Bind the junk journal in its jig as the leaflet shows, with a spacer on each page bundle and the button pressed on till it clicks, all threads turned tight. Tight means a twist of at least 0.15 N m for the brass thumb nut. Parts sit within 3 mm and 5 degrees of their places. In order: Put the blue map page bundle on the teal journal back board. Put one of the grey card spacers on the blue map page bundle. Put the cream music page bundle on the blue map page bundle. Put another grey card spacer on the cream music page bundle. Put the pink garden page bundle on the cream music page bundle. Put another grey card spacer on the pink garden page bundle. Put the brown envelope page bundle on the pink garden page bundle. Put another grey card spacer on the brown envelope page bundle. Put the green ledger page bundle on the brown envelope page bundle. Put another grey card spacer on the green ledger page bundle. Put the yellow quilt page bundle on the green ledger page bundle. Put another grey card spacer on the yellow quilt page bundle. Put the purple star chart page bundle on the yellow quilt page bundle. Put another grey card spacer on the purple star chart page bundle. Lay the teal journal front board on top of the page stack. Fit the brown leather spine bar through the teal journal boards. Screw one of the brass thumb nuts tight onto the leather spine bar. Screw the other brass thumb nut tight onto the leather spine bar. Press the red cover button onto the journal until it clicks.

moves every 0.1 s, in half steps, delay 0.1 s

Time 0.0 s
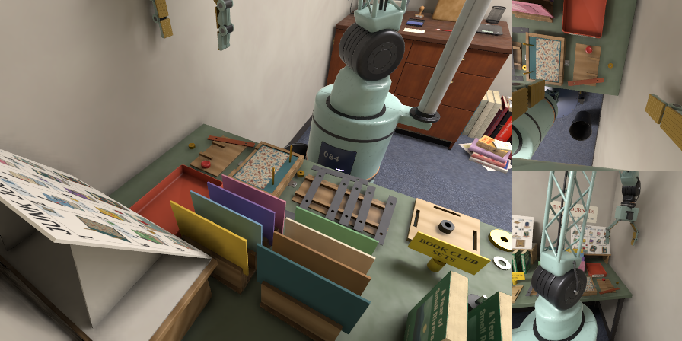C542 R463557433500600500414500552176e561410451

hold
B500502500
B500507500
B500514500
B500521501
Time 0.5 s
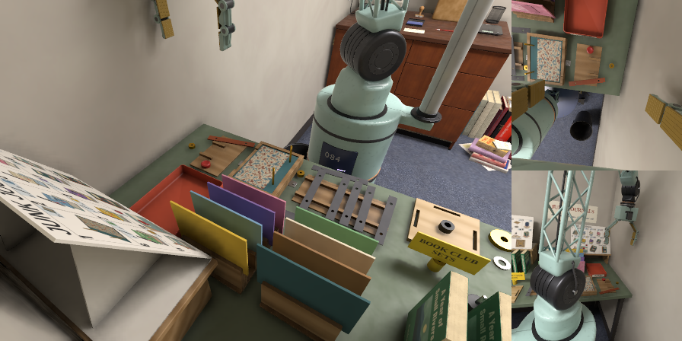C542 R464557432500600500414500552176e562410450

B500529501
B500535501
B500541500
B500546501
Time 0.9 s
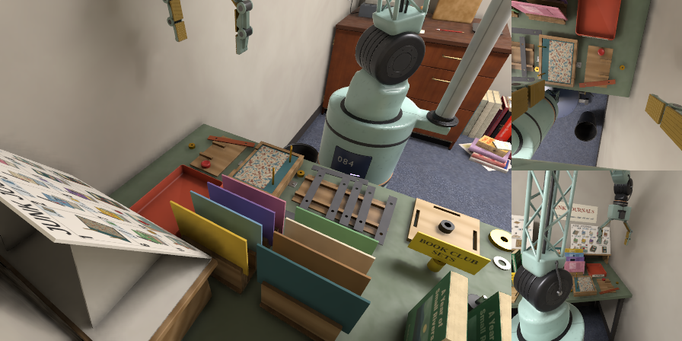C542 R475557425500600500414500552176e572410444

B500551501
B500556501
B500560501
B501563501
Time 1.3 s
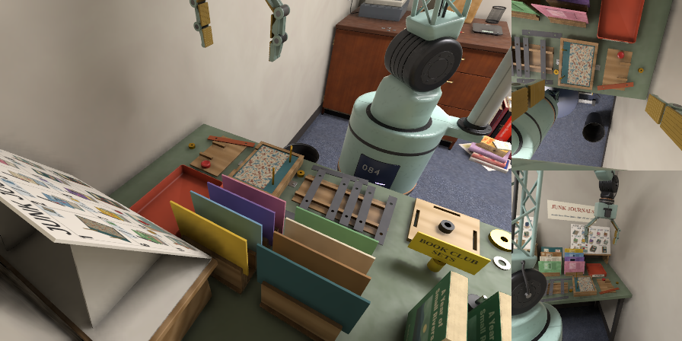C542 R498557411500600500414500551176e596410430

B501566501
B500567501
B500568502
B501568502
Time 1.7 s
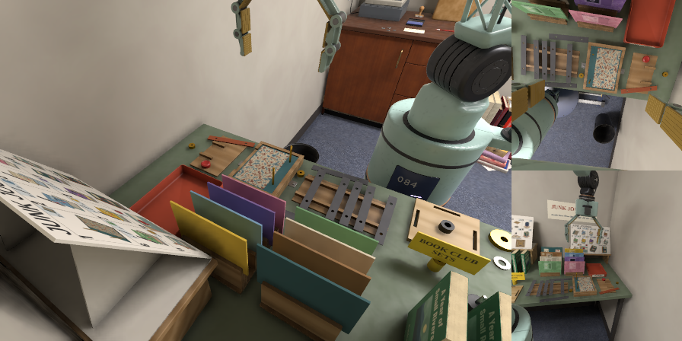C542 R520557398500600500414500551176e615410418

B501568501
B500567501
B500565501
B501562501
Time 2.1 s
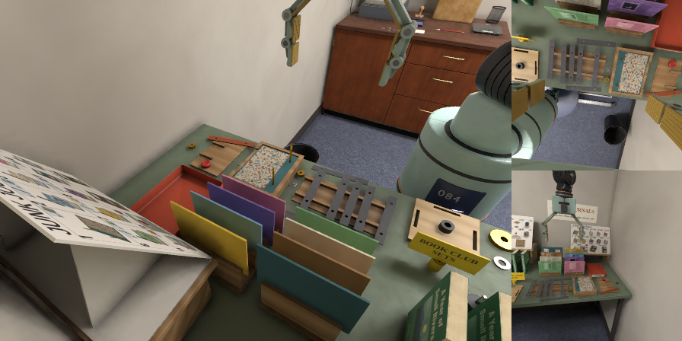C542 R548557380500600500414500551176e646410399

B501559501
B501554502
B501550501
B501545501
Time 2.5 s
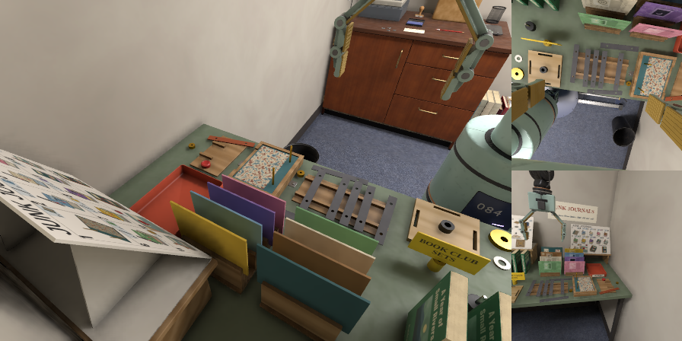C542 R566557368500600500414500550176e662410389

B501539501
B500532501
B500526500
B501519500
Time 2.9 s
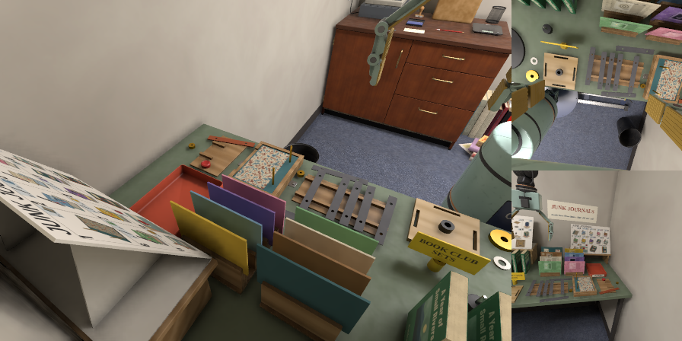C542 R581557359500600500414500550176e679410379

B500512500
B500505500
hold
hold
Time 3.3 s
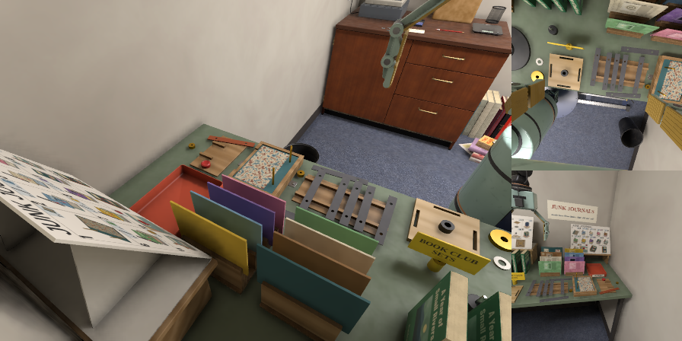C542 R583557357500600500414500550176e682410377

hold
hold
hold
hold
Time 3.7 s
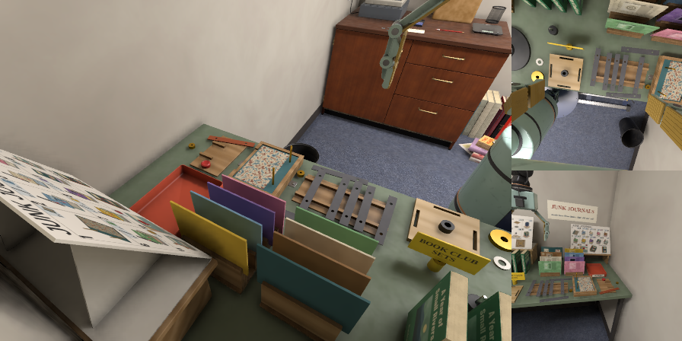C542 R583557357500600500414500550176e681410377

hold
hold
R486486499497500503500
R466476498491500505500
R435498499484500509500
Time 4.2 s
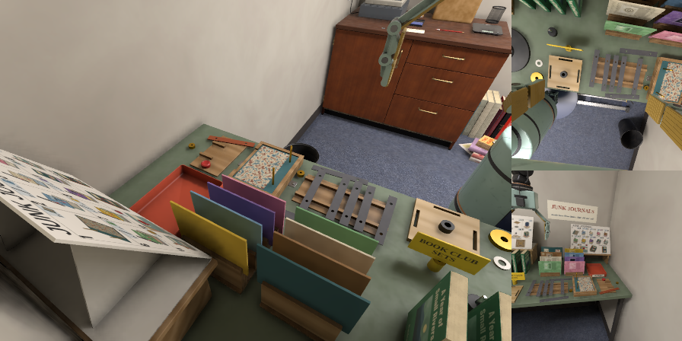C542 R580554357498600497414500550176e682410377

R408532499478500514500
R394548498474502515500
R395546496473502518500
R393548496473502521500
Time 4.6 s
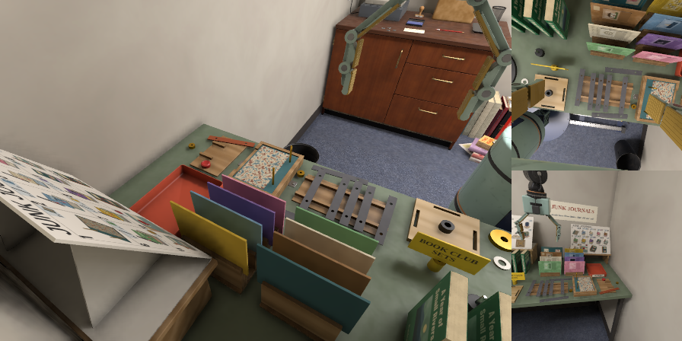C542 R559562356490598480414502550176e665414379

R397548498473502521500
R394546501473502521500
R392546499472502522500
R394546498472504522500
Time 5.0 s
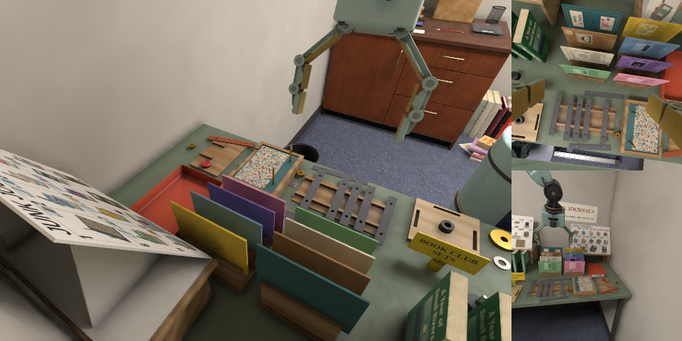C542 R536572355480590462414502550176e644421384

R394546498472504522500
R394546498472504522500
R395548499472502522500
R395546496472502522500
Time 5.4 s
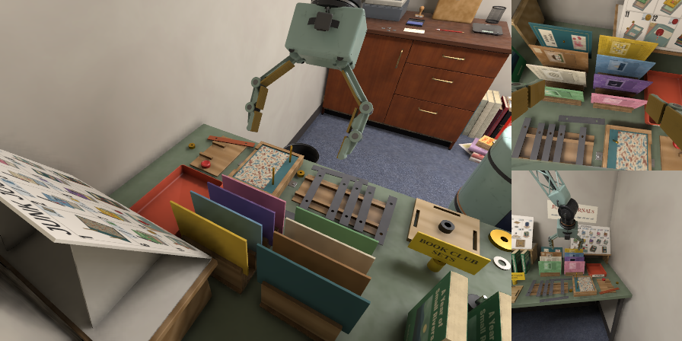C542 R517581354471580448414502551176e628429389

R398546497473504521500
R422542494479504516500
R453536489487504512500
R481522490
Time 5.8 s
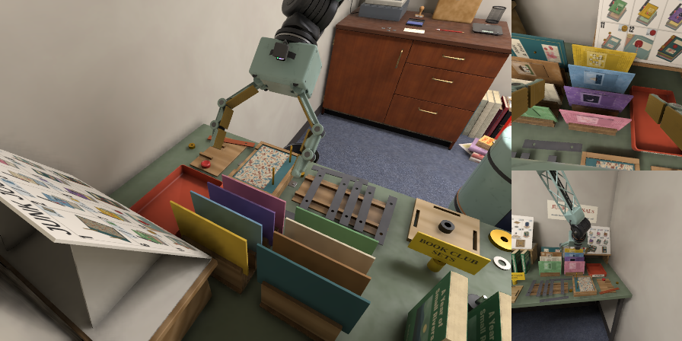C542 R497591353463567436414501551176e605445396

R495508497
R500500500
hold
hold
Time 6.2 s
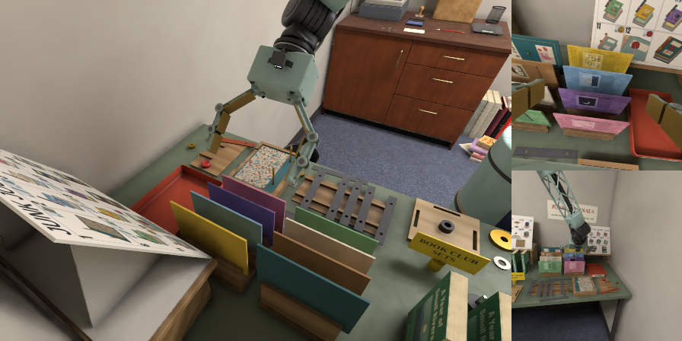C542 R496592352461566436414500552176e604446396

hold
R491518481
R480536462
R469550450
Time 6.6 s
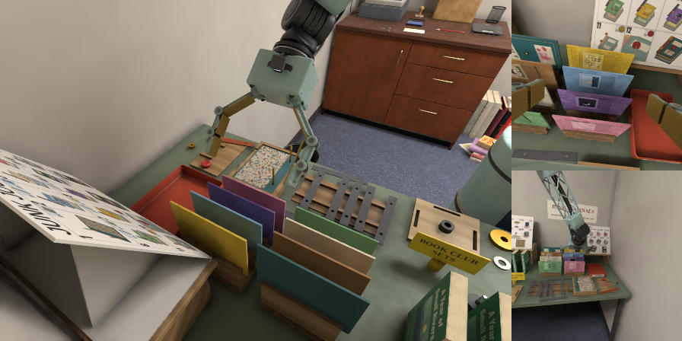C542 R494596348461566436414500552176e600448394

R470548451499500501500
R473544457
R477538462
R481530466
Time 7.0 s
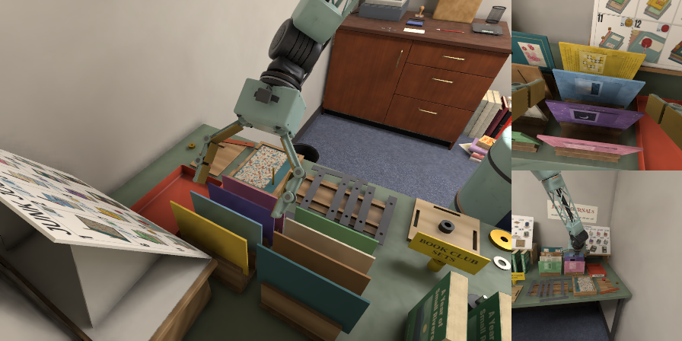C542 R489606339462566435414500551176e592456389

R483528472
R488518484
hold
hold
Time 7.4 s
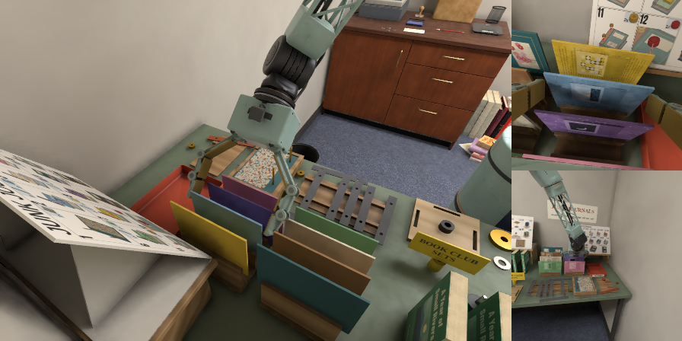C542 R486610335461565435414500551176e588459387

R501498501500502500484
hold
R501500499
hold
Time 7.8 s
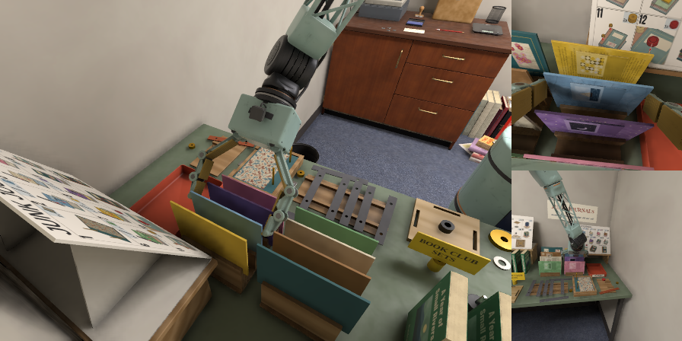C542 R486610335461565435415500552169e589459387

hold
hold
R500472500
R500440500
R500410500499502493500
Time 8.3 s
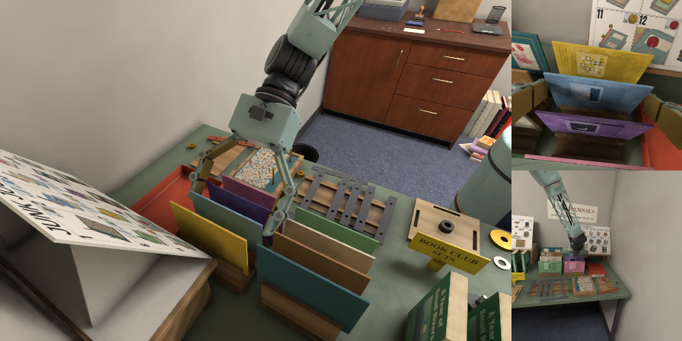C542 R486606335460565435415500552169e592455387

R499400501499504487500
R501392507498504483500
R503394519496506480500
R507424544495508473500
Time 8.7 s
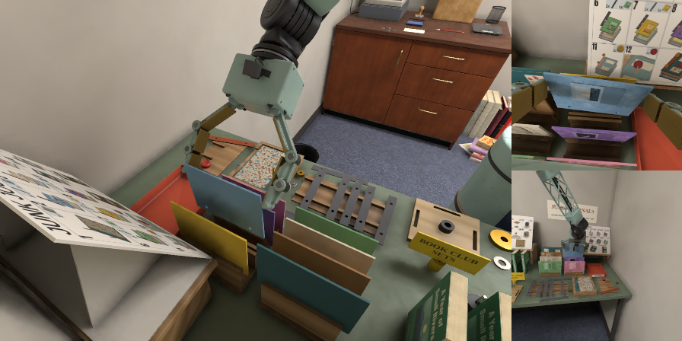C542 R487584336464568436417509556169e604445387

R510460569495510467500
R511494581495512464500
R513514582497514463500
R512524574499516463500
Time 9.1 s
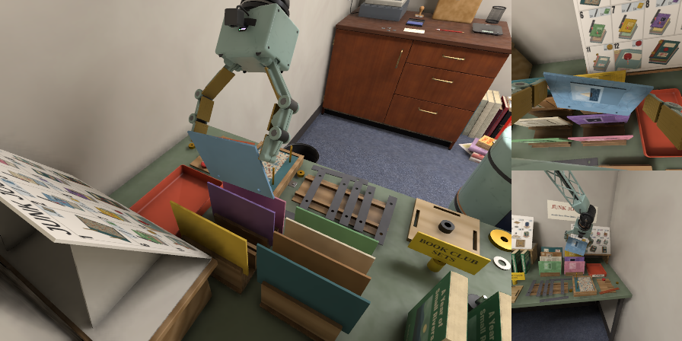C542 R489576348474573437426527561169e605444392

R511526567502516463500
R509526559506516465500
R508526557506516465500
R508526554506516465500
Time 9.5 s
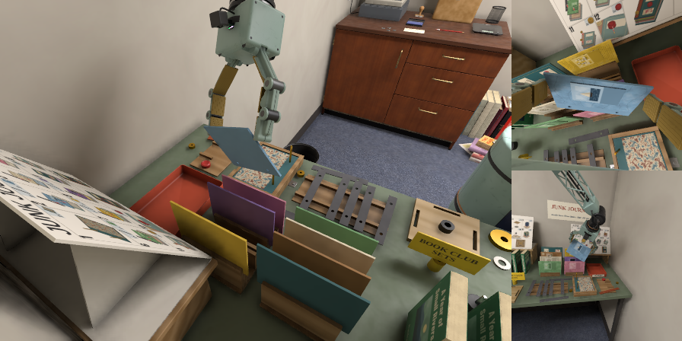C542 R491581363487579440444544570169e600449399

R510526553506516465500
R510528550506518465500
R508526552506518465500
R508526549508516466500
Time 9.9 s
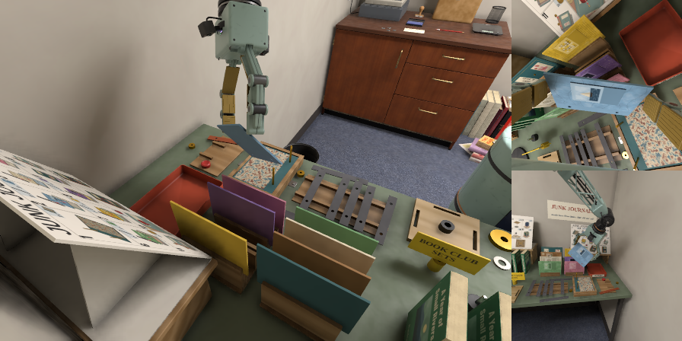C542 R493586374500583444466552578169e593456403

R509526546509516465500
R509526546509516465500
R507528544509516465500
R507528542511516467500
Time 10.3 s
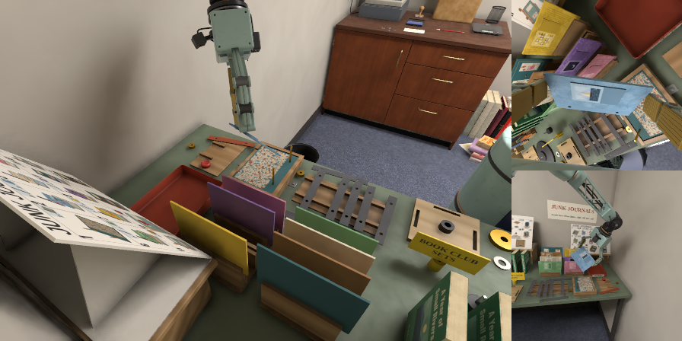C542 R495591386516585449494552585169e584468408

R509528540511518467500
R509526540512518468500
R506526537513516467500
R505526533516516467500
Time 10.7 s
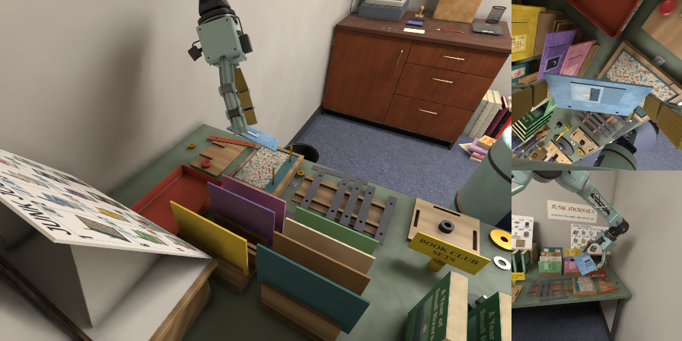C542 R496597395529584454518543589169e576479411

R505528530518516468500
R507526529516516470500
R505528527516516470500
R507532526519514470500
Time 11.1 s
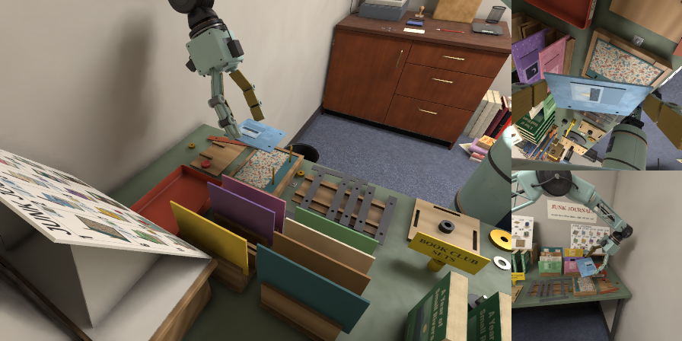C542 R497601401540582459536527589169e570488412

R506536522519514470500
R503546516517512474500
R502556511514510480500
R503550503508506488500
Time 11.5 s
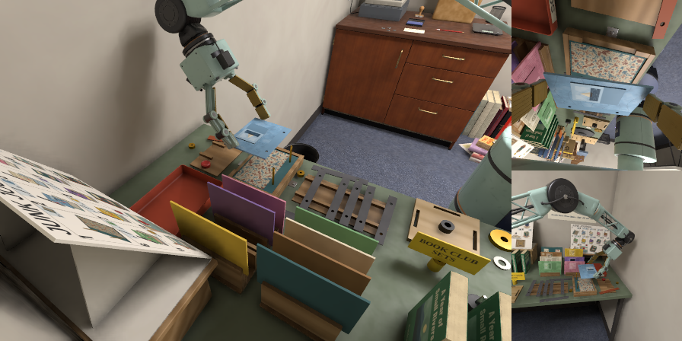C542 R498609406552578465550506587169e562502413

R501536501
R500516500500500500500
hold
hold
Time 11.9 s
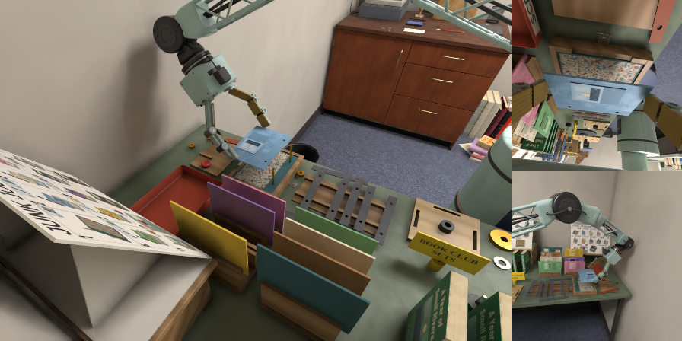C542 R498617407556575466552500585169e559510413

hold
R512500495501500501500
R523500487
R526498485
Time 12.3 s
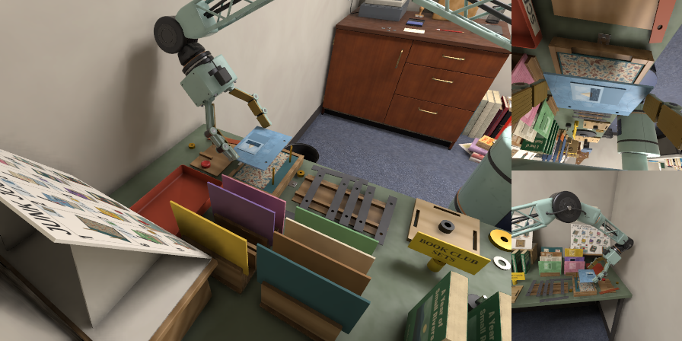C542 R500617406556576466552500585169e560506413

R521498487504500502500
R512500492
R503502497
R500504500
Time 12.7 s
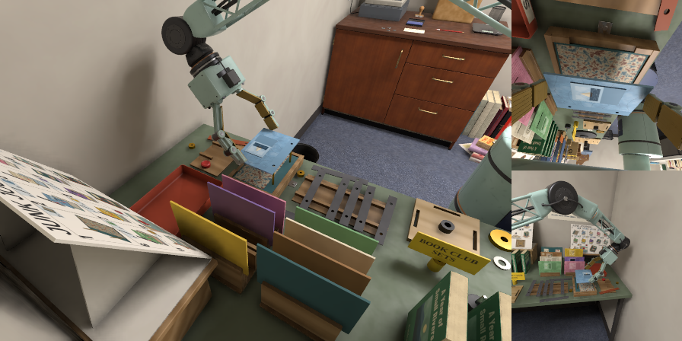C542 R504617404555577467552499585169e562501411

R500508500
R500512500
R500518500
R500534500
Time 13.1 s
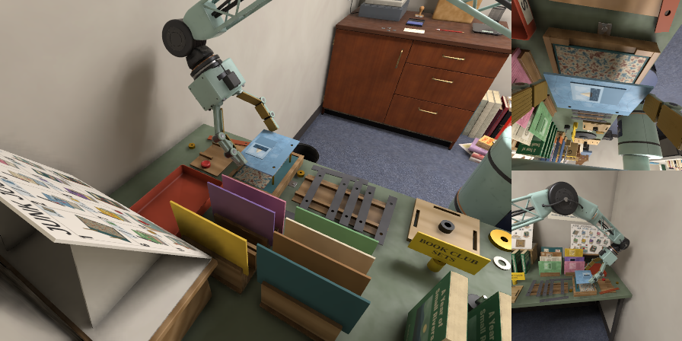C542 R504619404555577467552499585169e561503411

R500550500
R500558500
R500552500
R499530501
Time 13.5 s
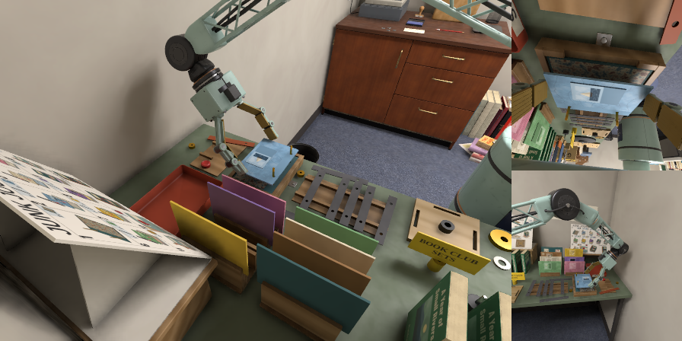C542 R504630404556576467552499585169e559510412

R499510501500500503500
R500498500
hold
hold
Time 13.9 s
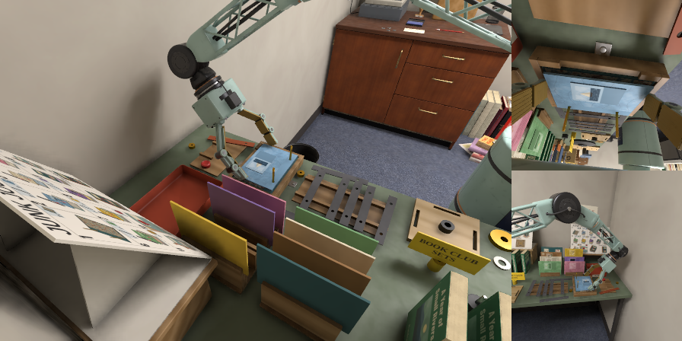C542 R504632404555577467552500585169e559509412

hold
R500500500500500500510
hold
hold
hold
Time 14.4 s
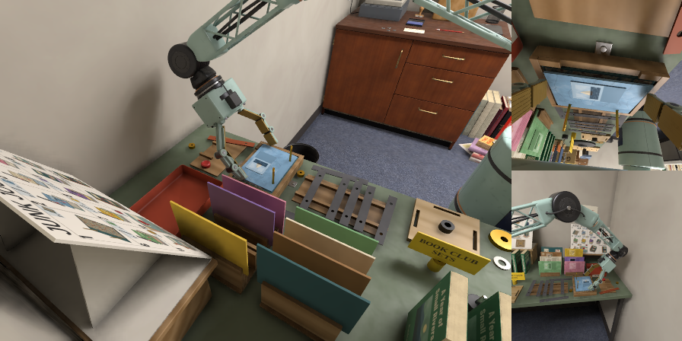C542 R504632404555577467552500585176e559509412

R500488500
R499466501501500501500
R509462495505500509500
R529478482509500516500
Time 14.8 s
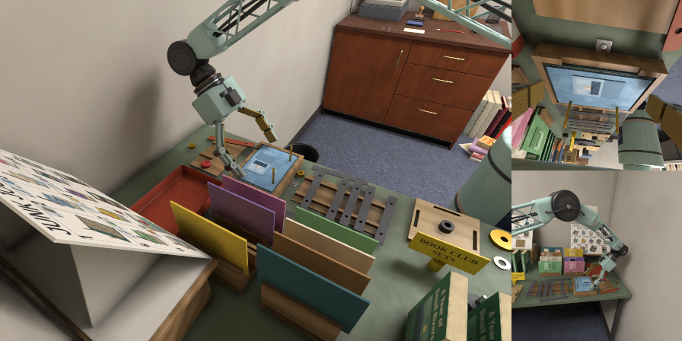C542 R504629404554577467552500585176e560507412

R546494470513498521500
R553500466516498524500
R557498465517498528500
R560498465518498529500
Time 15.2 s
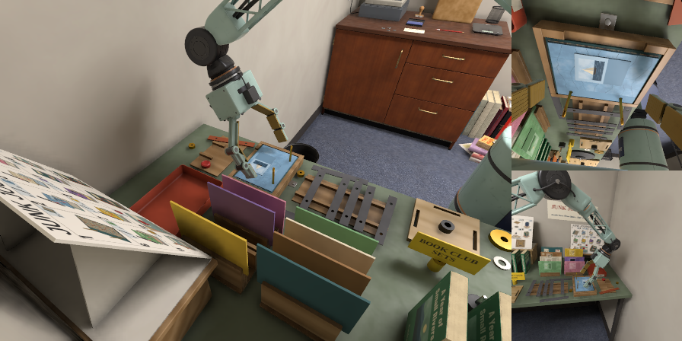C542 R514627398542587475552500586176e574479403

R563496460519498531500
R568498459519496531500
R571496459521496532500
R568500459519498531500
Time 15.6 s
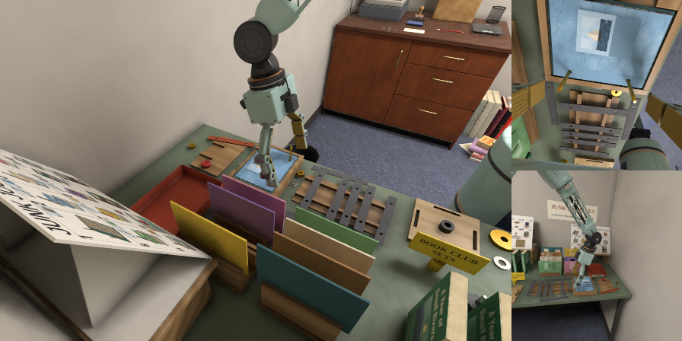C542 R527627390524596485550501586176e587461395

R568500459521498530500
R552510468517498522500
R530524479509498513500
R509528495
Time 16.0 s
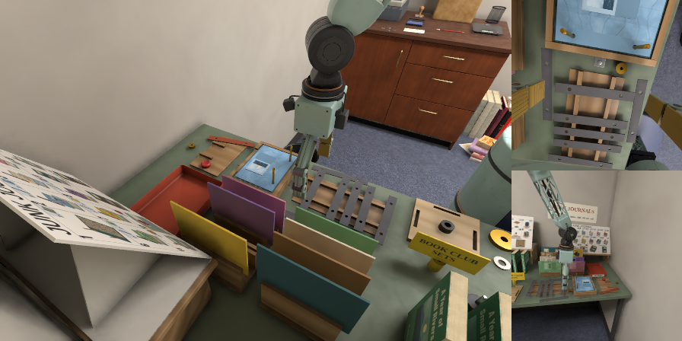C542 R541628382502600498549501587176e603445383

R501514499
hold
hold
hold
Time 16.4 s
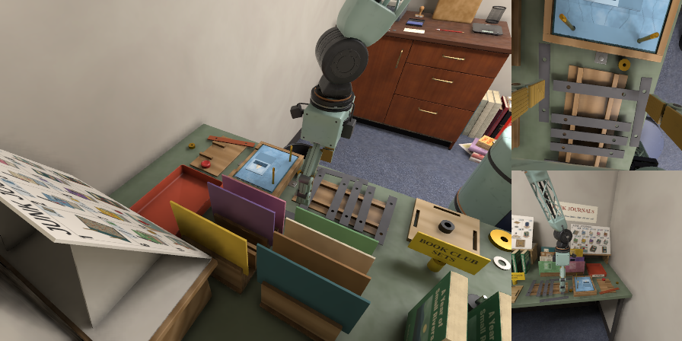C542 R542632381500600500549500587176e602446382

R500518500
R499534499
R499540499
R501530499501498501500
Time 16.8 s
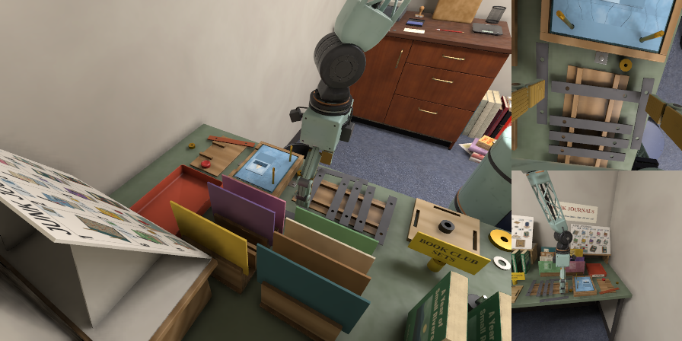C542 R542637381501600499549500587176e598450382

R500518500
hold
hold
R500500500
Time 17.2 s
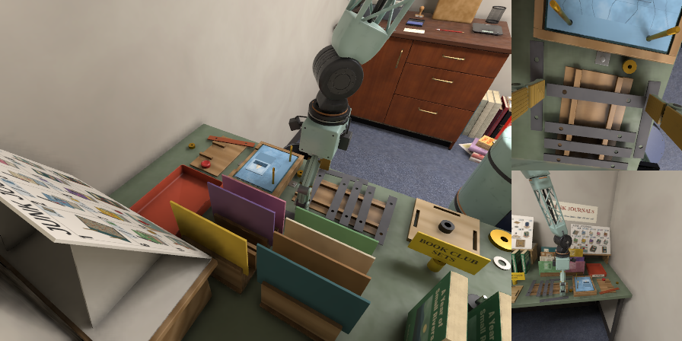C542 R542640381500600500548500588176e597451381

R500502500500500500486
hold
R500500500
hold
hold
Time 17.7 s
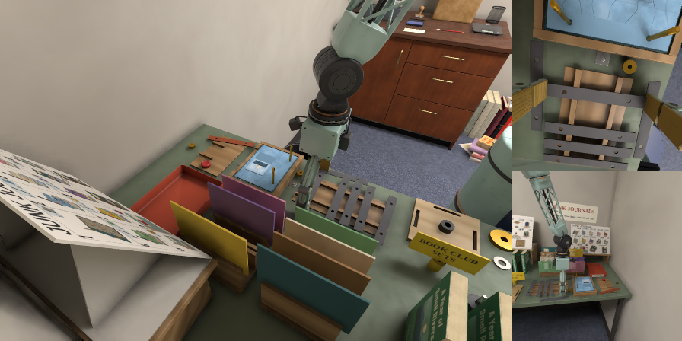C542 R542640381500600500548500588169e597451381

hold
R500500500500500500492
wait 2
R494474502
R484446509500502500500
R463430525
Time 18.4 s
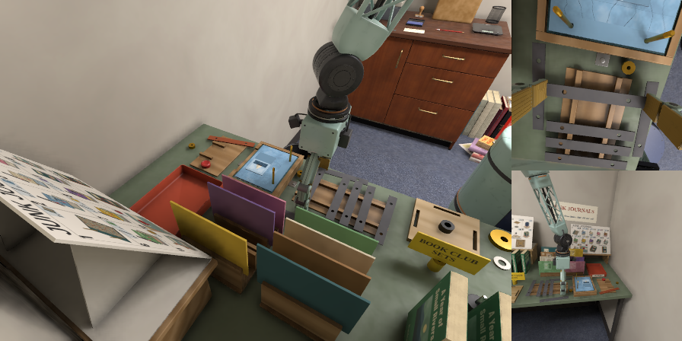C542 R540634382499600500548500588169e600448382

R440434537499504499500
R428434542500506497500
R429436544
R438454539501504501500
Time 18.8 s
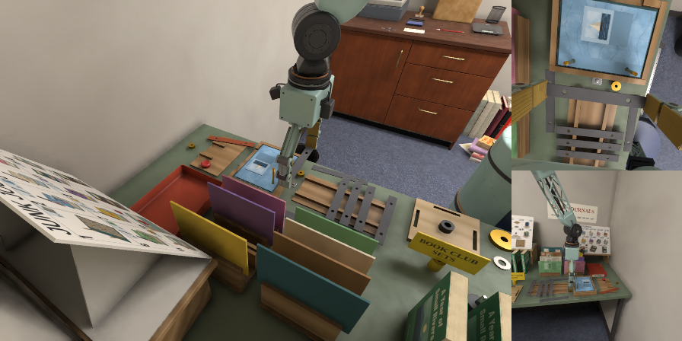C542 R527620390501600500551500586169e603446387

R451474530
R472500517
R490516506
R500516500
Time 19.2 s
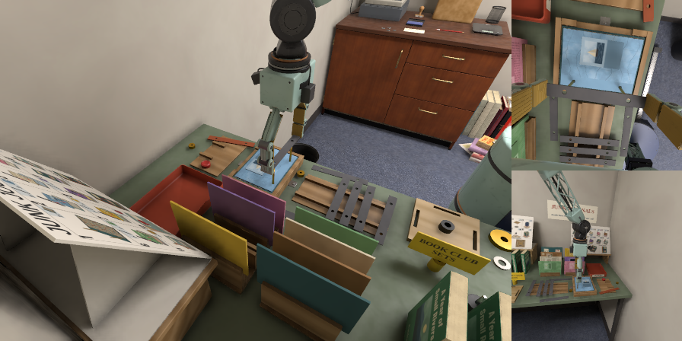C542 R520618394501600500552500585169e600448389

hold
hold
hold
R499504501
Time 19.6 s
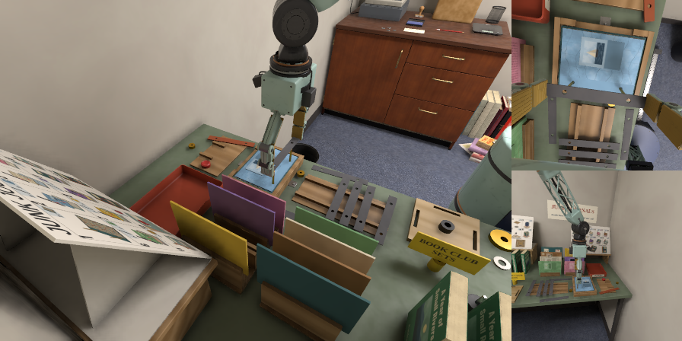C542 R520619394500600500552500585169e600448389

R499506501497500500500
R499510499
R500512500
R500514500
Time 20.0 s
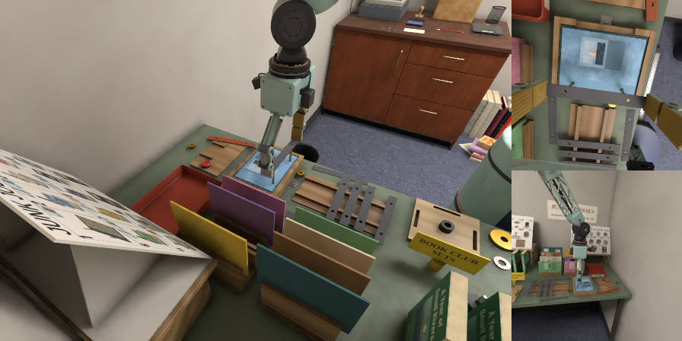C542 R520620394500600499552501586169e599449389

R500518500
R500534500
R500550500
R500556500
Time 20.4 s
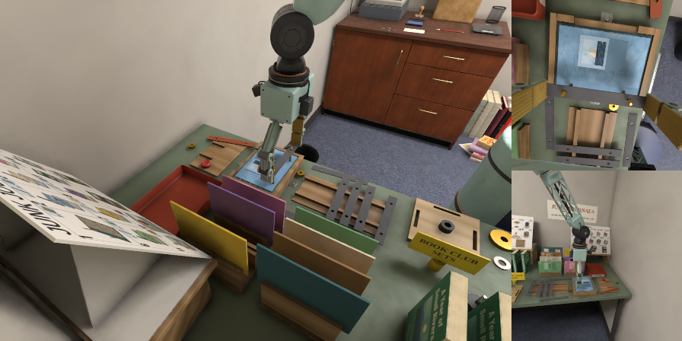C542 R520628394501600499552501586169e595453390

R500548500500500503500
R500528500
hold
hold
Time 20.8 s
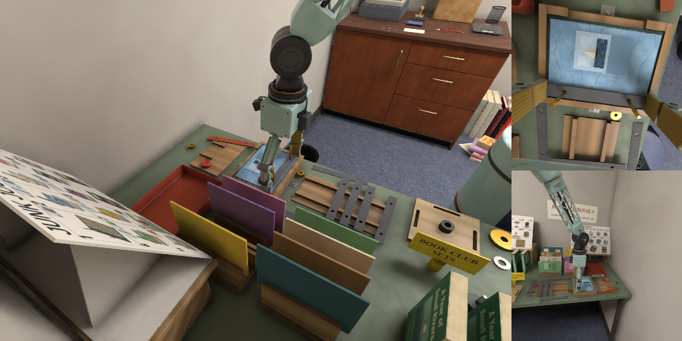C542 R520635394500600499552501585169e591456390

hold
R500500500500500500510
hold
hold
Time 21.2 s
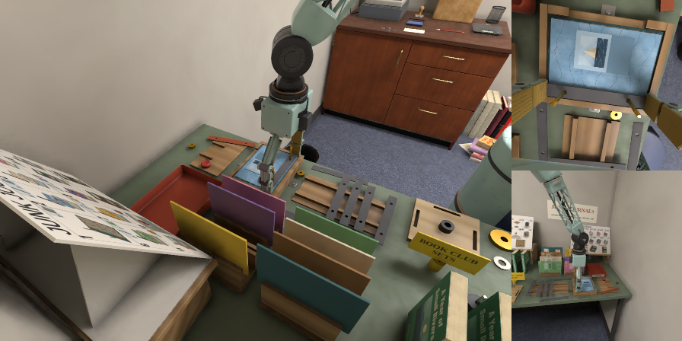C542 R520635394500600499552501586169e592456390

hold
R500496500
R500472500499496501500
R500444500496490504500
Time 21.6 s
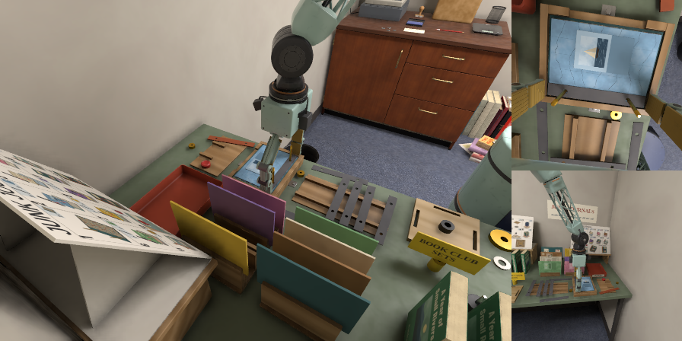C542 R520633394499600499551501586176e593455390

R503424492493482507500
R506424479491474508500
R511436467491470511500
R514452458489468512500
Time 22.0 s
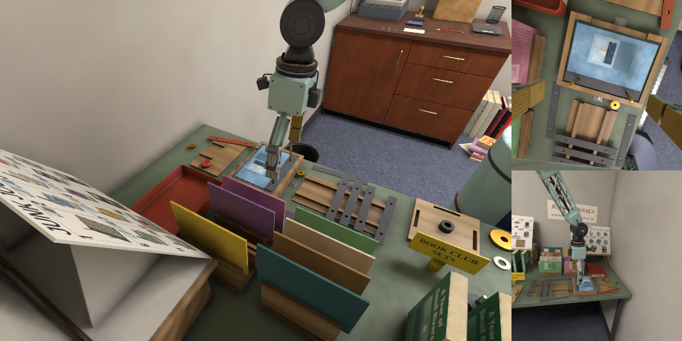C542 R521617390493599493534509594176e605444390

R514464453488468513500
R514466453488468513500
R516468451489468515500
R516470449489468515500
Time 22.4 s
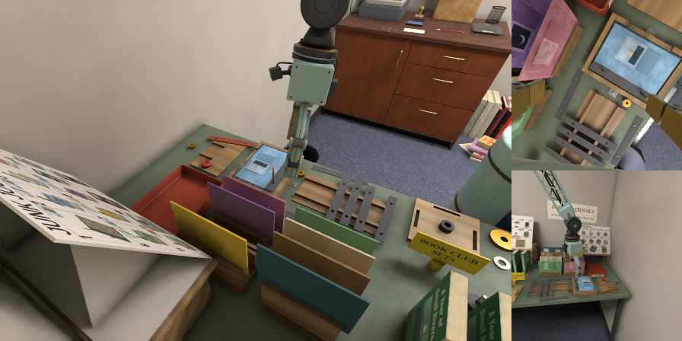C542 R524610381486598485512517598176e612439389

R516474449489468515500
R515476447489468515500
R516480449489468515500
R515482447488468516500
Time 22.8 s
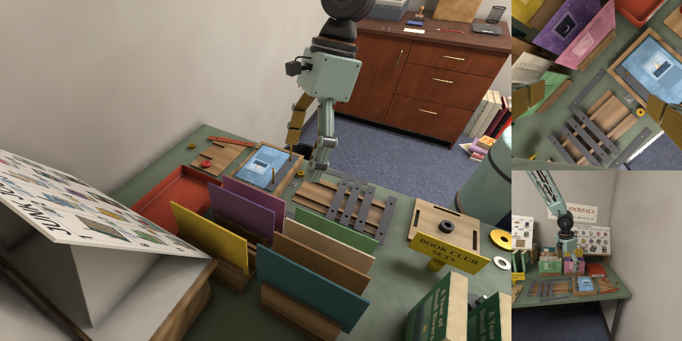C542 R527604370480595475486522596176e619434387

R516484449489468518500
R516488449490468519500
R517490447492470521500
R516494449492470521500
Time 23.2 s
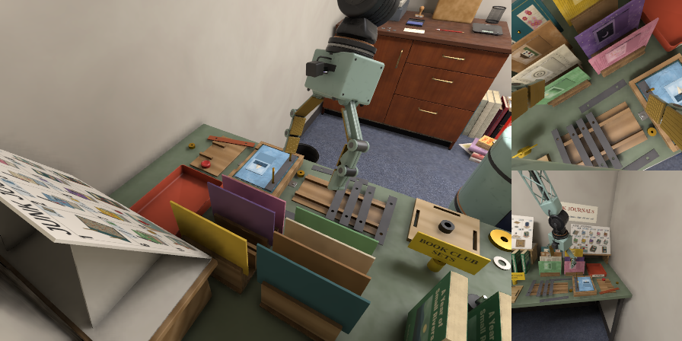C542 R531601358474590465460523589176e623431386

R516496449492470521500
R516500449493470522500
R517504447493472522500
R516506449493472522500
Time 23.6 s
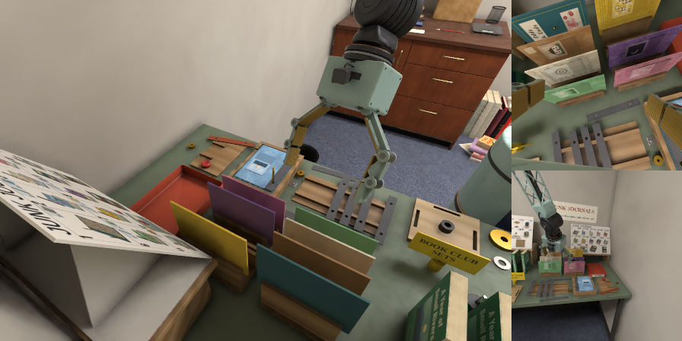C542 R535600347469584455438518577176e625430384

R514506450493472525500
R516506449493472525500
R515508447493472525500
R513510448493474522500
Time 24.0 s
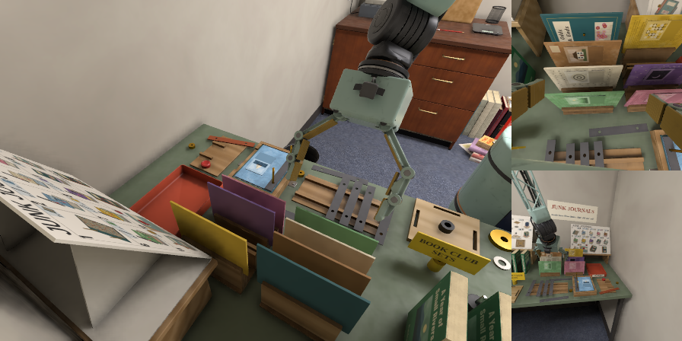C542 R538602335464575445420505559176e621432382

R505520458495482515500
R499528469497490508500
R495520483
R499508496497498500500
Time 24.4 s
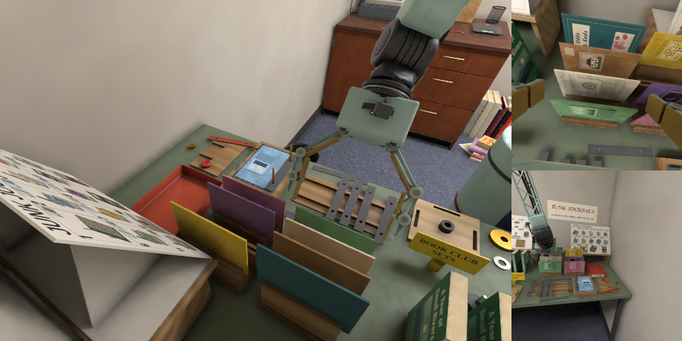C542 R539606328463571440414499552176e615436380

R500500500
hold
hold
hold
R491516484
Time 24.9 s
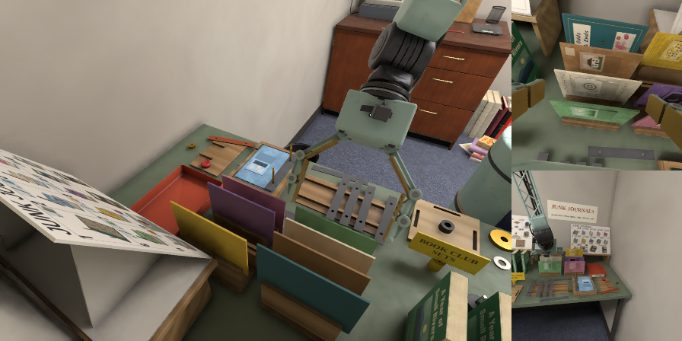C542 R539606328464571439414500551176e614437380

R483534469499502501500
R480542462
R483534469
R490520482
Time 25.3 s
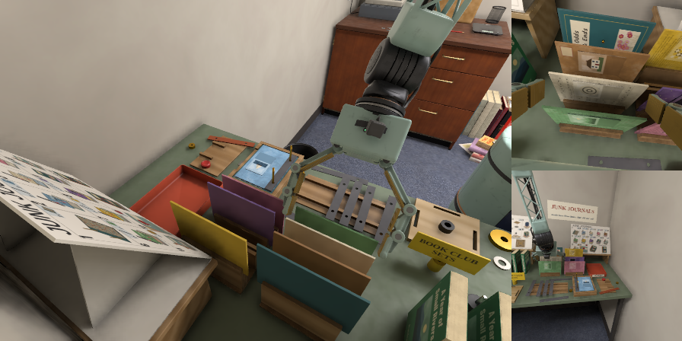C542 R535612322463570439414500552176e606443375

hold
R501498501
R500500500500500500484
hold
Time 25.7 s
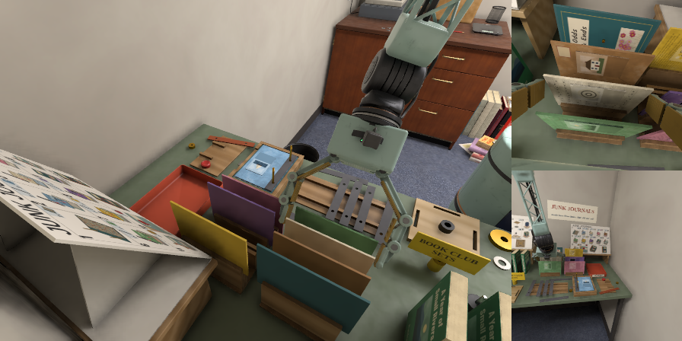C542 R535614320463570439415500552176e605444375

hold
hold
hold
hold
R500472500
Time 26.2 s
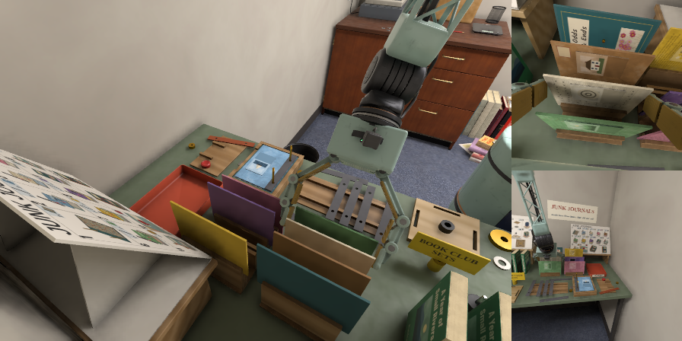C542 R535614320463570439414500552169e606444375

R500440500
R503410500500502494500
R500402500498504489500
R500400503497506484500
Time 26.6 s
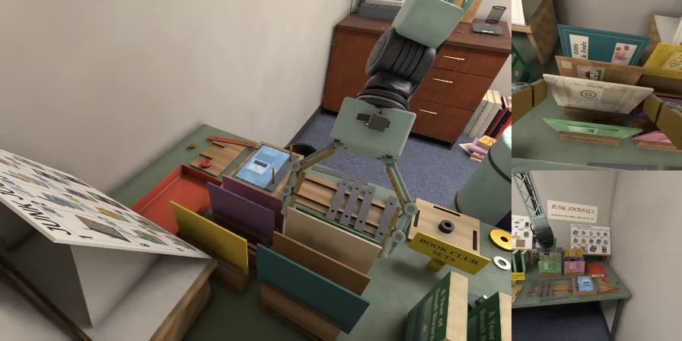C542 R535603320463571439415501553169e615436375

R497406508495506483500
R496426514496508477500
R496448525495510473500
R494470532495512470500
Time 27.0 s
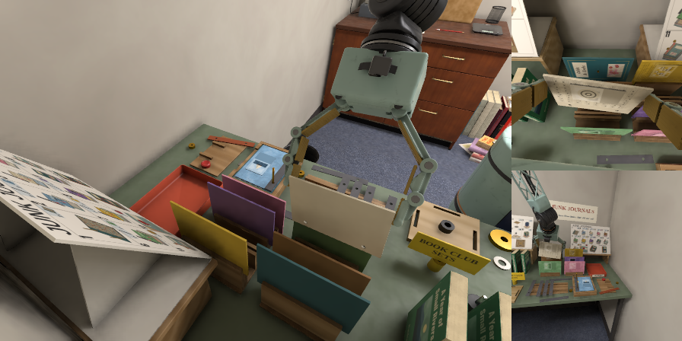C542 R535582323471575440421516559169e632426378

R493486541495514467500
R492500545496514466500
R490510549498516464500
R488516550501516465500
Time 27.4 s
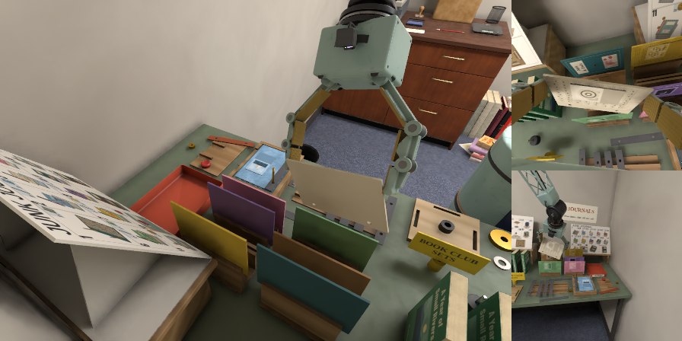C542 R533580332484579441434536566169e628429383

R487518552504516465500
R484518551505516466500
R483520553506518465500
R481522554506518465500
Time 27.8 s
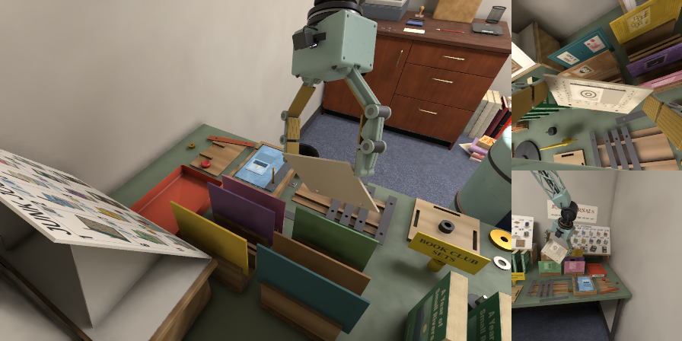C542 R530583343497583444455549574169e618434387

R481522554508518466500
R481524554508516466500
R481524554509516468500
R480526555509518468500
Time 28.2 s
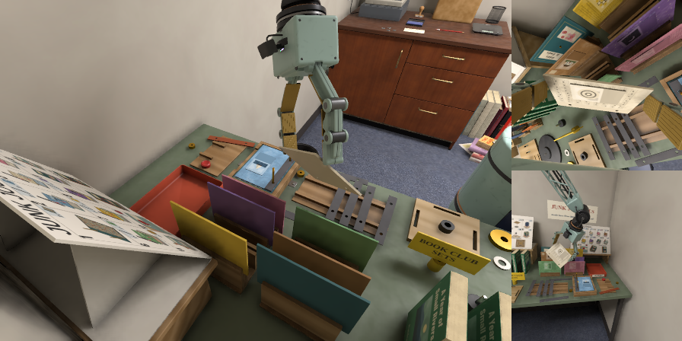C542 R527587354509584447476553581169e610441391

R480526555511518467500
R478526554511516467500
R477526555511516467500
R477528555509518468500
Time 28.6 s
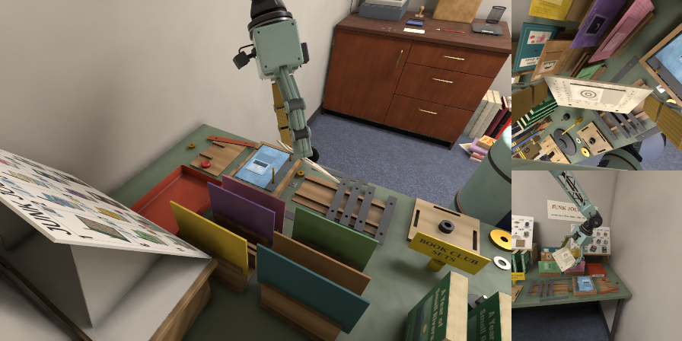C542 R522592366523584452500550587169e597451395

R475530557509518468500
R477530558512516468500
R474532558513516467500
R474534558515516468500
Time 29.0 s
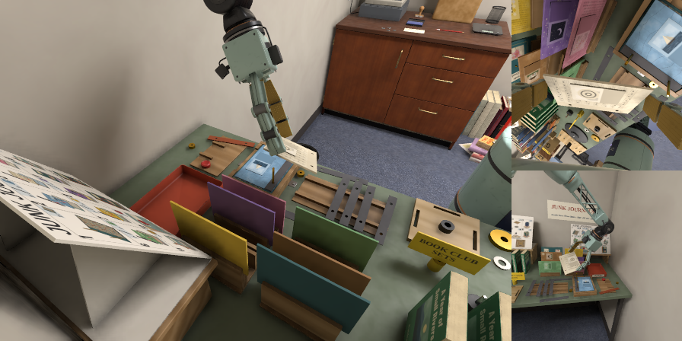C542 R516598380538581455526537589169e581470403

R471536561516516470500
R471536561516514470500
R468540560519514470500
R468544558517514471500
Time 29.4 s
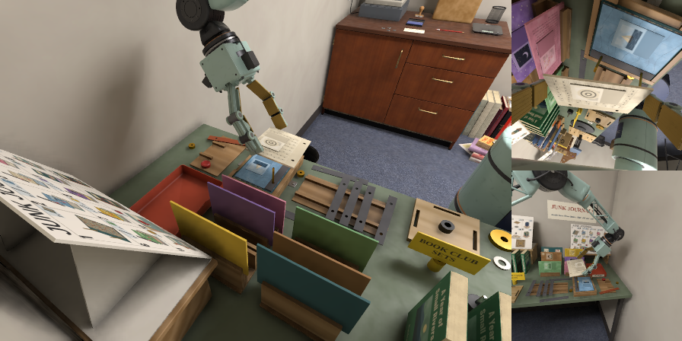C542 R510604392549577459542521589169e571484408

R471546552516512475500
R479546540512508481500
R492540518
R499528501500500497500
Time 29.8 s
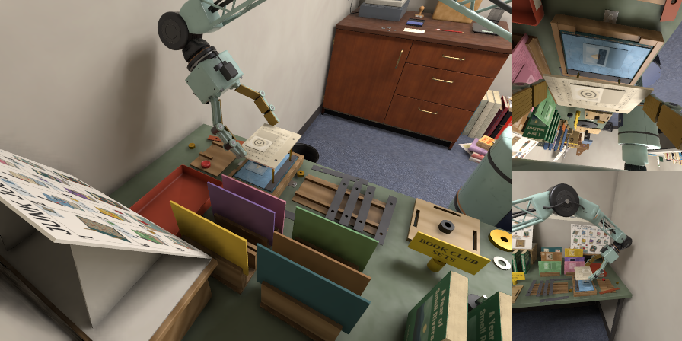C542 R504614404560571464552500585169e559508413

R500514497
hold
hold
hold
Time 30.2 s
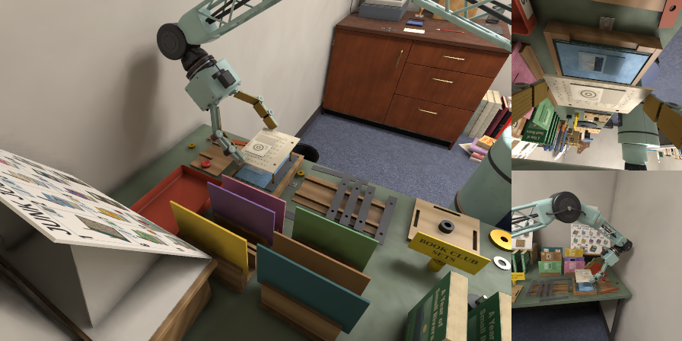C542 R504616404560571463552500586169e559510413

R497502500501500501500
R497504500
R497508500501500501500
R500512500
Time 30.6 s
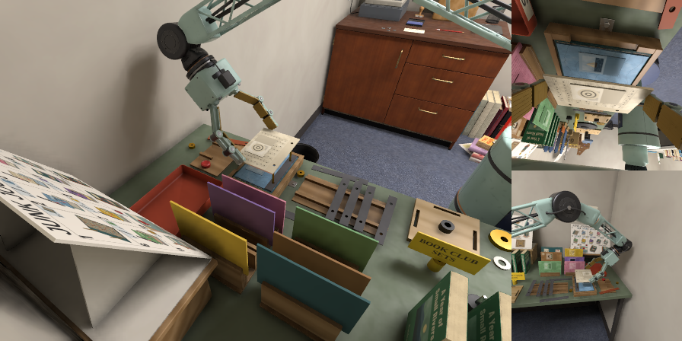C542 R503617404560572464552500586169e559509413

R500516500
R500520500
R500532500
R500544500
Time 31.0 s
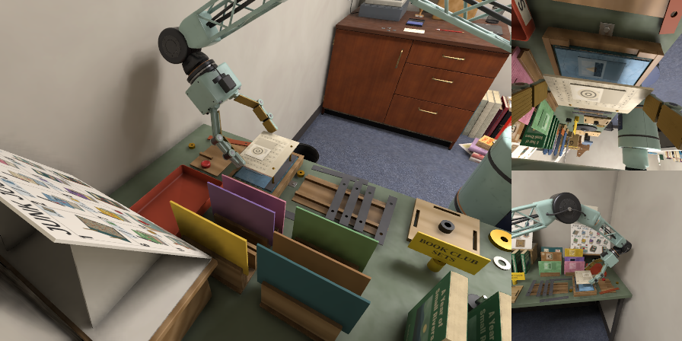C542 R503620404560572464552500585169e558511413

R500550500
R500548500
R500530500
hold
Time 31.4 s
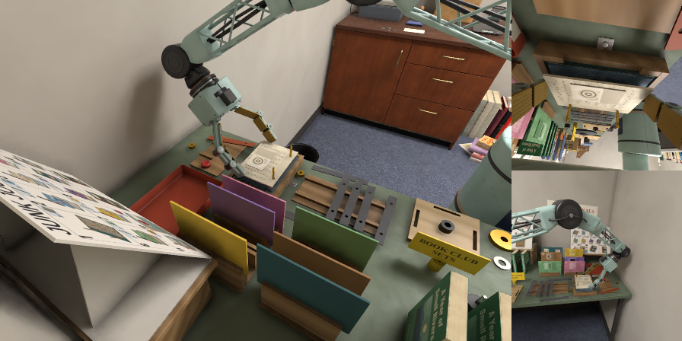C542 R503631404560571464552500586169e556518413

hold
hold
hold
R500500500500500500510
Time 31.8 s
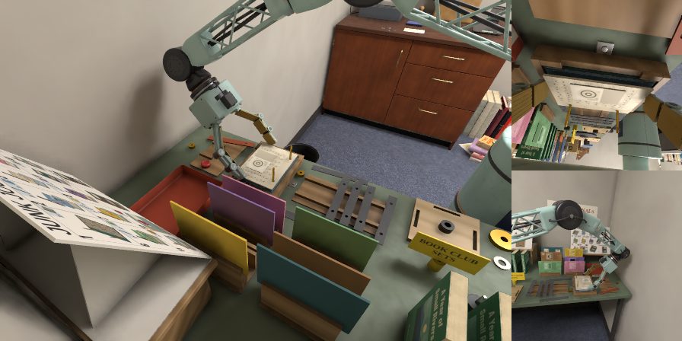C542 R503631404559572464552500585169e556517413

hold
hold
hold
R501488499501500501500
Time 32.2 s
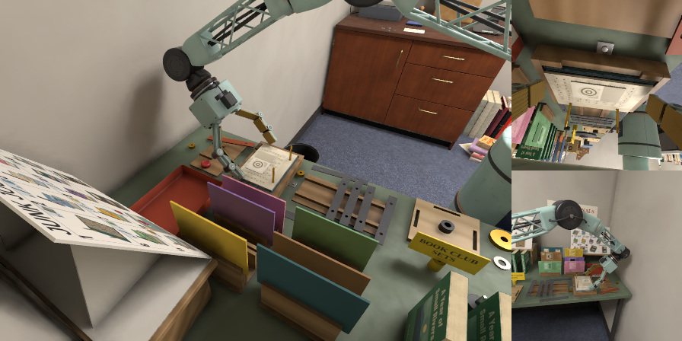C542 R503631404559572464552500585176e556517413

R504466499503500503500
R518460490506500510500
R537480478509500516500
R554494468512498519500
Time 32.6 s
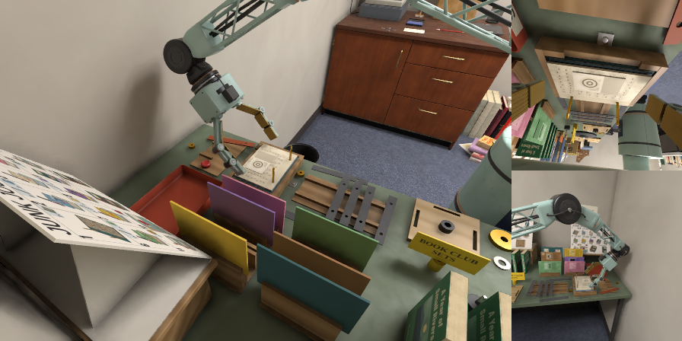C542 R506626402556576466552500585176e562502410

R559500464514498522500
R562498461516498524500
R568498462515498526500
R572498458517498528500
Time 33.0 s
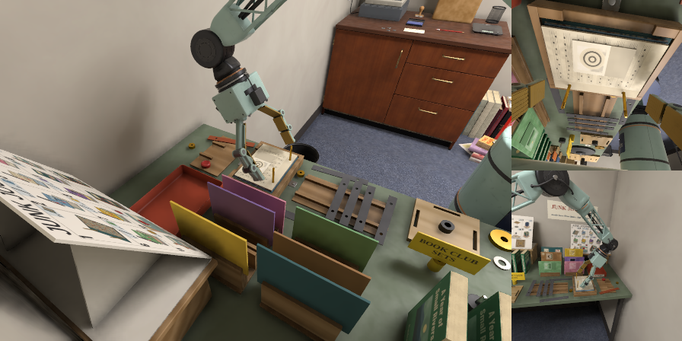C542 R520626394544586473551501586176e576476402

R578498455518498529500
R581498452520498528500
R588500449521498530500
R591500443521498532500
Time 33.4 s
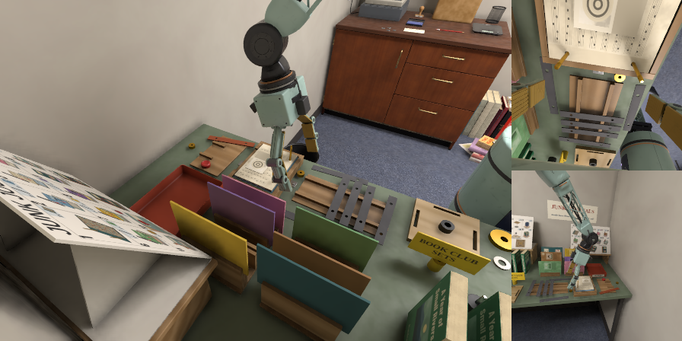C542 R535627386527595483550501586176e590458393

R593500445521498532500
R584504450520498528500
R554520468513498518500
R525530486505498506500
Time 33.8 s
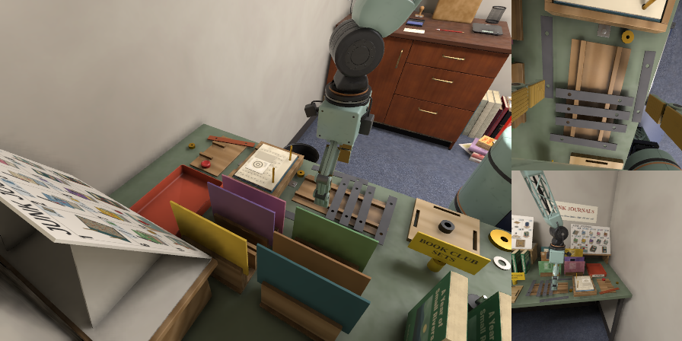C542 R554628374503600497549501587176e609440379

R504522496
hold
hold
R499500501500500500500
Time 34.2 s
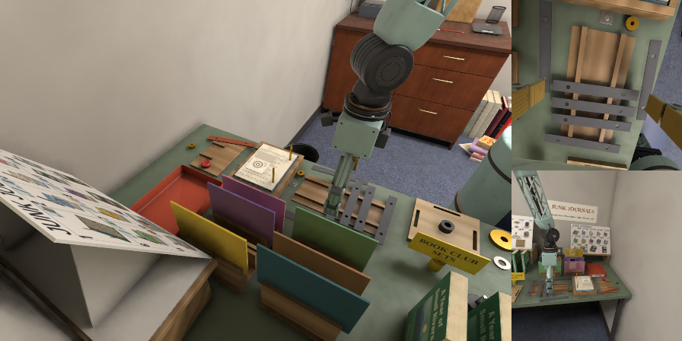C542 R558632372500600500549500587176e609441376

hold
hold
R500518500
R501536499
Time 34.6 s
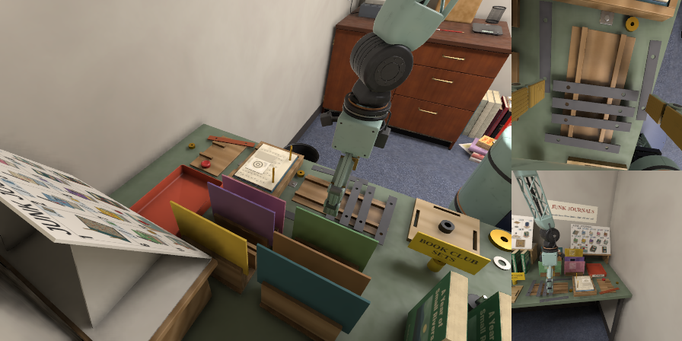C542 R557632372500600500549500587176e609441376

R500540497
R499530499
R500518500
hold
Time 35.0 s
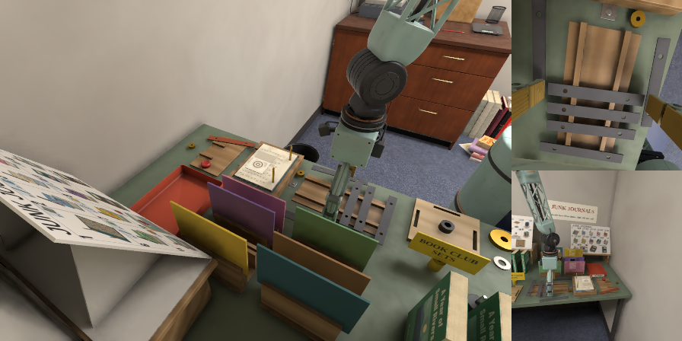C542 R557639372500600500549500587176e603446375

hold
R500500500500498500486
hold
hold
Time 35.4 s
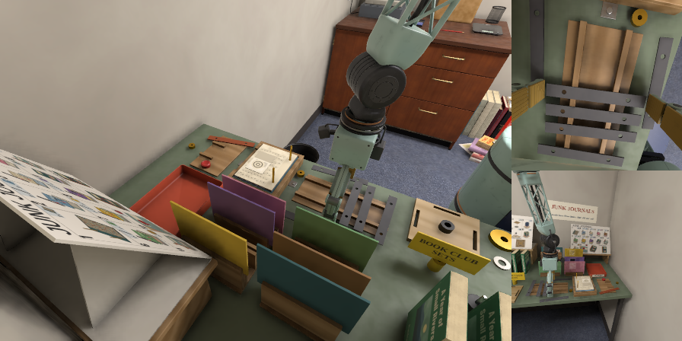C542 R558640372500600500548500588173e602446375

hold
hold
R500500500500502500492
hold
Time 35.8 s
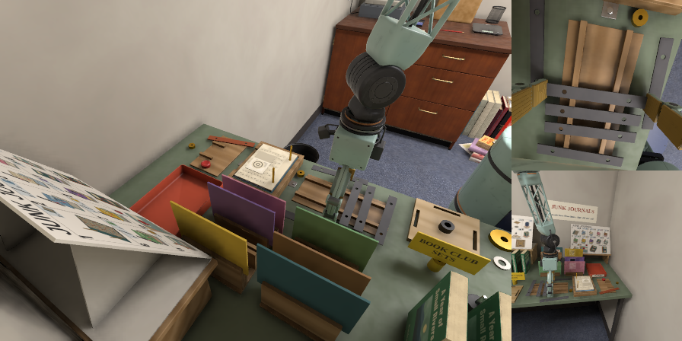C542 R558640372500600500548500588169e602446375

R500500500500500500500
hold
R499494501
R490472506
R477450513
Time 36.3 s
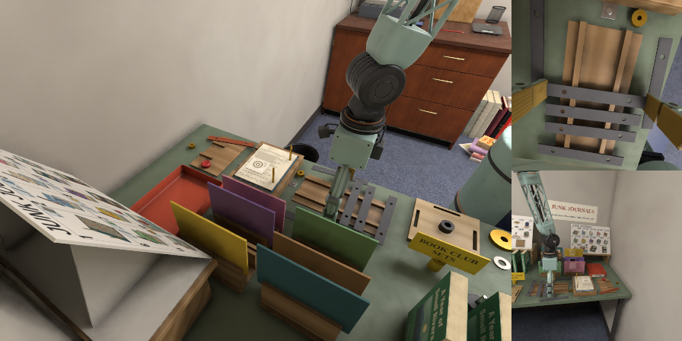C542 R557638373499600500548500587169e604445376

R451444530
R426450544500502497500
R413452553500504497500
R410454553
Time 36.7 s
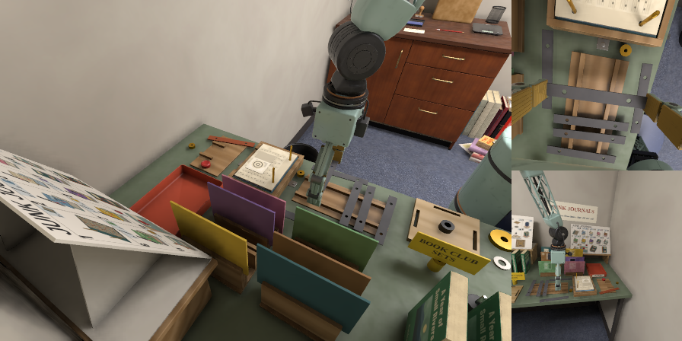C542 R545627379501600499549500587169e607442380

R410454553503502503500
R412456551
R424468546503504503500
R438484539
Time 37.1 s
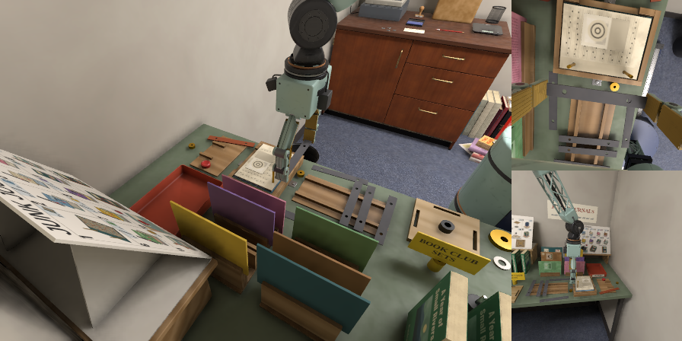C542 R525617391501600500551500586169e603445387

R465506523
R488520508
R500518500
hold
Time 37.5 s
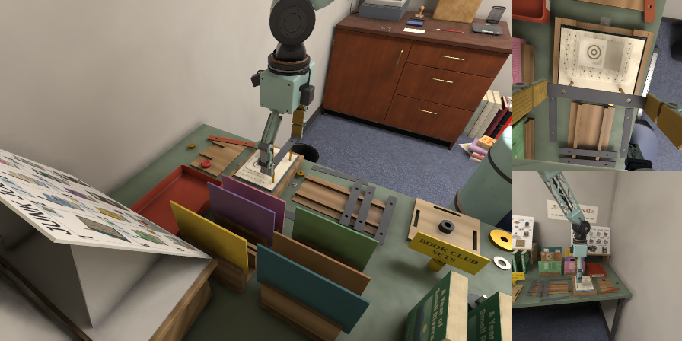C542 R520619394500600500552500586169e600448389

hold
hold
R499506499497500500500
R499510499496500501500
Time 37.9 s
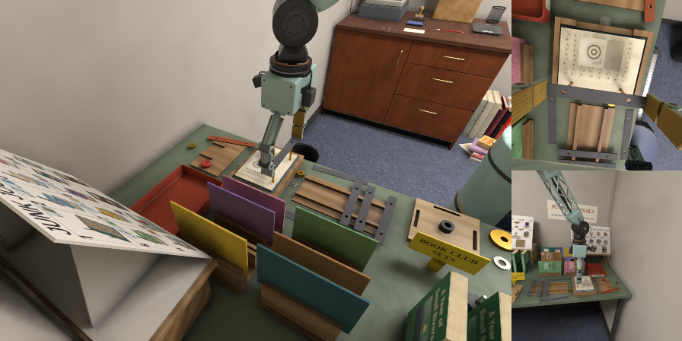C542 R520619394500600500552500586169e600448389

R500514500496500501500
R501512501
R500514500
R500518500
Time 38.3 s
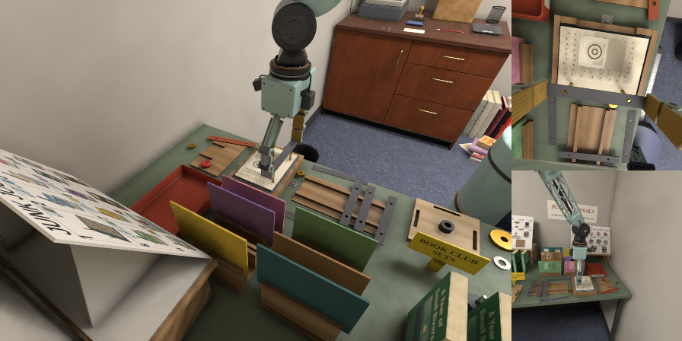C542 R520622394500600498552502586169e599449390

R500530500
R500540500
R500546500
R500542500
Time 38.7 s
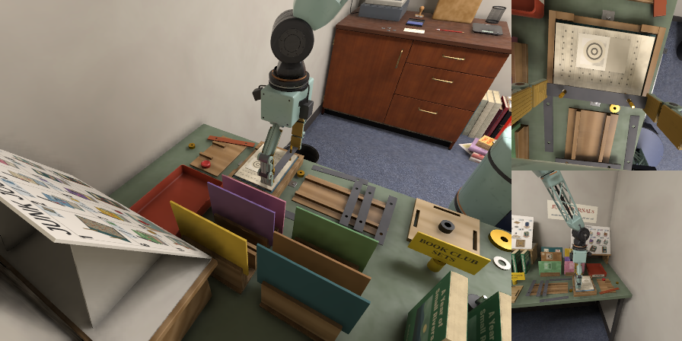C542 R520630394500600498552502586169e594454390

R500524500
hold
hold
R501500499500500500510
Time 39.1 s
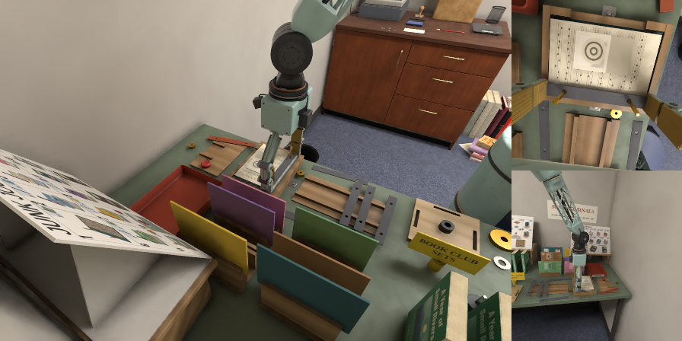C542 R520633394499600498551502586169e592455390

hold
R500500500
hold
R500496500
R500478500499498501500
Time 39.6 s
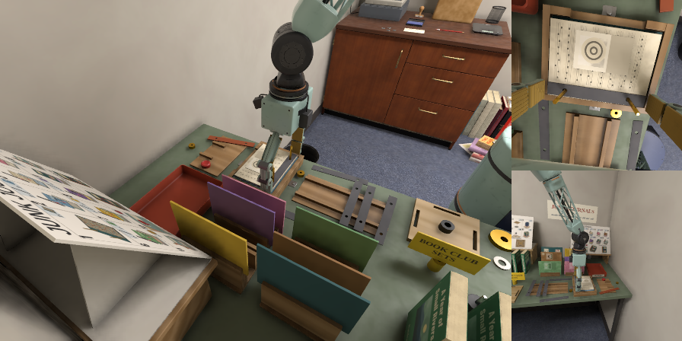C542 R520633394500600498551502586176e593455390

R499460499498492504500
R496462496495482510500
R494478490493472514500
R494490490492468515500
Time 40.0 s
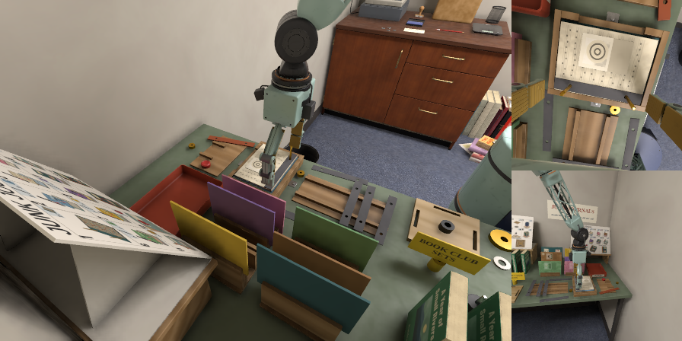C542 R519626393495600496543506590176e598450391

R494492487492468515500
R494490490490470516500
R492492488490470516500
R494492490490468516500
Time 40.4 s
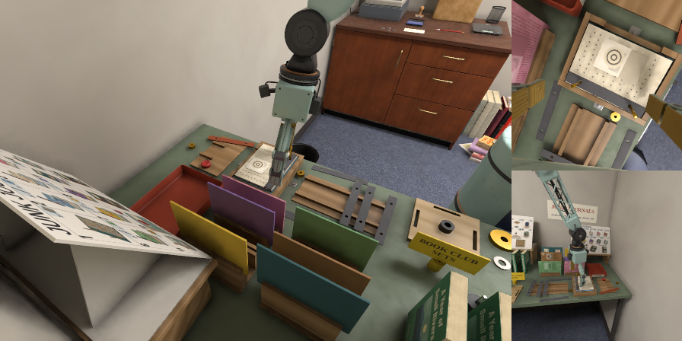C542 R518624390485598488519515597176e601447393

R495492488490468516500
R494490490490468516500
R492490488490468516500
R492490488490468516500
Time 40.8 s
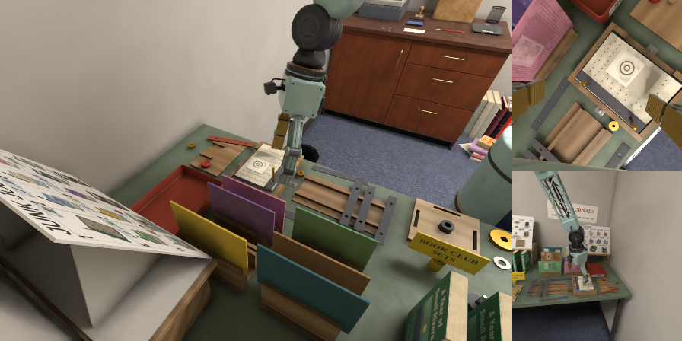C542 R517623387478595478492521597176e603446397

R492488488490470516500
R491488484492470518500
R491488484490468519500
R491486484490468519500
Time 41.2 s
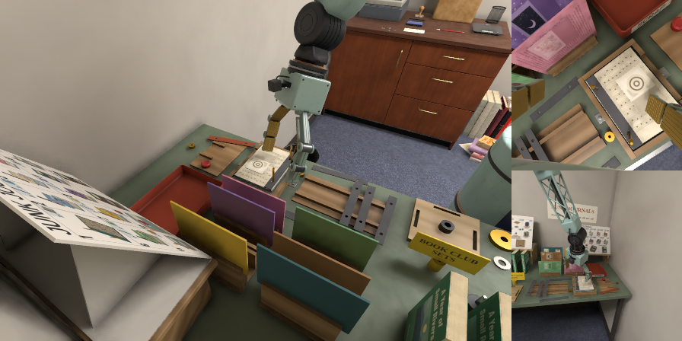C542 R515621385474591469470523593176e603446400

R488486484490470519500
R487484477493470519500
R487484477493470519500
R486482475493470522500
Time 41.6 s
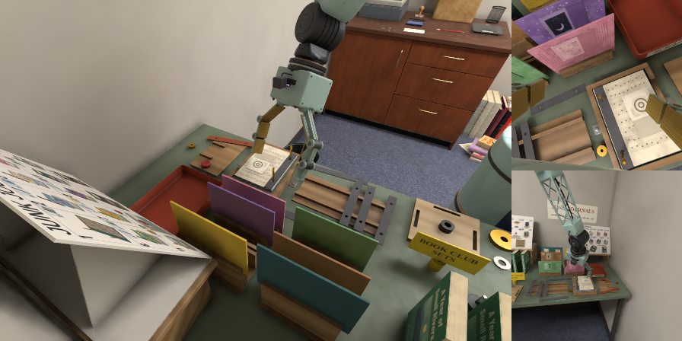C542 R513617380470585457443521580176e603448404

R485480474493472522500
R482474468494472524500
R481472463494474527500
R480474462494474527500
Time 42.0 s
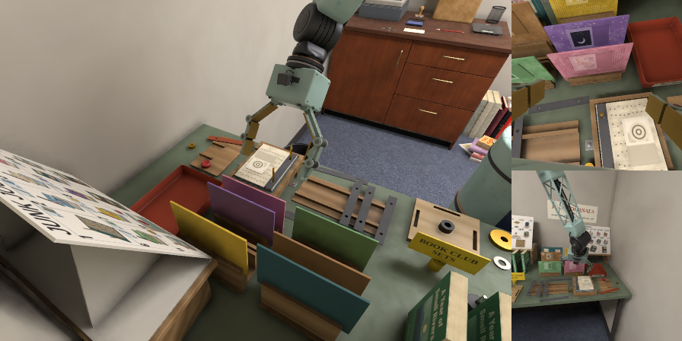C542 R509612373467578447425512565176e602448404

R480478462494476524500
R481496463495484518500
R485512471496492511500
R491514484497496505500
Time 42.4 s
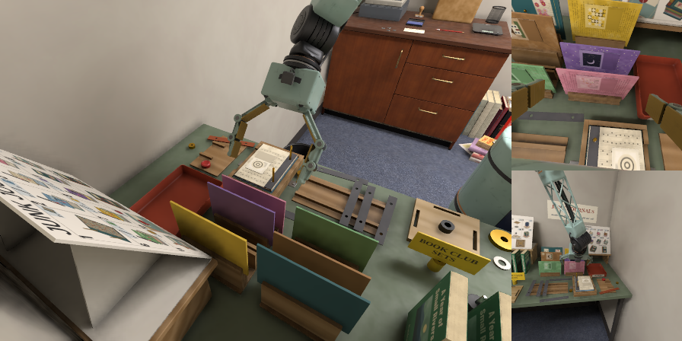C542 R505609366464572441415501553176e600450403

hold
R501502501
hold
hold
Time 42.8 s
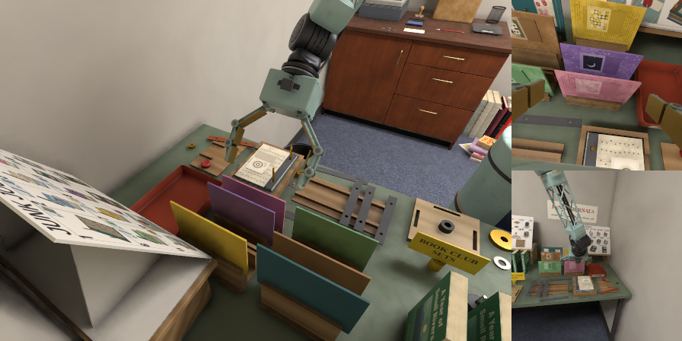C542 R504611364464571439414500551176e598452403

hold
R491518484500502500500
R482534471
R478544463
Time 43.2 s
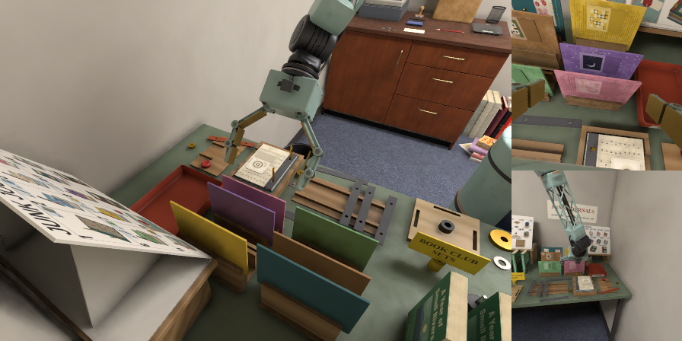C542 R504612363463570439414500552176e597453403

R482534471
R488520484
R496506496
hold
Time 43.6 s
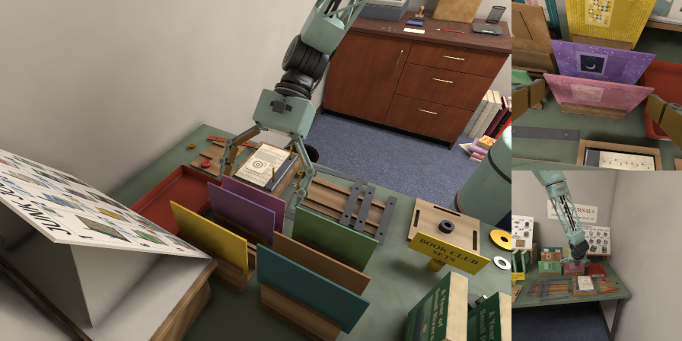C542 R500620357464571439414500552176e590458399

R500500500500500500484
hold
hold
hold
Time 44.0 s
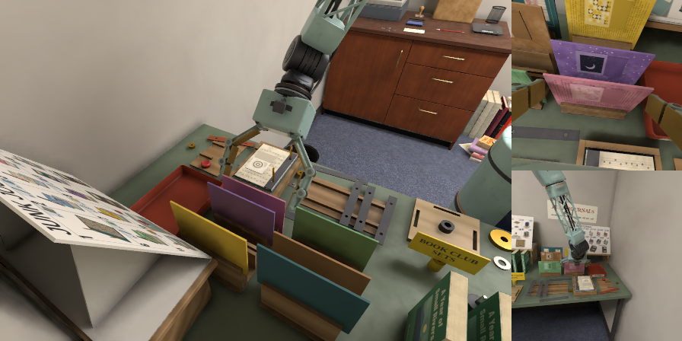C542 R500619357463571439414500552171e590458400

hold
hold
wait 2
R500472500
R500442500500502497500
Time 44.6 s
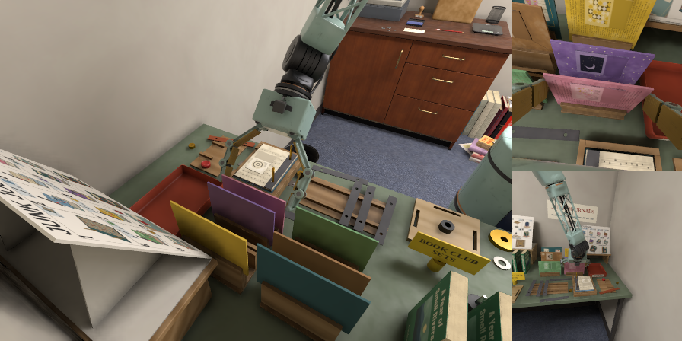C542 R500618357463570439415500552169e592457399

R501422510498506486500
R500424521496510477500
R503434537493510468500
R504450550494512466500
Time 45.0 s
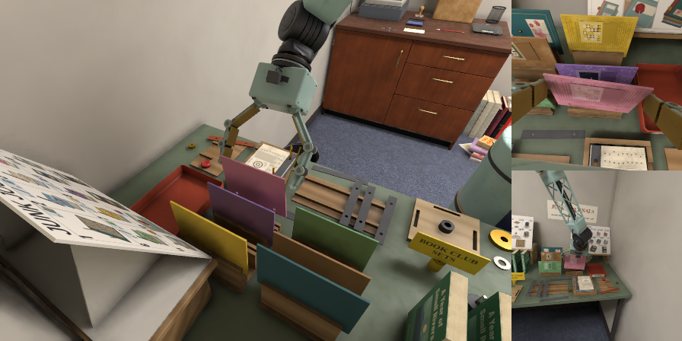C542 R500603360468573440418511557169e599450399

R502470554495514464500
R504480550498516464500
R503490543501518465500
R503492540504518465500
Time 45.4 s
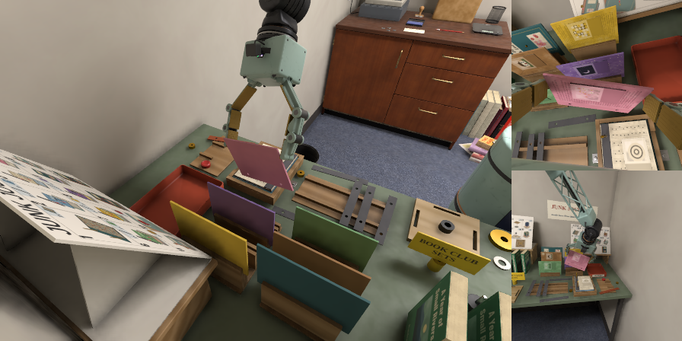C542 R501596371482579441432533565169e601449403

R501496537504516465500
R502498536504516465500
R502502533504516465500
R504502531504518465500
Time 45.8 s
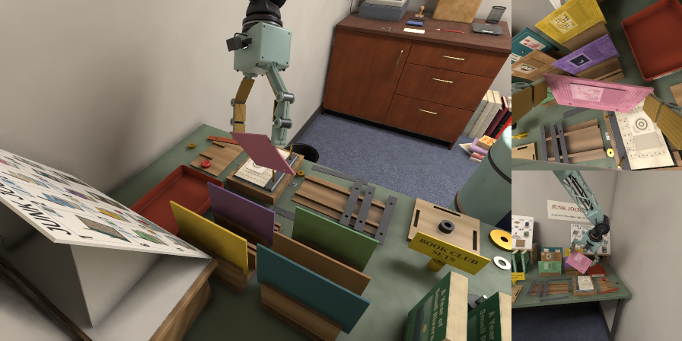C542 R502595380497583445454548575169e596454406

R501502531505518466500
R501504531505516466500
R502506530506516465500
R504508529506516465500
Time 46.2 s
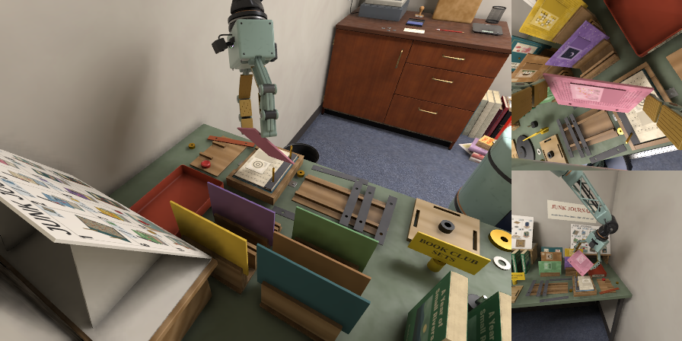C542 R502596386509585448475553581169e592459408

R503508527508518466500
R503508527508518466500
R501510526508516466500
R503512524509516465500
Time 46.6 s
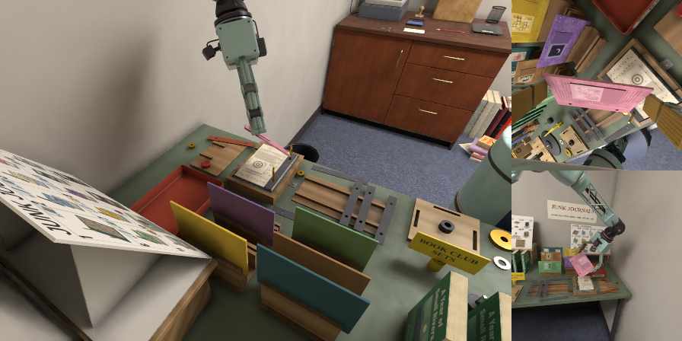C542 R503597393525584451503550587169e583470411

R503514524511516467500
R501516523513516467500
R502518520513516467500
R502520517515516468500
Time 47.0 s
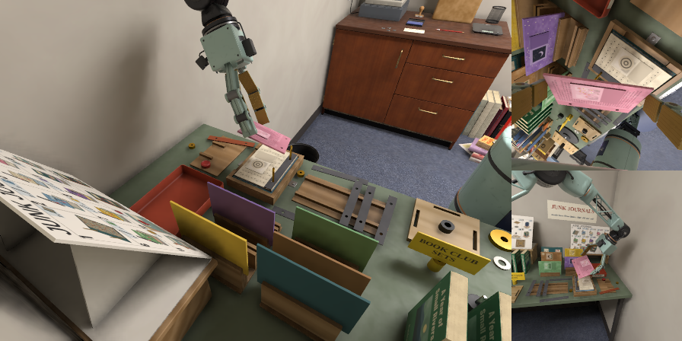C542 R503600398539581455526537589169e574481412

R503520519518516468500
R503522516518514468500
R503526516518514468500
R502530514518514468500
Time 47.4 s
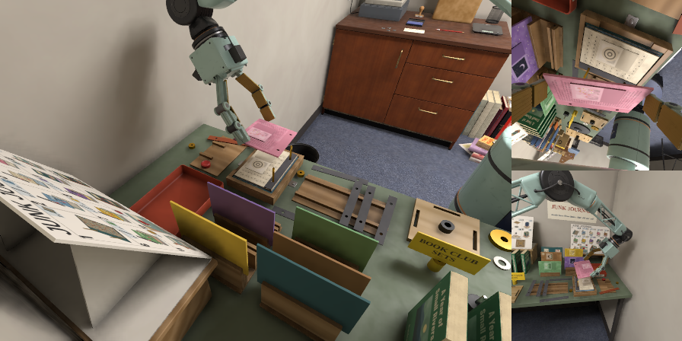C542 R503604402550577460542519589169e569490413

R502542511515512471500
R502554506513510478500
R501552501507506486500
R500536500503502495500
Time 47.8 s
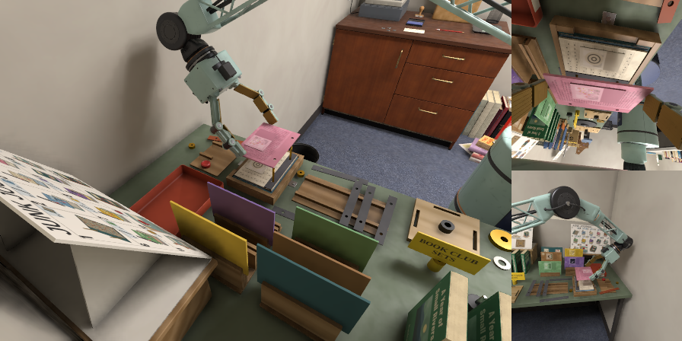C542 R504614404561571463552500586169e559509413

R500518500
hold
hold
hold
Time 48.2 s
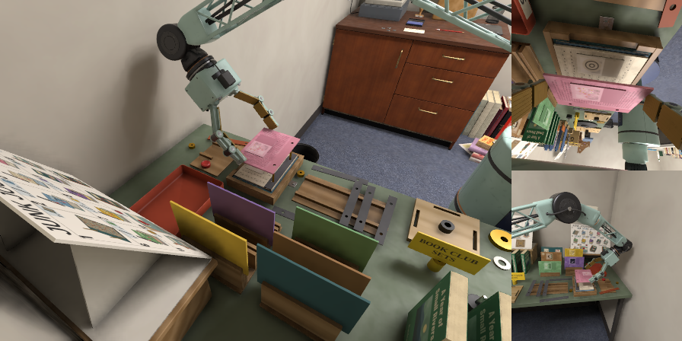C542 R504616404561571464552500585169e559510413

R499502501
R496506501499500501500
R497510500
R500512500
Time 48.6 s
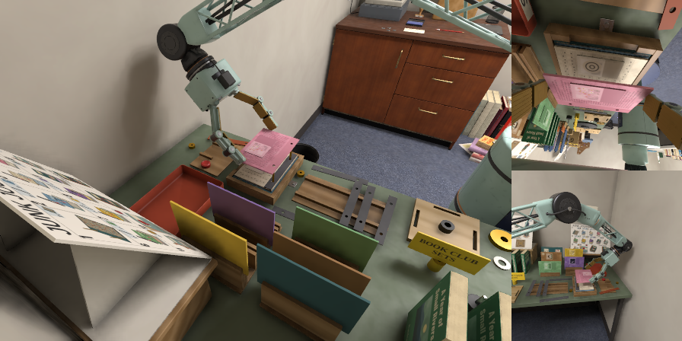C542 R503617404560571463552500586169e559510413

R500514500
R500518500501500501500
R500528500
R500538500
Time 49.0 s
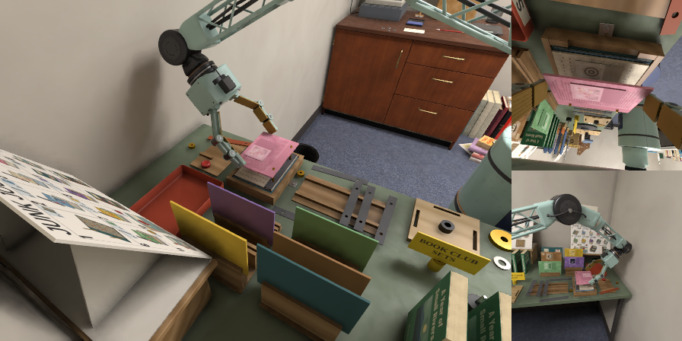C542 R503622404560571463552500585169e558512413

R500542500
R500538500
R499524501
hold
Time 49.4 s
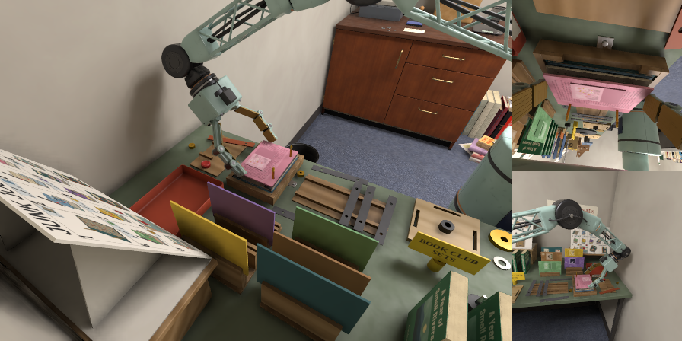C542 R503629404560571463552500586169e556516413

R500498500
hold
R500500500500500500510
R500500500
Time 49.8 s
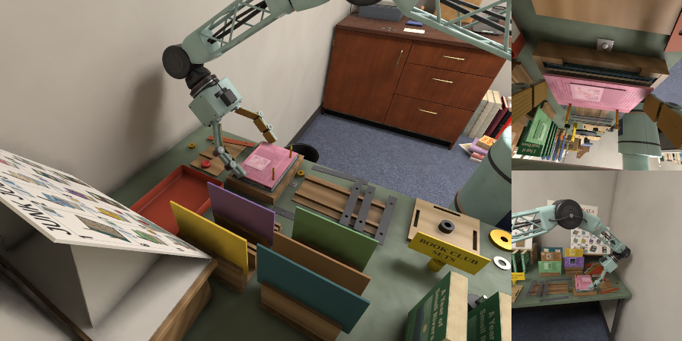C542 R503629404560571463552500585169e556516413

hold
hold
R500496500500500500460
R500472503501500501460
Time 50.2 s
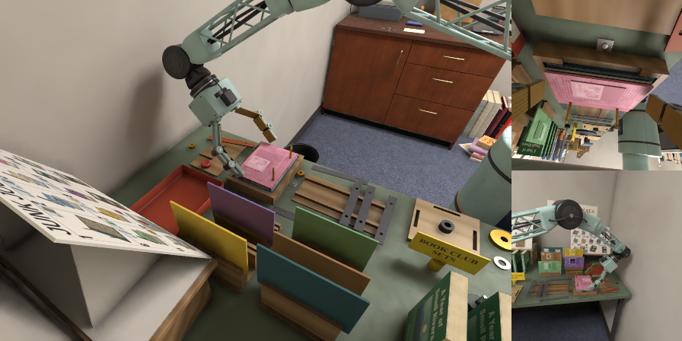C542 R503629404560571463552500585176e556516413

R502450506503500503460
R521444503505498509460
R540456497508496515460
R550456493510496518460
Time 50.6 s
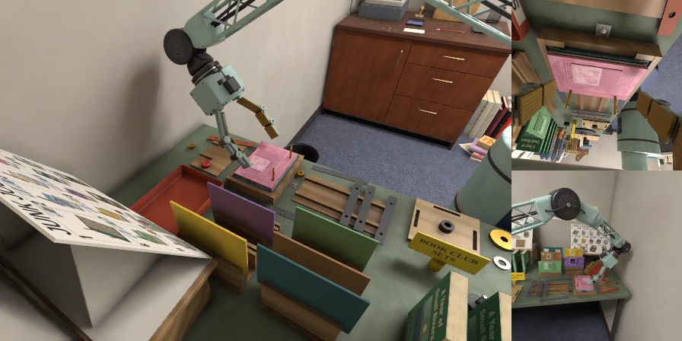C542 R508619404556576466551501586134e563500412

R554460495510496518460
R558460494510494518460
R563462492512494519460
R574472490513496518460
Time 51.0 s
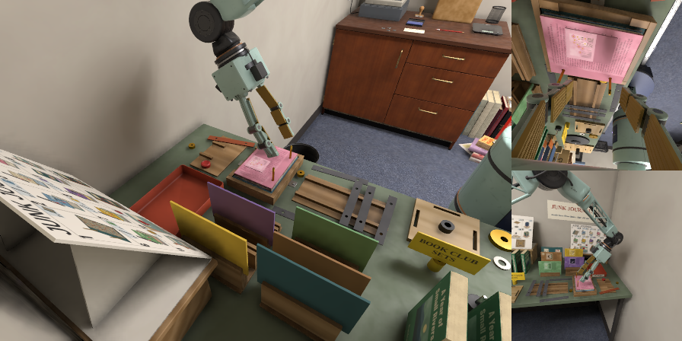C542 R521611403546585473548502588077e578474407

R590484490513496518460
R597502489512494516469
R601518488510494515500
R599536488509496510500
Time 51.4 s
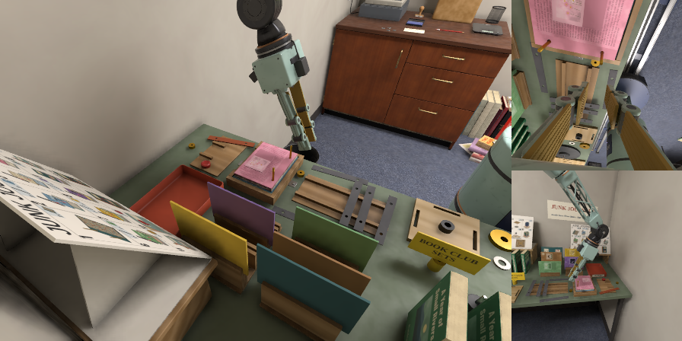C542 R538611401536591480546502589031e592457403

R597544489508498509500
R593548490507498507500
R590546490505496506500
R566546493504498504500
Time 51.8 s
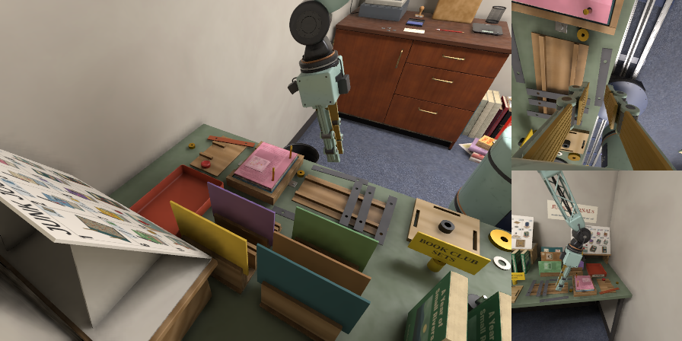C542 R559621398529595485544501590031e603447400

R534544496
R511530498
R501512499
R500500500501498499500
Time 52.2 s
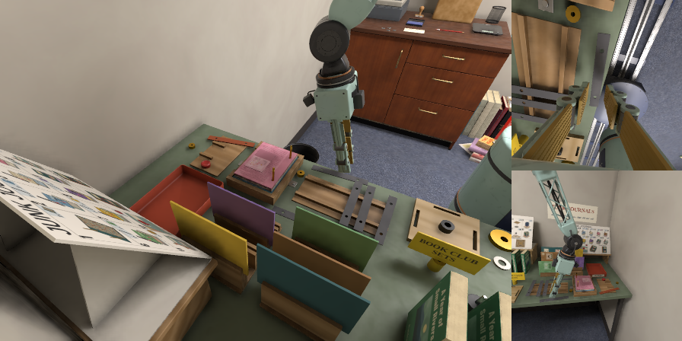C542 R566629398527595486544501590031e603447400

hold
hold
R500512500
R499530499
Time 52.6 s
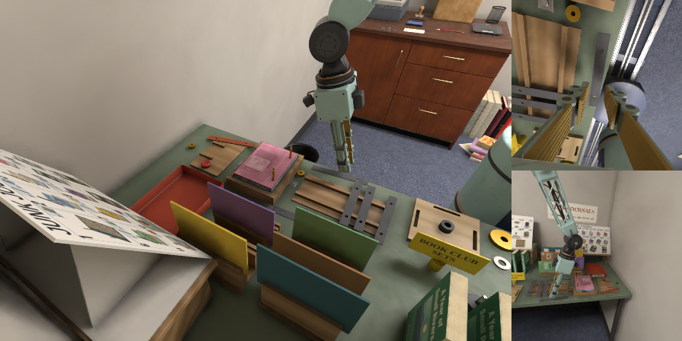C542 R566629398528595487543500590031e603447399

R499538499
R500534500
R500522500
hold
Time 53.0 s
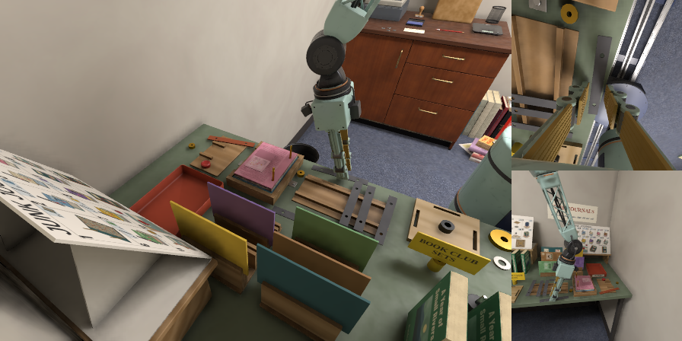C542 R566637397528595486543500590031e597452400

R499502501501498501490
R500502500501498501482
R500502500
hold
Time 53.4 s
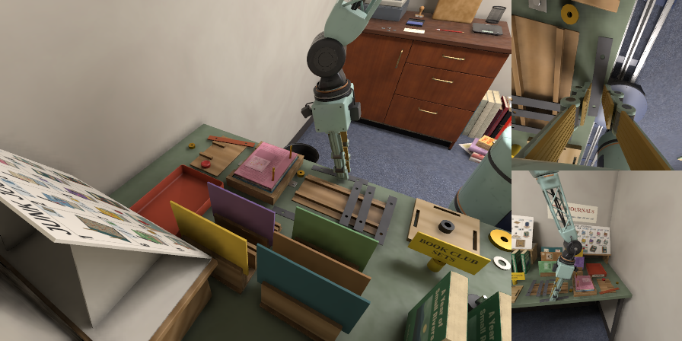C542 R566637397528595487542500591021e597452400

hold
hold
R500472500500496500500
R493442501499488501490
R467432499500476503500
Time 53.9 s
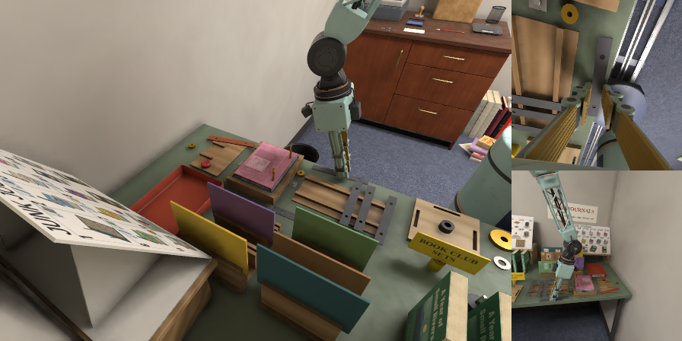C542 R566633398528595488540500592020e601448399

R438444496501466504500
R422456494501462501500
R421462495503462503500
R427472496501462504500
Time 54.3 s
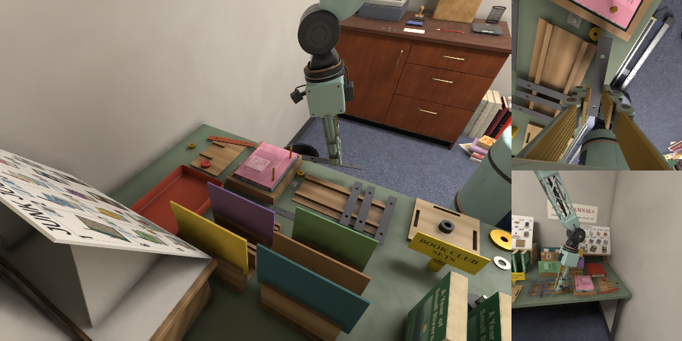C542 R555622397527596493520501598020e603446394

R436474498501462504500
R446480500500462503500
R453482499501462501500
R459484499501460501500
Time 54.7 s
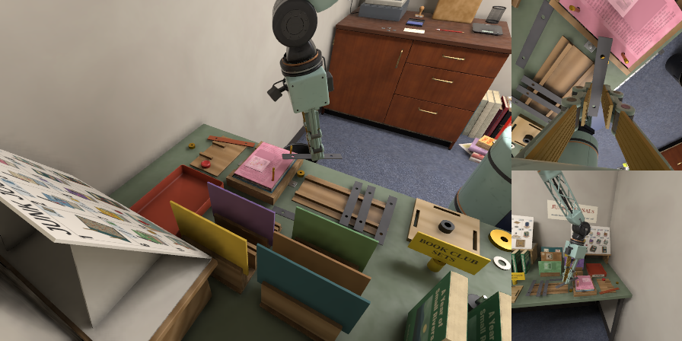C542 R541616396527596501492501600020e600448390

R465484496503460500500
R469486498503462500500
R469488498503462500500
R473490500503462500500
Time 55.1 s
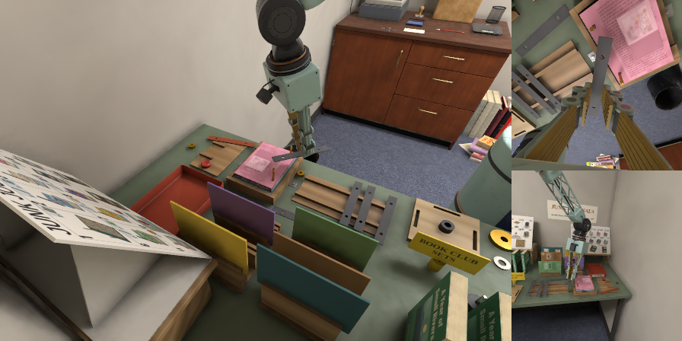C542 R533612396525596509463501593020e598450385

R473490500503462500500
R475490498503462500500
R476490497503462500500
R475490498504462499500
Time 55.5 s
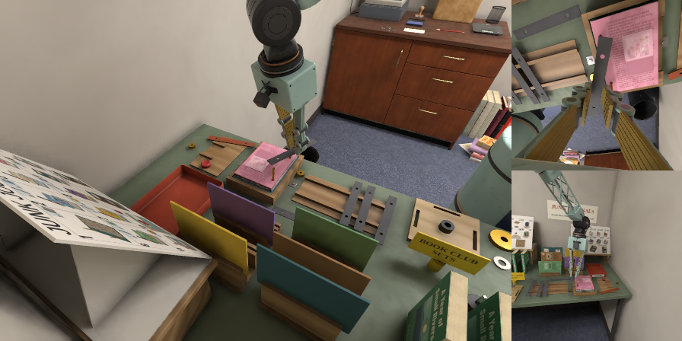C542 R527610396522596518435500576020e597450381

R476490500504464499500
R477498499501466499500
R480508499501470499500
R489518499503482500500
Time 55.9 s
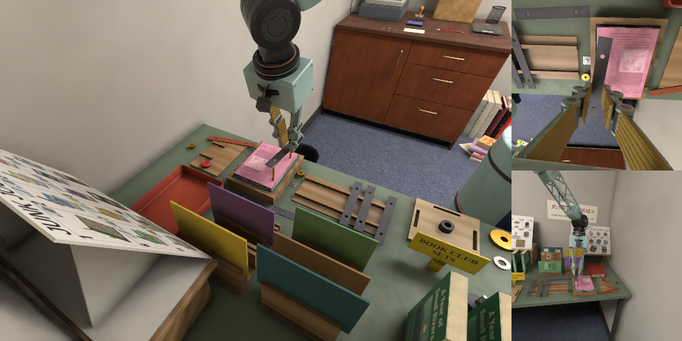C542 R522608395518595524419500558020e597451378

R497522500
R501516501
R500506500499500501500
hold
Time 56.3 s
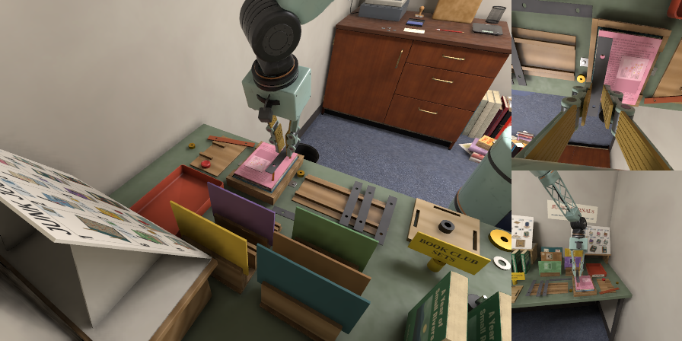C542 R521612395516595527414500552020e595453377

hold
hold
R500504500500498500500
R500508500
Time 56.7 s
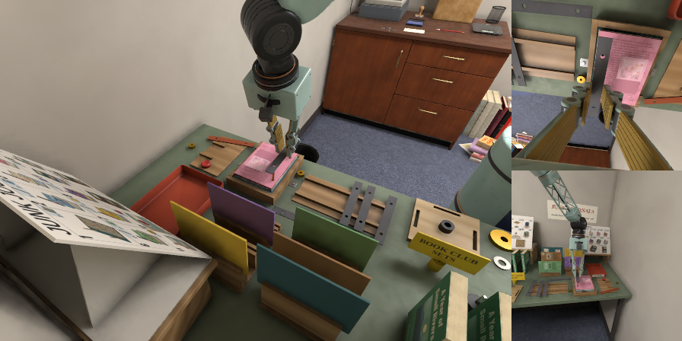C542 R521612395516595526414500552020e595453377

R500512500
R500514500
R500518500
R499528501
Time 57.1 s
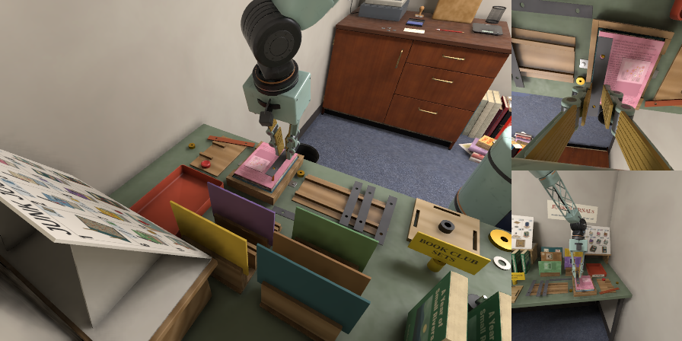C542 R521616395516595527414500551020e593454377

R499538501499500501500
R500542500
R501538499
R500522500
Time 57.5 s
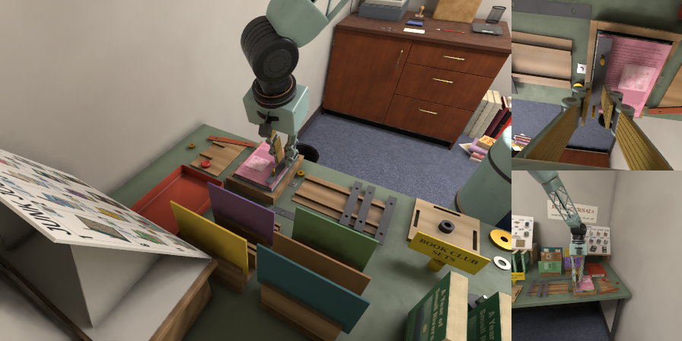C542 R521623395516595526414500551020e590457377

hold
hold
hold
R500500500500500500510
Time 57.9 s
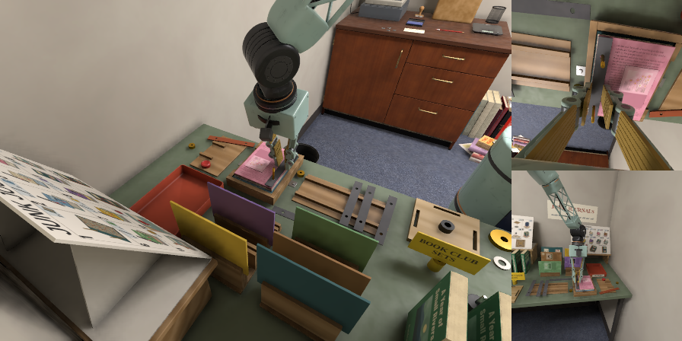C542 R521625395515595526414500551020e589458377

hold
hold
hold
hold
hold
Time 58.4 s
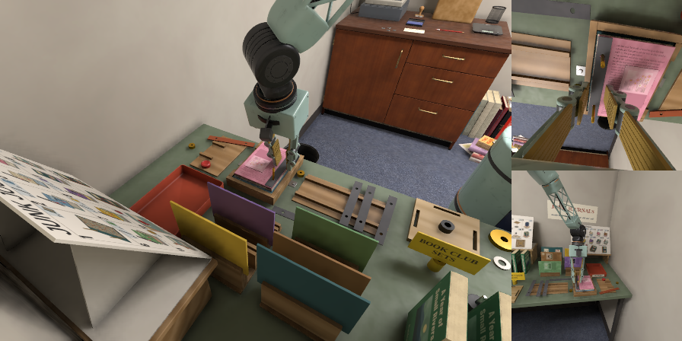C542 R521625395515595526414500551031e589458377

R499496499
R500470497496500501500
R501442492491500505540
R506432465479500513540
R511444431471500518540
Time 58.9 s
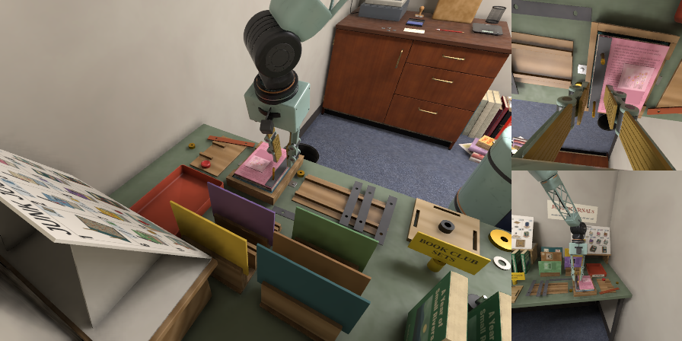C542 R521617394512597522414499551031e597451379

R517454410466500519540
R515462399463500519540
R515466399463500519540
R516468400462500520540
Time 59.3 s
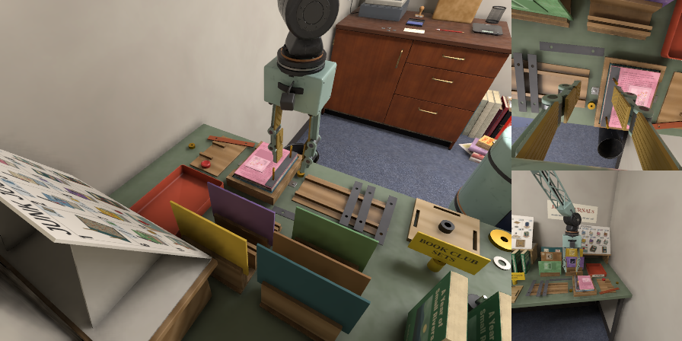C542 R524607374498600499414498551077e612439378

R516472406462500518540
R514478413464500516540
R512484420468500515540
R511484428469500514540
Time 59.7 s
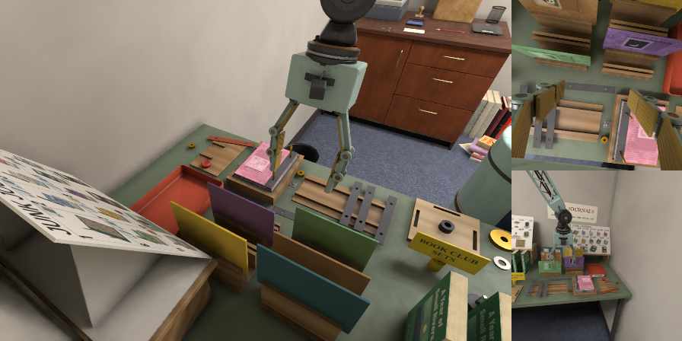C542 R527602354484596477414498551134e621433378

R510488433471500512535
R508492434472500514500
R511492434474500513500
R511492434474498513500
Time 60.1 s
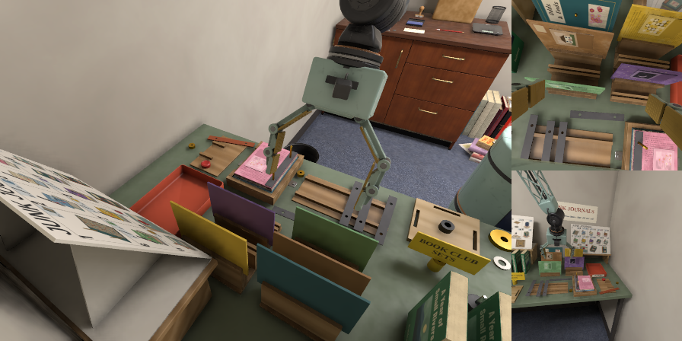C542 R529600341476590463415499552176e623431377

R510494433472498514500
R511494431472500514500
R510494433472500514500
R504504441478498511500
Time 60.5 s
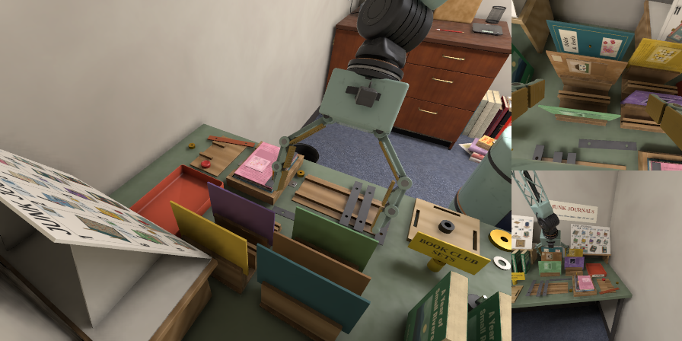C542 R532598325467578447415500552176e622432375

R497520454484498509500
R495522470
R497512487
R500502497
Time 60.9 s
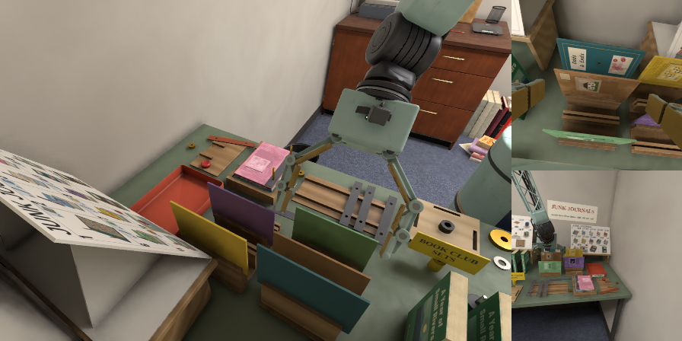C542 R532601317464572440414500552176e617436373

hold
hold
R496512490
R487528477497500500500
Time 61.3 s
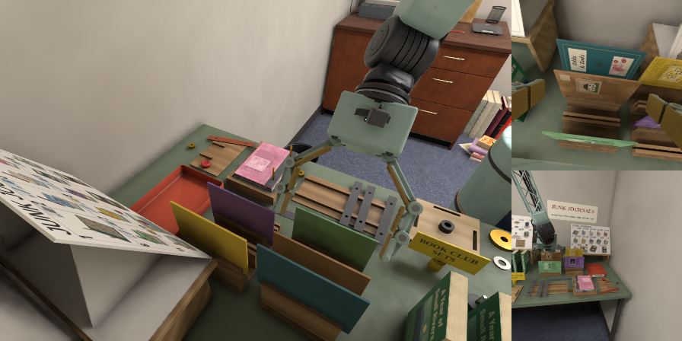C542 R532601317464571440414500552176e615436372

R481540466
R481538469
R487526477
R494512490
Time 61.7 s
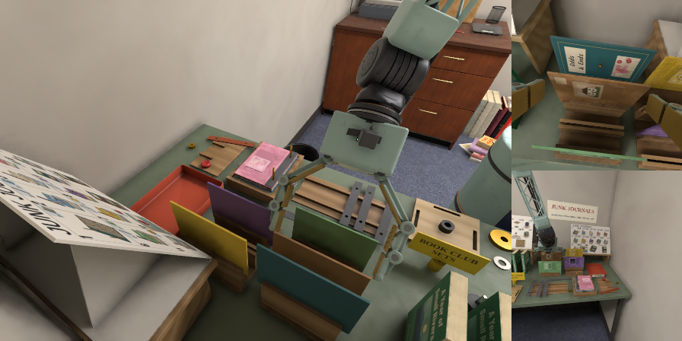C542 R528609310464571439414501551176e607443368

R499500499
R500498500500502503484
hold
R500500500500500500500
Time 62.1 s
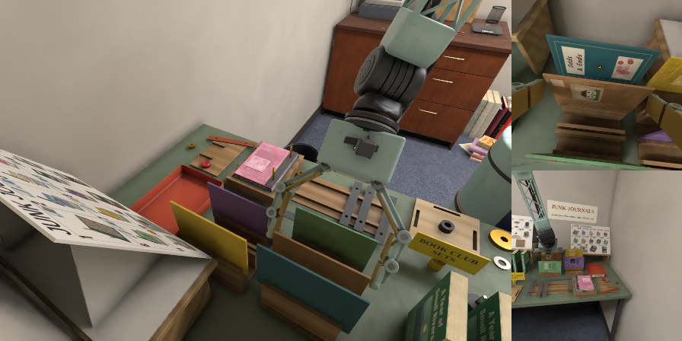C542 R528610309463570439414500552176e607443368

hold
hold
hold
R500472500
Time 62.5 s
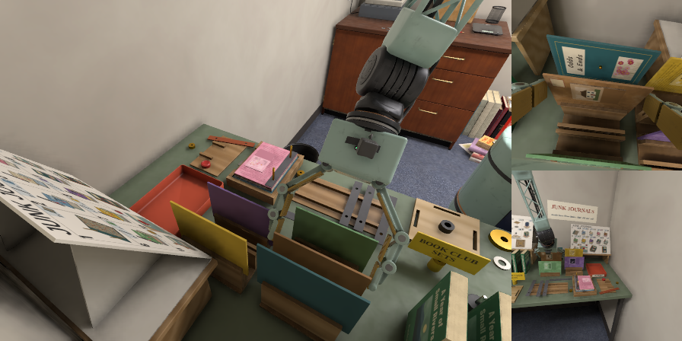C542 R528609309463570439415500552169e607443368

R500442500500500497500
R501414501498502491500
R500408500497506484500
R499414508496508480500
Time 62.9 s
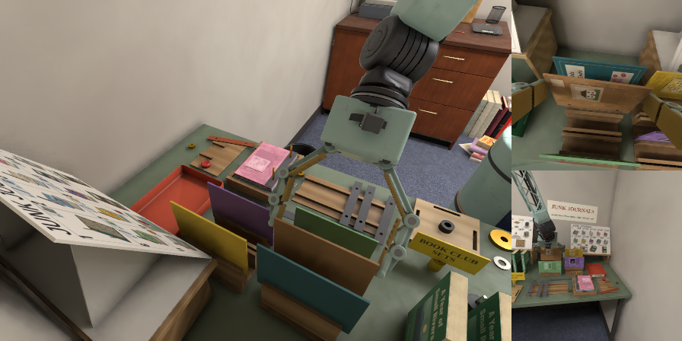C542 R528596309465571439416504554169e616436369

R499428517496508477500
R497446527496508474500
R499462535495512470500
R497478545496514466500
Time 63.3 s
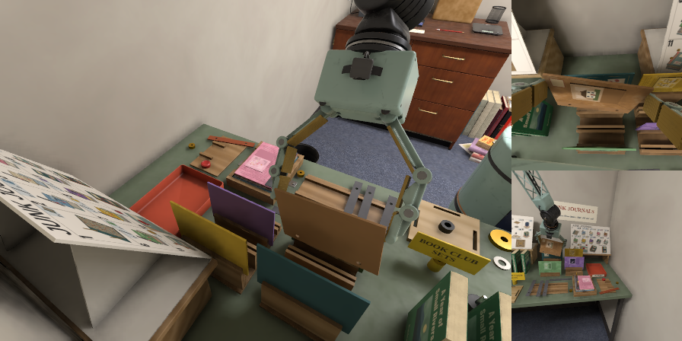C542 R528581315475576440424523561169e627429374

R495490552496514466500
R495498555498514464500
R495504555501516465500
R494508559504516465500
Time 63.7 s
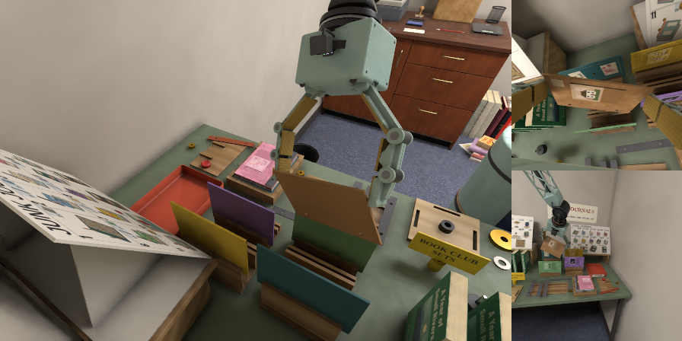C542 R527579326488580441440542568169e623431379

R491512559505516466500
R488514559505516466500
R488518559506516465500
R486518560508516466500
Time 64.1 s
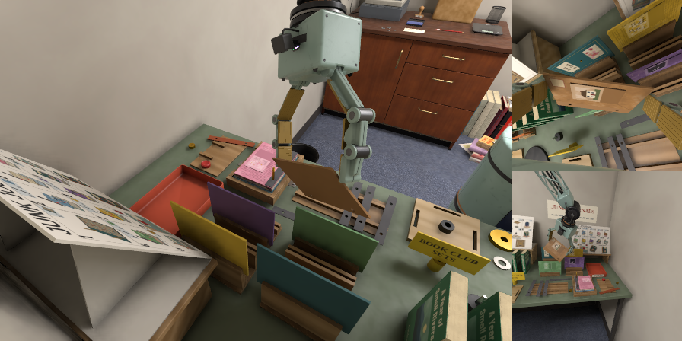C542 R525581338499583444458551575169e617435383

R485520561508518466500
R488520562508518466500
R485524561509516468500
R485524561509516468500
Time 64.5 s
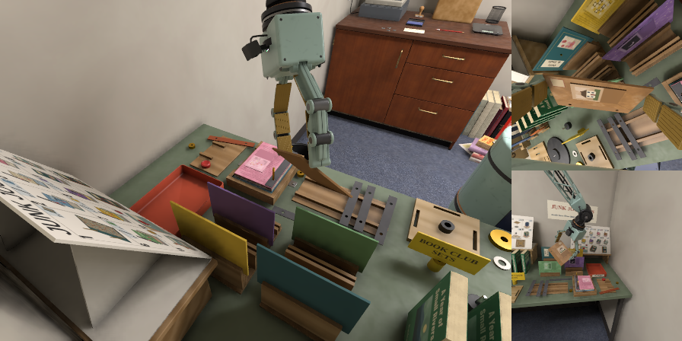C542 R522585351513584448482554583169e607442388

R484524560511516467500
R483524563511516467500
R482528561511516467500
R483530563511516467500
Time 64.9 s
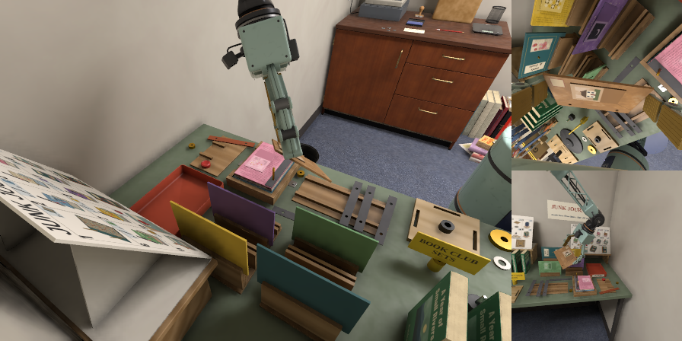C542 R518590366528583452509547588169e592456395

R482530564512518468500
R480532565512516468500
R479536564513516470500
R476540567515516468500
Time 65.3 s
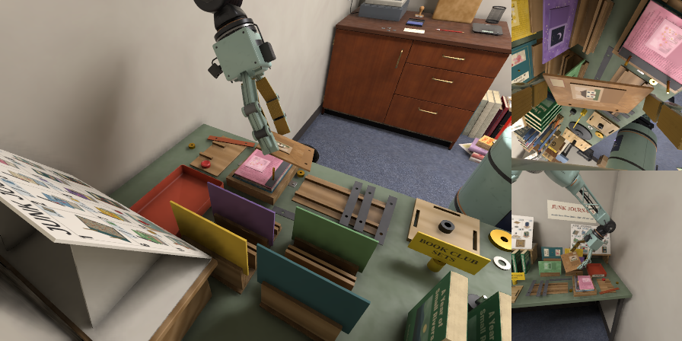C542 R514596379540580455528536589169e583467400

R476542567516514470500
R473546566517514471500
R472548568519514470500
R475550565519512473500
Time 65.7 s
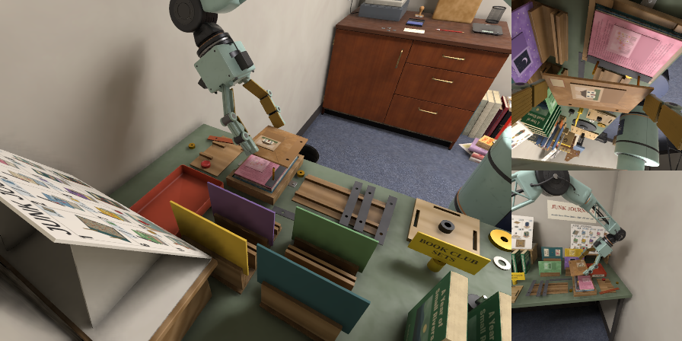C542 R508604393552576460544516588169e570485407

R478554554514510477500
R486550536510508484500
R493540517
R500526503501500499500
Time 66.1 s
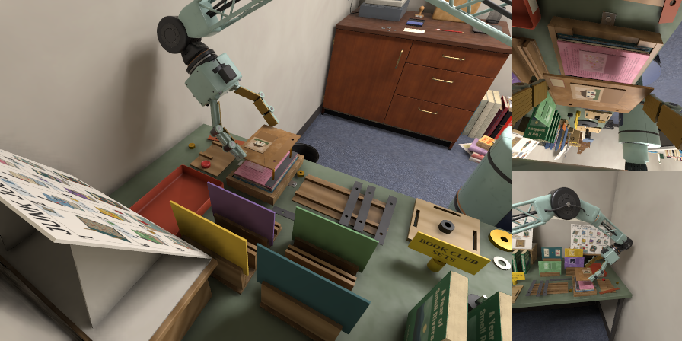C542 R504615404560571463552501585169e559509413

R501512499
hold
hold
hold
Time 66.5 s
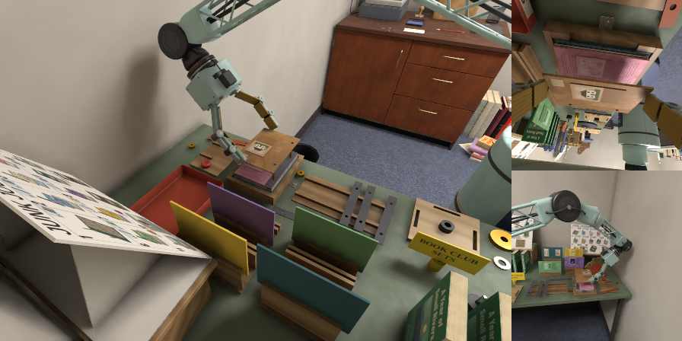C542 R504616404560571463552500585169e559509413

R497504500501500499500
R496506498503498500500
R496510498
R500512500
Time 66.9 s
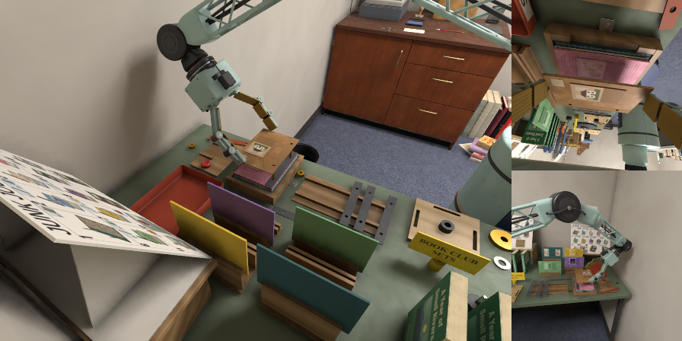C542 R503617403560571464551499586169e559509412

R501516501
R500518500
R499526501
R500534500
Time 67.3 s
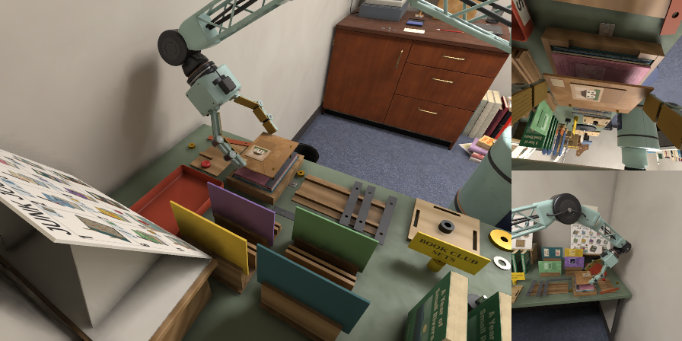C542 R503622404560572465551499586169e558512412

R500536500
R500532500
R499520501
hold
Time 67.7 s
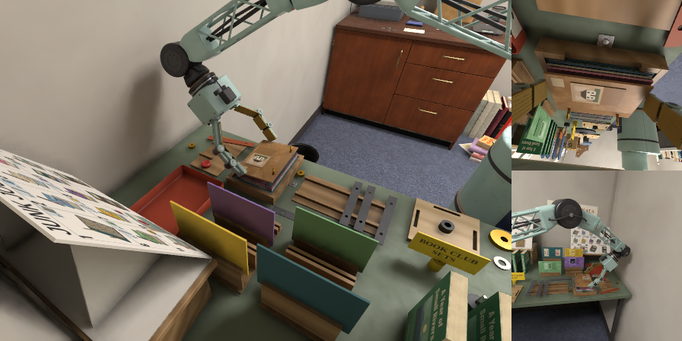C542 R504628404561571464551499586169e557516413

hold
R500498500501500501500
hold
hold
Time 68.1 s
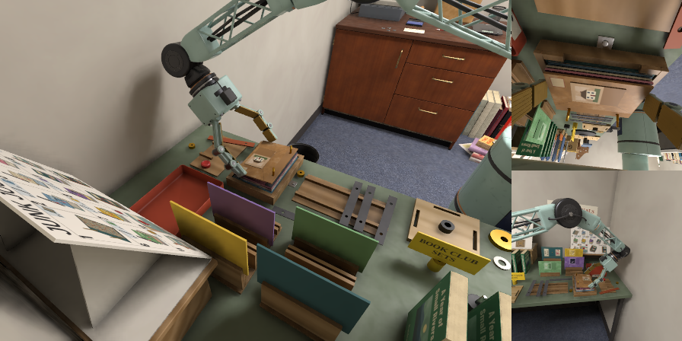C542 R503628404560572465551499586169e557515413

R500500500503500503500
R500500500506500510500
R501498501508500515500
R501498501508500515500
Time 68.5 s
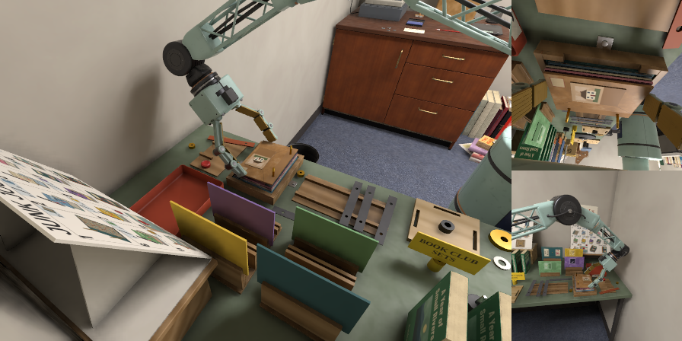C542 R504628404556576467552499586169e559509412

hold
R499498499504500504500
hold
R500498500
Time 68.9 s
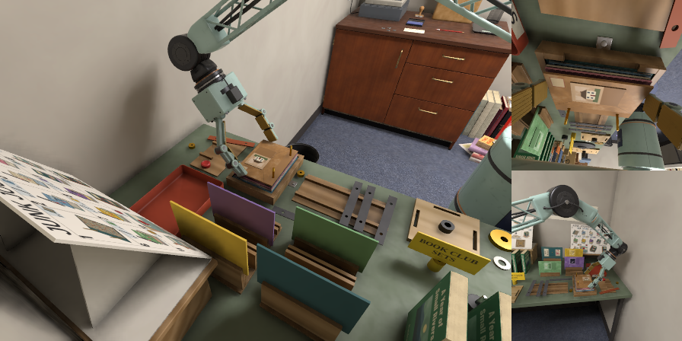C542 R504628404553579469552499586169e561504410

R500500500499500499510
R500500500
hold
hold
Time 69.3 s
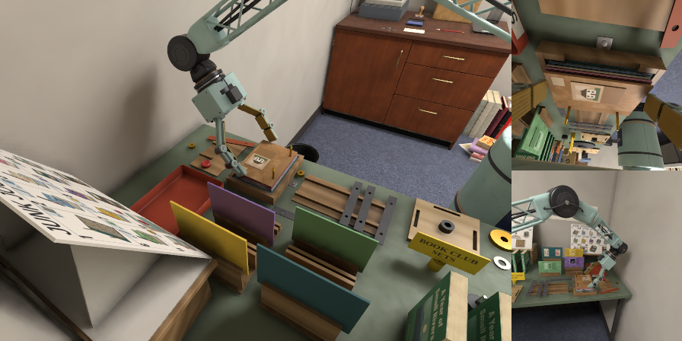C542 R504628404553579469552499586176e561505411

R500496500
R501478499501500501500
R509460495502500506500
R532470479508500512500
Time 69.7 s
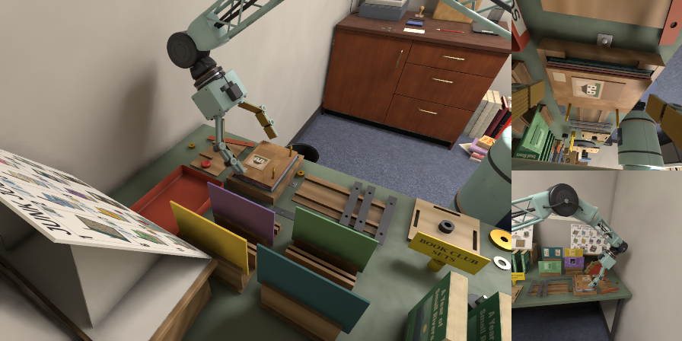C542 R504624403552580469552500586176e563500410

R557490465509498516500
R572502458512498519500
R579504457514498522500
R582502451516498524500
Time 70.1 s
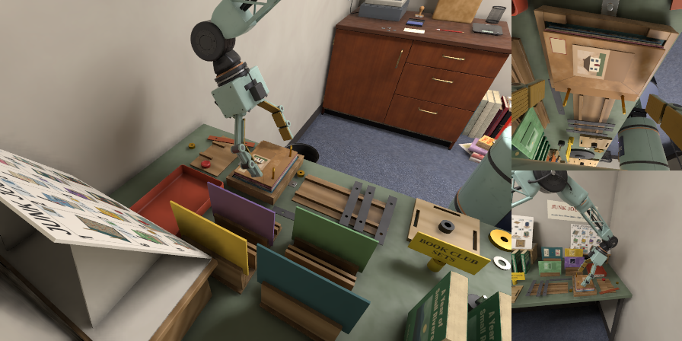C542 R519624395541588475551500586176e576476402

R587502447516498524500
R590502447516498524500
R591504446516498524500
R591504446516498524500
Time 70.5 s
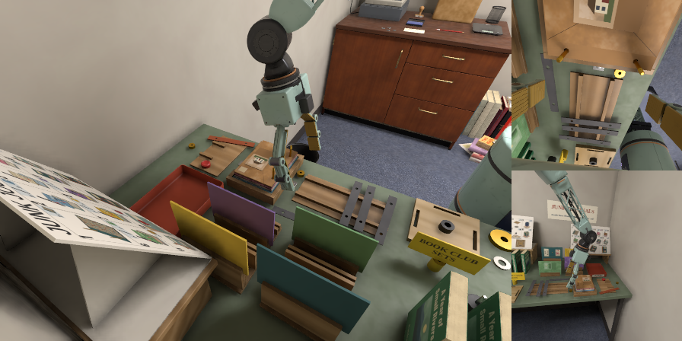C542 R538626384524596485550500586176e594454390

R591504446516498524500
R591504446514498522500
R590506447514498522500
R578510452512498519500
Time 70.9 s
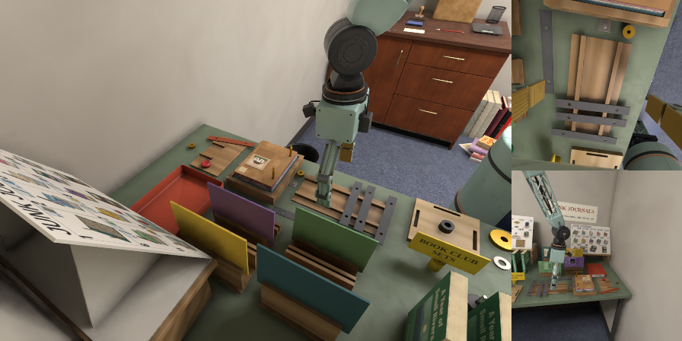C542 R558627372506600496549500587176e611440378

R550522469508498512500
R521532487
R506522498500500497500
hold
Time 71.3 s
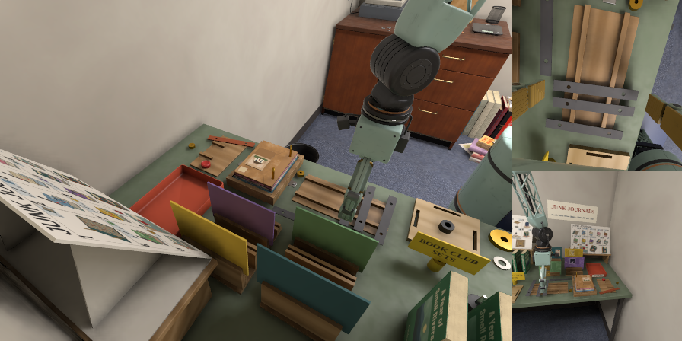C542 R565632368499600500549500587176e612439373

hold
hold
hold
R499518499
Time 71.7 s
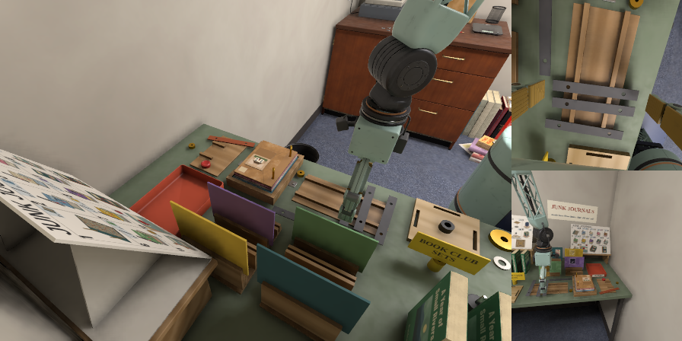C542 R565632368500600500549500587176e612439373

R499536499500498500500
R499540499
R500530500
R500518500
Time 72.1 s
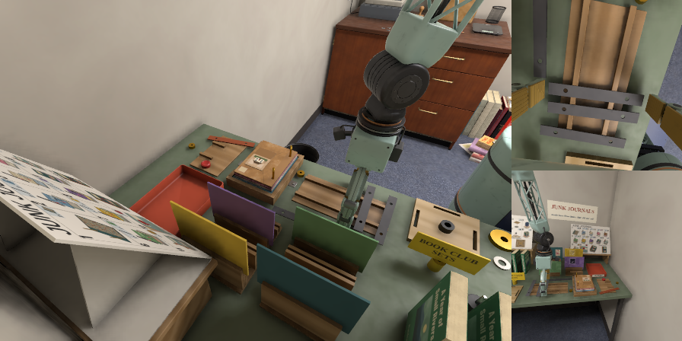C542 R565638368501600500548500588176e607443372

hold
hold
R500500500500500500486
hold
hold
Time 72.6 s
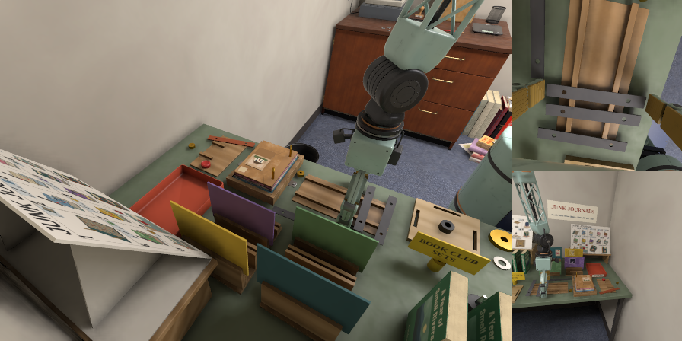C542 R565640368500600500548500588176e605444372

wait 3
R500500500500500500492
hold
hold
R493476504
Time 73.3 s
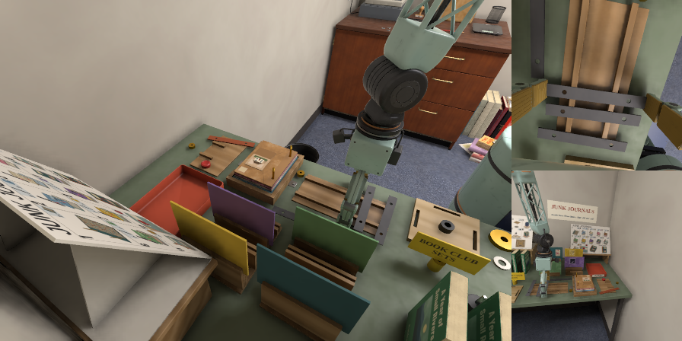C542 R565640368500600500548500588169e605444372

R479452513
R453446528500502500500
R426458544
R412462551
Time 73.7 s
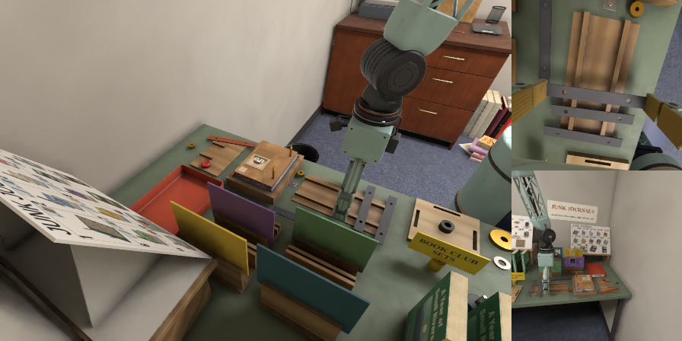C542 R558631372500600500549500587169e609440377

R410460553500504500500
R412460551
R413462553
R413462553503502503500
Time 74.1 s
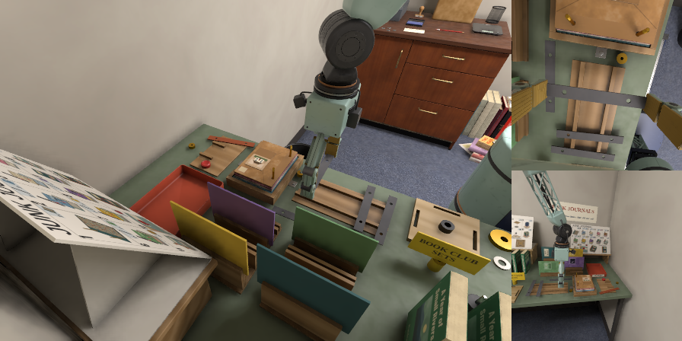C542 R542623381502600499550500586169e608442382

R415464551
R426476544503502503500
R443494535
R468512521
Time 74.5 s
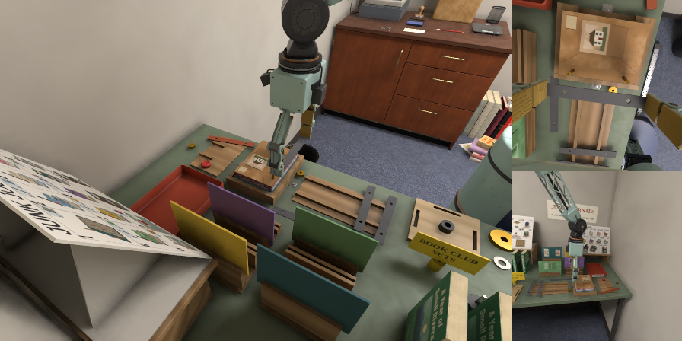C542 R523616393502600499551500586169e602447389

R488520508
R500516500
hold
hold
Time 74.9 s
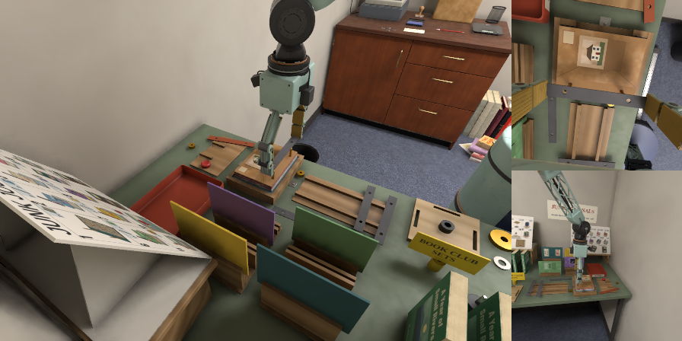C542 R520619394501600500551500586169e600448389

hold
R499504499497500500500
R499508499496500501500
R499512501
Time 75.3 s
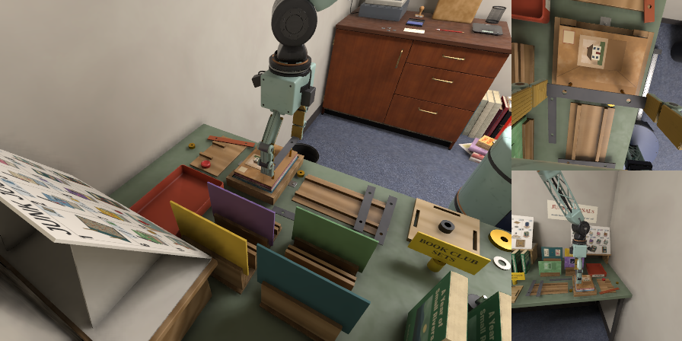C542 R520619394500600499551501586169e600448389

R500514500
R500516500
R500518500
R499524501
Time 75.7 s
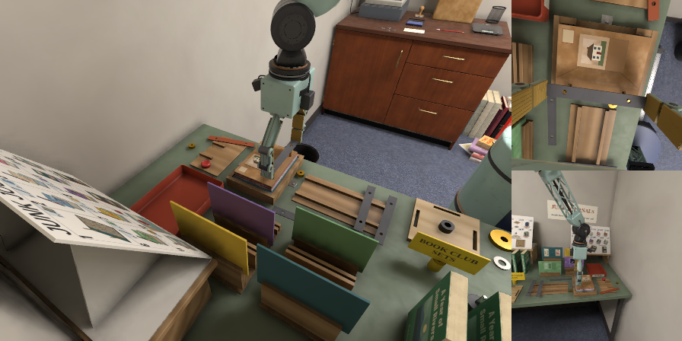C542 R520622394500600498551502586169e599449390

R500530500
R500532500
R500528500
R500516500
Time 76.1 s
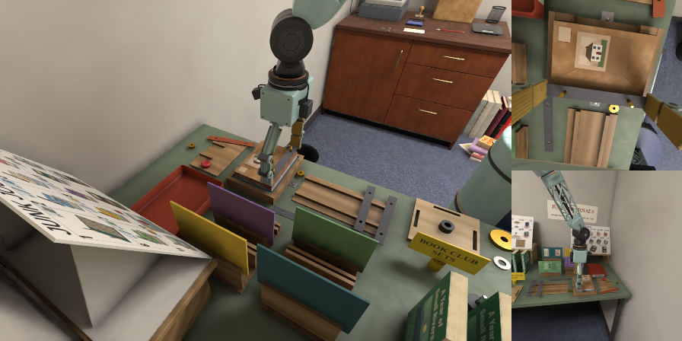C542 R520628394500600498551501586169e595453390

hold
hold
hold
R500500500500500500510
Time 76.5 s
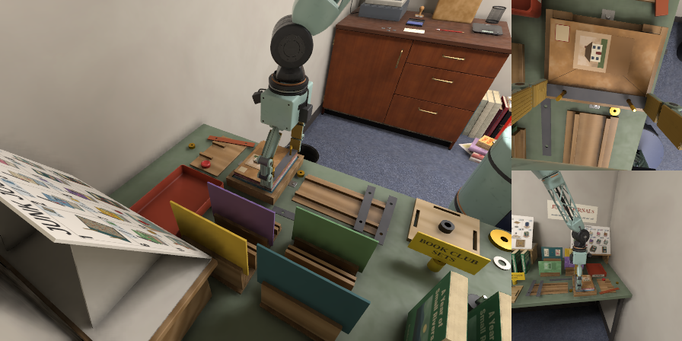C542 R520630394500600498551502586169e594454390

hold
hold
hold
R500496500
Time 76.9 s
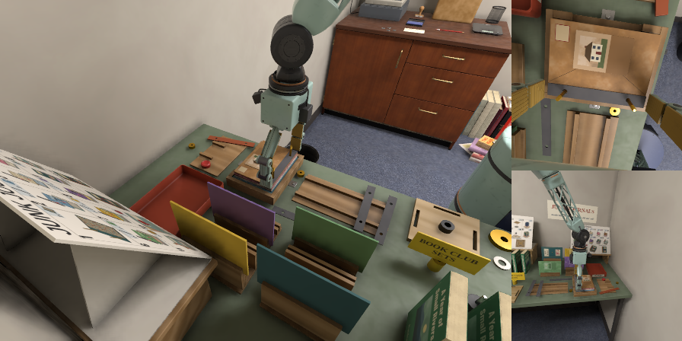C542 R520630394500600498551502586176e594454390

R501468499499496501500
R503440492496490504500
R518426468493478507500
R531434441490470509500
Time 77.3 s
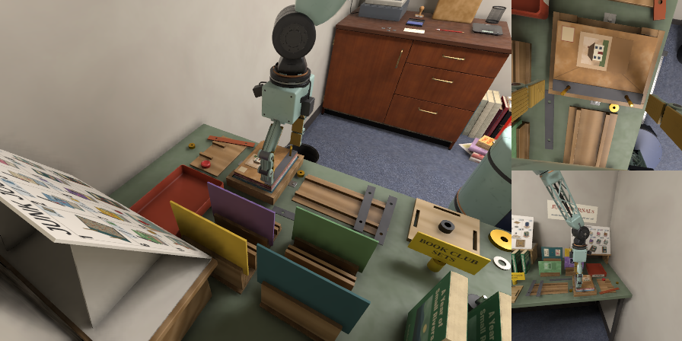C542 R520623393498600497548504588176e599449390

R540442422488466513500
R542448418486466515500
R539458420488466513500
R534466430488466513500
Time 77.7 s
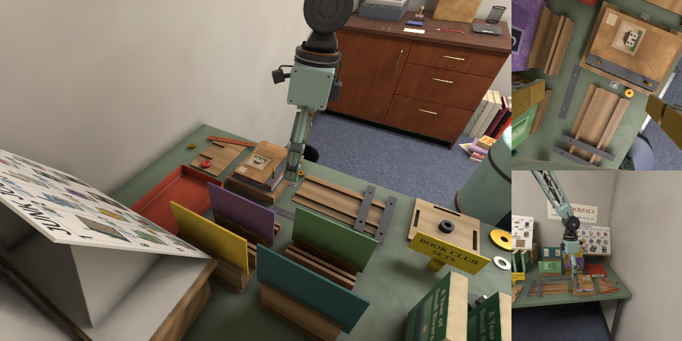C542 R528610378490599489525514596176e614437385

R531476438489464515500
R527482449489466518500
R521490455489468518500
R518494463490470516500
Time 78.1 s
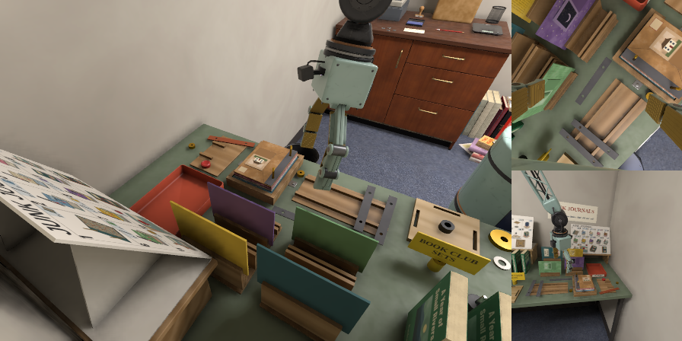C542 R535604364481596478494521598176e625430382

R516498467492472515500
R516498470493474517500
R512500474492474518500
R511502477495476518500
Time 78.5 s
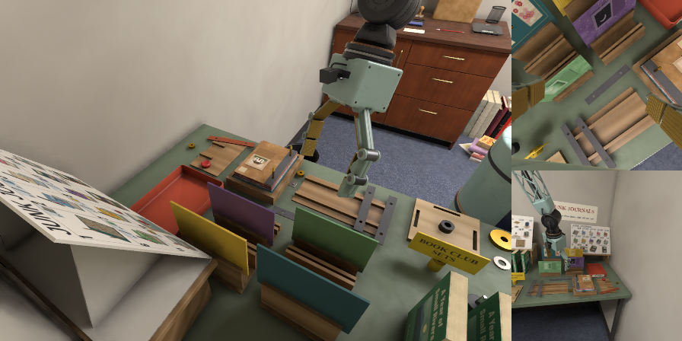C542 R539603357475592471474522594176e628429382

R510504478495476518500
R511504477495476518500
R510506481495476518500
R510506481495474518500
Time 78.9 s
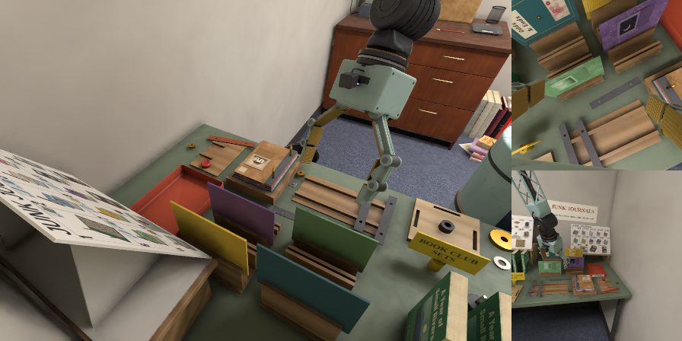C542 R541604352468587462452520585176e627429383

R511506479494472521500
R511506477493470522500
R511506477494470524500
R511508477494470524500
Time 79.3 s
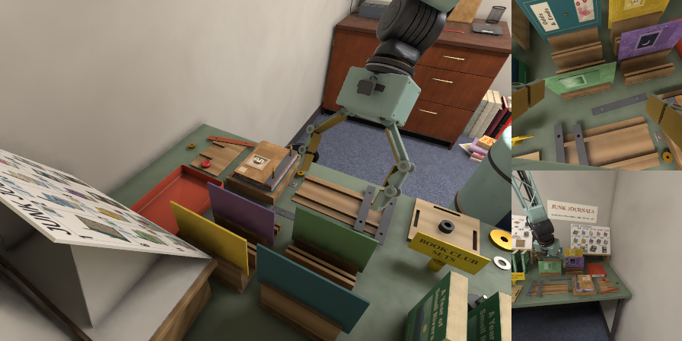C542 R544605347464580452432513573176e624431386

R513508475494468524500
R512512474494470521500
R506522473495478515500
R497528476495486510500
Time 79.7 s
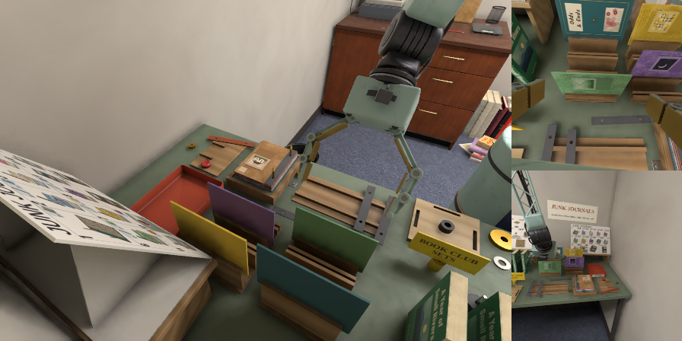C542 R546608342463573442417502556176e616436388

R495522486
hold
hold
hold
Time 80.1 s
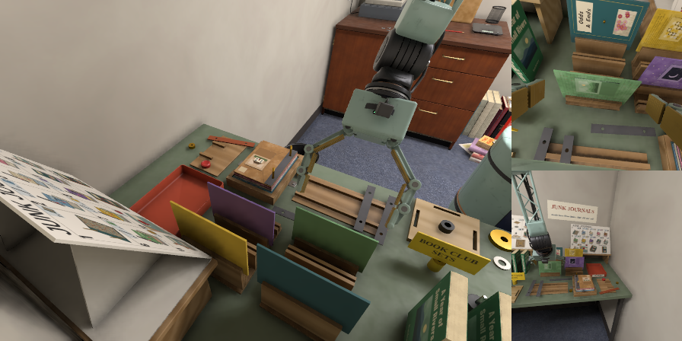C542 R546611339463571440415500552176e612439388

R494516484
R483534469500498500500
R478542463
R483532472
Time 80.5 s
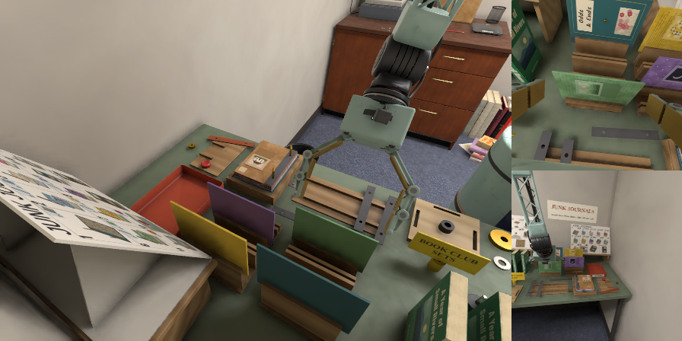C542 R544615335464571439414500552176e608442386

R491518484
R496508496
hold
R500500500501502501484
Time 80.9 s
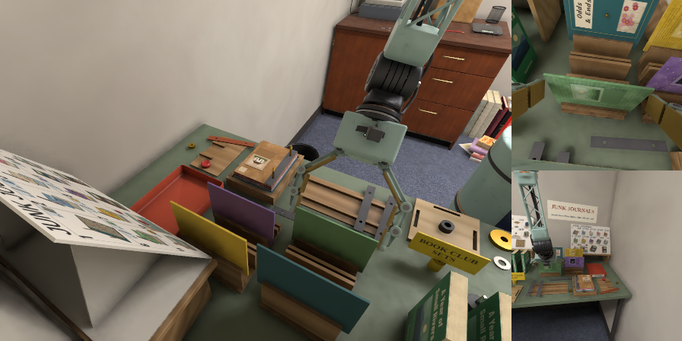C542 R541619332464571439414501551176e603446383

hold
R501498499500500500500
hold
R500500500
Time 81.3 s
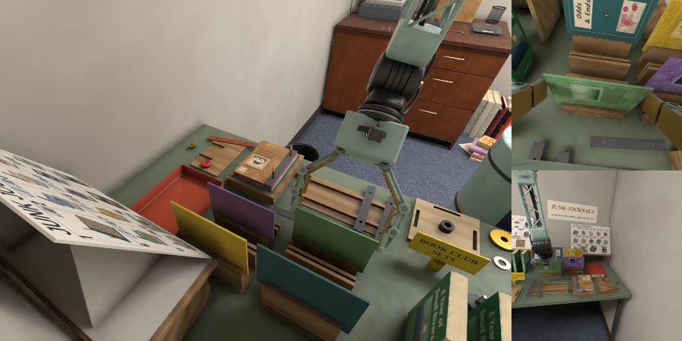C542 R542619332463571440415500552169e603445383

hold
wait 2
R500472500
R499444501499500499500
R498442507498504489500
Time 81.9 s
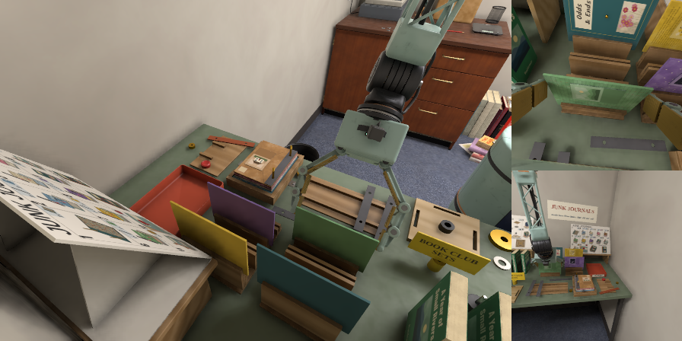C542 R541617332463571439415500552169e605444383

R492464515499510477500
R487482522498512470500
R487492525496514469500
R484498525496514469500
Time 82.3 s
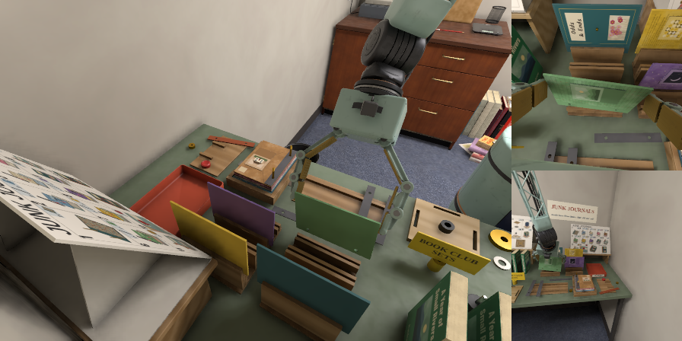C542 R540608334470575441419513557169e614437384

R486496523498514467500
R486496526499516466500
R484498527499518466500
R482498532499518466500
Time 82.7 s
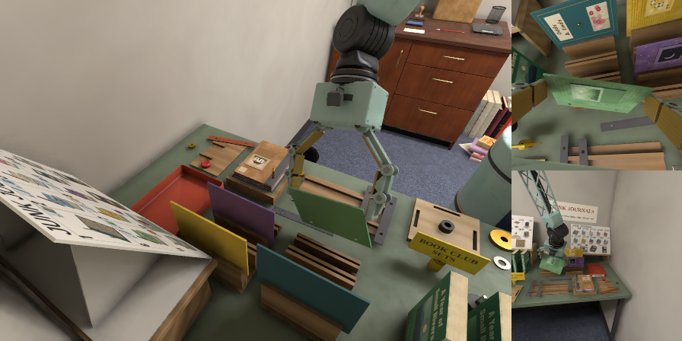C542 R537607341485580442434535566169e611439387

R481498533502516466500
R482498534504518465500
R482502537505518466500
R481502538506518468500
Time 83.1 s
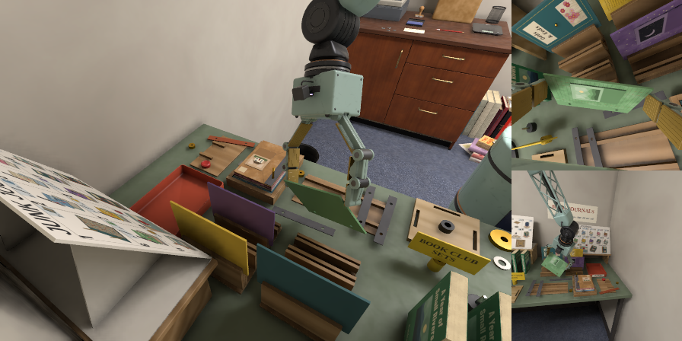C542 R533607348499583445456549575169e605444390

R479500540506518468500
R478502541508518466500
R476502540508518466500
R476502540511518467500
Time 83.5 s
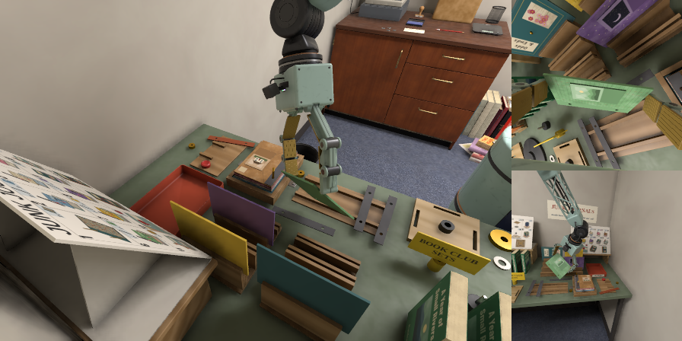C542 R528607358512585448479553582169e598451393

R476502542512518468500
R477502544511518467500
R476504545511518467500
R474504547511516467500
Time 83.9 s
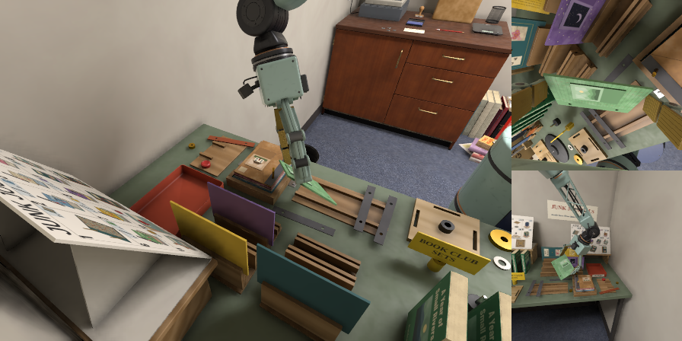C542 R523607367526584453504547588169e588460397

R474504547512516468500
R473506548512518468500
R474506549512518468500
R471506555512516468500
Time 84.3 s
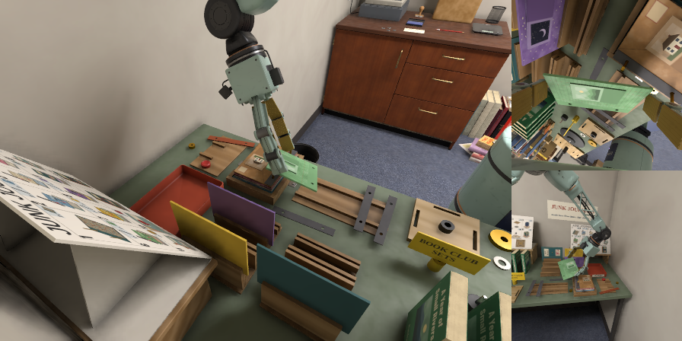C542 R517608378540581457527535590169e578473401

R468508558512516468500
R463510564515516468500
R460514573518516468500
R461518574516514473500
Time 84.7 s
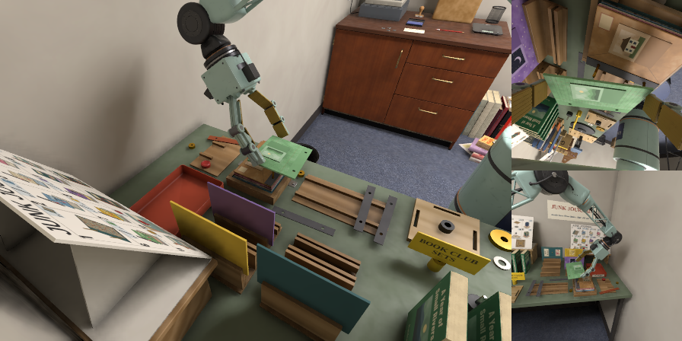C542 R511609390551576460543518589169e569487406

R466526565514510477500
R479530540508506485500
R492532515
R500522500
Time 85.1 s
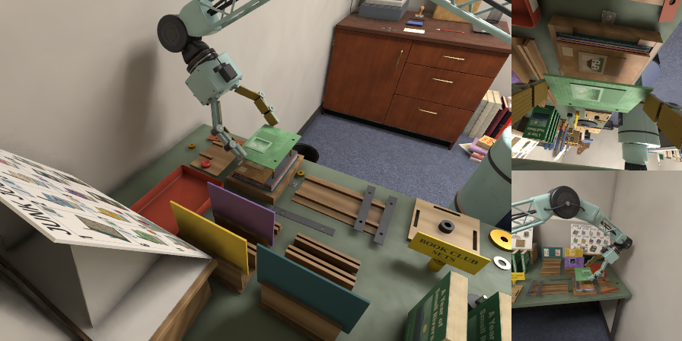C542 R504613404560571463552501585169e560507413

hold
hold
R499500499500500500500
hold
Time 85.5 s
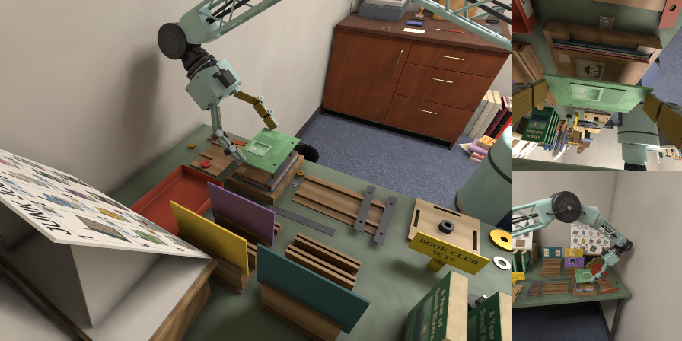C542 R504616404560571463552501586169e559509413

hold
hold
R497504500501500499500
R497508500
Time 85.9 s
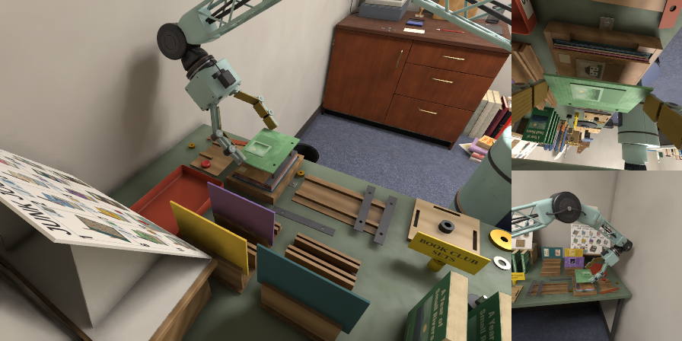C542 R504616404560571463552500586169e559510413

R500512500
R501514501500498500500
R500516500
R500520500
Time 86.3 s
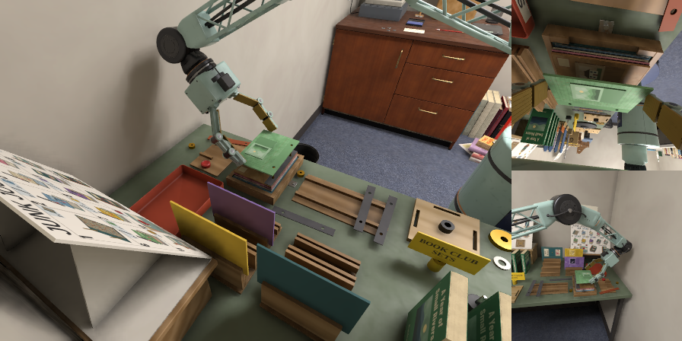C542 R503619404561571464551500586169e558512413

R500526500
R500530500
R500530500
R500520500501500501500
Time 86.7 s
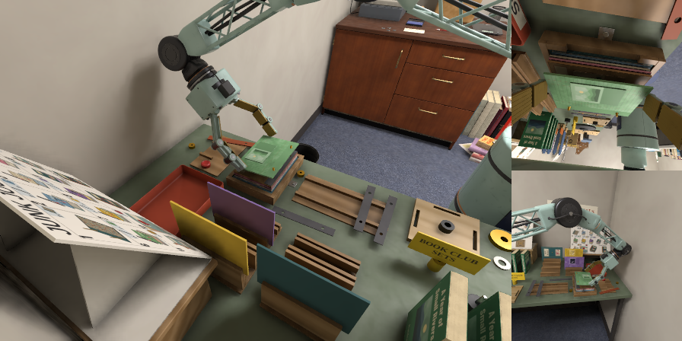C542 R503624404561570464551500586169e557515413

hold
hold
hold
hold
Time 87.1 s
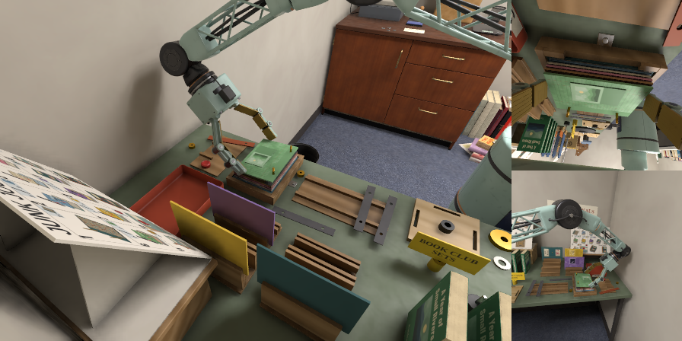C542 R503626404561571464551500586169e556516413

R500500500504500504500
R500502500506502510500
R499500501506502513500
R499500501506500513500
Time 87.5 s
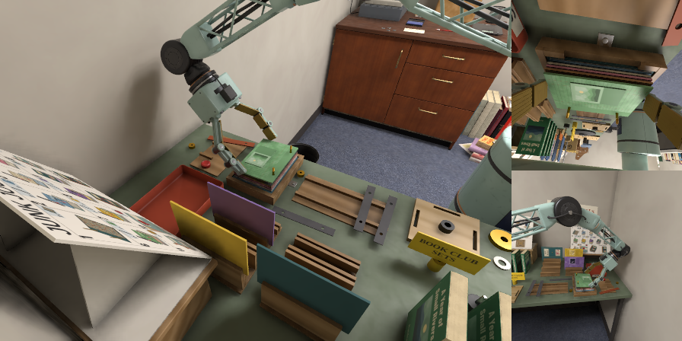C542 R504627404559573465551499586169e558512412

R500500500505500509500
R500500500
hold
hold
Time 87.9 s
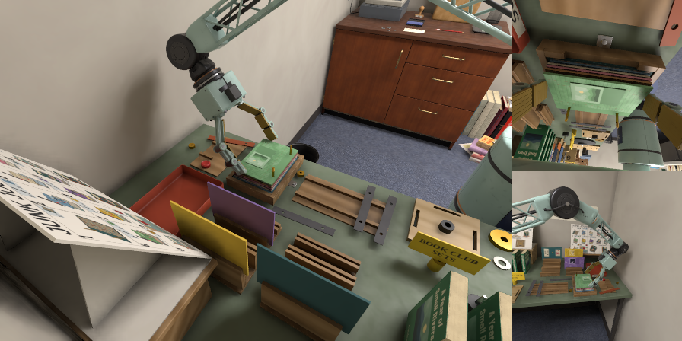C542 R503627404554578467552500585169e560506411

hold
R500500500500500500510
hold
hold
hold
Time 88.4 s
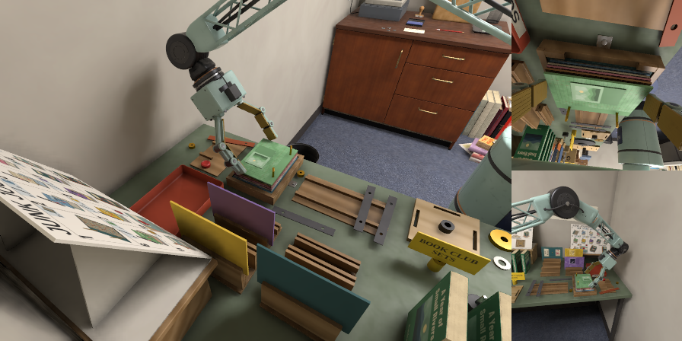C542 R503627404554578468552500586176e560506411

R500496500
R494472502
R488444508501500501500
R484416509503500503500
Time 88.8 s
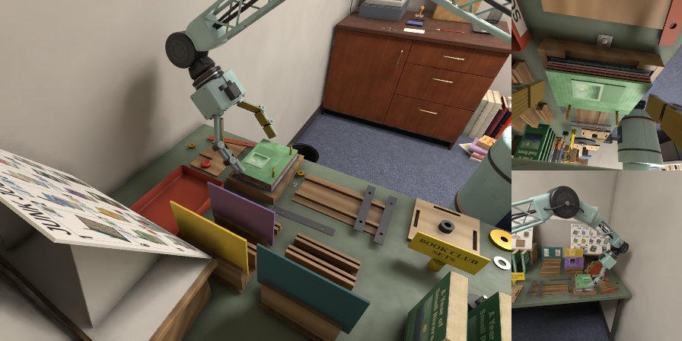C542 R502623404554578468552500586176e561503411

R487402509503500503500
R497396505501498504500
R514402498500498503460
R545424484499498501460
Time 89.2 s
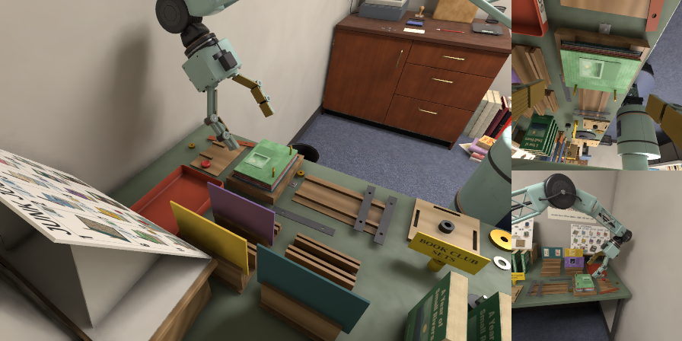C542 R500605406551580469552500586176e566495410

R574450472494498500460
R591474464493498498460
R595494459493498498460
R588512449496498498460
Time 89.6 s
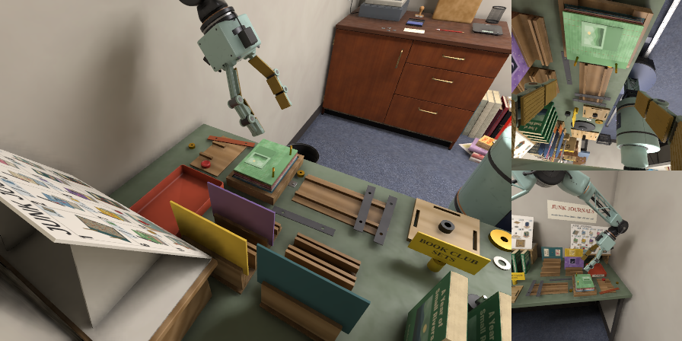C542 R517593400550580467551504586130e580471407

R582526441499498501460
R564538430502498506460
R544550423506498510460
R522558416512498513460
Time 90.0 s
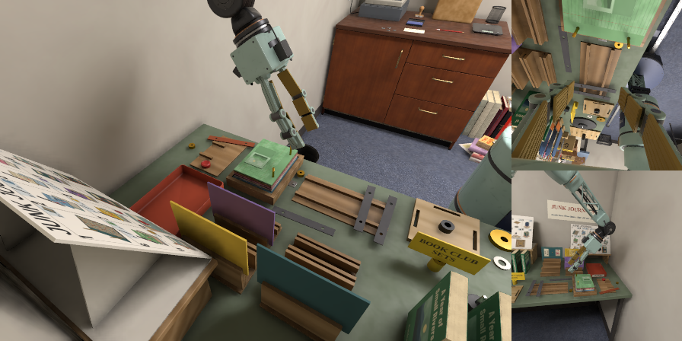C542 R533599386548581467550506587072e588461399

R506562417513500515466
R494564417515500516500
R488566420514500519500
R488566420516500521500
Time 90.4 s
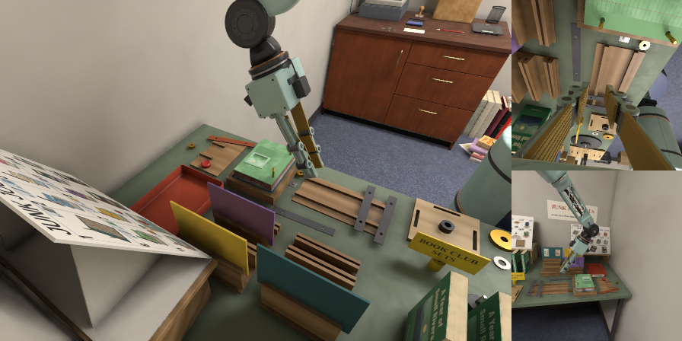C542 R534613369540589476548502588031e588459384

R489564427516500521500
R490558453510500518500
R496546480505500512500
R497524497
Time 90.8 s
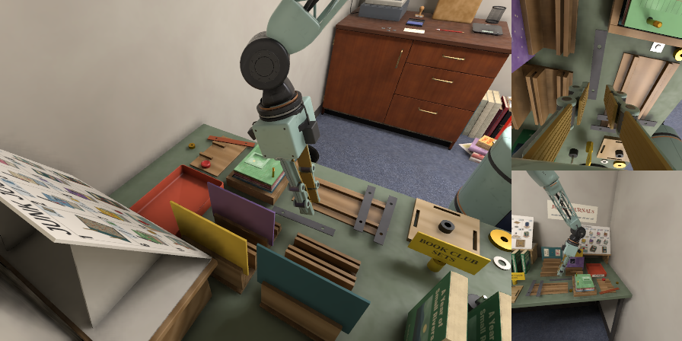C542 R532627356530594485547499588031e587461374

R499508499500500506500
hold
hold
R500518500
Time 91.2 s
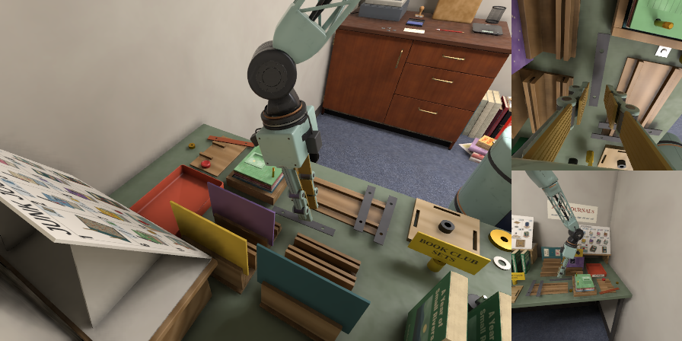C542 R532629356527595485547500588031e588460374

R500534500
R499540499
R500532500
R500518500
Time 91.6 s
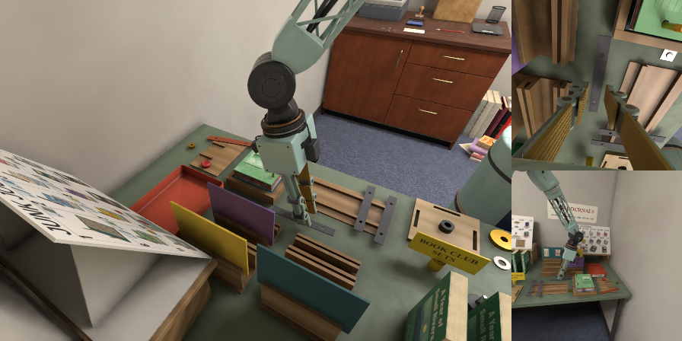C542 R532635355527595485547500588031e584464373

R500506500
R500502500501500501490
R500502500500500500482
hold
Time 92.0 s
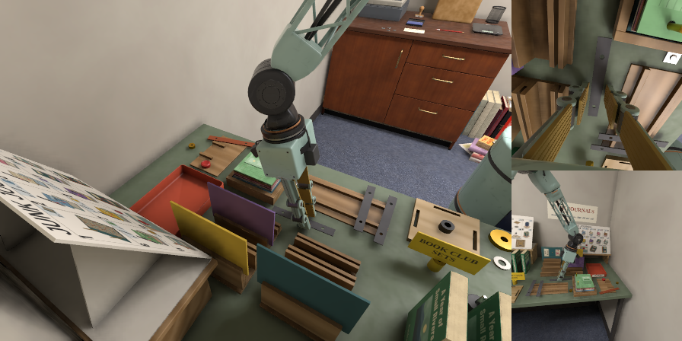C542 R532637355527595485547500588031e584465373

hold
hold
R500502500500500500491
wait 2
R500470500501498501500
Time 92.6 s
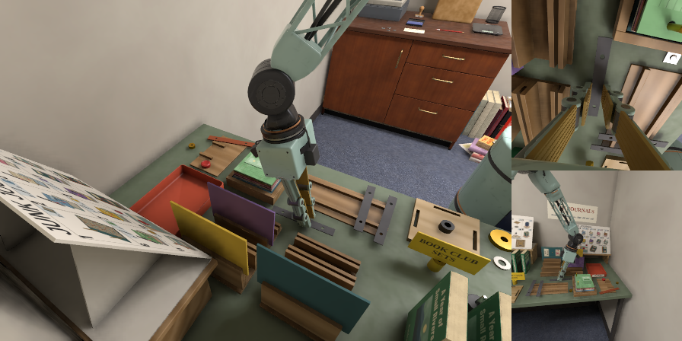C542 R532637356527595485547500588020e583465373

R500436500500494503500
R501404499500490503500
R498398504501484501500
R494400521501474501500
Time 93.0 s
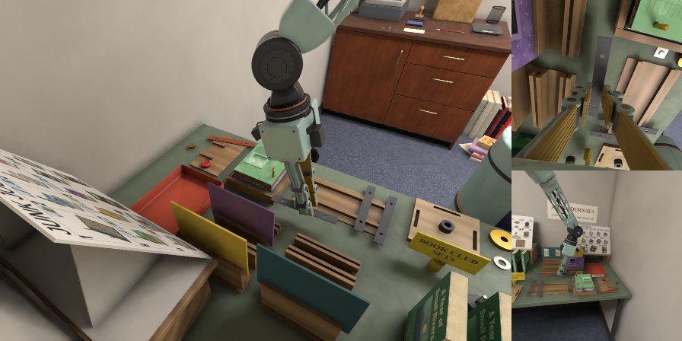C542 R532622355525596487542502591020e591457373

R489416539501468501500
R484446557500464500500
R480476568501462501500
R480496568501460501500
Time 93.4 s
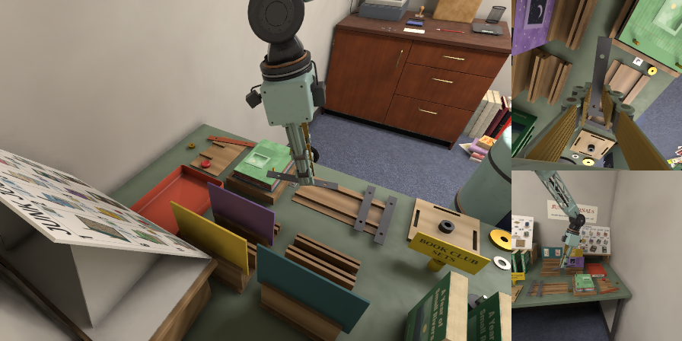C542 R529606365525597492520503598020e599449376

R483500563504460502500
R485504553505460503500
R486502544506460500500
R489502539506460500500
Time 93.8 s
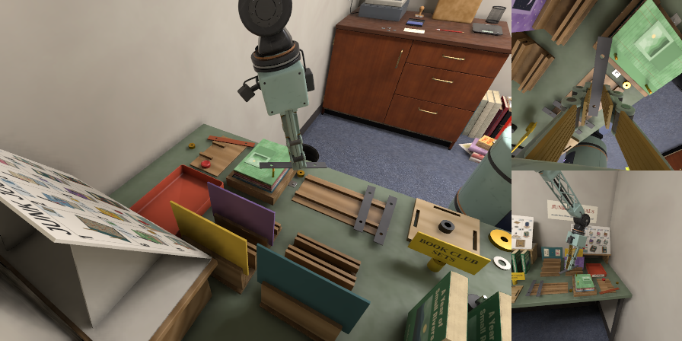C542 R526606378525597501486502599020e597451380

R491504535506460500500
R492504531504460499500
R491502529504460499500
R491502526504460499500
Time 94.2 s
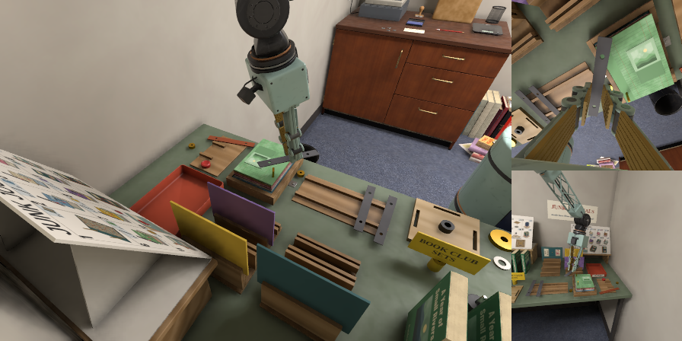C542 R524606385524597510458501591020e596452379

R494502524504462499500
R493502522504462499500
R493500522504460499500
R493500522503460497500
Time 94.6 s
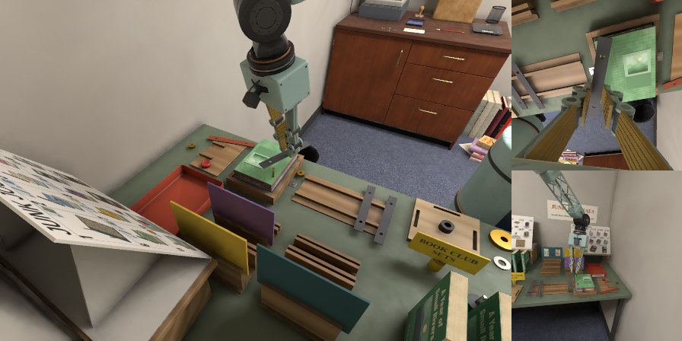C542 R522607390522596517436500577020e596452379

R494502521503462497500
R494510521504464499500
R495516518504470499500
R496522511503482500500
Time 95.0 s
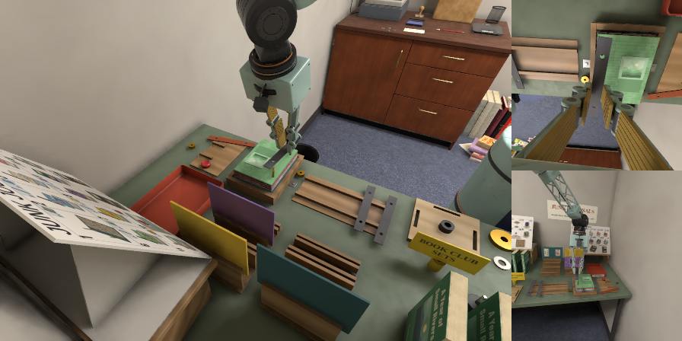C542 R521608394518595524418501557020e596451378

R500524503
R503516500
hold
hold
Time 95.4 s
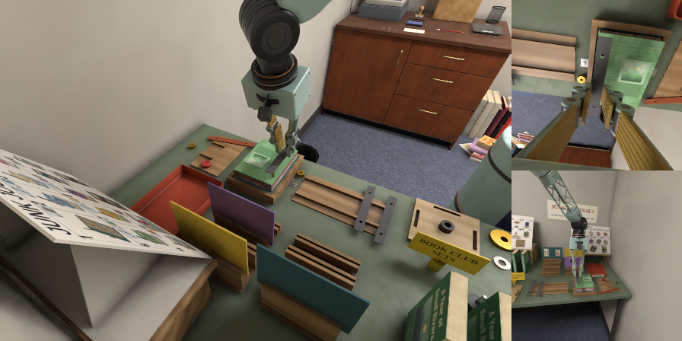C542 R521612395516595526415500552020e595453377

hold
R499502501500498500500
R497504500
R497508500
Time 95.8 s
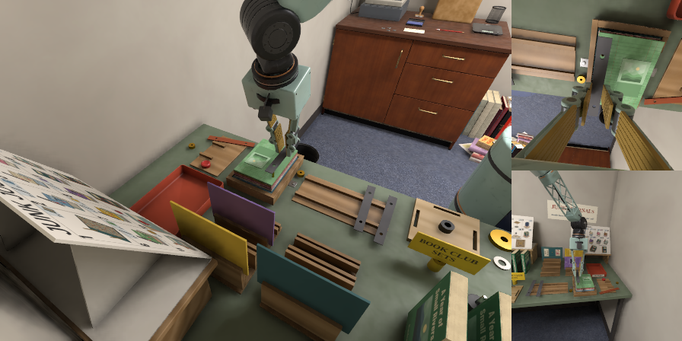C542 R521612395516595526414500552020e595453377

R500512500
R501514501
R500516500
R500522500
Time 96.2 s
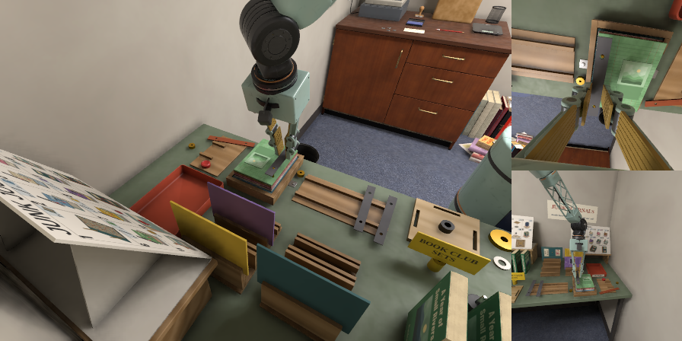C542 R521615395516595526414500552020e594454377

R500530500
R500530500
R500524500
R500512500
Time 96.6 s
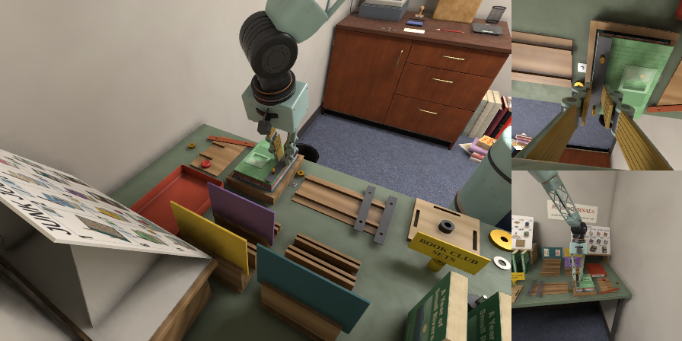C542 R521621395516595526414500552020e590457377

hold
R500500500
hold
R500500500500500500510
R500500500501500499509
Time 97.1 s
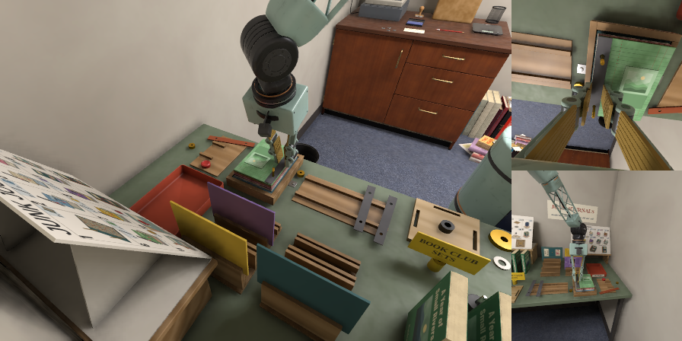C542 R521622395516595526414500552020e590457377

hold
hold
R500496500499500501540
R495474491496500501540
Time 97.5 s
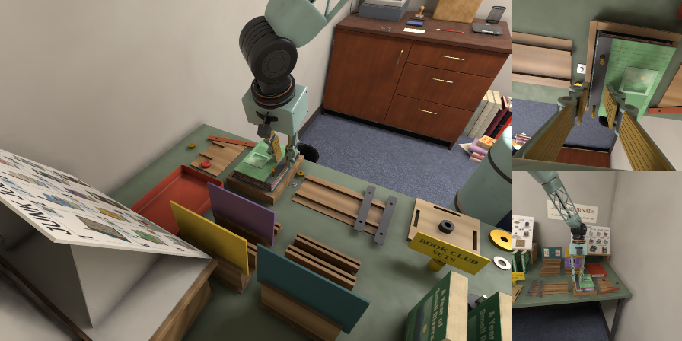C542 R521622395516595527414500552030e590458377

R488448481491500505540
R474442456481500512540
R463454437472500517540
R455460425466500519540
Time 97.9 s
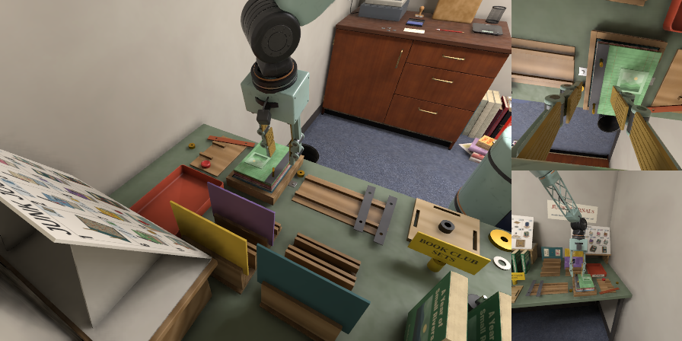C542 R518613390512597520414500551064e595452377

R455460422463500522540
R454460424462500523540
R454464424462500523540
R454466424460500522540
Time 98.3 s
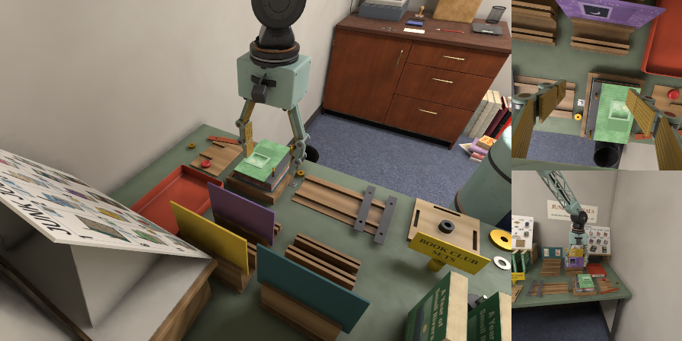C542 R507604372496600494414500551129e603445380

R455470422460500522540
R454476424462500523500
R454476424460500524500
R456480426460500522500
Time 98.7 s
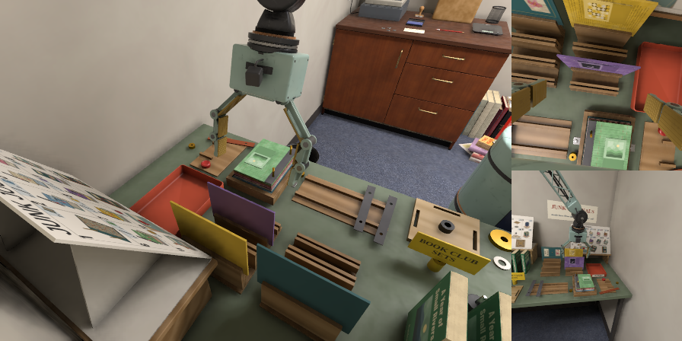C542 R498598355482594470414500551176e605444381

R456482426460500522500
R456484426462500523500
R458486428462502523500
R464500441471502518500
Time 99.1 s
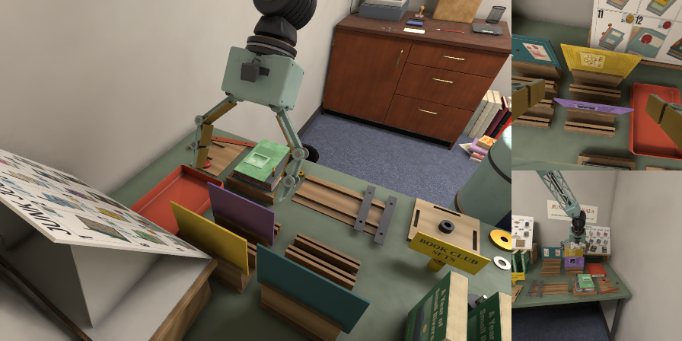C542 R489594339469580449414500551176e601447382

R471516459481500512500
R484518476488500508500
R494510490
hold
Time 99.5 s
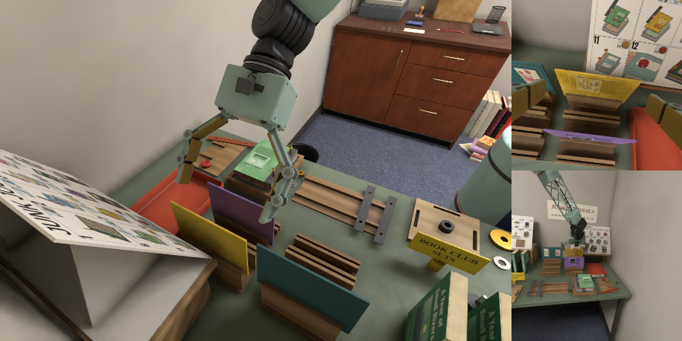C542 R484596331464572440414500552176e597451382

hold
hold
hold
R494514490
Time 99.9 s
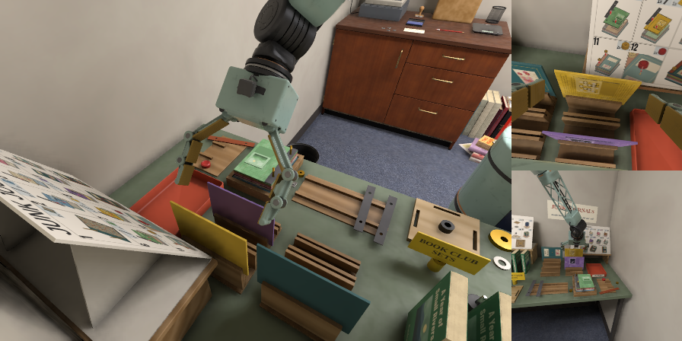C542 R484596331463571440414500552176e597451382

R488526481499500499500
R485534474
R487528477
R486524478
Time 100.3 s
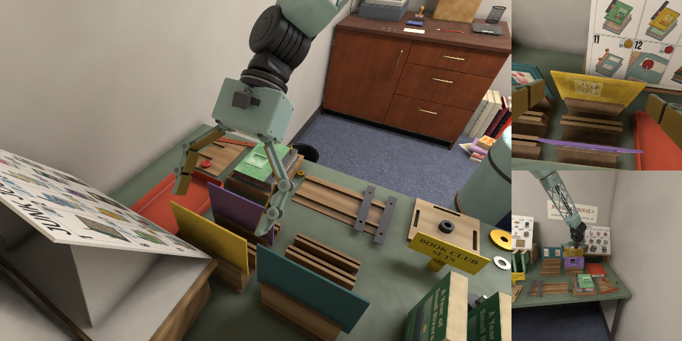C542 R482600327464571439414501552176e593454380

R487522482
R492512488
R499504496
hold
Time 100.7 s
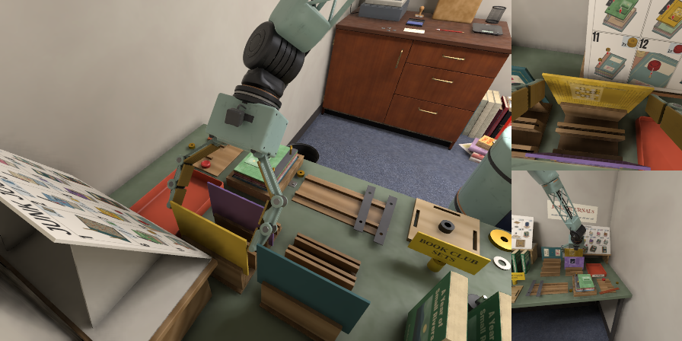C542 R479605324464571439414501552176e590458378

R500500500500500500484
hold
hold
hold
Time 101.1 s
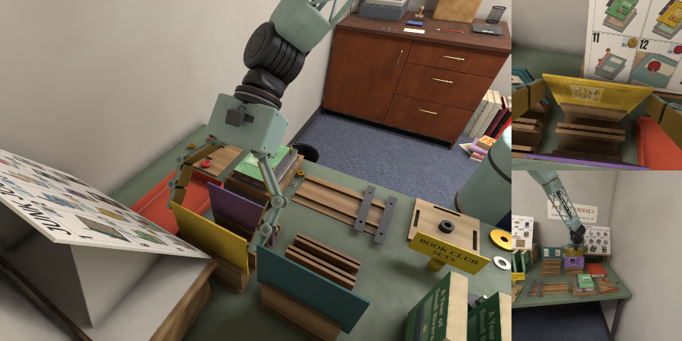C542 R479605324464571439414501552173e590458378

hold
hold
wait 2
R501472499
R501442501499500499500
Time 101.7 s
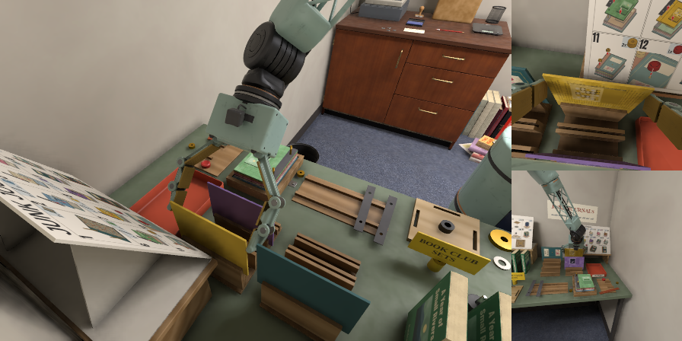C542 R479603324464571439414501552169e591457378

R503414503498504489500
R502412509496508477500
R506422522495510470500
R510442539495512467500
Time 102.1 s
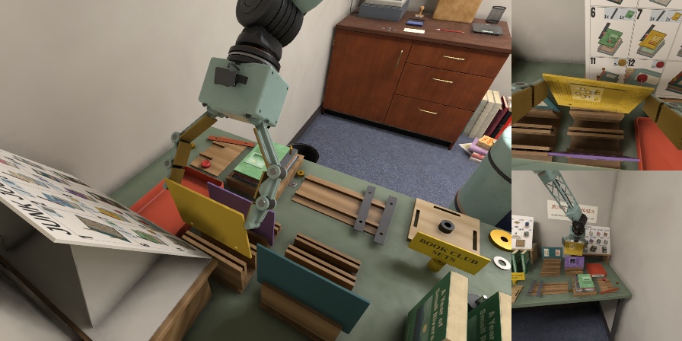C542 R481585326470574440419514557169e598450379

R513462550495514464500
R515472556495514464500
R515480556498514464500
R516486558499516463500
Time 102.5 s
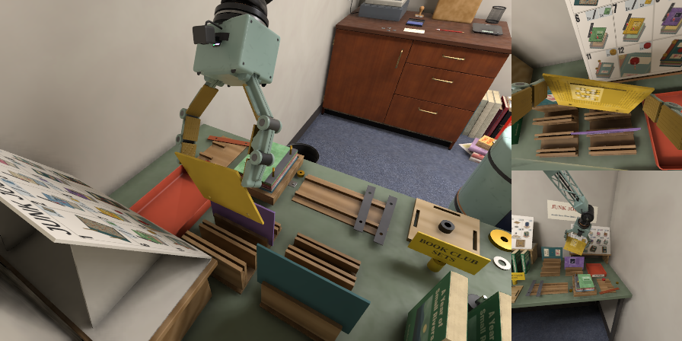C542 R483579336481578440430532564169e599449384

R516490558501516465500
R516494558502516466500
R516498558504516465500
R516502558505516463500
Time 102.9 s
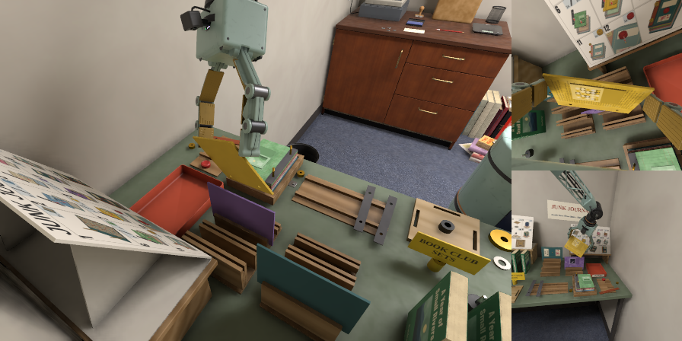C542 R487576348494582443449547572169e597451389

R518504556505516463500
R518504559506516465500
R518504559508516464500
R516506558508516464500
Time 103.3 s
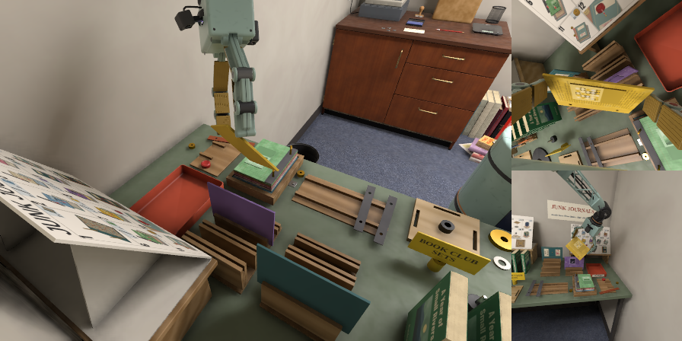C542 R491577362509584447476554581169e591458395

R516508558509516465500
R518510556509516465500
R518512556509516465500
R518512559509516465500
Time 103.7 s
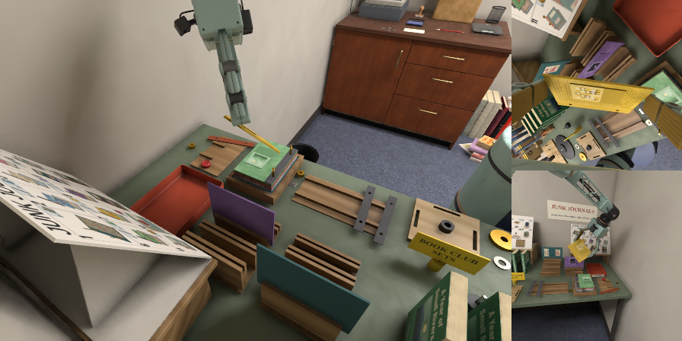C542 R494578373521584450497552586169e586463399

R518514559509516465500
R518518556509516465500
R518522556512516465500
R518524556513514467500
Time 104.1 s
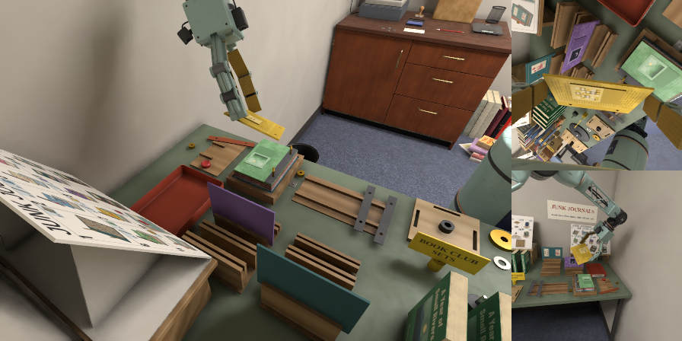C542 R498581385534581452521543588169e579472405

R518528556515514465500
R516536558518514466500
R515550553519514467500
R516564548518514468500
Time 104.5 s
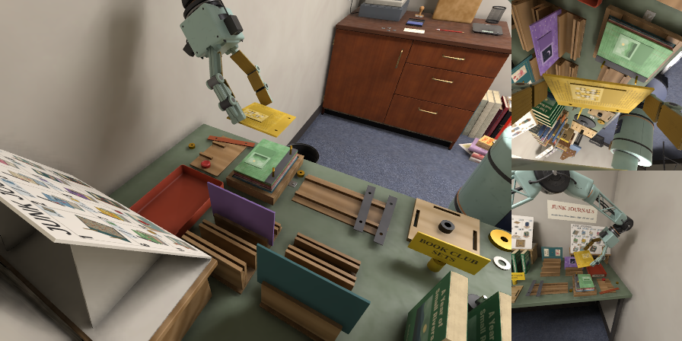C542 R501587397547577457540525588169e572483410

R512586535517512471500
R507600520516508475500
R504598507514506482500
R501584501510504491500
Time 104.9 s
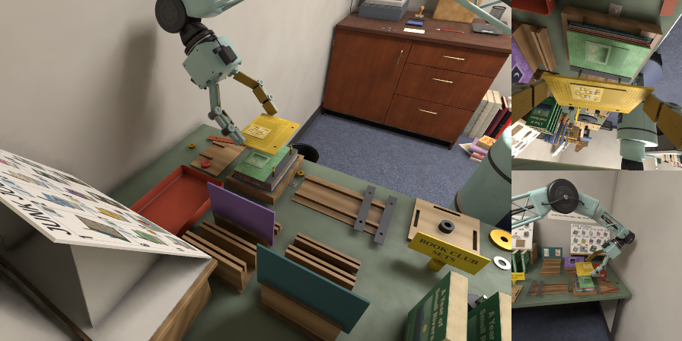C542 R503607404559571462551504586169e561505413

R500558500507502496500
R500536500
R500516500
hold
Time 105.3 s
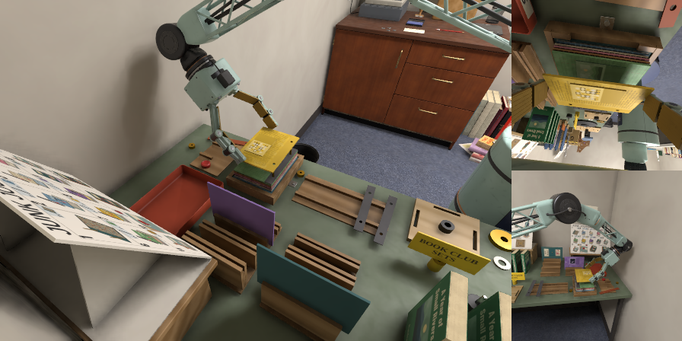C542 R504616404561570463552500586169e559511413

hold
R501502501501502501500
R500506500
R500508500
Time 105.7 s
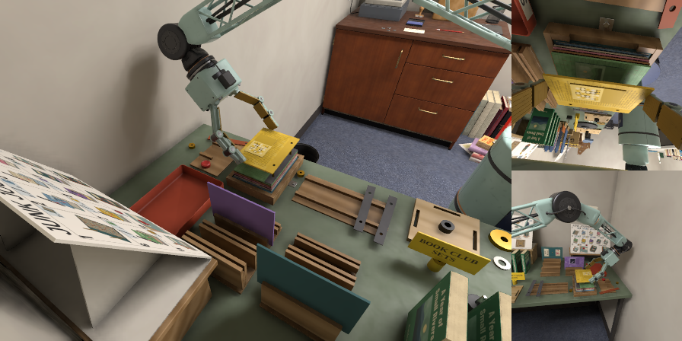C542 R504617404560571463552500585169e559509413

R499510501
R500514500
R500518500
R500528500
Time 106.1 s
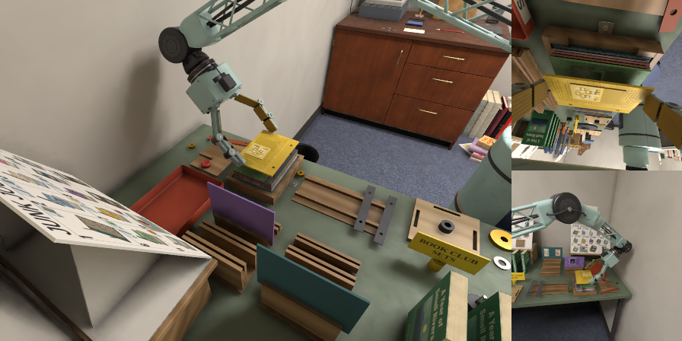C542 R504619404560571463552500585169e559510413

R500534500
R500524500
hold
hold
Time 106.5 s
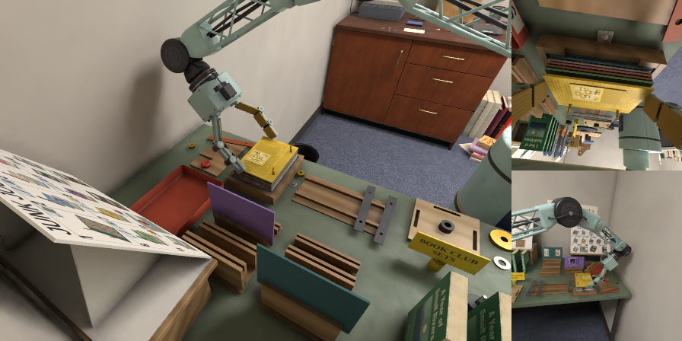C542 R504625404560571463552500585169e557514413

hold
R500500500500500500510
hold
hold
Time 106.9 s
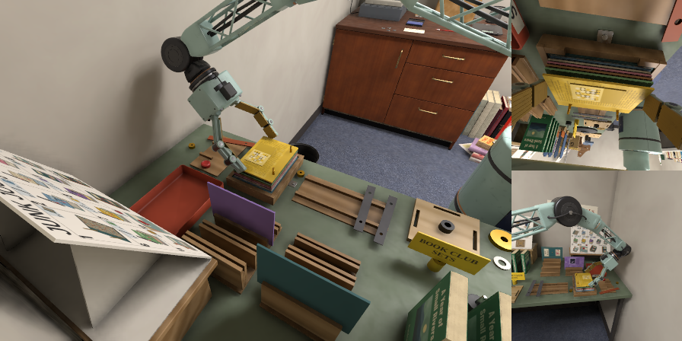C542 R504625404560571463552500585170e557514413

hold
R500496500
R500478500500500503500
R504462496502500506500
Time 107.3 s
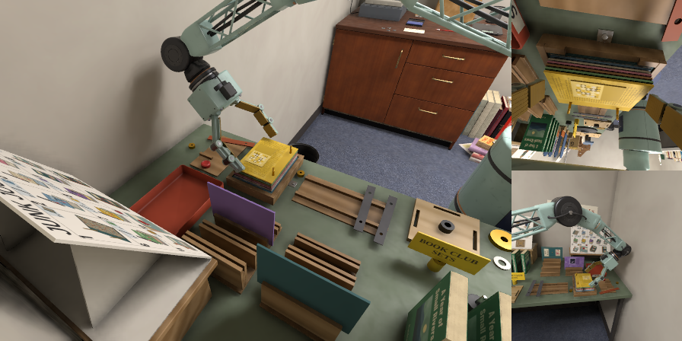C542 R504624404560571463552500585176e557513413

R528470483506500510500
R552494468510500515500
R566504463512498519500
R569504460513498521500
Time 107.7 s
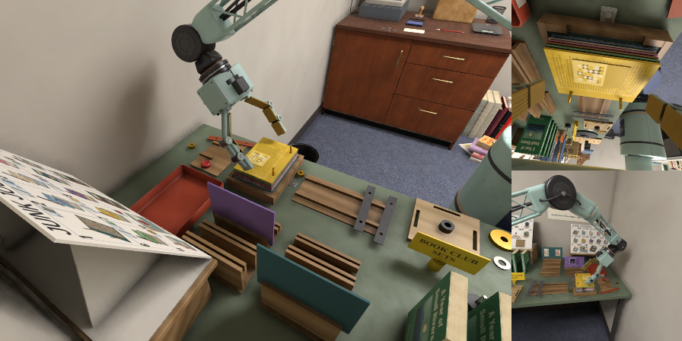C542 R511620399554577466553501585176e564498410

R572504458514498522500
R579506454516498524500
R585506451517498525500
R587506447517498525500
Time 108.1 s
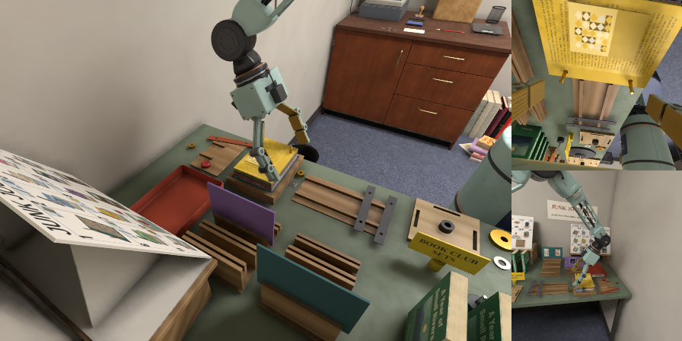C542 R531623388539589475552502586176e583466398

R588506446517498525500
R590506447517498525500
R588506449517498525500
R588508449516498524500
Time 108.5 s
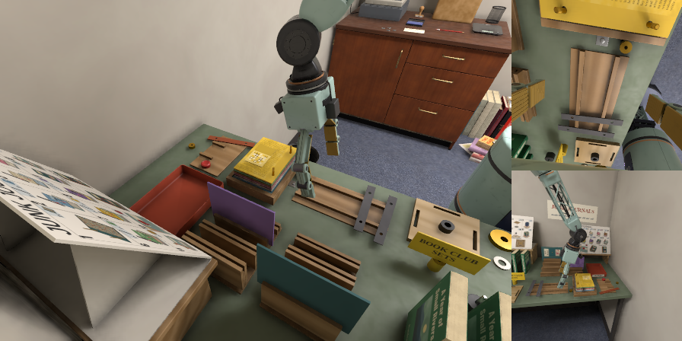C542 R548625379523596485551501586176e597451389

R588508446516498524500
R587508447516498524500
R584510450514498522500
R560520465509498513500
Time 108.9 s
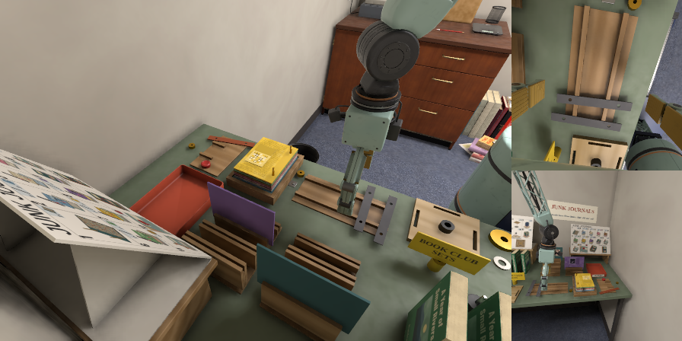C542 R567627367504600496550501587176e613438376

R531530481505498506500
R507528496
hold
R500500503
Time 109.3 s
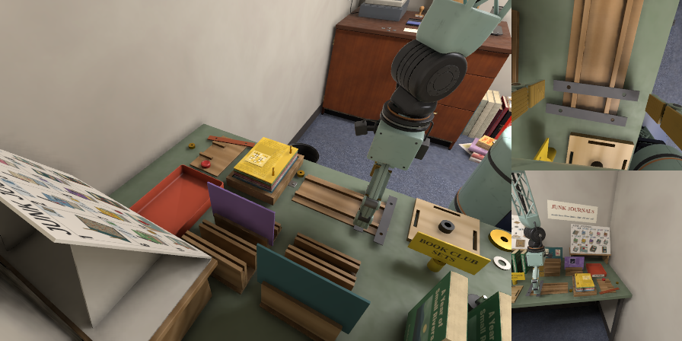C542 R573632364499600500549501587176e615437369

hold
hold
R499514499
R500530497500500497500
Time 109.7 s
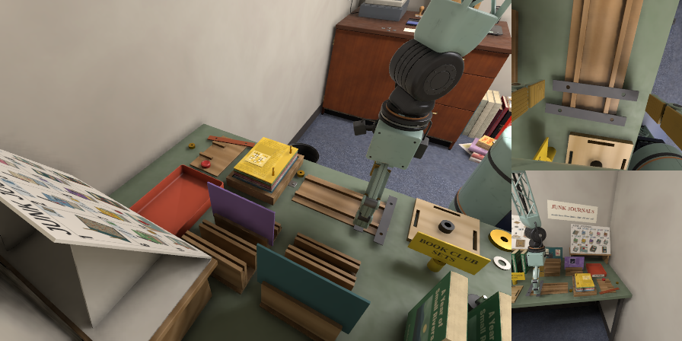C542 R573632364499600500549501587176e615437370

R499538499
R500532500
R500520500
hold
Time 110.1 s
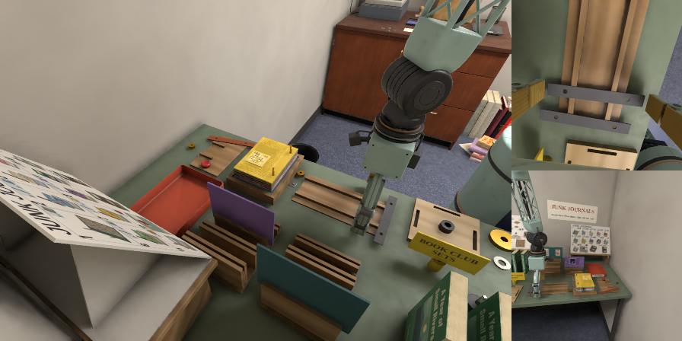C542 R573639363501600500549500587176e608442369

R500502500
hold
R500500500500500500486
hold
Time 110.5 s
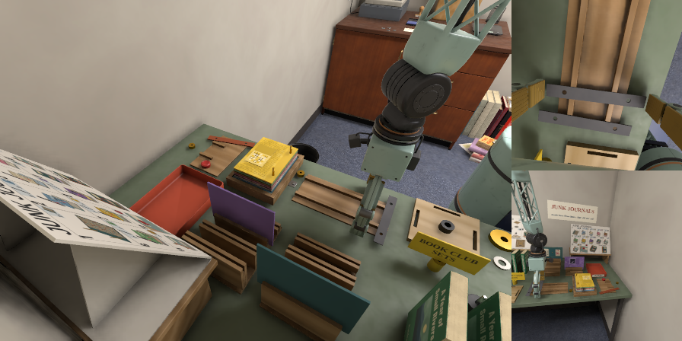C542 R573640363500600500549500587176e607443368

hold
hold
hold
hold
hold
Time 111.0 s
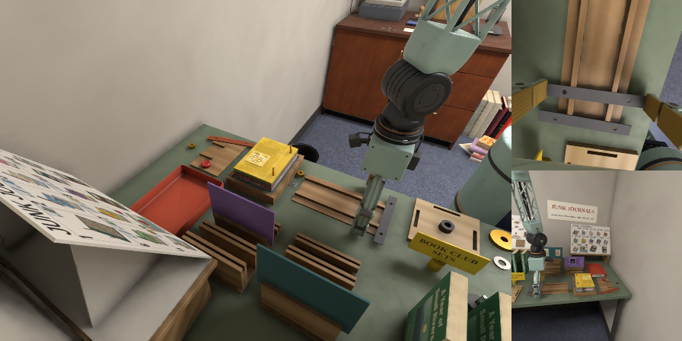C542 R573640363500600500549500587169e608443368

hold
R500500500500500500491
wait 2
R493478504
R481456512
R456450528
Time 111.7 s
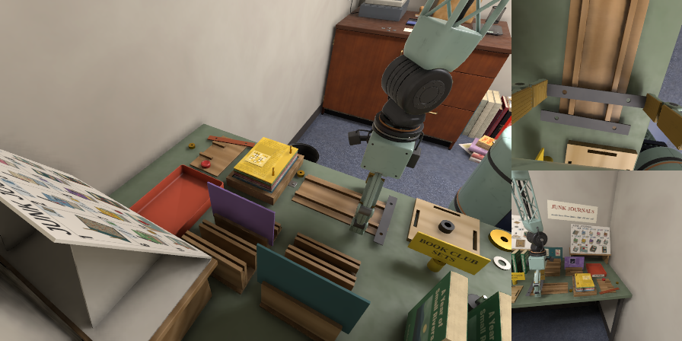C542 R571635364500600500549500587169e611440370

R428462542
R415468549499502499500
R413470550
R412468551503502503500
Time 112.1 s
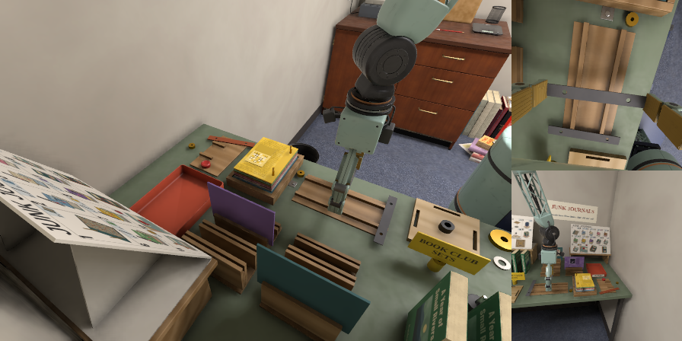C542 R555627374502600498549501587169e611439378

R412468551503502503500
R413468550503502503500
R415468551503502503500
R416468550503502503500
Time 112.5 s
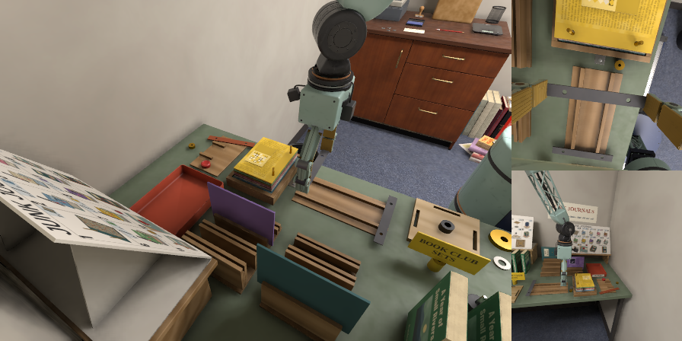C542 R536620385502600499550500587169e607442384

R416472550
R429484541503502503500
R447500531
R471514515
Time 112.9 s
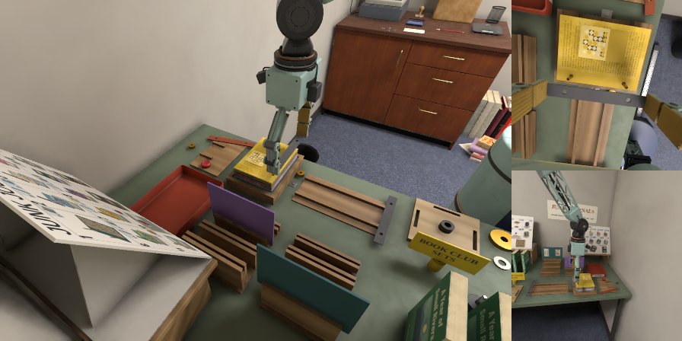C542 R521616393502600499551500586169e602447389

R490520504
R501516499
hold
R500500500
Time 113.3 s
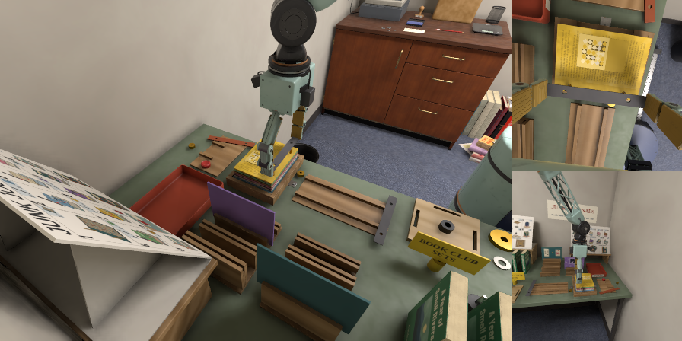C542 R520619394500600500551500586169e600448389

hold
R500500500499500499500
hold
R500502500
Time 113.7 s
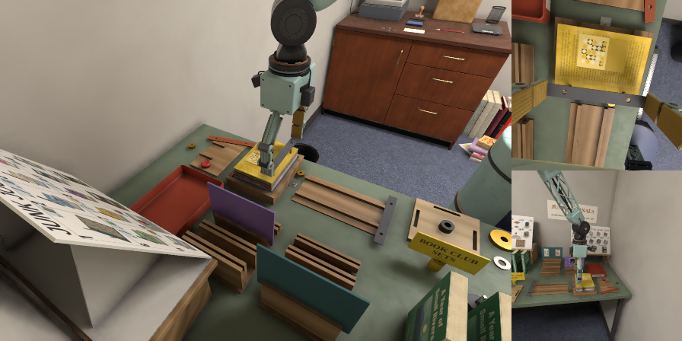C542 R520618394500600500551500586169e600448389

R499504499499502501500
R499508499
R500512500499500501500
R500514500
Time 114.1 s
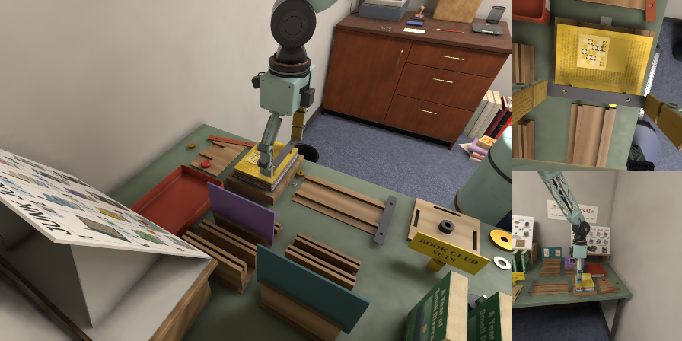C542 R520620394500600499552501585169e600448389

R500514503
R499520501
R500530500
R500526500
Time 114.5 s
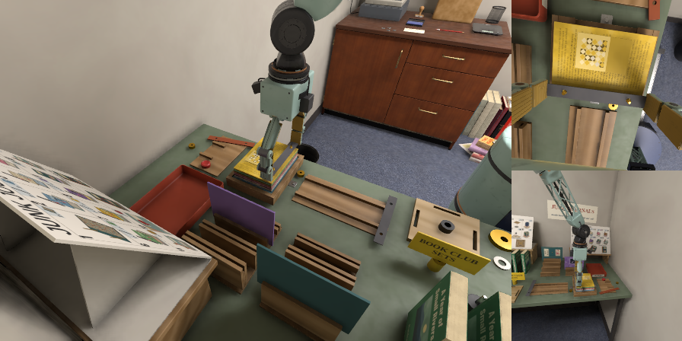C542 R520624394500600499552501586169e598450390

hold
R500512497
hold
hold
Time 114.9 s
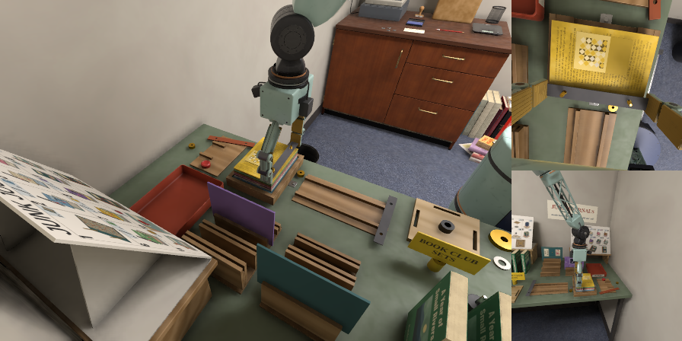C542 R520625394500600500552500586169e596451389

R501510499496500501510
hold
hold
hold
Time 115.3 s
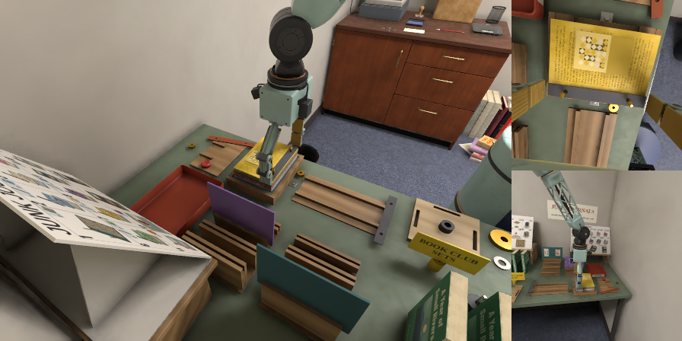C542 R520627394501600499552500586176e595452390

R499484499
R497464497497496503500
R498460494495488507500
R494474490494478511500
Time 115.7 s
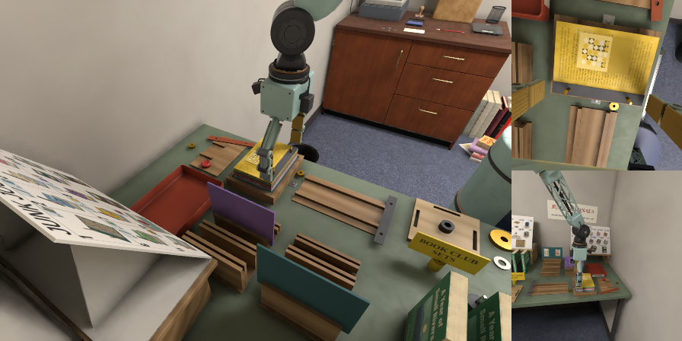C542 R519621393498600497548504588176e600449390

R491488484493470514500
R491492484492468515500
R491492484490468516500
R490492485490468516500
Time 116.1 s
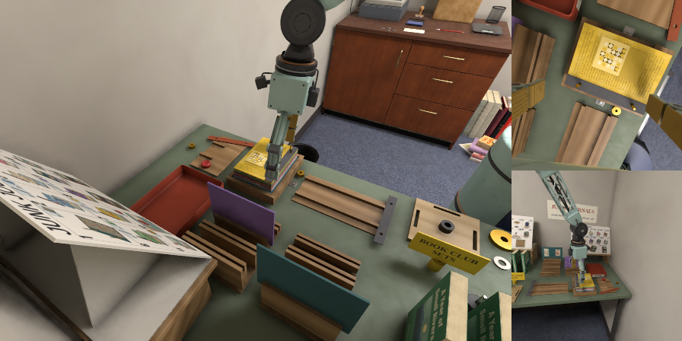C542 R518619390490599492528511595176e602446391

R488492484490468516500
R491492484490468516500
R491492484490468516500
R491492484489468515500
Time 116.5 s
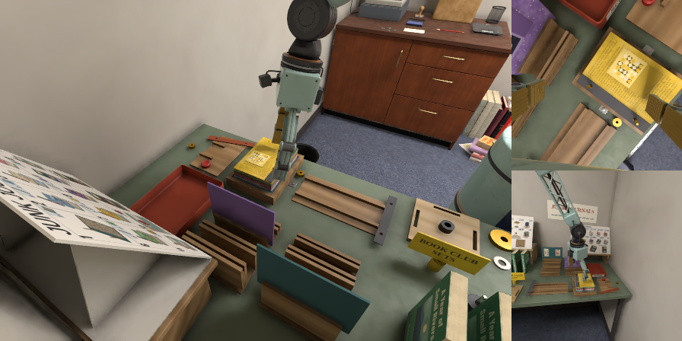C542 R516617387482597482502518598176e605444393

R490494482489468515500
R490492480489468518500
R489490478489468518500
R487490479490470516500
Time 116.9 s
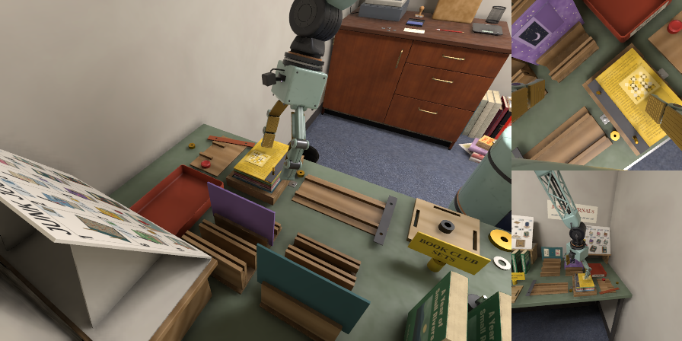C542 R514616382476593471476523594176e605444396

R486490478492470518500
R486488475490468519500
R485486471490468519500
R482486468490470519500
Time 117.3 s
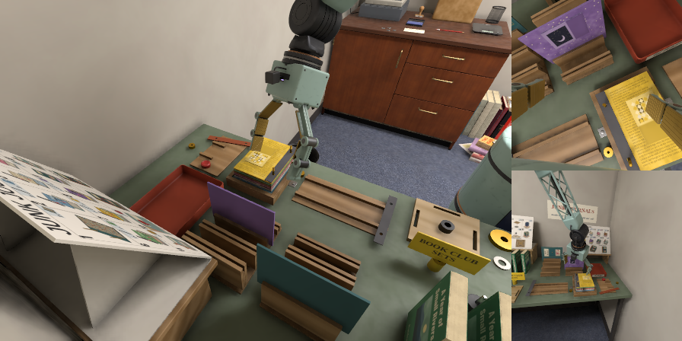C542 R511613377473588460451523584176e605445399

R481484463492470521500
R478482463493472522500
R476480455493472525500
R473478449493474525500
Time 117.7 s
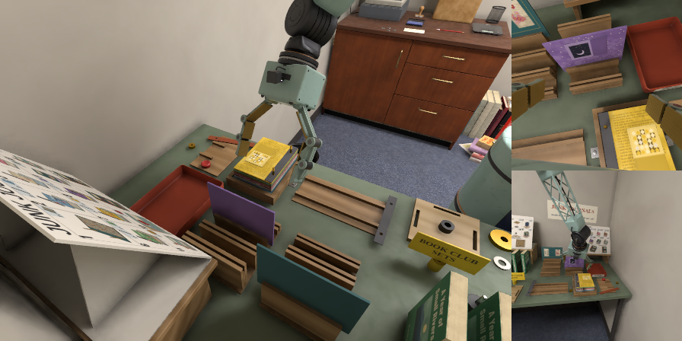C542 R505609368469581449428516568176e602447399

R471478446494474527500
R468476443494474527500
R471488449493480522500
R477508459495488515500
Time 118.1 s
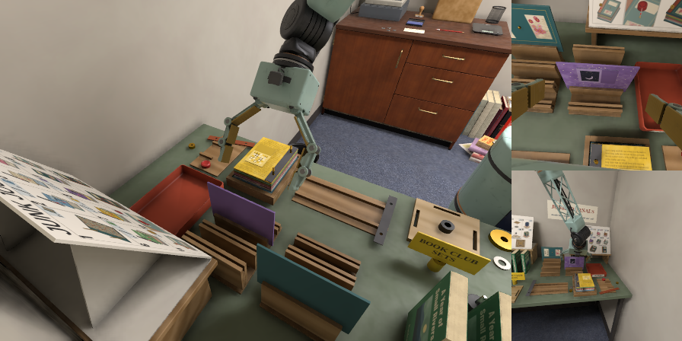C542 R499605356466574441415504553176e599449396

R486518475497494508500
R495510488
hold
hold
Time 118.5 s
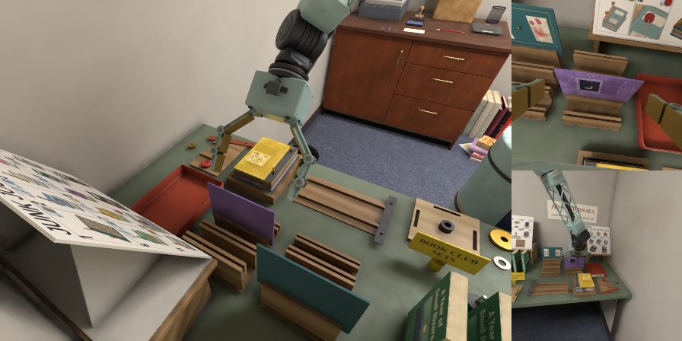C542 R497607353465572439414501551176e597452396

hold
R491514484499502501500
R482528471498504504500
R478536466
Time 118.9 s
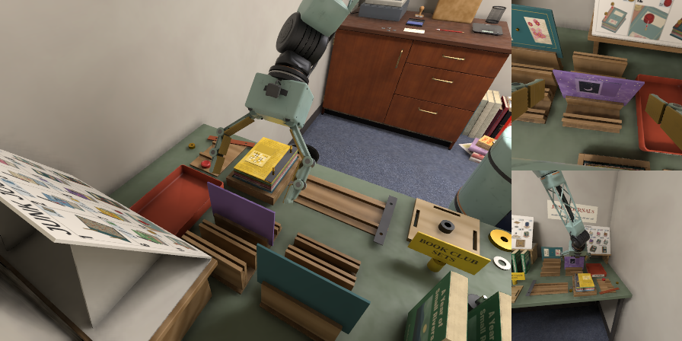C542 R495610350464571439414501552176e594454394

R485530474
R490520482
hold
hold
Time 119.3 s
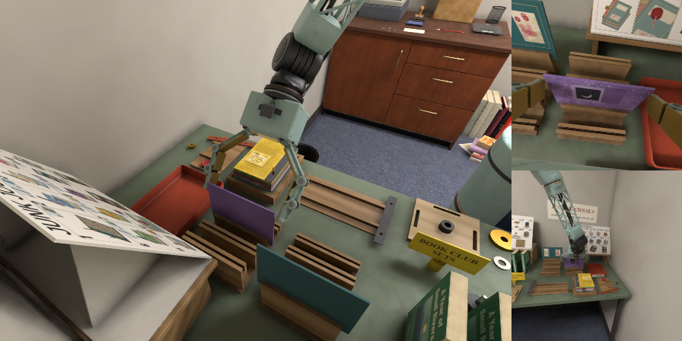C542 R493615345463571439415500552176e590457392

R499500501500500500484
hold
hold
hold
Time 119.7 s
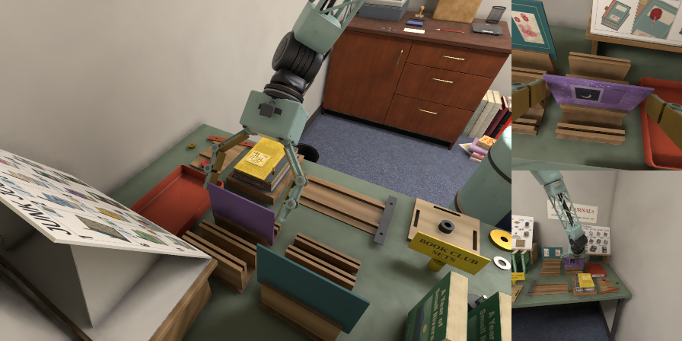C542 R493614346463571439415500552169e590457392

hold
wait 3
R500470500
R501440501499502499500
R505428503499506487500
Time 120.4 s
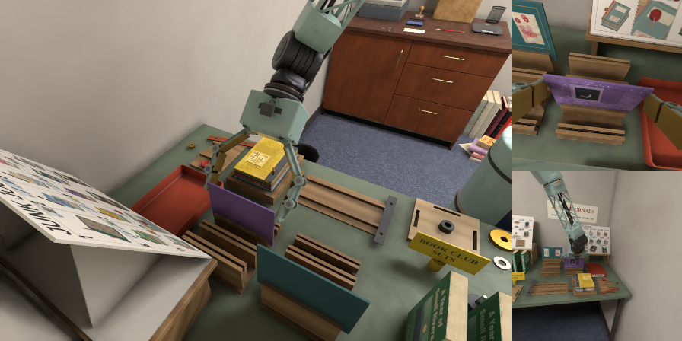C542 R493610346463570439415500552169e594454392

R508440503497510476500
R515458505496512469500
R519476510496514466500
R522492507495514464500
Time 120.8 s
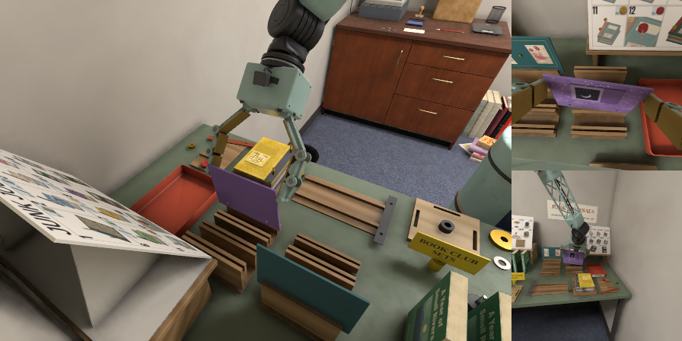C542 R496599347471575441421516559169e600448391

R524496509497514463500
R523498511497516463500
R522496513499516463500
R520498514501516465500
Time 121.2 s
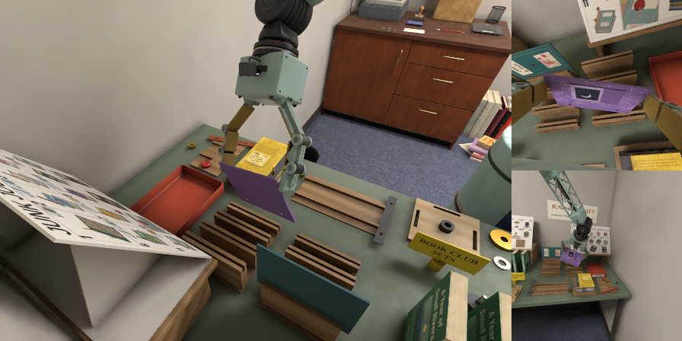C542 R500597349483579442434535567169e600449391

R520500517502516463500
R519502521502516463500
R516502524504516465500
R515504526506516465500
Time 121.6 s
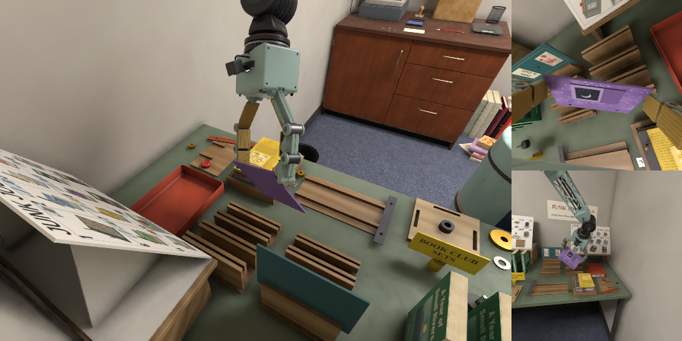C542 R505597354498583444458550576169e596452392

R514506528506516465500
R510506529508518466500
R509508532509518465500
R511508533509516465500
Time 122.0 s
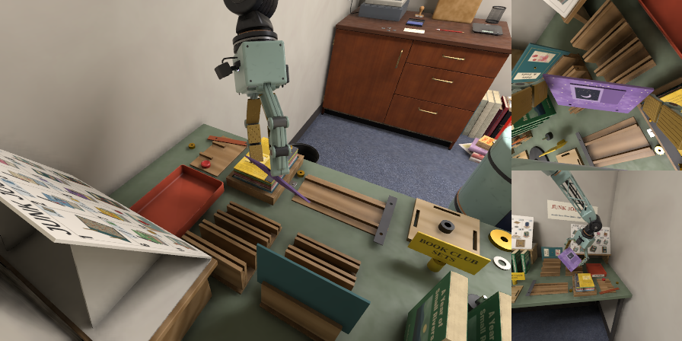C542 R507598360512585448483553583169e591457394

R508510536509516465500
R508510539512516465500
R508512539512516465500
R506512540512516465500
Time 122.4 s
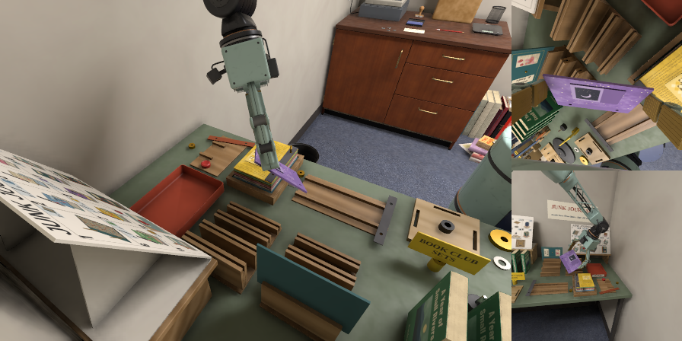C542 R509599367525584452504548588169e586463396

R503512543512516468500
R502514544512516468500
R500516548513518467500
R497518554515518465500
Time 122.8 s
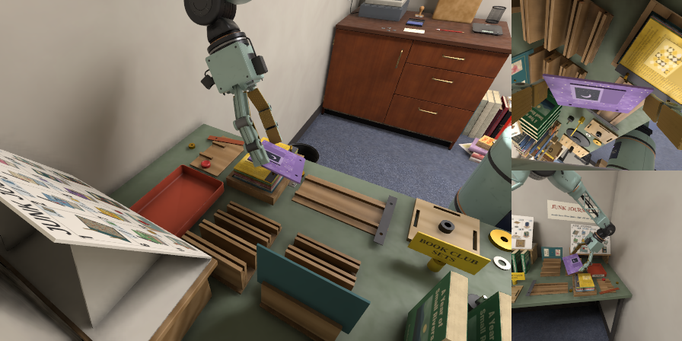C542 R510602378540581457529534590169e576476401

R493522562515516465500
R486528574515514468500
R478536584516514470500
R478542581516512473500
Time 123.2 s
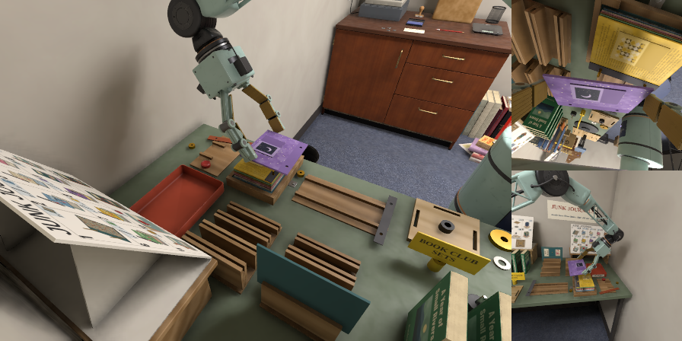C542 R507606393553575460547513587169e565494409

R482546567514508480500
R489542536508502488500
R496534511
R500518497
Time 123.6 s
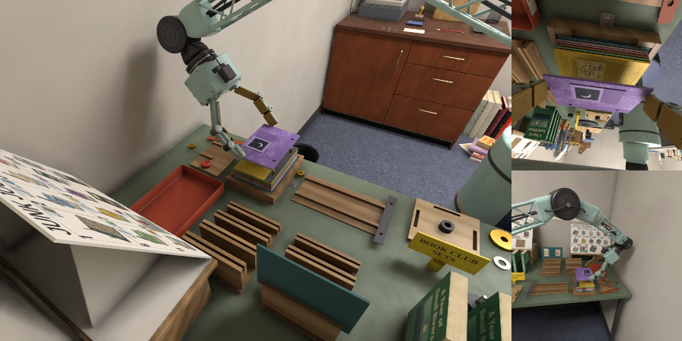C542 R504614404560571463553500585169e560508413

hold
R500500500
hold
hold
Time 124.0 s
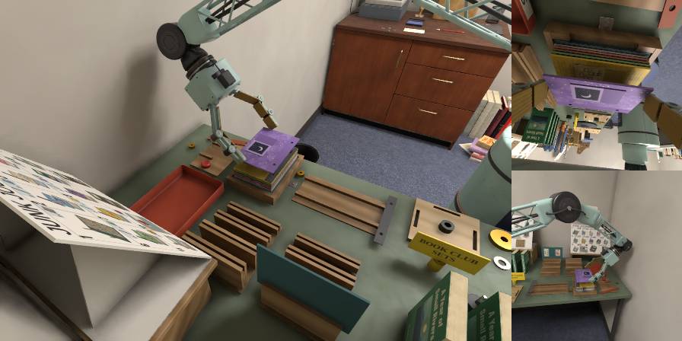C542 R504616404560571464552500586169e559509413

R499502501500502500500
R499506501
R499510501
R499512499
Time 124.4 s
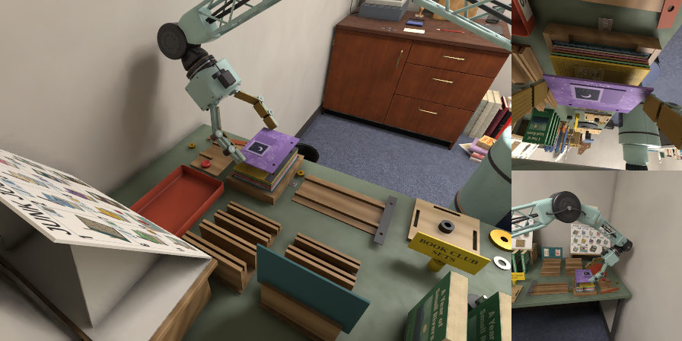C542 R504617404560571463553500585169e559510413

R499514499
R500518500501500501500
R500522500
R500522500
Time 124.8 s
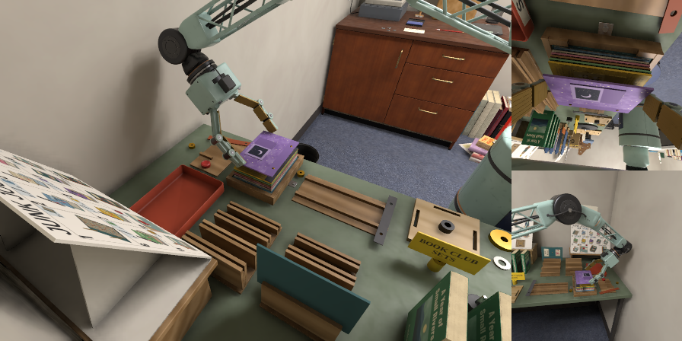C542 R503620404560571463553499585169e558512413

R500514500
hold
R499500501
hold
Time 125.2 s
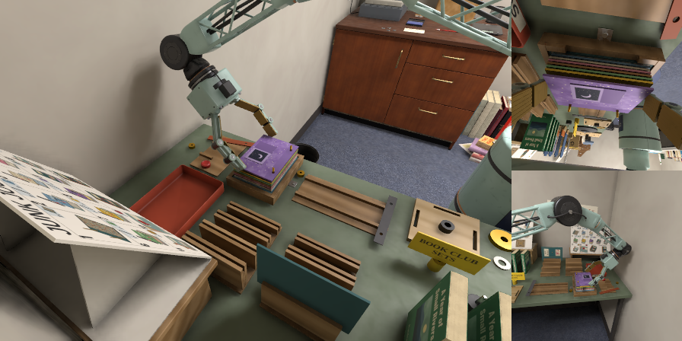C542 R503623404560571463553500585169e558513413

R500500500500500500510
hold
hold
hold
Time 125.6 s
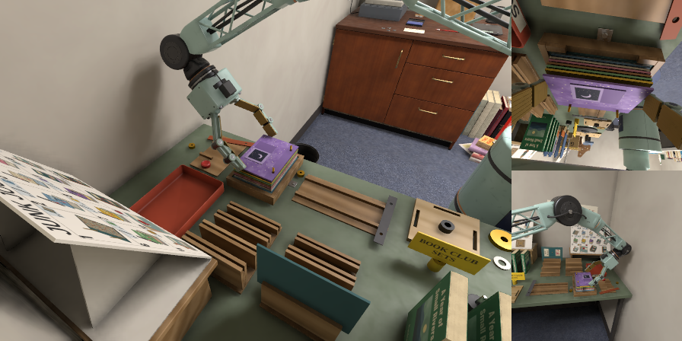C542 R503623404560572464553500585170e558513413

R500496500
R501478499501500501500
R507462496502500506500
R524470484506500513500
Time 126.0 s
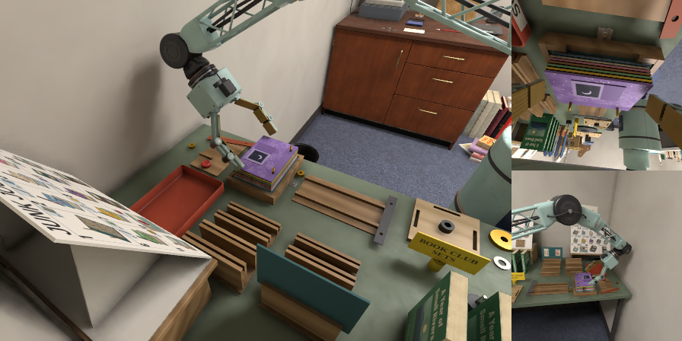C542 R503622404559572464553499585176e558511413

R543494473510500518500
R555502465514500519500
R559502464517500522500
R563502460517500525500
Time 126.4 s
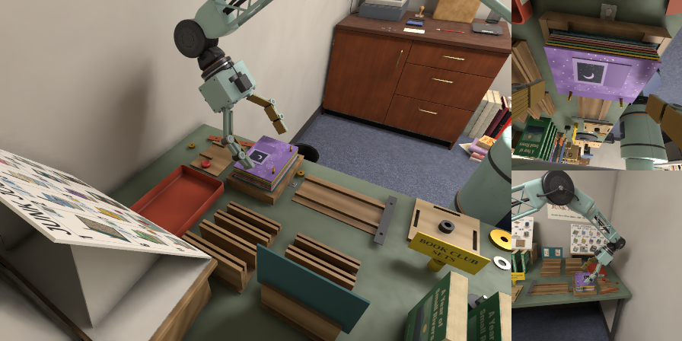C542 R512619399551580468553500585176e568490408

R571504456518500527500
R575504452518500527500
R581504447518500527500
R585506446518500527500
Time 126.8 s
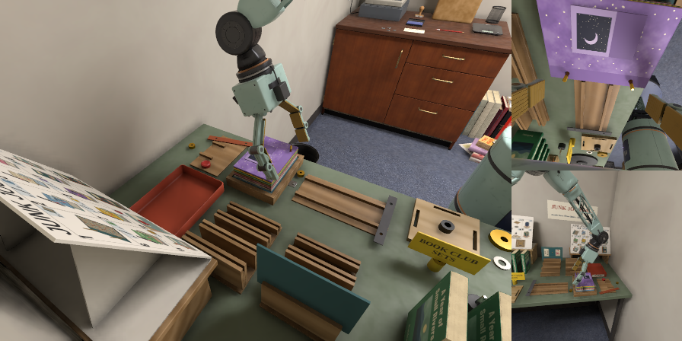C542 R527621389536591477554500584176e584465398

R588506443516500524500
R588508443514498519500
R590510445513498518500
R588510443510500515500
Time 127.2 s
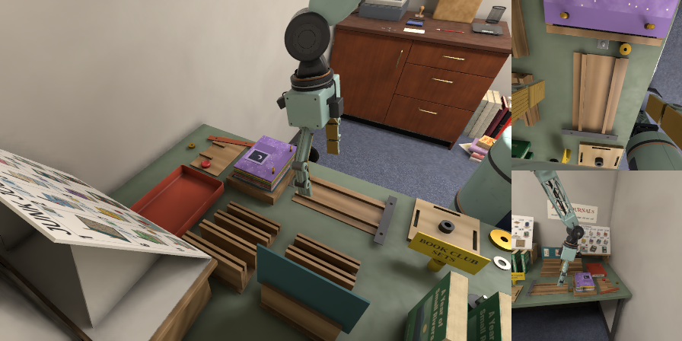C542 R546623377518598488554500584176e602446385

R591508443508500512500
R590510442508500509500
R590510445508500509500
R588512443505500509500
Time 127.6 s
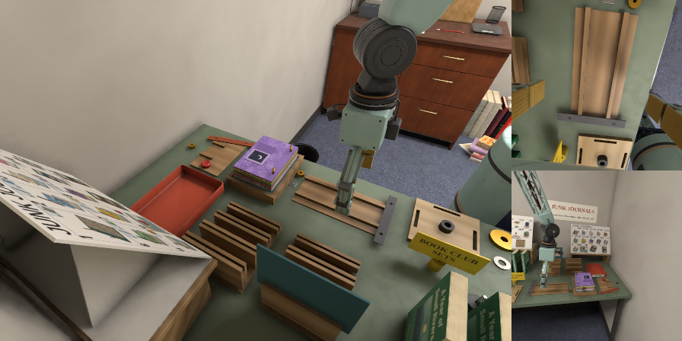C542 R568625364506600496554500584176e618435371

R582516448505500509500
R555524465
R528532483500500500500
R507526496
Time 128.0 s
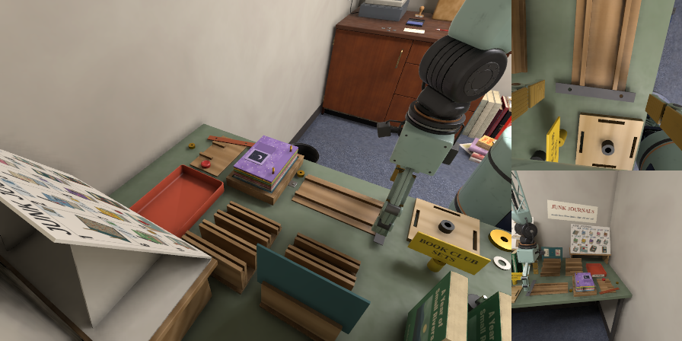C542 R583630354498600500554501584176e621434362

hold
hold
hold
R500518500500498497500
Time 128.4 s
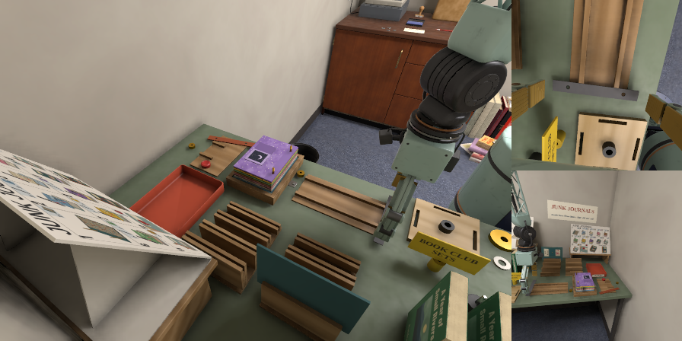C542 R584632354499600500554501584176e619435363

R499534499
R497538497
R500528500
R500518500
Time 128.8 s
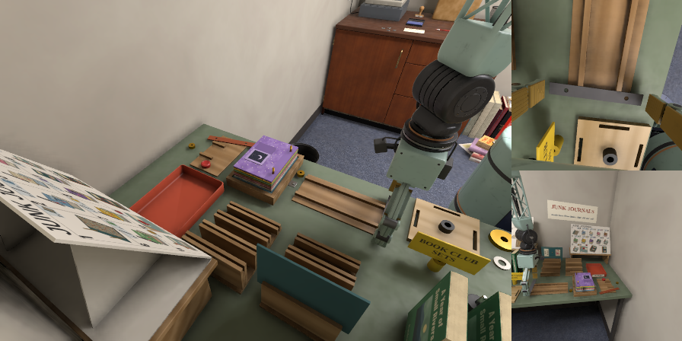C542 R583638354501600500553500585176e612440361

hold
hold
R500500500500500500486
hold
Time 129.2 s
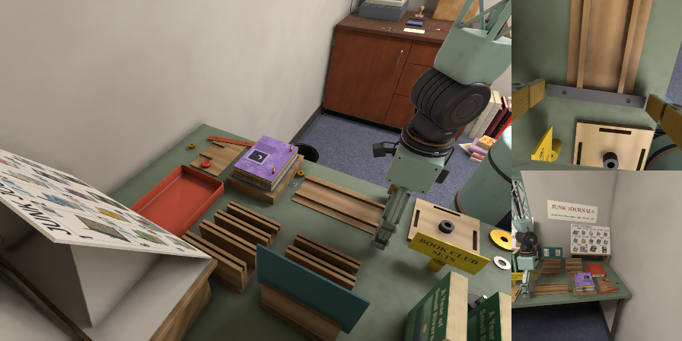C542 R583640354501600500553500585176e611441361

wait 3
R500500500500500500492
hold
hold
R494478505
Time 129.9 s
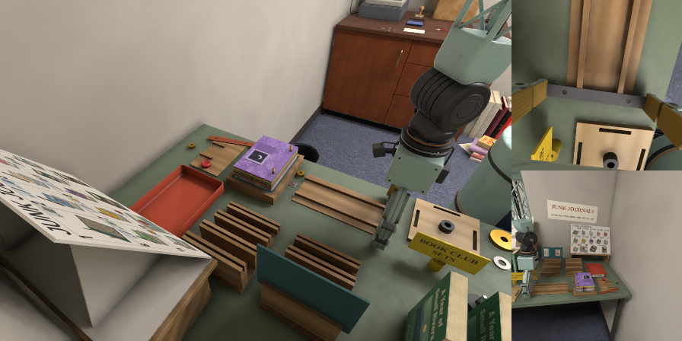C542 R583640354501600500553500585169e611441361

R479456513
R453452531
R426466547
R413472556
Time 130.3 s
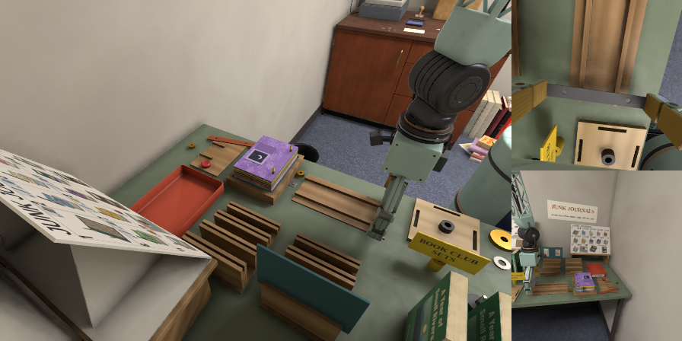C542 R579633357500600499553500585169e616437365

R412472557
R413474558
R414474557
R413474556504498504500
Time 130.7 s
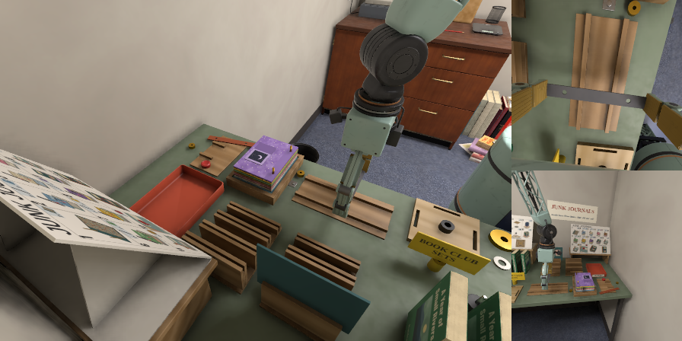C542 R560626369502600498553500585169e613438375

R413474556
R414474557
R413474556
R413474556
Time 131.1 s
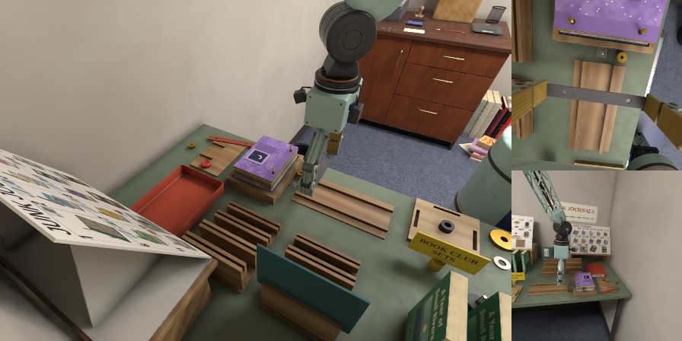C542 R541620381502600499552500585169e609440382

R415476554
R429488547
R447502536
R472516520
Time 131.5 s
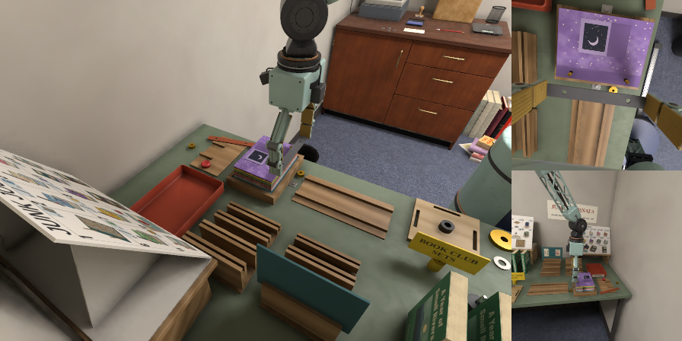C542 R524615392502600499552500585169e603445388

R491520505
R500516497
R501508499
hold
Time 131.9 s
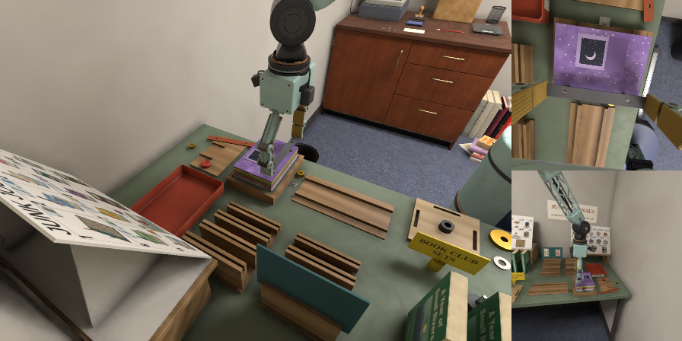C542 R520619394500600500552500585169e600448389

hold
R499502499497498500500
R497504500
R497508500497500500500
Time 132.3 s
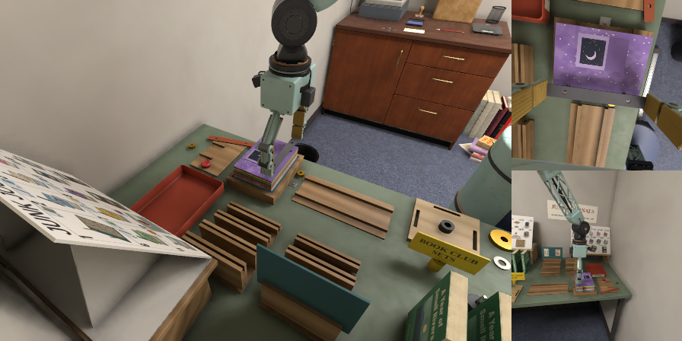C542 R520619394500600500552500586169e600448389

R500512500
R500516500
R500516500
R500518500
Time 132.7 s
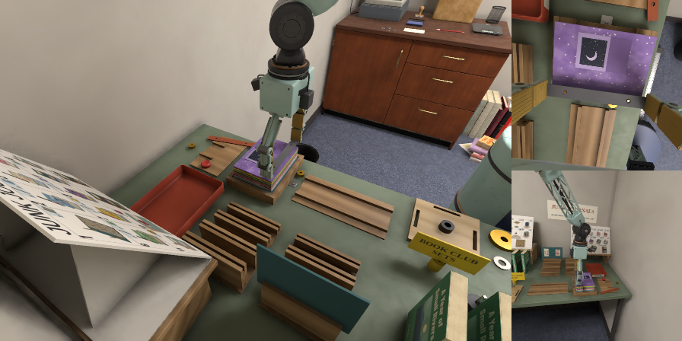C542 R520622394500600498552501586169e598450390

R500518500
R500512500
hold
hold
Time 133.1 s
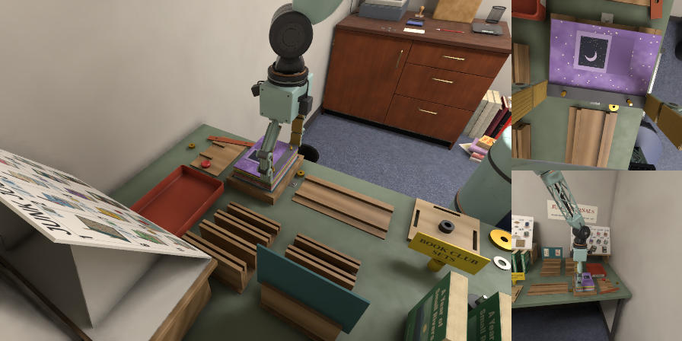C542 R519625394500600498552501586169e597451390

hold
R500500500500500500510
hold
hold
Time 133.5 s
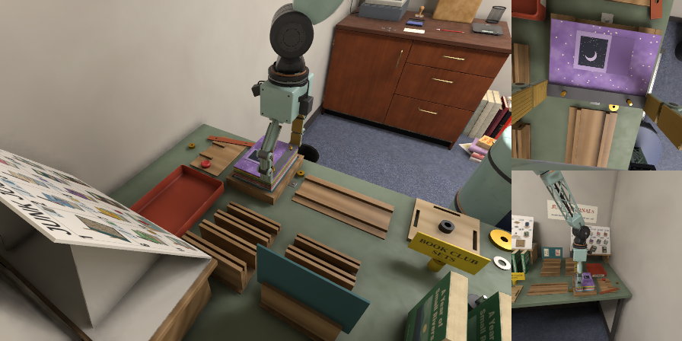C542 R520625394500600498552501586174e597451390

hold
R500496500
R500470500499500499500
R500438500496500496500
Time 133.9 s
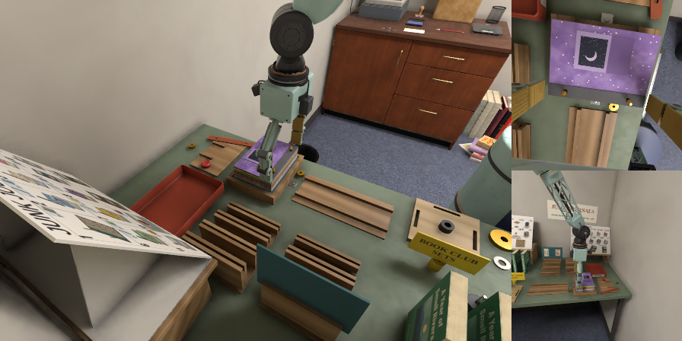C542 R520622394501600498552501586176e598450390

R500408500495498491500
R499394499494500490500
R498392486492502488500
R496394471489502488460
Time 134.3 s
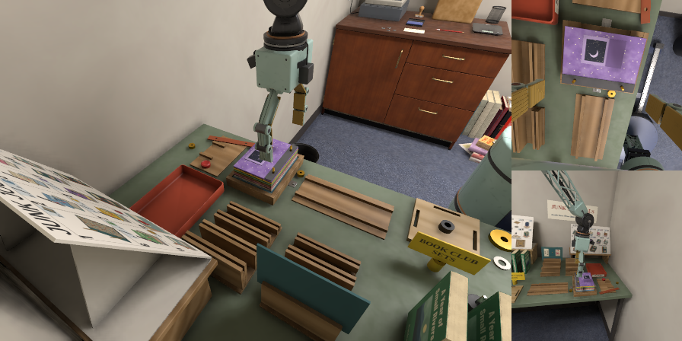C542 R520601393506600494552502585176e606443390

R493408447487504488460
R493420429485508489460
R488436411486510491460
R488446401485510492460
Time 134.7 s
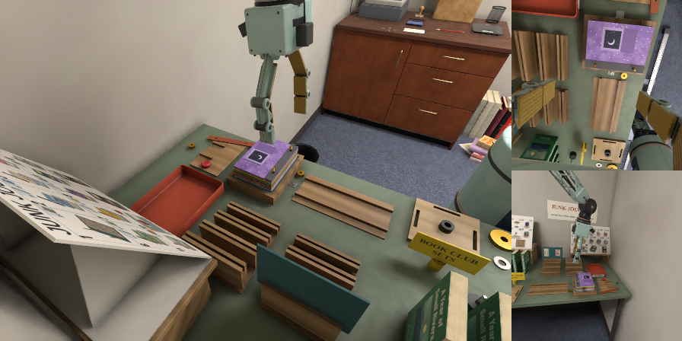C542 R518585381511598486556505583142e610440388

R488456396483510493460
R487464392482510495460
R487470389482510492460
R487474389481508488460
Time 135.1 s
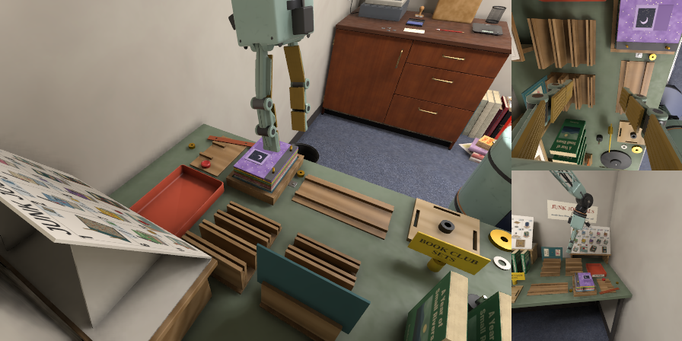C542 R516574356514596476563510577077e609441379

R488480387480504483460
R488488387479500479461
R490498392476496473500
R492506398476492467500
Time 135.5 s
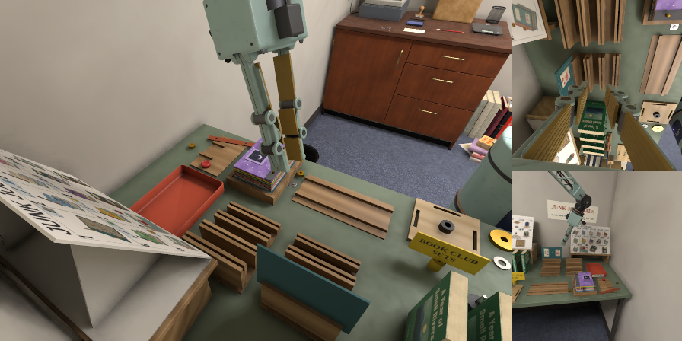C542 R513571332528589465565510575023e598450372

R494512412477490465500
R496518420478488463500
R496520429478486463500
R496522429479486465500
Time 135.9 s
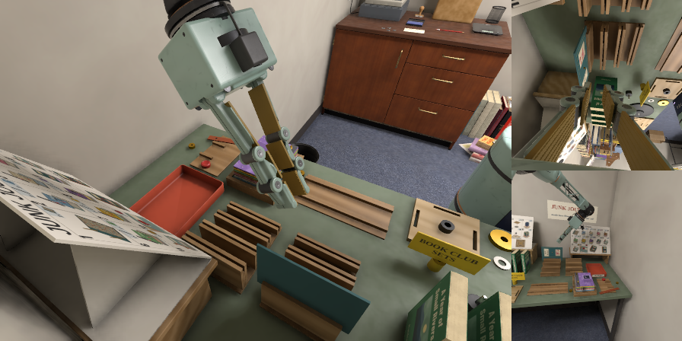C542 R512573315552575459559503580023e579471365

R498524435479486465500
R501526441481488466500
R504536454483492472500
R512542471486496481500
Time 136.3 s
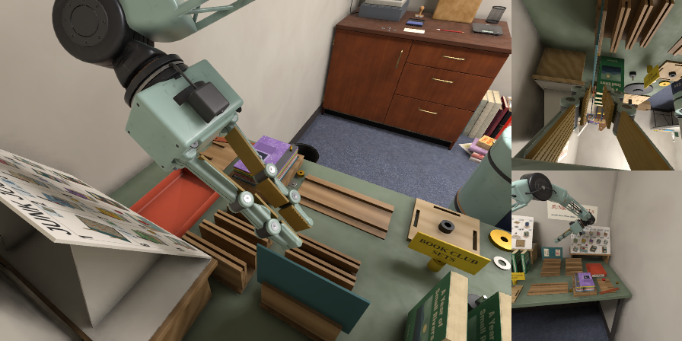C542 R512579303570558458552500586023e565495357

R511532488
R506514498495502494500
hold
R499502501
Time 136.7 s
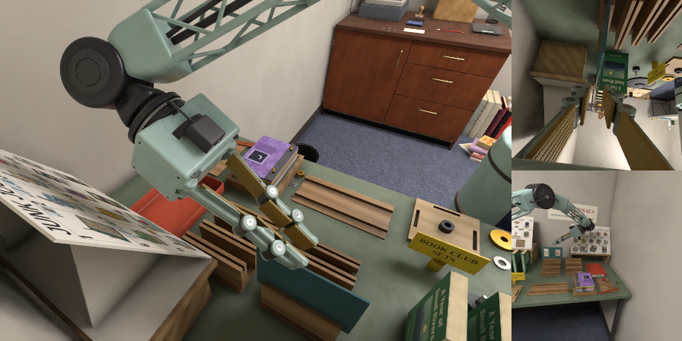C542 R514583301573553456551500586023e562500357

R500502500
R506516495
R515534490501502501500
R519544486
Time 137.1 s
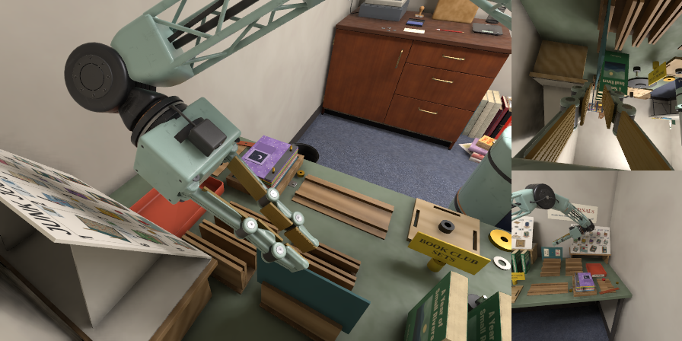C542 R515586300572553456552500585023e562499357

R519540488
R510526494
R503508497
hold
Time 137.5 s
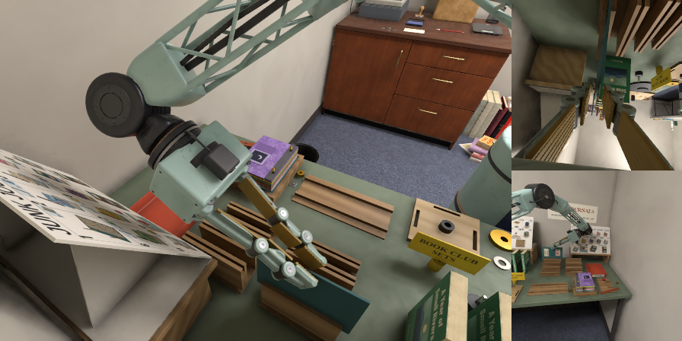C542 R518592298572553455552500585023e563499356

R500500500501500501477
hold
hold
hold
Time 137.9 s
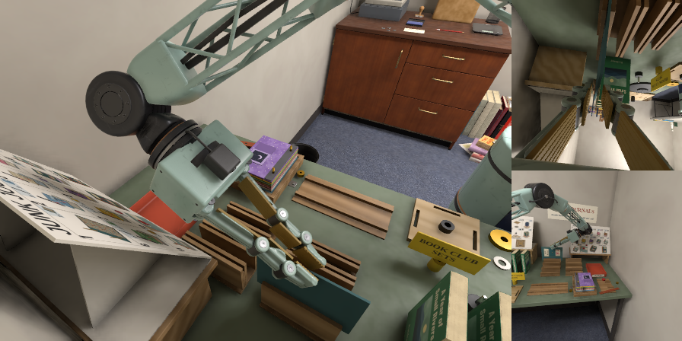C542 R518592298572553456552500585008e563499356

hold
hold
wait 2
R500472500
R500446503501502499500
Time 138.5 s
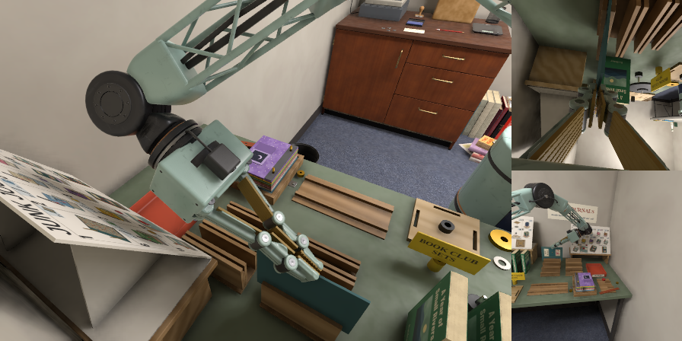C542 R518592298572553456552500585003e563499356

R496450522504510496500
R492474545506520489500
R488498564505528482500
R486510571507532481500
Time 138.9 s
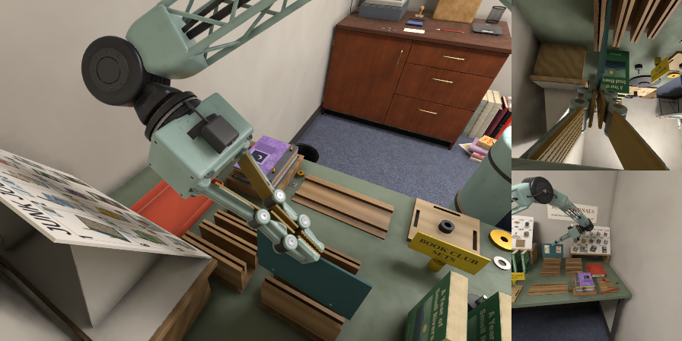C542 R517583305570552451560494579003e565493364

R486516574510532481500
R487516573511530482500
R487516573511528479500
R486516571510526478500
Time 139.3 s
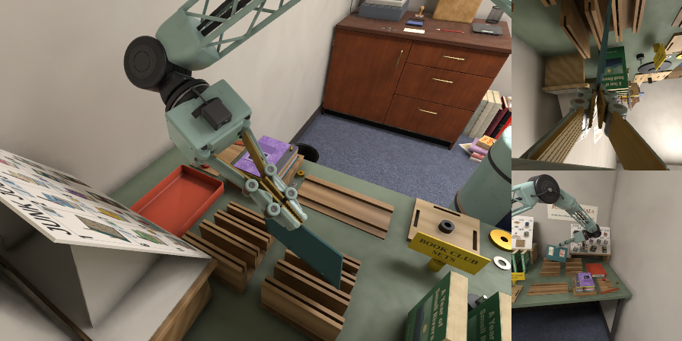C542 R514587320563545437576479562003e564493379

R484518573510526478500
R486516574507526478500
R486516574507528478500
R487518573506528476500
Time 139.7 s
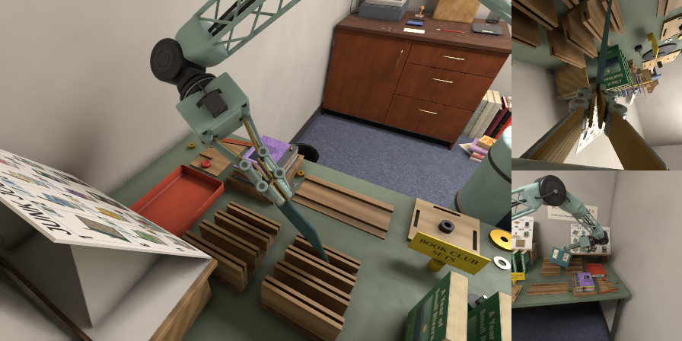C542 R510590336557539428582462544003e563496393

R487518573504526475500
R486516571504526475500
R487516573504526475500
R487516573504526475500
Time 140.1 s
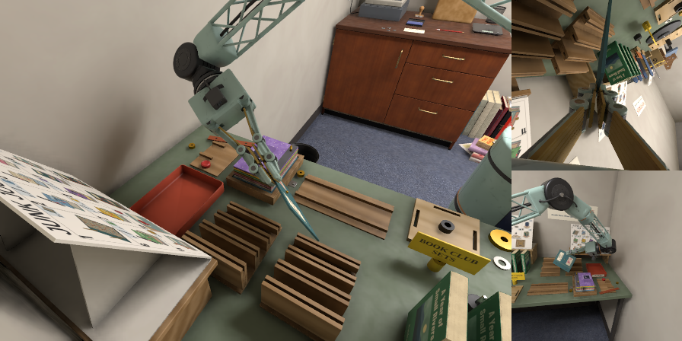C542 R508594350549533419580447528003e562499404

R487518573503526473500
R486516571503526473500
R487516573503526473500
R487516573503526473500
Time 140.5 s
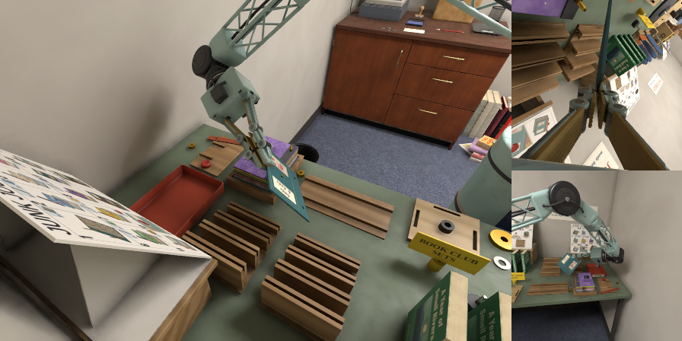C542 R504598368537526411571430509003e564504421

R487518573502524472500
R484518573500524473500
R484518573500524473500
R487516573499524472500
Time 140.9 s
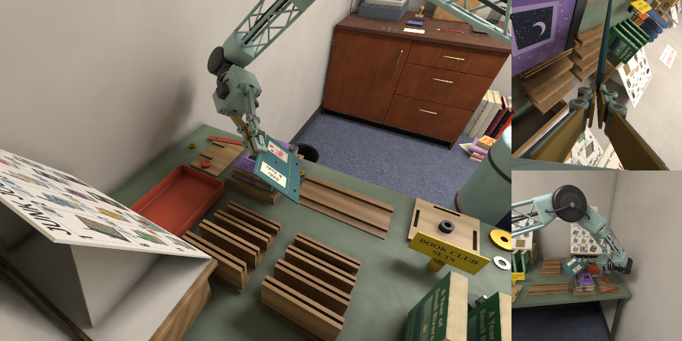C542 R501601381526521406557418497003e565508431

R487516573498524470500
R487516573495522470500
R487516573495522470500
R487518570493522471500
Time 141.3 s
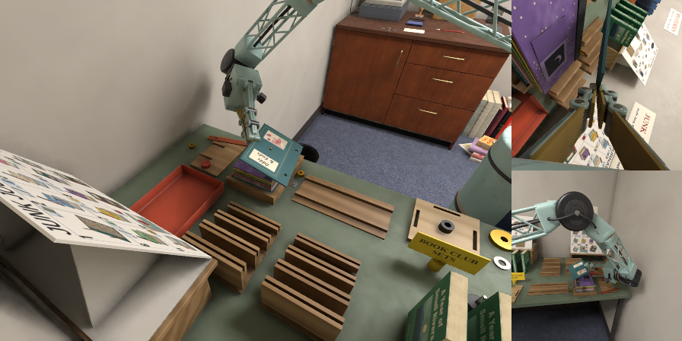C542 R498605399512514402533406491003e568515447

R488522562493520474500
R488528550494516478500
R495528528498508489500
R499528508
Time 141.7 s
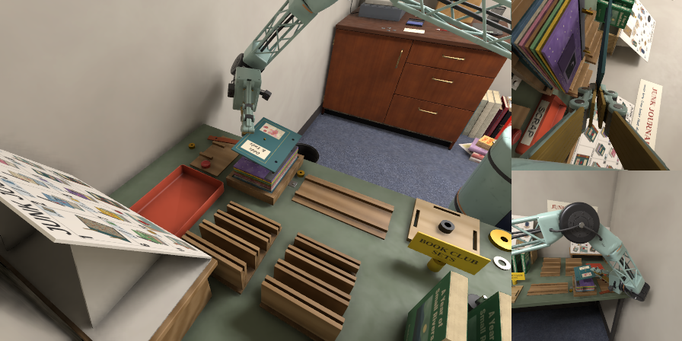C542 R495610412502509400515401491003e570522456

R500516500500502500500
hold
hold
hold
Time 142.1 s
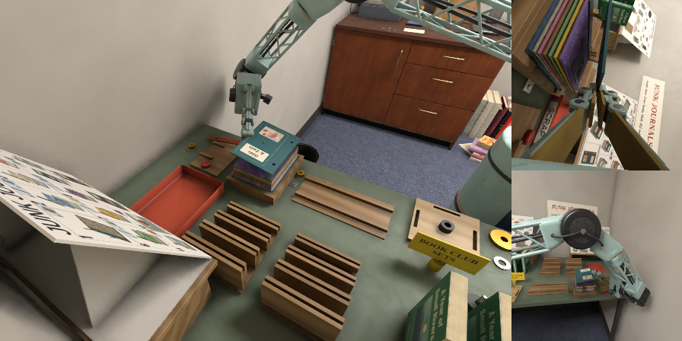C542 R495613412501509400514401492003e570524456

R500502497
R499506496500498497500
R499510499
R500512500
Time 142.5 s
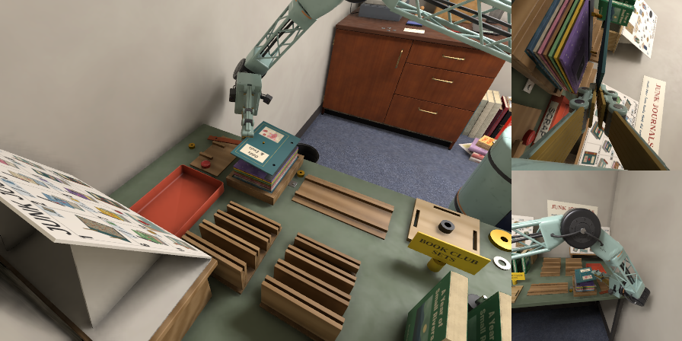C542 R495614411502509400513401491003e569525456

R500514500
R500516500
R500518500
R500518500
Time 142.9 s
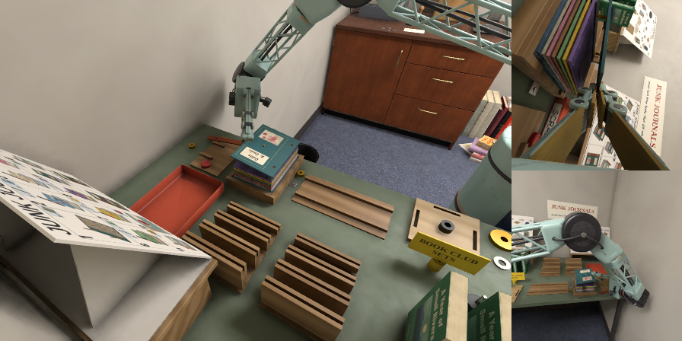C542 R495617412502508400513401492003e568528456

hold
hold
R500504497
hold
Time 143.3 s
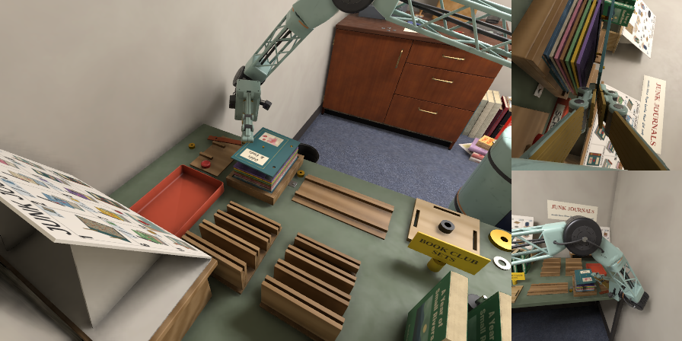C542 R495618412502507400512401493003e568529457

R500502497
R501490499504502502500
R501480499
R500482500
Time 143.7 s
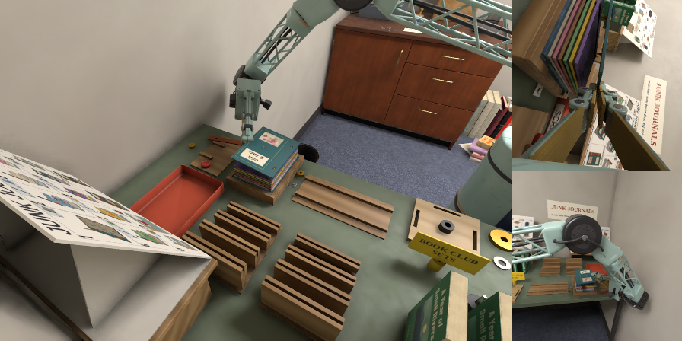C542 R495616412501508400513401492003e569526456

hold
R500500500
hold
hold
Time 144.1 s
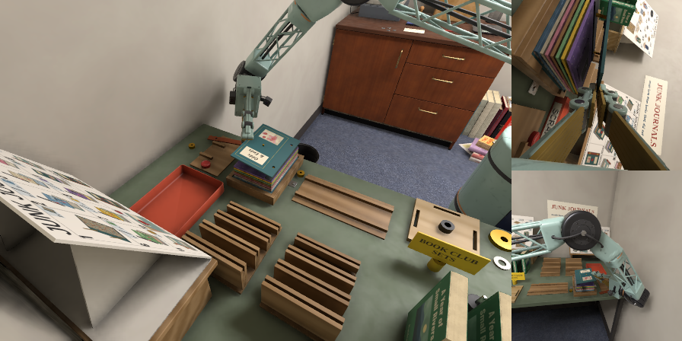C542 R495615412501509400513401491003e569525456

hold
R501500501
R501504501
R500508500
R500514500
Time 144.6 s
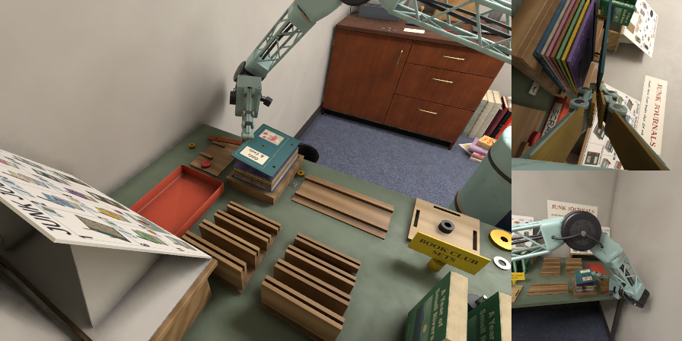C542 R495616412501509400513401491003e569526456

R500520500
R500514500
hold
R500500500
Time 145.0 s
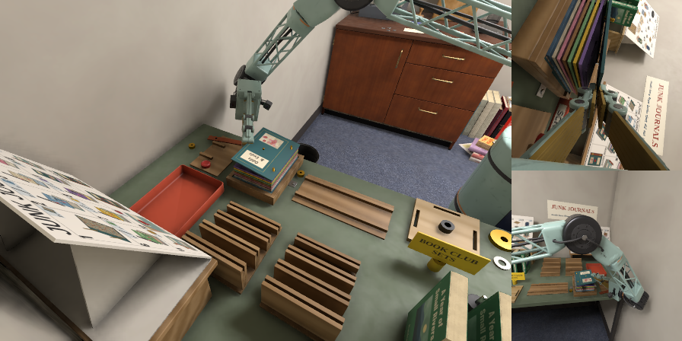C542 R495619412501508400513401492003e568528457

hold
R500500500500500500510
R500500500500500500508
hold
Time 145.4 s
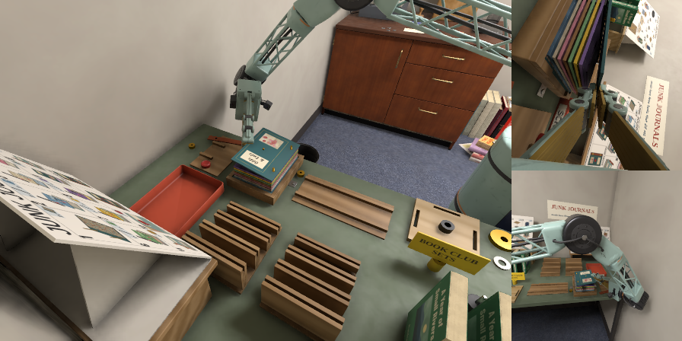C542 R495619412501509400513401491006e568528457

hold
hold
R493500504
R488500508
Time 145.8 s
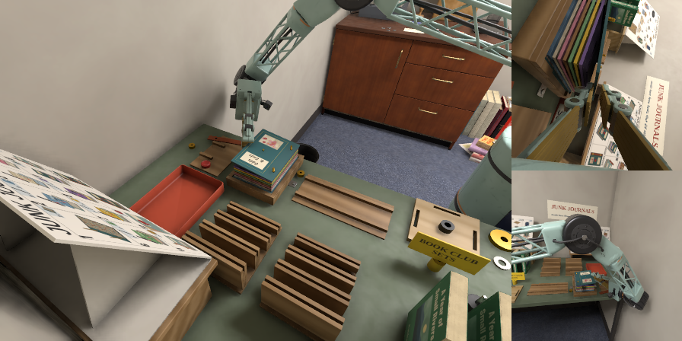C542 R495619412501509400513401491014e568528457

R485500510
R487500509
R491500505
R496500501499502501517
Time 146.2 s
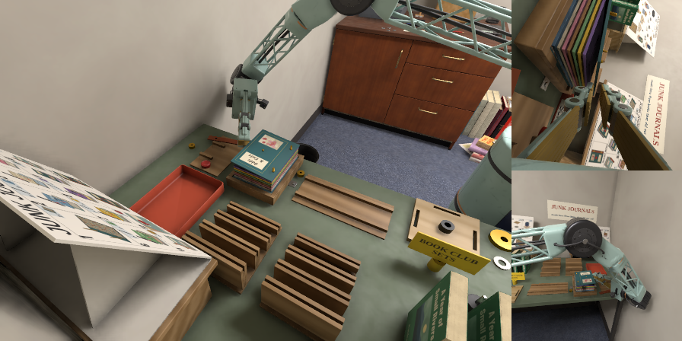C542 R492619414501509400513401491014e568531457

hold
hold
R500498500500500500500
hold
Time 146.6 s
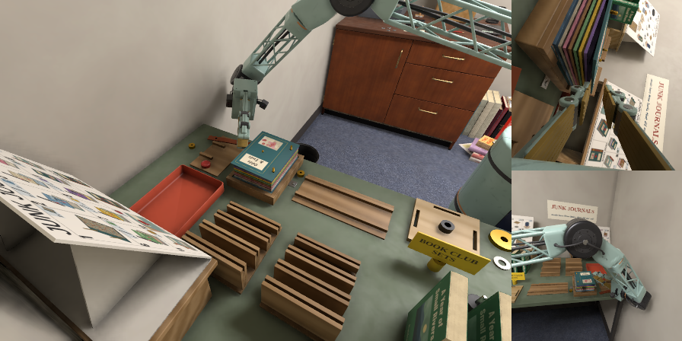C542 R492619414501509400514401492031e568532457

hold
R500502500
R499506501
R499510501
hold
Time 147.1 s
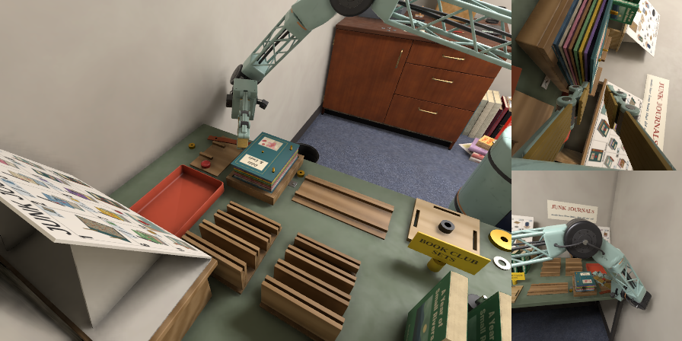C542 R492620414501509400514401491031e568532457

R500504500
hold
hold
R491480505504498504500
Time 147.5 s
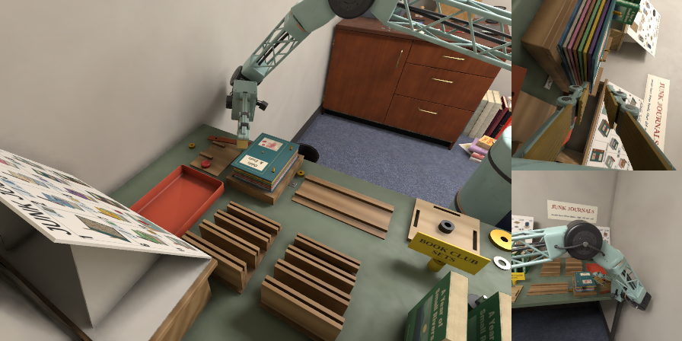C542 R492621414501509400514401492031e567533457

R487460509508496512500
R503458503511492522500
R520470496515488529500
R529480490515486532500
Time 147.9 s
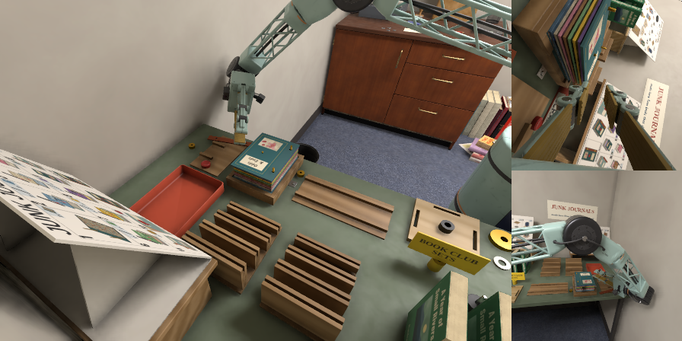C542 R491614415504515401526404486031e569524455

R533484489518484532500
R532490491518482532500
R532490493517482531500
R527494495517480531500
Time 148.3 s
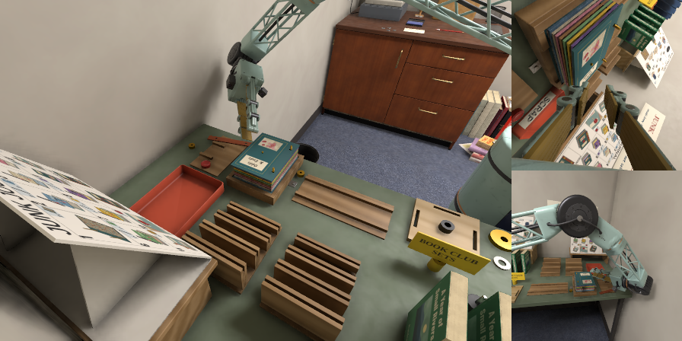C542 R497611413508526404547414481031e571514453

R524494497517478531500
R517496498517476528500
R514498501515474526500
R513498502514472528500
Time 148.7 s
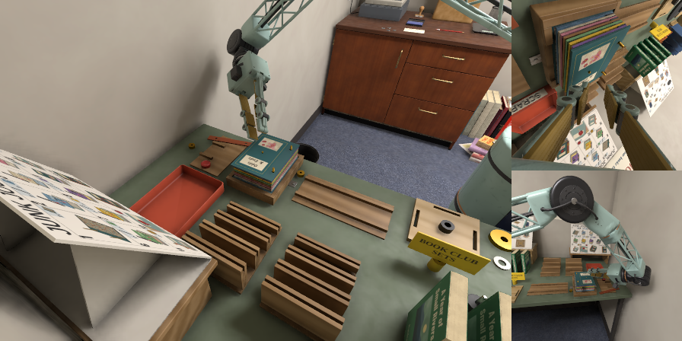C542 R503610413515540409571432481031e574503447

R510498505514472528500
R507498507513472526500
R505502506513472526500
R504504507511472525500
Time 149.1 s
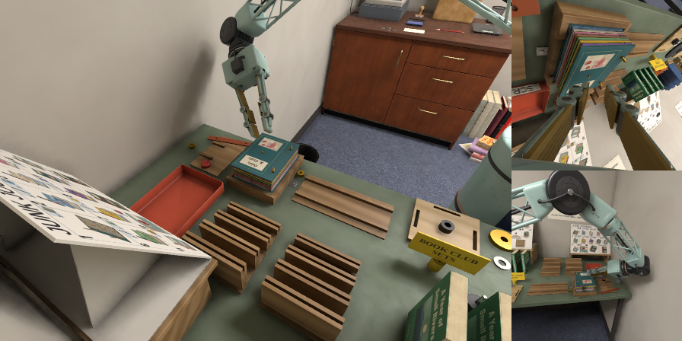C542 R505610414523551417586450492031e574499443

R502500509511472525500
R499502511511472525500
R501500510511470525500
R498502510513470523500
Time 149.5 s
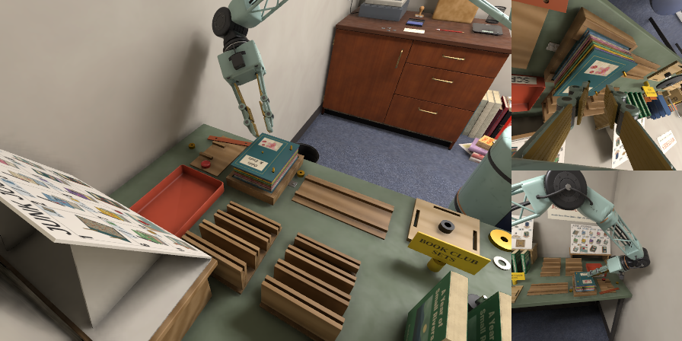C542 R505610416528562426594467508031e574495438

R498504510513470523500
R498504513513470523500
R496502514511470525500
R493502514510470523500
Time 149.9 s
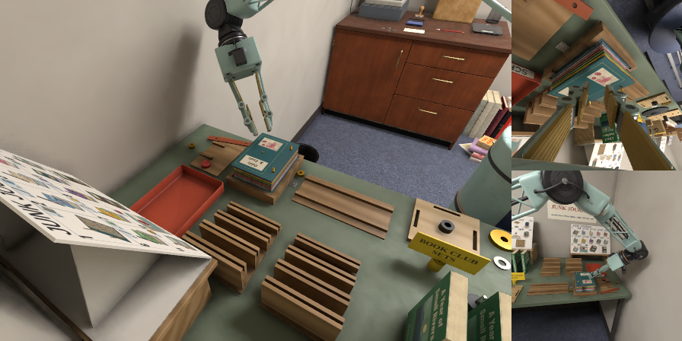C542 R505611419531572438595483528031e575491433

R492506515511470522500
R489506518513468521500
R489504518513468521500
R485506519510468520500
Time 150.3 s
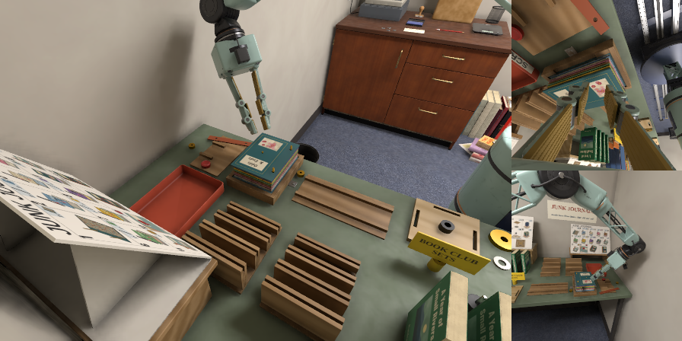C542 R503612422531581451587496549031e575487429

R483508520512466519500
R477510526510466518500
R476510524510466515500
R471514531512464513500
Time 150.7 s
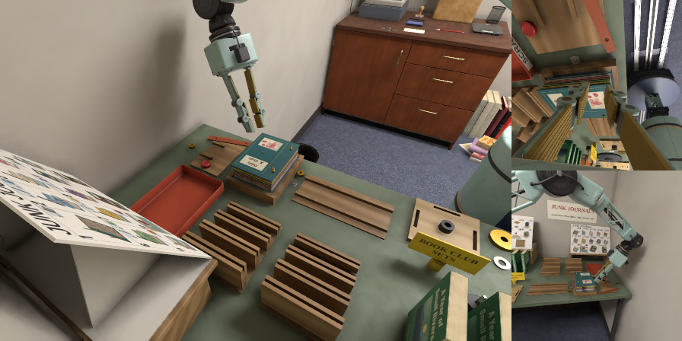C542 R499613426530587462575503567031e574487426

R467514529512462513500
R466514530511462512500
R466516530511464509500
R467528529511464509500
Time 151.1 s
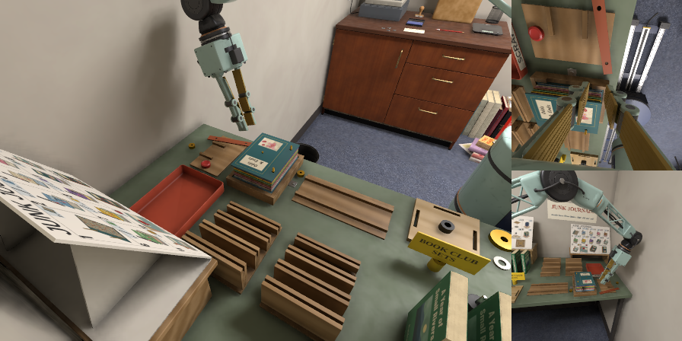C542 R492616434531592477550504587031e569493422

R472540525511466509500
R484548515509474508500
R493550504507486505500
R500532500504494502500
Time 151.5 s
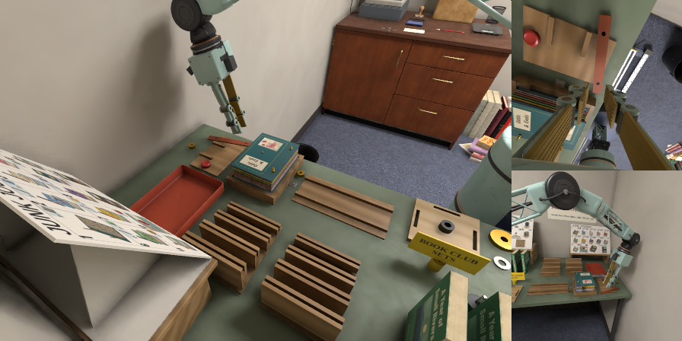C542 R487623438530595488531502595031e566498420

hold
hold
hold
R501518499501502501500
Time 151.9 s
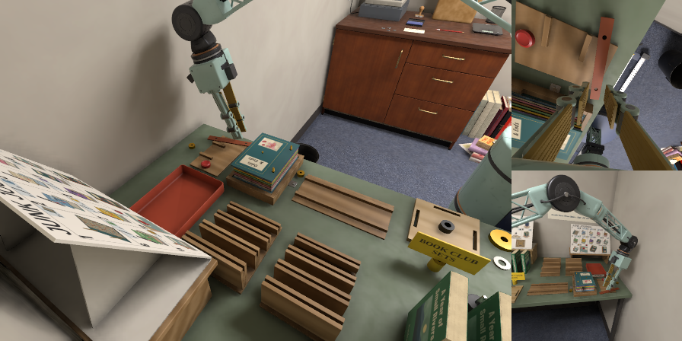C542 R487627438530595491528500596031e565499419

R501532499
R500538500
R500530500
R500518500
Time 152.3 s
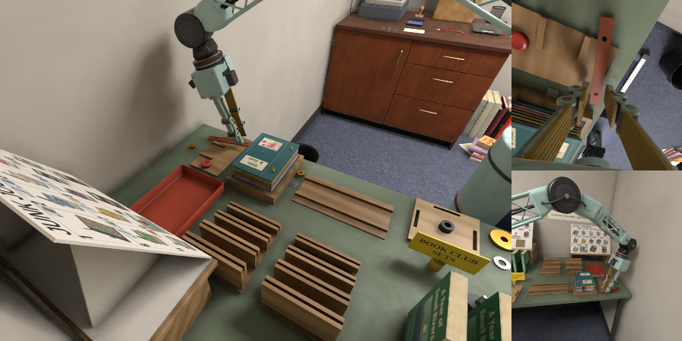C542 R487634438530595491529500596031e564501419

hold
R500500500
hold
hold
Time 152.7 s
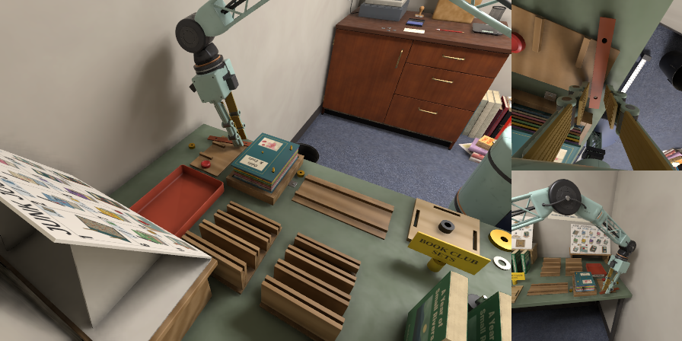C542 R487635438529595491529500596031e564501419

R500500500501500501482
hold
R500500500500500500500
hold
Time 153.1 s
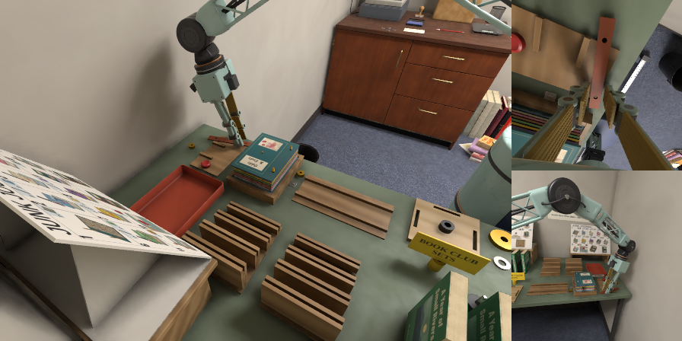C542 R487635438529595491529500596021e564501419

hold
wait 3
R500470500500494500500
R501438499499488501500
R509422492500478503500
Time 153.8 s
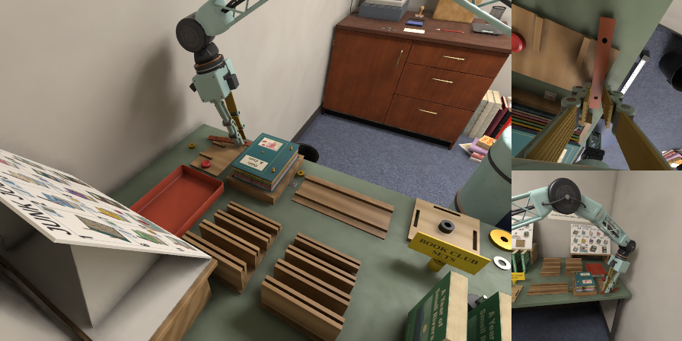C542 R487633438529595492527500596021e565500419

R518428484500468503500
R528442475501464501500
R536454471503462500500
R537466467501462499500
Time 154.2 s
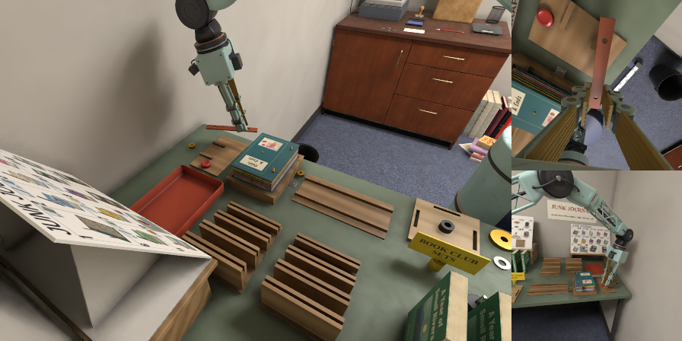C542 R492617434527596498503501600021e573482411

R540470464501462499500
R540472464500462500500
R539474466500462500500
R540474464501462499500
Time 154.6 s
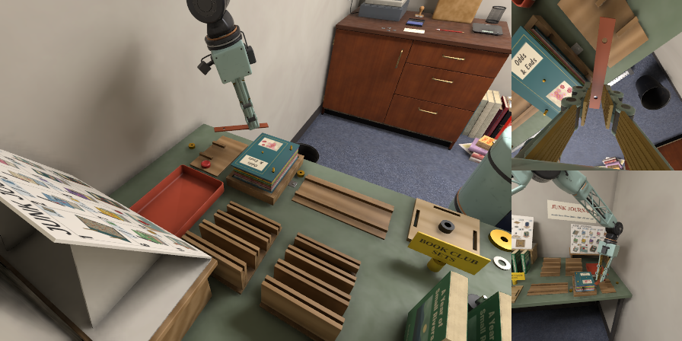C542 R499611428525597506477500597021e579472405

R541476461501462499500
R539478460501462499500
R541482459500462497500
R542488457500462497500
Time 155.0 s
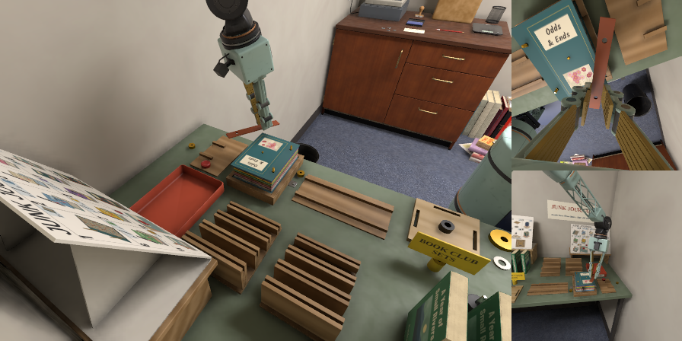C542 R509606419521597515447499585021e590458394

R542492454500462497500
R541500447502462496500
R542508444503464495500
R537518446503468495500
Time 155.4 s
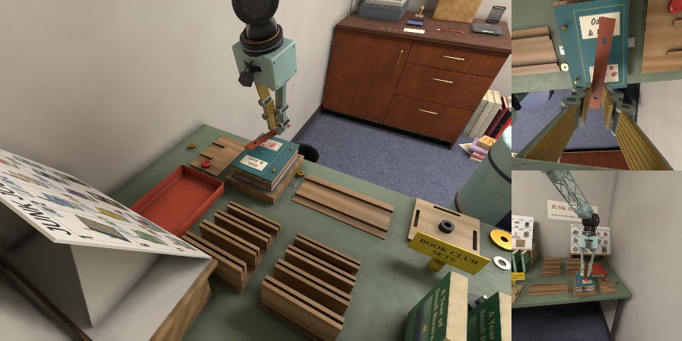C542 R517605410518596521427499568021e596452388

R531526454500472494500
R519528473499484496500
R506524492
R501516501497500500500
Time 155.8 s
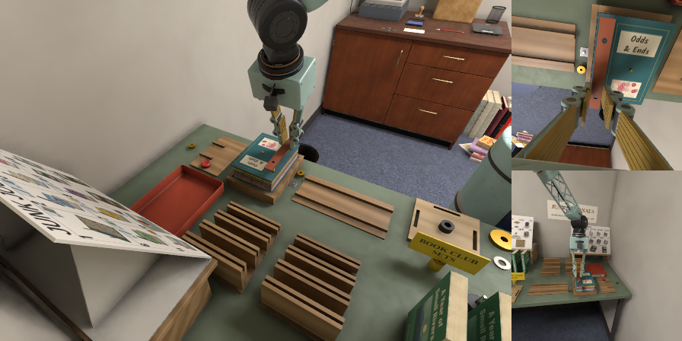C542 R524611400516595527414500552021e597451380

hold
hold
hold
R499502501
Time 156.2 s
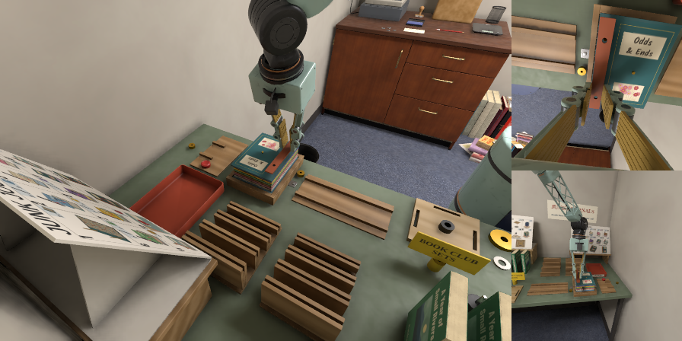C542 R524612400516595526415500552021e597451380

R499504501
R499508501
R500510500
R500518500
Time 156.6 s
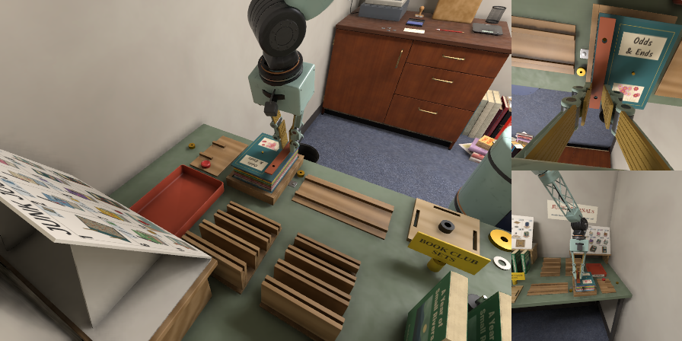C542 R524613401516595526415500552021e596452380

R500522500
R500516500
hold
hold
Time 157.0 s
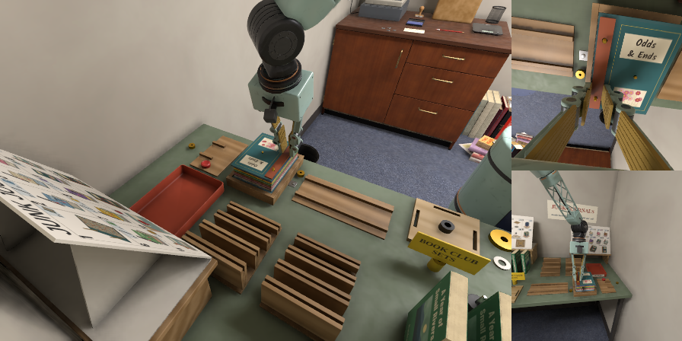C542 R524617401516595526415500552021e594453380

R500500500
R500502500500502500510
R500500500500502500509
hold
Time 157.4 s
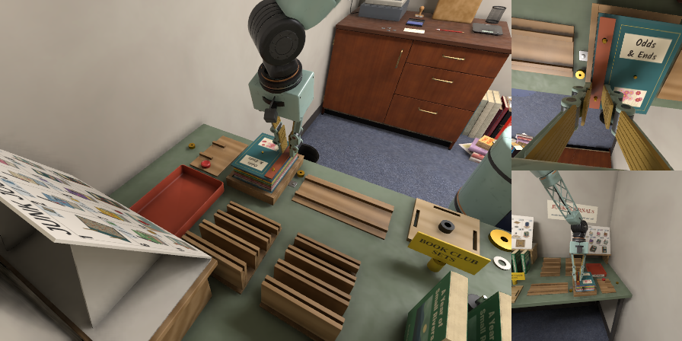C542 R524617401516595526415500553024e594453380

hold
R499498501500500500503
R490478504499500501500
R477460507496500504500
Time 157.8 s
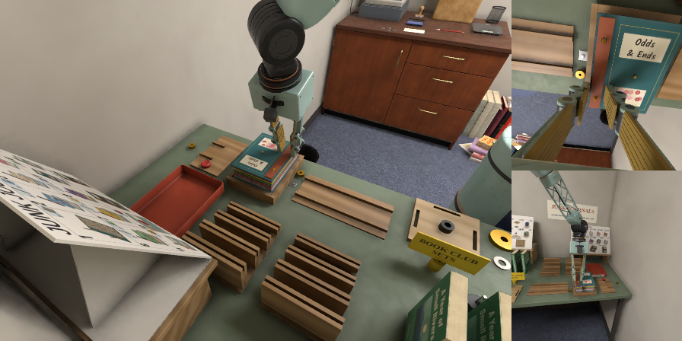C542 R523615401516595525415500553033e595452381

R445468519487500509500
R416492532478500511500
R400508541478500511500
R398512542482500510500
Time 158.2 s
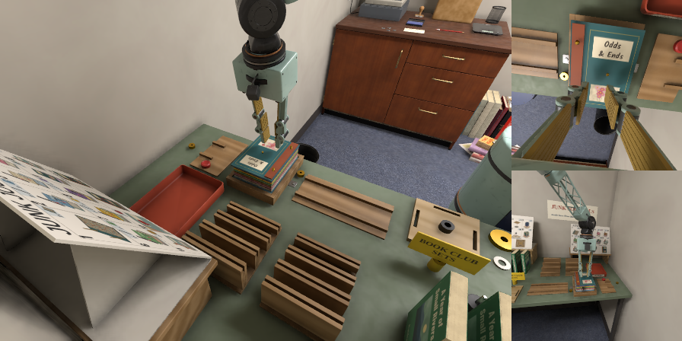C542 R507611407510599514415501553033e592455389

R401516542488500511500
R401520545491500511500
R402520544492498509500
R399524546494498508500
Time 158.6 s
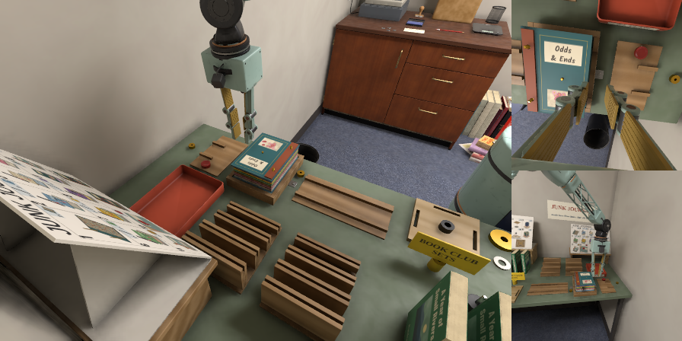C542 R486614416506600506415502552033e581468398

R402526546497500508500
R402526546497500508500
R402524546
R404526545498500507500
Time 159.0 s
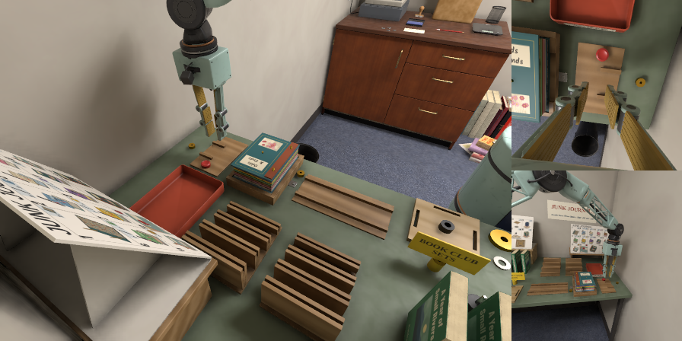C542 R465618426504600502415502552033e569488405

R405526544497500508500
R411530544497500508500
R437538529
R467542514
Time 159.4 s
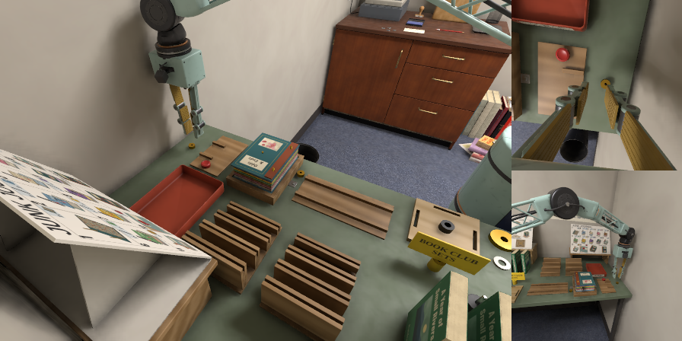C542 R448624434503600500415503552033e558511412

R488526505
R496510501
hold
hold
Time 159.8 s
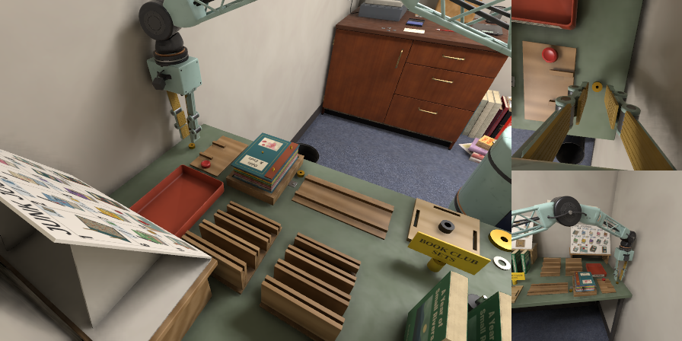C542 R446627434501600500415501552033e557513412

R500520500500500503500
R499538499
R497546500500500503500
R500538500
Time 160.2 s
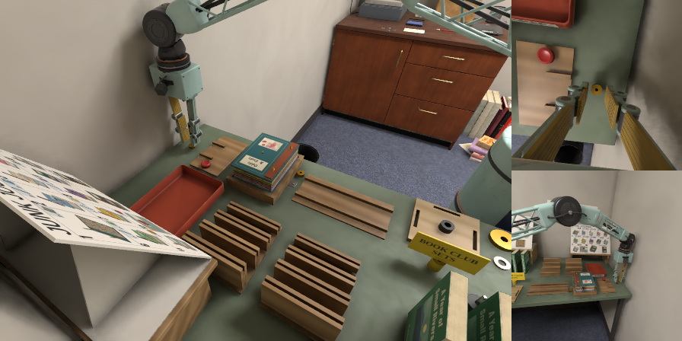C542 R446634434500600500415500552033e557514412

R501520501
hold
R500498500
R500500500500500500479
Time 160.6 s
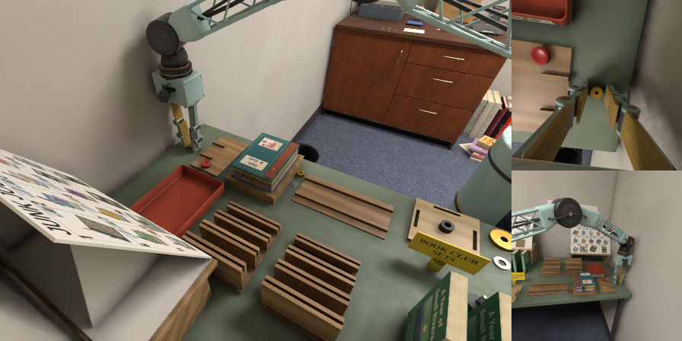C542 R446636434499600500415499552033e557515412

hold
hold
hold
hold
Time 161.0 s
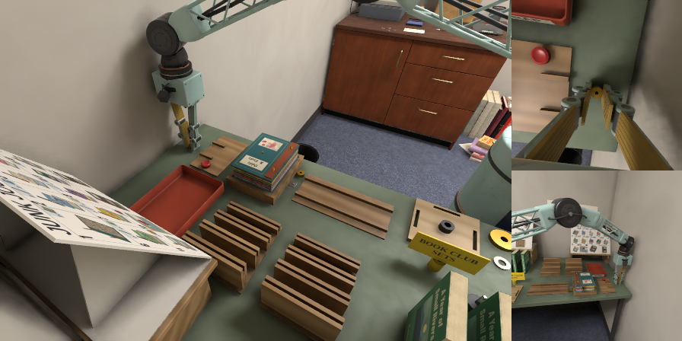C542 R446637434499600500415499552020e557515412

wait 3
R503474492500494500500
R508448485500488500500
R518442478500478500500
R527460476500468500500
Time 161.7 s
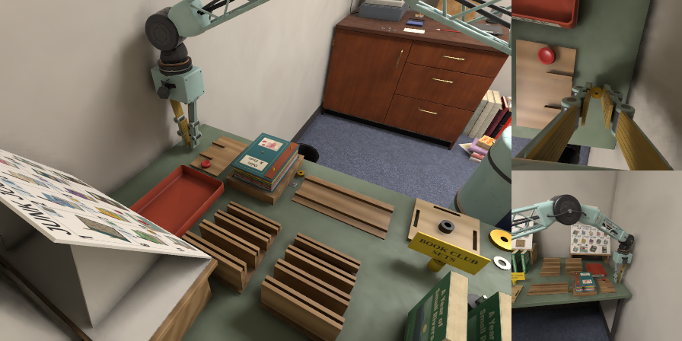C542 R447631433499600500413499548020e558510411

R531474475500464497500
R534478475500462497500
R531486475500462497500
R533486476500464497500
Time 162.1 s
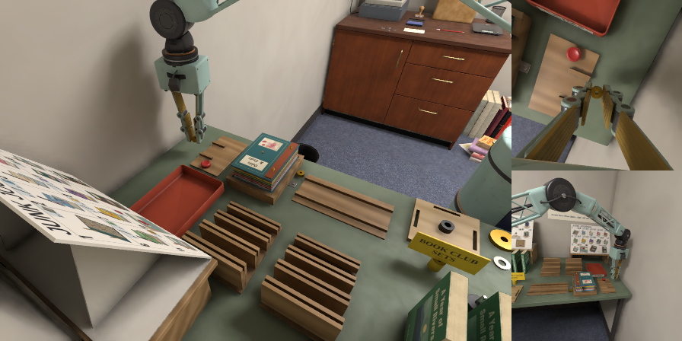C542 R453625427498600500403498524020e563498408

R533484476499464499500
R534486478499464499500
R533486476500464497500
R534486475500462497500
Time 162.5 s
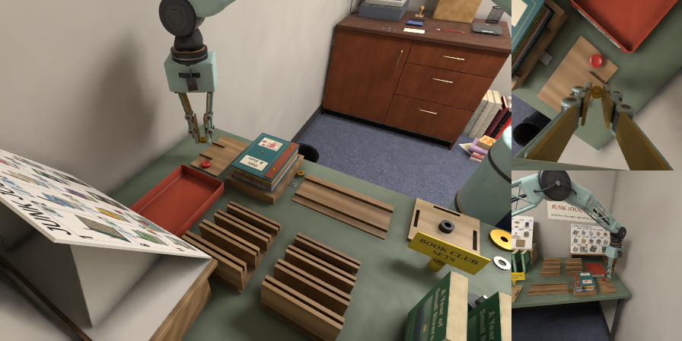C542 R461621422498600500400498493020e569486404

R534484475500462497500
R534484475499464499500
R536486474500464497500
R537486473500464497500
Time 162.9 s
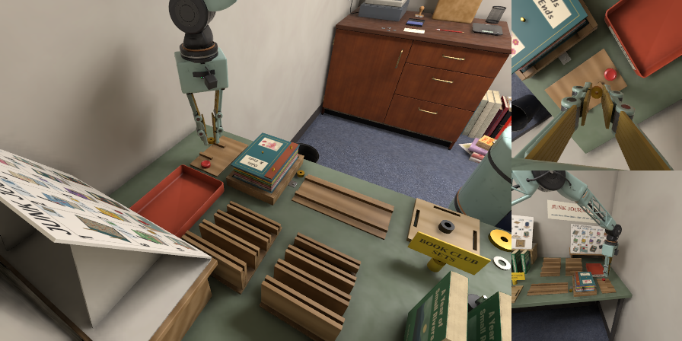C542 R468619417499600500405499468020e573480402

R540484470500464497500
R541484471499464499500
R543484467499462499500
R546484465500462497500
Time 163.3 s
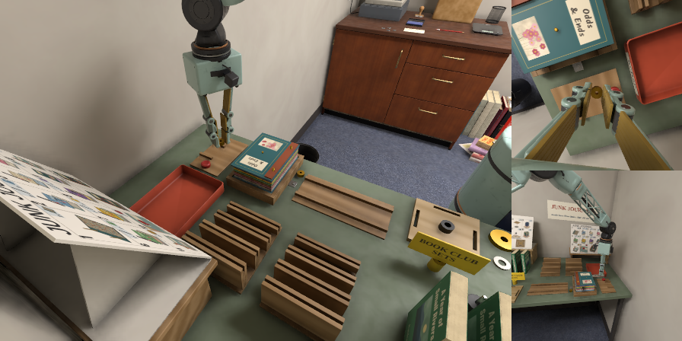C542 R478615410498600500420499440020e581469397

R549484462499464496500
R553484461499464496500
R559484455500464497500
R565482450500462497500
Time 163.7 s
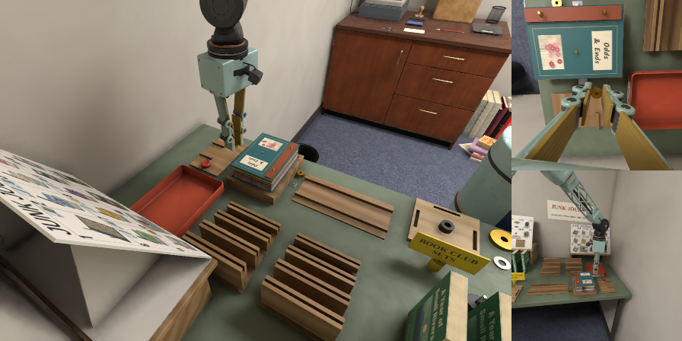C542 R489612402499600500440499420020e588460392

R574480445500462497500
R579482441499464496500
R583480437499464496500
R577484440499466496500
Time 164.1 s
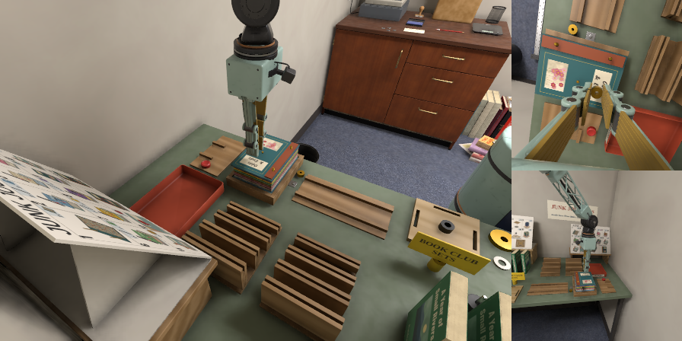C542 R505608390498600501465500406020e600448385

R558500457499474496500
R534514475498486494500
R512516489498494494500
hold
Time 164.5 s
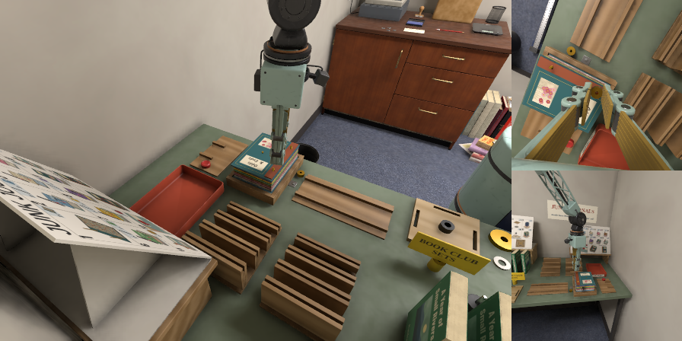C542 R516608382499600501480501402020e604444382

hold
hold
R490508504
R481514506
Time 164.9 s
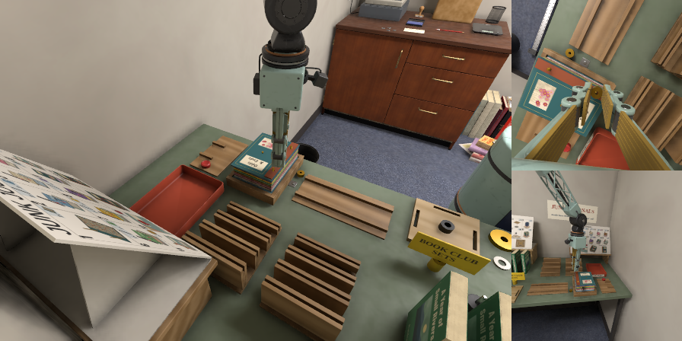C542 R516609381500600500481500402020e603445382

R483518505
R491516502
R496514501
R499512501
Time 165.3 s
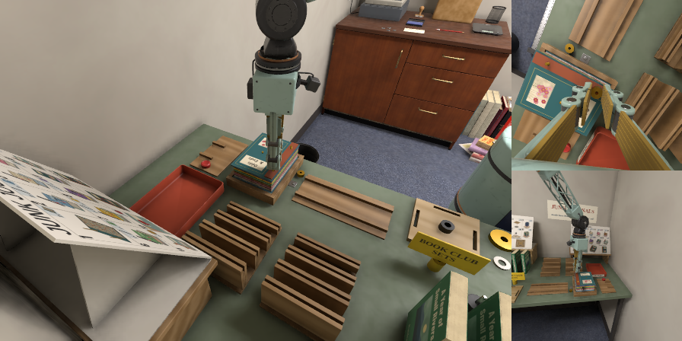C542 R513613382501600500481500402020e599449382

R500510500
R500512500500506500500
R500512500500534500500
R499504501500564500500
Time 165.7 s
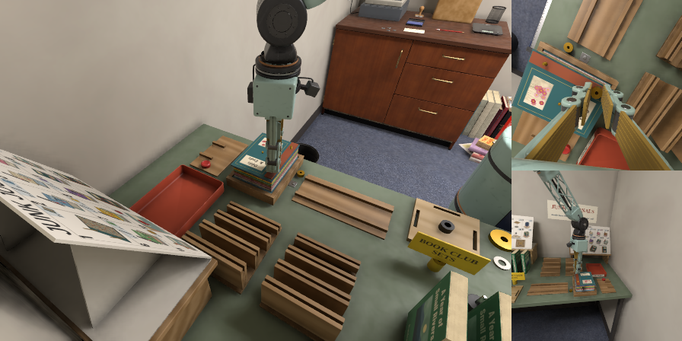C542 R513615382501600500476500403020e598450382

R499500501501578501500
R499500501501580501500
R499500501501580501500
R499500501500578500500
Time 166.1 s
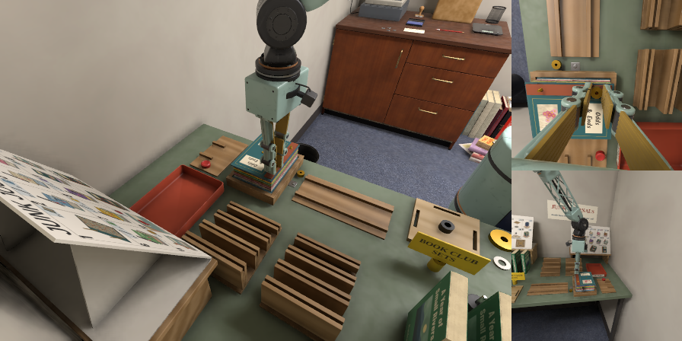C542 R513615382500600500427500432020e598450382

R499500501500580500500
R499500501500580500500
R499500501500580500500
R499500501500580500500
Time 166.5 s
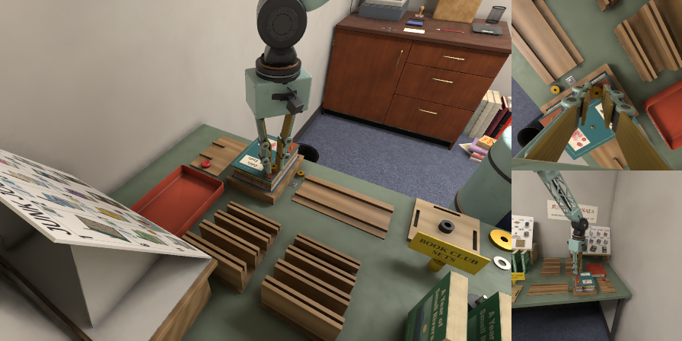C542 R513615382500600500403500478020e598450382

R499500501500580500500
R499500501500580500500
R500500500500580500500
R500500500501580499500
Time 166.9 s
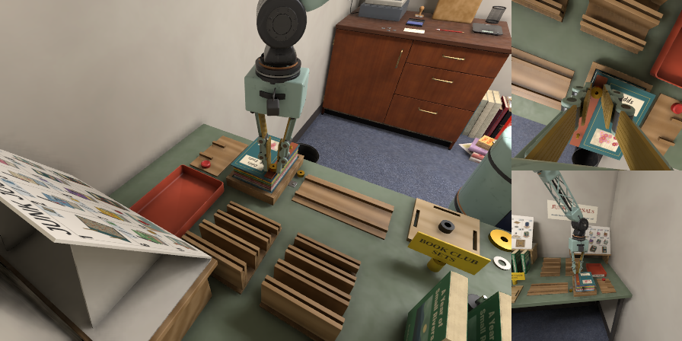C542 R513615382500600500410500544020e598450382

R501500501500580500500
R501500501500578500500
R501500501500580500500
R500500500501580499500
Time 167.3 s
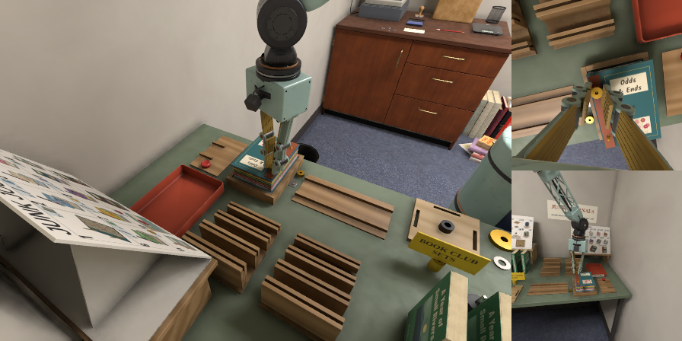C542 R513615382500600500451500587020e598450382

R500500500500578500500
R500500500500578500500
R500500500500578500500
R500500500500578500500
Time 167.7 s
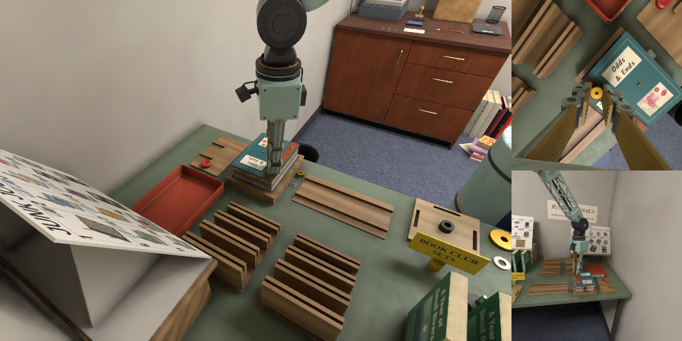C542 R513615382501600500510500600020e598450382

R500500500500578500500
R499500499500580500500
R499500499500580500500
R500500500500580500500
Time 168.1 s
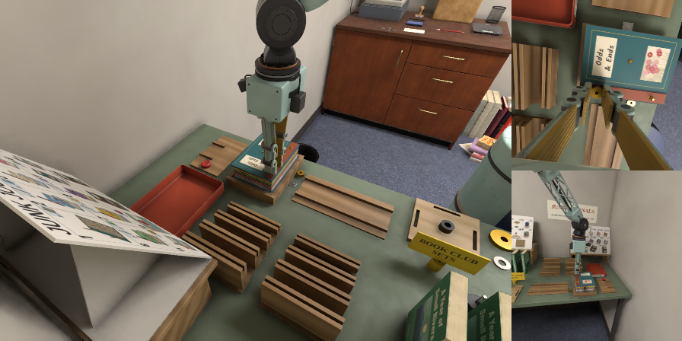C542 R513615382500600500558500581020e598450382

R500500500500578500500
R500500500500578500500
R500500500500578500500
R500500500500580500500
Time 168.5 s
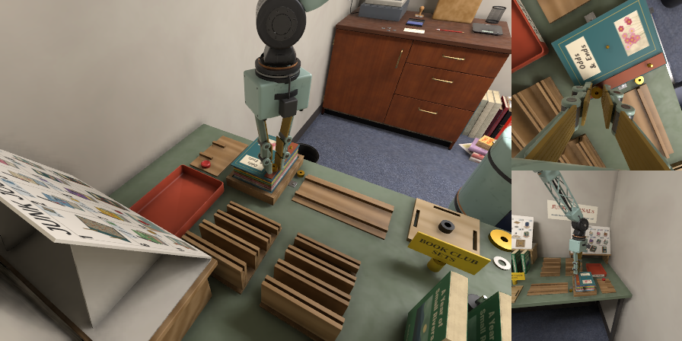C542 R513615382501600500594500534020e598450382

R499500499500580500500
R499500499500578500500
R500500500500578500500
R500500500500580500500
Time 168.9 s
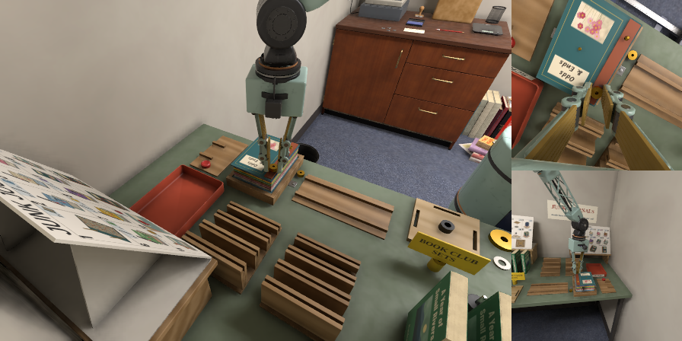C542 R513616382500600500597500475020e598450382

R500500500500580500500
R500500500500580500500
R500500500500580500500
R500500500500578500500
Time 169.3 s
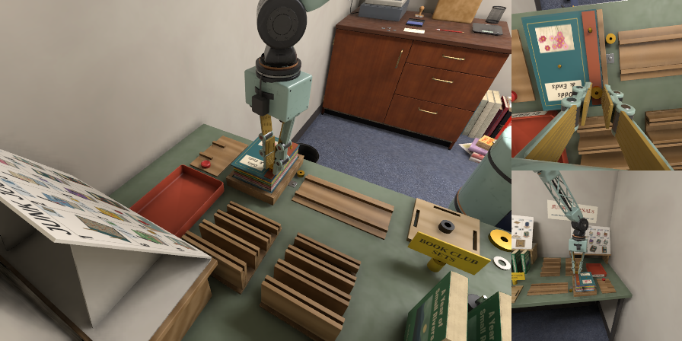C542 R513616382500600500559500419020e598450382

R500498500500572500500
R499498501500546500500
hold
hold
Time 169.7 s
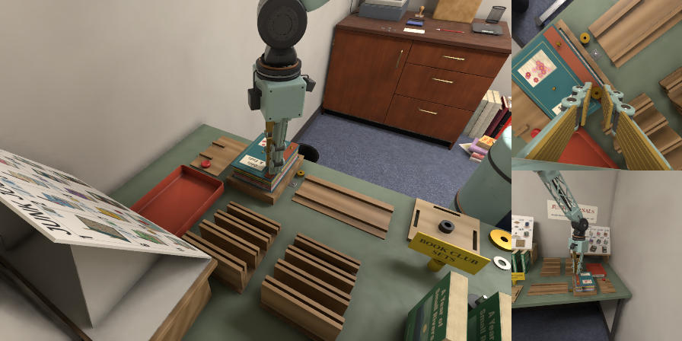C542 R513615382500600500520500402020e598450382

hold
R500500500500502500510
R500500500500502500509
hold
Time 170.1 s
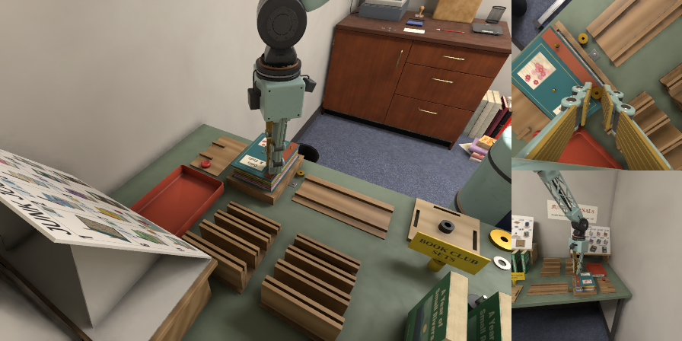C542 R513616382500600500518500402030e598450382

hold
R500500500500480500500
R500500500500448500500
R500500500500428500500
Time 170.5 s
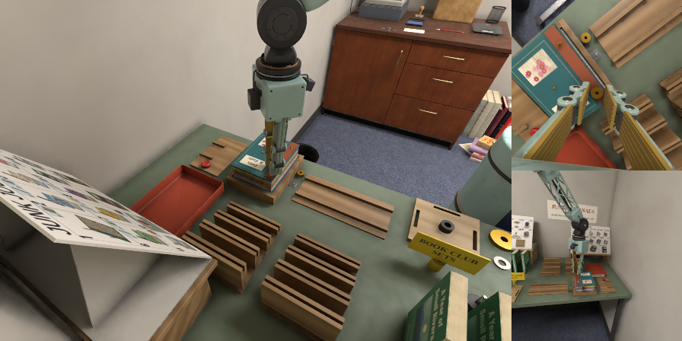C542 R513615382500600500536500407030e598450382

R500500500500422500500
R500500500500420500500
R500500500500420500500
R500500500500420500500
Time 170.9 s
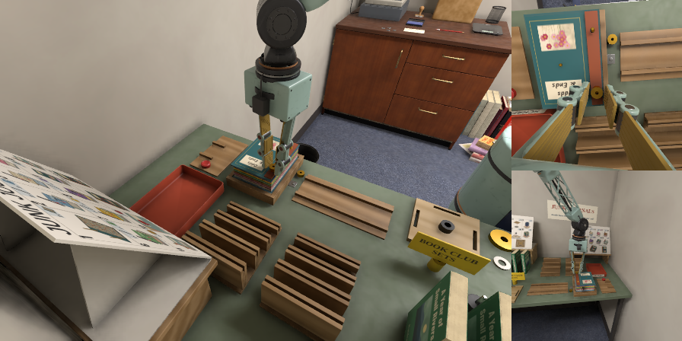C542 R513615382500600500578500437030e598450382

R500500500500420500500
R500500500500420500500
R500500500500422500500
R500500500500422500500
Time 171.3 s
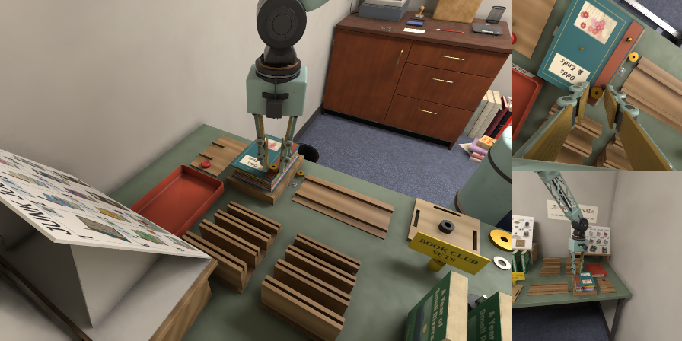C542 R513615382500600500600500501030e598450382

R500500500500420500500
R500500500500420500500
R500500500500422500500
R500500500500422500500
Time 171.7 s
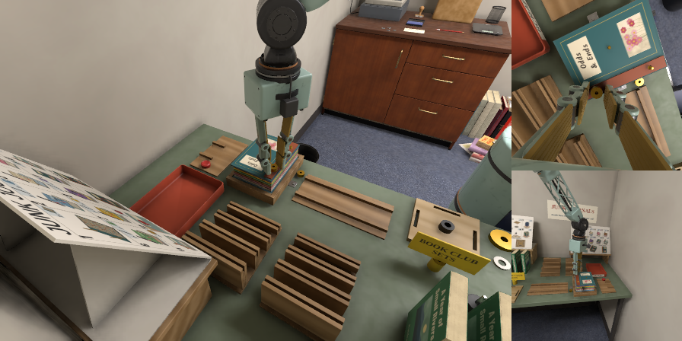C542 R513615382500600500582500557030e598450382

R500500500500422500500
R500500500500420500500
R500500500500420500500
R500500500500422500500
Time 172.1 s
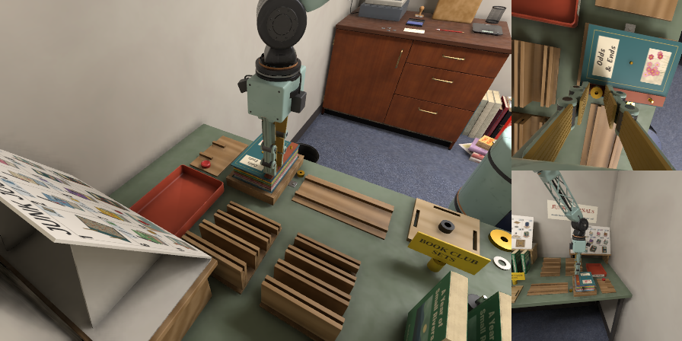C542 R513615382500600500542500591030e598450382

R500500500500422500500
R500500500500420500500
R500500500500420500500
R500500500500422500500
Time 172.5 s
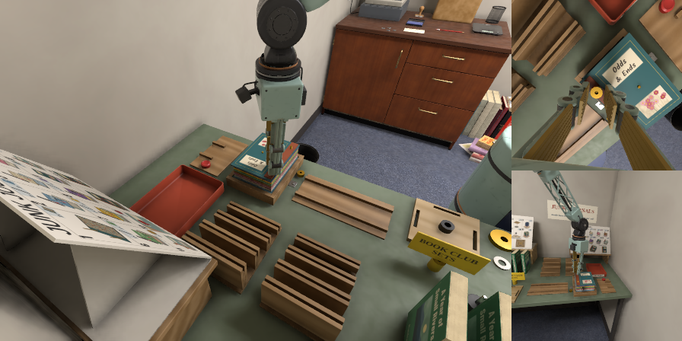C542 R513615382500600500482500598030e598450382

R500500500500422500500
R500500500500420500500
R500500500500420500500
R500500500500420500500
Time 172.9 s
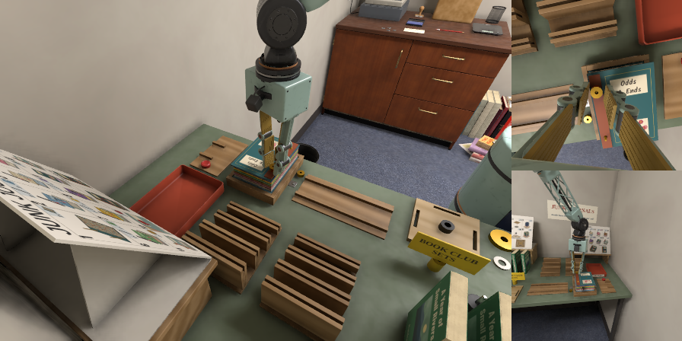C542 R513615382500600500424500565030e598450382

R500500500500422500500
R500500500500422500500
R500500500500422500500
R500500500500420500500
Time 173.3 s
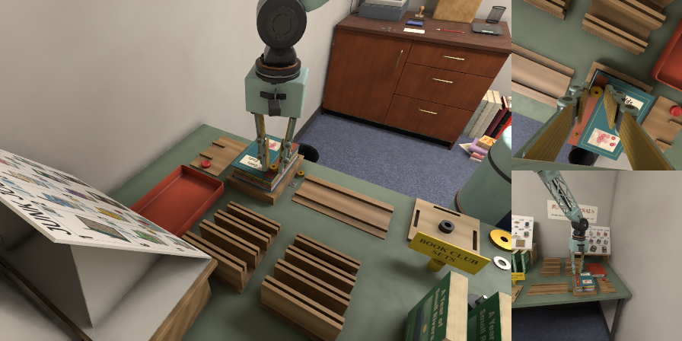C542 R513615382500600500401500511030e598450382

R500500500500420500500
R500500500500420500500
R500500500500422500500
R500500500500422500500
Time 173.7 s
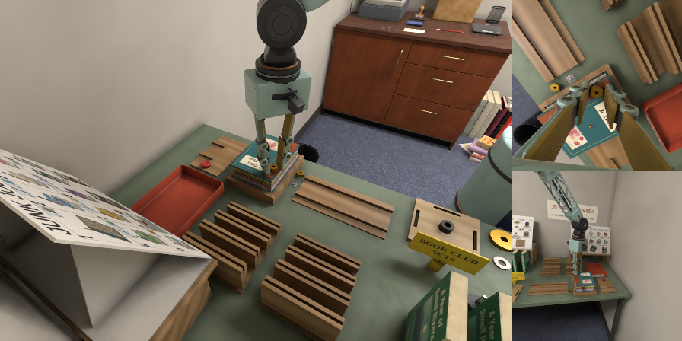C542 R513615382500600500412500453030e598450382

R500500500500420500500
R500500500500420500500
R500500500500422500500
R500500500500422500500
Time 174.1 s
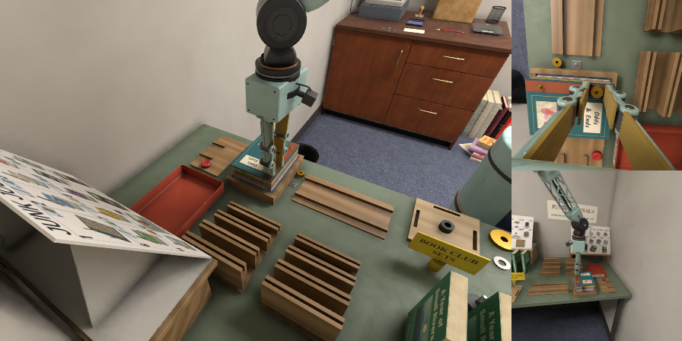C542 R513616382500600500455500411030e598450382

R500500500500438500500
R500500500500470500500
hold
hold
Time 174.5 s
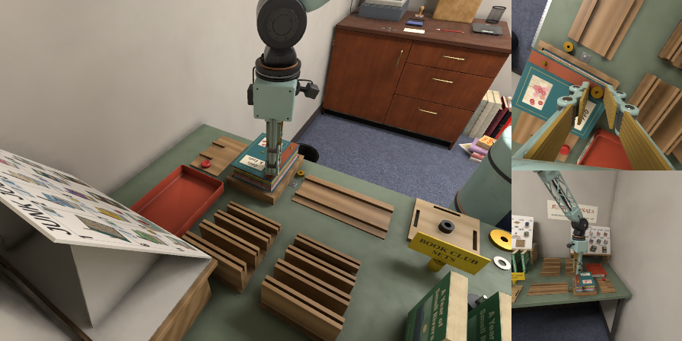C542 R513616382500600500482501402030e598450382

R500500500500502500483
hold
hold
hold
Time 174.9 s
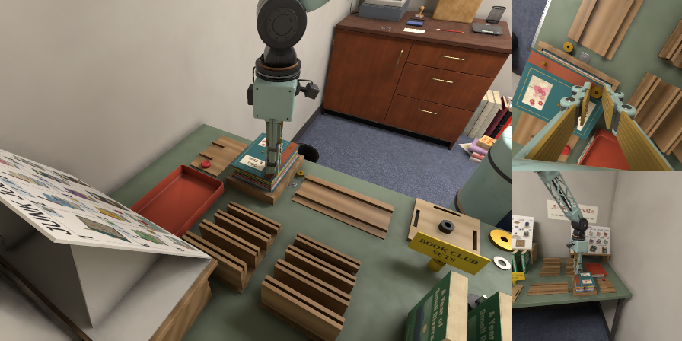C542 R513615382500600501481501402022e598450382

hold
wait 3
R500500500500532500500
R500500500500566500500
R500500500500580500500
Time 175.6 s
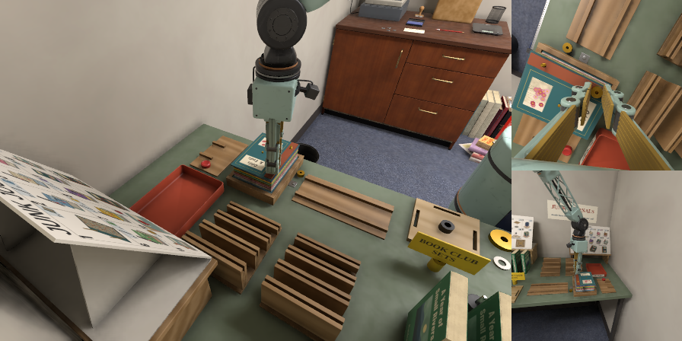C542 R513616382500600500465500406022e598450382

R500500500500580500500
R500500500500578500500
R500500500500580500500
R500500500500580500500
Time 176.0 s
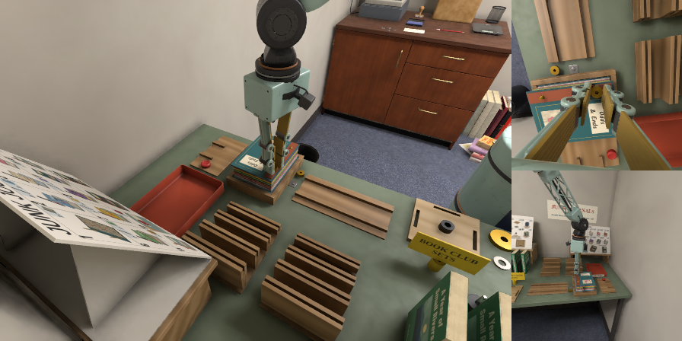C542 R513616382500600500418500443022e598450382

R500500500500580500500
R500500500500578500500
R499500499500578500500
R499500499500580500500
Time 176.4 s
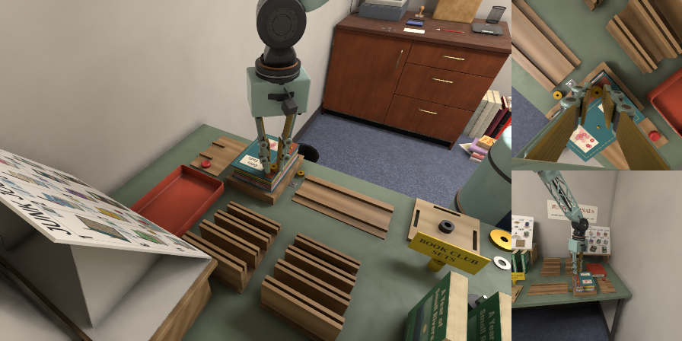C542 R513616382500600500400500500022e598450382

R499500499500580500500
R500500500500580500500
R500500500500580500500
R499500499500580500500
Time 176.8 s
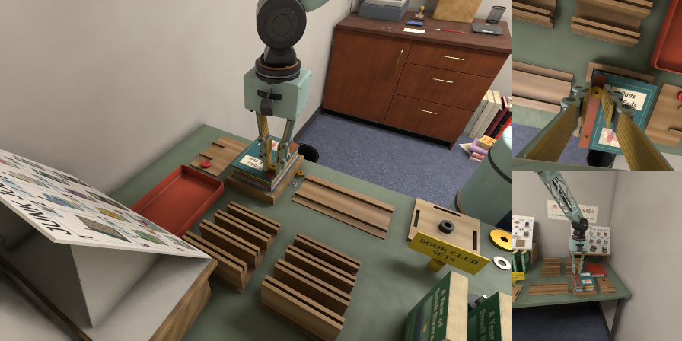C542 R513616382500600500414500551022e598450382

R499500499500578500500
R499500499500578500500
R499500501500580500500
R499500501500580500500
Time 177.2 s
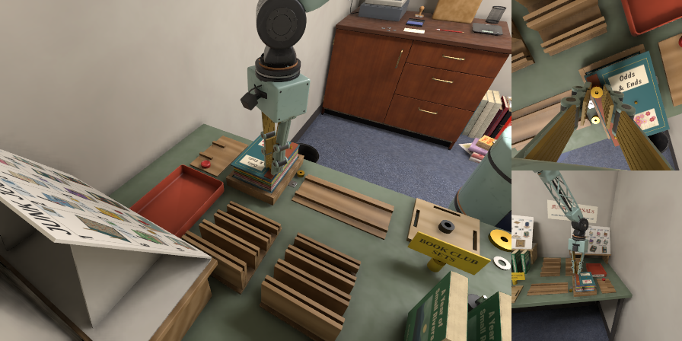C542 R513616382501600500465500594022e598450382

R499500501500580500500
R499500499500578500500
R500500500500578500500
R499500501500578500500
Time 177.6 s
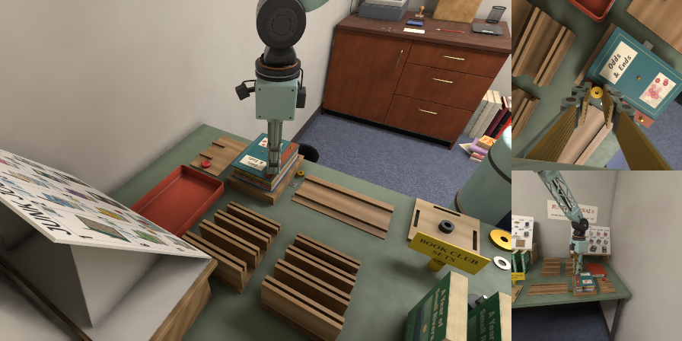C542 R513616382501600500524500597022e598450382

R499500501501580499500
R499500501501580499500
R499500501500580500500
R499500501501580501500
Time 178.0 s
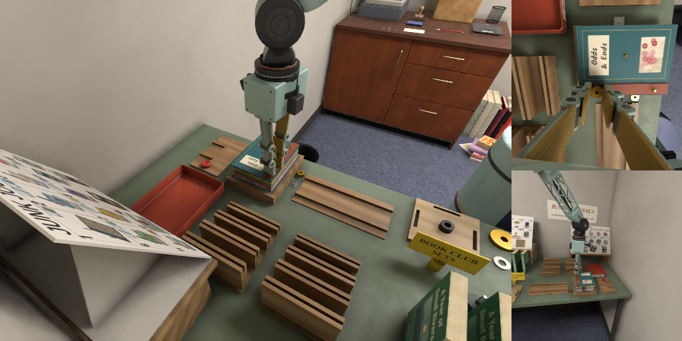C542 R513616382501600500570499571022e598450382

R499500501501578501500
R499500501501578501500
R499500501500580500500
R500500500500580500500
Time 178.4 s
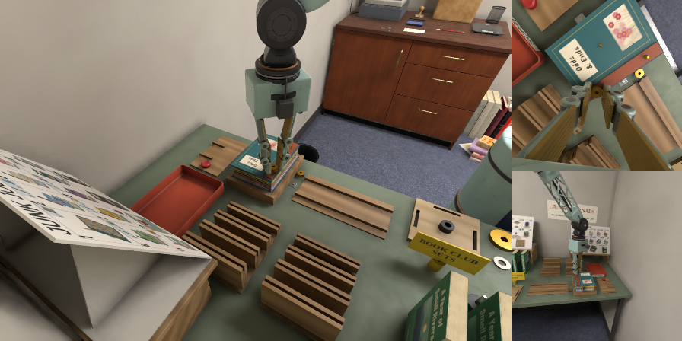C542 R513616382501600500598499519022e598450382

R499500501500578500500
R499500501500578500500
R499500501500580500500
R500500500500580500500
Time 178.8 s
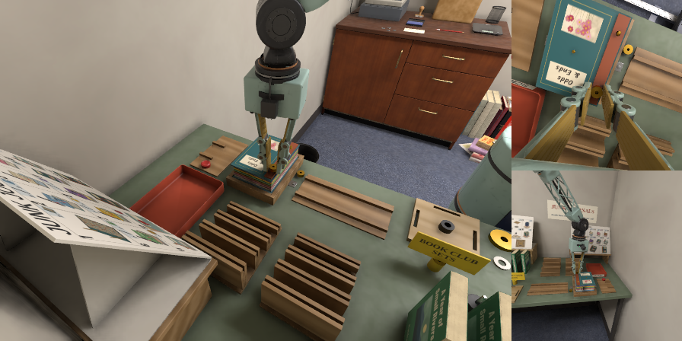C542 R513616382500600500588500453022e598450382

R500500500500578500500
R500500500500580500500
R500500500500580500500
R500500500500574500510
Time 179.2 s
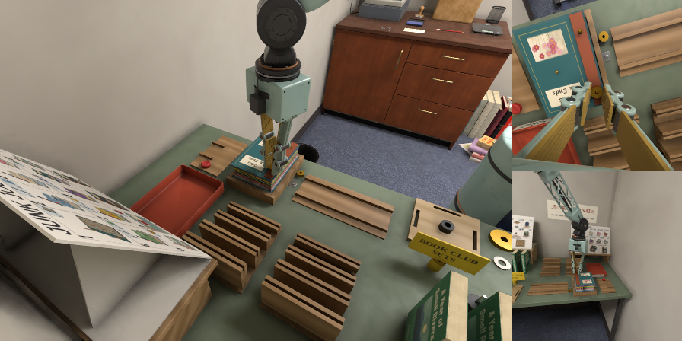C542 R513616382500600500545500411022e598450382

R500500500500546500508
hold
hold
hold
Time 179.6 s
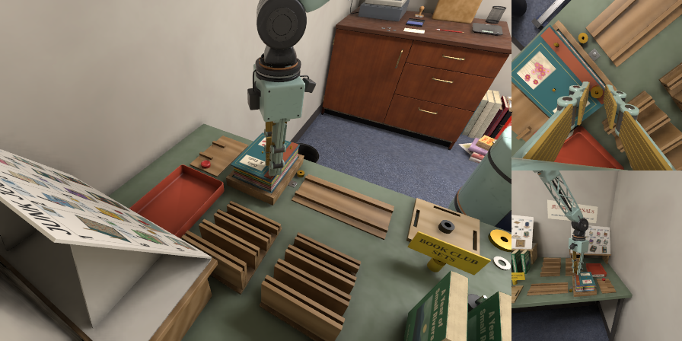C542 R513616382500600500519500402030e598450382

hold
R500500500500466500500
R500500500500434500500
R500500500500420500500
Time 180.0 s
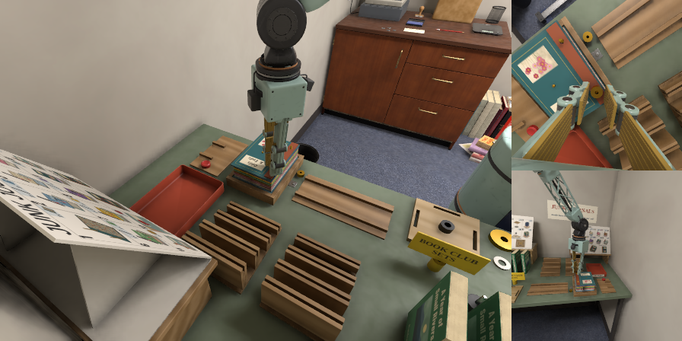C542 R513616382500600500536500407030e598450382

R500500500500420500500
R500500500500420500500
R500500500500420500500
R500500500500420500500
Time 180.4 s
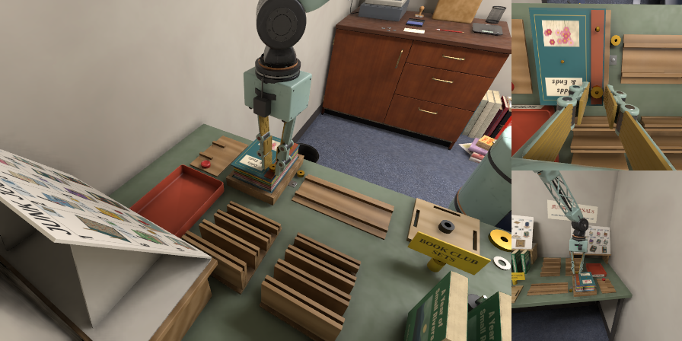C542 R513616382500600500587500450030e598450382

R500500500500422500500
R500500500500422500500
R500500500500422500500
R500500500500420500500
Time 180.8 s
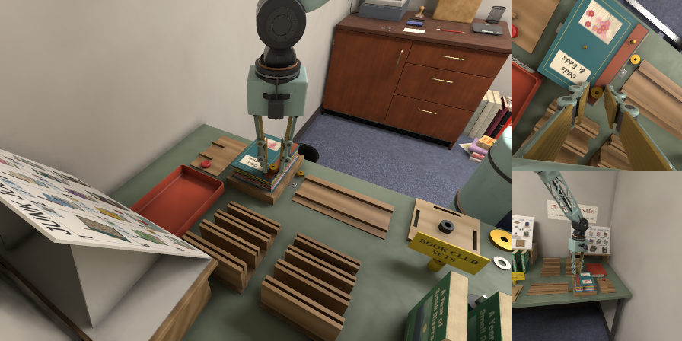C542 R513616382500600500600500500030e598450382

R500500500500420500500
R500500500500420500500
R500500500500422500500
R500500500500422500500
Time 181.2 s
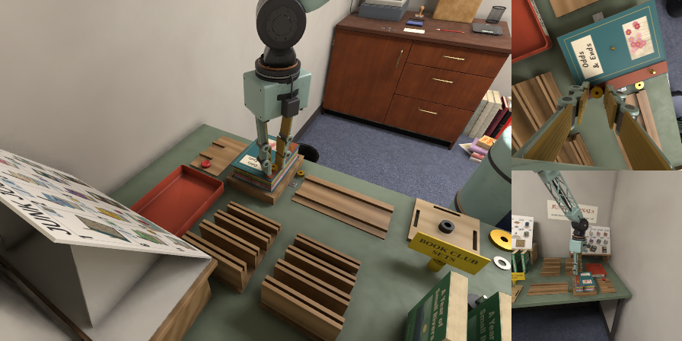C542 R512616382500600500577500563030e598450382

R500500500500420500500
R500500500500420500500
R500500500500422500500
R500500500500422500500
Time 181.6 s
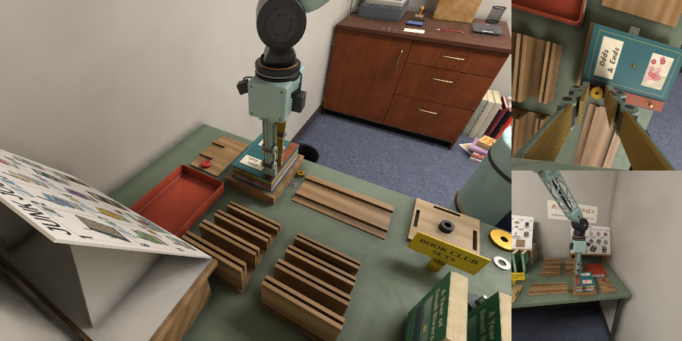C542 R512616382500600500528500596030e598450382

R500500500500420500500
R500500500500420500500
R500500500500422500500
R500500500500422500500
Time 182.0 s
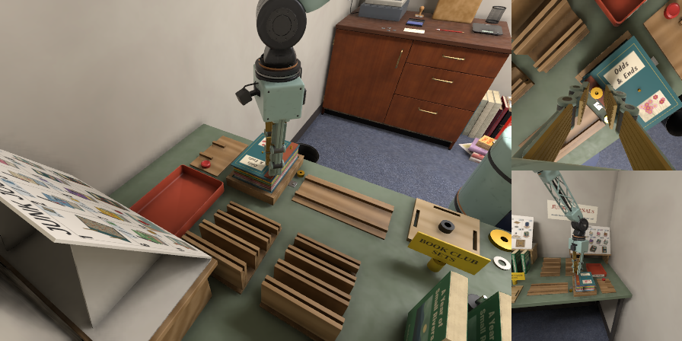C542 R512616382500600500468500595030e598450382

R500500500500420500500
R500500500500420500500
R500500500500422500500
R500500500500422500500
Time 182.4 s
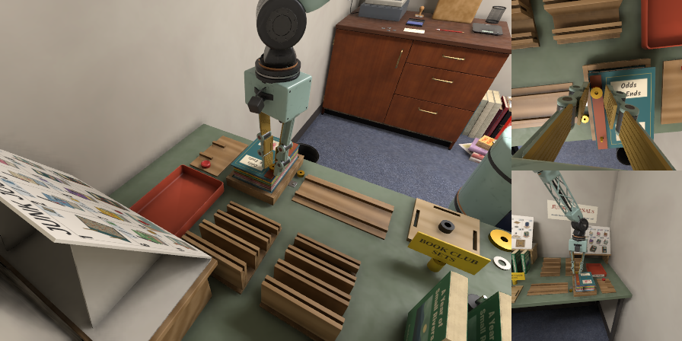C542 R512616382500600500420500560030e598450382

R500500500500420500500
R500500500500420500500
R500500500500422500500
R500500500500422500500
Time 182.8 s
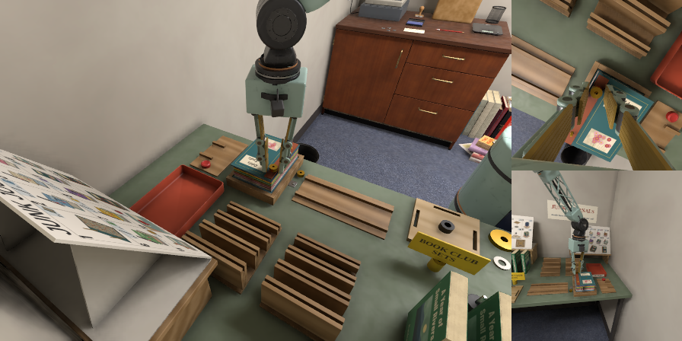C542 R512616382500600500400500504030e598450382

R500500500500420500500
R500500500500420500500
R500500500500422500500
R500500500500422500500
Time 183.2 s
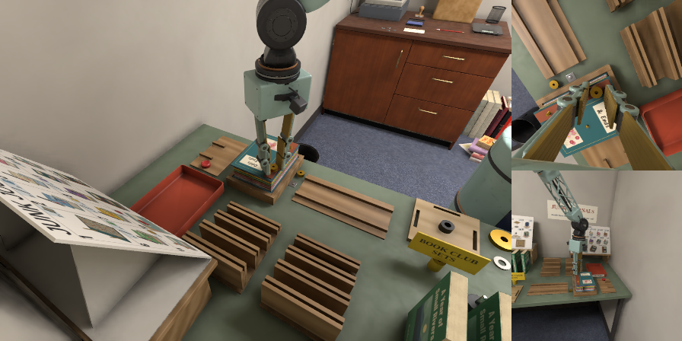C542 R512616382500600500412500452030e598450382

R500500500500420500500
R500500500500420500500
R500500500500422500500
R500500500500426500500
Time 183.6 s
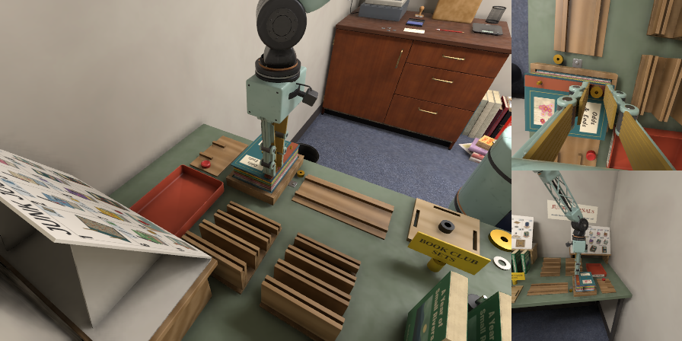C542 R512616382500600500461500408030e598450382

R500500500500454500500
hold
hold
R501500501500500500482
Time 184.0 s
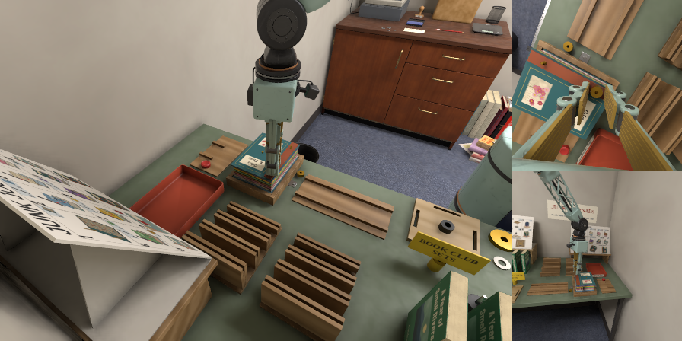C542 R512616382500600500481500402030e598450382

hold
R500500500
hold
hold
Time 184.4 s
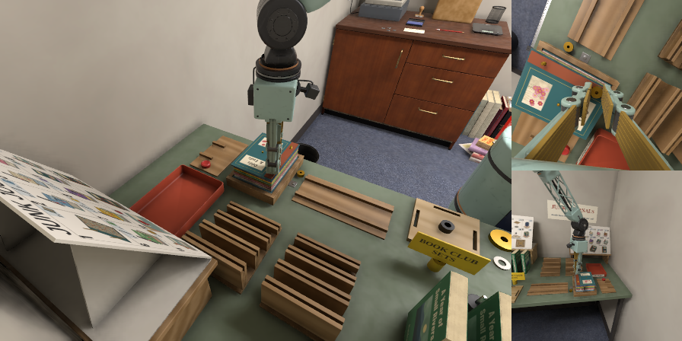C542 R513616382500600500481500402020e598450382

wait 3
R500500500500534500500
R500500500500568500500
R500500500500580500500
R499500499500578500500
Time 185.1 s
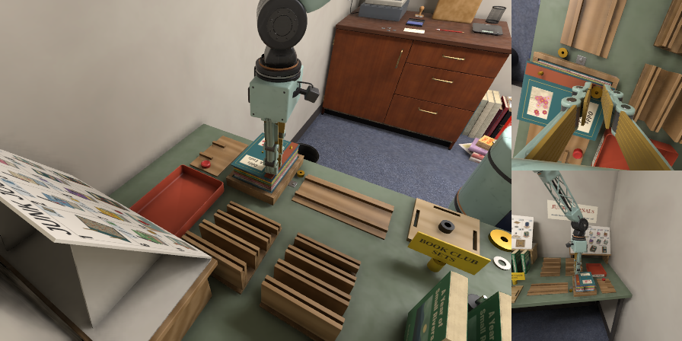C542 R513616382500600500457500410020e598450382

R499500499500578500500
R500500500500580500500
R500500500500580500500
R500500500500578500500
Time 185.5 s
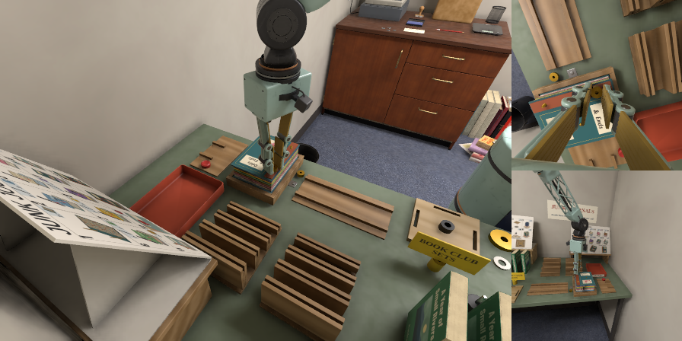C542 R513616382500600500410500457020e598450382

R500500500500578500500
R500500500500580500500
R500500500500580500500
R500500500500580500500
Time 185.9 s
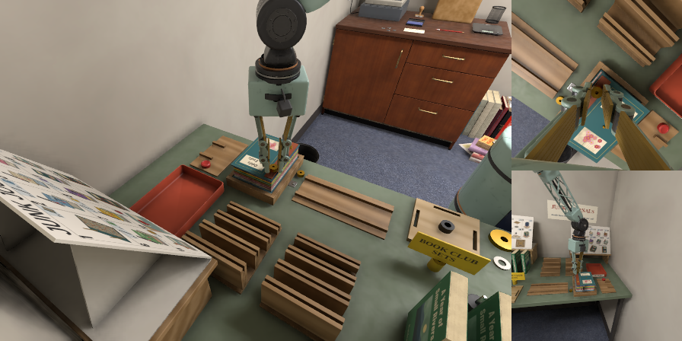C542 R513616382500600500400500508020e598450382

R500500500500580500500
R500500500500580500500
R500500500500578500500
R500500500500578500500
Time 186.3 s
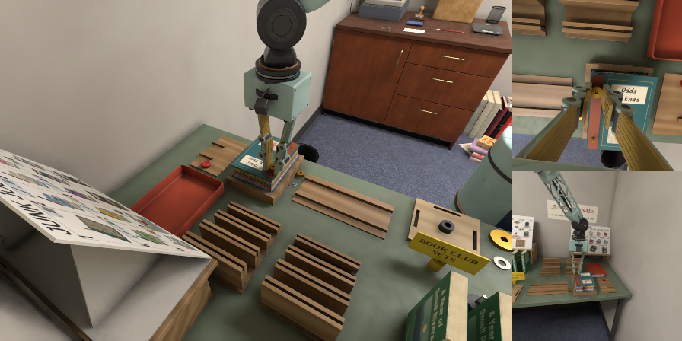C542 R513616382500600500423500563020e598450382

R499502499500580500500
R499502499500580500500
R500502500500578500500
R499502501500578500500
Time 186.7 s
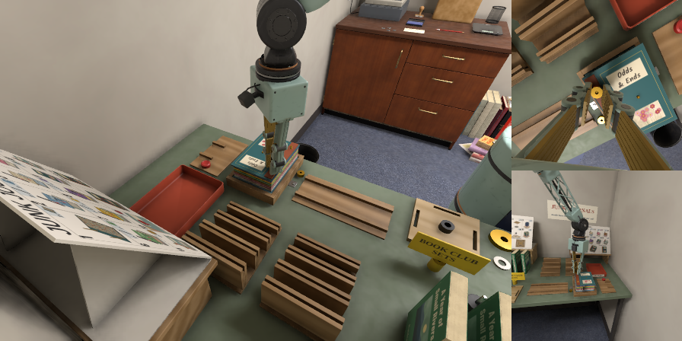C542 R513616382500600500473500596020e598450382

R500502500500580500500
R500502500500580500500
R500502500501578499500
R499502501501580499500
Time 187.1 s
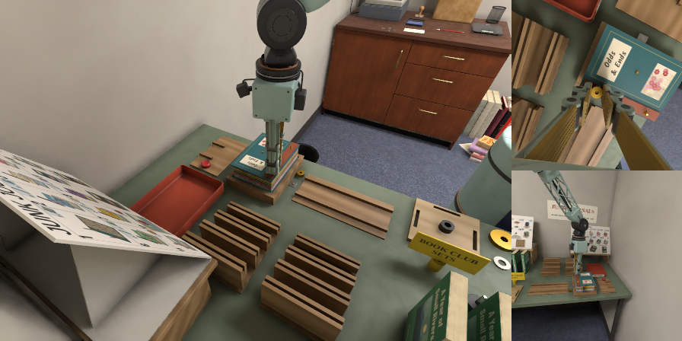C542 R513616382500600500539500592020e598450382

R500502500500580500500
R500502500500578500500
R500502500500578500500
R500502500500580500500
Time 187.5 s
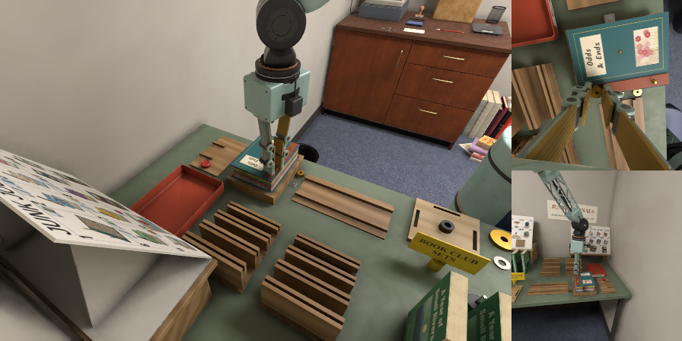C542 R513616382501600500580499560020e598450382

R500502500500580500500
R500502500500578500500
R500502500500578500500
R500502500500580500500
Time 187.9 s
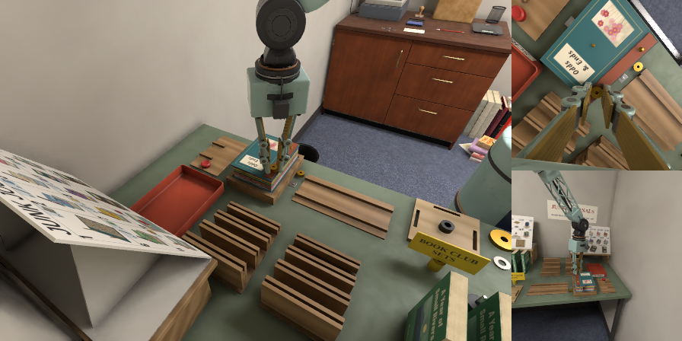C542 R513616382501600500600499496020e598450382

R500502500500580500500
R500502500500580500500
R500502500500578500500
R500502500500578500500
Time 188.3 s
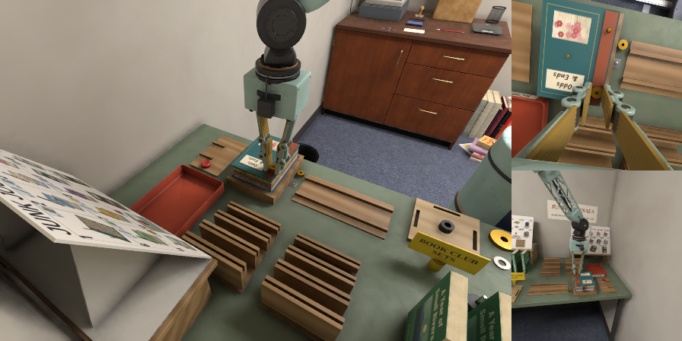C542 R513616382500600500580500440020e598450382

R500502500501580499500
R500502500501580499500
R500502500500574500510
R500502500499546501509
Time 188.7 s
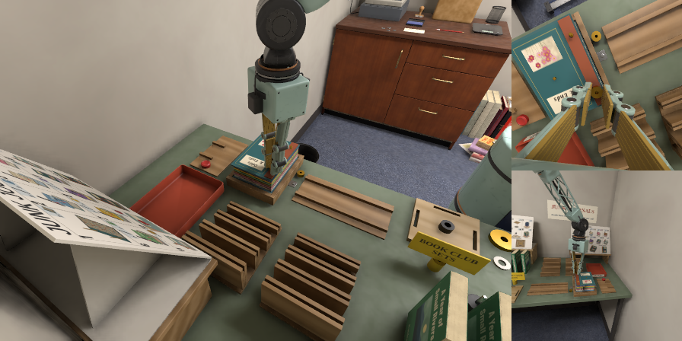C542 R513616382501600500532500405020e598450382

hold
hold
hold
hold
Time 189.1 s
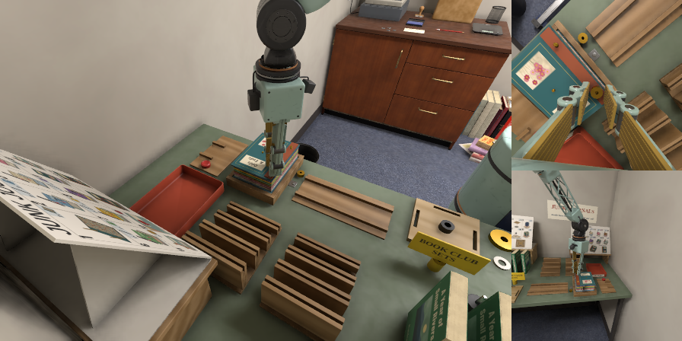C542 R513616382500600500519499402030e598450382

hold
hold
R500500500500466500500
R500500500500432500500
R500500500500420500500
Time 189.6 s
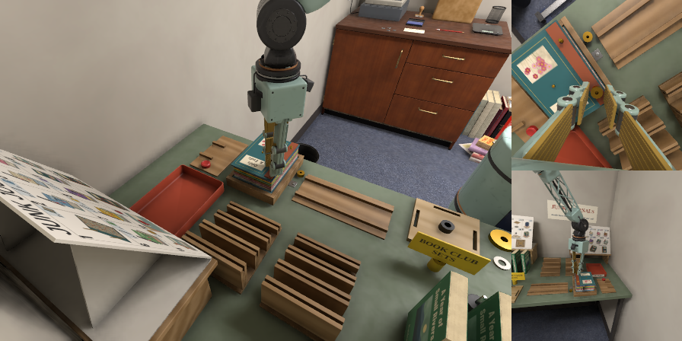C542 R513616382500600500536499407030e598450382

R500500500500420500500
R500500500500422500500
R500500500500422500500
R500500500500420500500
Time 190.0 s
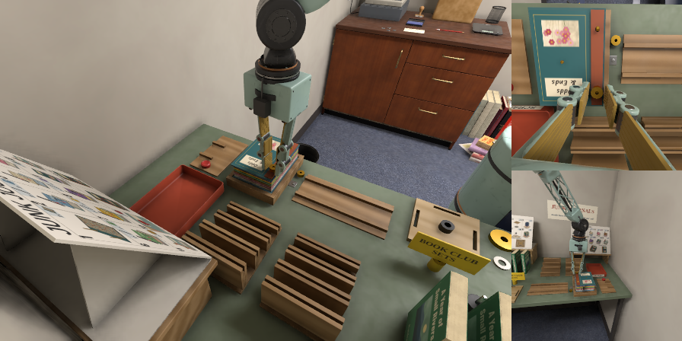C542 R513616382500600500582499443030e598450382

R500500500500420500500
R500500500500422500500
R500498500500422500500
R500498500500420500500
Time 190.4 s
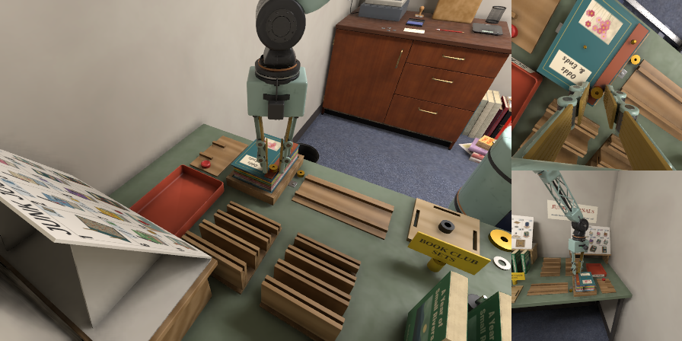C542 R513616382501600500600499501030e597450382

R500500500500420500500
R500500500500422500500
R500500500500422500500
R500500500500420500500
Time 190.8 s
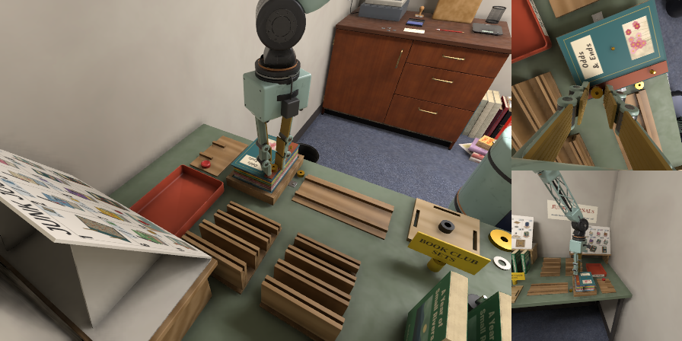C542 R513616382500600500577499563030e598450382

R500500500500420500500
R500500500500422500500
R500500500500422500500
R500500500500420500500
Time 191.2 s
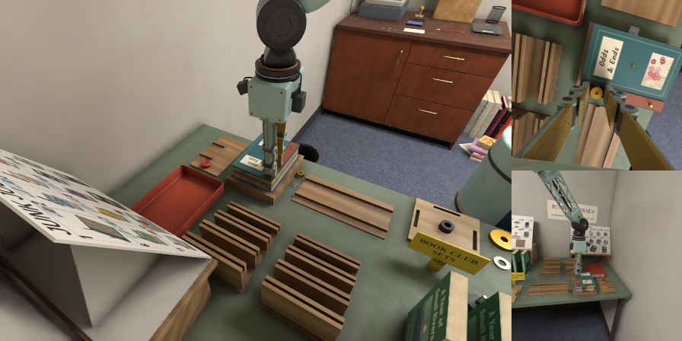C542 R513616382500600500535500594030e598450382

R500500500500420500500
R500500500500422500500
R500500500500422500500
R500500500500420500500
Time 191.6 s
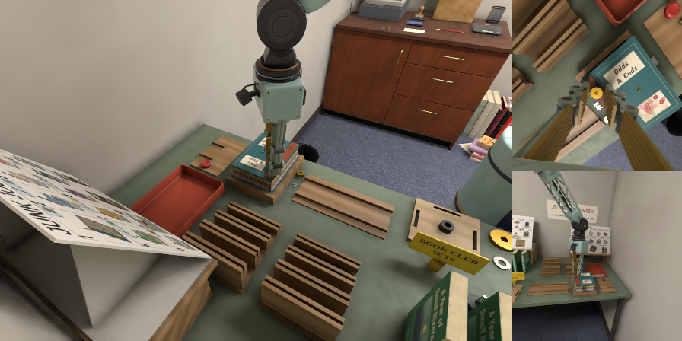C542 R513616382500600500468500595030e598450382

R500500500500420500500
R500500500500422500500
R500500500500422500500
R500500500500420500500
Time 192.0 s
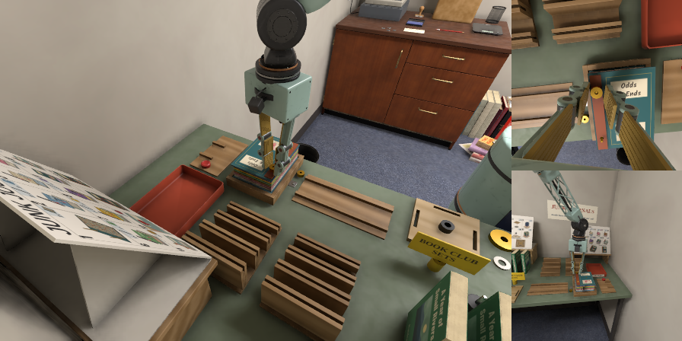C542 R513616382500600500424500566030e598450382

R500500500500420500500
R500498500500422500500
R500498500500422500500
R500500500500420500500
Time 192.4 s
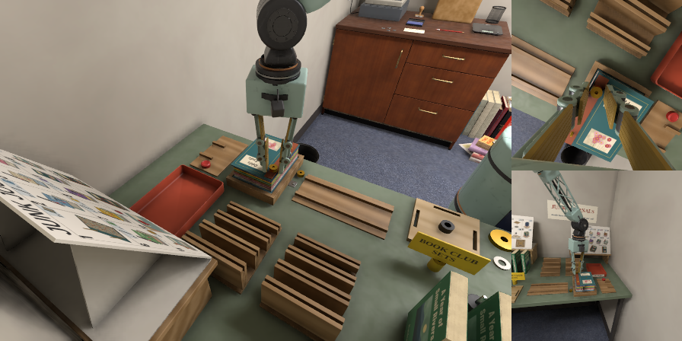C542 R513616382500600500400500503030e598450382

R500500500500422500500
R500500500500422500500
R500500500500420500500
R500500500500420500500
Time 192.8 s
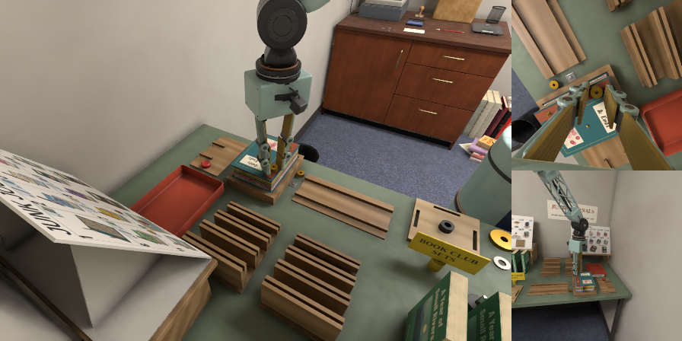C542 R513616382500600500412500453030e598450382

R500500500500422500500
R500500500500422500500
R500500500500420500500
R500500500500426500500
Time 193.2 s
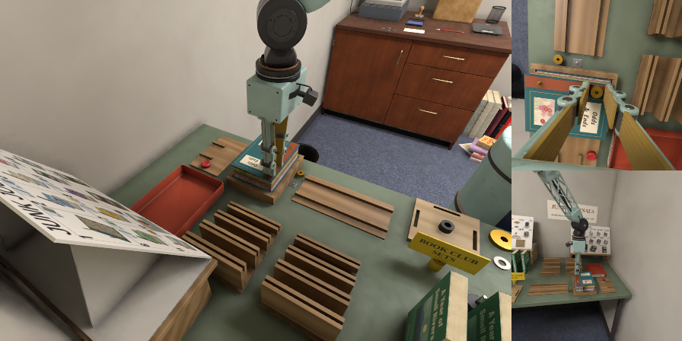C542 R513616382500600500454500411030e598450382

R500500500500454500500
hold
hold
R500500500500500500483
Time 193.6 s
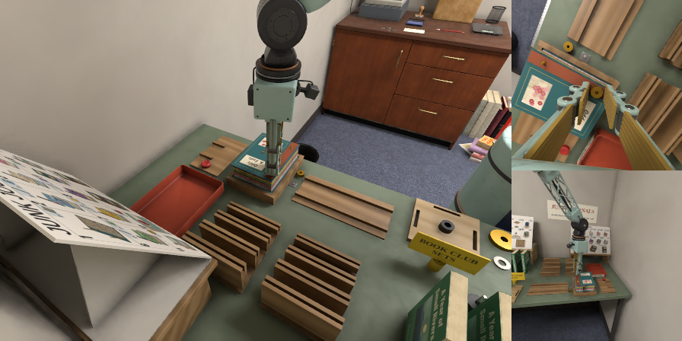C542 R513616382500600500481500402030e598450382

hold
hold
hold
hold
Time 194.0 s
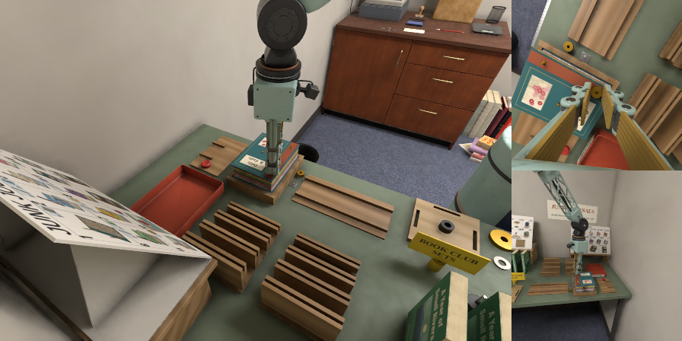C542 R513616382500600500481500402022e598450382

hold
R500500500500534500500
R500500500500568500500
R500500500500580500500
R500500500500580500500
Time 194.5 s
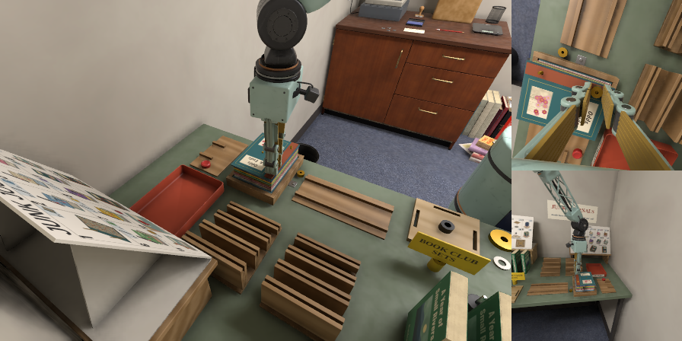C542 R513616382500600500458500409022e598450382

R500500500500580500500
R500500500500580500500
R500500500500578500500
R500500500500578500500
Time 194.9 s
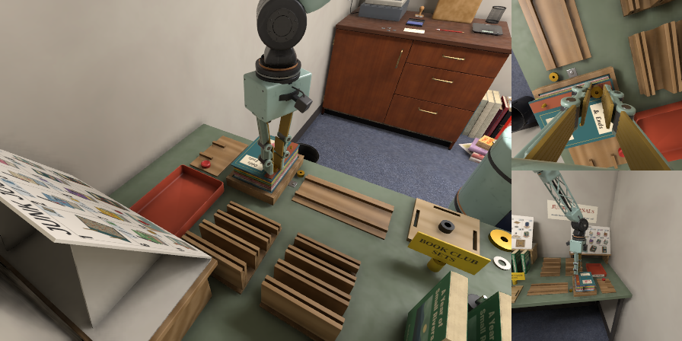C542 R513616382500600500410500457022e598450382

R499500499500580500500
R499500499500580500500
R499500499500578500500
R500500500500580500500
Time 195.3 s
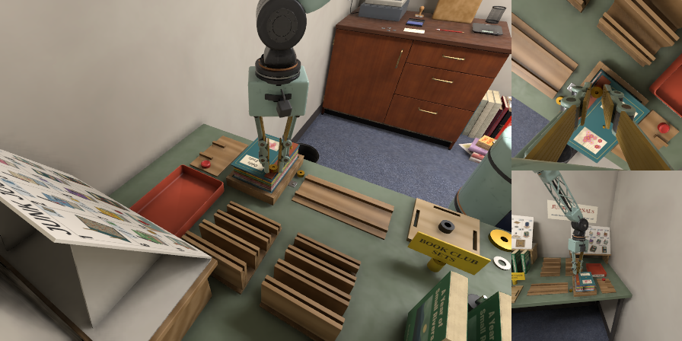C542 R513616382500600500400500508022e598450382

R500500500500580500500
R500500500500580500500
R500500500500578500500
R500500500500578500500
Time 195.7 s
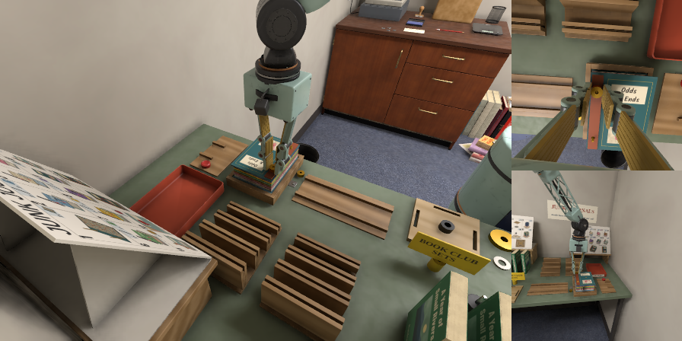C542 R513616382501600500423500564022e598450382

R499500499500578500500
R499500501500580500500
R499500501500580500500
R499500501500580500500
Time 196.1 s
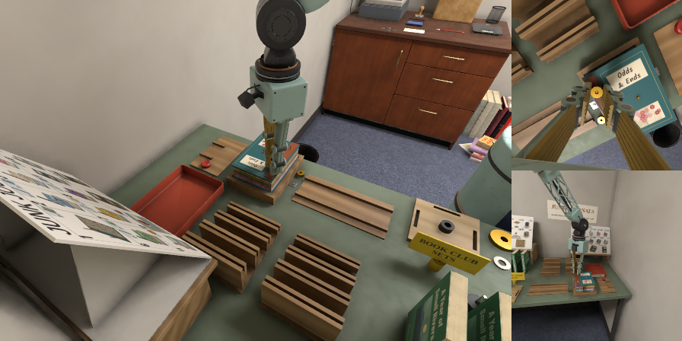C542 R513616382501600500479500598022e598450382

R499500501500580500500
R499500501500580500500
R499500501500580500500
R499500501500578500500
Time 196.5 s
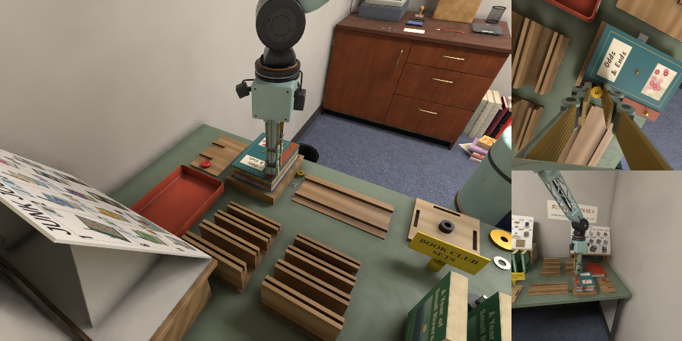C542 R513616382501600500539500592022e598450382

R499500501501578501500
R499500501503580500500
R499500501500580500500
R499500501500580500500
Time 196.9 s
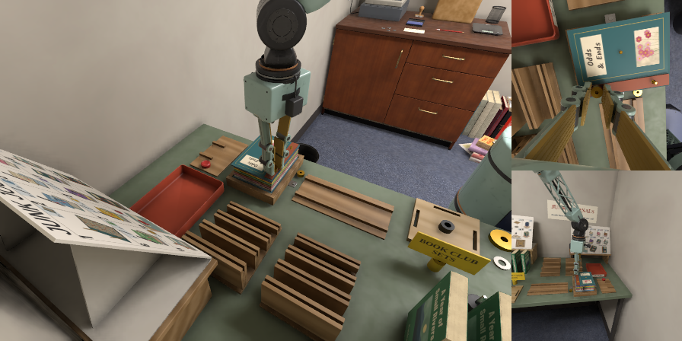C542 R513616382501600500584499554022e598450382

R499500501500580500500
R500500500500580500500
R500500500500580500500
R499500499500580500500
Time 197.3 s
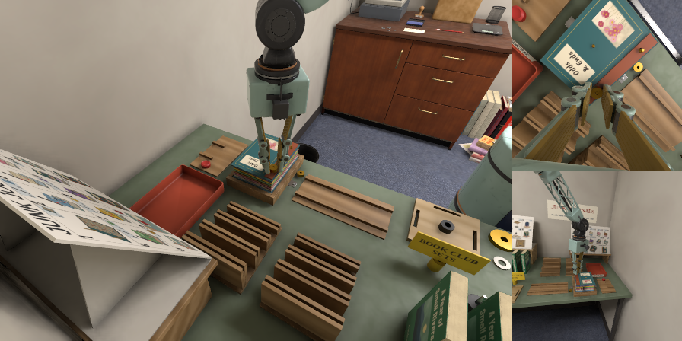C542 R513616382501600500600499496021e598450383

R499500499500580500500
R500500500500578500500
R500500500500578500500
R499500499500580500500
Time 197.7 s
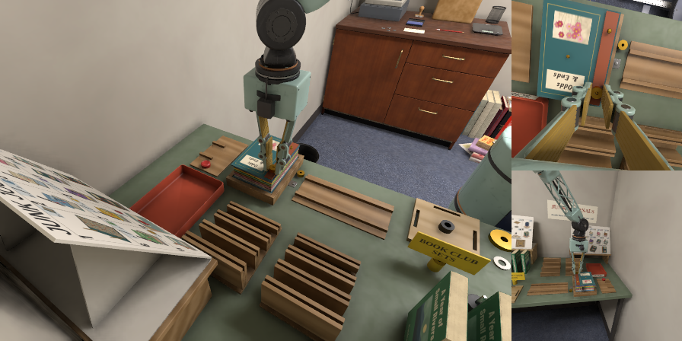C542 R513616382500600500580499440020e598450382

R497500500500580500490
R497500500500580500500
R497500500500574500510
R497500500501546501509
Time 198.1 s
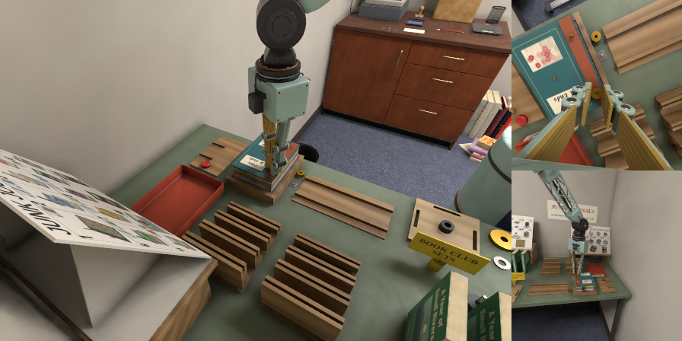C542 R513616382501600500532500405020e598450382

hold
R503500500500502500500
hold
R500500500
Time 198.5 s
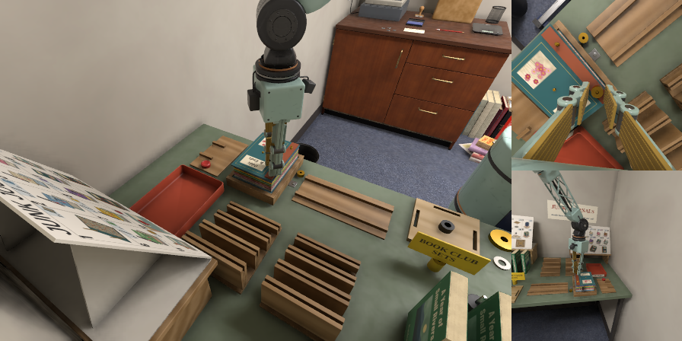C542 R513616382500600500519500402030e598450382

hold
hold
hold
R500500500500466500500
R500500500500432500500
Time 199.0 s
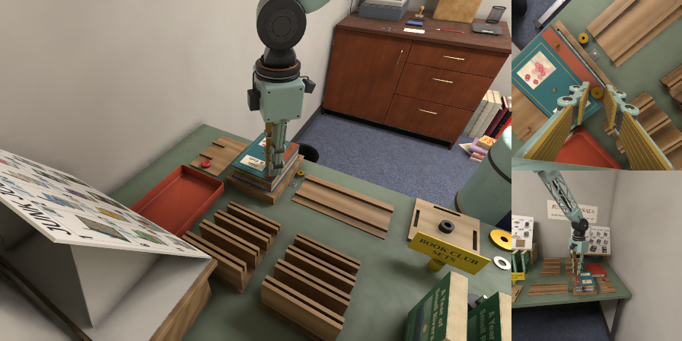C542 R513616382500600500528500404030e598450382

R500500500500420500500
R500500500500420500500
R500500500500420500500
R500500500500420500500
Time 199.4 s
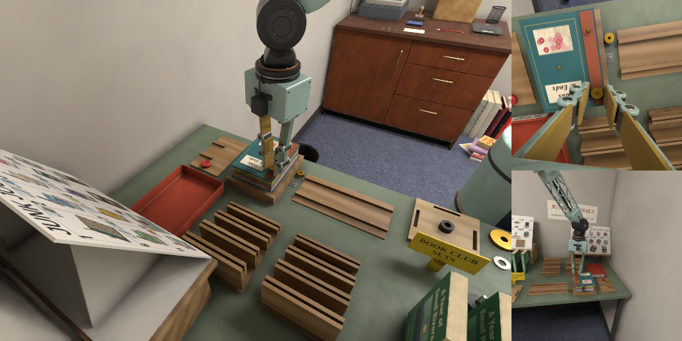C542 R513616382500600500573500432030e598450382

R500500500500422500500
R500500500500422500500
R500500500500422500500
R500500500499420499500
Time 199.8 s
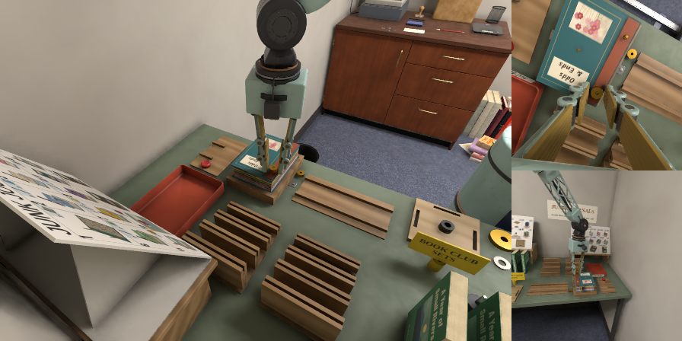C542 R513616382500600500600500493030e598450382

R500500500499420499500
R500500500500420500500
R500500500500422500500
R500500500500422500500
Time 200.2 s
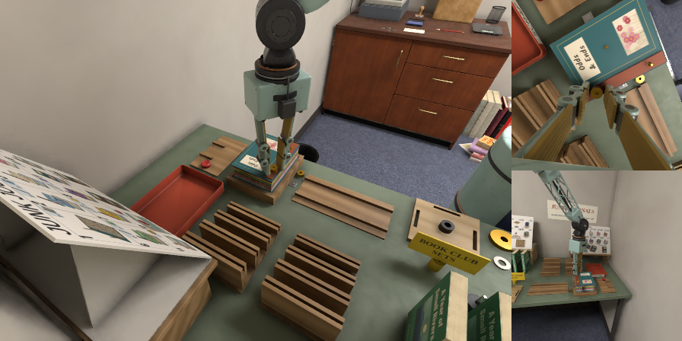C542 R513616382501600500586499551030e597450382

R500502500500420500500
R500500500500420500500
R500500500500422500500
R500500500500422500500
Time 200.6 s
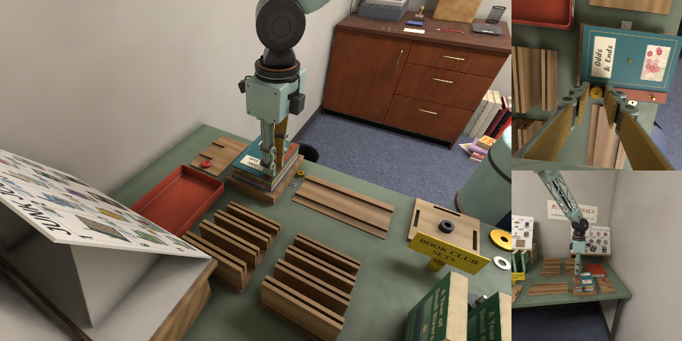C542 R512616382501600500548499588030e597450382

R500500500500420500500
R500500500500420500500
R500500500500422500500
R500500500500422500500
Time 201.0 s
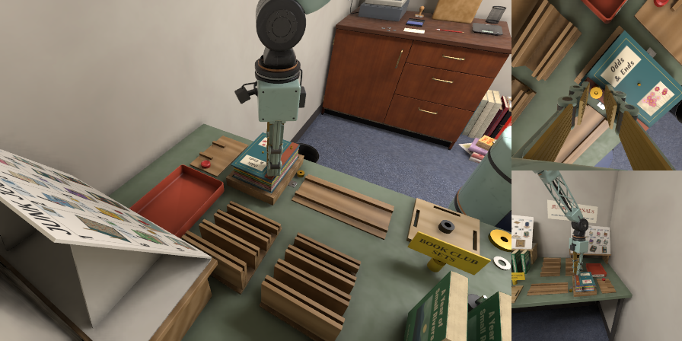C542 R512616382500600501483500599030e597450382

R500500500500420500500
R500500500500420500500
R500500500500422500500
R500500500500422500500
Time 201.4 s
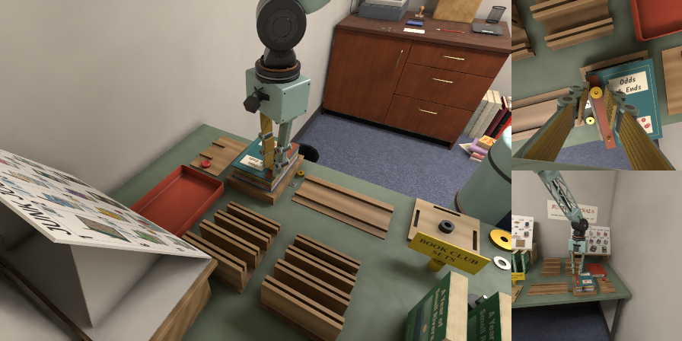C542 R512616382500600501435500576030e598450382

R500500500500420500500
R500500500500420500500
R500500500500422500500
R500500500500422500500
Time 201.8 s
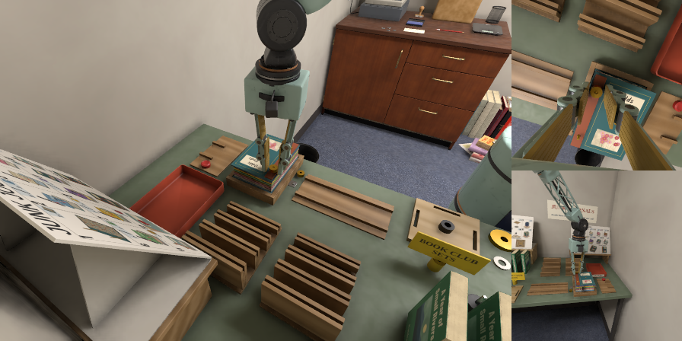C542 R513616382500600501403500526030e598450382

R500500500500420500500
R500500500500420500500
R500500500500420500500
R500500500499422499500
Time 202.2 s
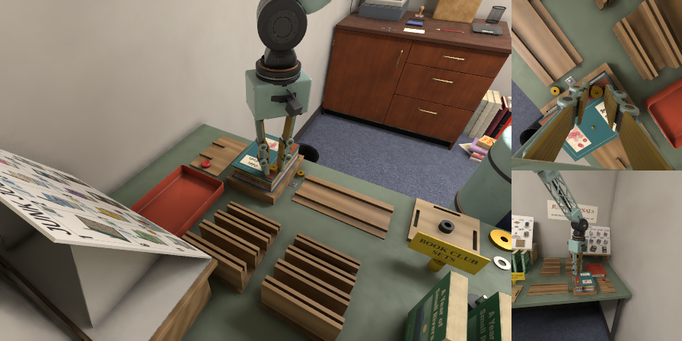C542 R513616382500600501409500459030e598450382

R500500500499422499500
R500500500500420500500
R500500500500420500500
R500500500500422500500
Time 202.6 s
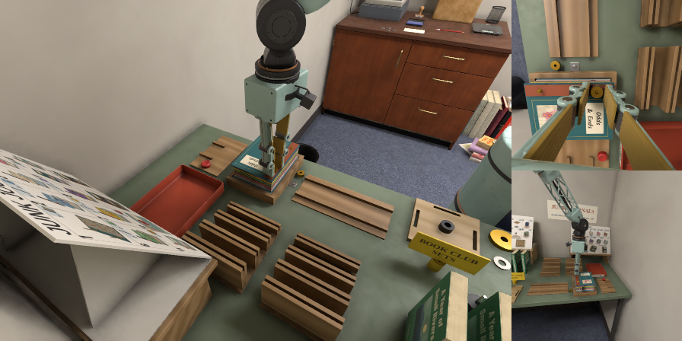C542 R513616382500600500448501414030e597450382

R500500500500428500500
R500498500499454501500
R500500500
hold
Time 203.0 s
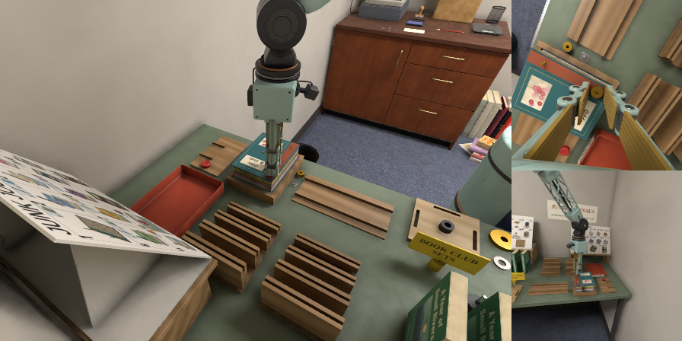C542 R512616382500600500481500402030e598450382

R500500500500502500483
hold
hold
hold
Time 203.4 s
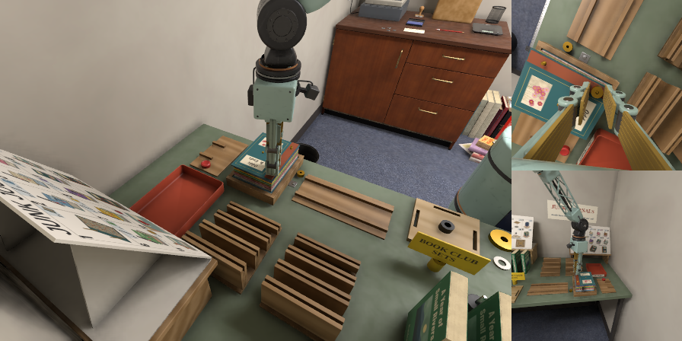C542 R513616382500600500481500402022e598450382

hold
hold
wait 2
R500500500500534500500
R500500500500568500500
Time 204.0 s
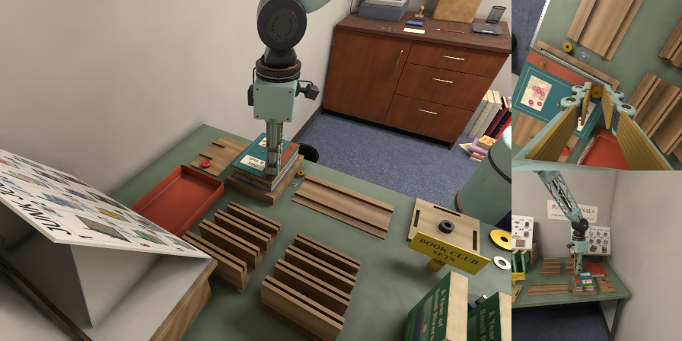C542 R513616382500600500478500402022e598450382

R500500500500580500500
R500500500501580499500
R500500500501580499500
R500500500500580500500
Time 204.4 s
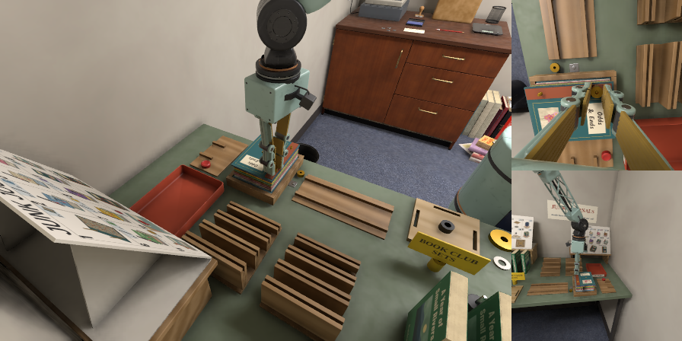C542 R513616382500600501427501432022e598450382

R500500500499580501500
R500500500500580500500
R500500500500580500500
R499500499500580500500
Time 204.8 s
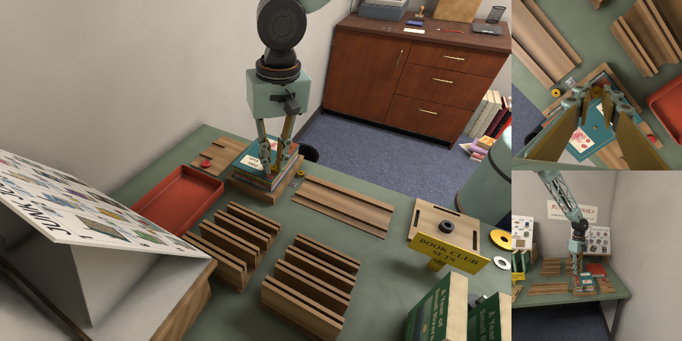C542 R513616382500600500400500493020e598450382

R499500499500582500500
R499500499500576500500
R500500500500548500500
hold
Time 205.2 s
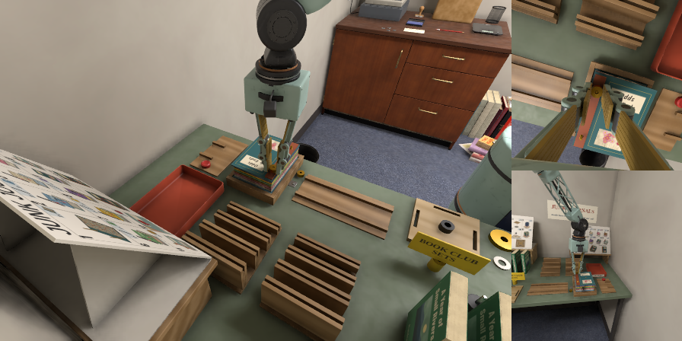C542 R513616382500600501410500543020e598450382

hold
hold
R499500499500526500500
R499500499500546500500
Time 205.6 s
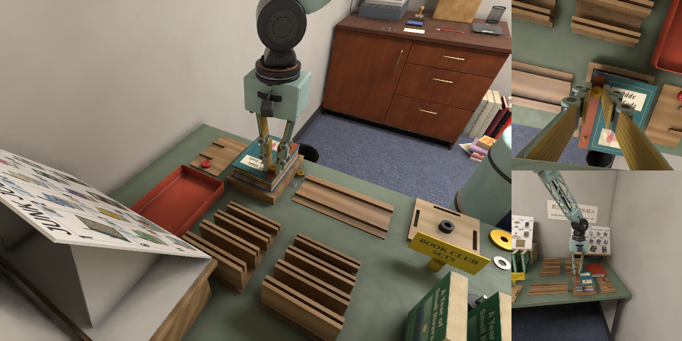C542 R513616382500600501414500550020e598450382

R497500500500534500500
hold
hold
R500500500499534501500
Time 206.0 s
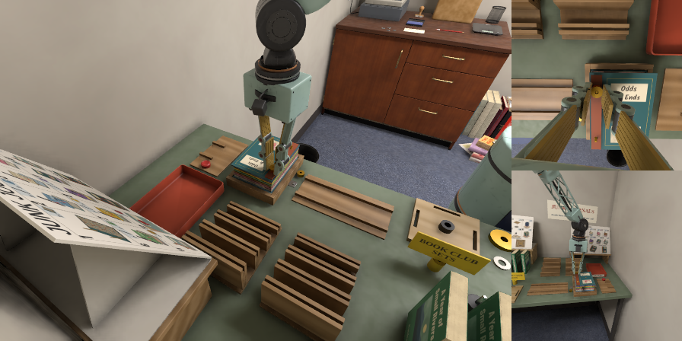C542 R513616382501600501422500563020e597450382

R500500500499568501500
R497500500500580500500
R497500500501580499500
R499500501500580500500
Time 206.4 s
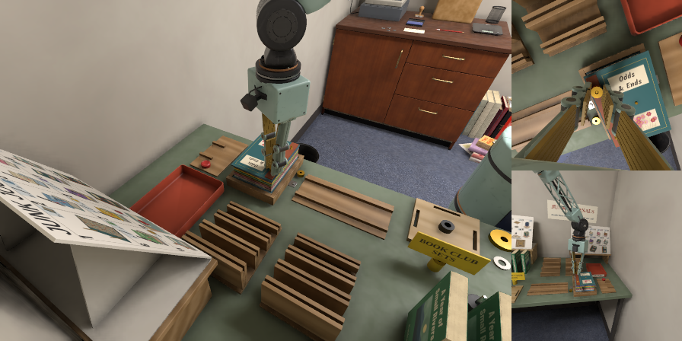C542 R513616382501600500459500591022e598450382

R501500501501582501500
R500500500500566500500
R499500501500532500500
hold
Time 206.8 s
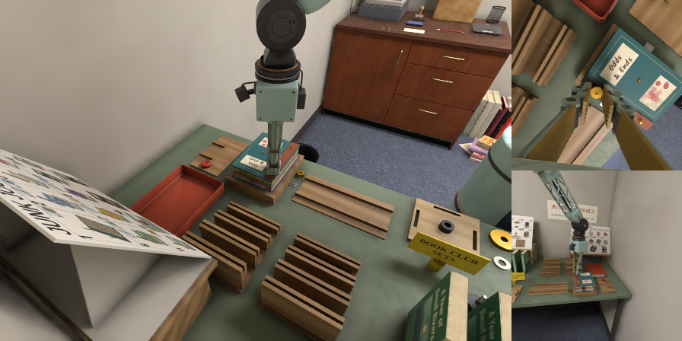C542 R513616382501600500510500600021e597450382

hold
R500500500500524500500
R500500500500546500500
R500500500500534500500
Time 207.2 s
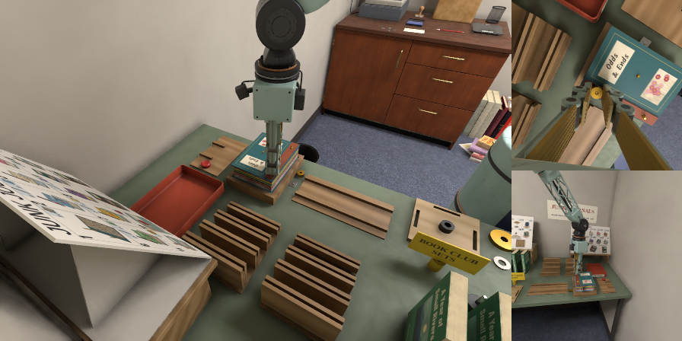C542 R512616382501600500523500597021e597450382

hold
hold
R500500500500502500510
R500500500500502500509
hold
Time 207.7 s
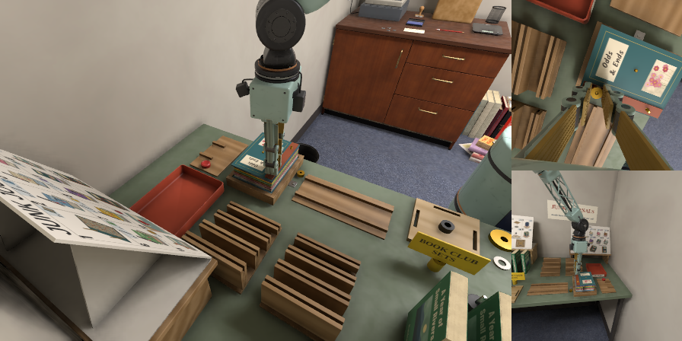C542 R512616382501600500532500595021e597450382

hold
R500500500500496500500
R500500500500474500500
R500500500500448500500
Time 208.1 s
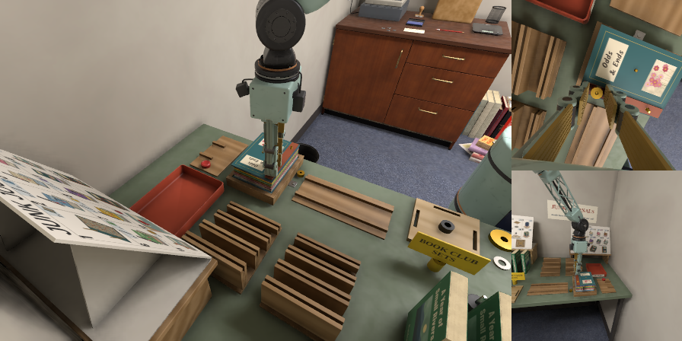C542 R512616382501600500529500596030e597450382

R500500500500436500500
R500496500500438500500
R500472500500460500500
R501446501500478500503
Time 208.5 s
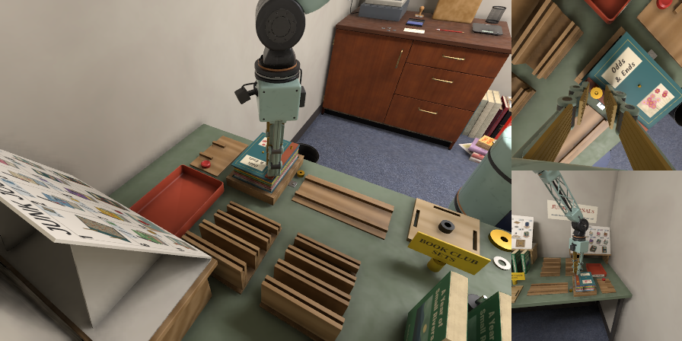C542 R512616382501600500489500599030e598450382

R504444502500478500500
R505462503500470500500
R505478503500464500500
R508486506500462500500
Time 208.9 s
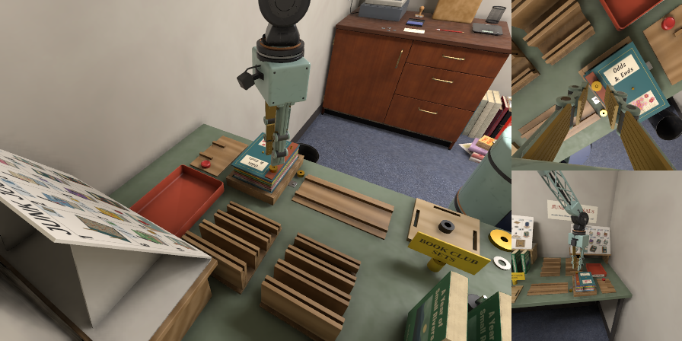C542 R513606383500600500469500595033e603445382

R508494506500462497500
R510496505500462497500
R510494505500462500500
R508494506500462500500
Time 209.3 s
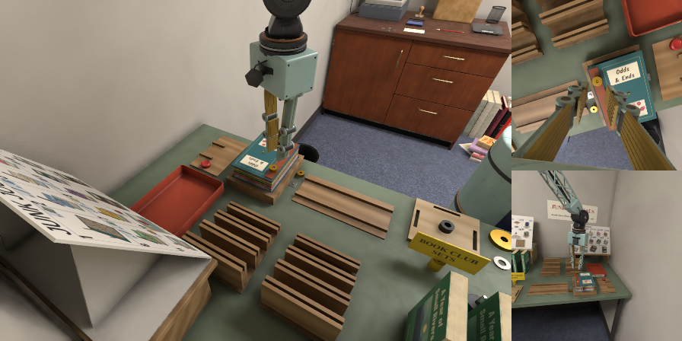C542 R515604384501600500440500580033e606443383

R508494506500462500500
R508496506500462500500
R510494505500462500500
R510494505500462500500
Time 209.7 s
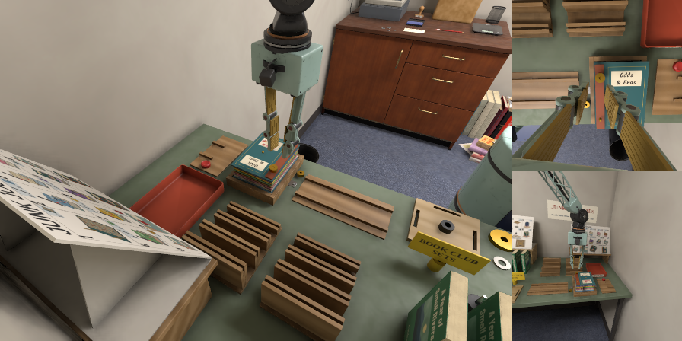C542 R517602385500600500419500559033e608442384

R510496505501462499500
R509496508500462500500
R510498505500464500500
R512498508500464500500
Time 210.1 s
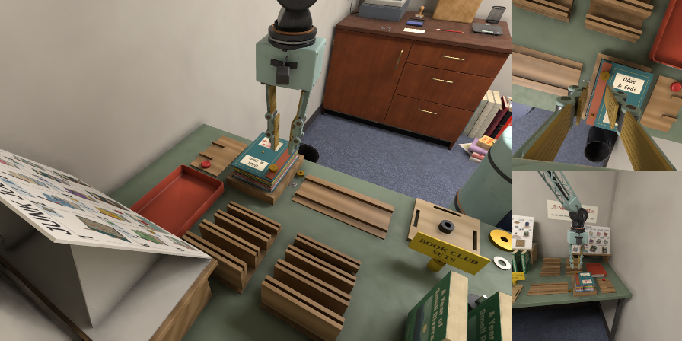C542 R519602386500600500406500533033e610440384

R511500506500462500500
R512502508500462500500
R514504507500462500500
R515506508501462499500
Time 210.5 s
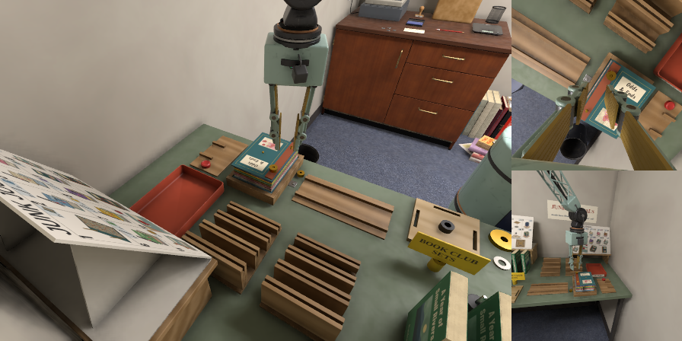C542 R522602388499600500400499505033e611439385

R516510510501462499500
R518512511500462500500
R519516512500462500500
R522522513500462500500
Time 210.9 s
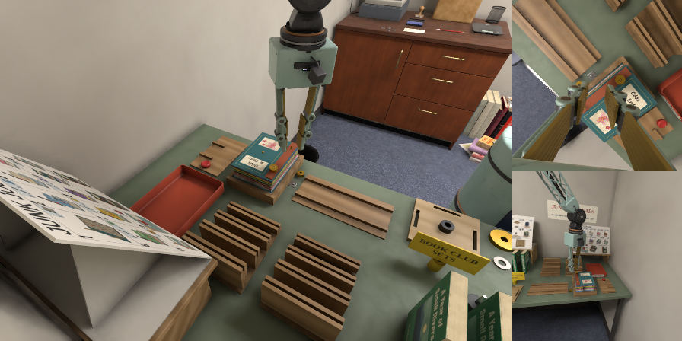C542 R525604390500600500403500476033e612439386

R525528516500462500500
R529534517500462500500
R529538517500462500500
R530542516501462499500
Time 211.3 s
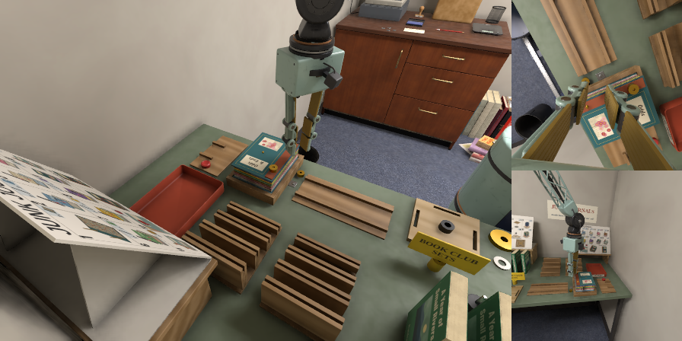C542 R531611393499600500414499449033e611439389

R529548517501462499500
R525556516500466500500
R514556509500476500500
R505550503500486500500
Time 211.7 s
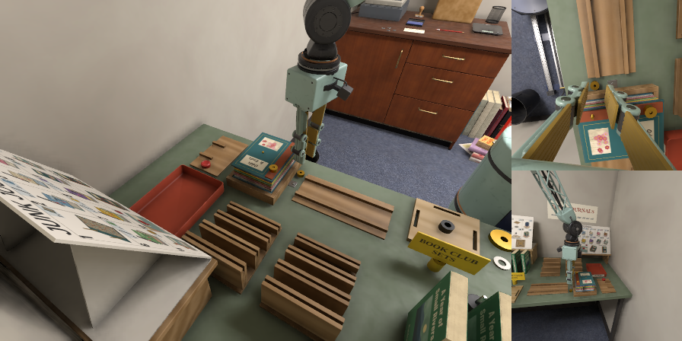C542 R536620397500600500429500429033e608442391

R500530500
R500510500
hold
hold
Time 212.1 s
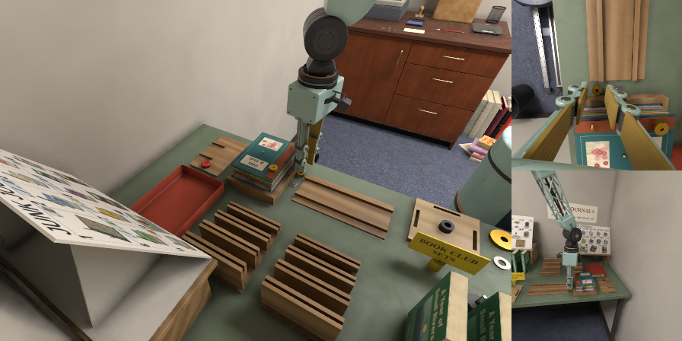C542 R537627397500600499434499425033e603445392

R500518497503500500500
R499536496
R499544496
R500534500500500500500
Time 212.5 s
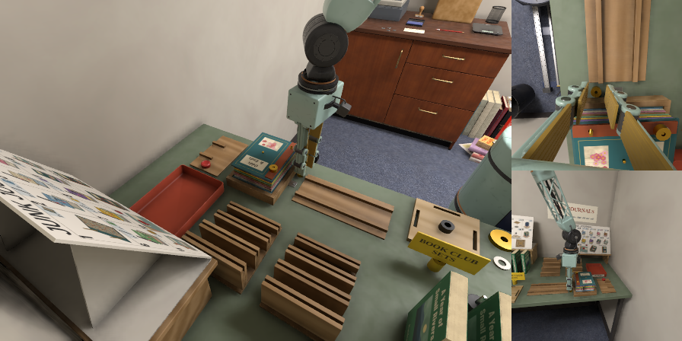C542 R536631396500600501434500425033e601447391

R500520500
hold
hold
R500500500500500500479
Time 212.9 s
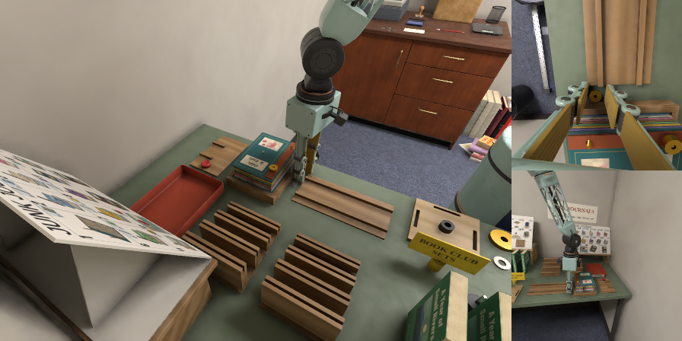C542 R536636396500600501434501425033e598450391

hold
hold
hold
hold
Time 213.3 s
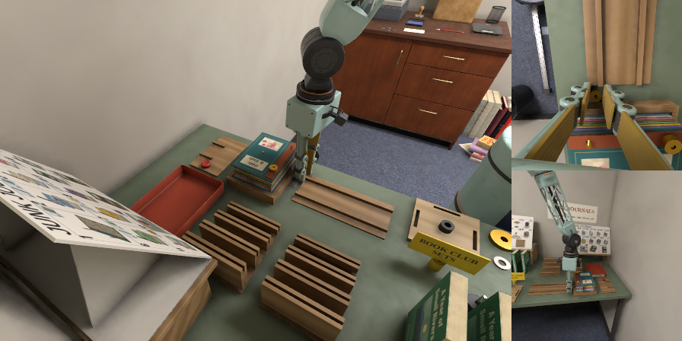C542 R536636396500600501434501425022e598450391

hold
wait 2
R501476499500496500500
R503452495500492500500
R501432499500484500500
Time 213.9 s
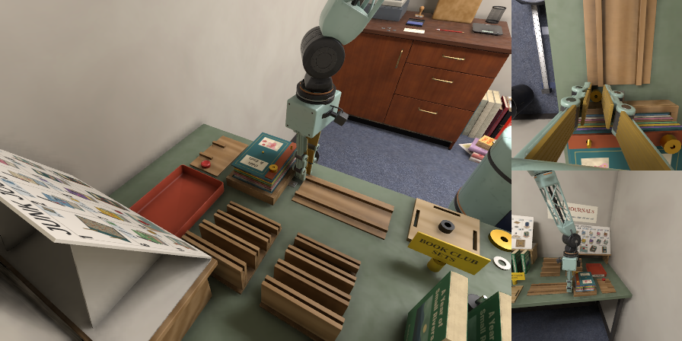C542 R536634396500600501435501424022e599449391

R497428505500474500500
R495428512499470499500
R489432518499468499500
R484436527500470497500
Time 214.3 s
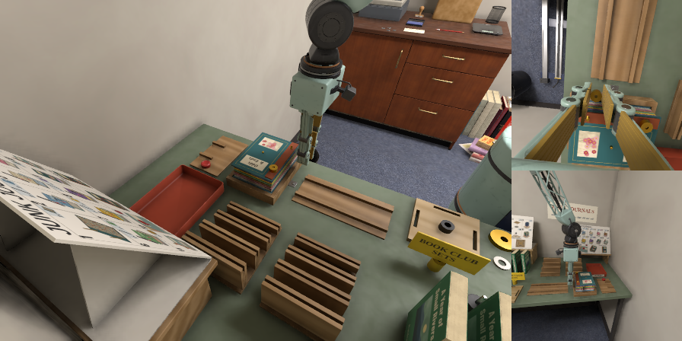C542 R536617397499600500451500413022e611440391

R481440533500474497500
R484468527500482500500
R489498518500490500500
R494508508
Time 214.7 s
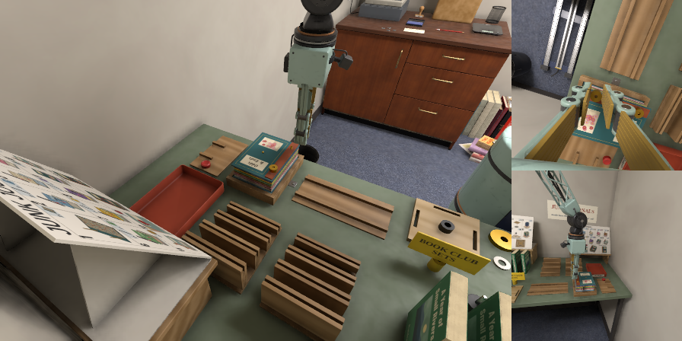C542 R533607403500600500467500406022e614438394

hold
hold
hold
R490510501
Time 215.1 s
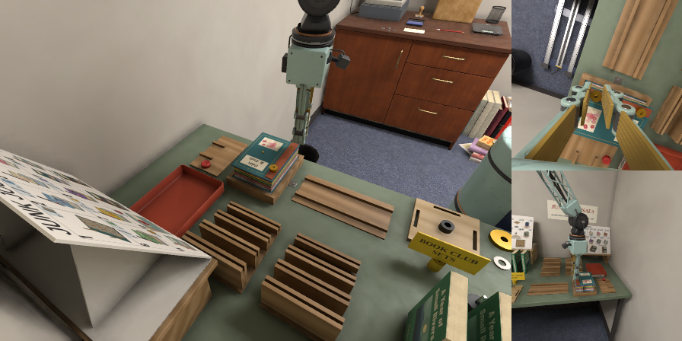C542 R532608404500600500468500405022e613438394

R483516505
R484520503
R491516502
R496514501
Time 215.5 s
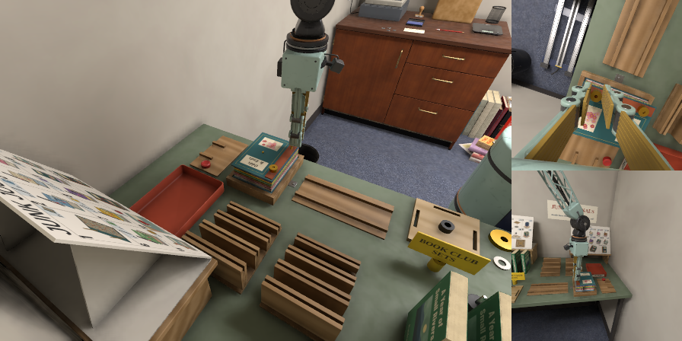C542 R530611405501600500468500405022e609441394

R499512501
R500512500
R501512499500504500500
R500508497500532500500
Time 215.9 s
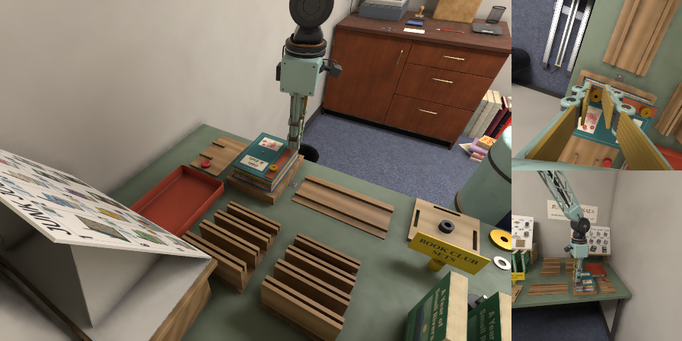C542 R529614405500600500467500405022e608442395

R498502494500564500500
R496502496500578500500
R496502496500578500500
R495502497499578501500
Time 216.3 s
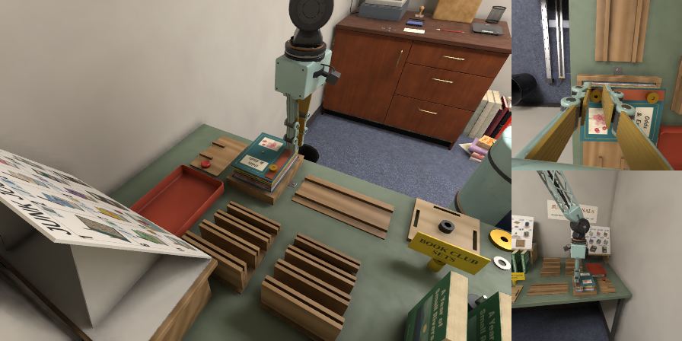C542 R529614404500600501434501425022e607442394

R495502497499580501500
R495502497499580501500
R494502500499580501500
R494502500499582501500
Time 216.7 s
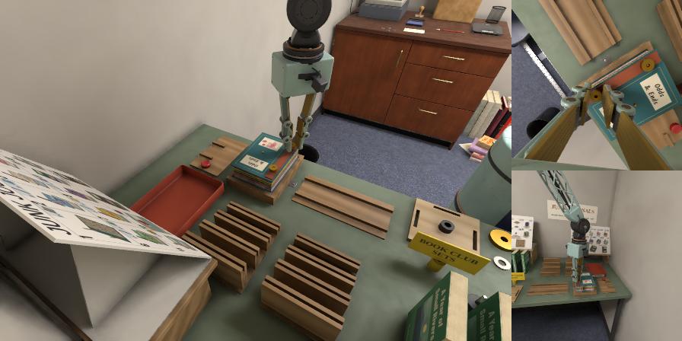C542 R528614403500600501401500483022e607443394

R494502500499582501500
R494502502499582501500
R494502502499582501500
R494502502500584500500
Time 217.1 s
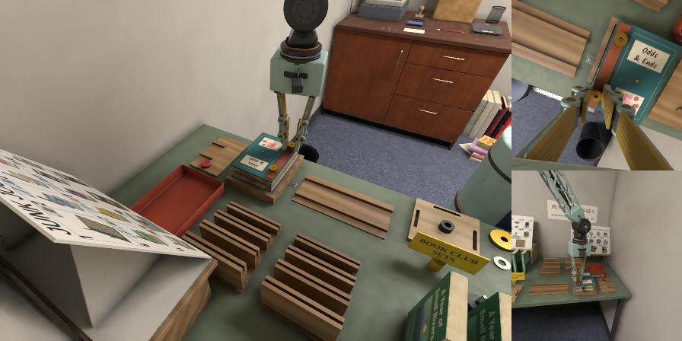C542 R526615403500600500407500537022e606444394

R496502504500584500500
R496502504500582500500
R498502504499582501500
R498502504500582500500
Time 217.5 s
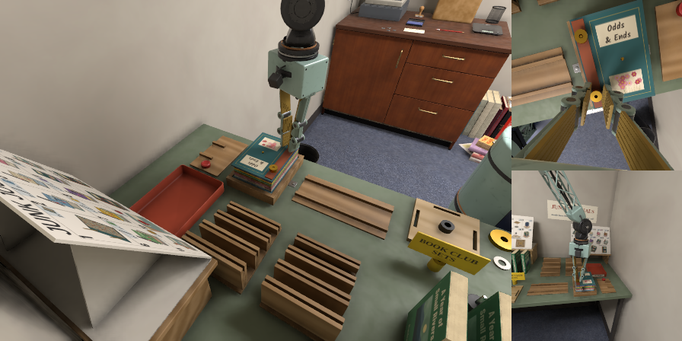C542 R525615404500600500447501585022e605444395

R500502506500582500500
R500502506500584500500
R500502506500584500500
R501502504500582500500
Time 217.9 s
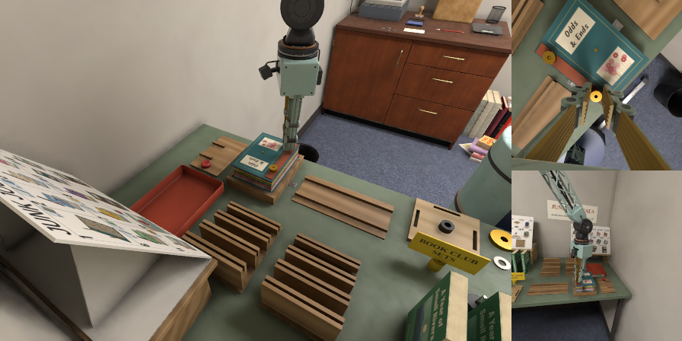C542 R525615406500600500515501599022e606444396

R502502506500582500500
R504502504500582500500
R504502504499582499500
R505502503499582499500
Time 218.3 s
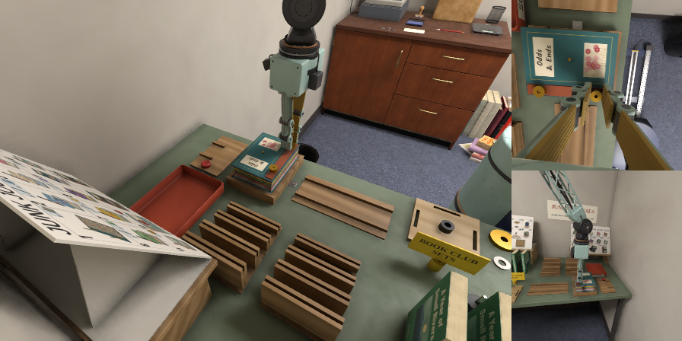C542 R526615407499600500564501577022e606444396

R505502503500582500500
R506500500500580500500
R506500500500580500500
R506500500499580499500
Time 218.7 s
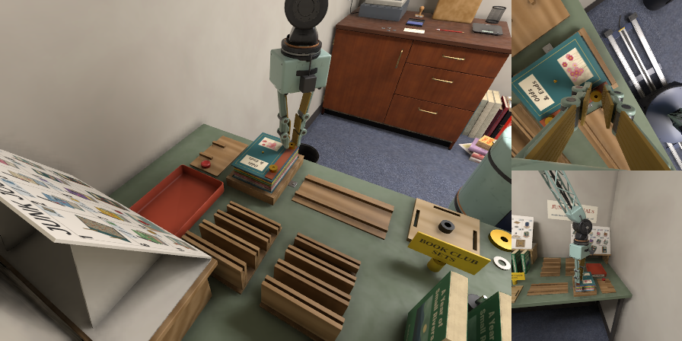C542 R527615407499600500597501525022e607443396

R504500499497580500500
R506500498497580500500
R506500498500580500500
R504500496501578499500
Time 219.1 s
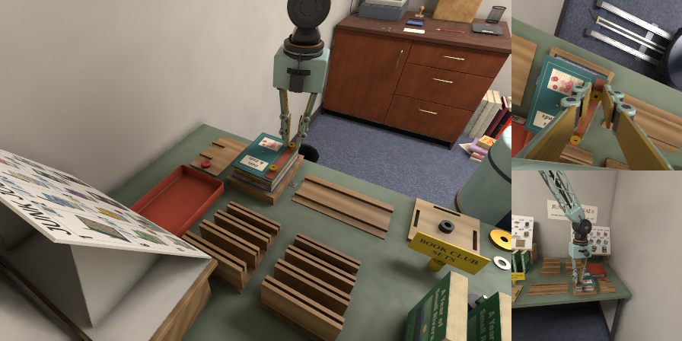C542 R528615407499600500594501465022e607443396

R504500496499578499500
R503500495497578500500
R503500495497578500500
R500500494499580499500
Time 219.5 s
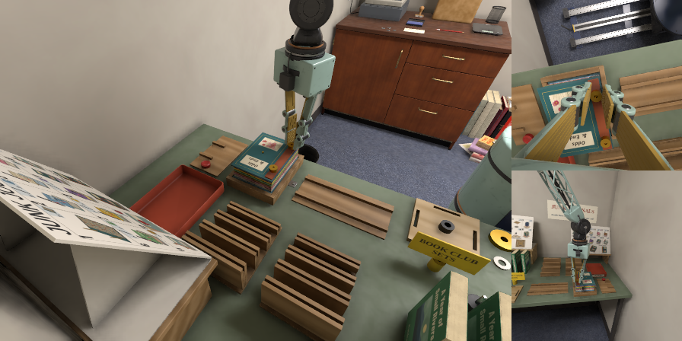C542 R529615407499600500558501418022e608442396

R500500494499578499500
R502500496499554501500
R500500497499524501500
R500500500
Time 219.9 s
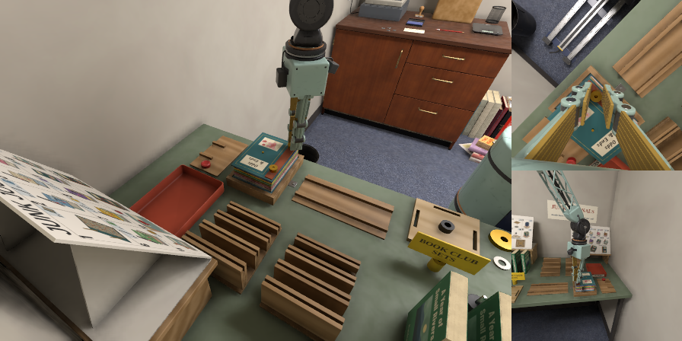C542 R529615405499600501507501400022e608442395

hold
R500500500500500500510
R500500500499500501508
hold
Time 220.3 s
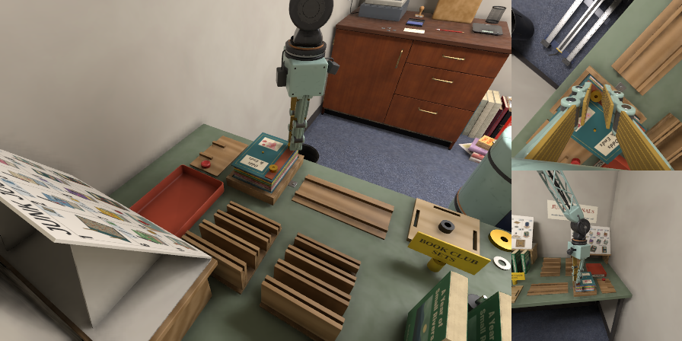C542 R529615405500600501506501400023e608442395

hold
hold
R494502500
R486506499500498500500
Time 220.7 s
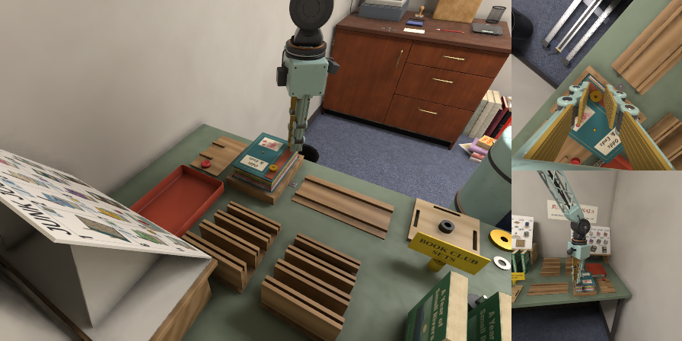C542 R529615405500600500506500400030e608442395

R486506499500476500500
R493502501501444501500
R500498500501424501500
R501500499500420500500
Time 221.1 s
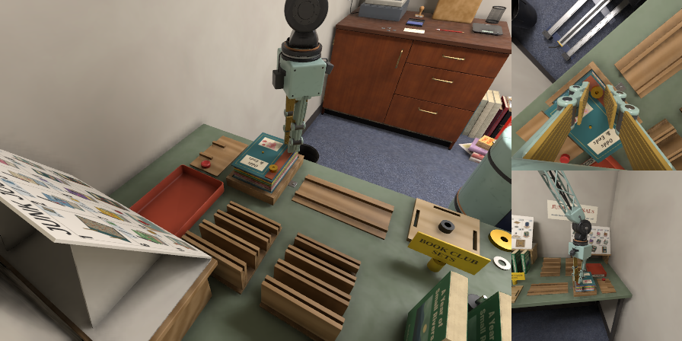C542 R527615405500600500533500406030e606443395

R500500500500420500500
R499500501500420500500
R500500500500420500500
R500500500500420500500
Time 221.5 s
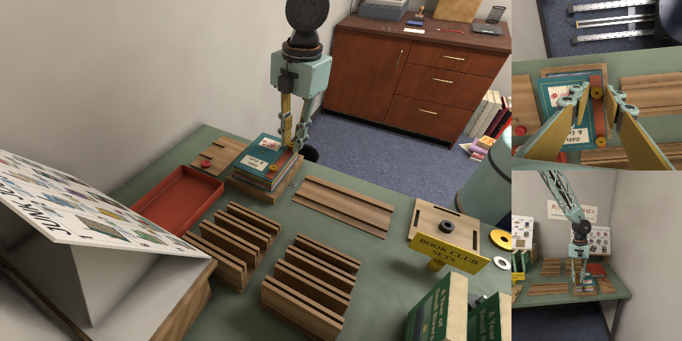C542 R527615405500600500581500442030e606444395

R500500500500422500500
R500500500500422500500
R500500500500422500500
R500500500500420500500
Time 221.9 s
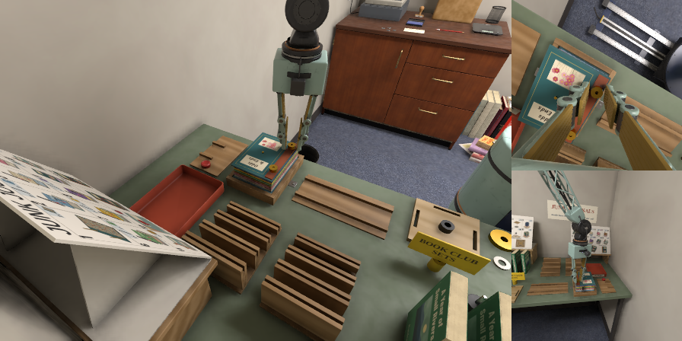C542 R527615405500600500600500491030e606444395

R500500500500420500500
R500500500500420500500
R500500500500422500500
R500500500500422500500
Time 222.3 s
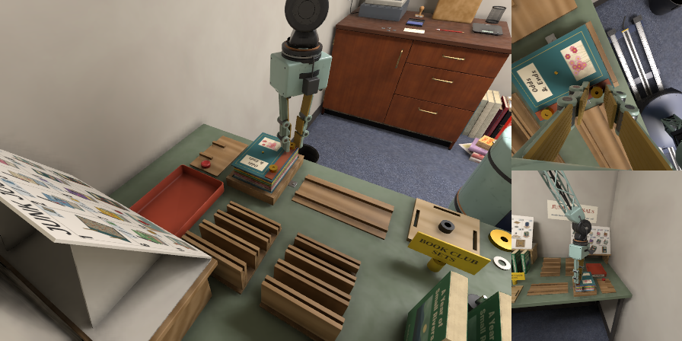C542 R527615405500600500583500556030e606444395

R500500500500420500500
R500500500500420500500
R500500500500422500500
R500500500500422500500
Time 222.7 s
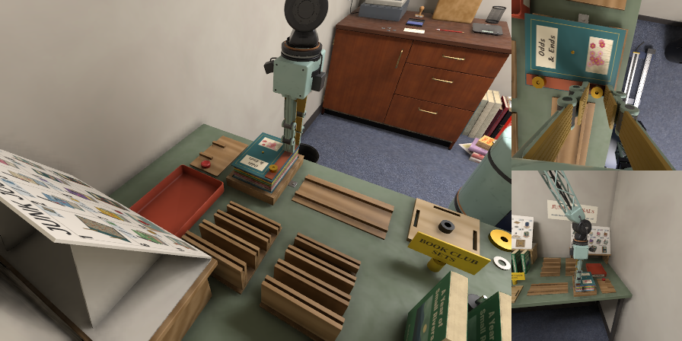C542 R527615405500600500537500593030e606444395

R500500500500420500500
R500502500500420500500
R500500500500422500500
R500500500500422500500
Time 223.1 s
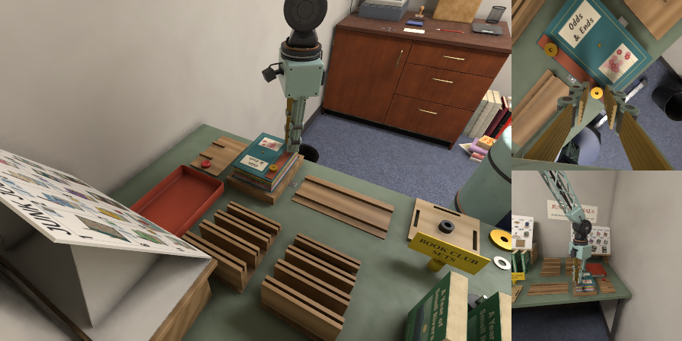C542 R527616405500600500477501597030e606444395

R500500500500420500500
R500500500500418500500
R501500499500418500500
R501500499500418500500
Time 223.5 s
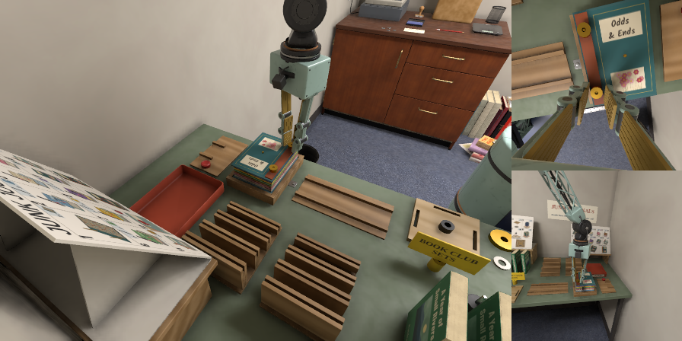C542 R527615405501600500425501566030e606444395

R500500500499418501500
R500500500499418501500
R501500501501418501500
R500500500501418501500
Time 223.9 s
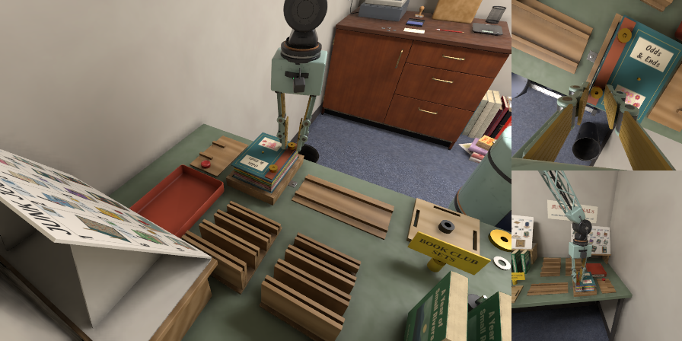C542 R527615405500600500400500510030e606444395

R500500500500418500500
R499500501500418500500
R500500500500420500500
R500500500500420500500
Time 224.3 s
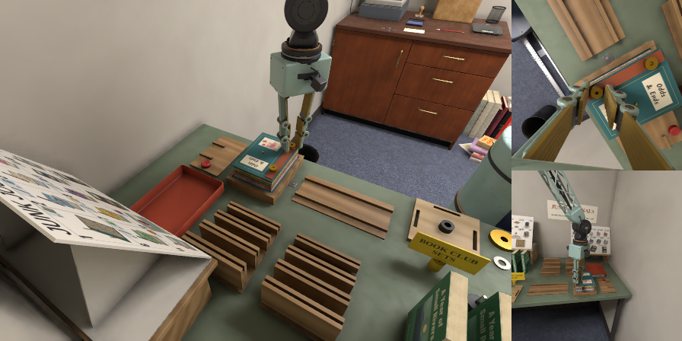C542 R527616405500600500410500456030e606444395

R500500500500420500500
R500500500500420500500
R500500500500428500500
R500500500500458500500
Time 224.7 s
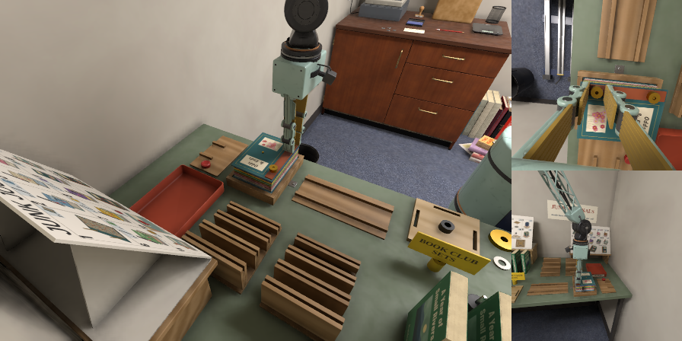C542 R527615405500600500458500409030e606444395

R500500500
hold
R500500500500502500483
R500500500
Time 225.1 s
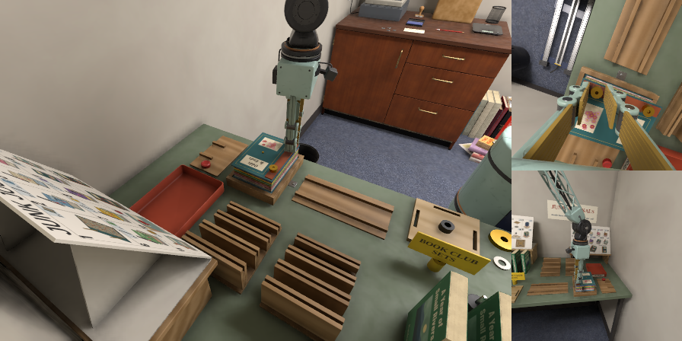C542 R527616405500600500469500405030e606444395

hold
hold
hold
hold
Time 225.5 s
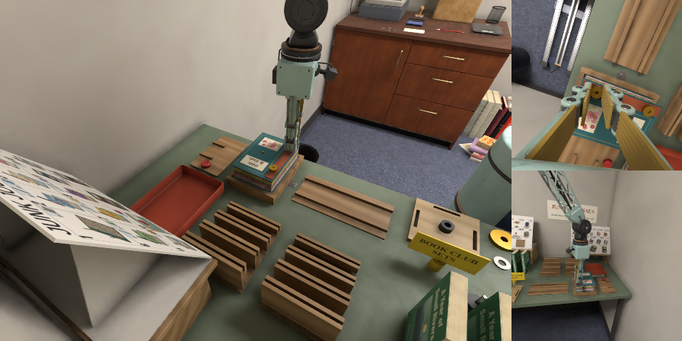C542 R527616405500600500468500405020e606444395

hold
R500500500500500500490
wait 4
R500500500500534500500
R500500500500566500500
R500500500500580500500
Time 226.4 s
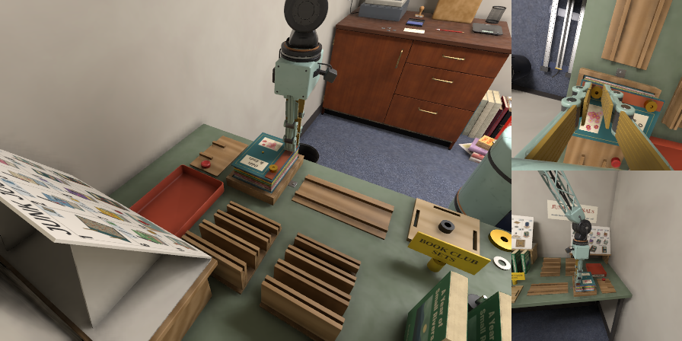C542 R527616405500600500446500416020e606444395

R500500500500580500500
R500500500500578500500
R500500500500580500500
R500500500500582500500
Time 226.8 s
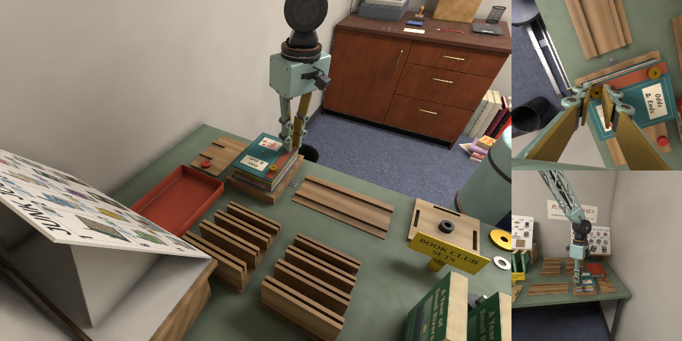C542 R527616405500600500408500462020e606444395

R500500500500582500500
R500500500500582500500
R500500500500582500500
R500500500500582500500
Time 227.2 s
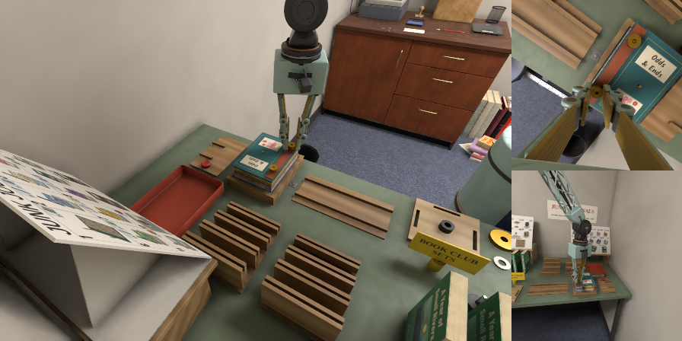C542 R527616405500600500403500523020e606444395

R500500500500582500500
R500500500500584500500
R500500500500584500500
R500500500500582500500
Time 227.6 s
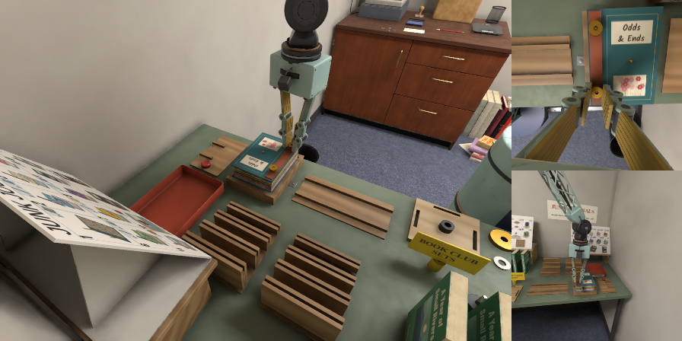C542 R527616405500600500436500576020e606444395

R500500500500580500500
R500500500500580500500
R500500500500580500500
R500500500500580500500
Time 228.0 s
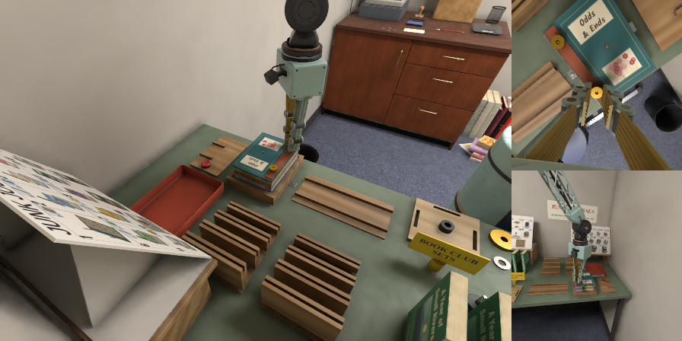C542 R527616405500600500491500600020e606444395

R500500500500580500500
R500500500500578500500
R500500500499578501500
R500500500499580501500
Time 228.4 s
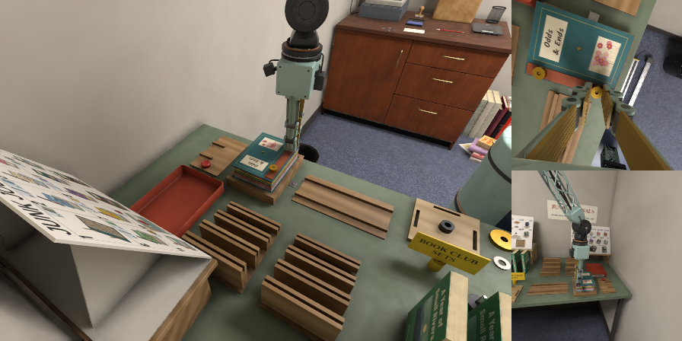C542 R527616405500600500542500591020e606444395

R500500500499580499500
R500500500499578499500
R500500500499578501500
R500500500500580500500
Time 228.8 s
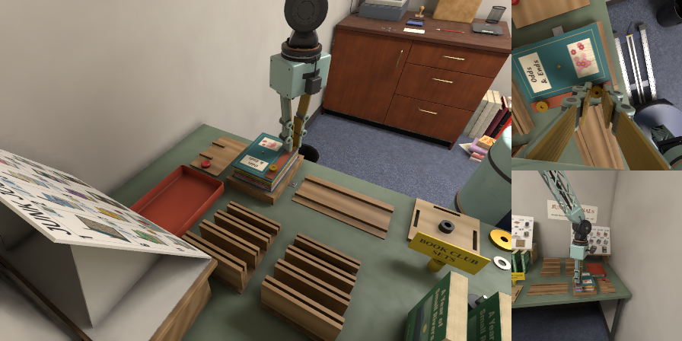C542 R527616405500600500590500544020e606444395

R500500500500580500500
R500500500500580500500
R500500500499578501500
R500500500499580501500
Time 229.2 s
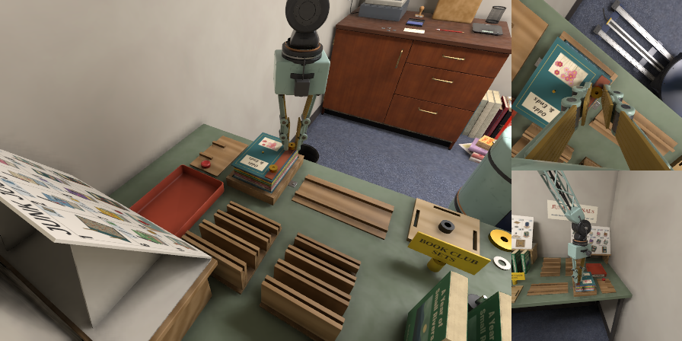C542 R527616405500600500599500485020e606444395

R500500500500580500500
R500500500500578500500
R500500500500578500500
R500500500499580501500
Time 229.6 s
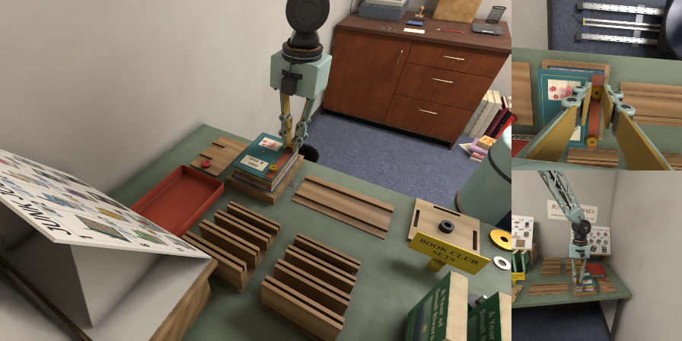C542 R527616405499600500573501431020e606444395

R500500500500580500500
R500500500499580499500
R500500500499580499500
R500500500499564501510
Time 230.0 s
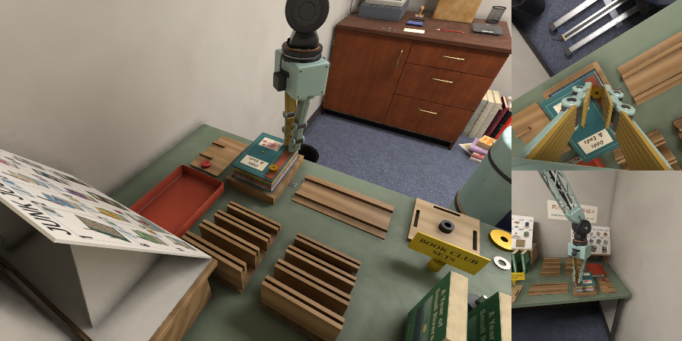C542 R527616405500600500520500402020e606444395

R500500500499532501500
R500500500500508500500
hold
hold
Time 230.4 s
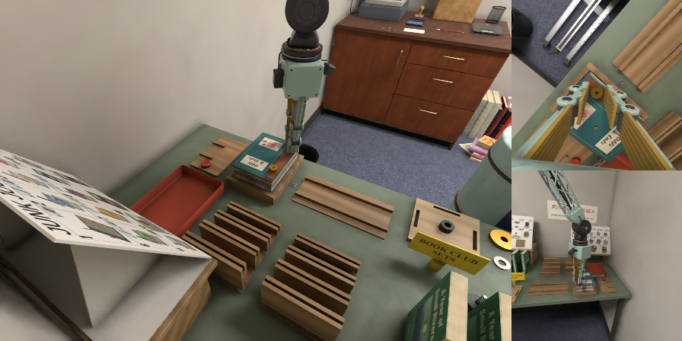C542 R527616405500600500506500400031e606444395

hold
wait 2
R500500500500466500500
R500500500500432500500
R500500500500420500500
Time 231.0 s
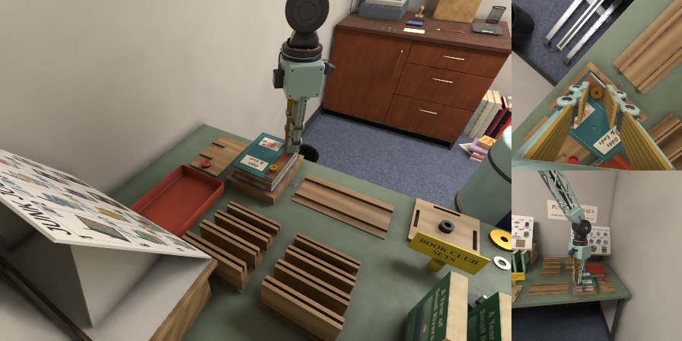C542 R527616405500600500516500401031e606444395

R500500500500420500500
R500500500500420500500
R500500500500420500500
R500500500500422500500
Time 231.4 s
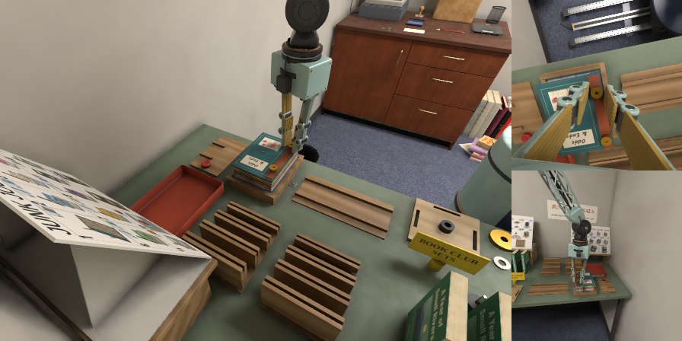C542 R527616405500600500575500434031e606444395

R500500500500422500500
R500500500500422500500
R500500500500420500500
R500500500500420500500
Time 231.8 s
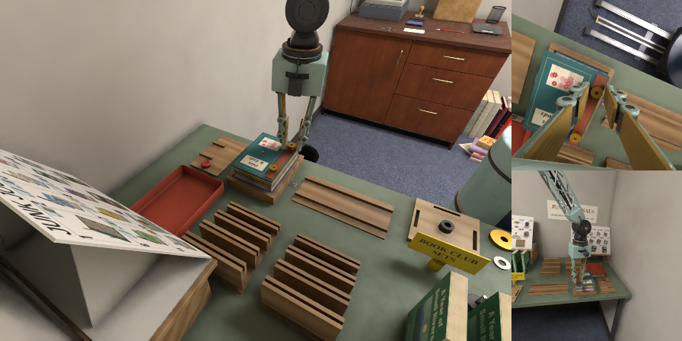C542 R527616405500600500599500487031e606444395

R500500500500422500500
R500500500500422500500
R500500500500420500500
R500500500500420500500
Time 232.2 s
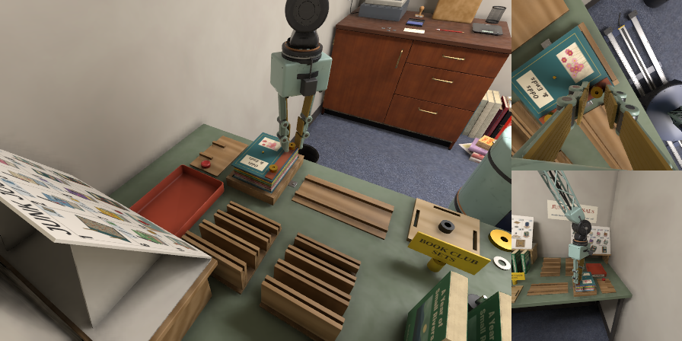C542 R527616405500600500592500539031e606444395

R500500500500420500500
R500500500500422500500
R500502500500422500500
R500502500500420500500
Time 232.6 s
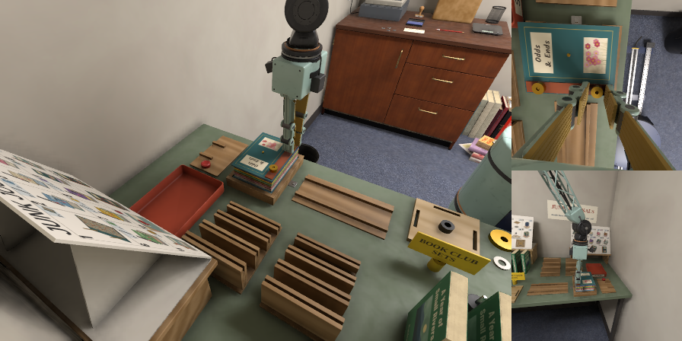C542 R527616405500600500547500588031e606444395

R500500500500420500500
R500498500500422500500
R500500500500422500500
R500500500500420500500
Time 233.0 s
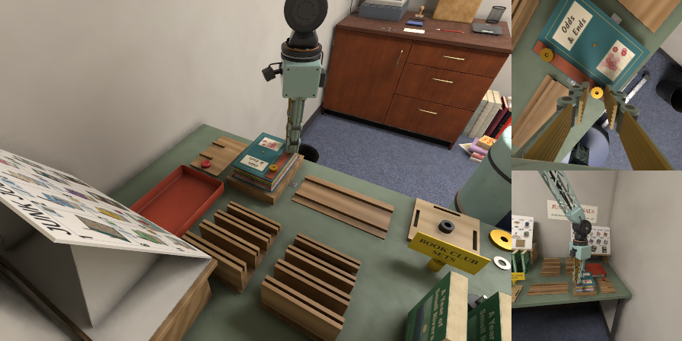C542 R527616405500600500488500599031e606444395

R500500500500420500500
R500500500500418500500
R500502500500418500500
R500500500500418500500
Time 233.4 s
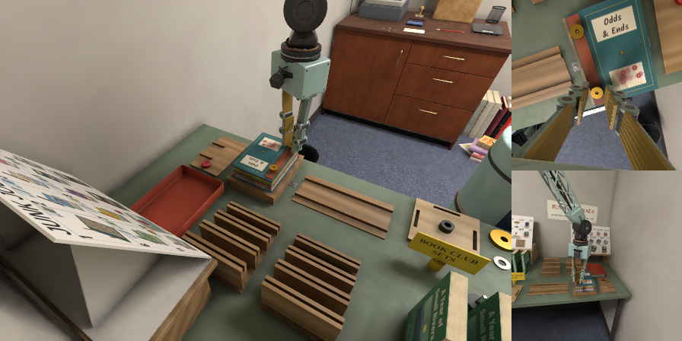C542 R527616405501600500433501574031e605444395

R500500500499418501500
R500500500499418501500
R500500500501418501500
R500500500501418501500
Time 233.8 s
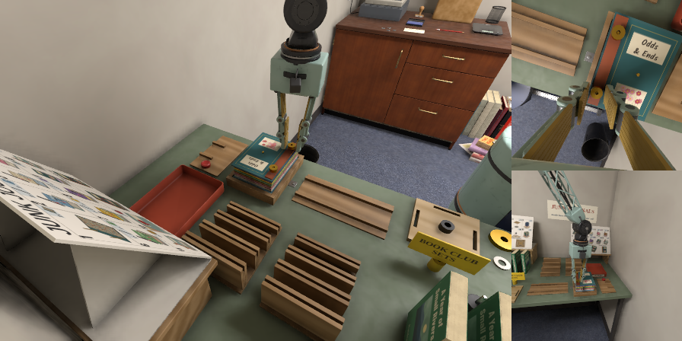C542 R527616405500600499402500521031e606444395

R500500500500418500500
R500500500500418500500
R500500500500418500500
R500500500500420500500
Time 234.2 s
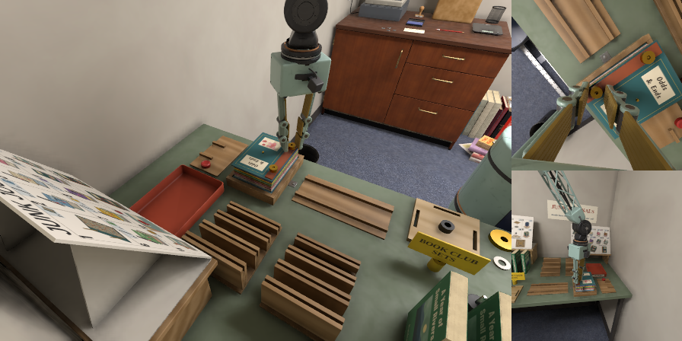C542 R527616405500600500409500459031e606444395

R500500500500422500500
R500500500500420500500
R500500500501420501500
R500500500500436500500
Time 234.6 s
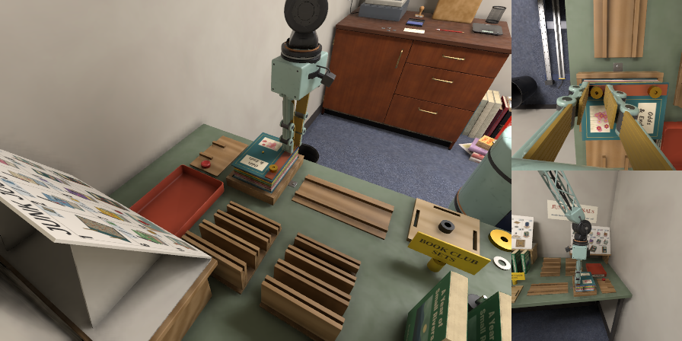C542 R527616405500600500449500414031e606444395

R500498500500468500500
hold
hold
R500500500500502500482
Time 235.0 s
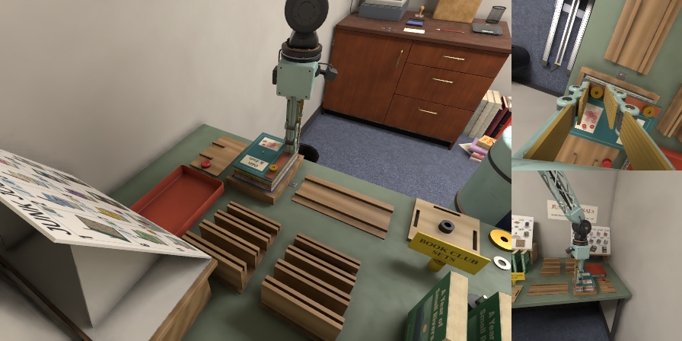C542 R527616405500600500469500405031e606444395

hold
hold
hold
hold
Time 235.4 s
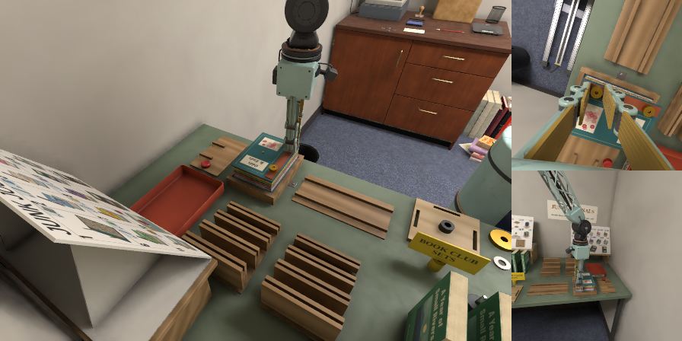C542 R527616405500600500468500405022e606444395

hold
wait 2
R500500500500534500500
R500500500500566500500
R500500500500578500500
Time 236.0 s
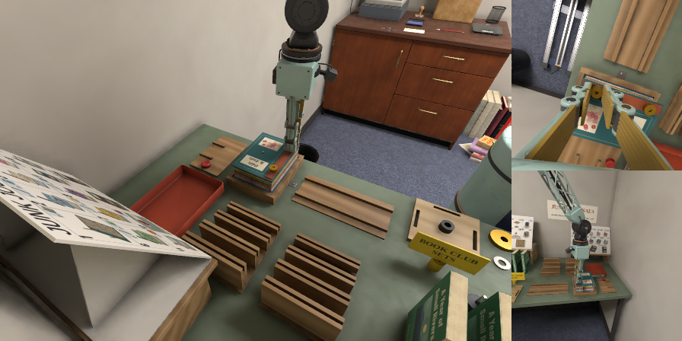C542 R527616405500600500452500412022e606444395

R500500500500580500500
R500500500500580500500
R500500500500580500500
R500502500500582500500
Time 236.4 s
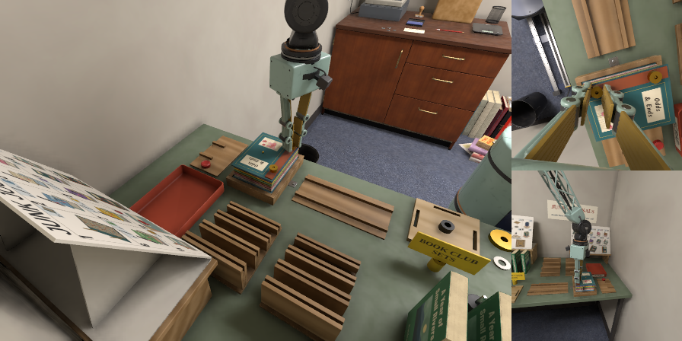C542 R527616405500600500414500448022e606444395

R500502500500582500500
R500502500500582500500
R500502500500582500500
R499502499500582500500
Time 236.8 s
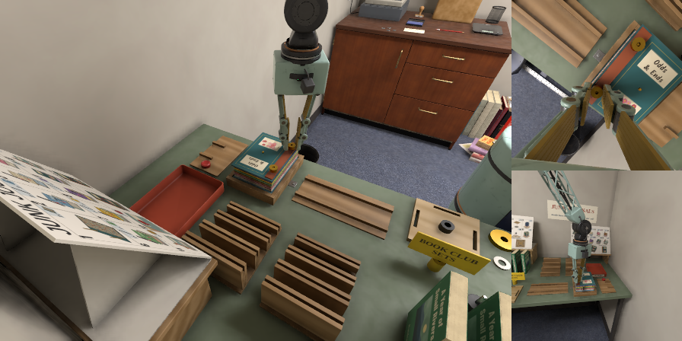C542 R527616405500600500401500516022e606444395

R499502499500582500500
R500502500499582501500
R500502500499584501500
R500502500500582500500
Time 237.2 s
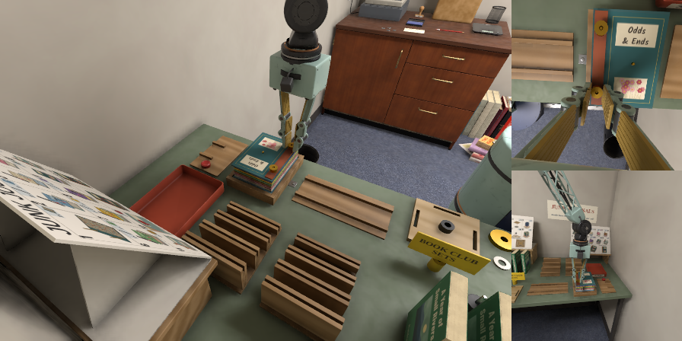C542 R527616405500600500424500565022e606444395

R499502499500582497500
R499502499499580499500
R499502499499578501500
R500502500499580501500
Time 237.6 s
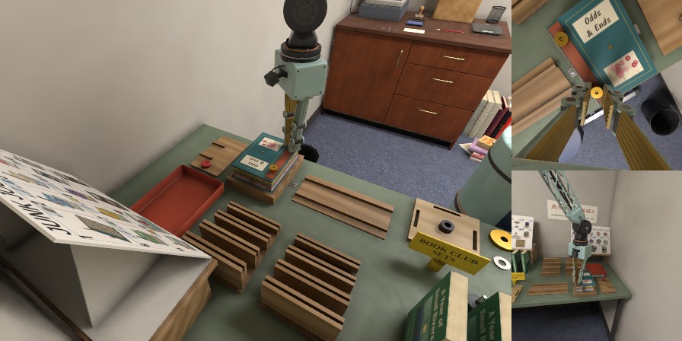C542 R527616405500600500483500599022e606444395

R500502500500580500500
R500502500499580499500
R499502499499578499500
R500502500500578500500
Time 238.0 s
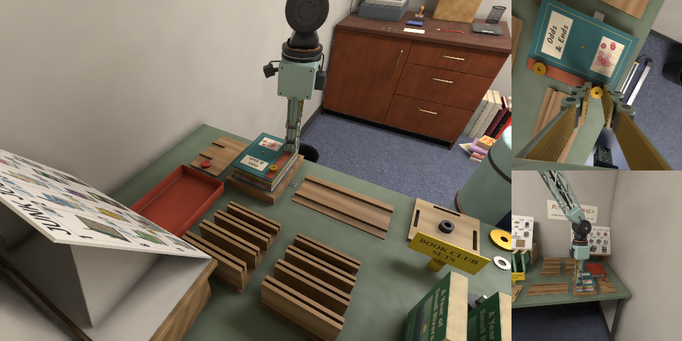C542 R527616405500600500536500593022e606444395

R500502500500578500500
R500502500500580500500
R500502500497580500500
R500502500499580501500
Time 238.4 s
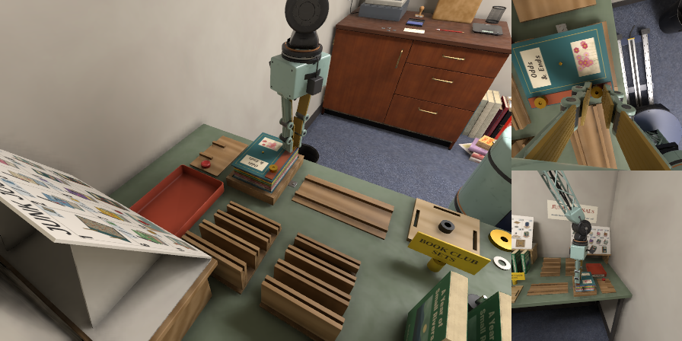C542 R527616405500600500582500557022e606444395

R500502500500580500500
R500502500500578500500
R500502500500580500500
R500502500499580499500
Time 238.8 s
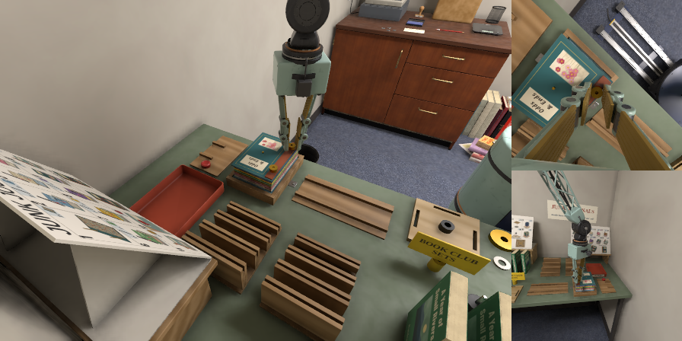C542 R527616405499600500600501492022e606444395

R500502500500580500500
R500502500500578500500
R500502500500578500500
R500502500499580501500
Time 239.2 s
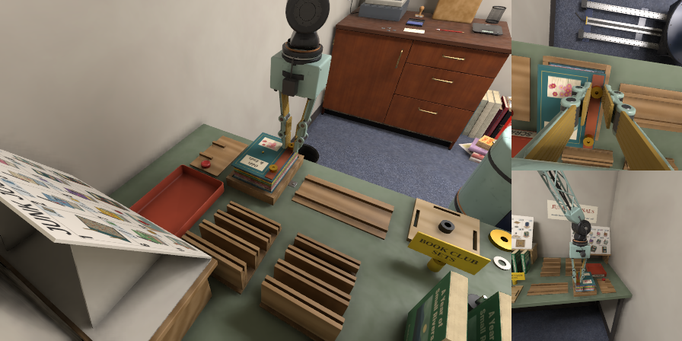C542 R527616405500600500582501443022e606444395

R500502500499580501500
R500502500500578500500
R500502500500578497500
R500502500499564499510
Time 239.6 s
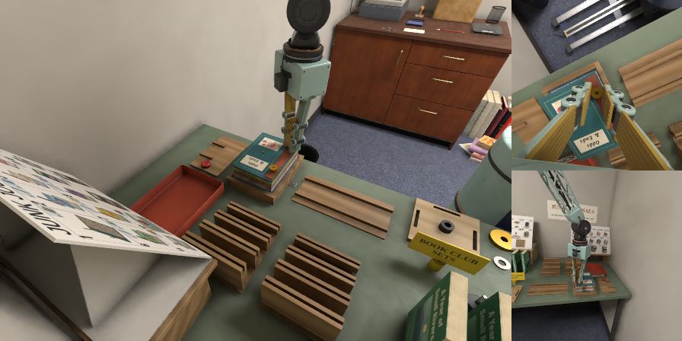C542 R527616405500600501528501404022e606444395

R500502500499534501508
hold
hold
hold
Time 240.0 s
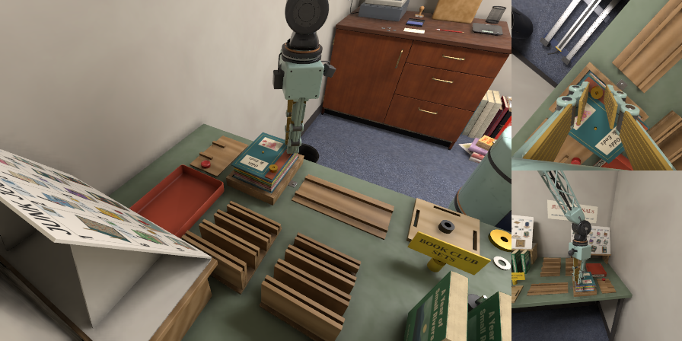C542 R527616405500600500506500400030e606444395

hold
hold
hold
R500500500500466500500
R500500500500432500500
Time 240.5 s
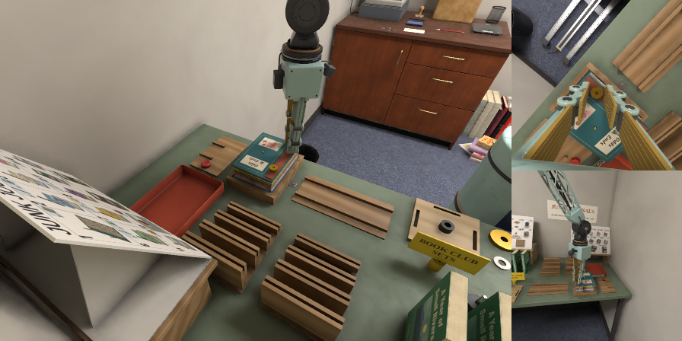C542 R527616405500600500509500400030e606444395

R500500500500420500500
R500500500500420500500
R500500500500422500500
R500498500500420500500
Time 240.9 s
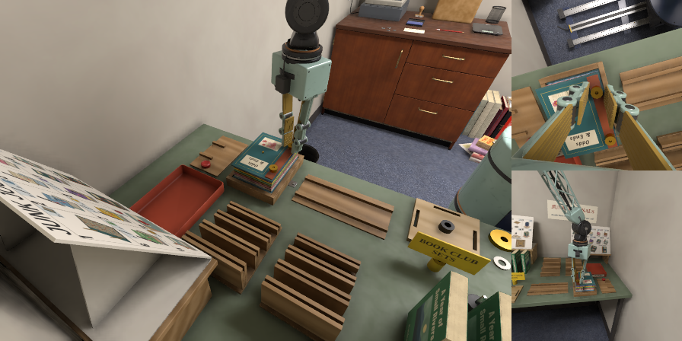C542 R527616405500600500564500423030e606444395

R500498500501420501500
R500500500501422501500
R500500500500422500500
R500500500500420500500
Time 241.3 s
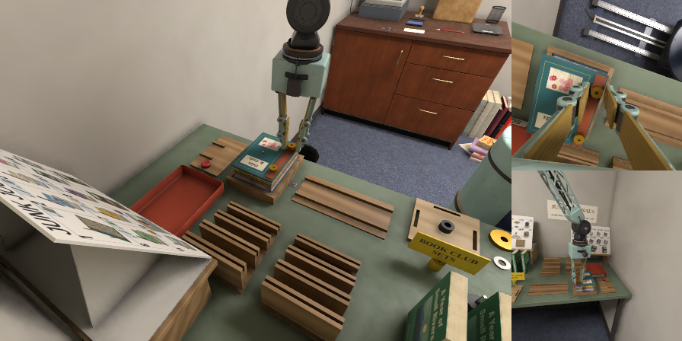C542 R527616405499600500598501480030e606444395

R500500500500420500500
R500500500500422500500
R500500500500422500500
R500500500500420500500
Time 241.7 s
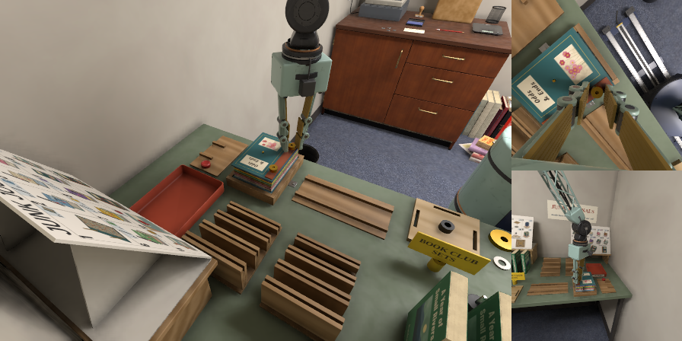C542 R527616405499600499595501532030e606444395

R500500500500420500500
R500500500500422500500
R500500500501422501500
R499500501501420501500
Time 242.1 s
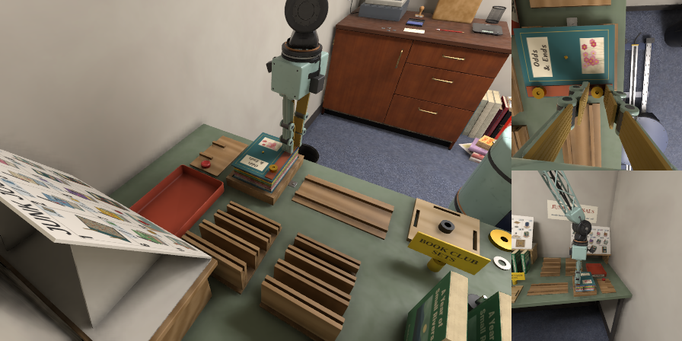C542 R527616405500600499553501585030e606444396

R500500500500420500500
R500500500500422500500
R500500500500422500500
R500500500500420500500
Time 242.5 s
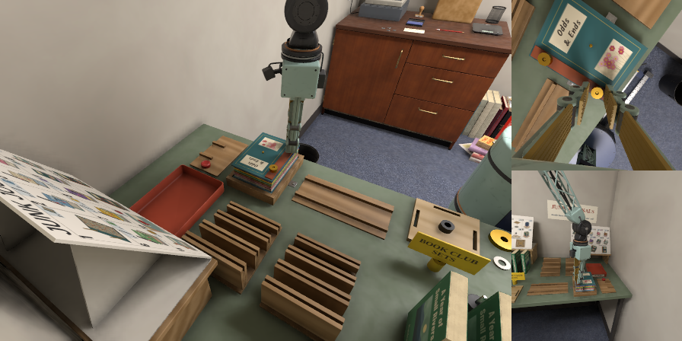C542 R527616405500600499503501600030e606444396

R500500500500420500500
R500500500501420501500
R500500500501420501500
R500500500500418500500
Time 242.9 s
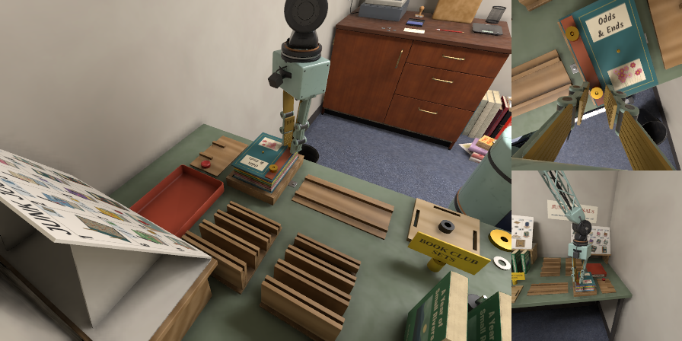C542 R527616405500600500439500579030e606444395

R500500500500418500500
R500500500500418500500
R500500500500418500500
R500500500500418500500
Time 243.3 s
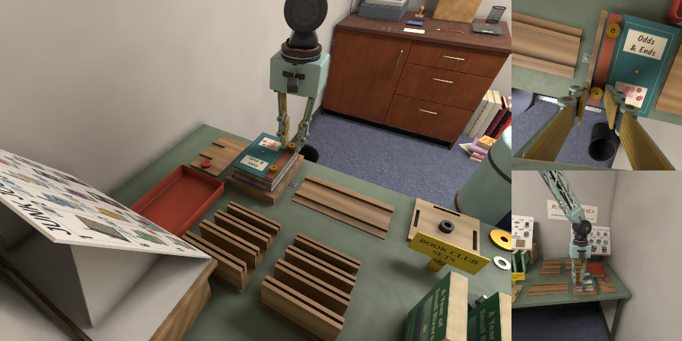C542 R527616405500600499407500536030e606444395

R500500500501418501500
R500500500501418501500
R500500500500418500500
R500500500500418500500
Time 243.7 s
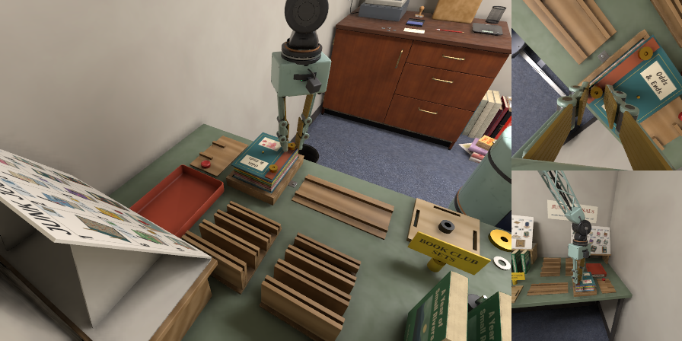C542 R527616405500600500406500467030e606444395

R500500500500420500500
R500498500500422500500
R500500500500420500500
R500500500500420500500
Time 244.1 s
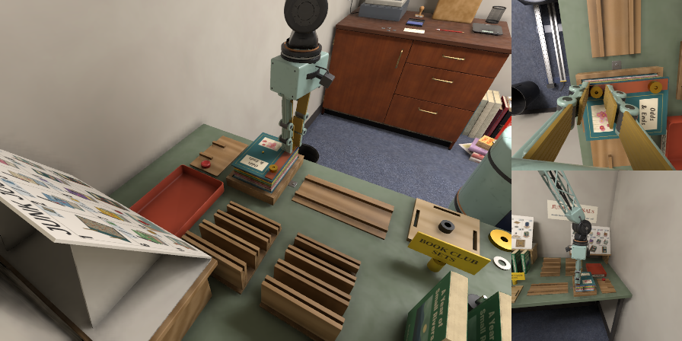C542 R527616405500600500442500418030e606444395

R500500500500436500500
R500500500500468500500
hold
hold
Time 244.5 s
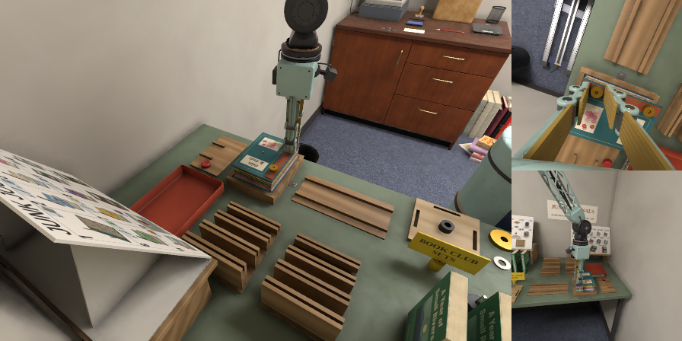C542 R527616405500600500469500405030e606444395

R500500500500500500482
hold
hold
hold
hold
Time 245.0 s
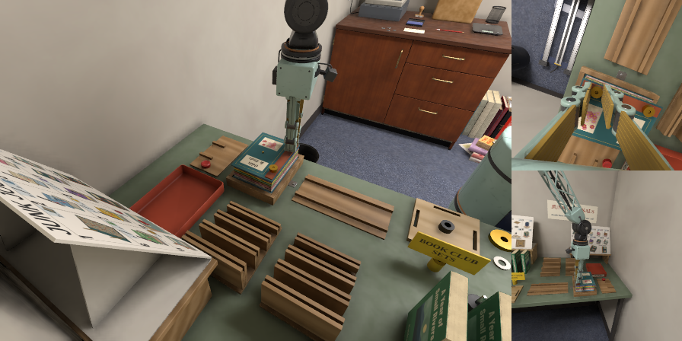C542 R527616405500600500469500405021e606444395

hold
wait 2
R500500500500534500500
R500500500500568500500
R500500500500580500500
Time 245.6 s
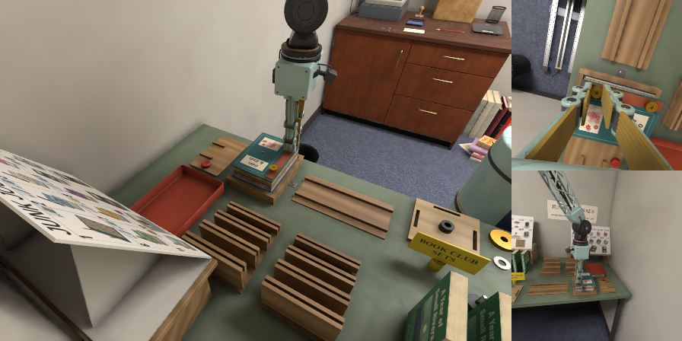C542 R527616405500600500446500416020e606444395

R500500500500580500500
R500500500500580500500
R500500500500580500500
R500500500500582500500
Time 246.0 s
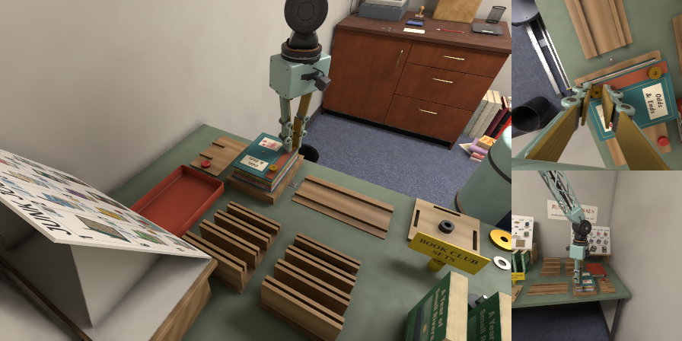C542 R527616405500600500411500455020e606444395

R500500500500582500500
R500500500500582500500
R500500500500582500500
R500500500500584500500
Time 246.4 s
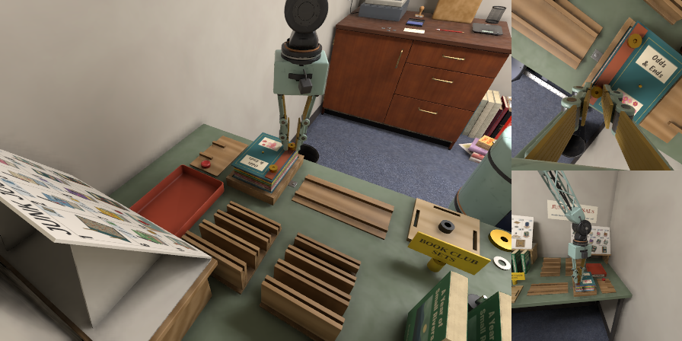C542 R527616405500600500403500524020e606444395

R499500499500582500500
R499500499500582500500
R500500500500582500500
R500500500500582500500
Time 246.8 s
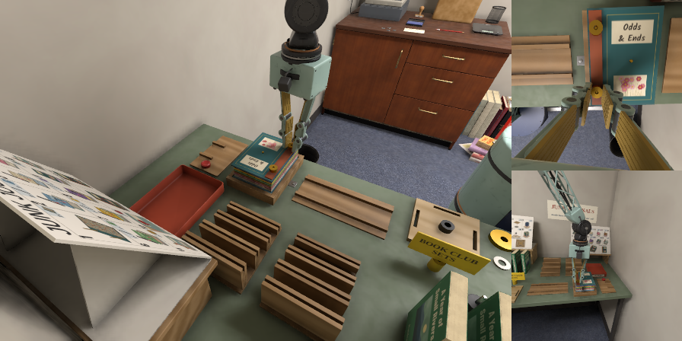C542 R527616405500600500435500576020e606444395

R500500500500582500500
R500500500499580501500
R500500500499578501500
R500500500499580499500
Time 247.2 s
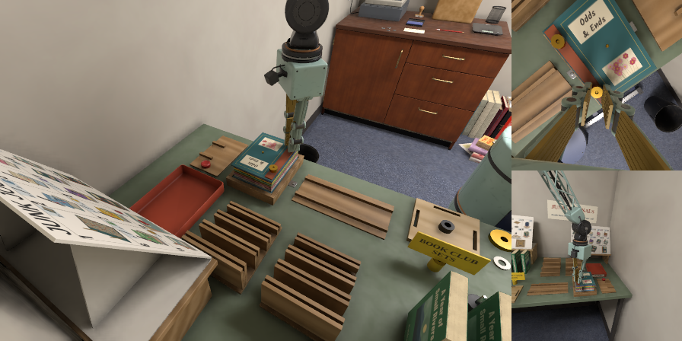C542 R527616405499600500483500599020e606444395

R499500499499580499500
R500500500499580499500
R500500500499580501500
R500500500500580500500
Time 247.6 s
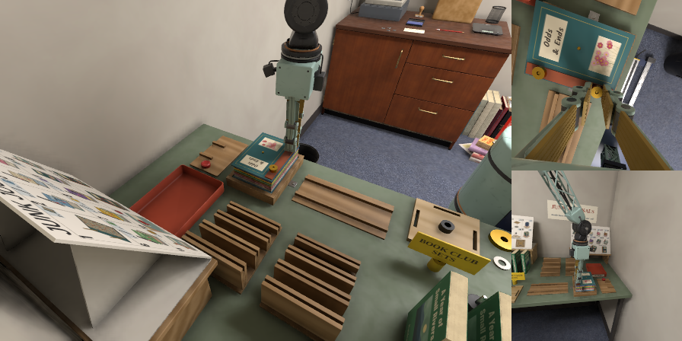C542 R527616405500600500543500590020e606444395

R500500500500580500500
R500500500500578500500
R500500500500578500500
R500500500500580500500
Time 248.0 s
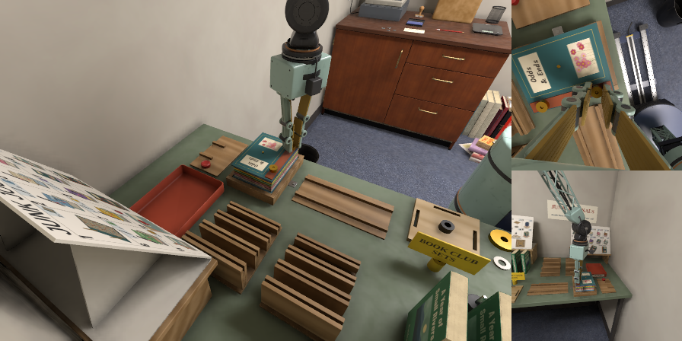C542 R527616405500600500586500551020e606444395

R500500500500580500500
R500500500500578500500
R500500500500580500500
R500500500500580500500
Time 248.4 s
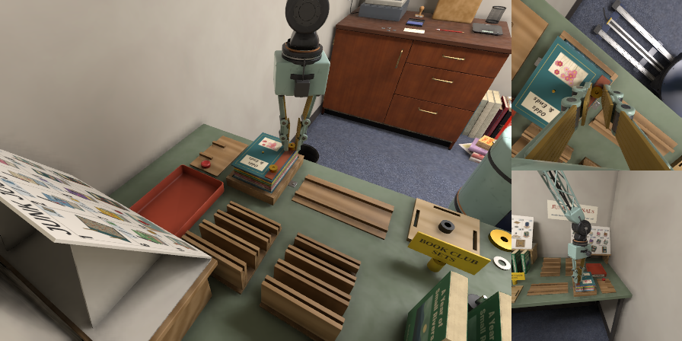C542 R527616405500600500600500492020e606444395

R500500500500578500500
R500500500499580501500
R500500500499580501500
R500500500500580500500
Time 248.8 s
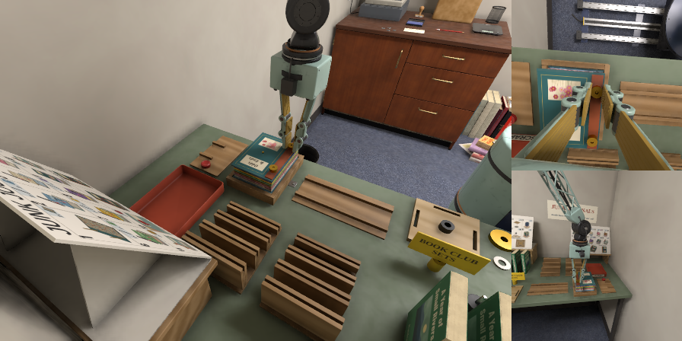C542 R527616405499600500573501431020e606444395

R500500500499580499500
R500500500499580499500
R500500500500578500500
R500500500500564500510
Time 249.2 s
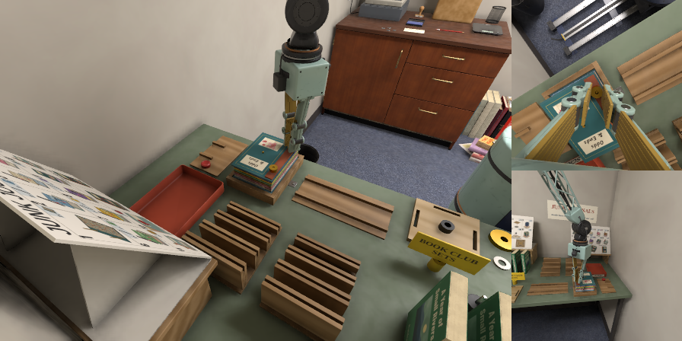C542 R527616405500600500528500404020e606444395

R500500500500532500509
R500500500500508500500
hold
hold
hold
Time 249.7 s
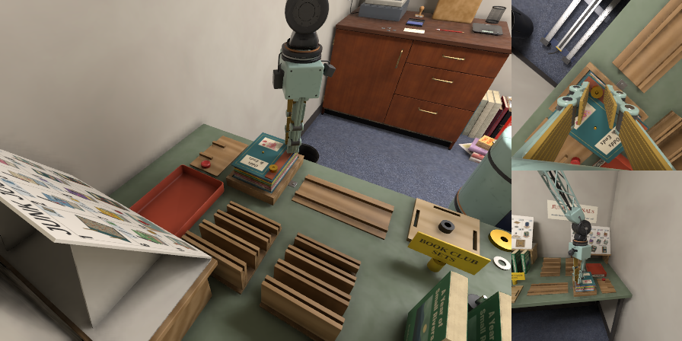C542 R527616405500600500506500400030e606444395

R500500500500466500500
R500500500500434500500
R500500500500422500500
R500500500500420500500
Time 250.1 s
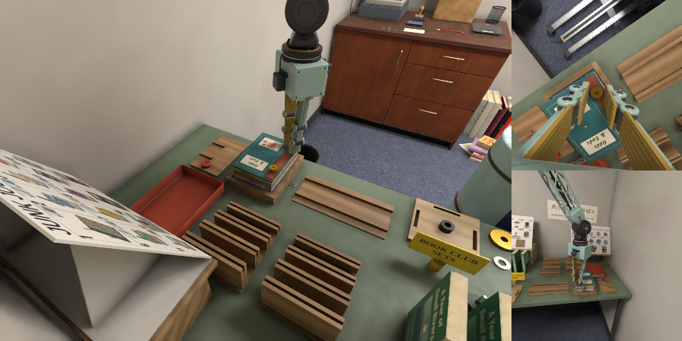C542 R527616405500600500537500407030e606444395

R500500500500420500500
R500500500500422500500
R500500500500422500500
R500500500500422500500
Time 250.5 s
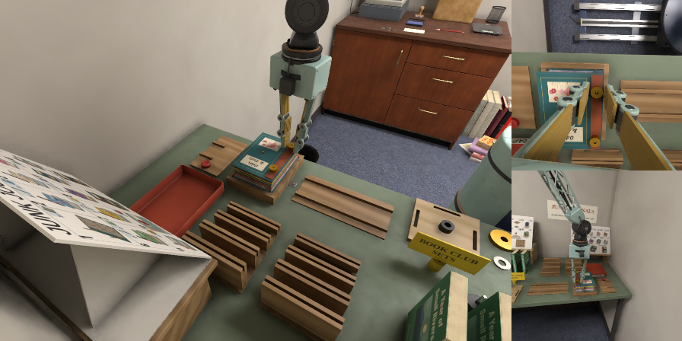C542 R527616405500600500583500445030e606444395

R500500500500422500500
R500500500500422500500
R500500500500422500500
R500500500500422500500
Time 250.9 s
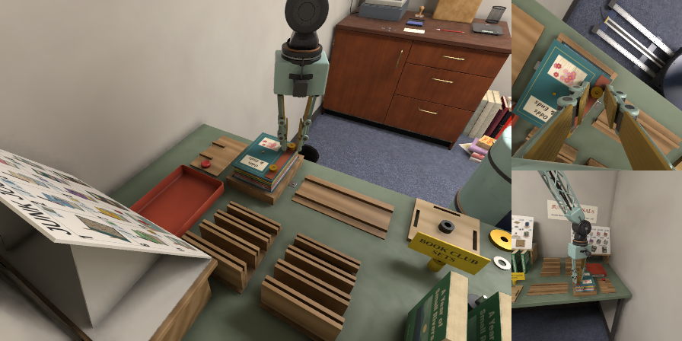C542 R527616405500600500600500501030e606444395

R500500500500422500500
R500500500500420500500
R500500500500420500500
R500500500500418500500
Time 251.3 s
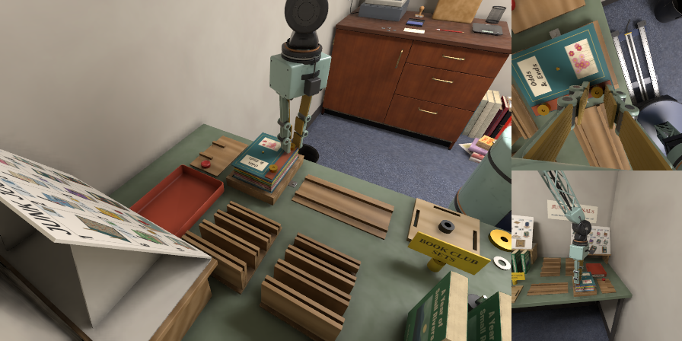C542 R527616405500600500577500564030e606444395

R500500500500418500500
R500500500500420500500
R500500500500420500500
R500500500500418500500
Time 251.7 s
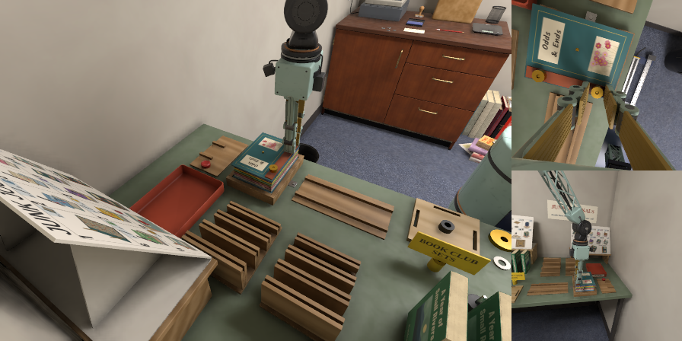C542 R527616405500600500525500597030e606444395

R500502500500418500500
R500502500500418500500
R500500500500418500500
R501498501500418500500
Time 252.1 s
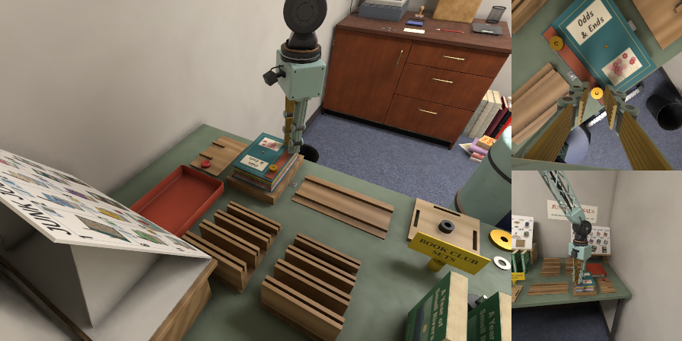C542 R527616405501600500471501596030e605444395

R500500500500418500500
R500500500499418501500
R500500500499420501500
R501500501501418501500
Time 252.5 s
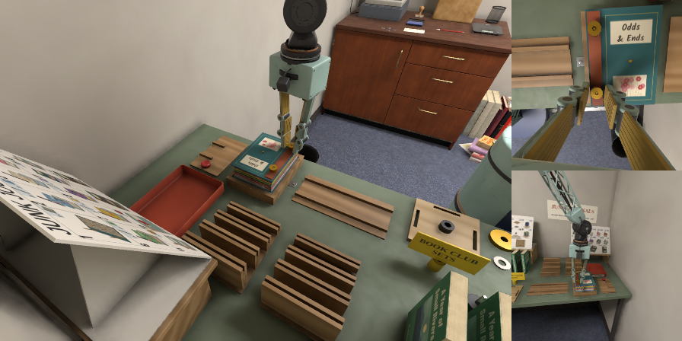C542 R527616405500600499420501561030e605444395

R500502500501418501500
R500500500500420500500
R500498500500420500500
R499500499500418500500
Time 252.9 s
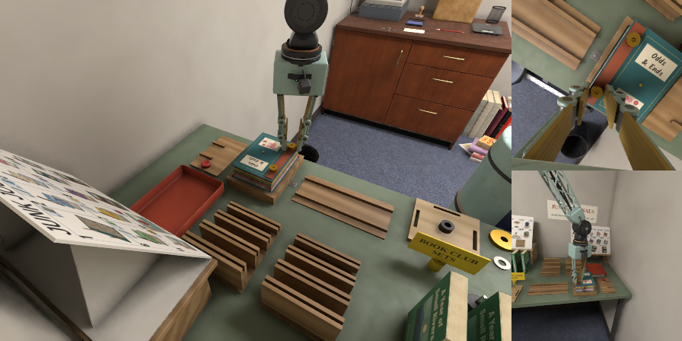C542 R527616405500600500400500496030e606444395

R500500500500424500500
R500500500500452500500
hold
R500500500
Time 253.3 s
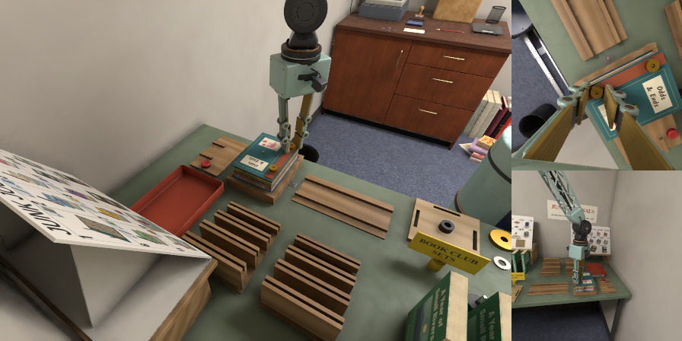C542 R527616405500600500409500459030e606444395

R500502500500502500483
hold
R500500500
hold
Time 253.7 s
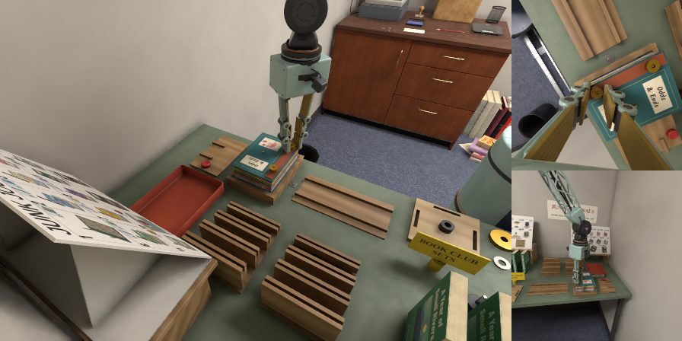C542 R527616405500600500408500460022e605444395

hold
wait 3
R500498500500534500500
R500500500500570500500
R500500500500582500500
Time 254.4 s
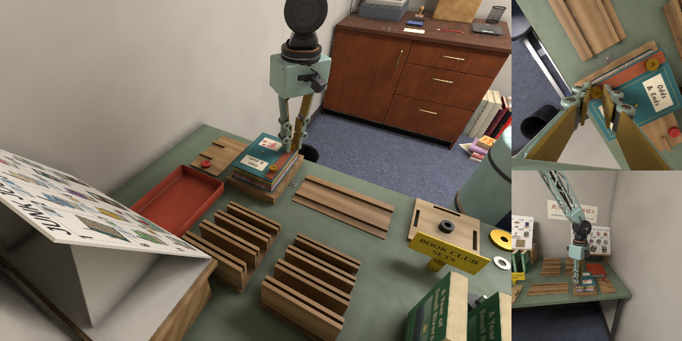C542 R527616405500600500405500469022e605444395

R500500500500582500500
R500500500500584500500
R500500500500584500500
R500500500500582500500
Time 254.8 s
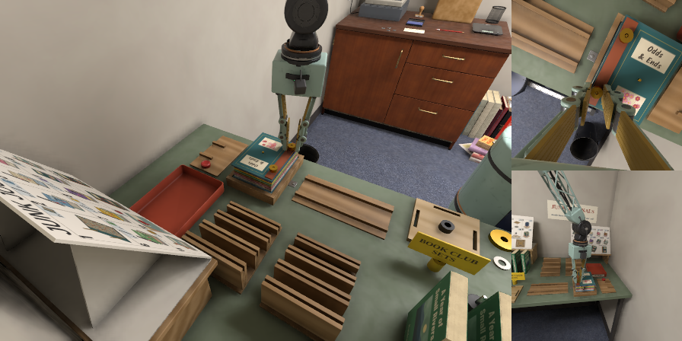C542 R527616405500600500408500539022e605444395

R500500500500582500500
R500500500499582499500
R500500500499582499500
R500500500500582500500
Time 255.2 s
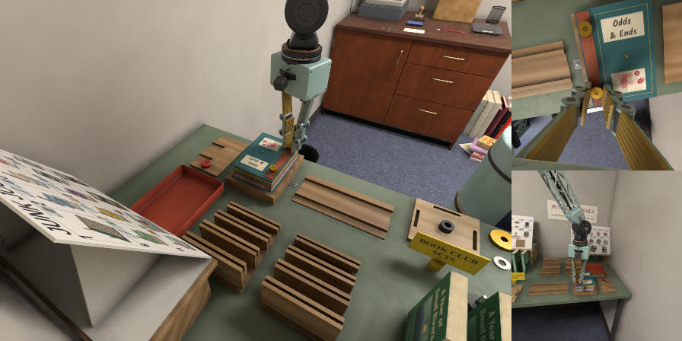C542 R527616405500600499448501585021e605444396

R500500500500582500500
R500500500500582500500
R500500500500582500500
R500500500500580500500
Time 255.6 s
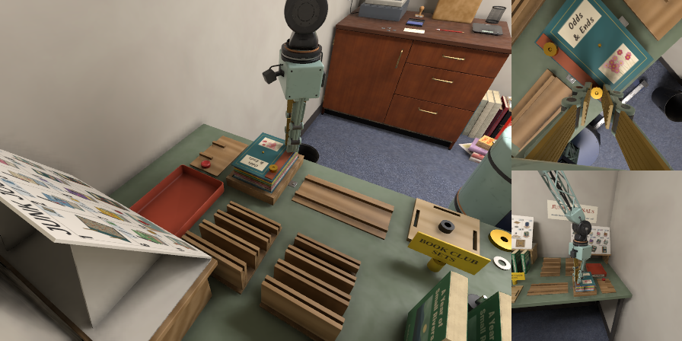C542 R527616405500600500507500600020e606444395

R500500500499580499500
R500500500499580499500
R500500500500580500500
R501500499500580500500
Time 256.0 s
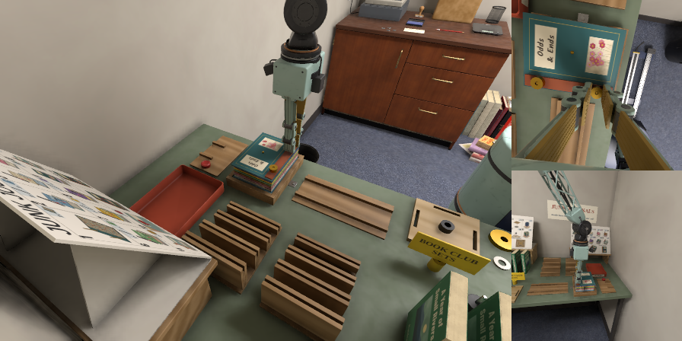C542 R527616405500600499557500582020e605444396

R500500500500580500500
R500500500499580501500
R500500500499580501500
R500500500500580500500
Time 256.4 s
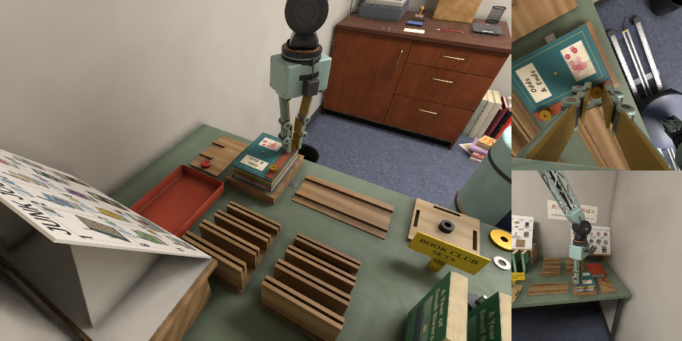C542 R527616405499600500596501529022e606444396

R499500499499570499500
R499500499500540500500
R500500500500514500500
hold
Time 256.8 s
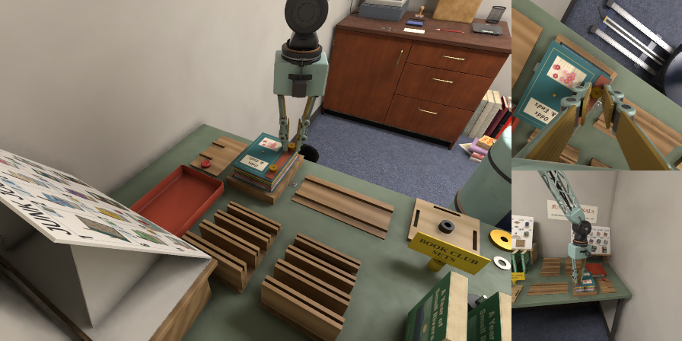C542 R527617405500600500599500490021e606444395

hold
R500500500500524500500
R500500500500546500500
R500500500500534500500
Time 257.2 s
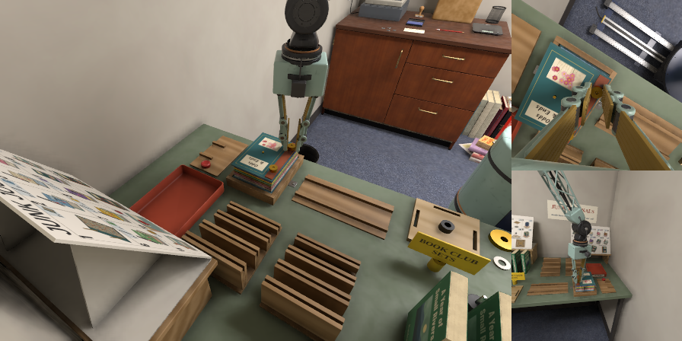C542 R527617405500600500598500482021e606444395

hold
R500500500500504500500
hold
hold
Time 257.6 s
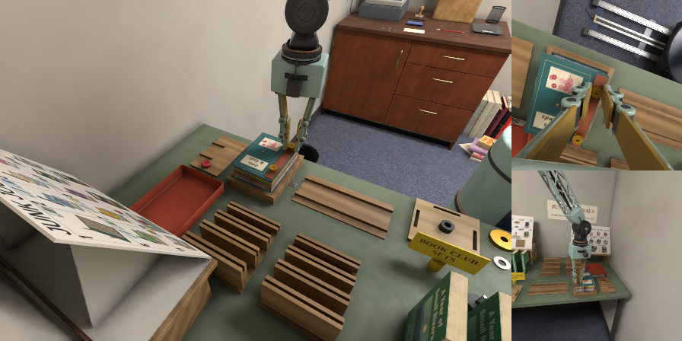C542 R527617405500600500595500468021e606444395

R500500500500502500510
R500500500500502500509
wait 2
R499496501500502500510
R494474500
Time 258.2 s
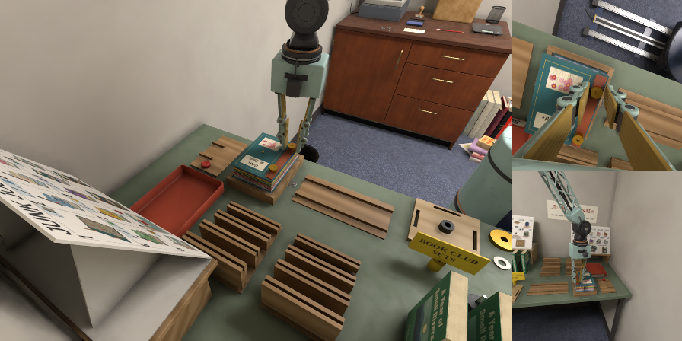C542 R527616405500600500594500467030e606444395

R483454502
R452456503500504500500
R415474506500508500500
R398488505500508500500
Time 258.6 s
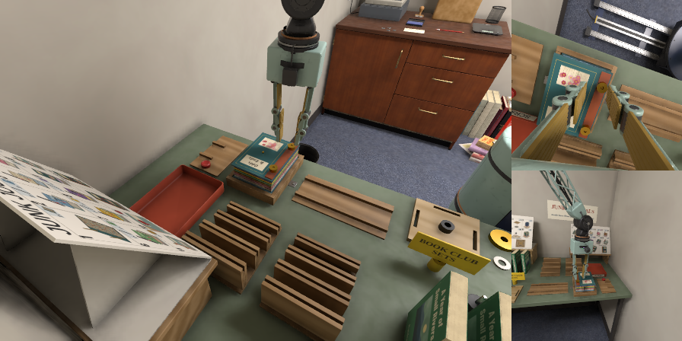C542 R522609406499600500594501465040e607443395

R396492506500508500500
R396500506500510500500
R395512508500510503500
R396522506501508504500
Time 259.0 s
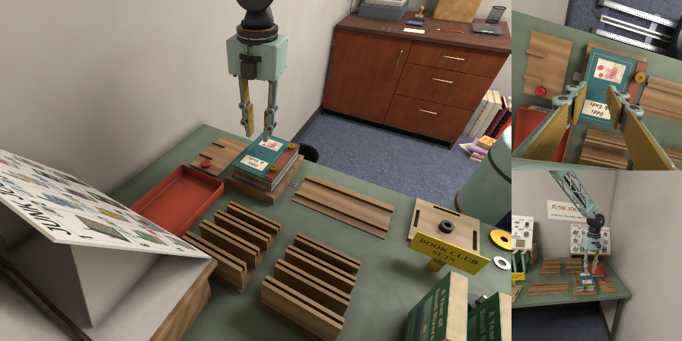C542 R500607407501600500591499459040e595454396

R399532507501508504500
R403542505501508504500
R405548507500508506500
R407550507500508506500
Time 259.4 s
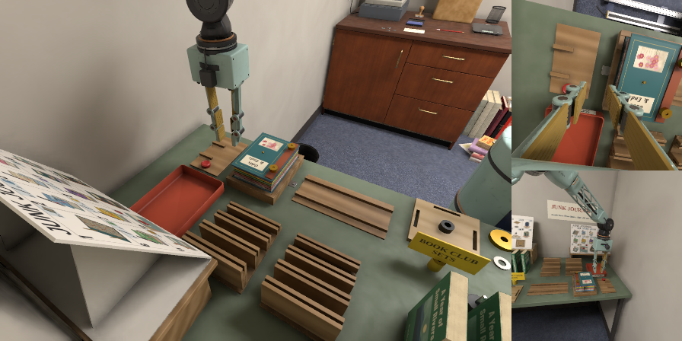C542 R479612408502600500588498453040e580470397

R415552506500508506500
R445550504
R474546501502502506500
R493528501
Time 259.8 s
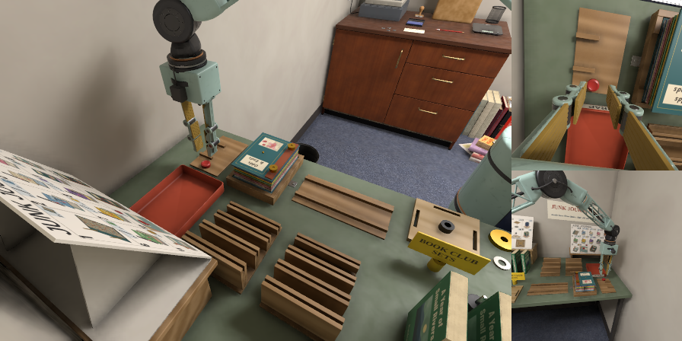C542 R462624409502600500586498449040e566490398

hold
hold
hold
R500520503500500503500
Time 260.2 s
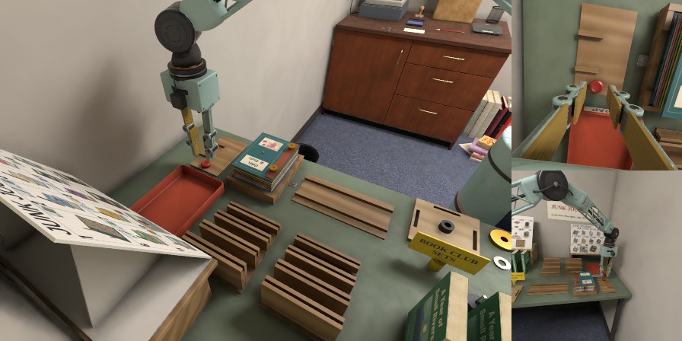C542 R462626409500600500586500448040e567489397

R500538503
R500546503499502501500
R500536500
R501520501
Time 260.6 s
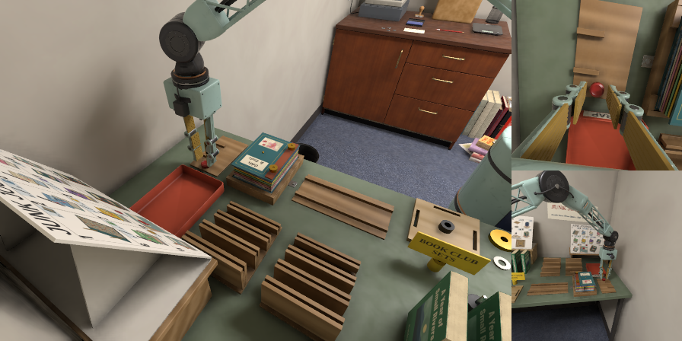C542 R461633410499600500585501448040e565493398

R501508499
hold
R500500500500500500479
hold
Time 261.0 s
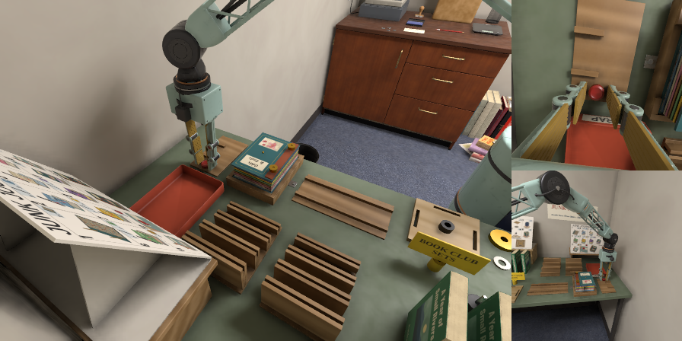C542 R462635409499600500585501448040e565493398

hold
hold
hold
hold
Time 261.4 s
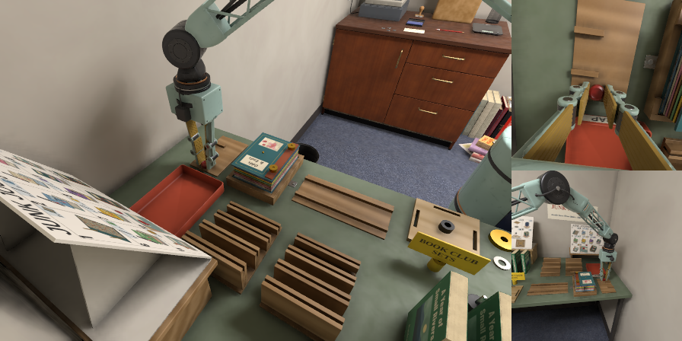C542 R462635410499600500585501448028e565493398

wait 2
R500468500
R507438499
R539422495
R570432494
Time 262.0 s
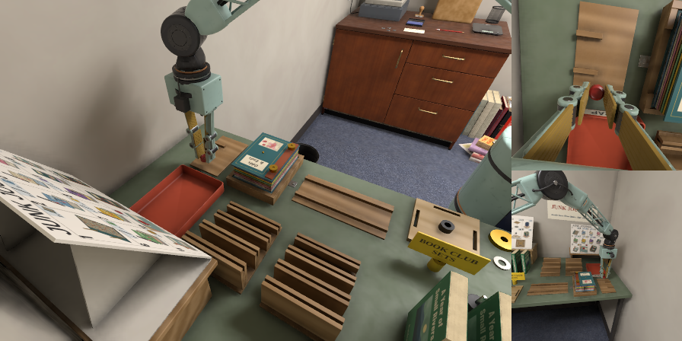C542 R465625409498600500585501448028e570484398

R590438493
R597444492
R604456491
R607464491
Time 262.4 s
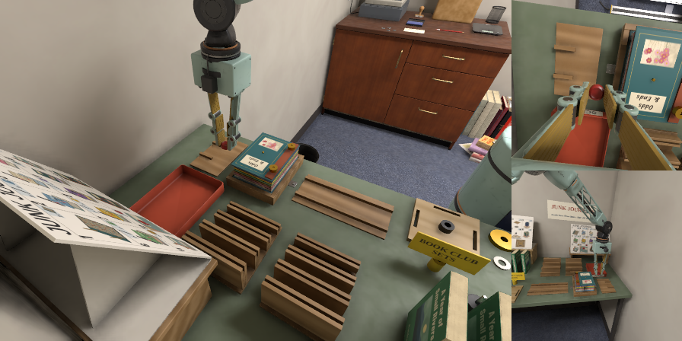C542 R485613408496600500585503448028e586463396

R607474491
R601482491501500492500
R576500492
R544516496
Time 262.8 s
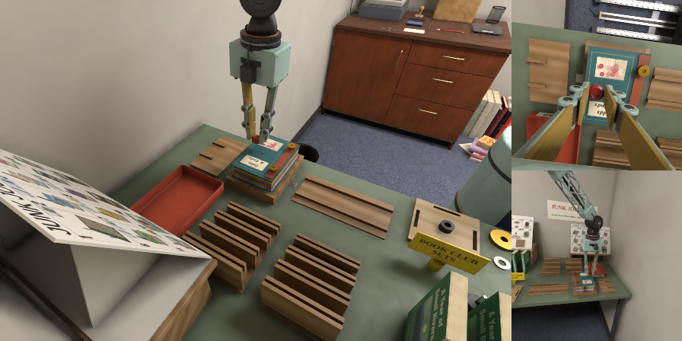C542 R504609406497600500585503448028e597451395

R517518498
hold
R500500500
hold
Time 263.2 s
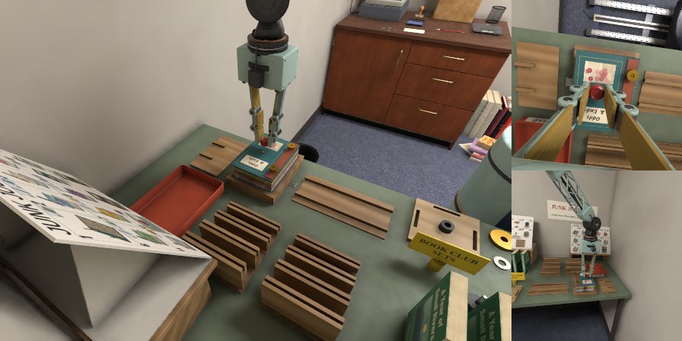C542 R508611406500600500585500448028e598450395

hold
hold
R496508490
R491516481
R491520481
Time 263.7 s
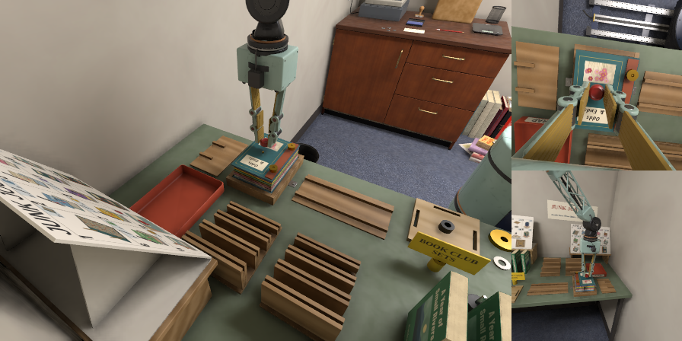C542 R508612405500600500585500448028e598451395

R495518488
R498514494
R499512499
R500510500
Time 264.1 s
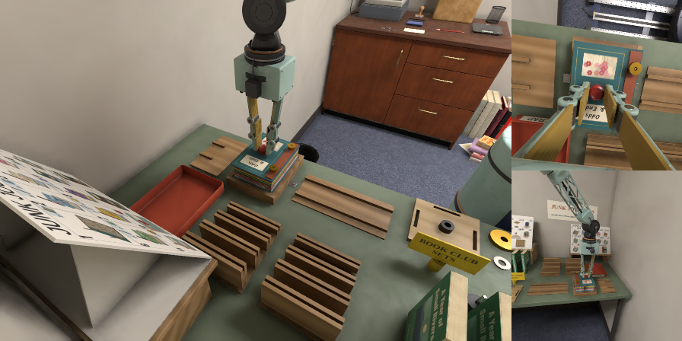C542 R507616402500600500585500448028e595453393

R500514500
R500514500
R501516499
hold
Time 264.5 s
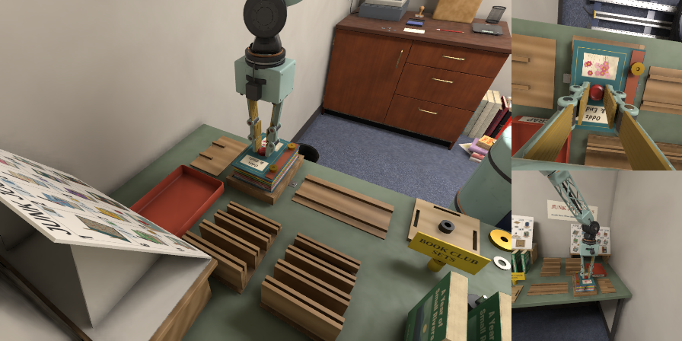C542 R507617402499600500585501448028e594454393

hold
hold
R501508499
R501498499
hold
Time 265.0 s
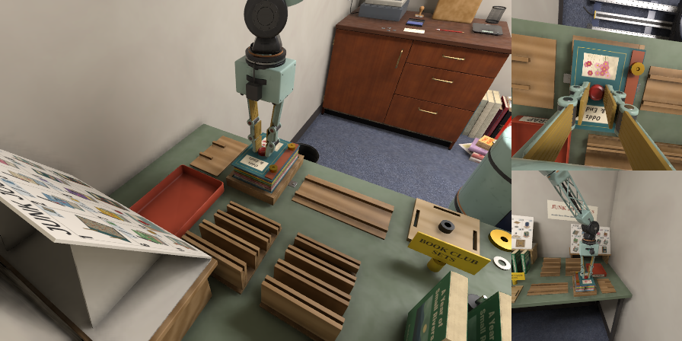C542 R507617402499600501585501448028e595453393

hold
hold
R500498500500500500515
R500500500
hold
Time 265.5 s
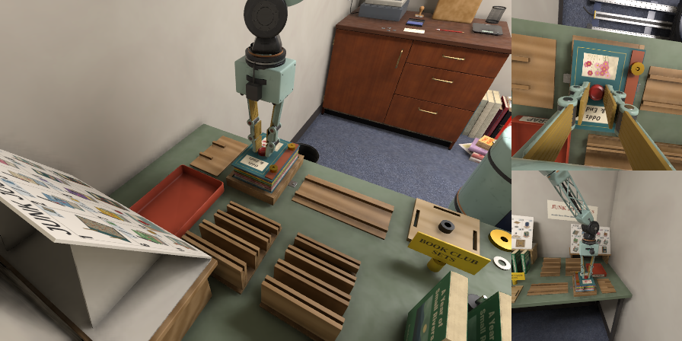C542 R507617402499600501585501448028e595453393

R500496500499500499540
R500468500499500499540
R500434500500500500537
R501406499
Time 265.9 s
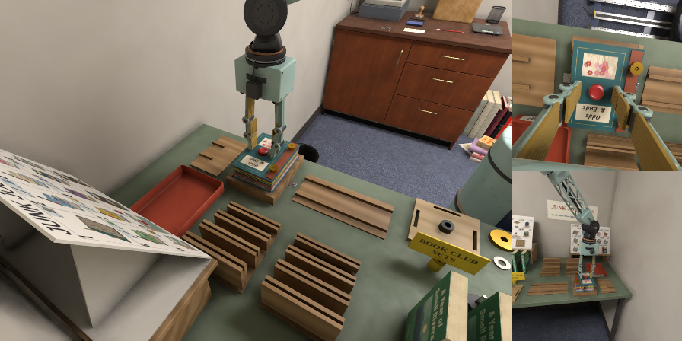C542 R507615402499600500585501448067e596452393

R500398500
R499408501
R500430500
R500464500
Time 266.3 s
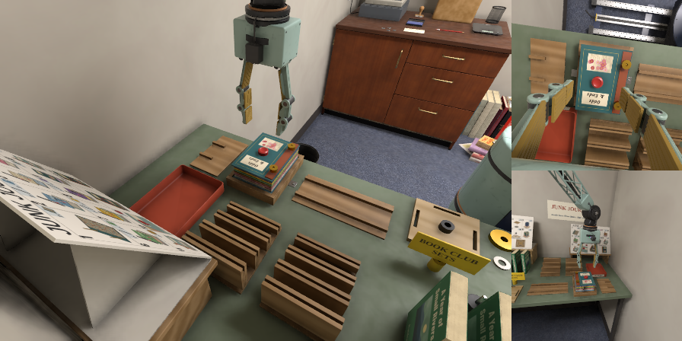C542 R507592402498600501585502448090e607443392

R500488500
hold
hold
hold
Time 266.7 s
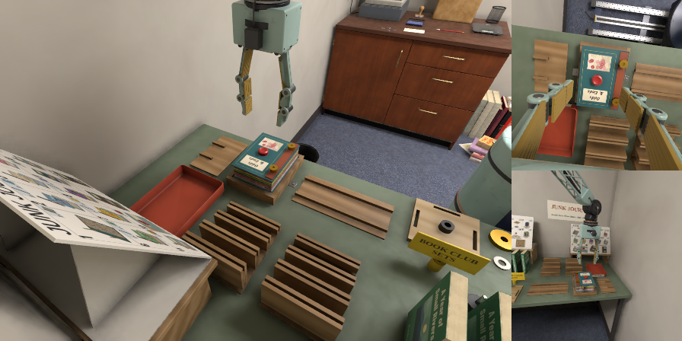C542 R507589402499600500585501448090e607442392

hold
hold
hold
hold
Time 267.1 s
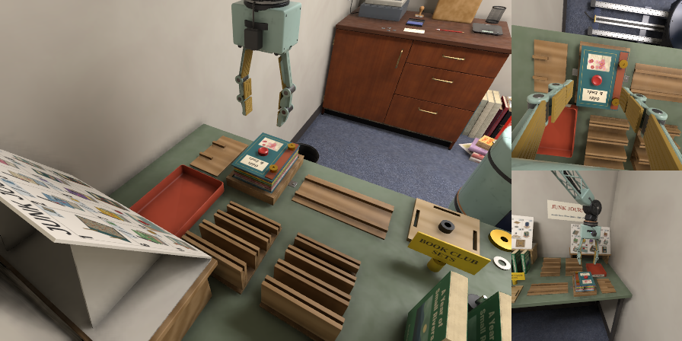C542 R507589402499600500585501448090e607442392

hold
hold
hold
hold
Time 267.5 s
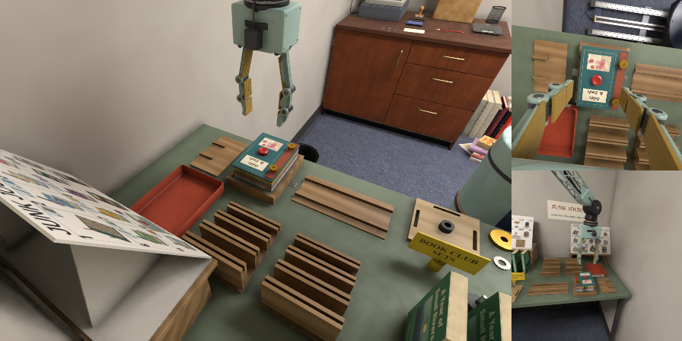C542 R507589402499600500585501448090e607442392

done
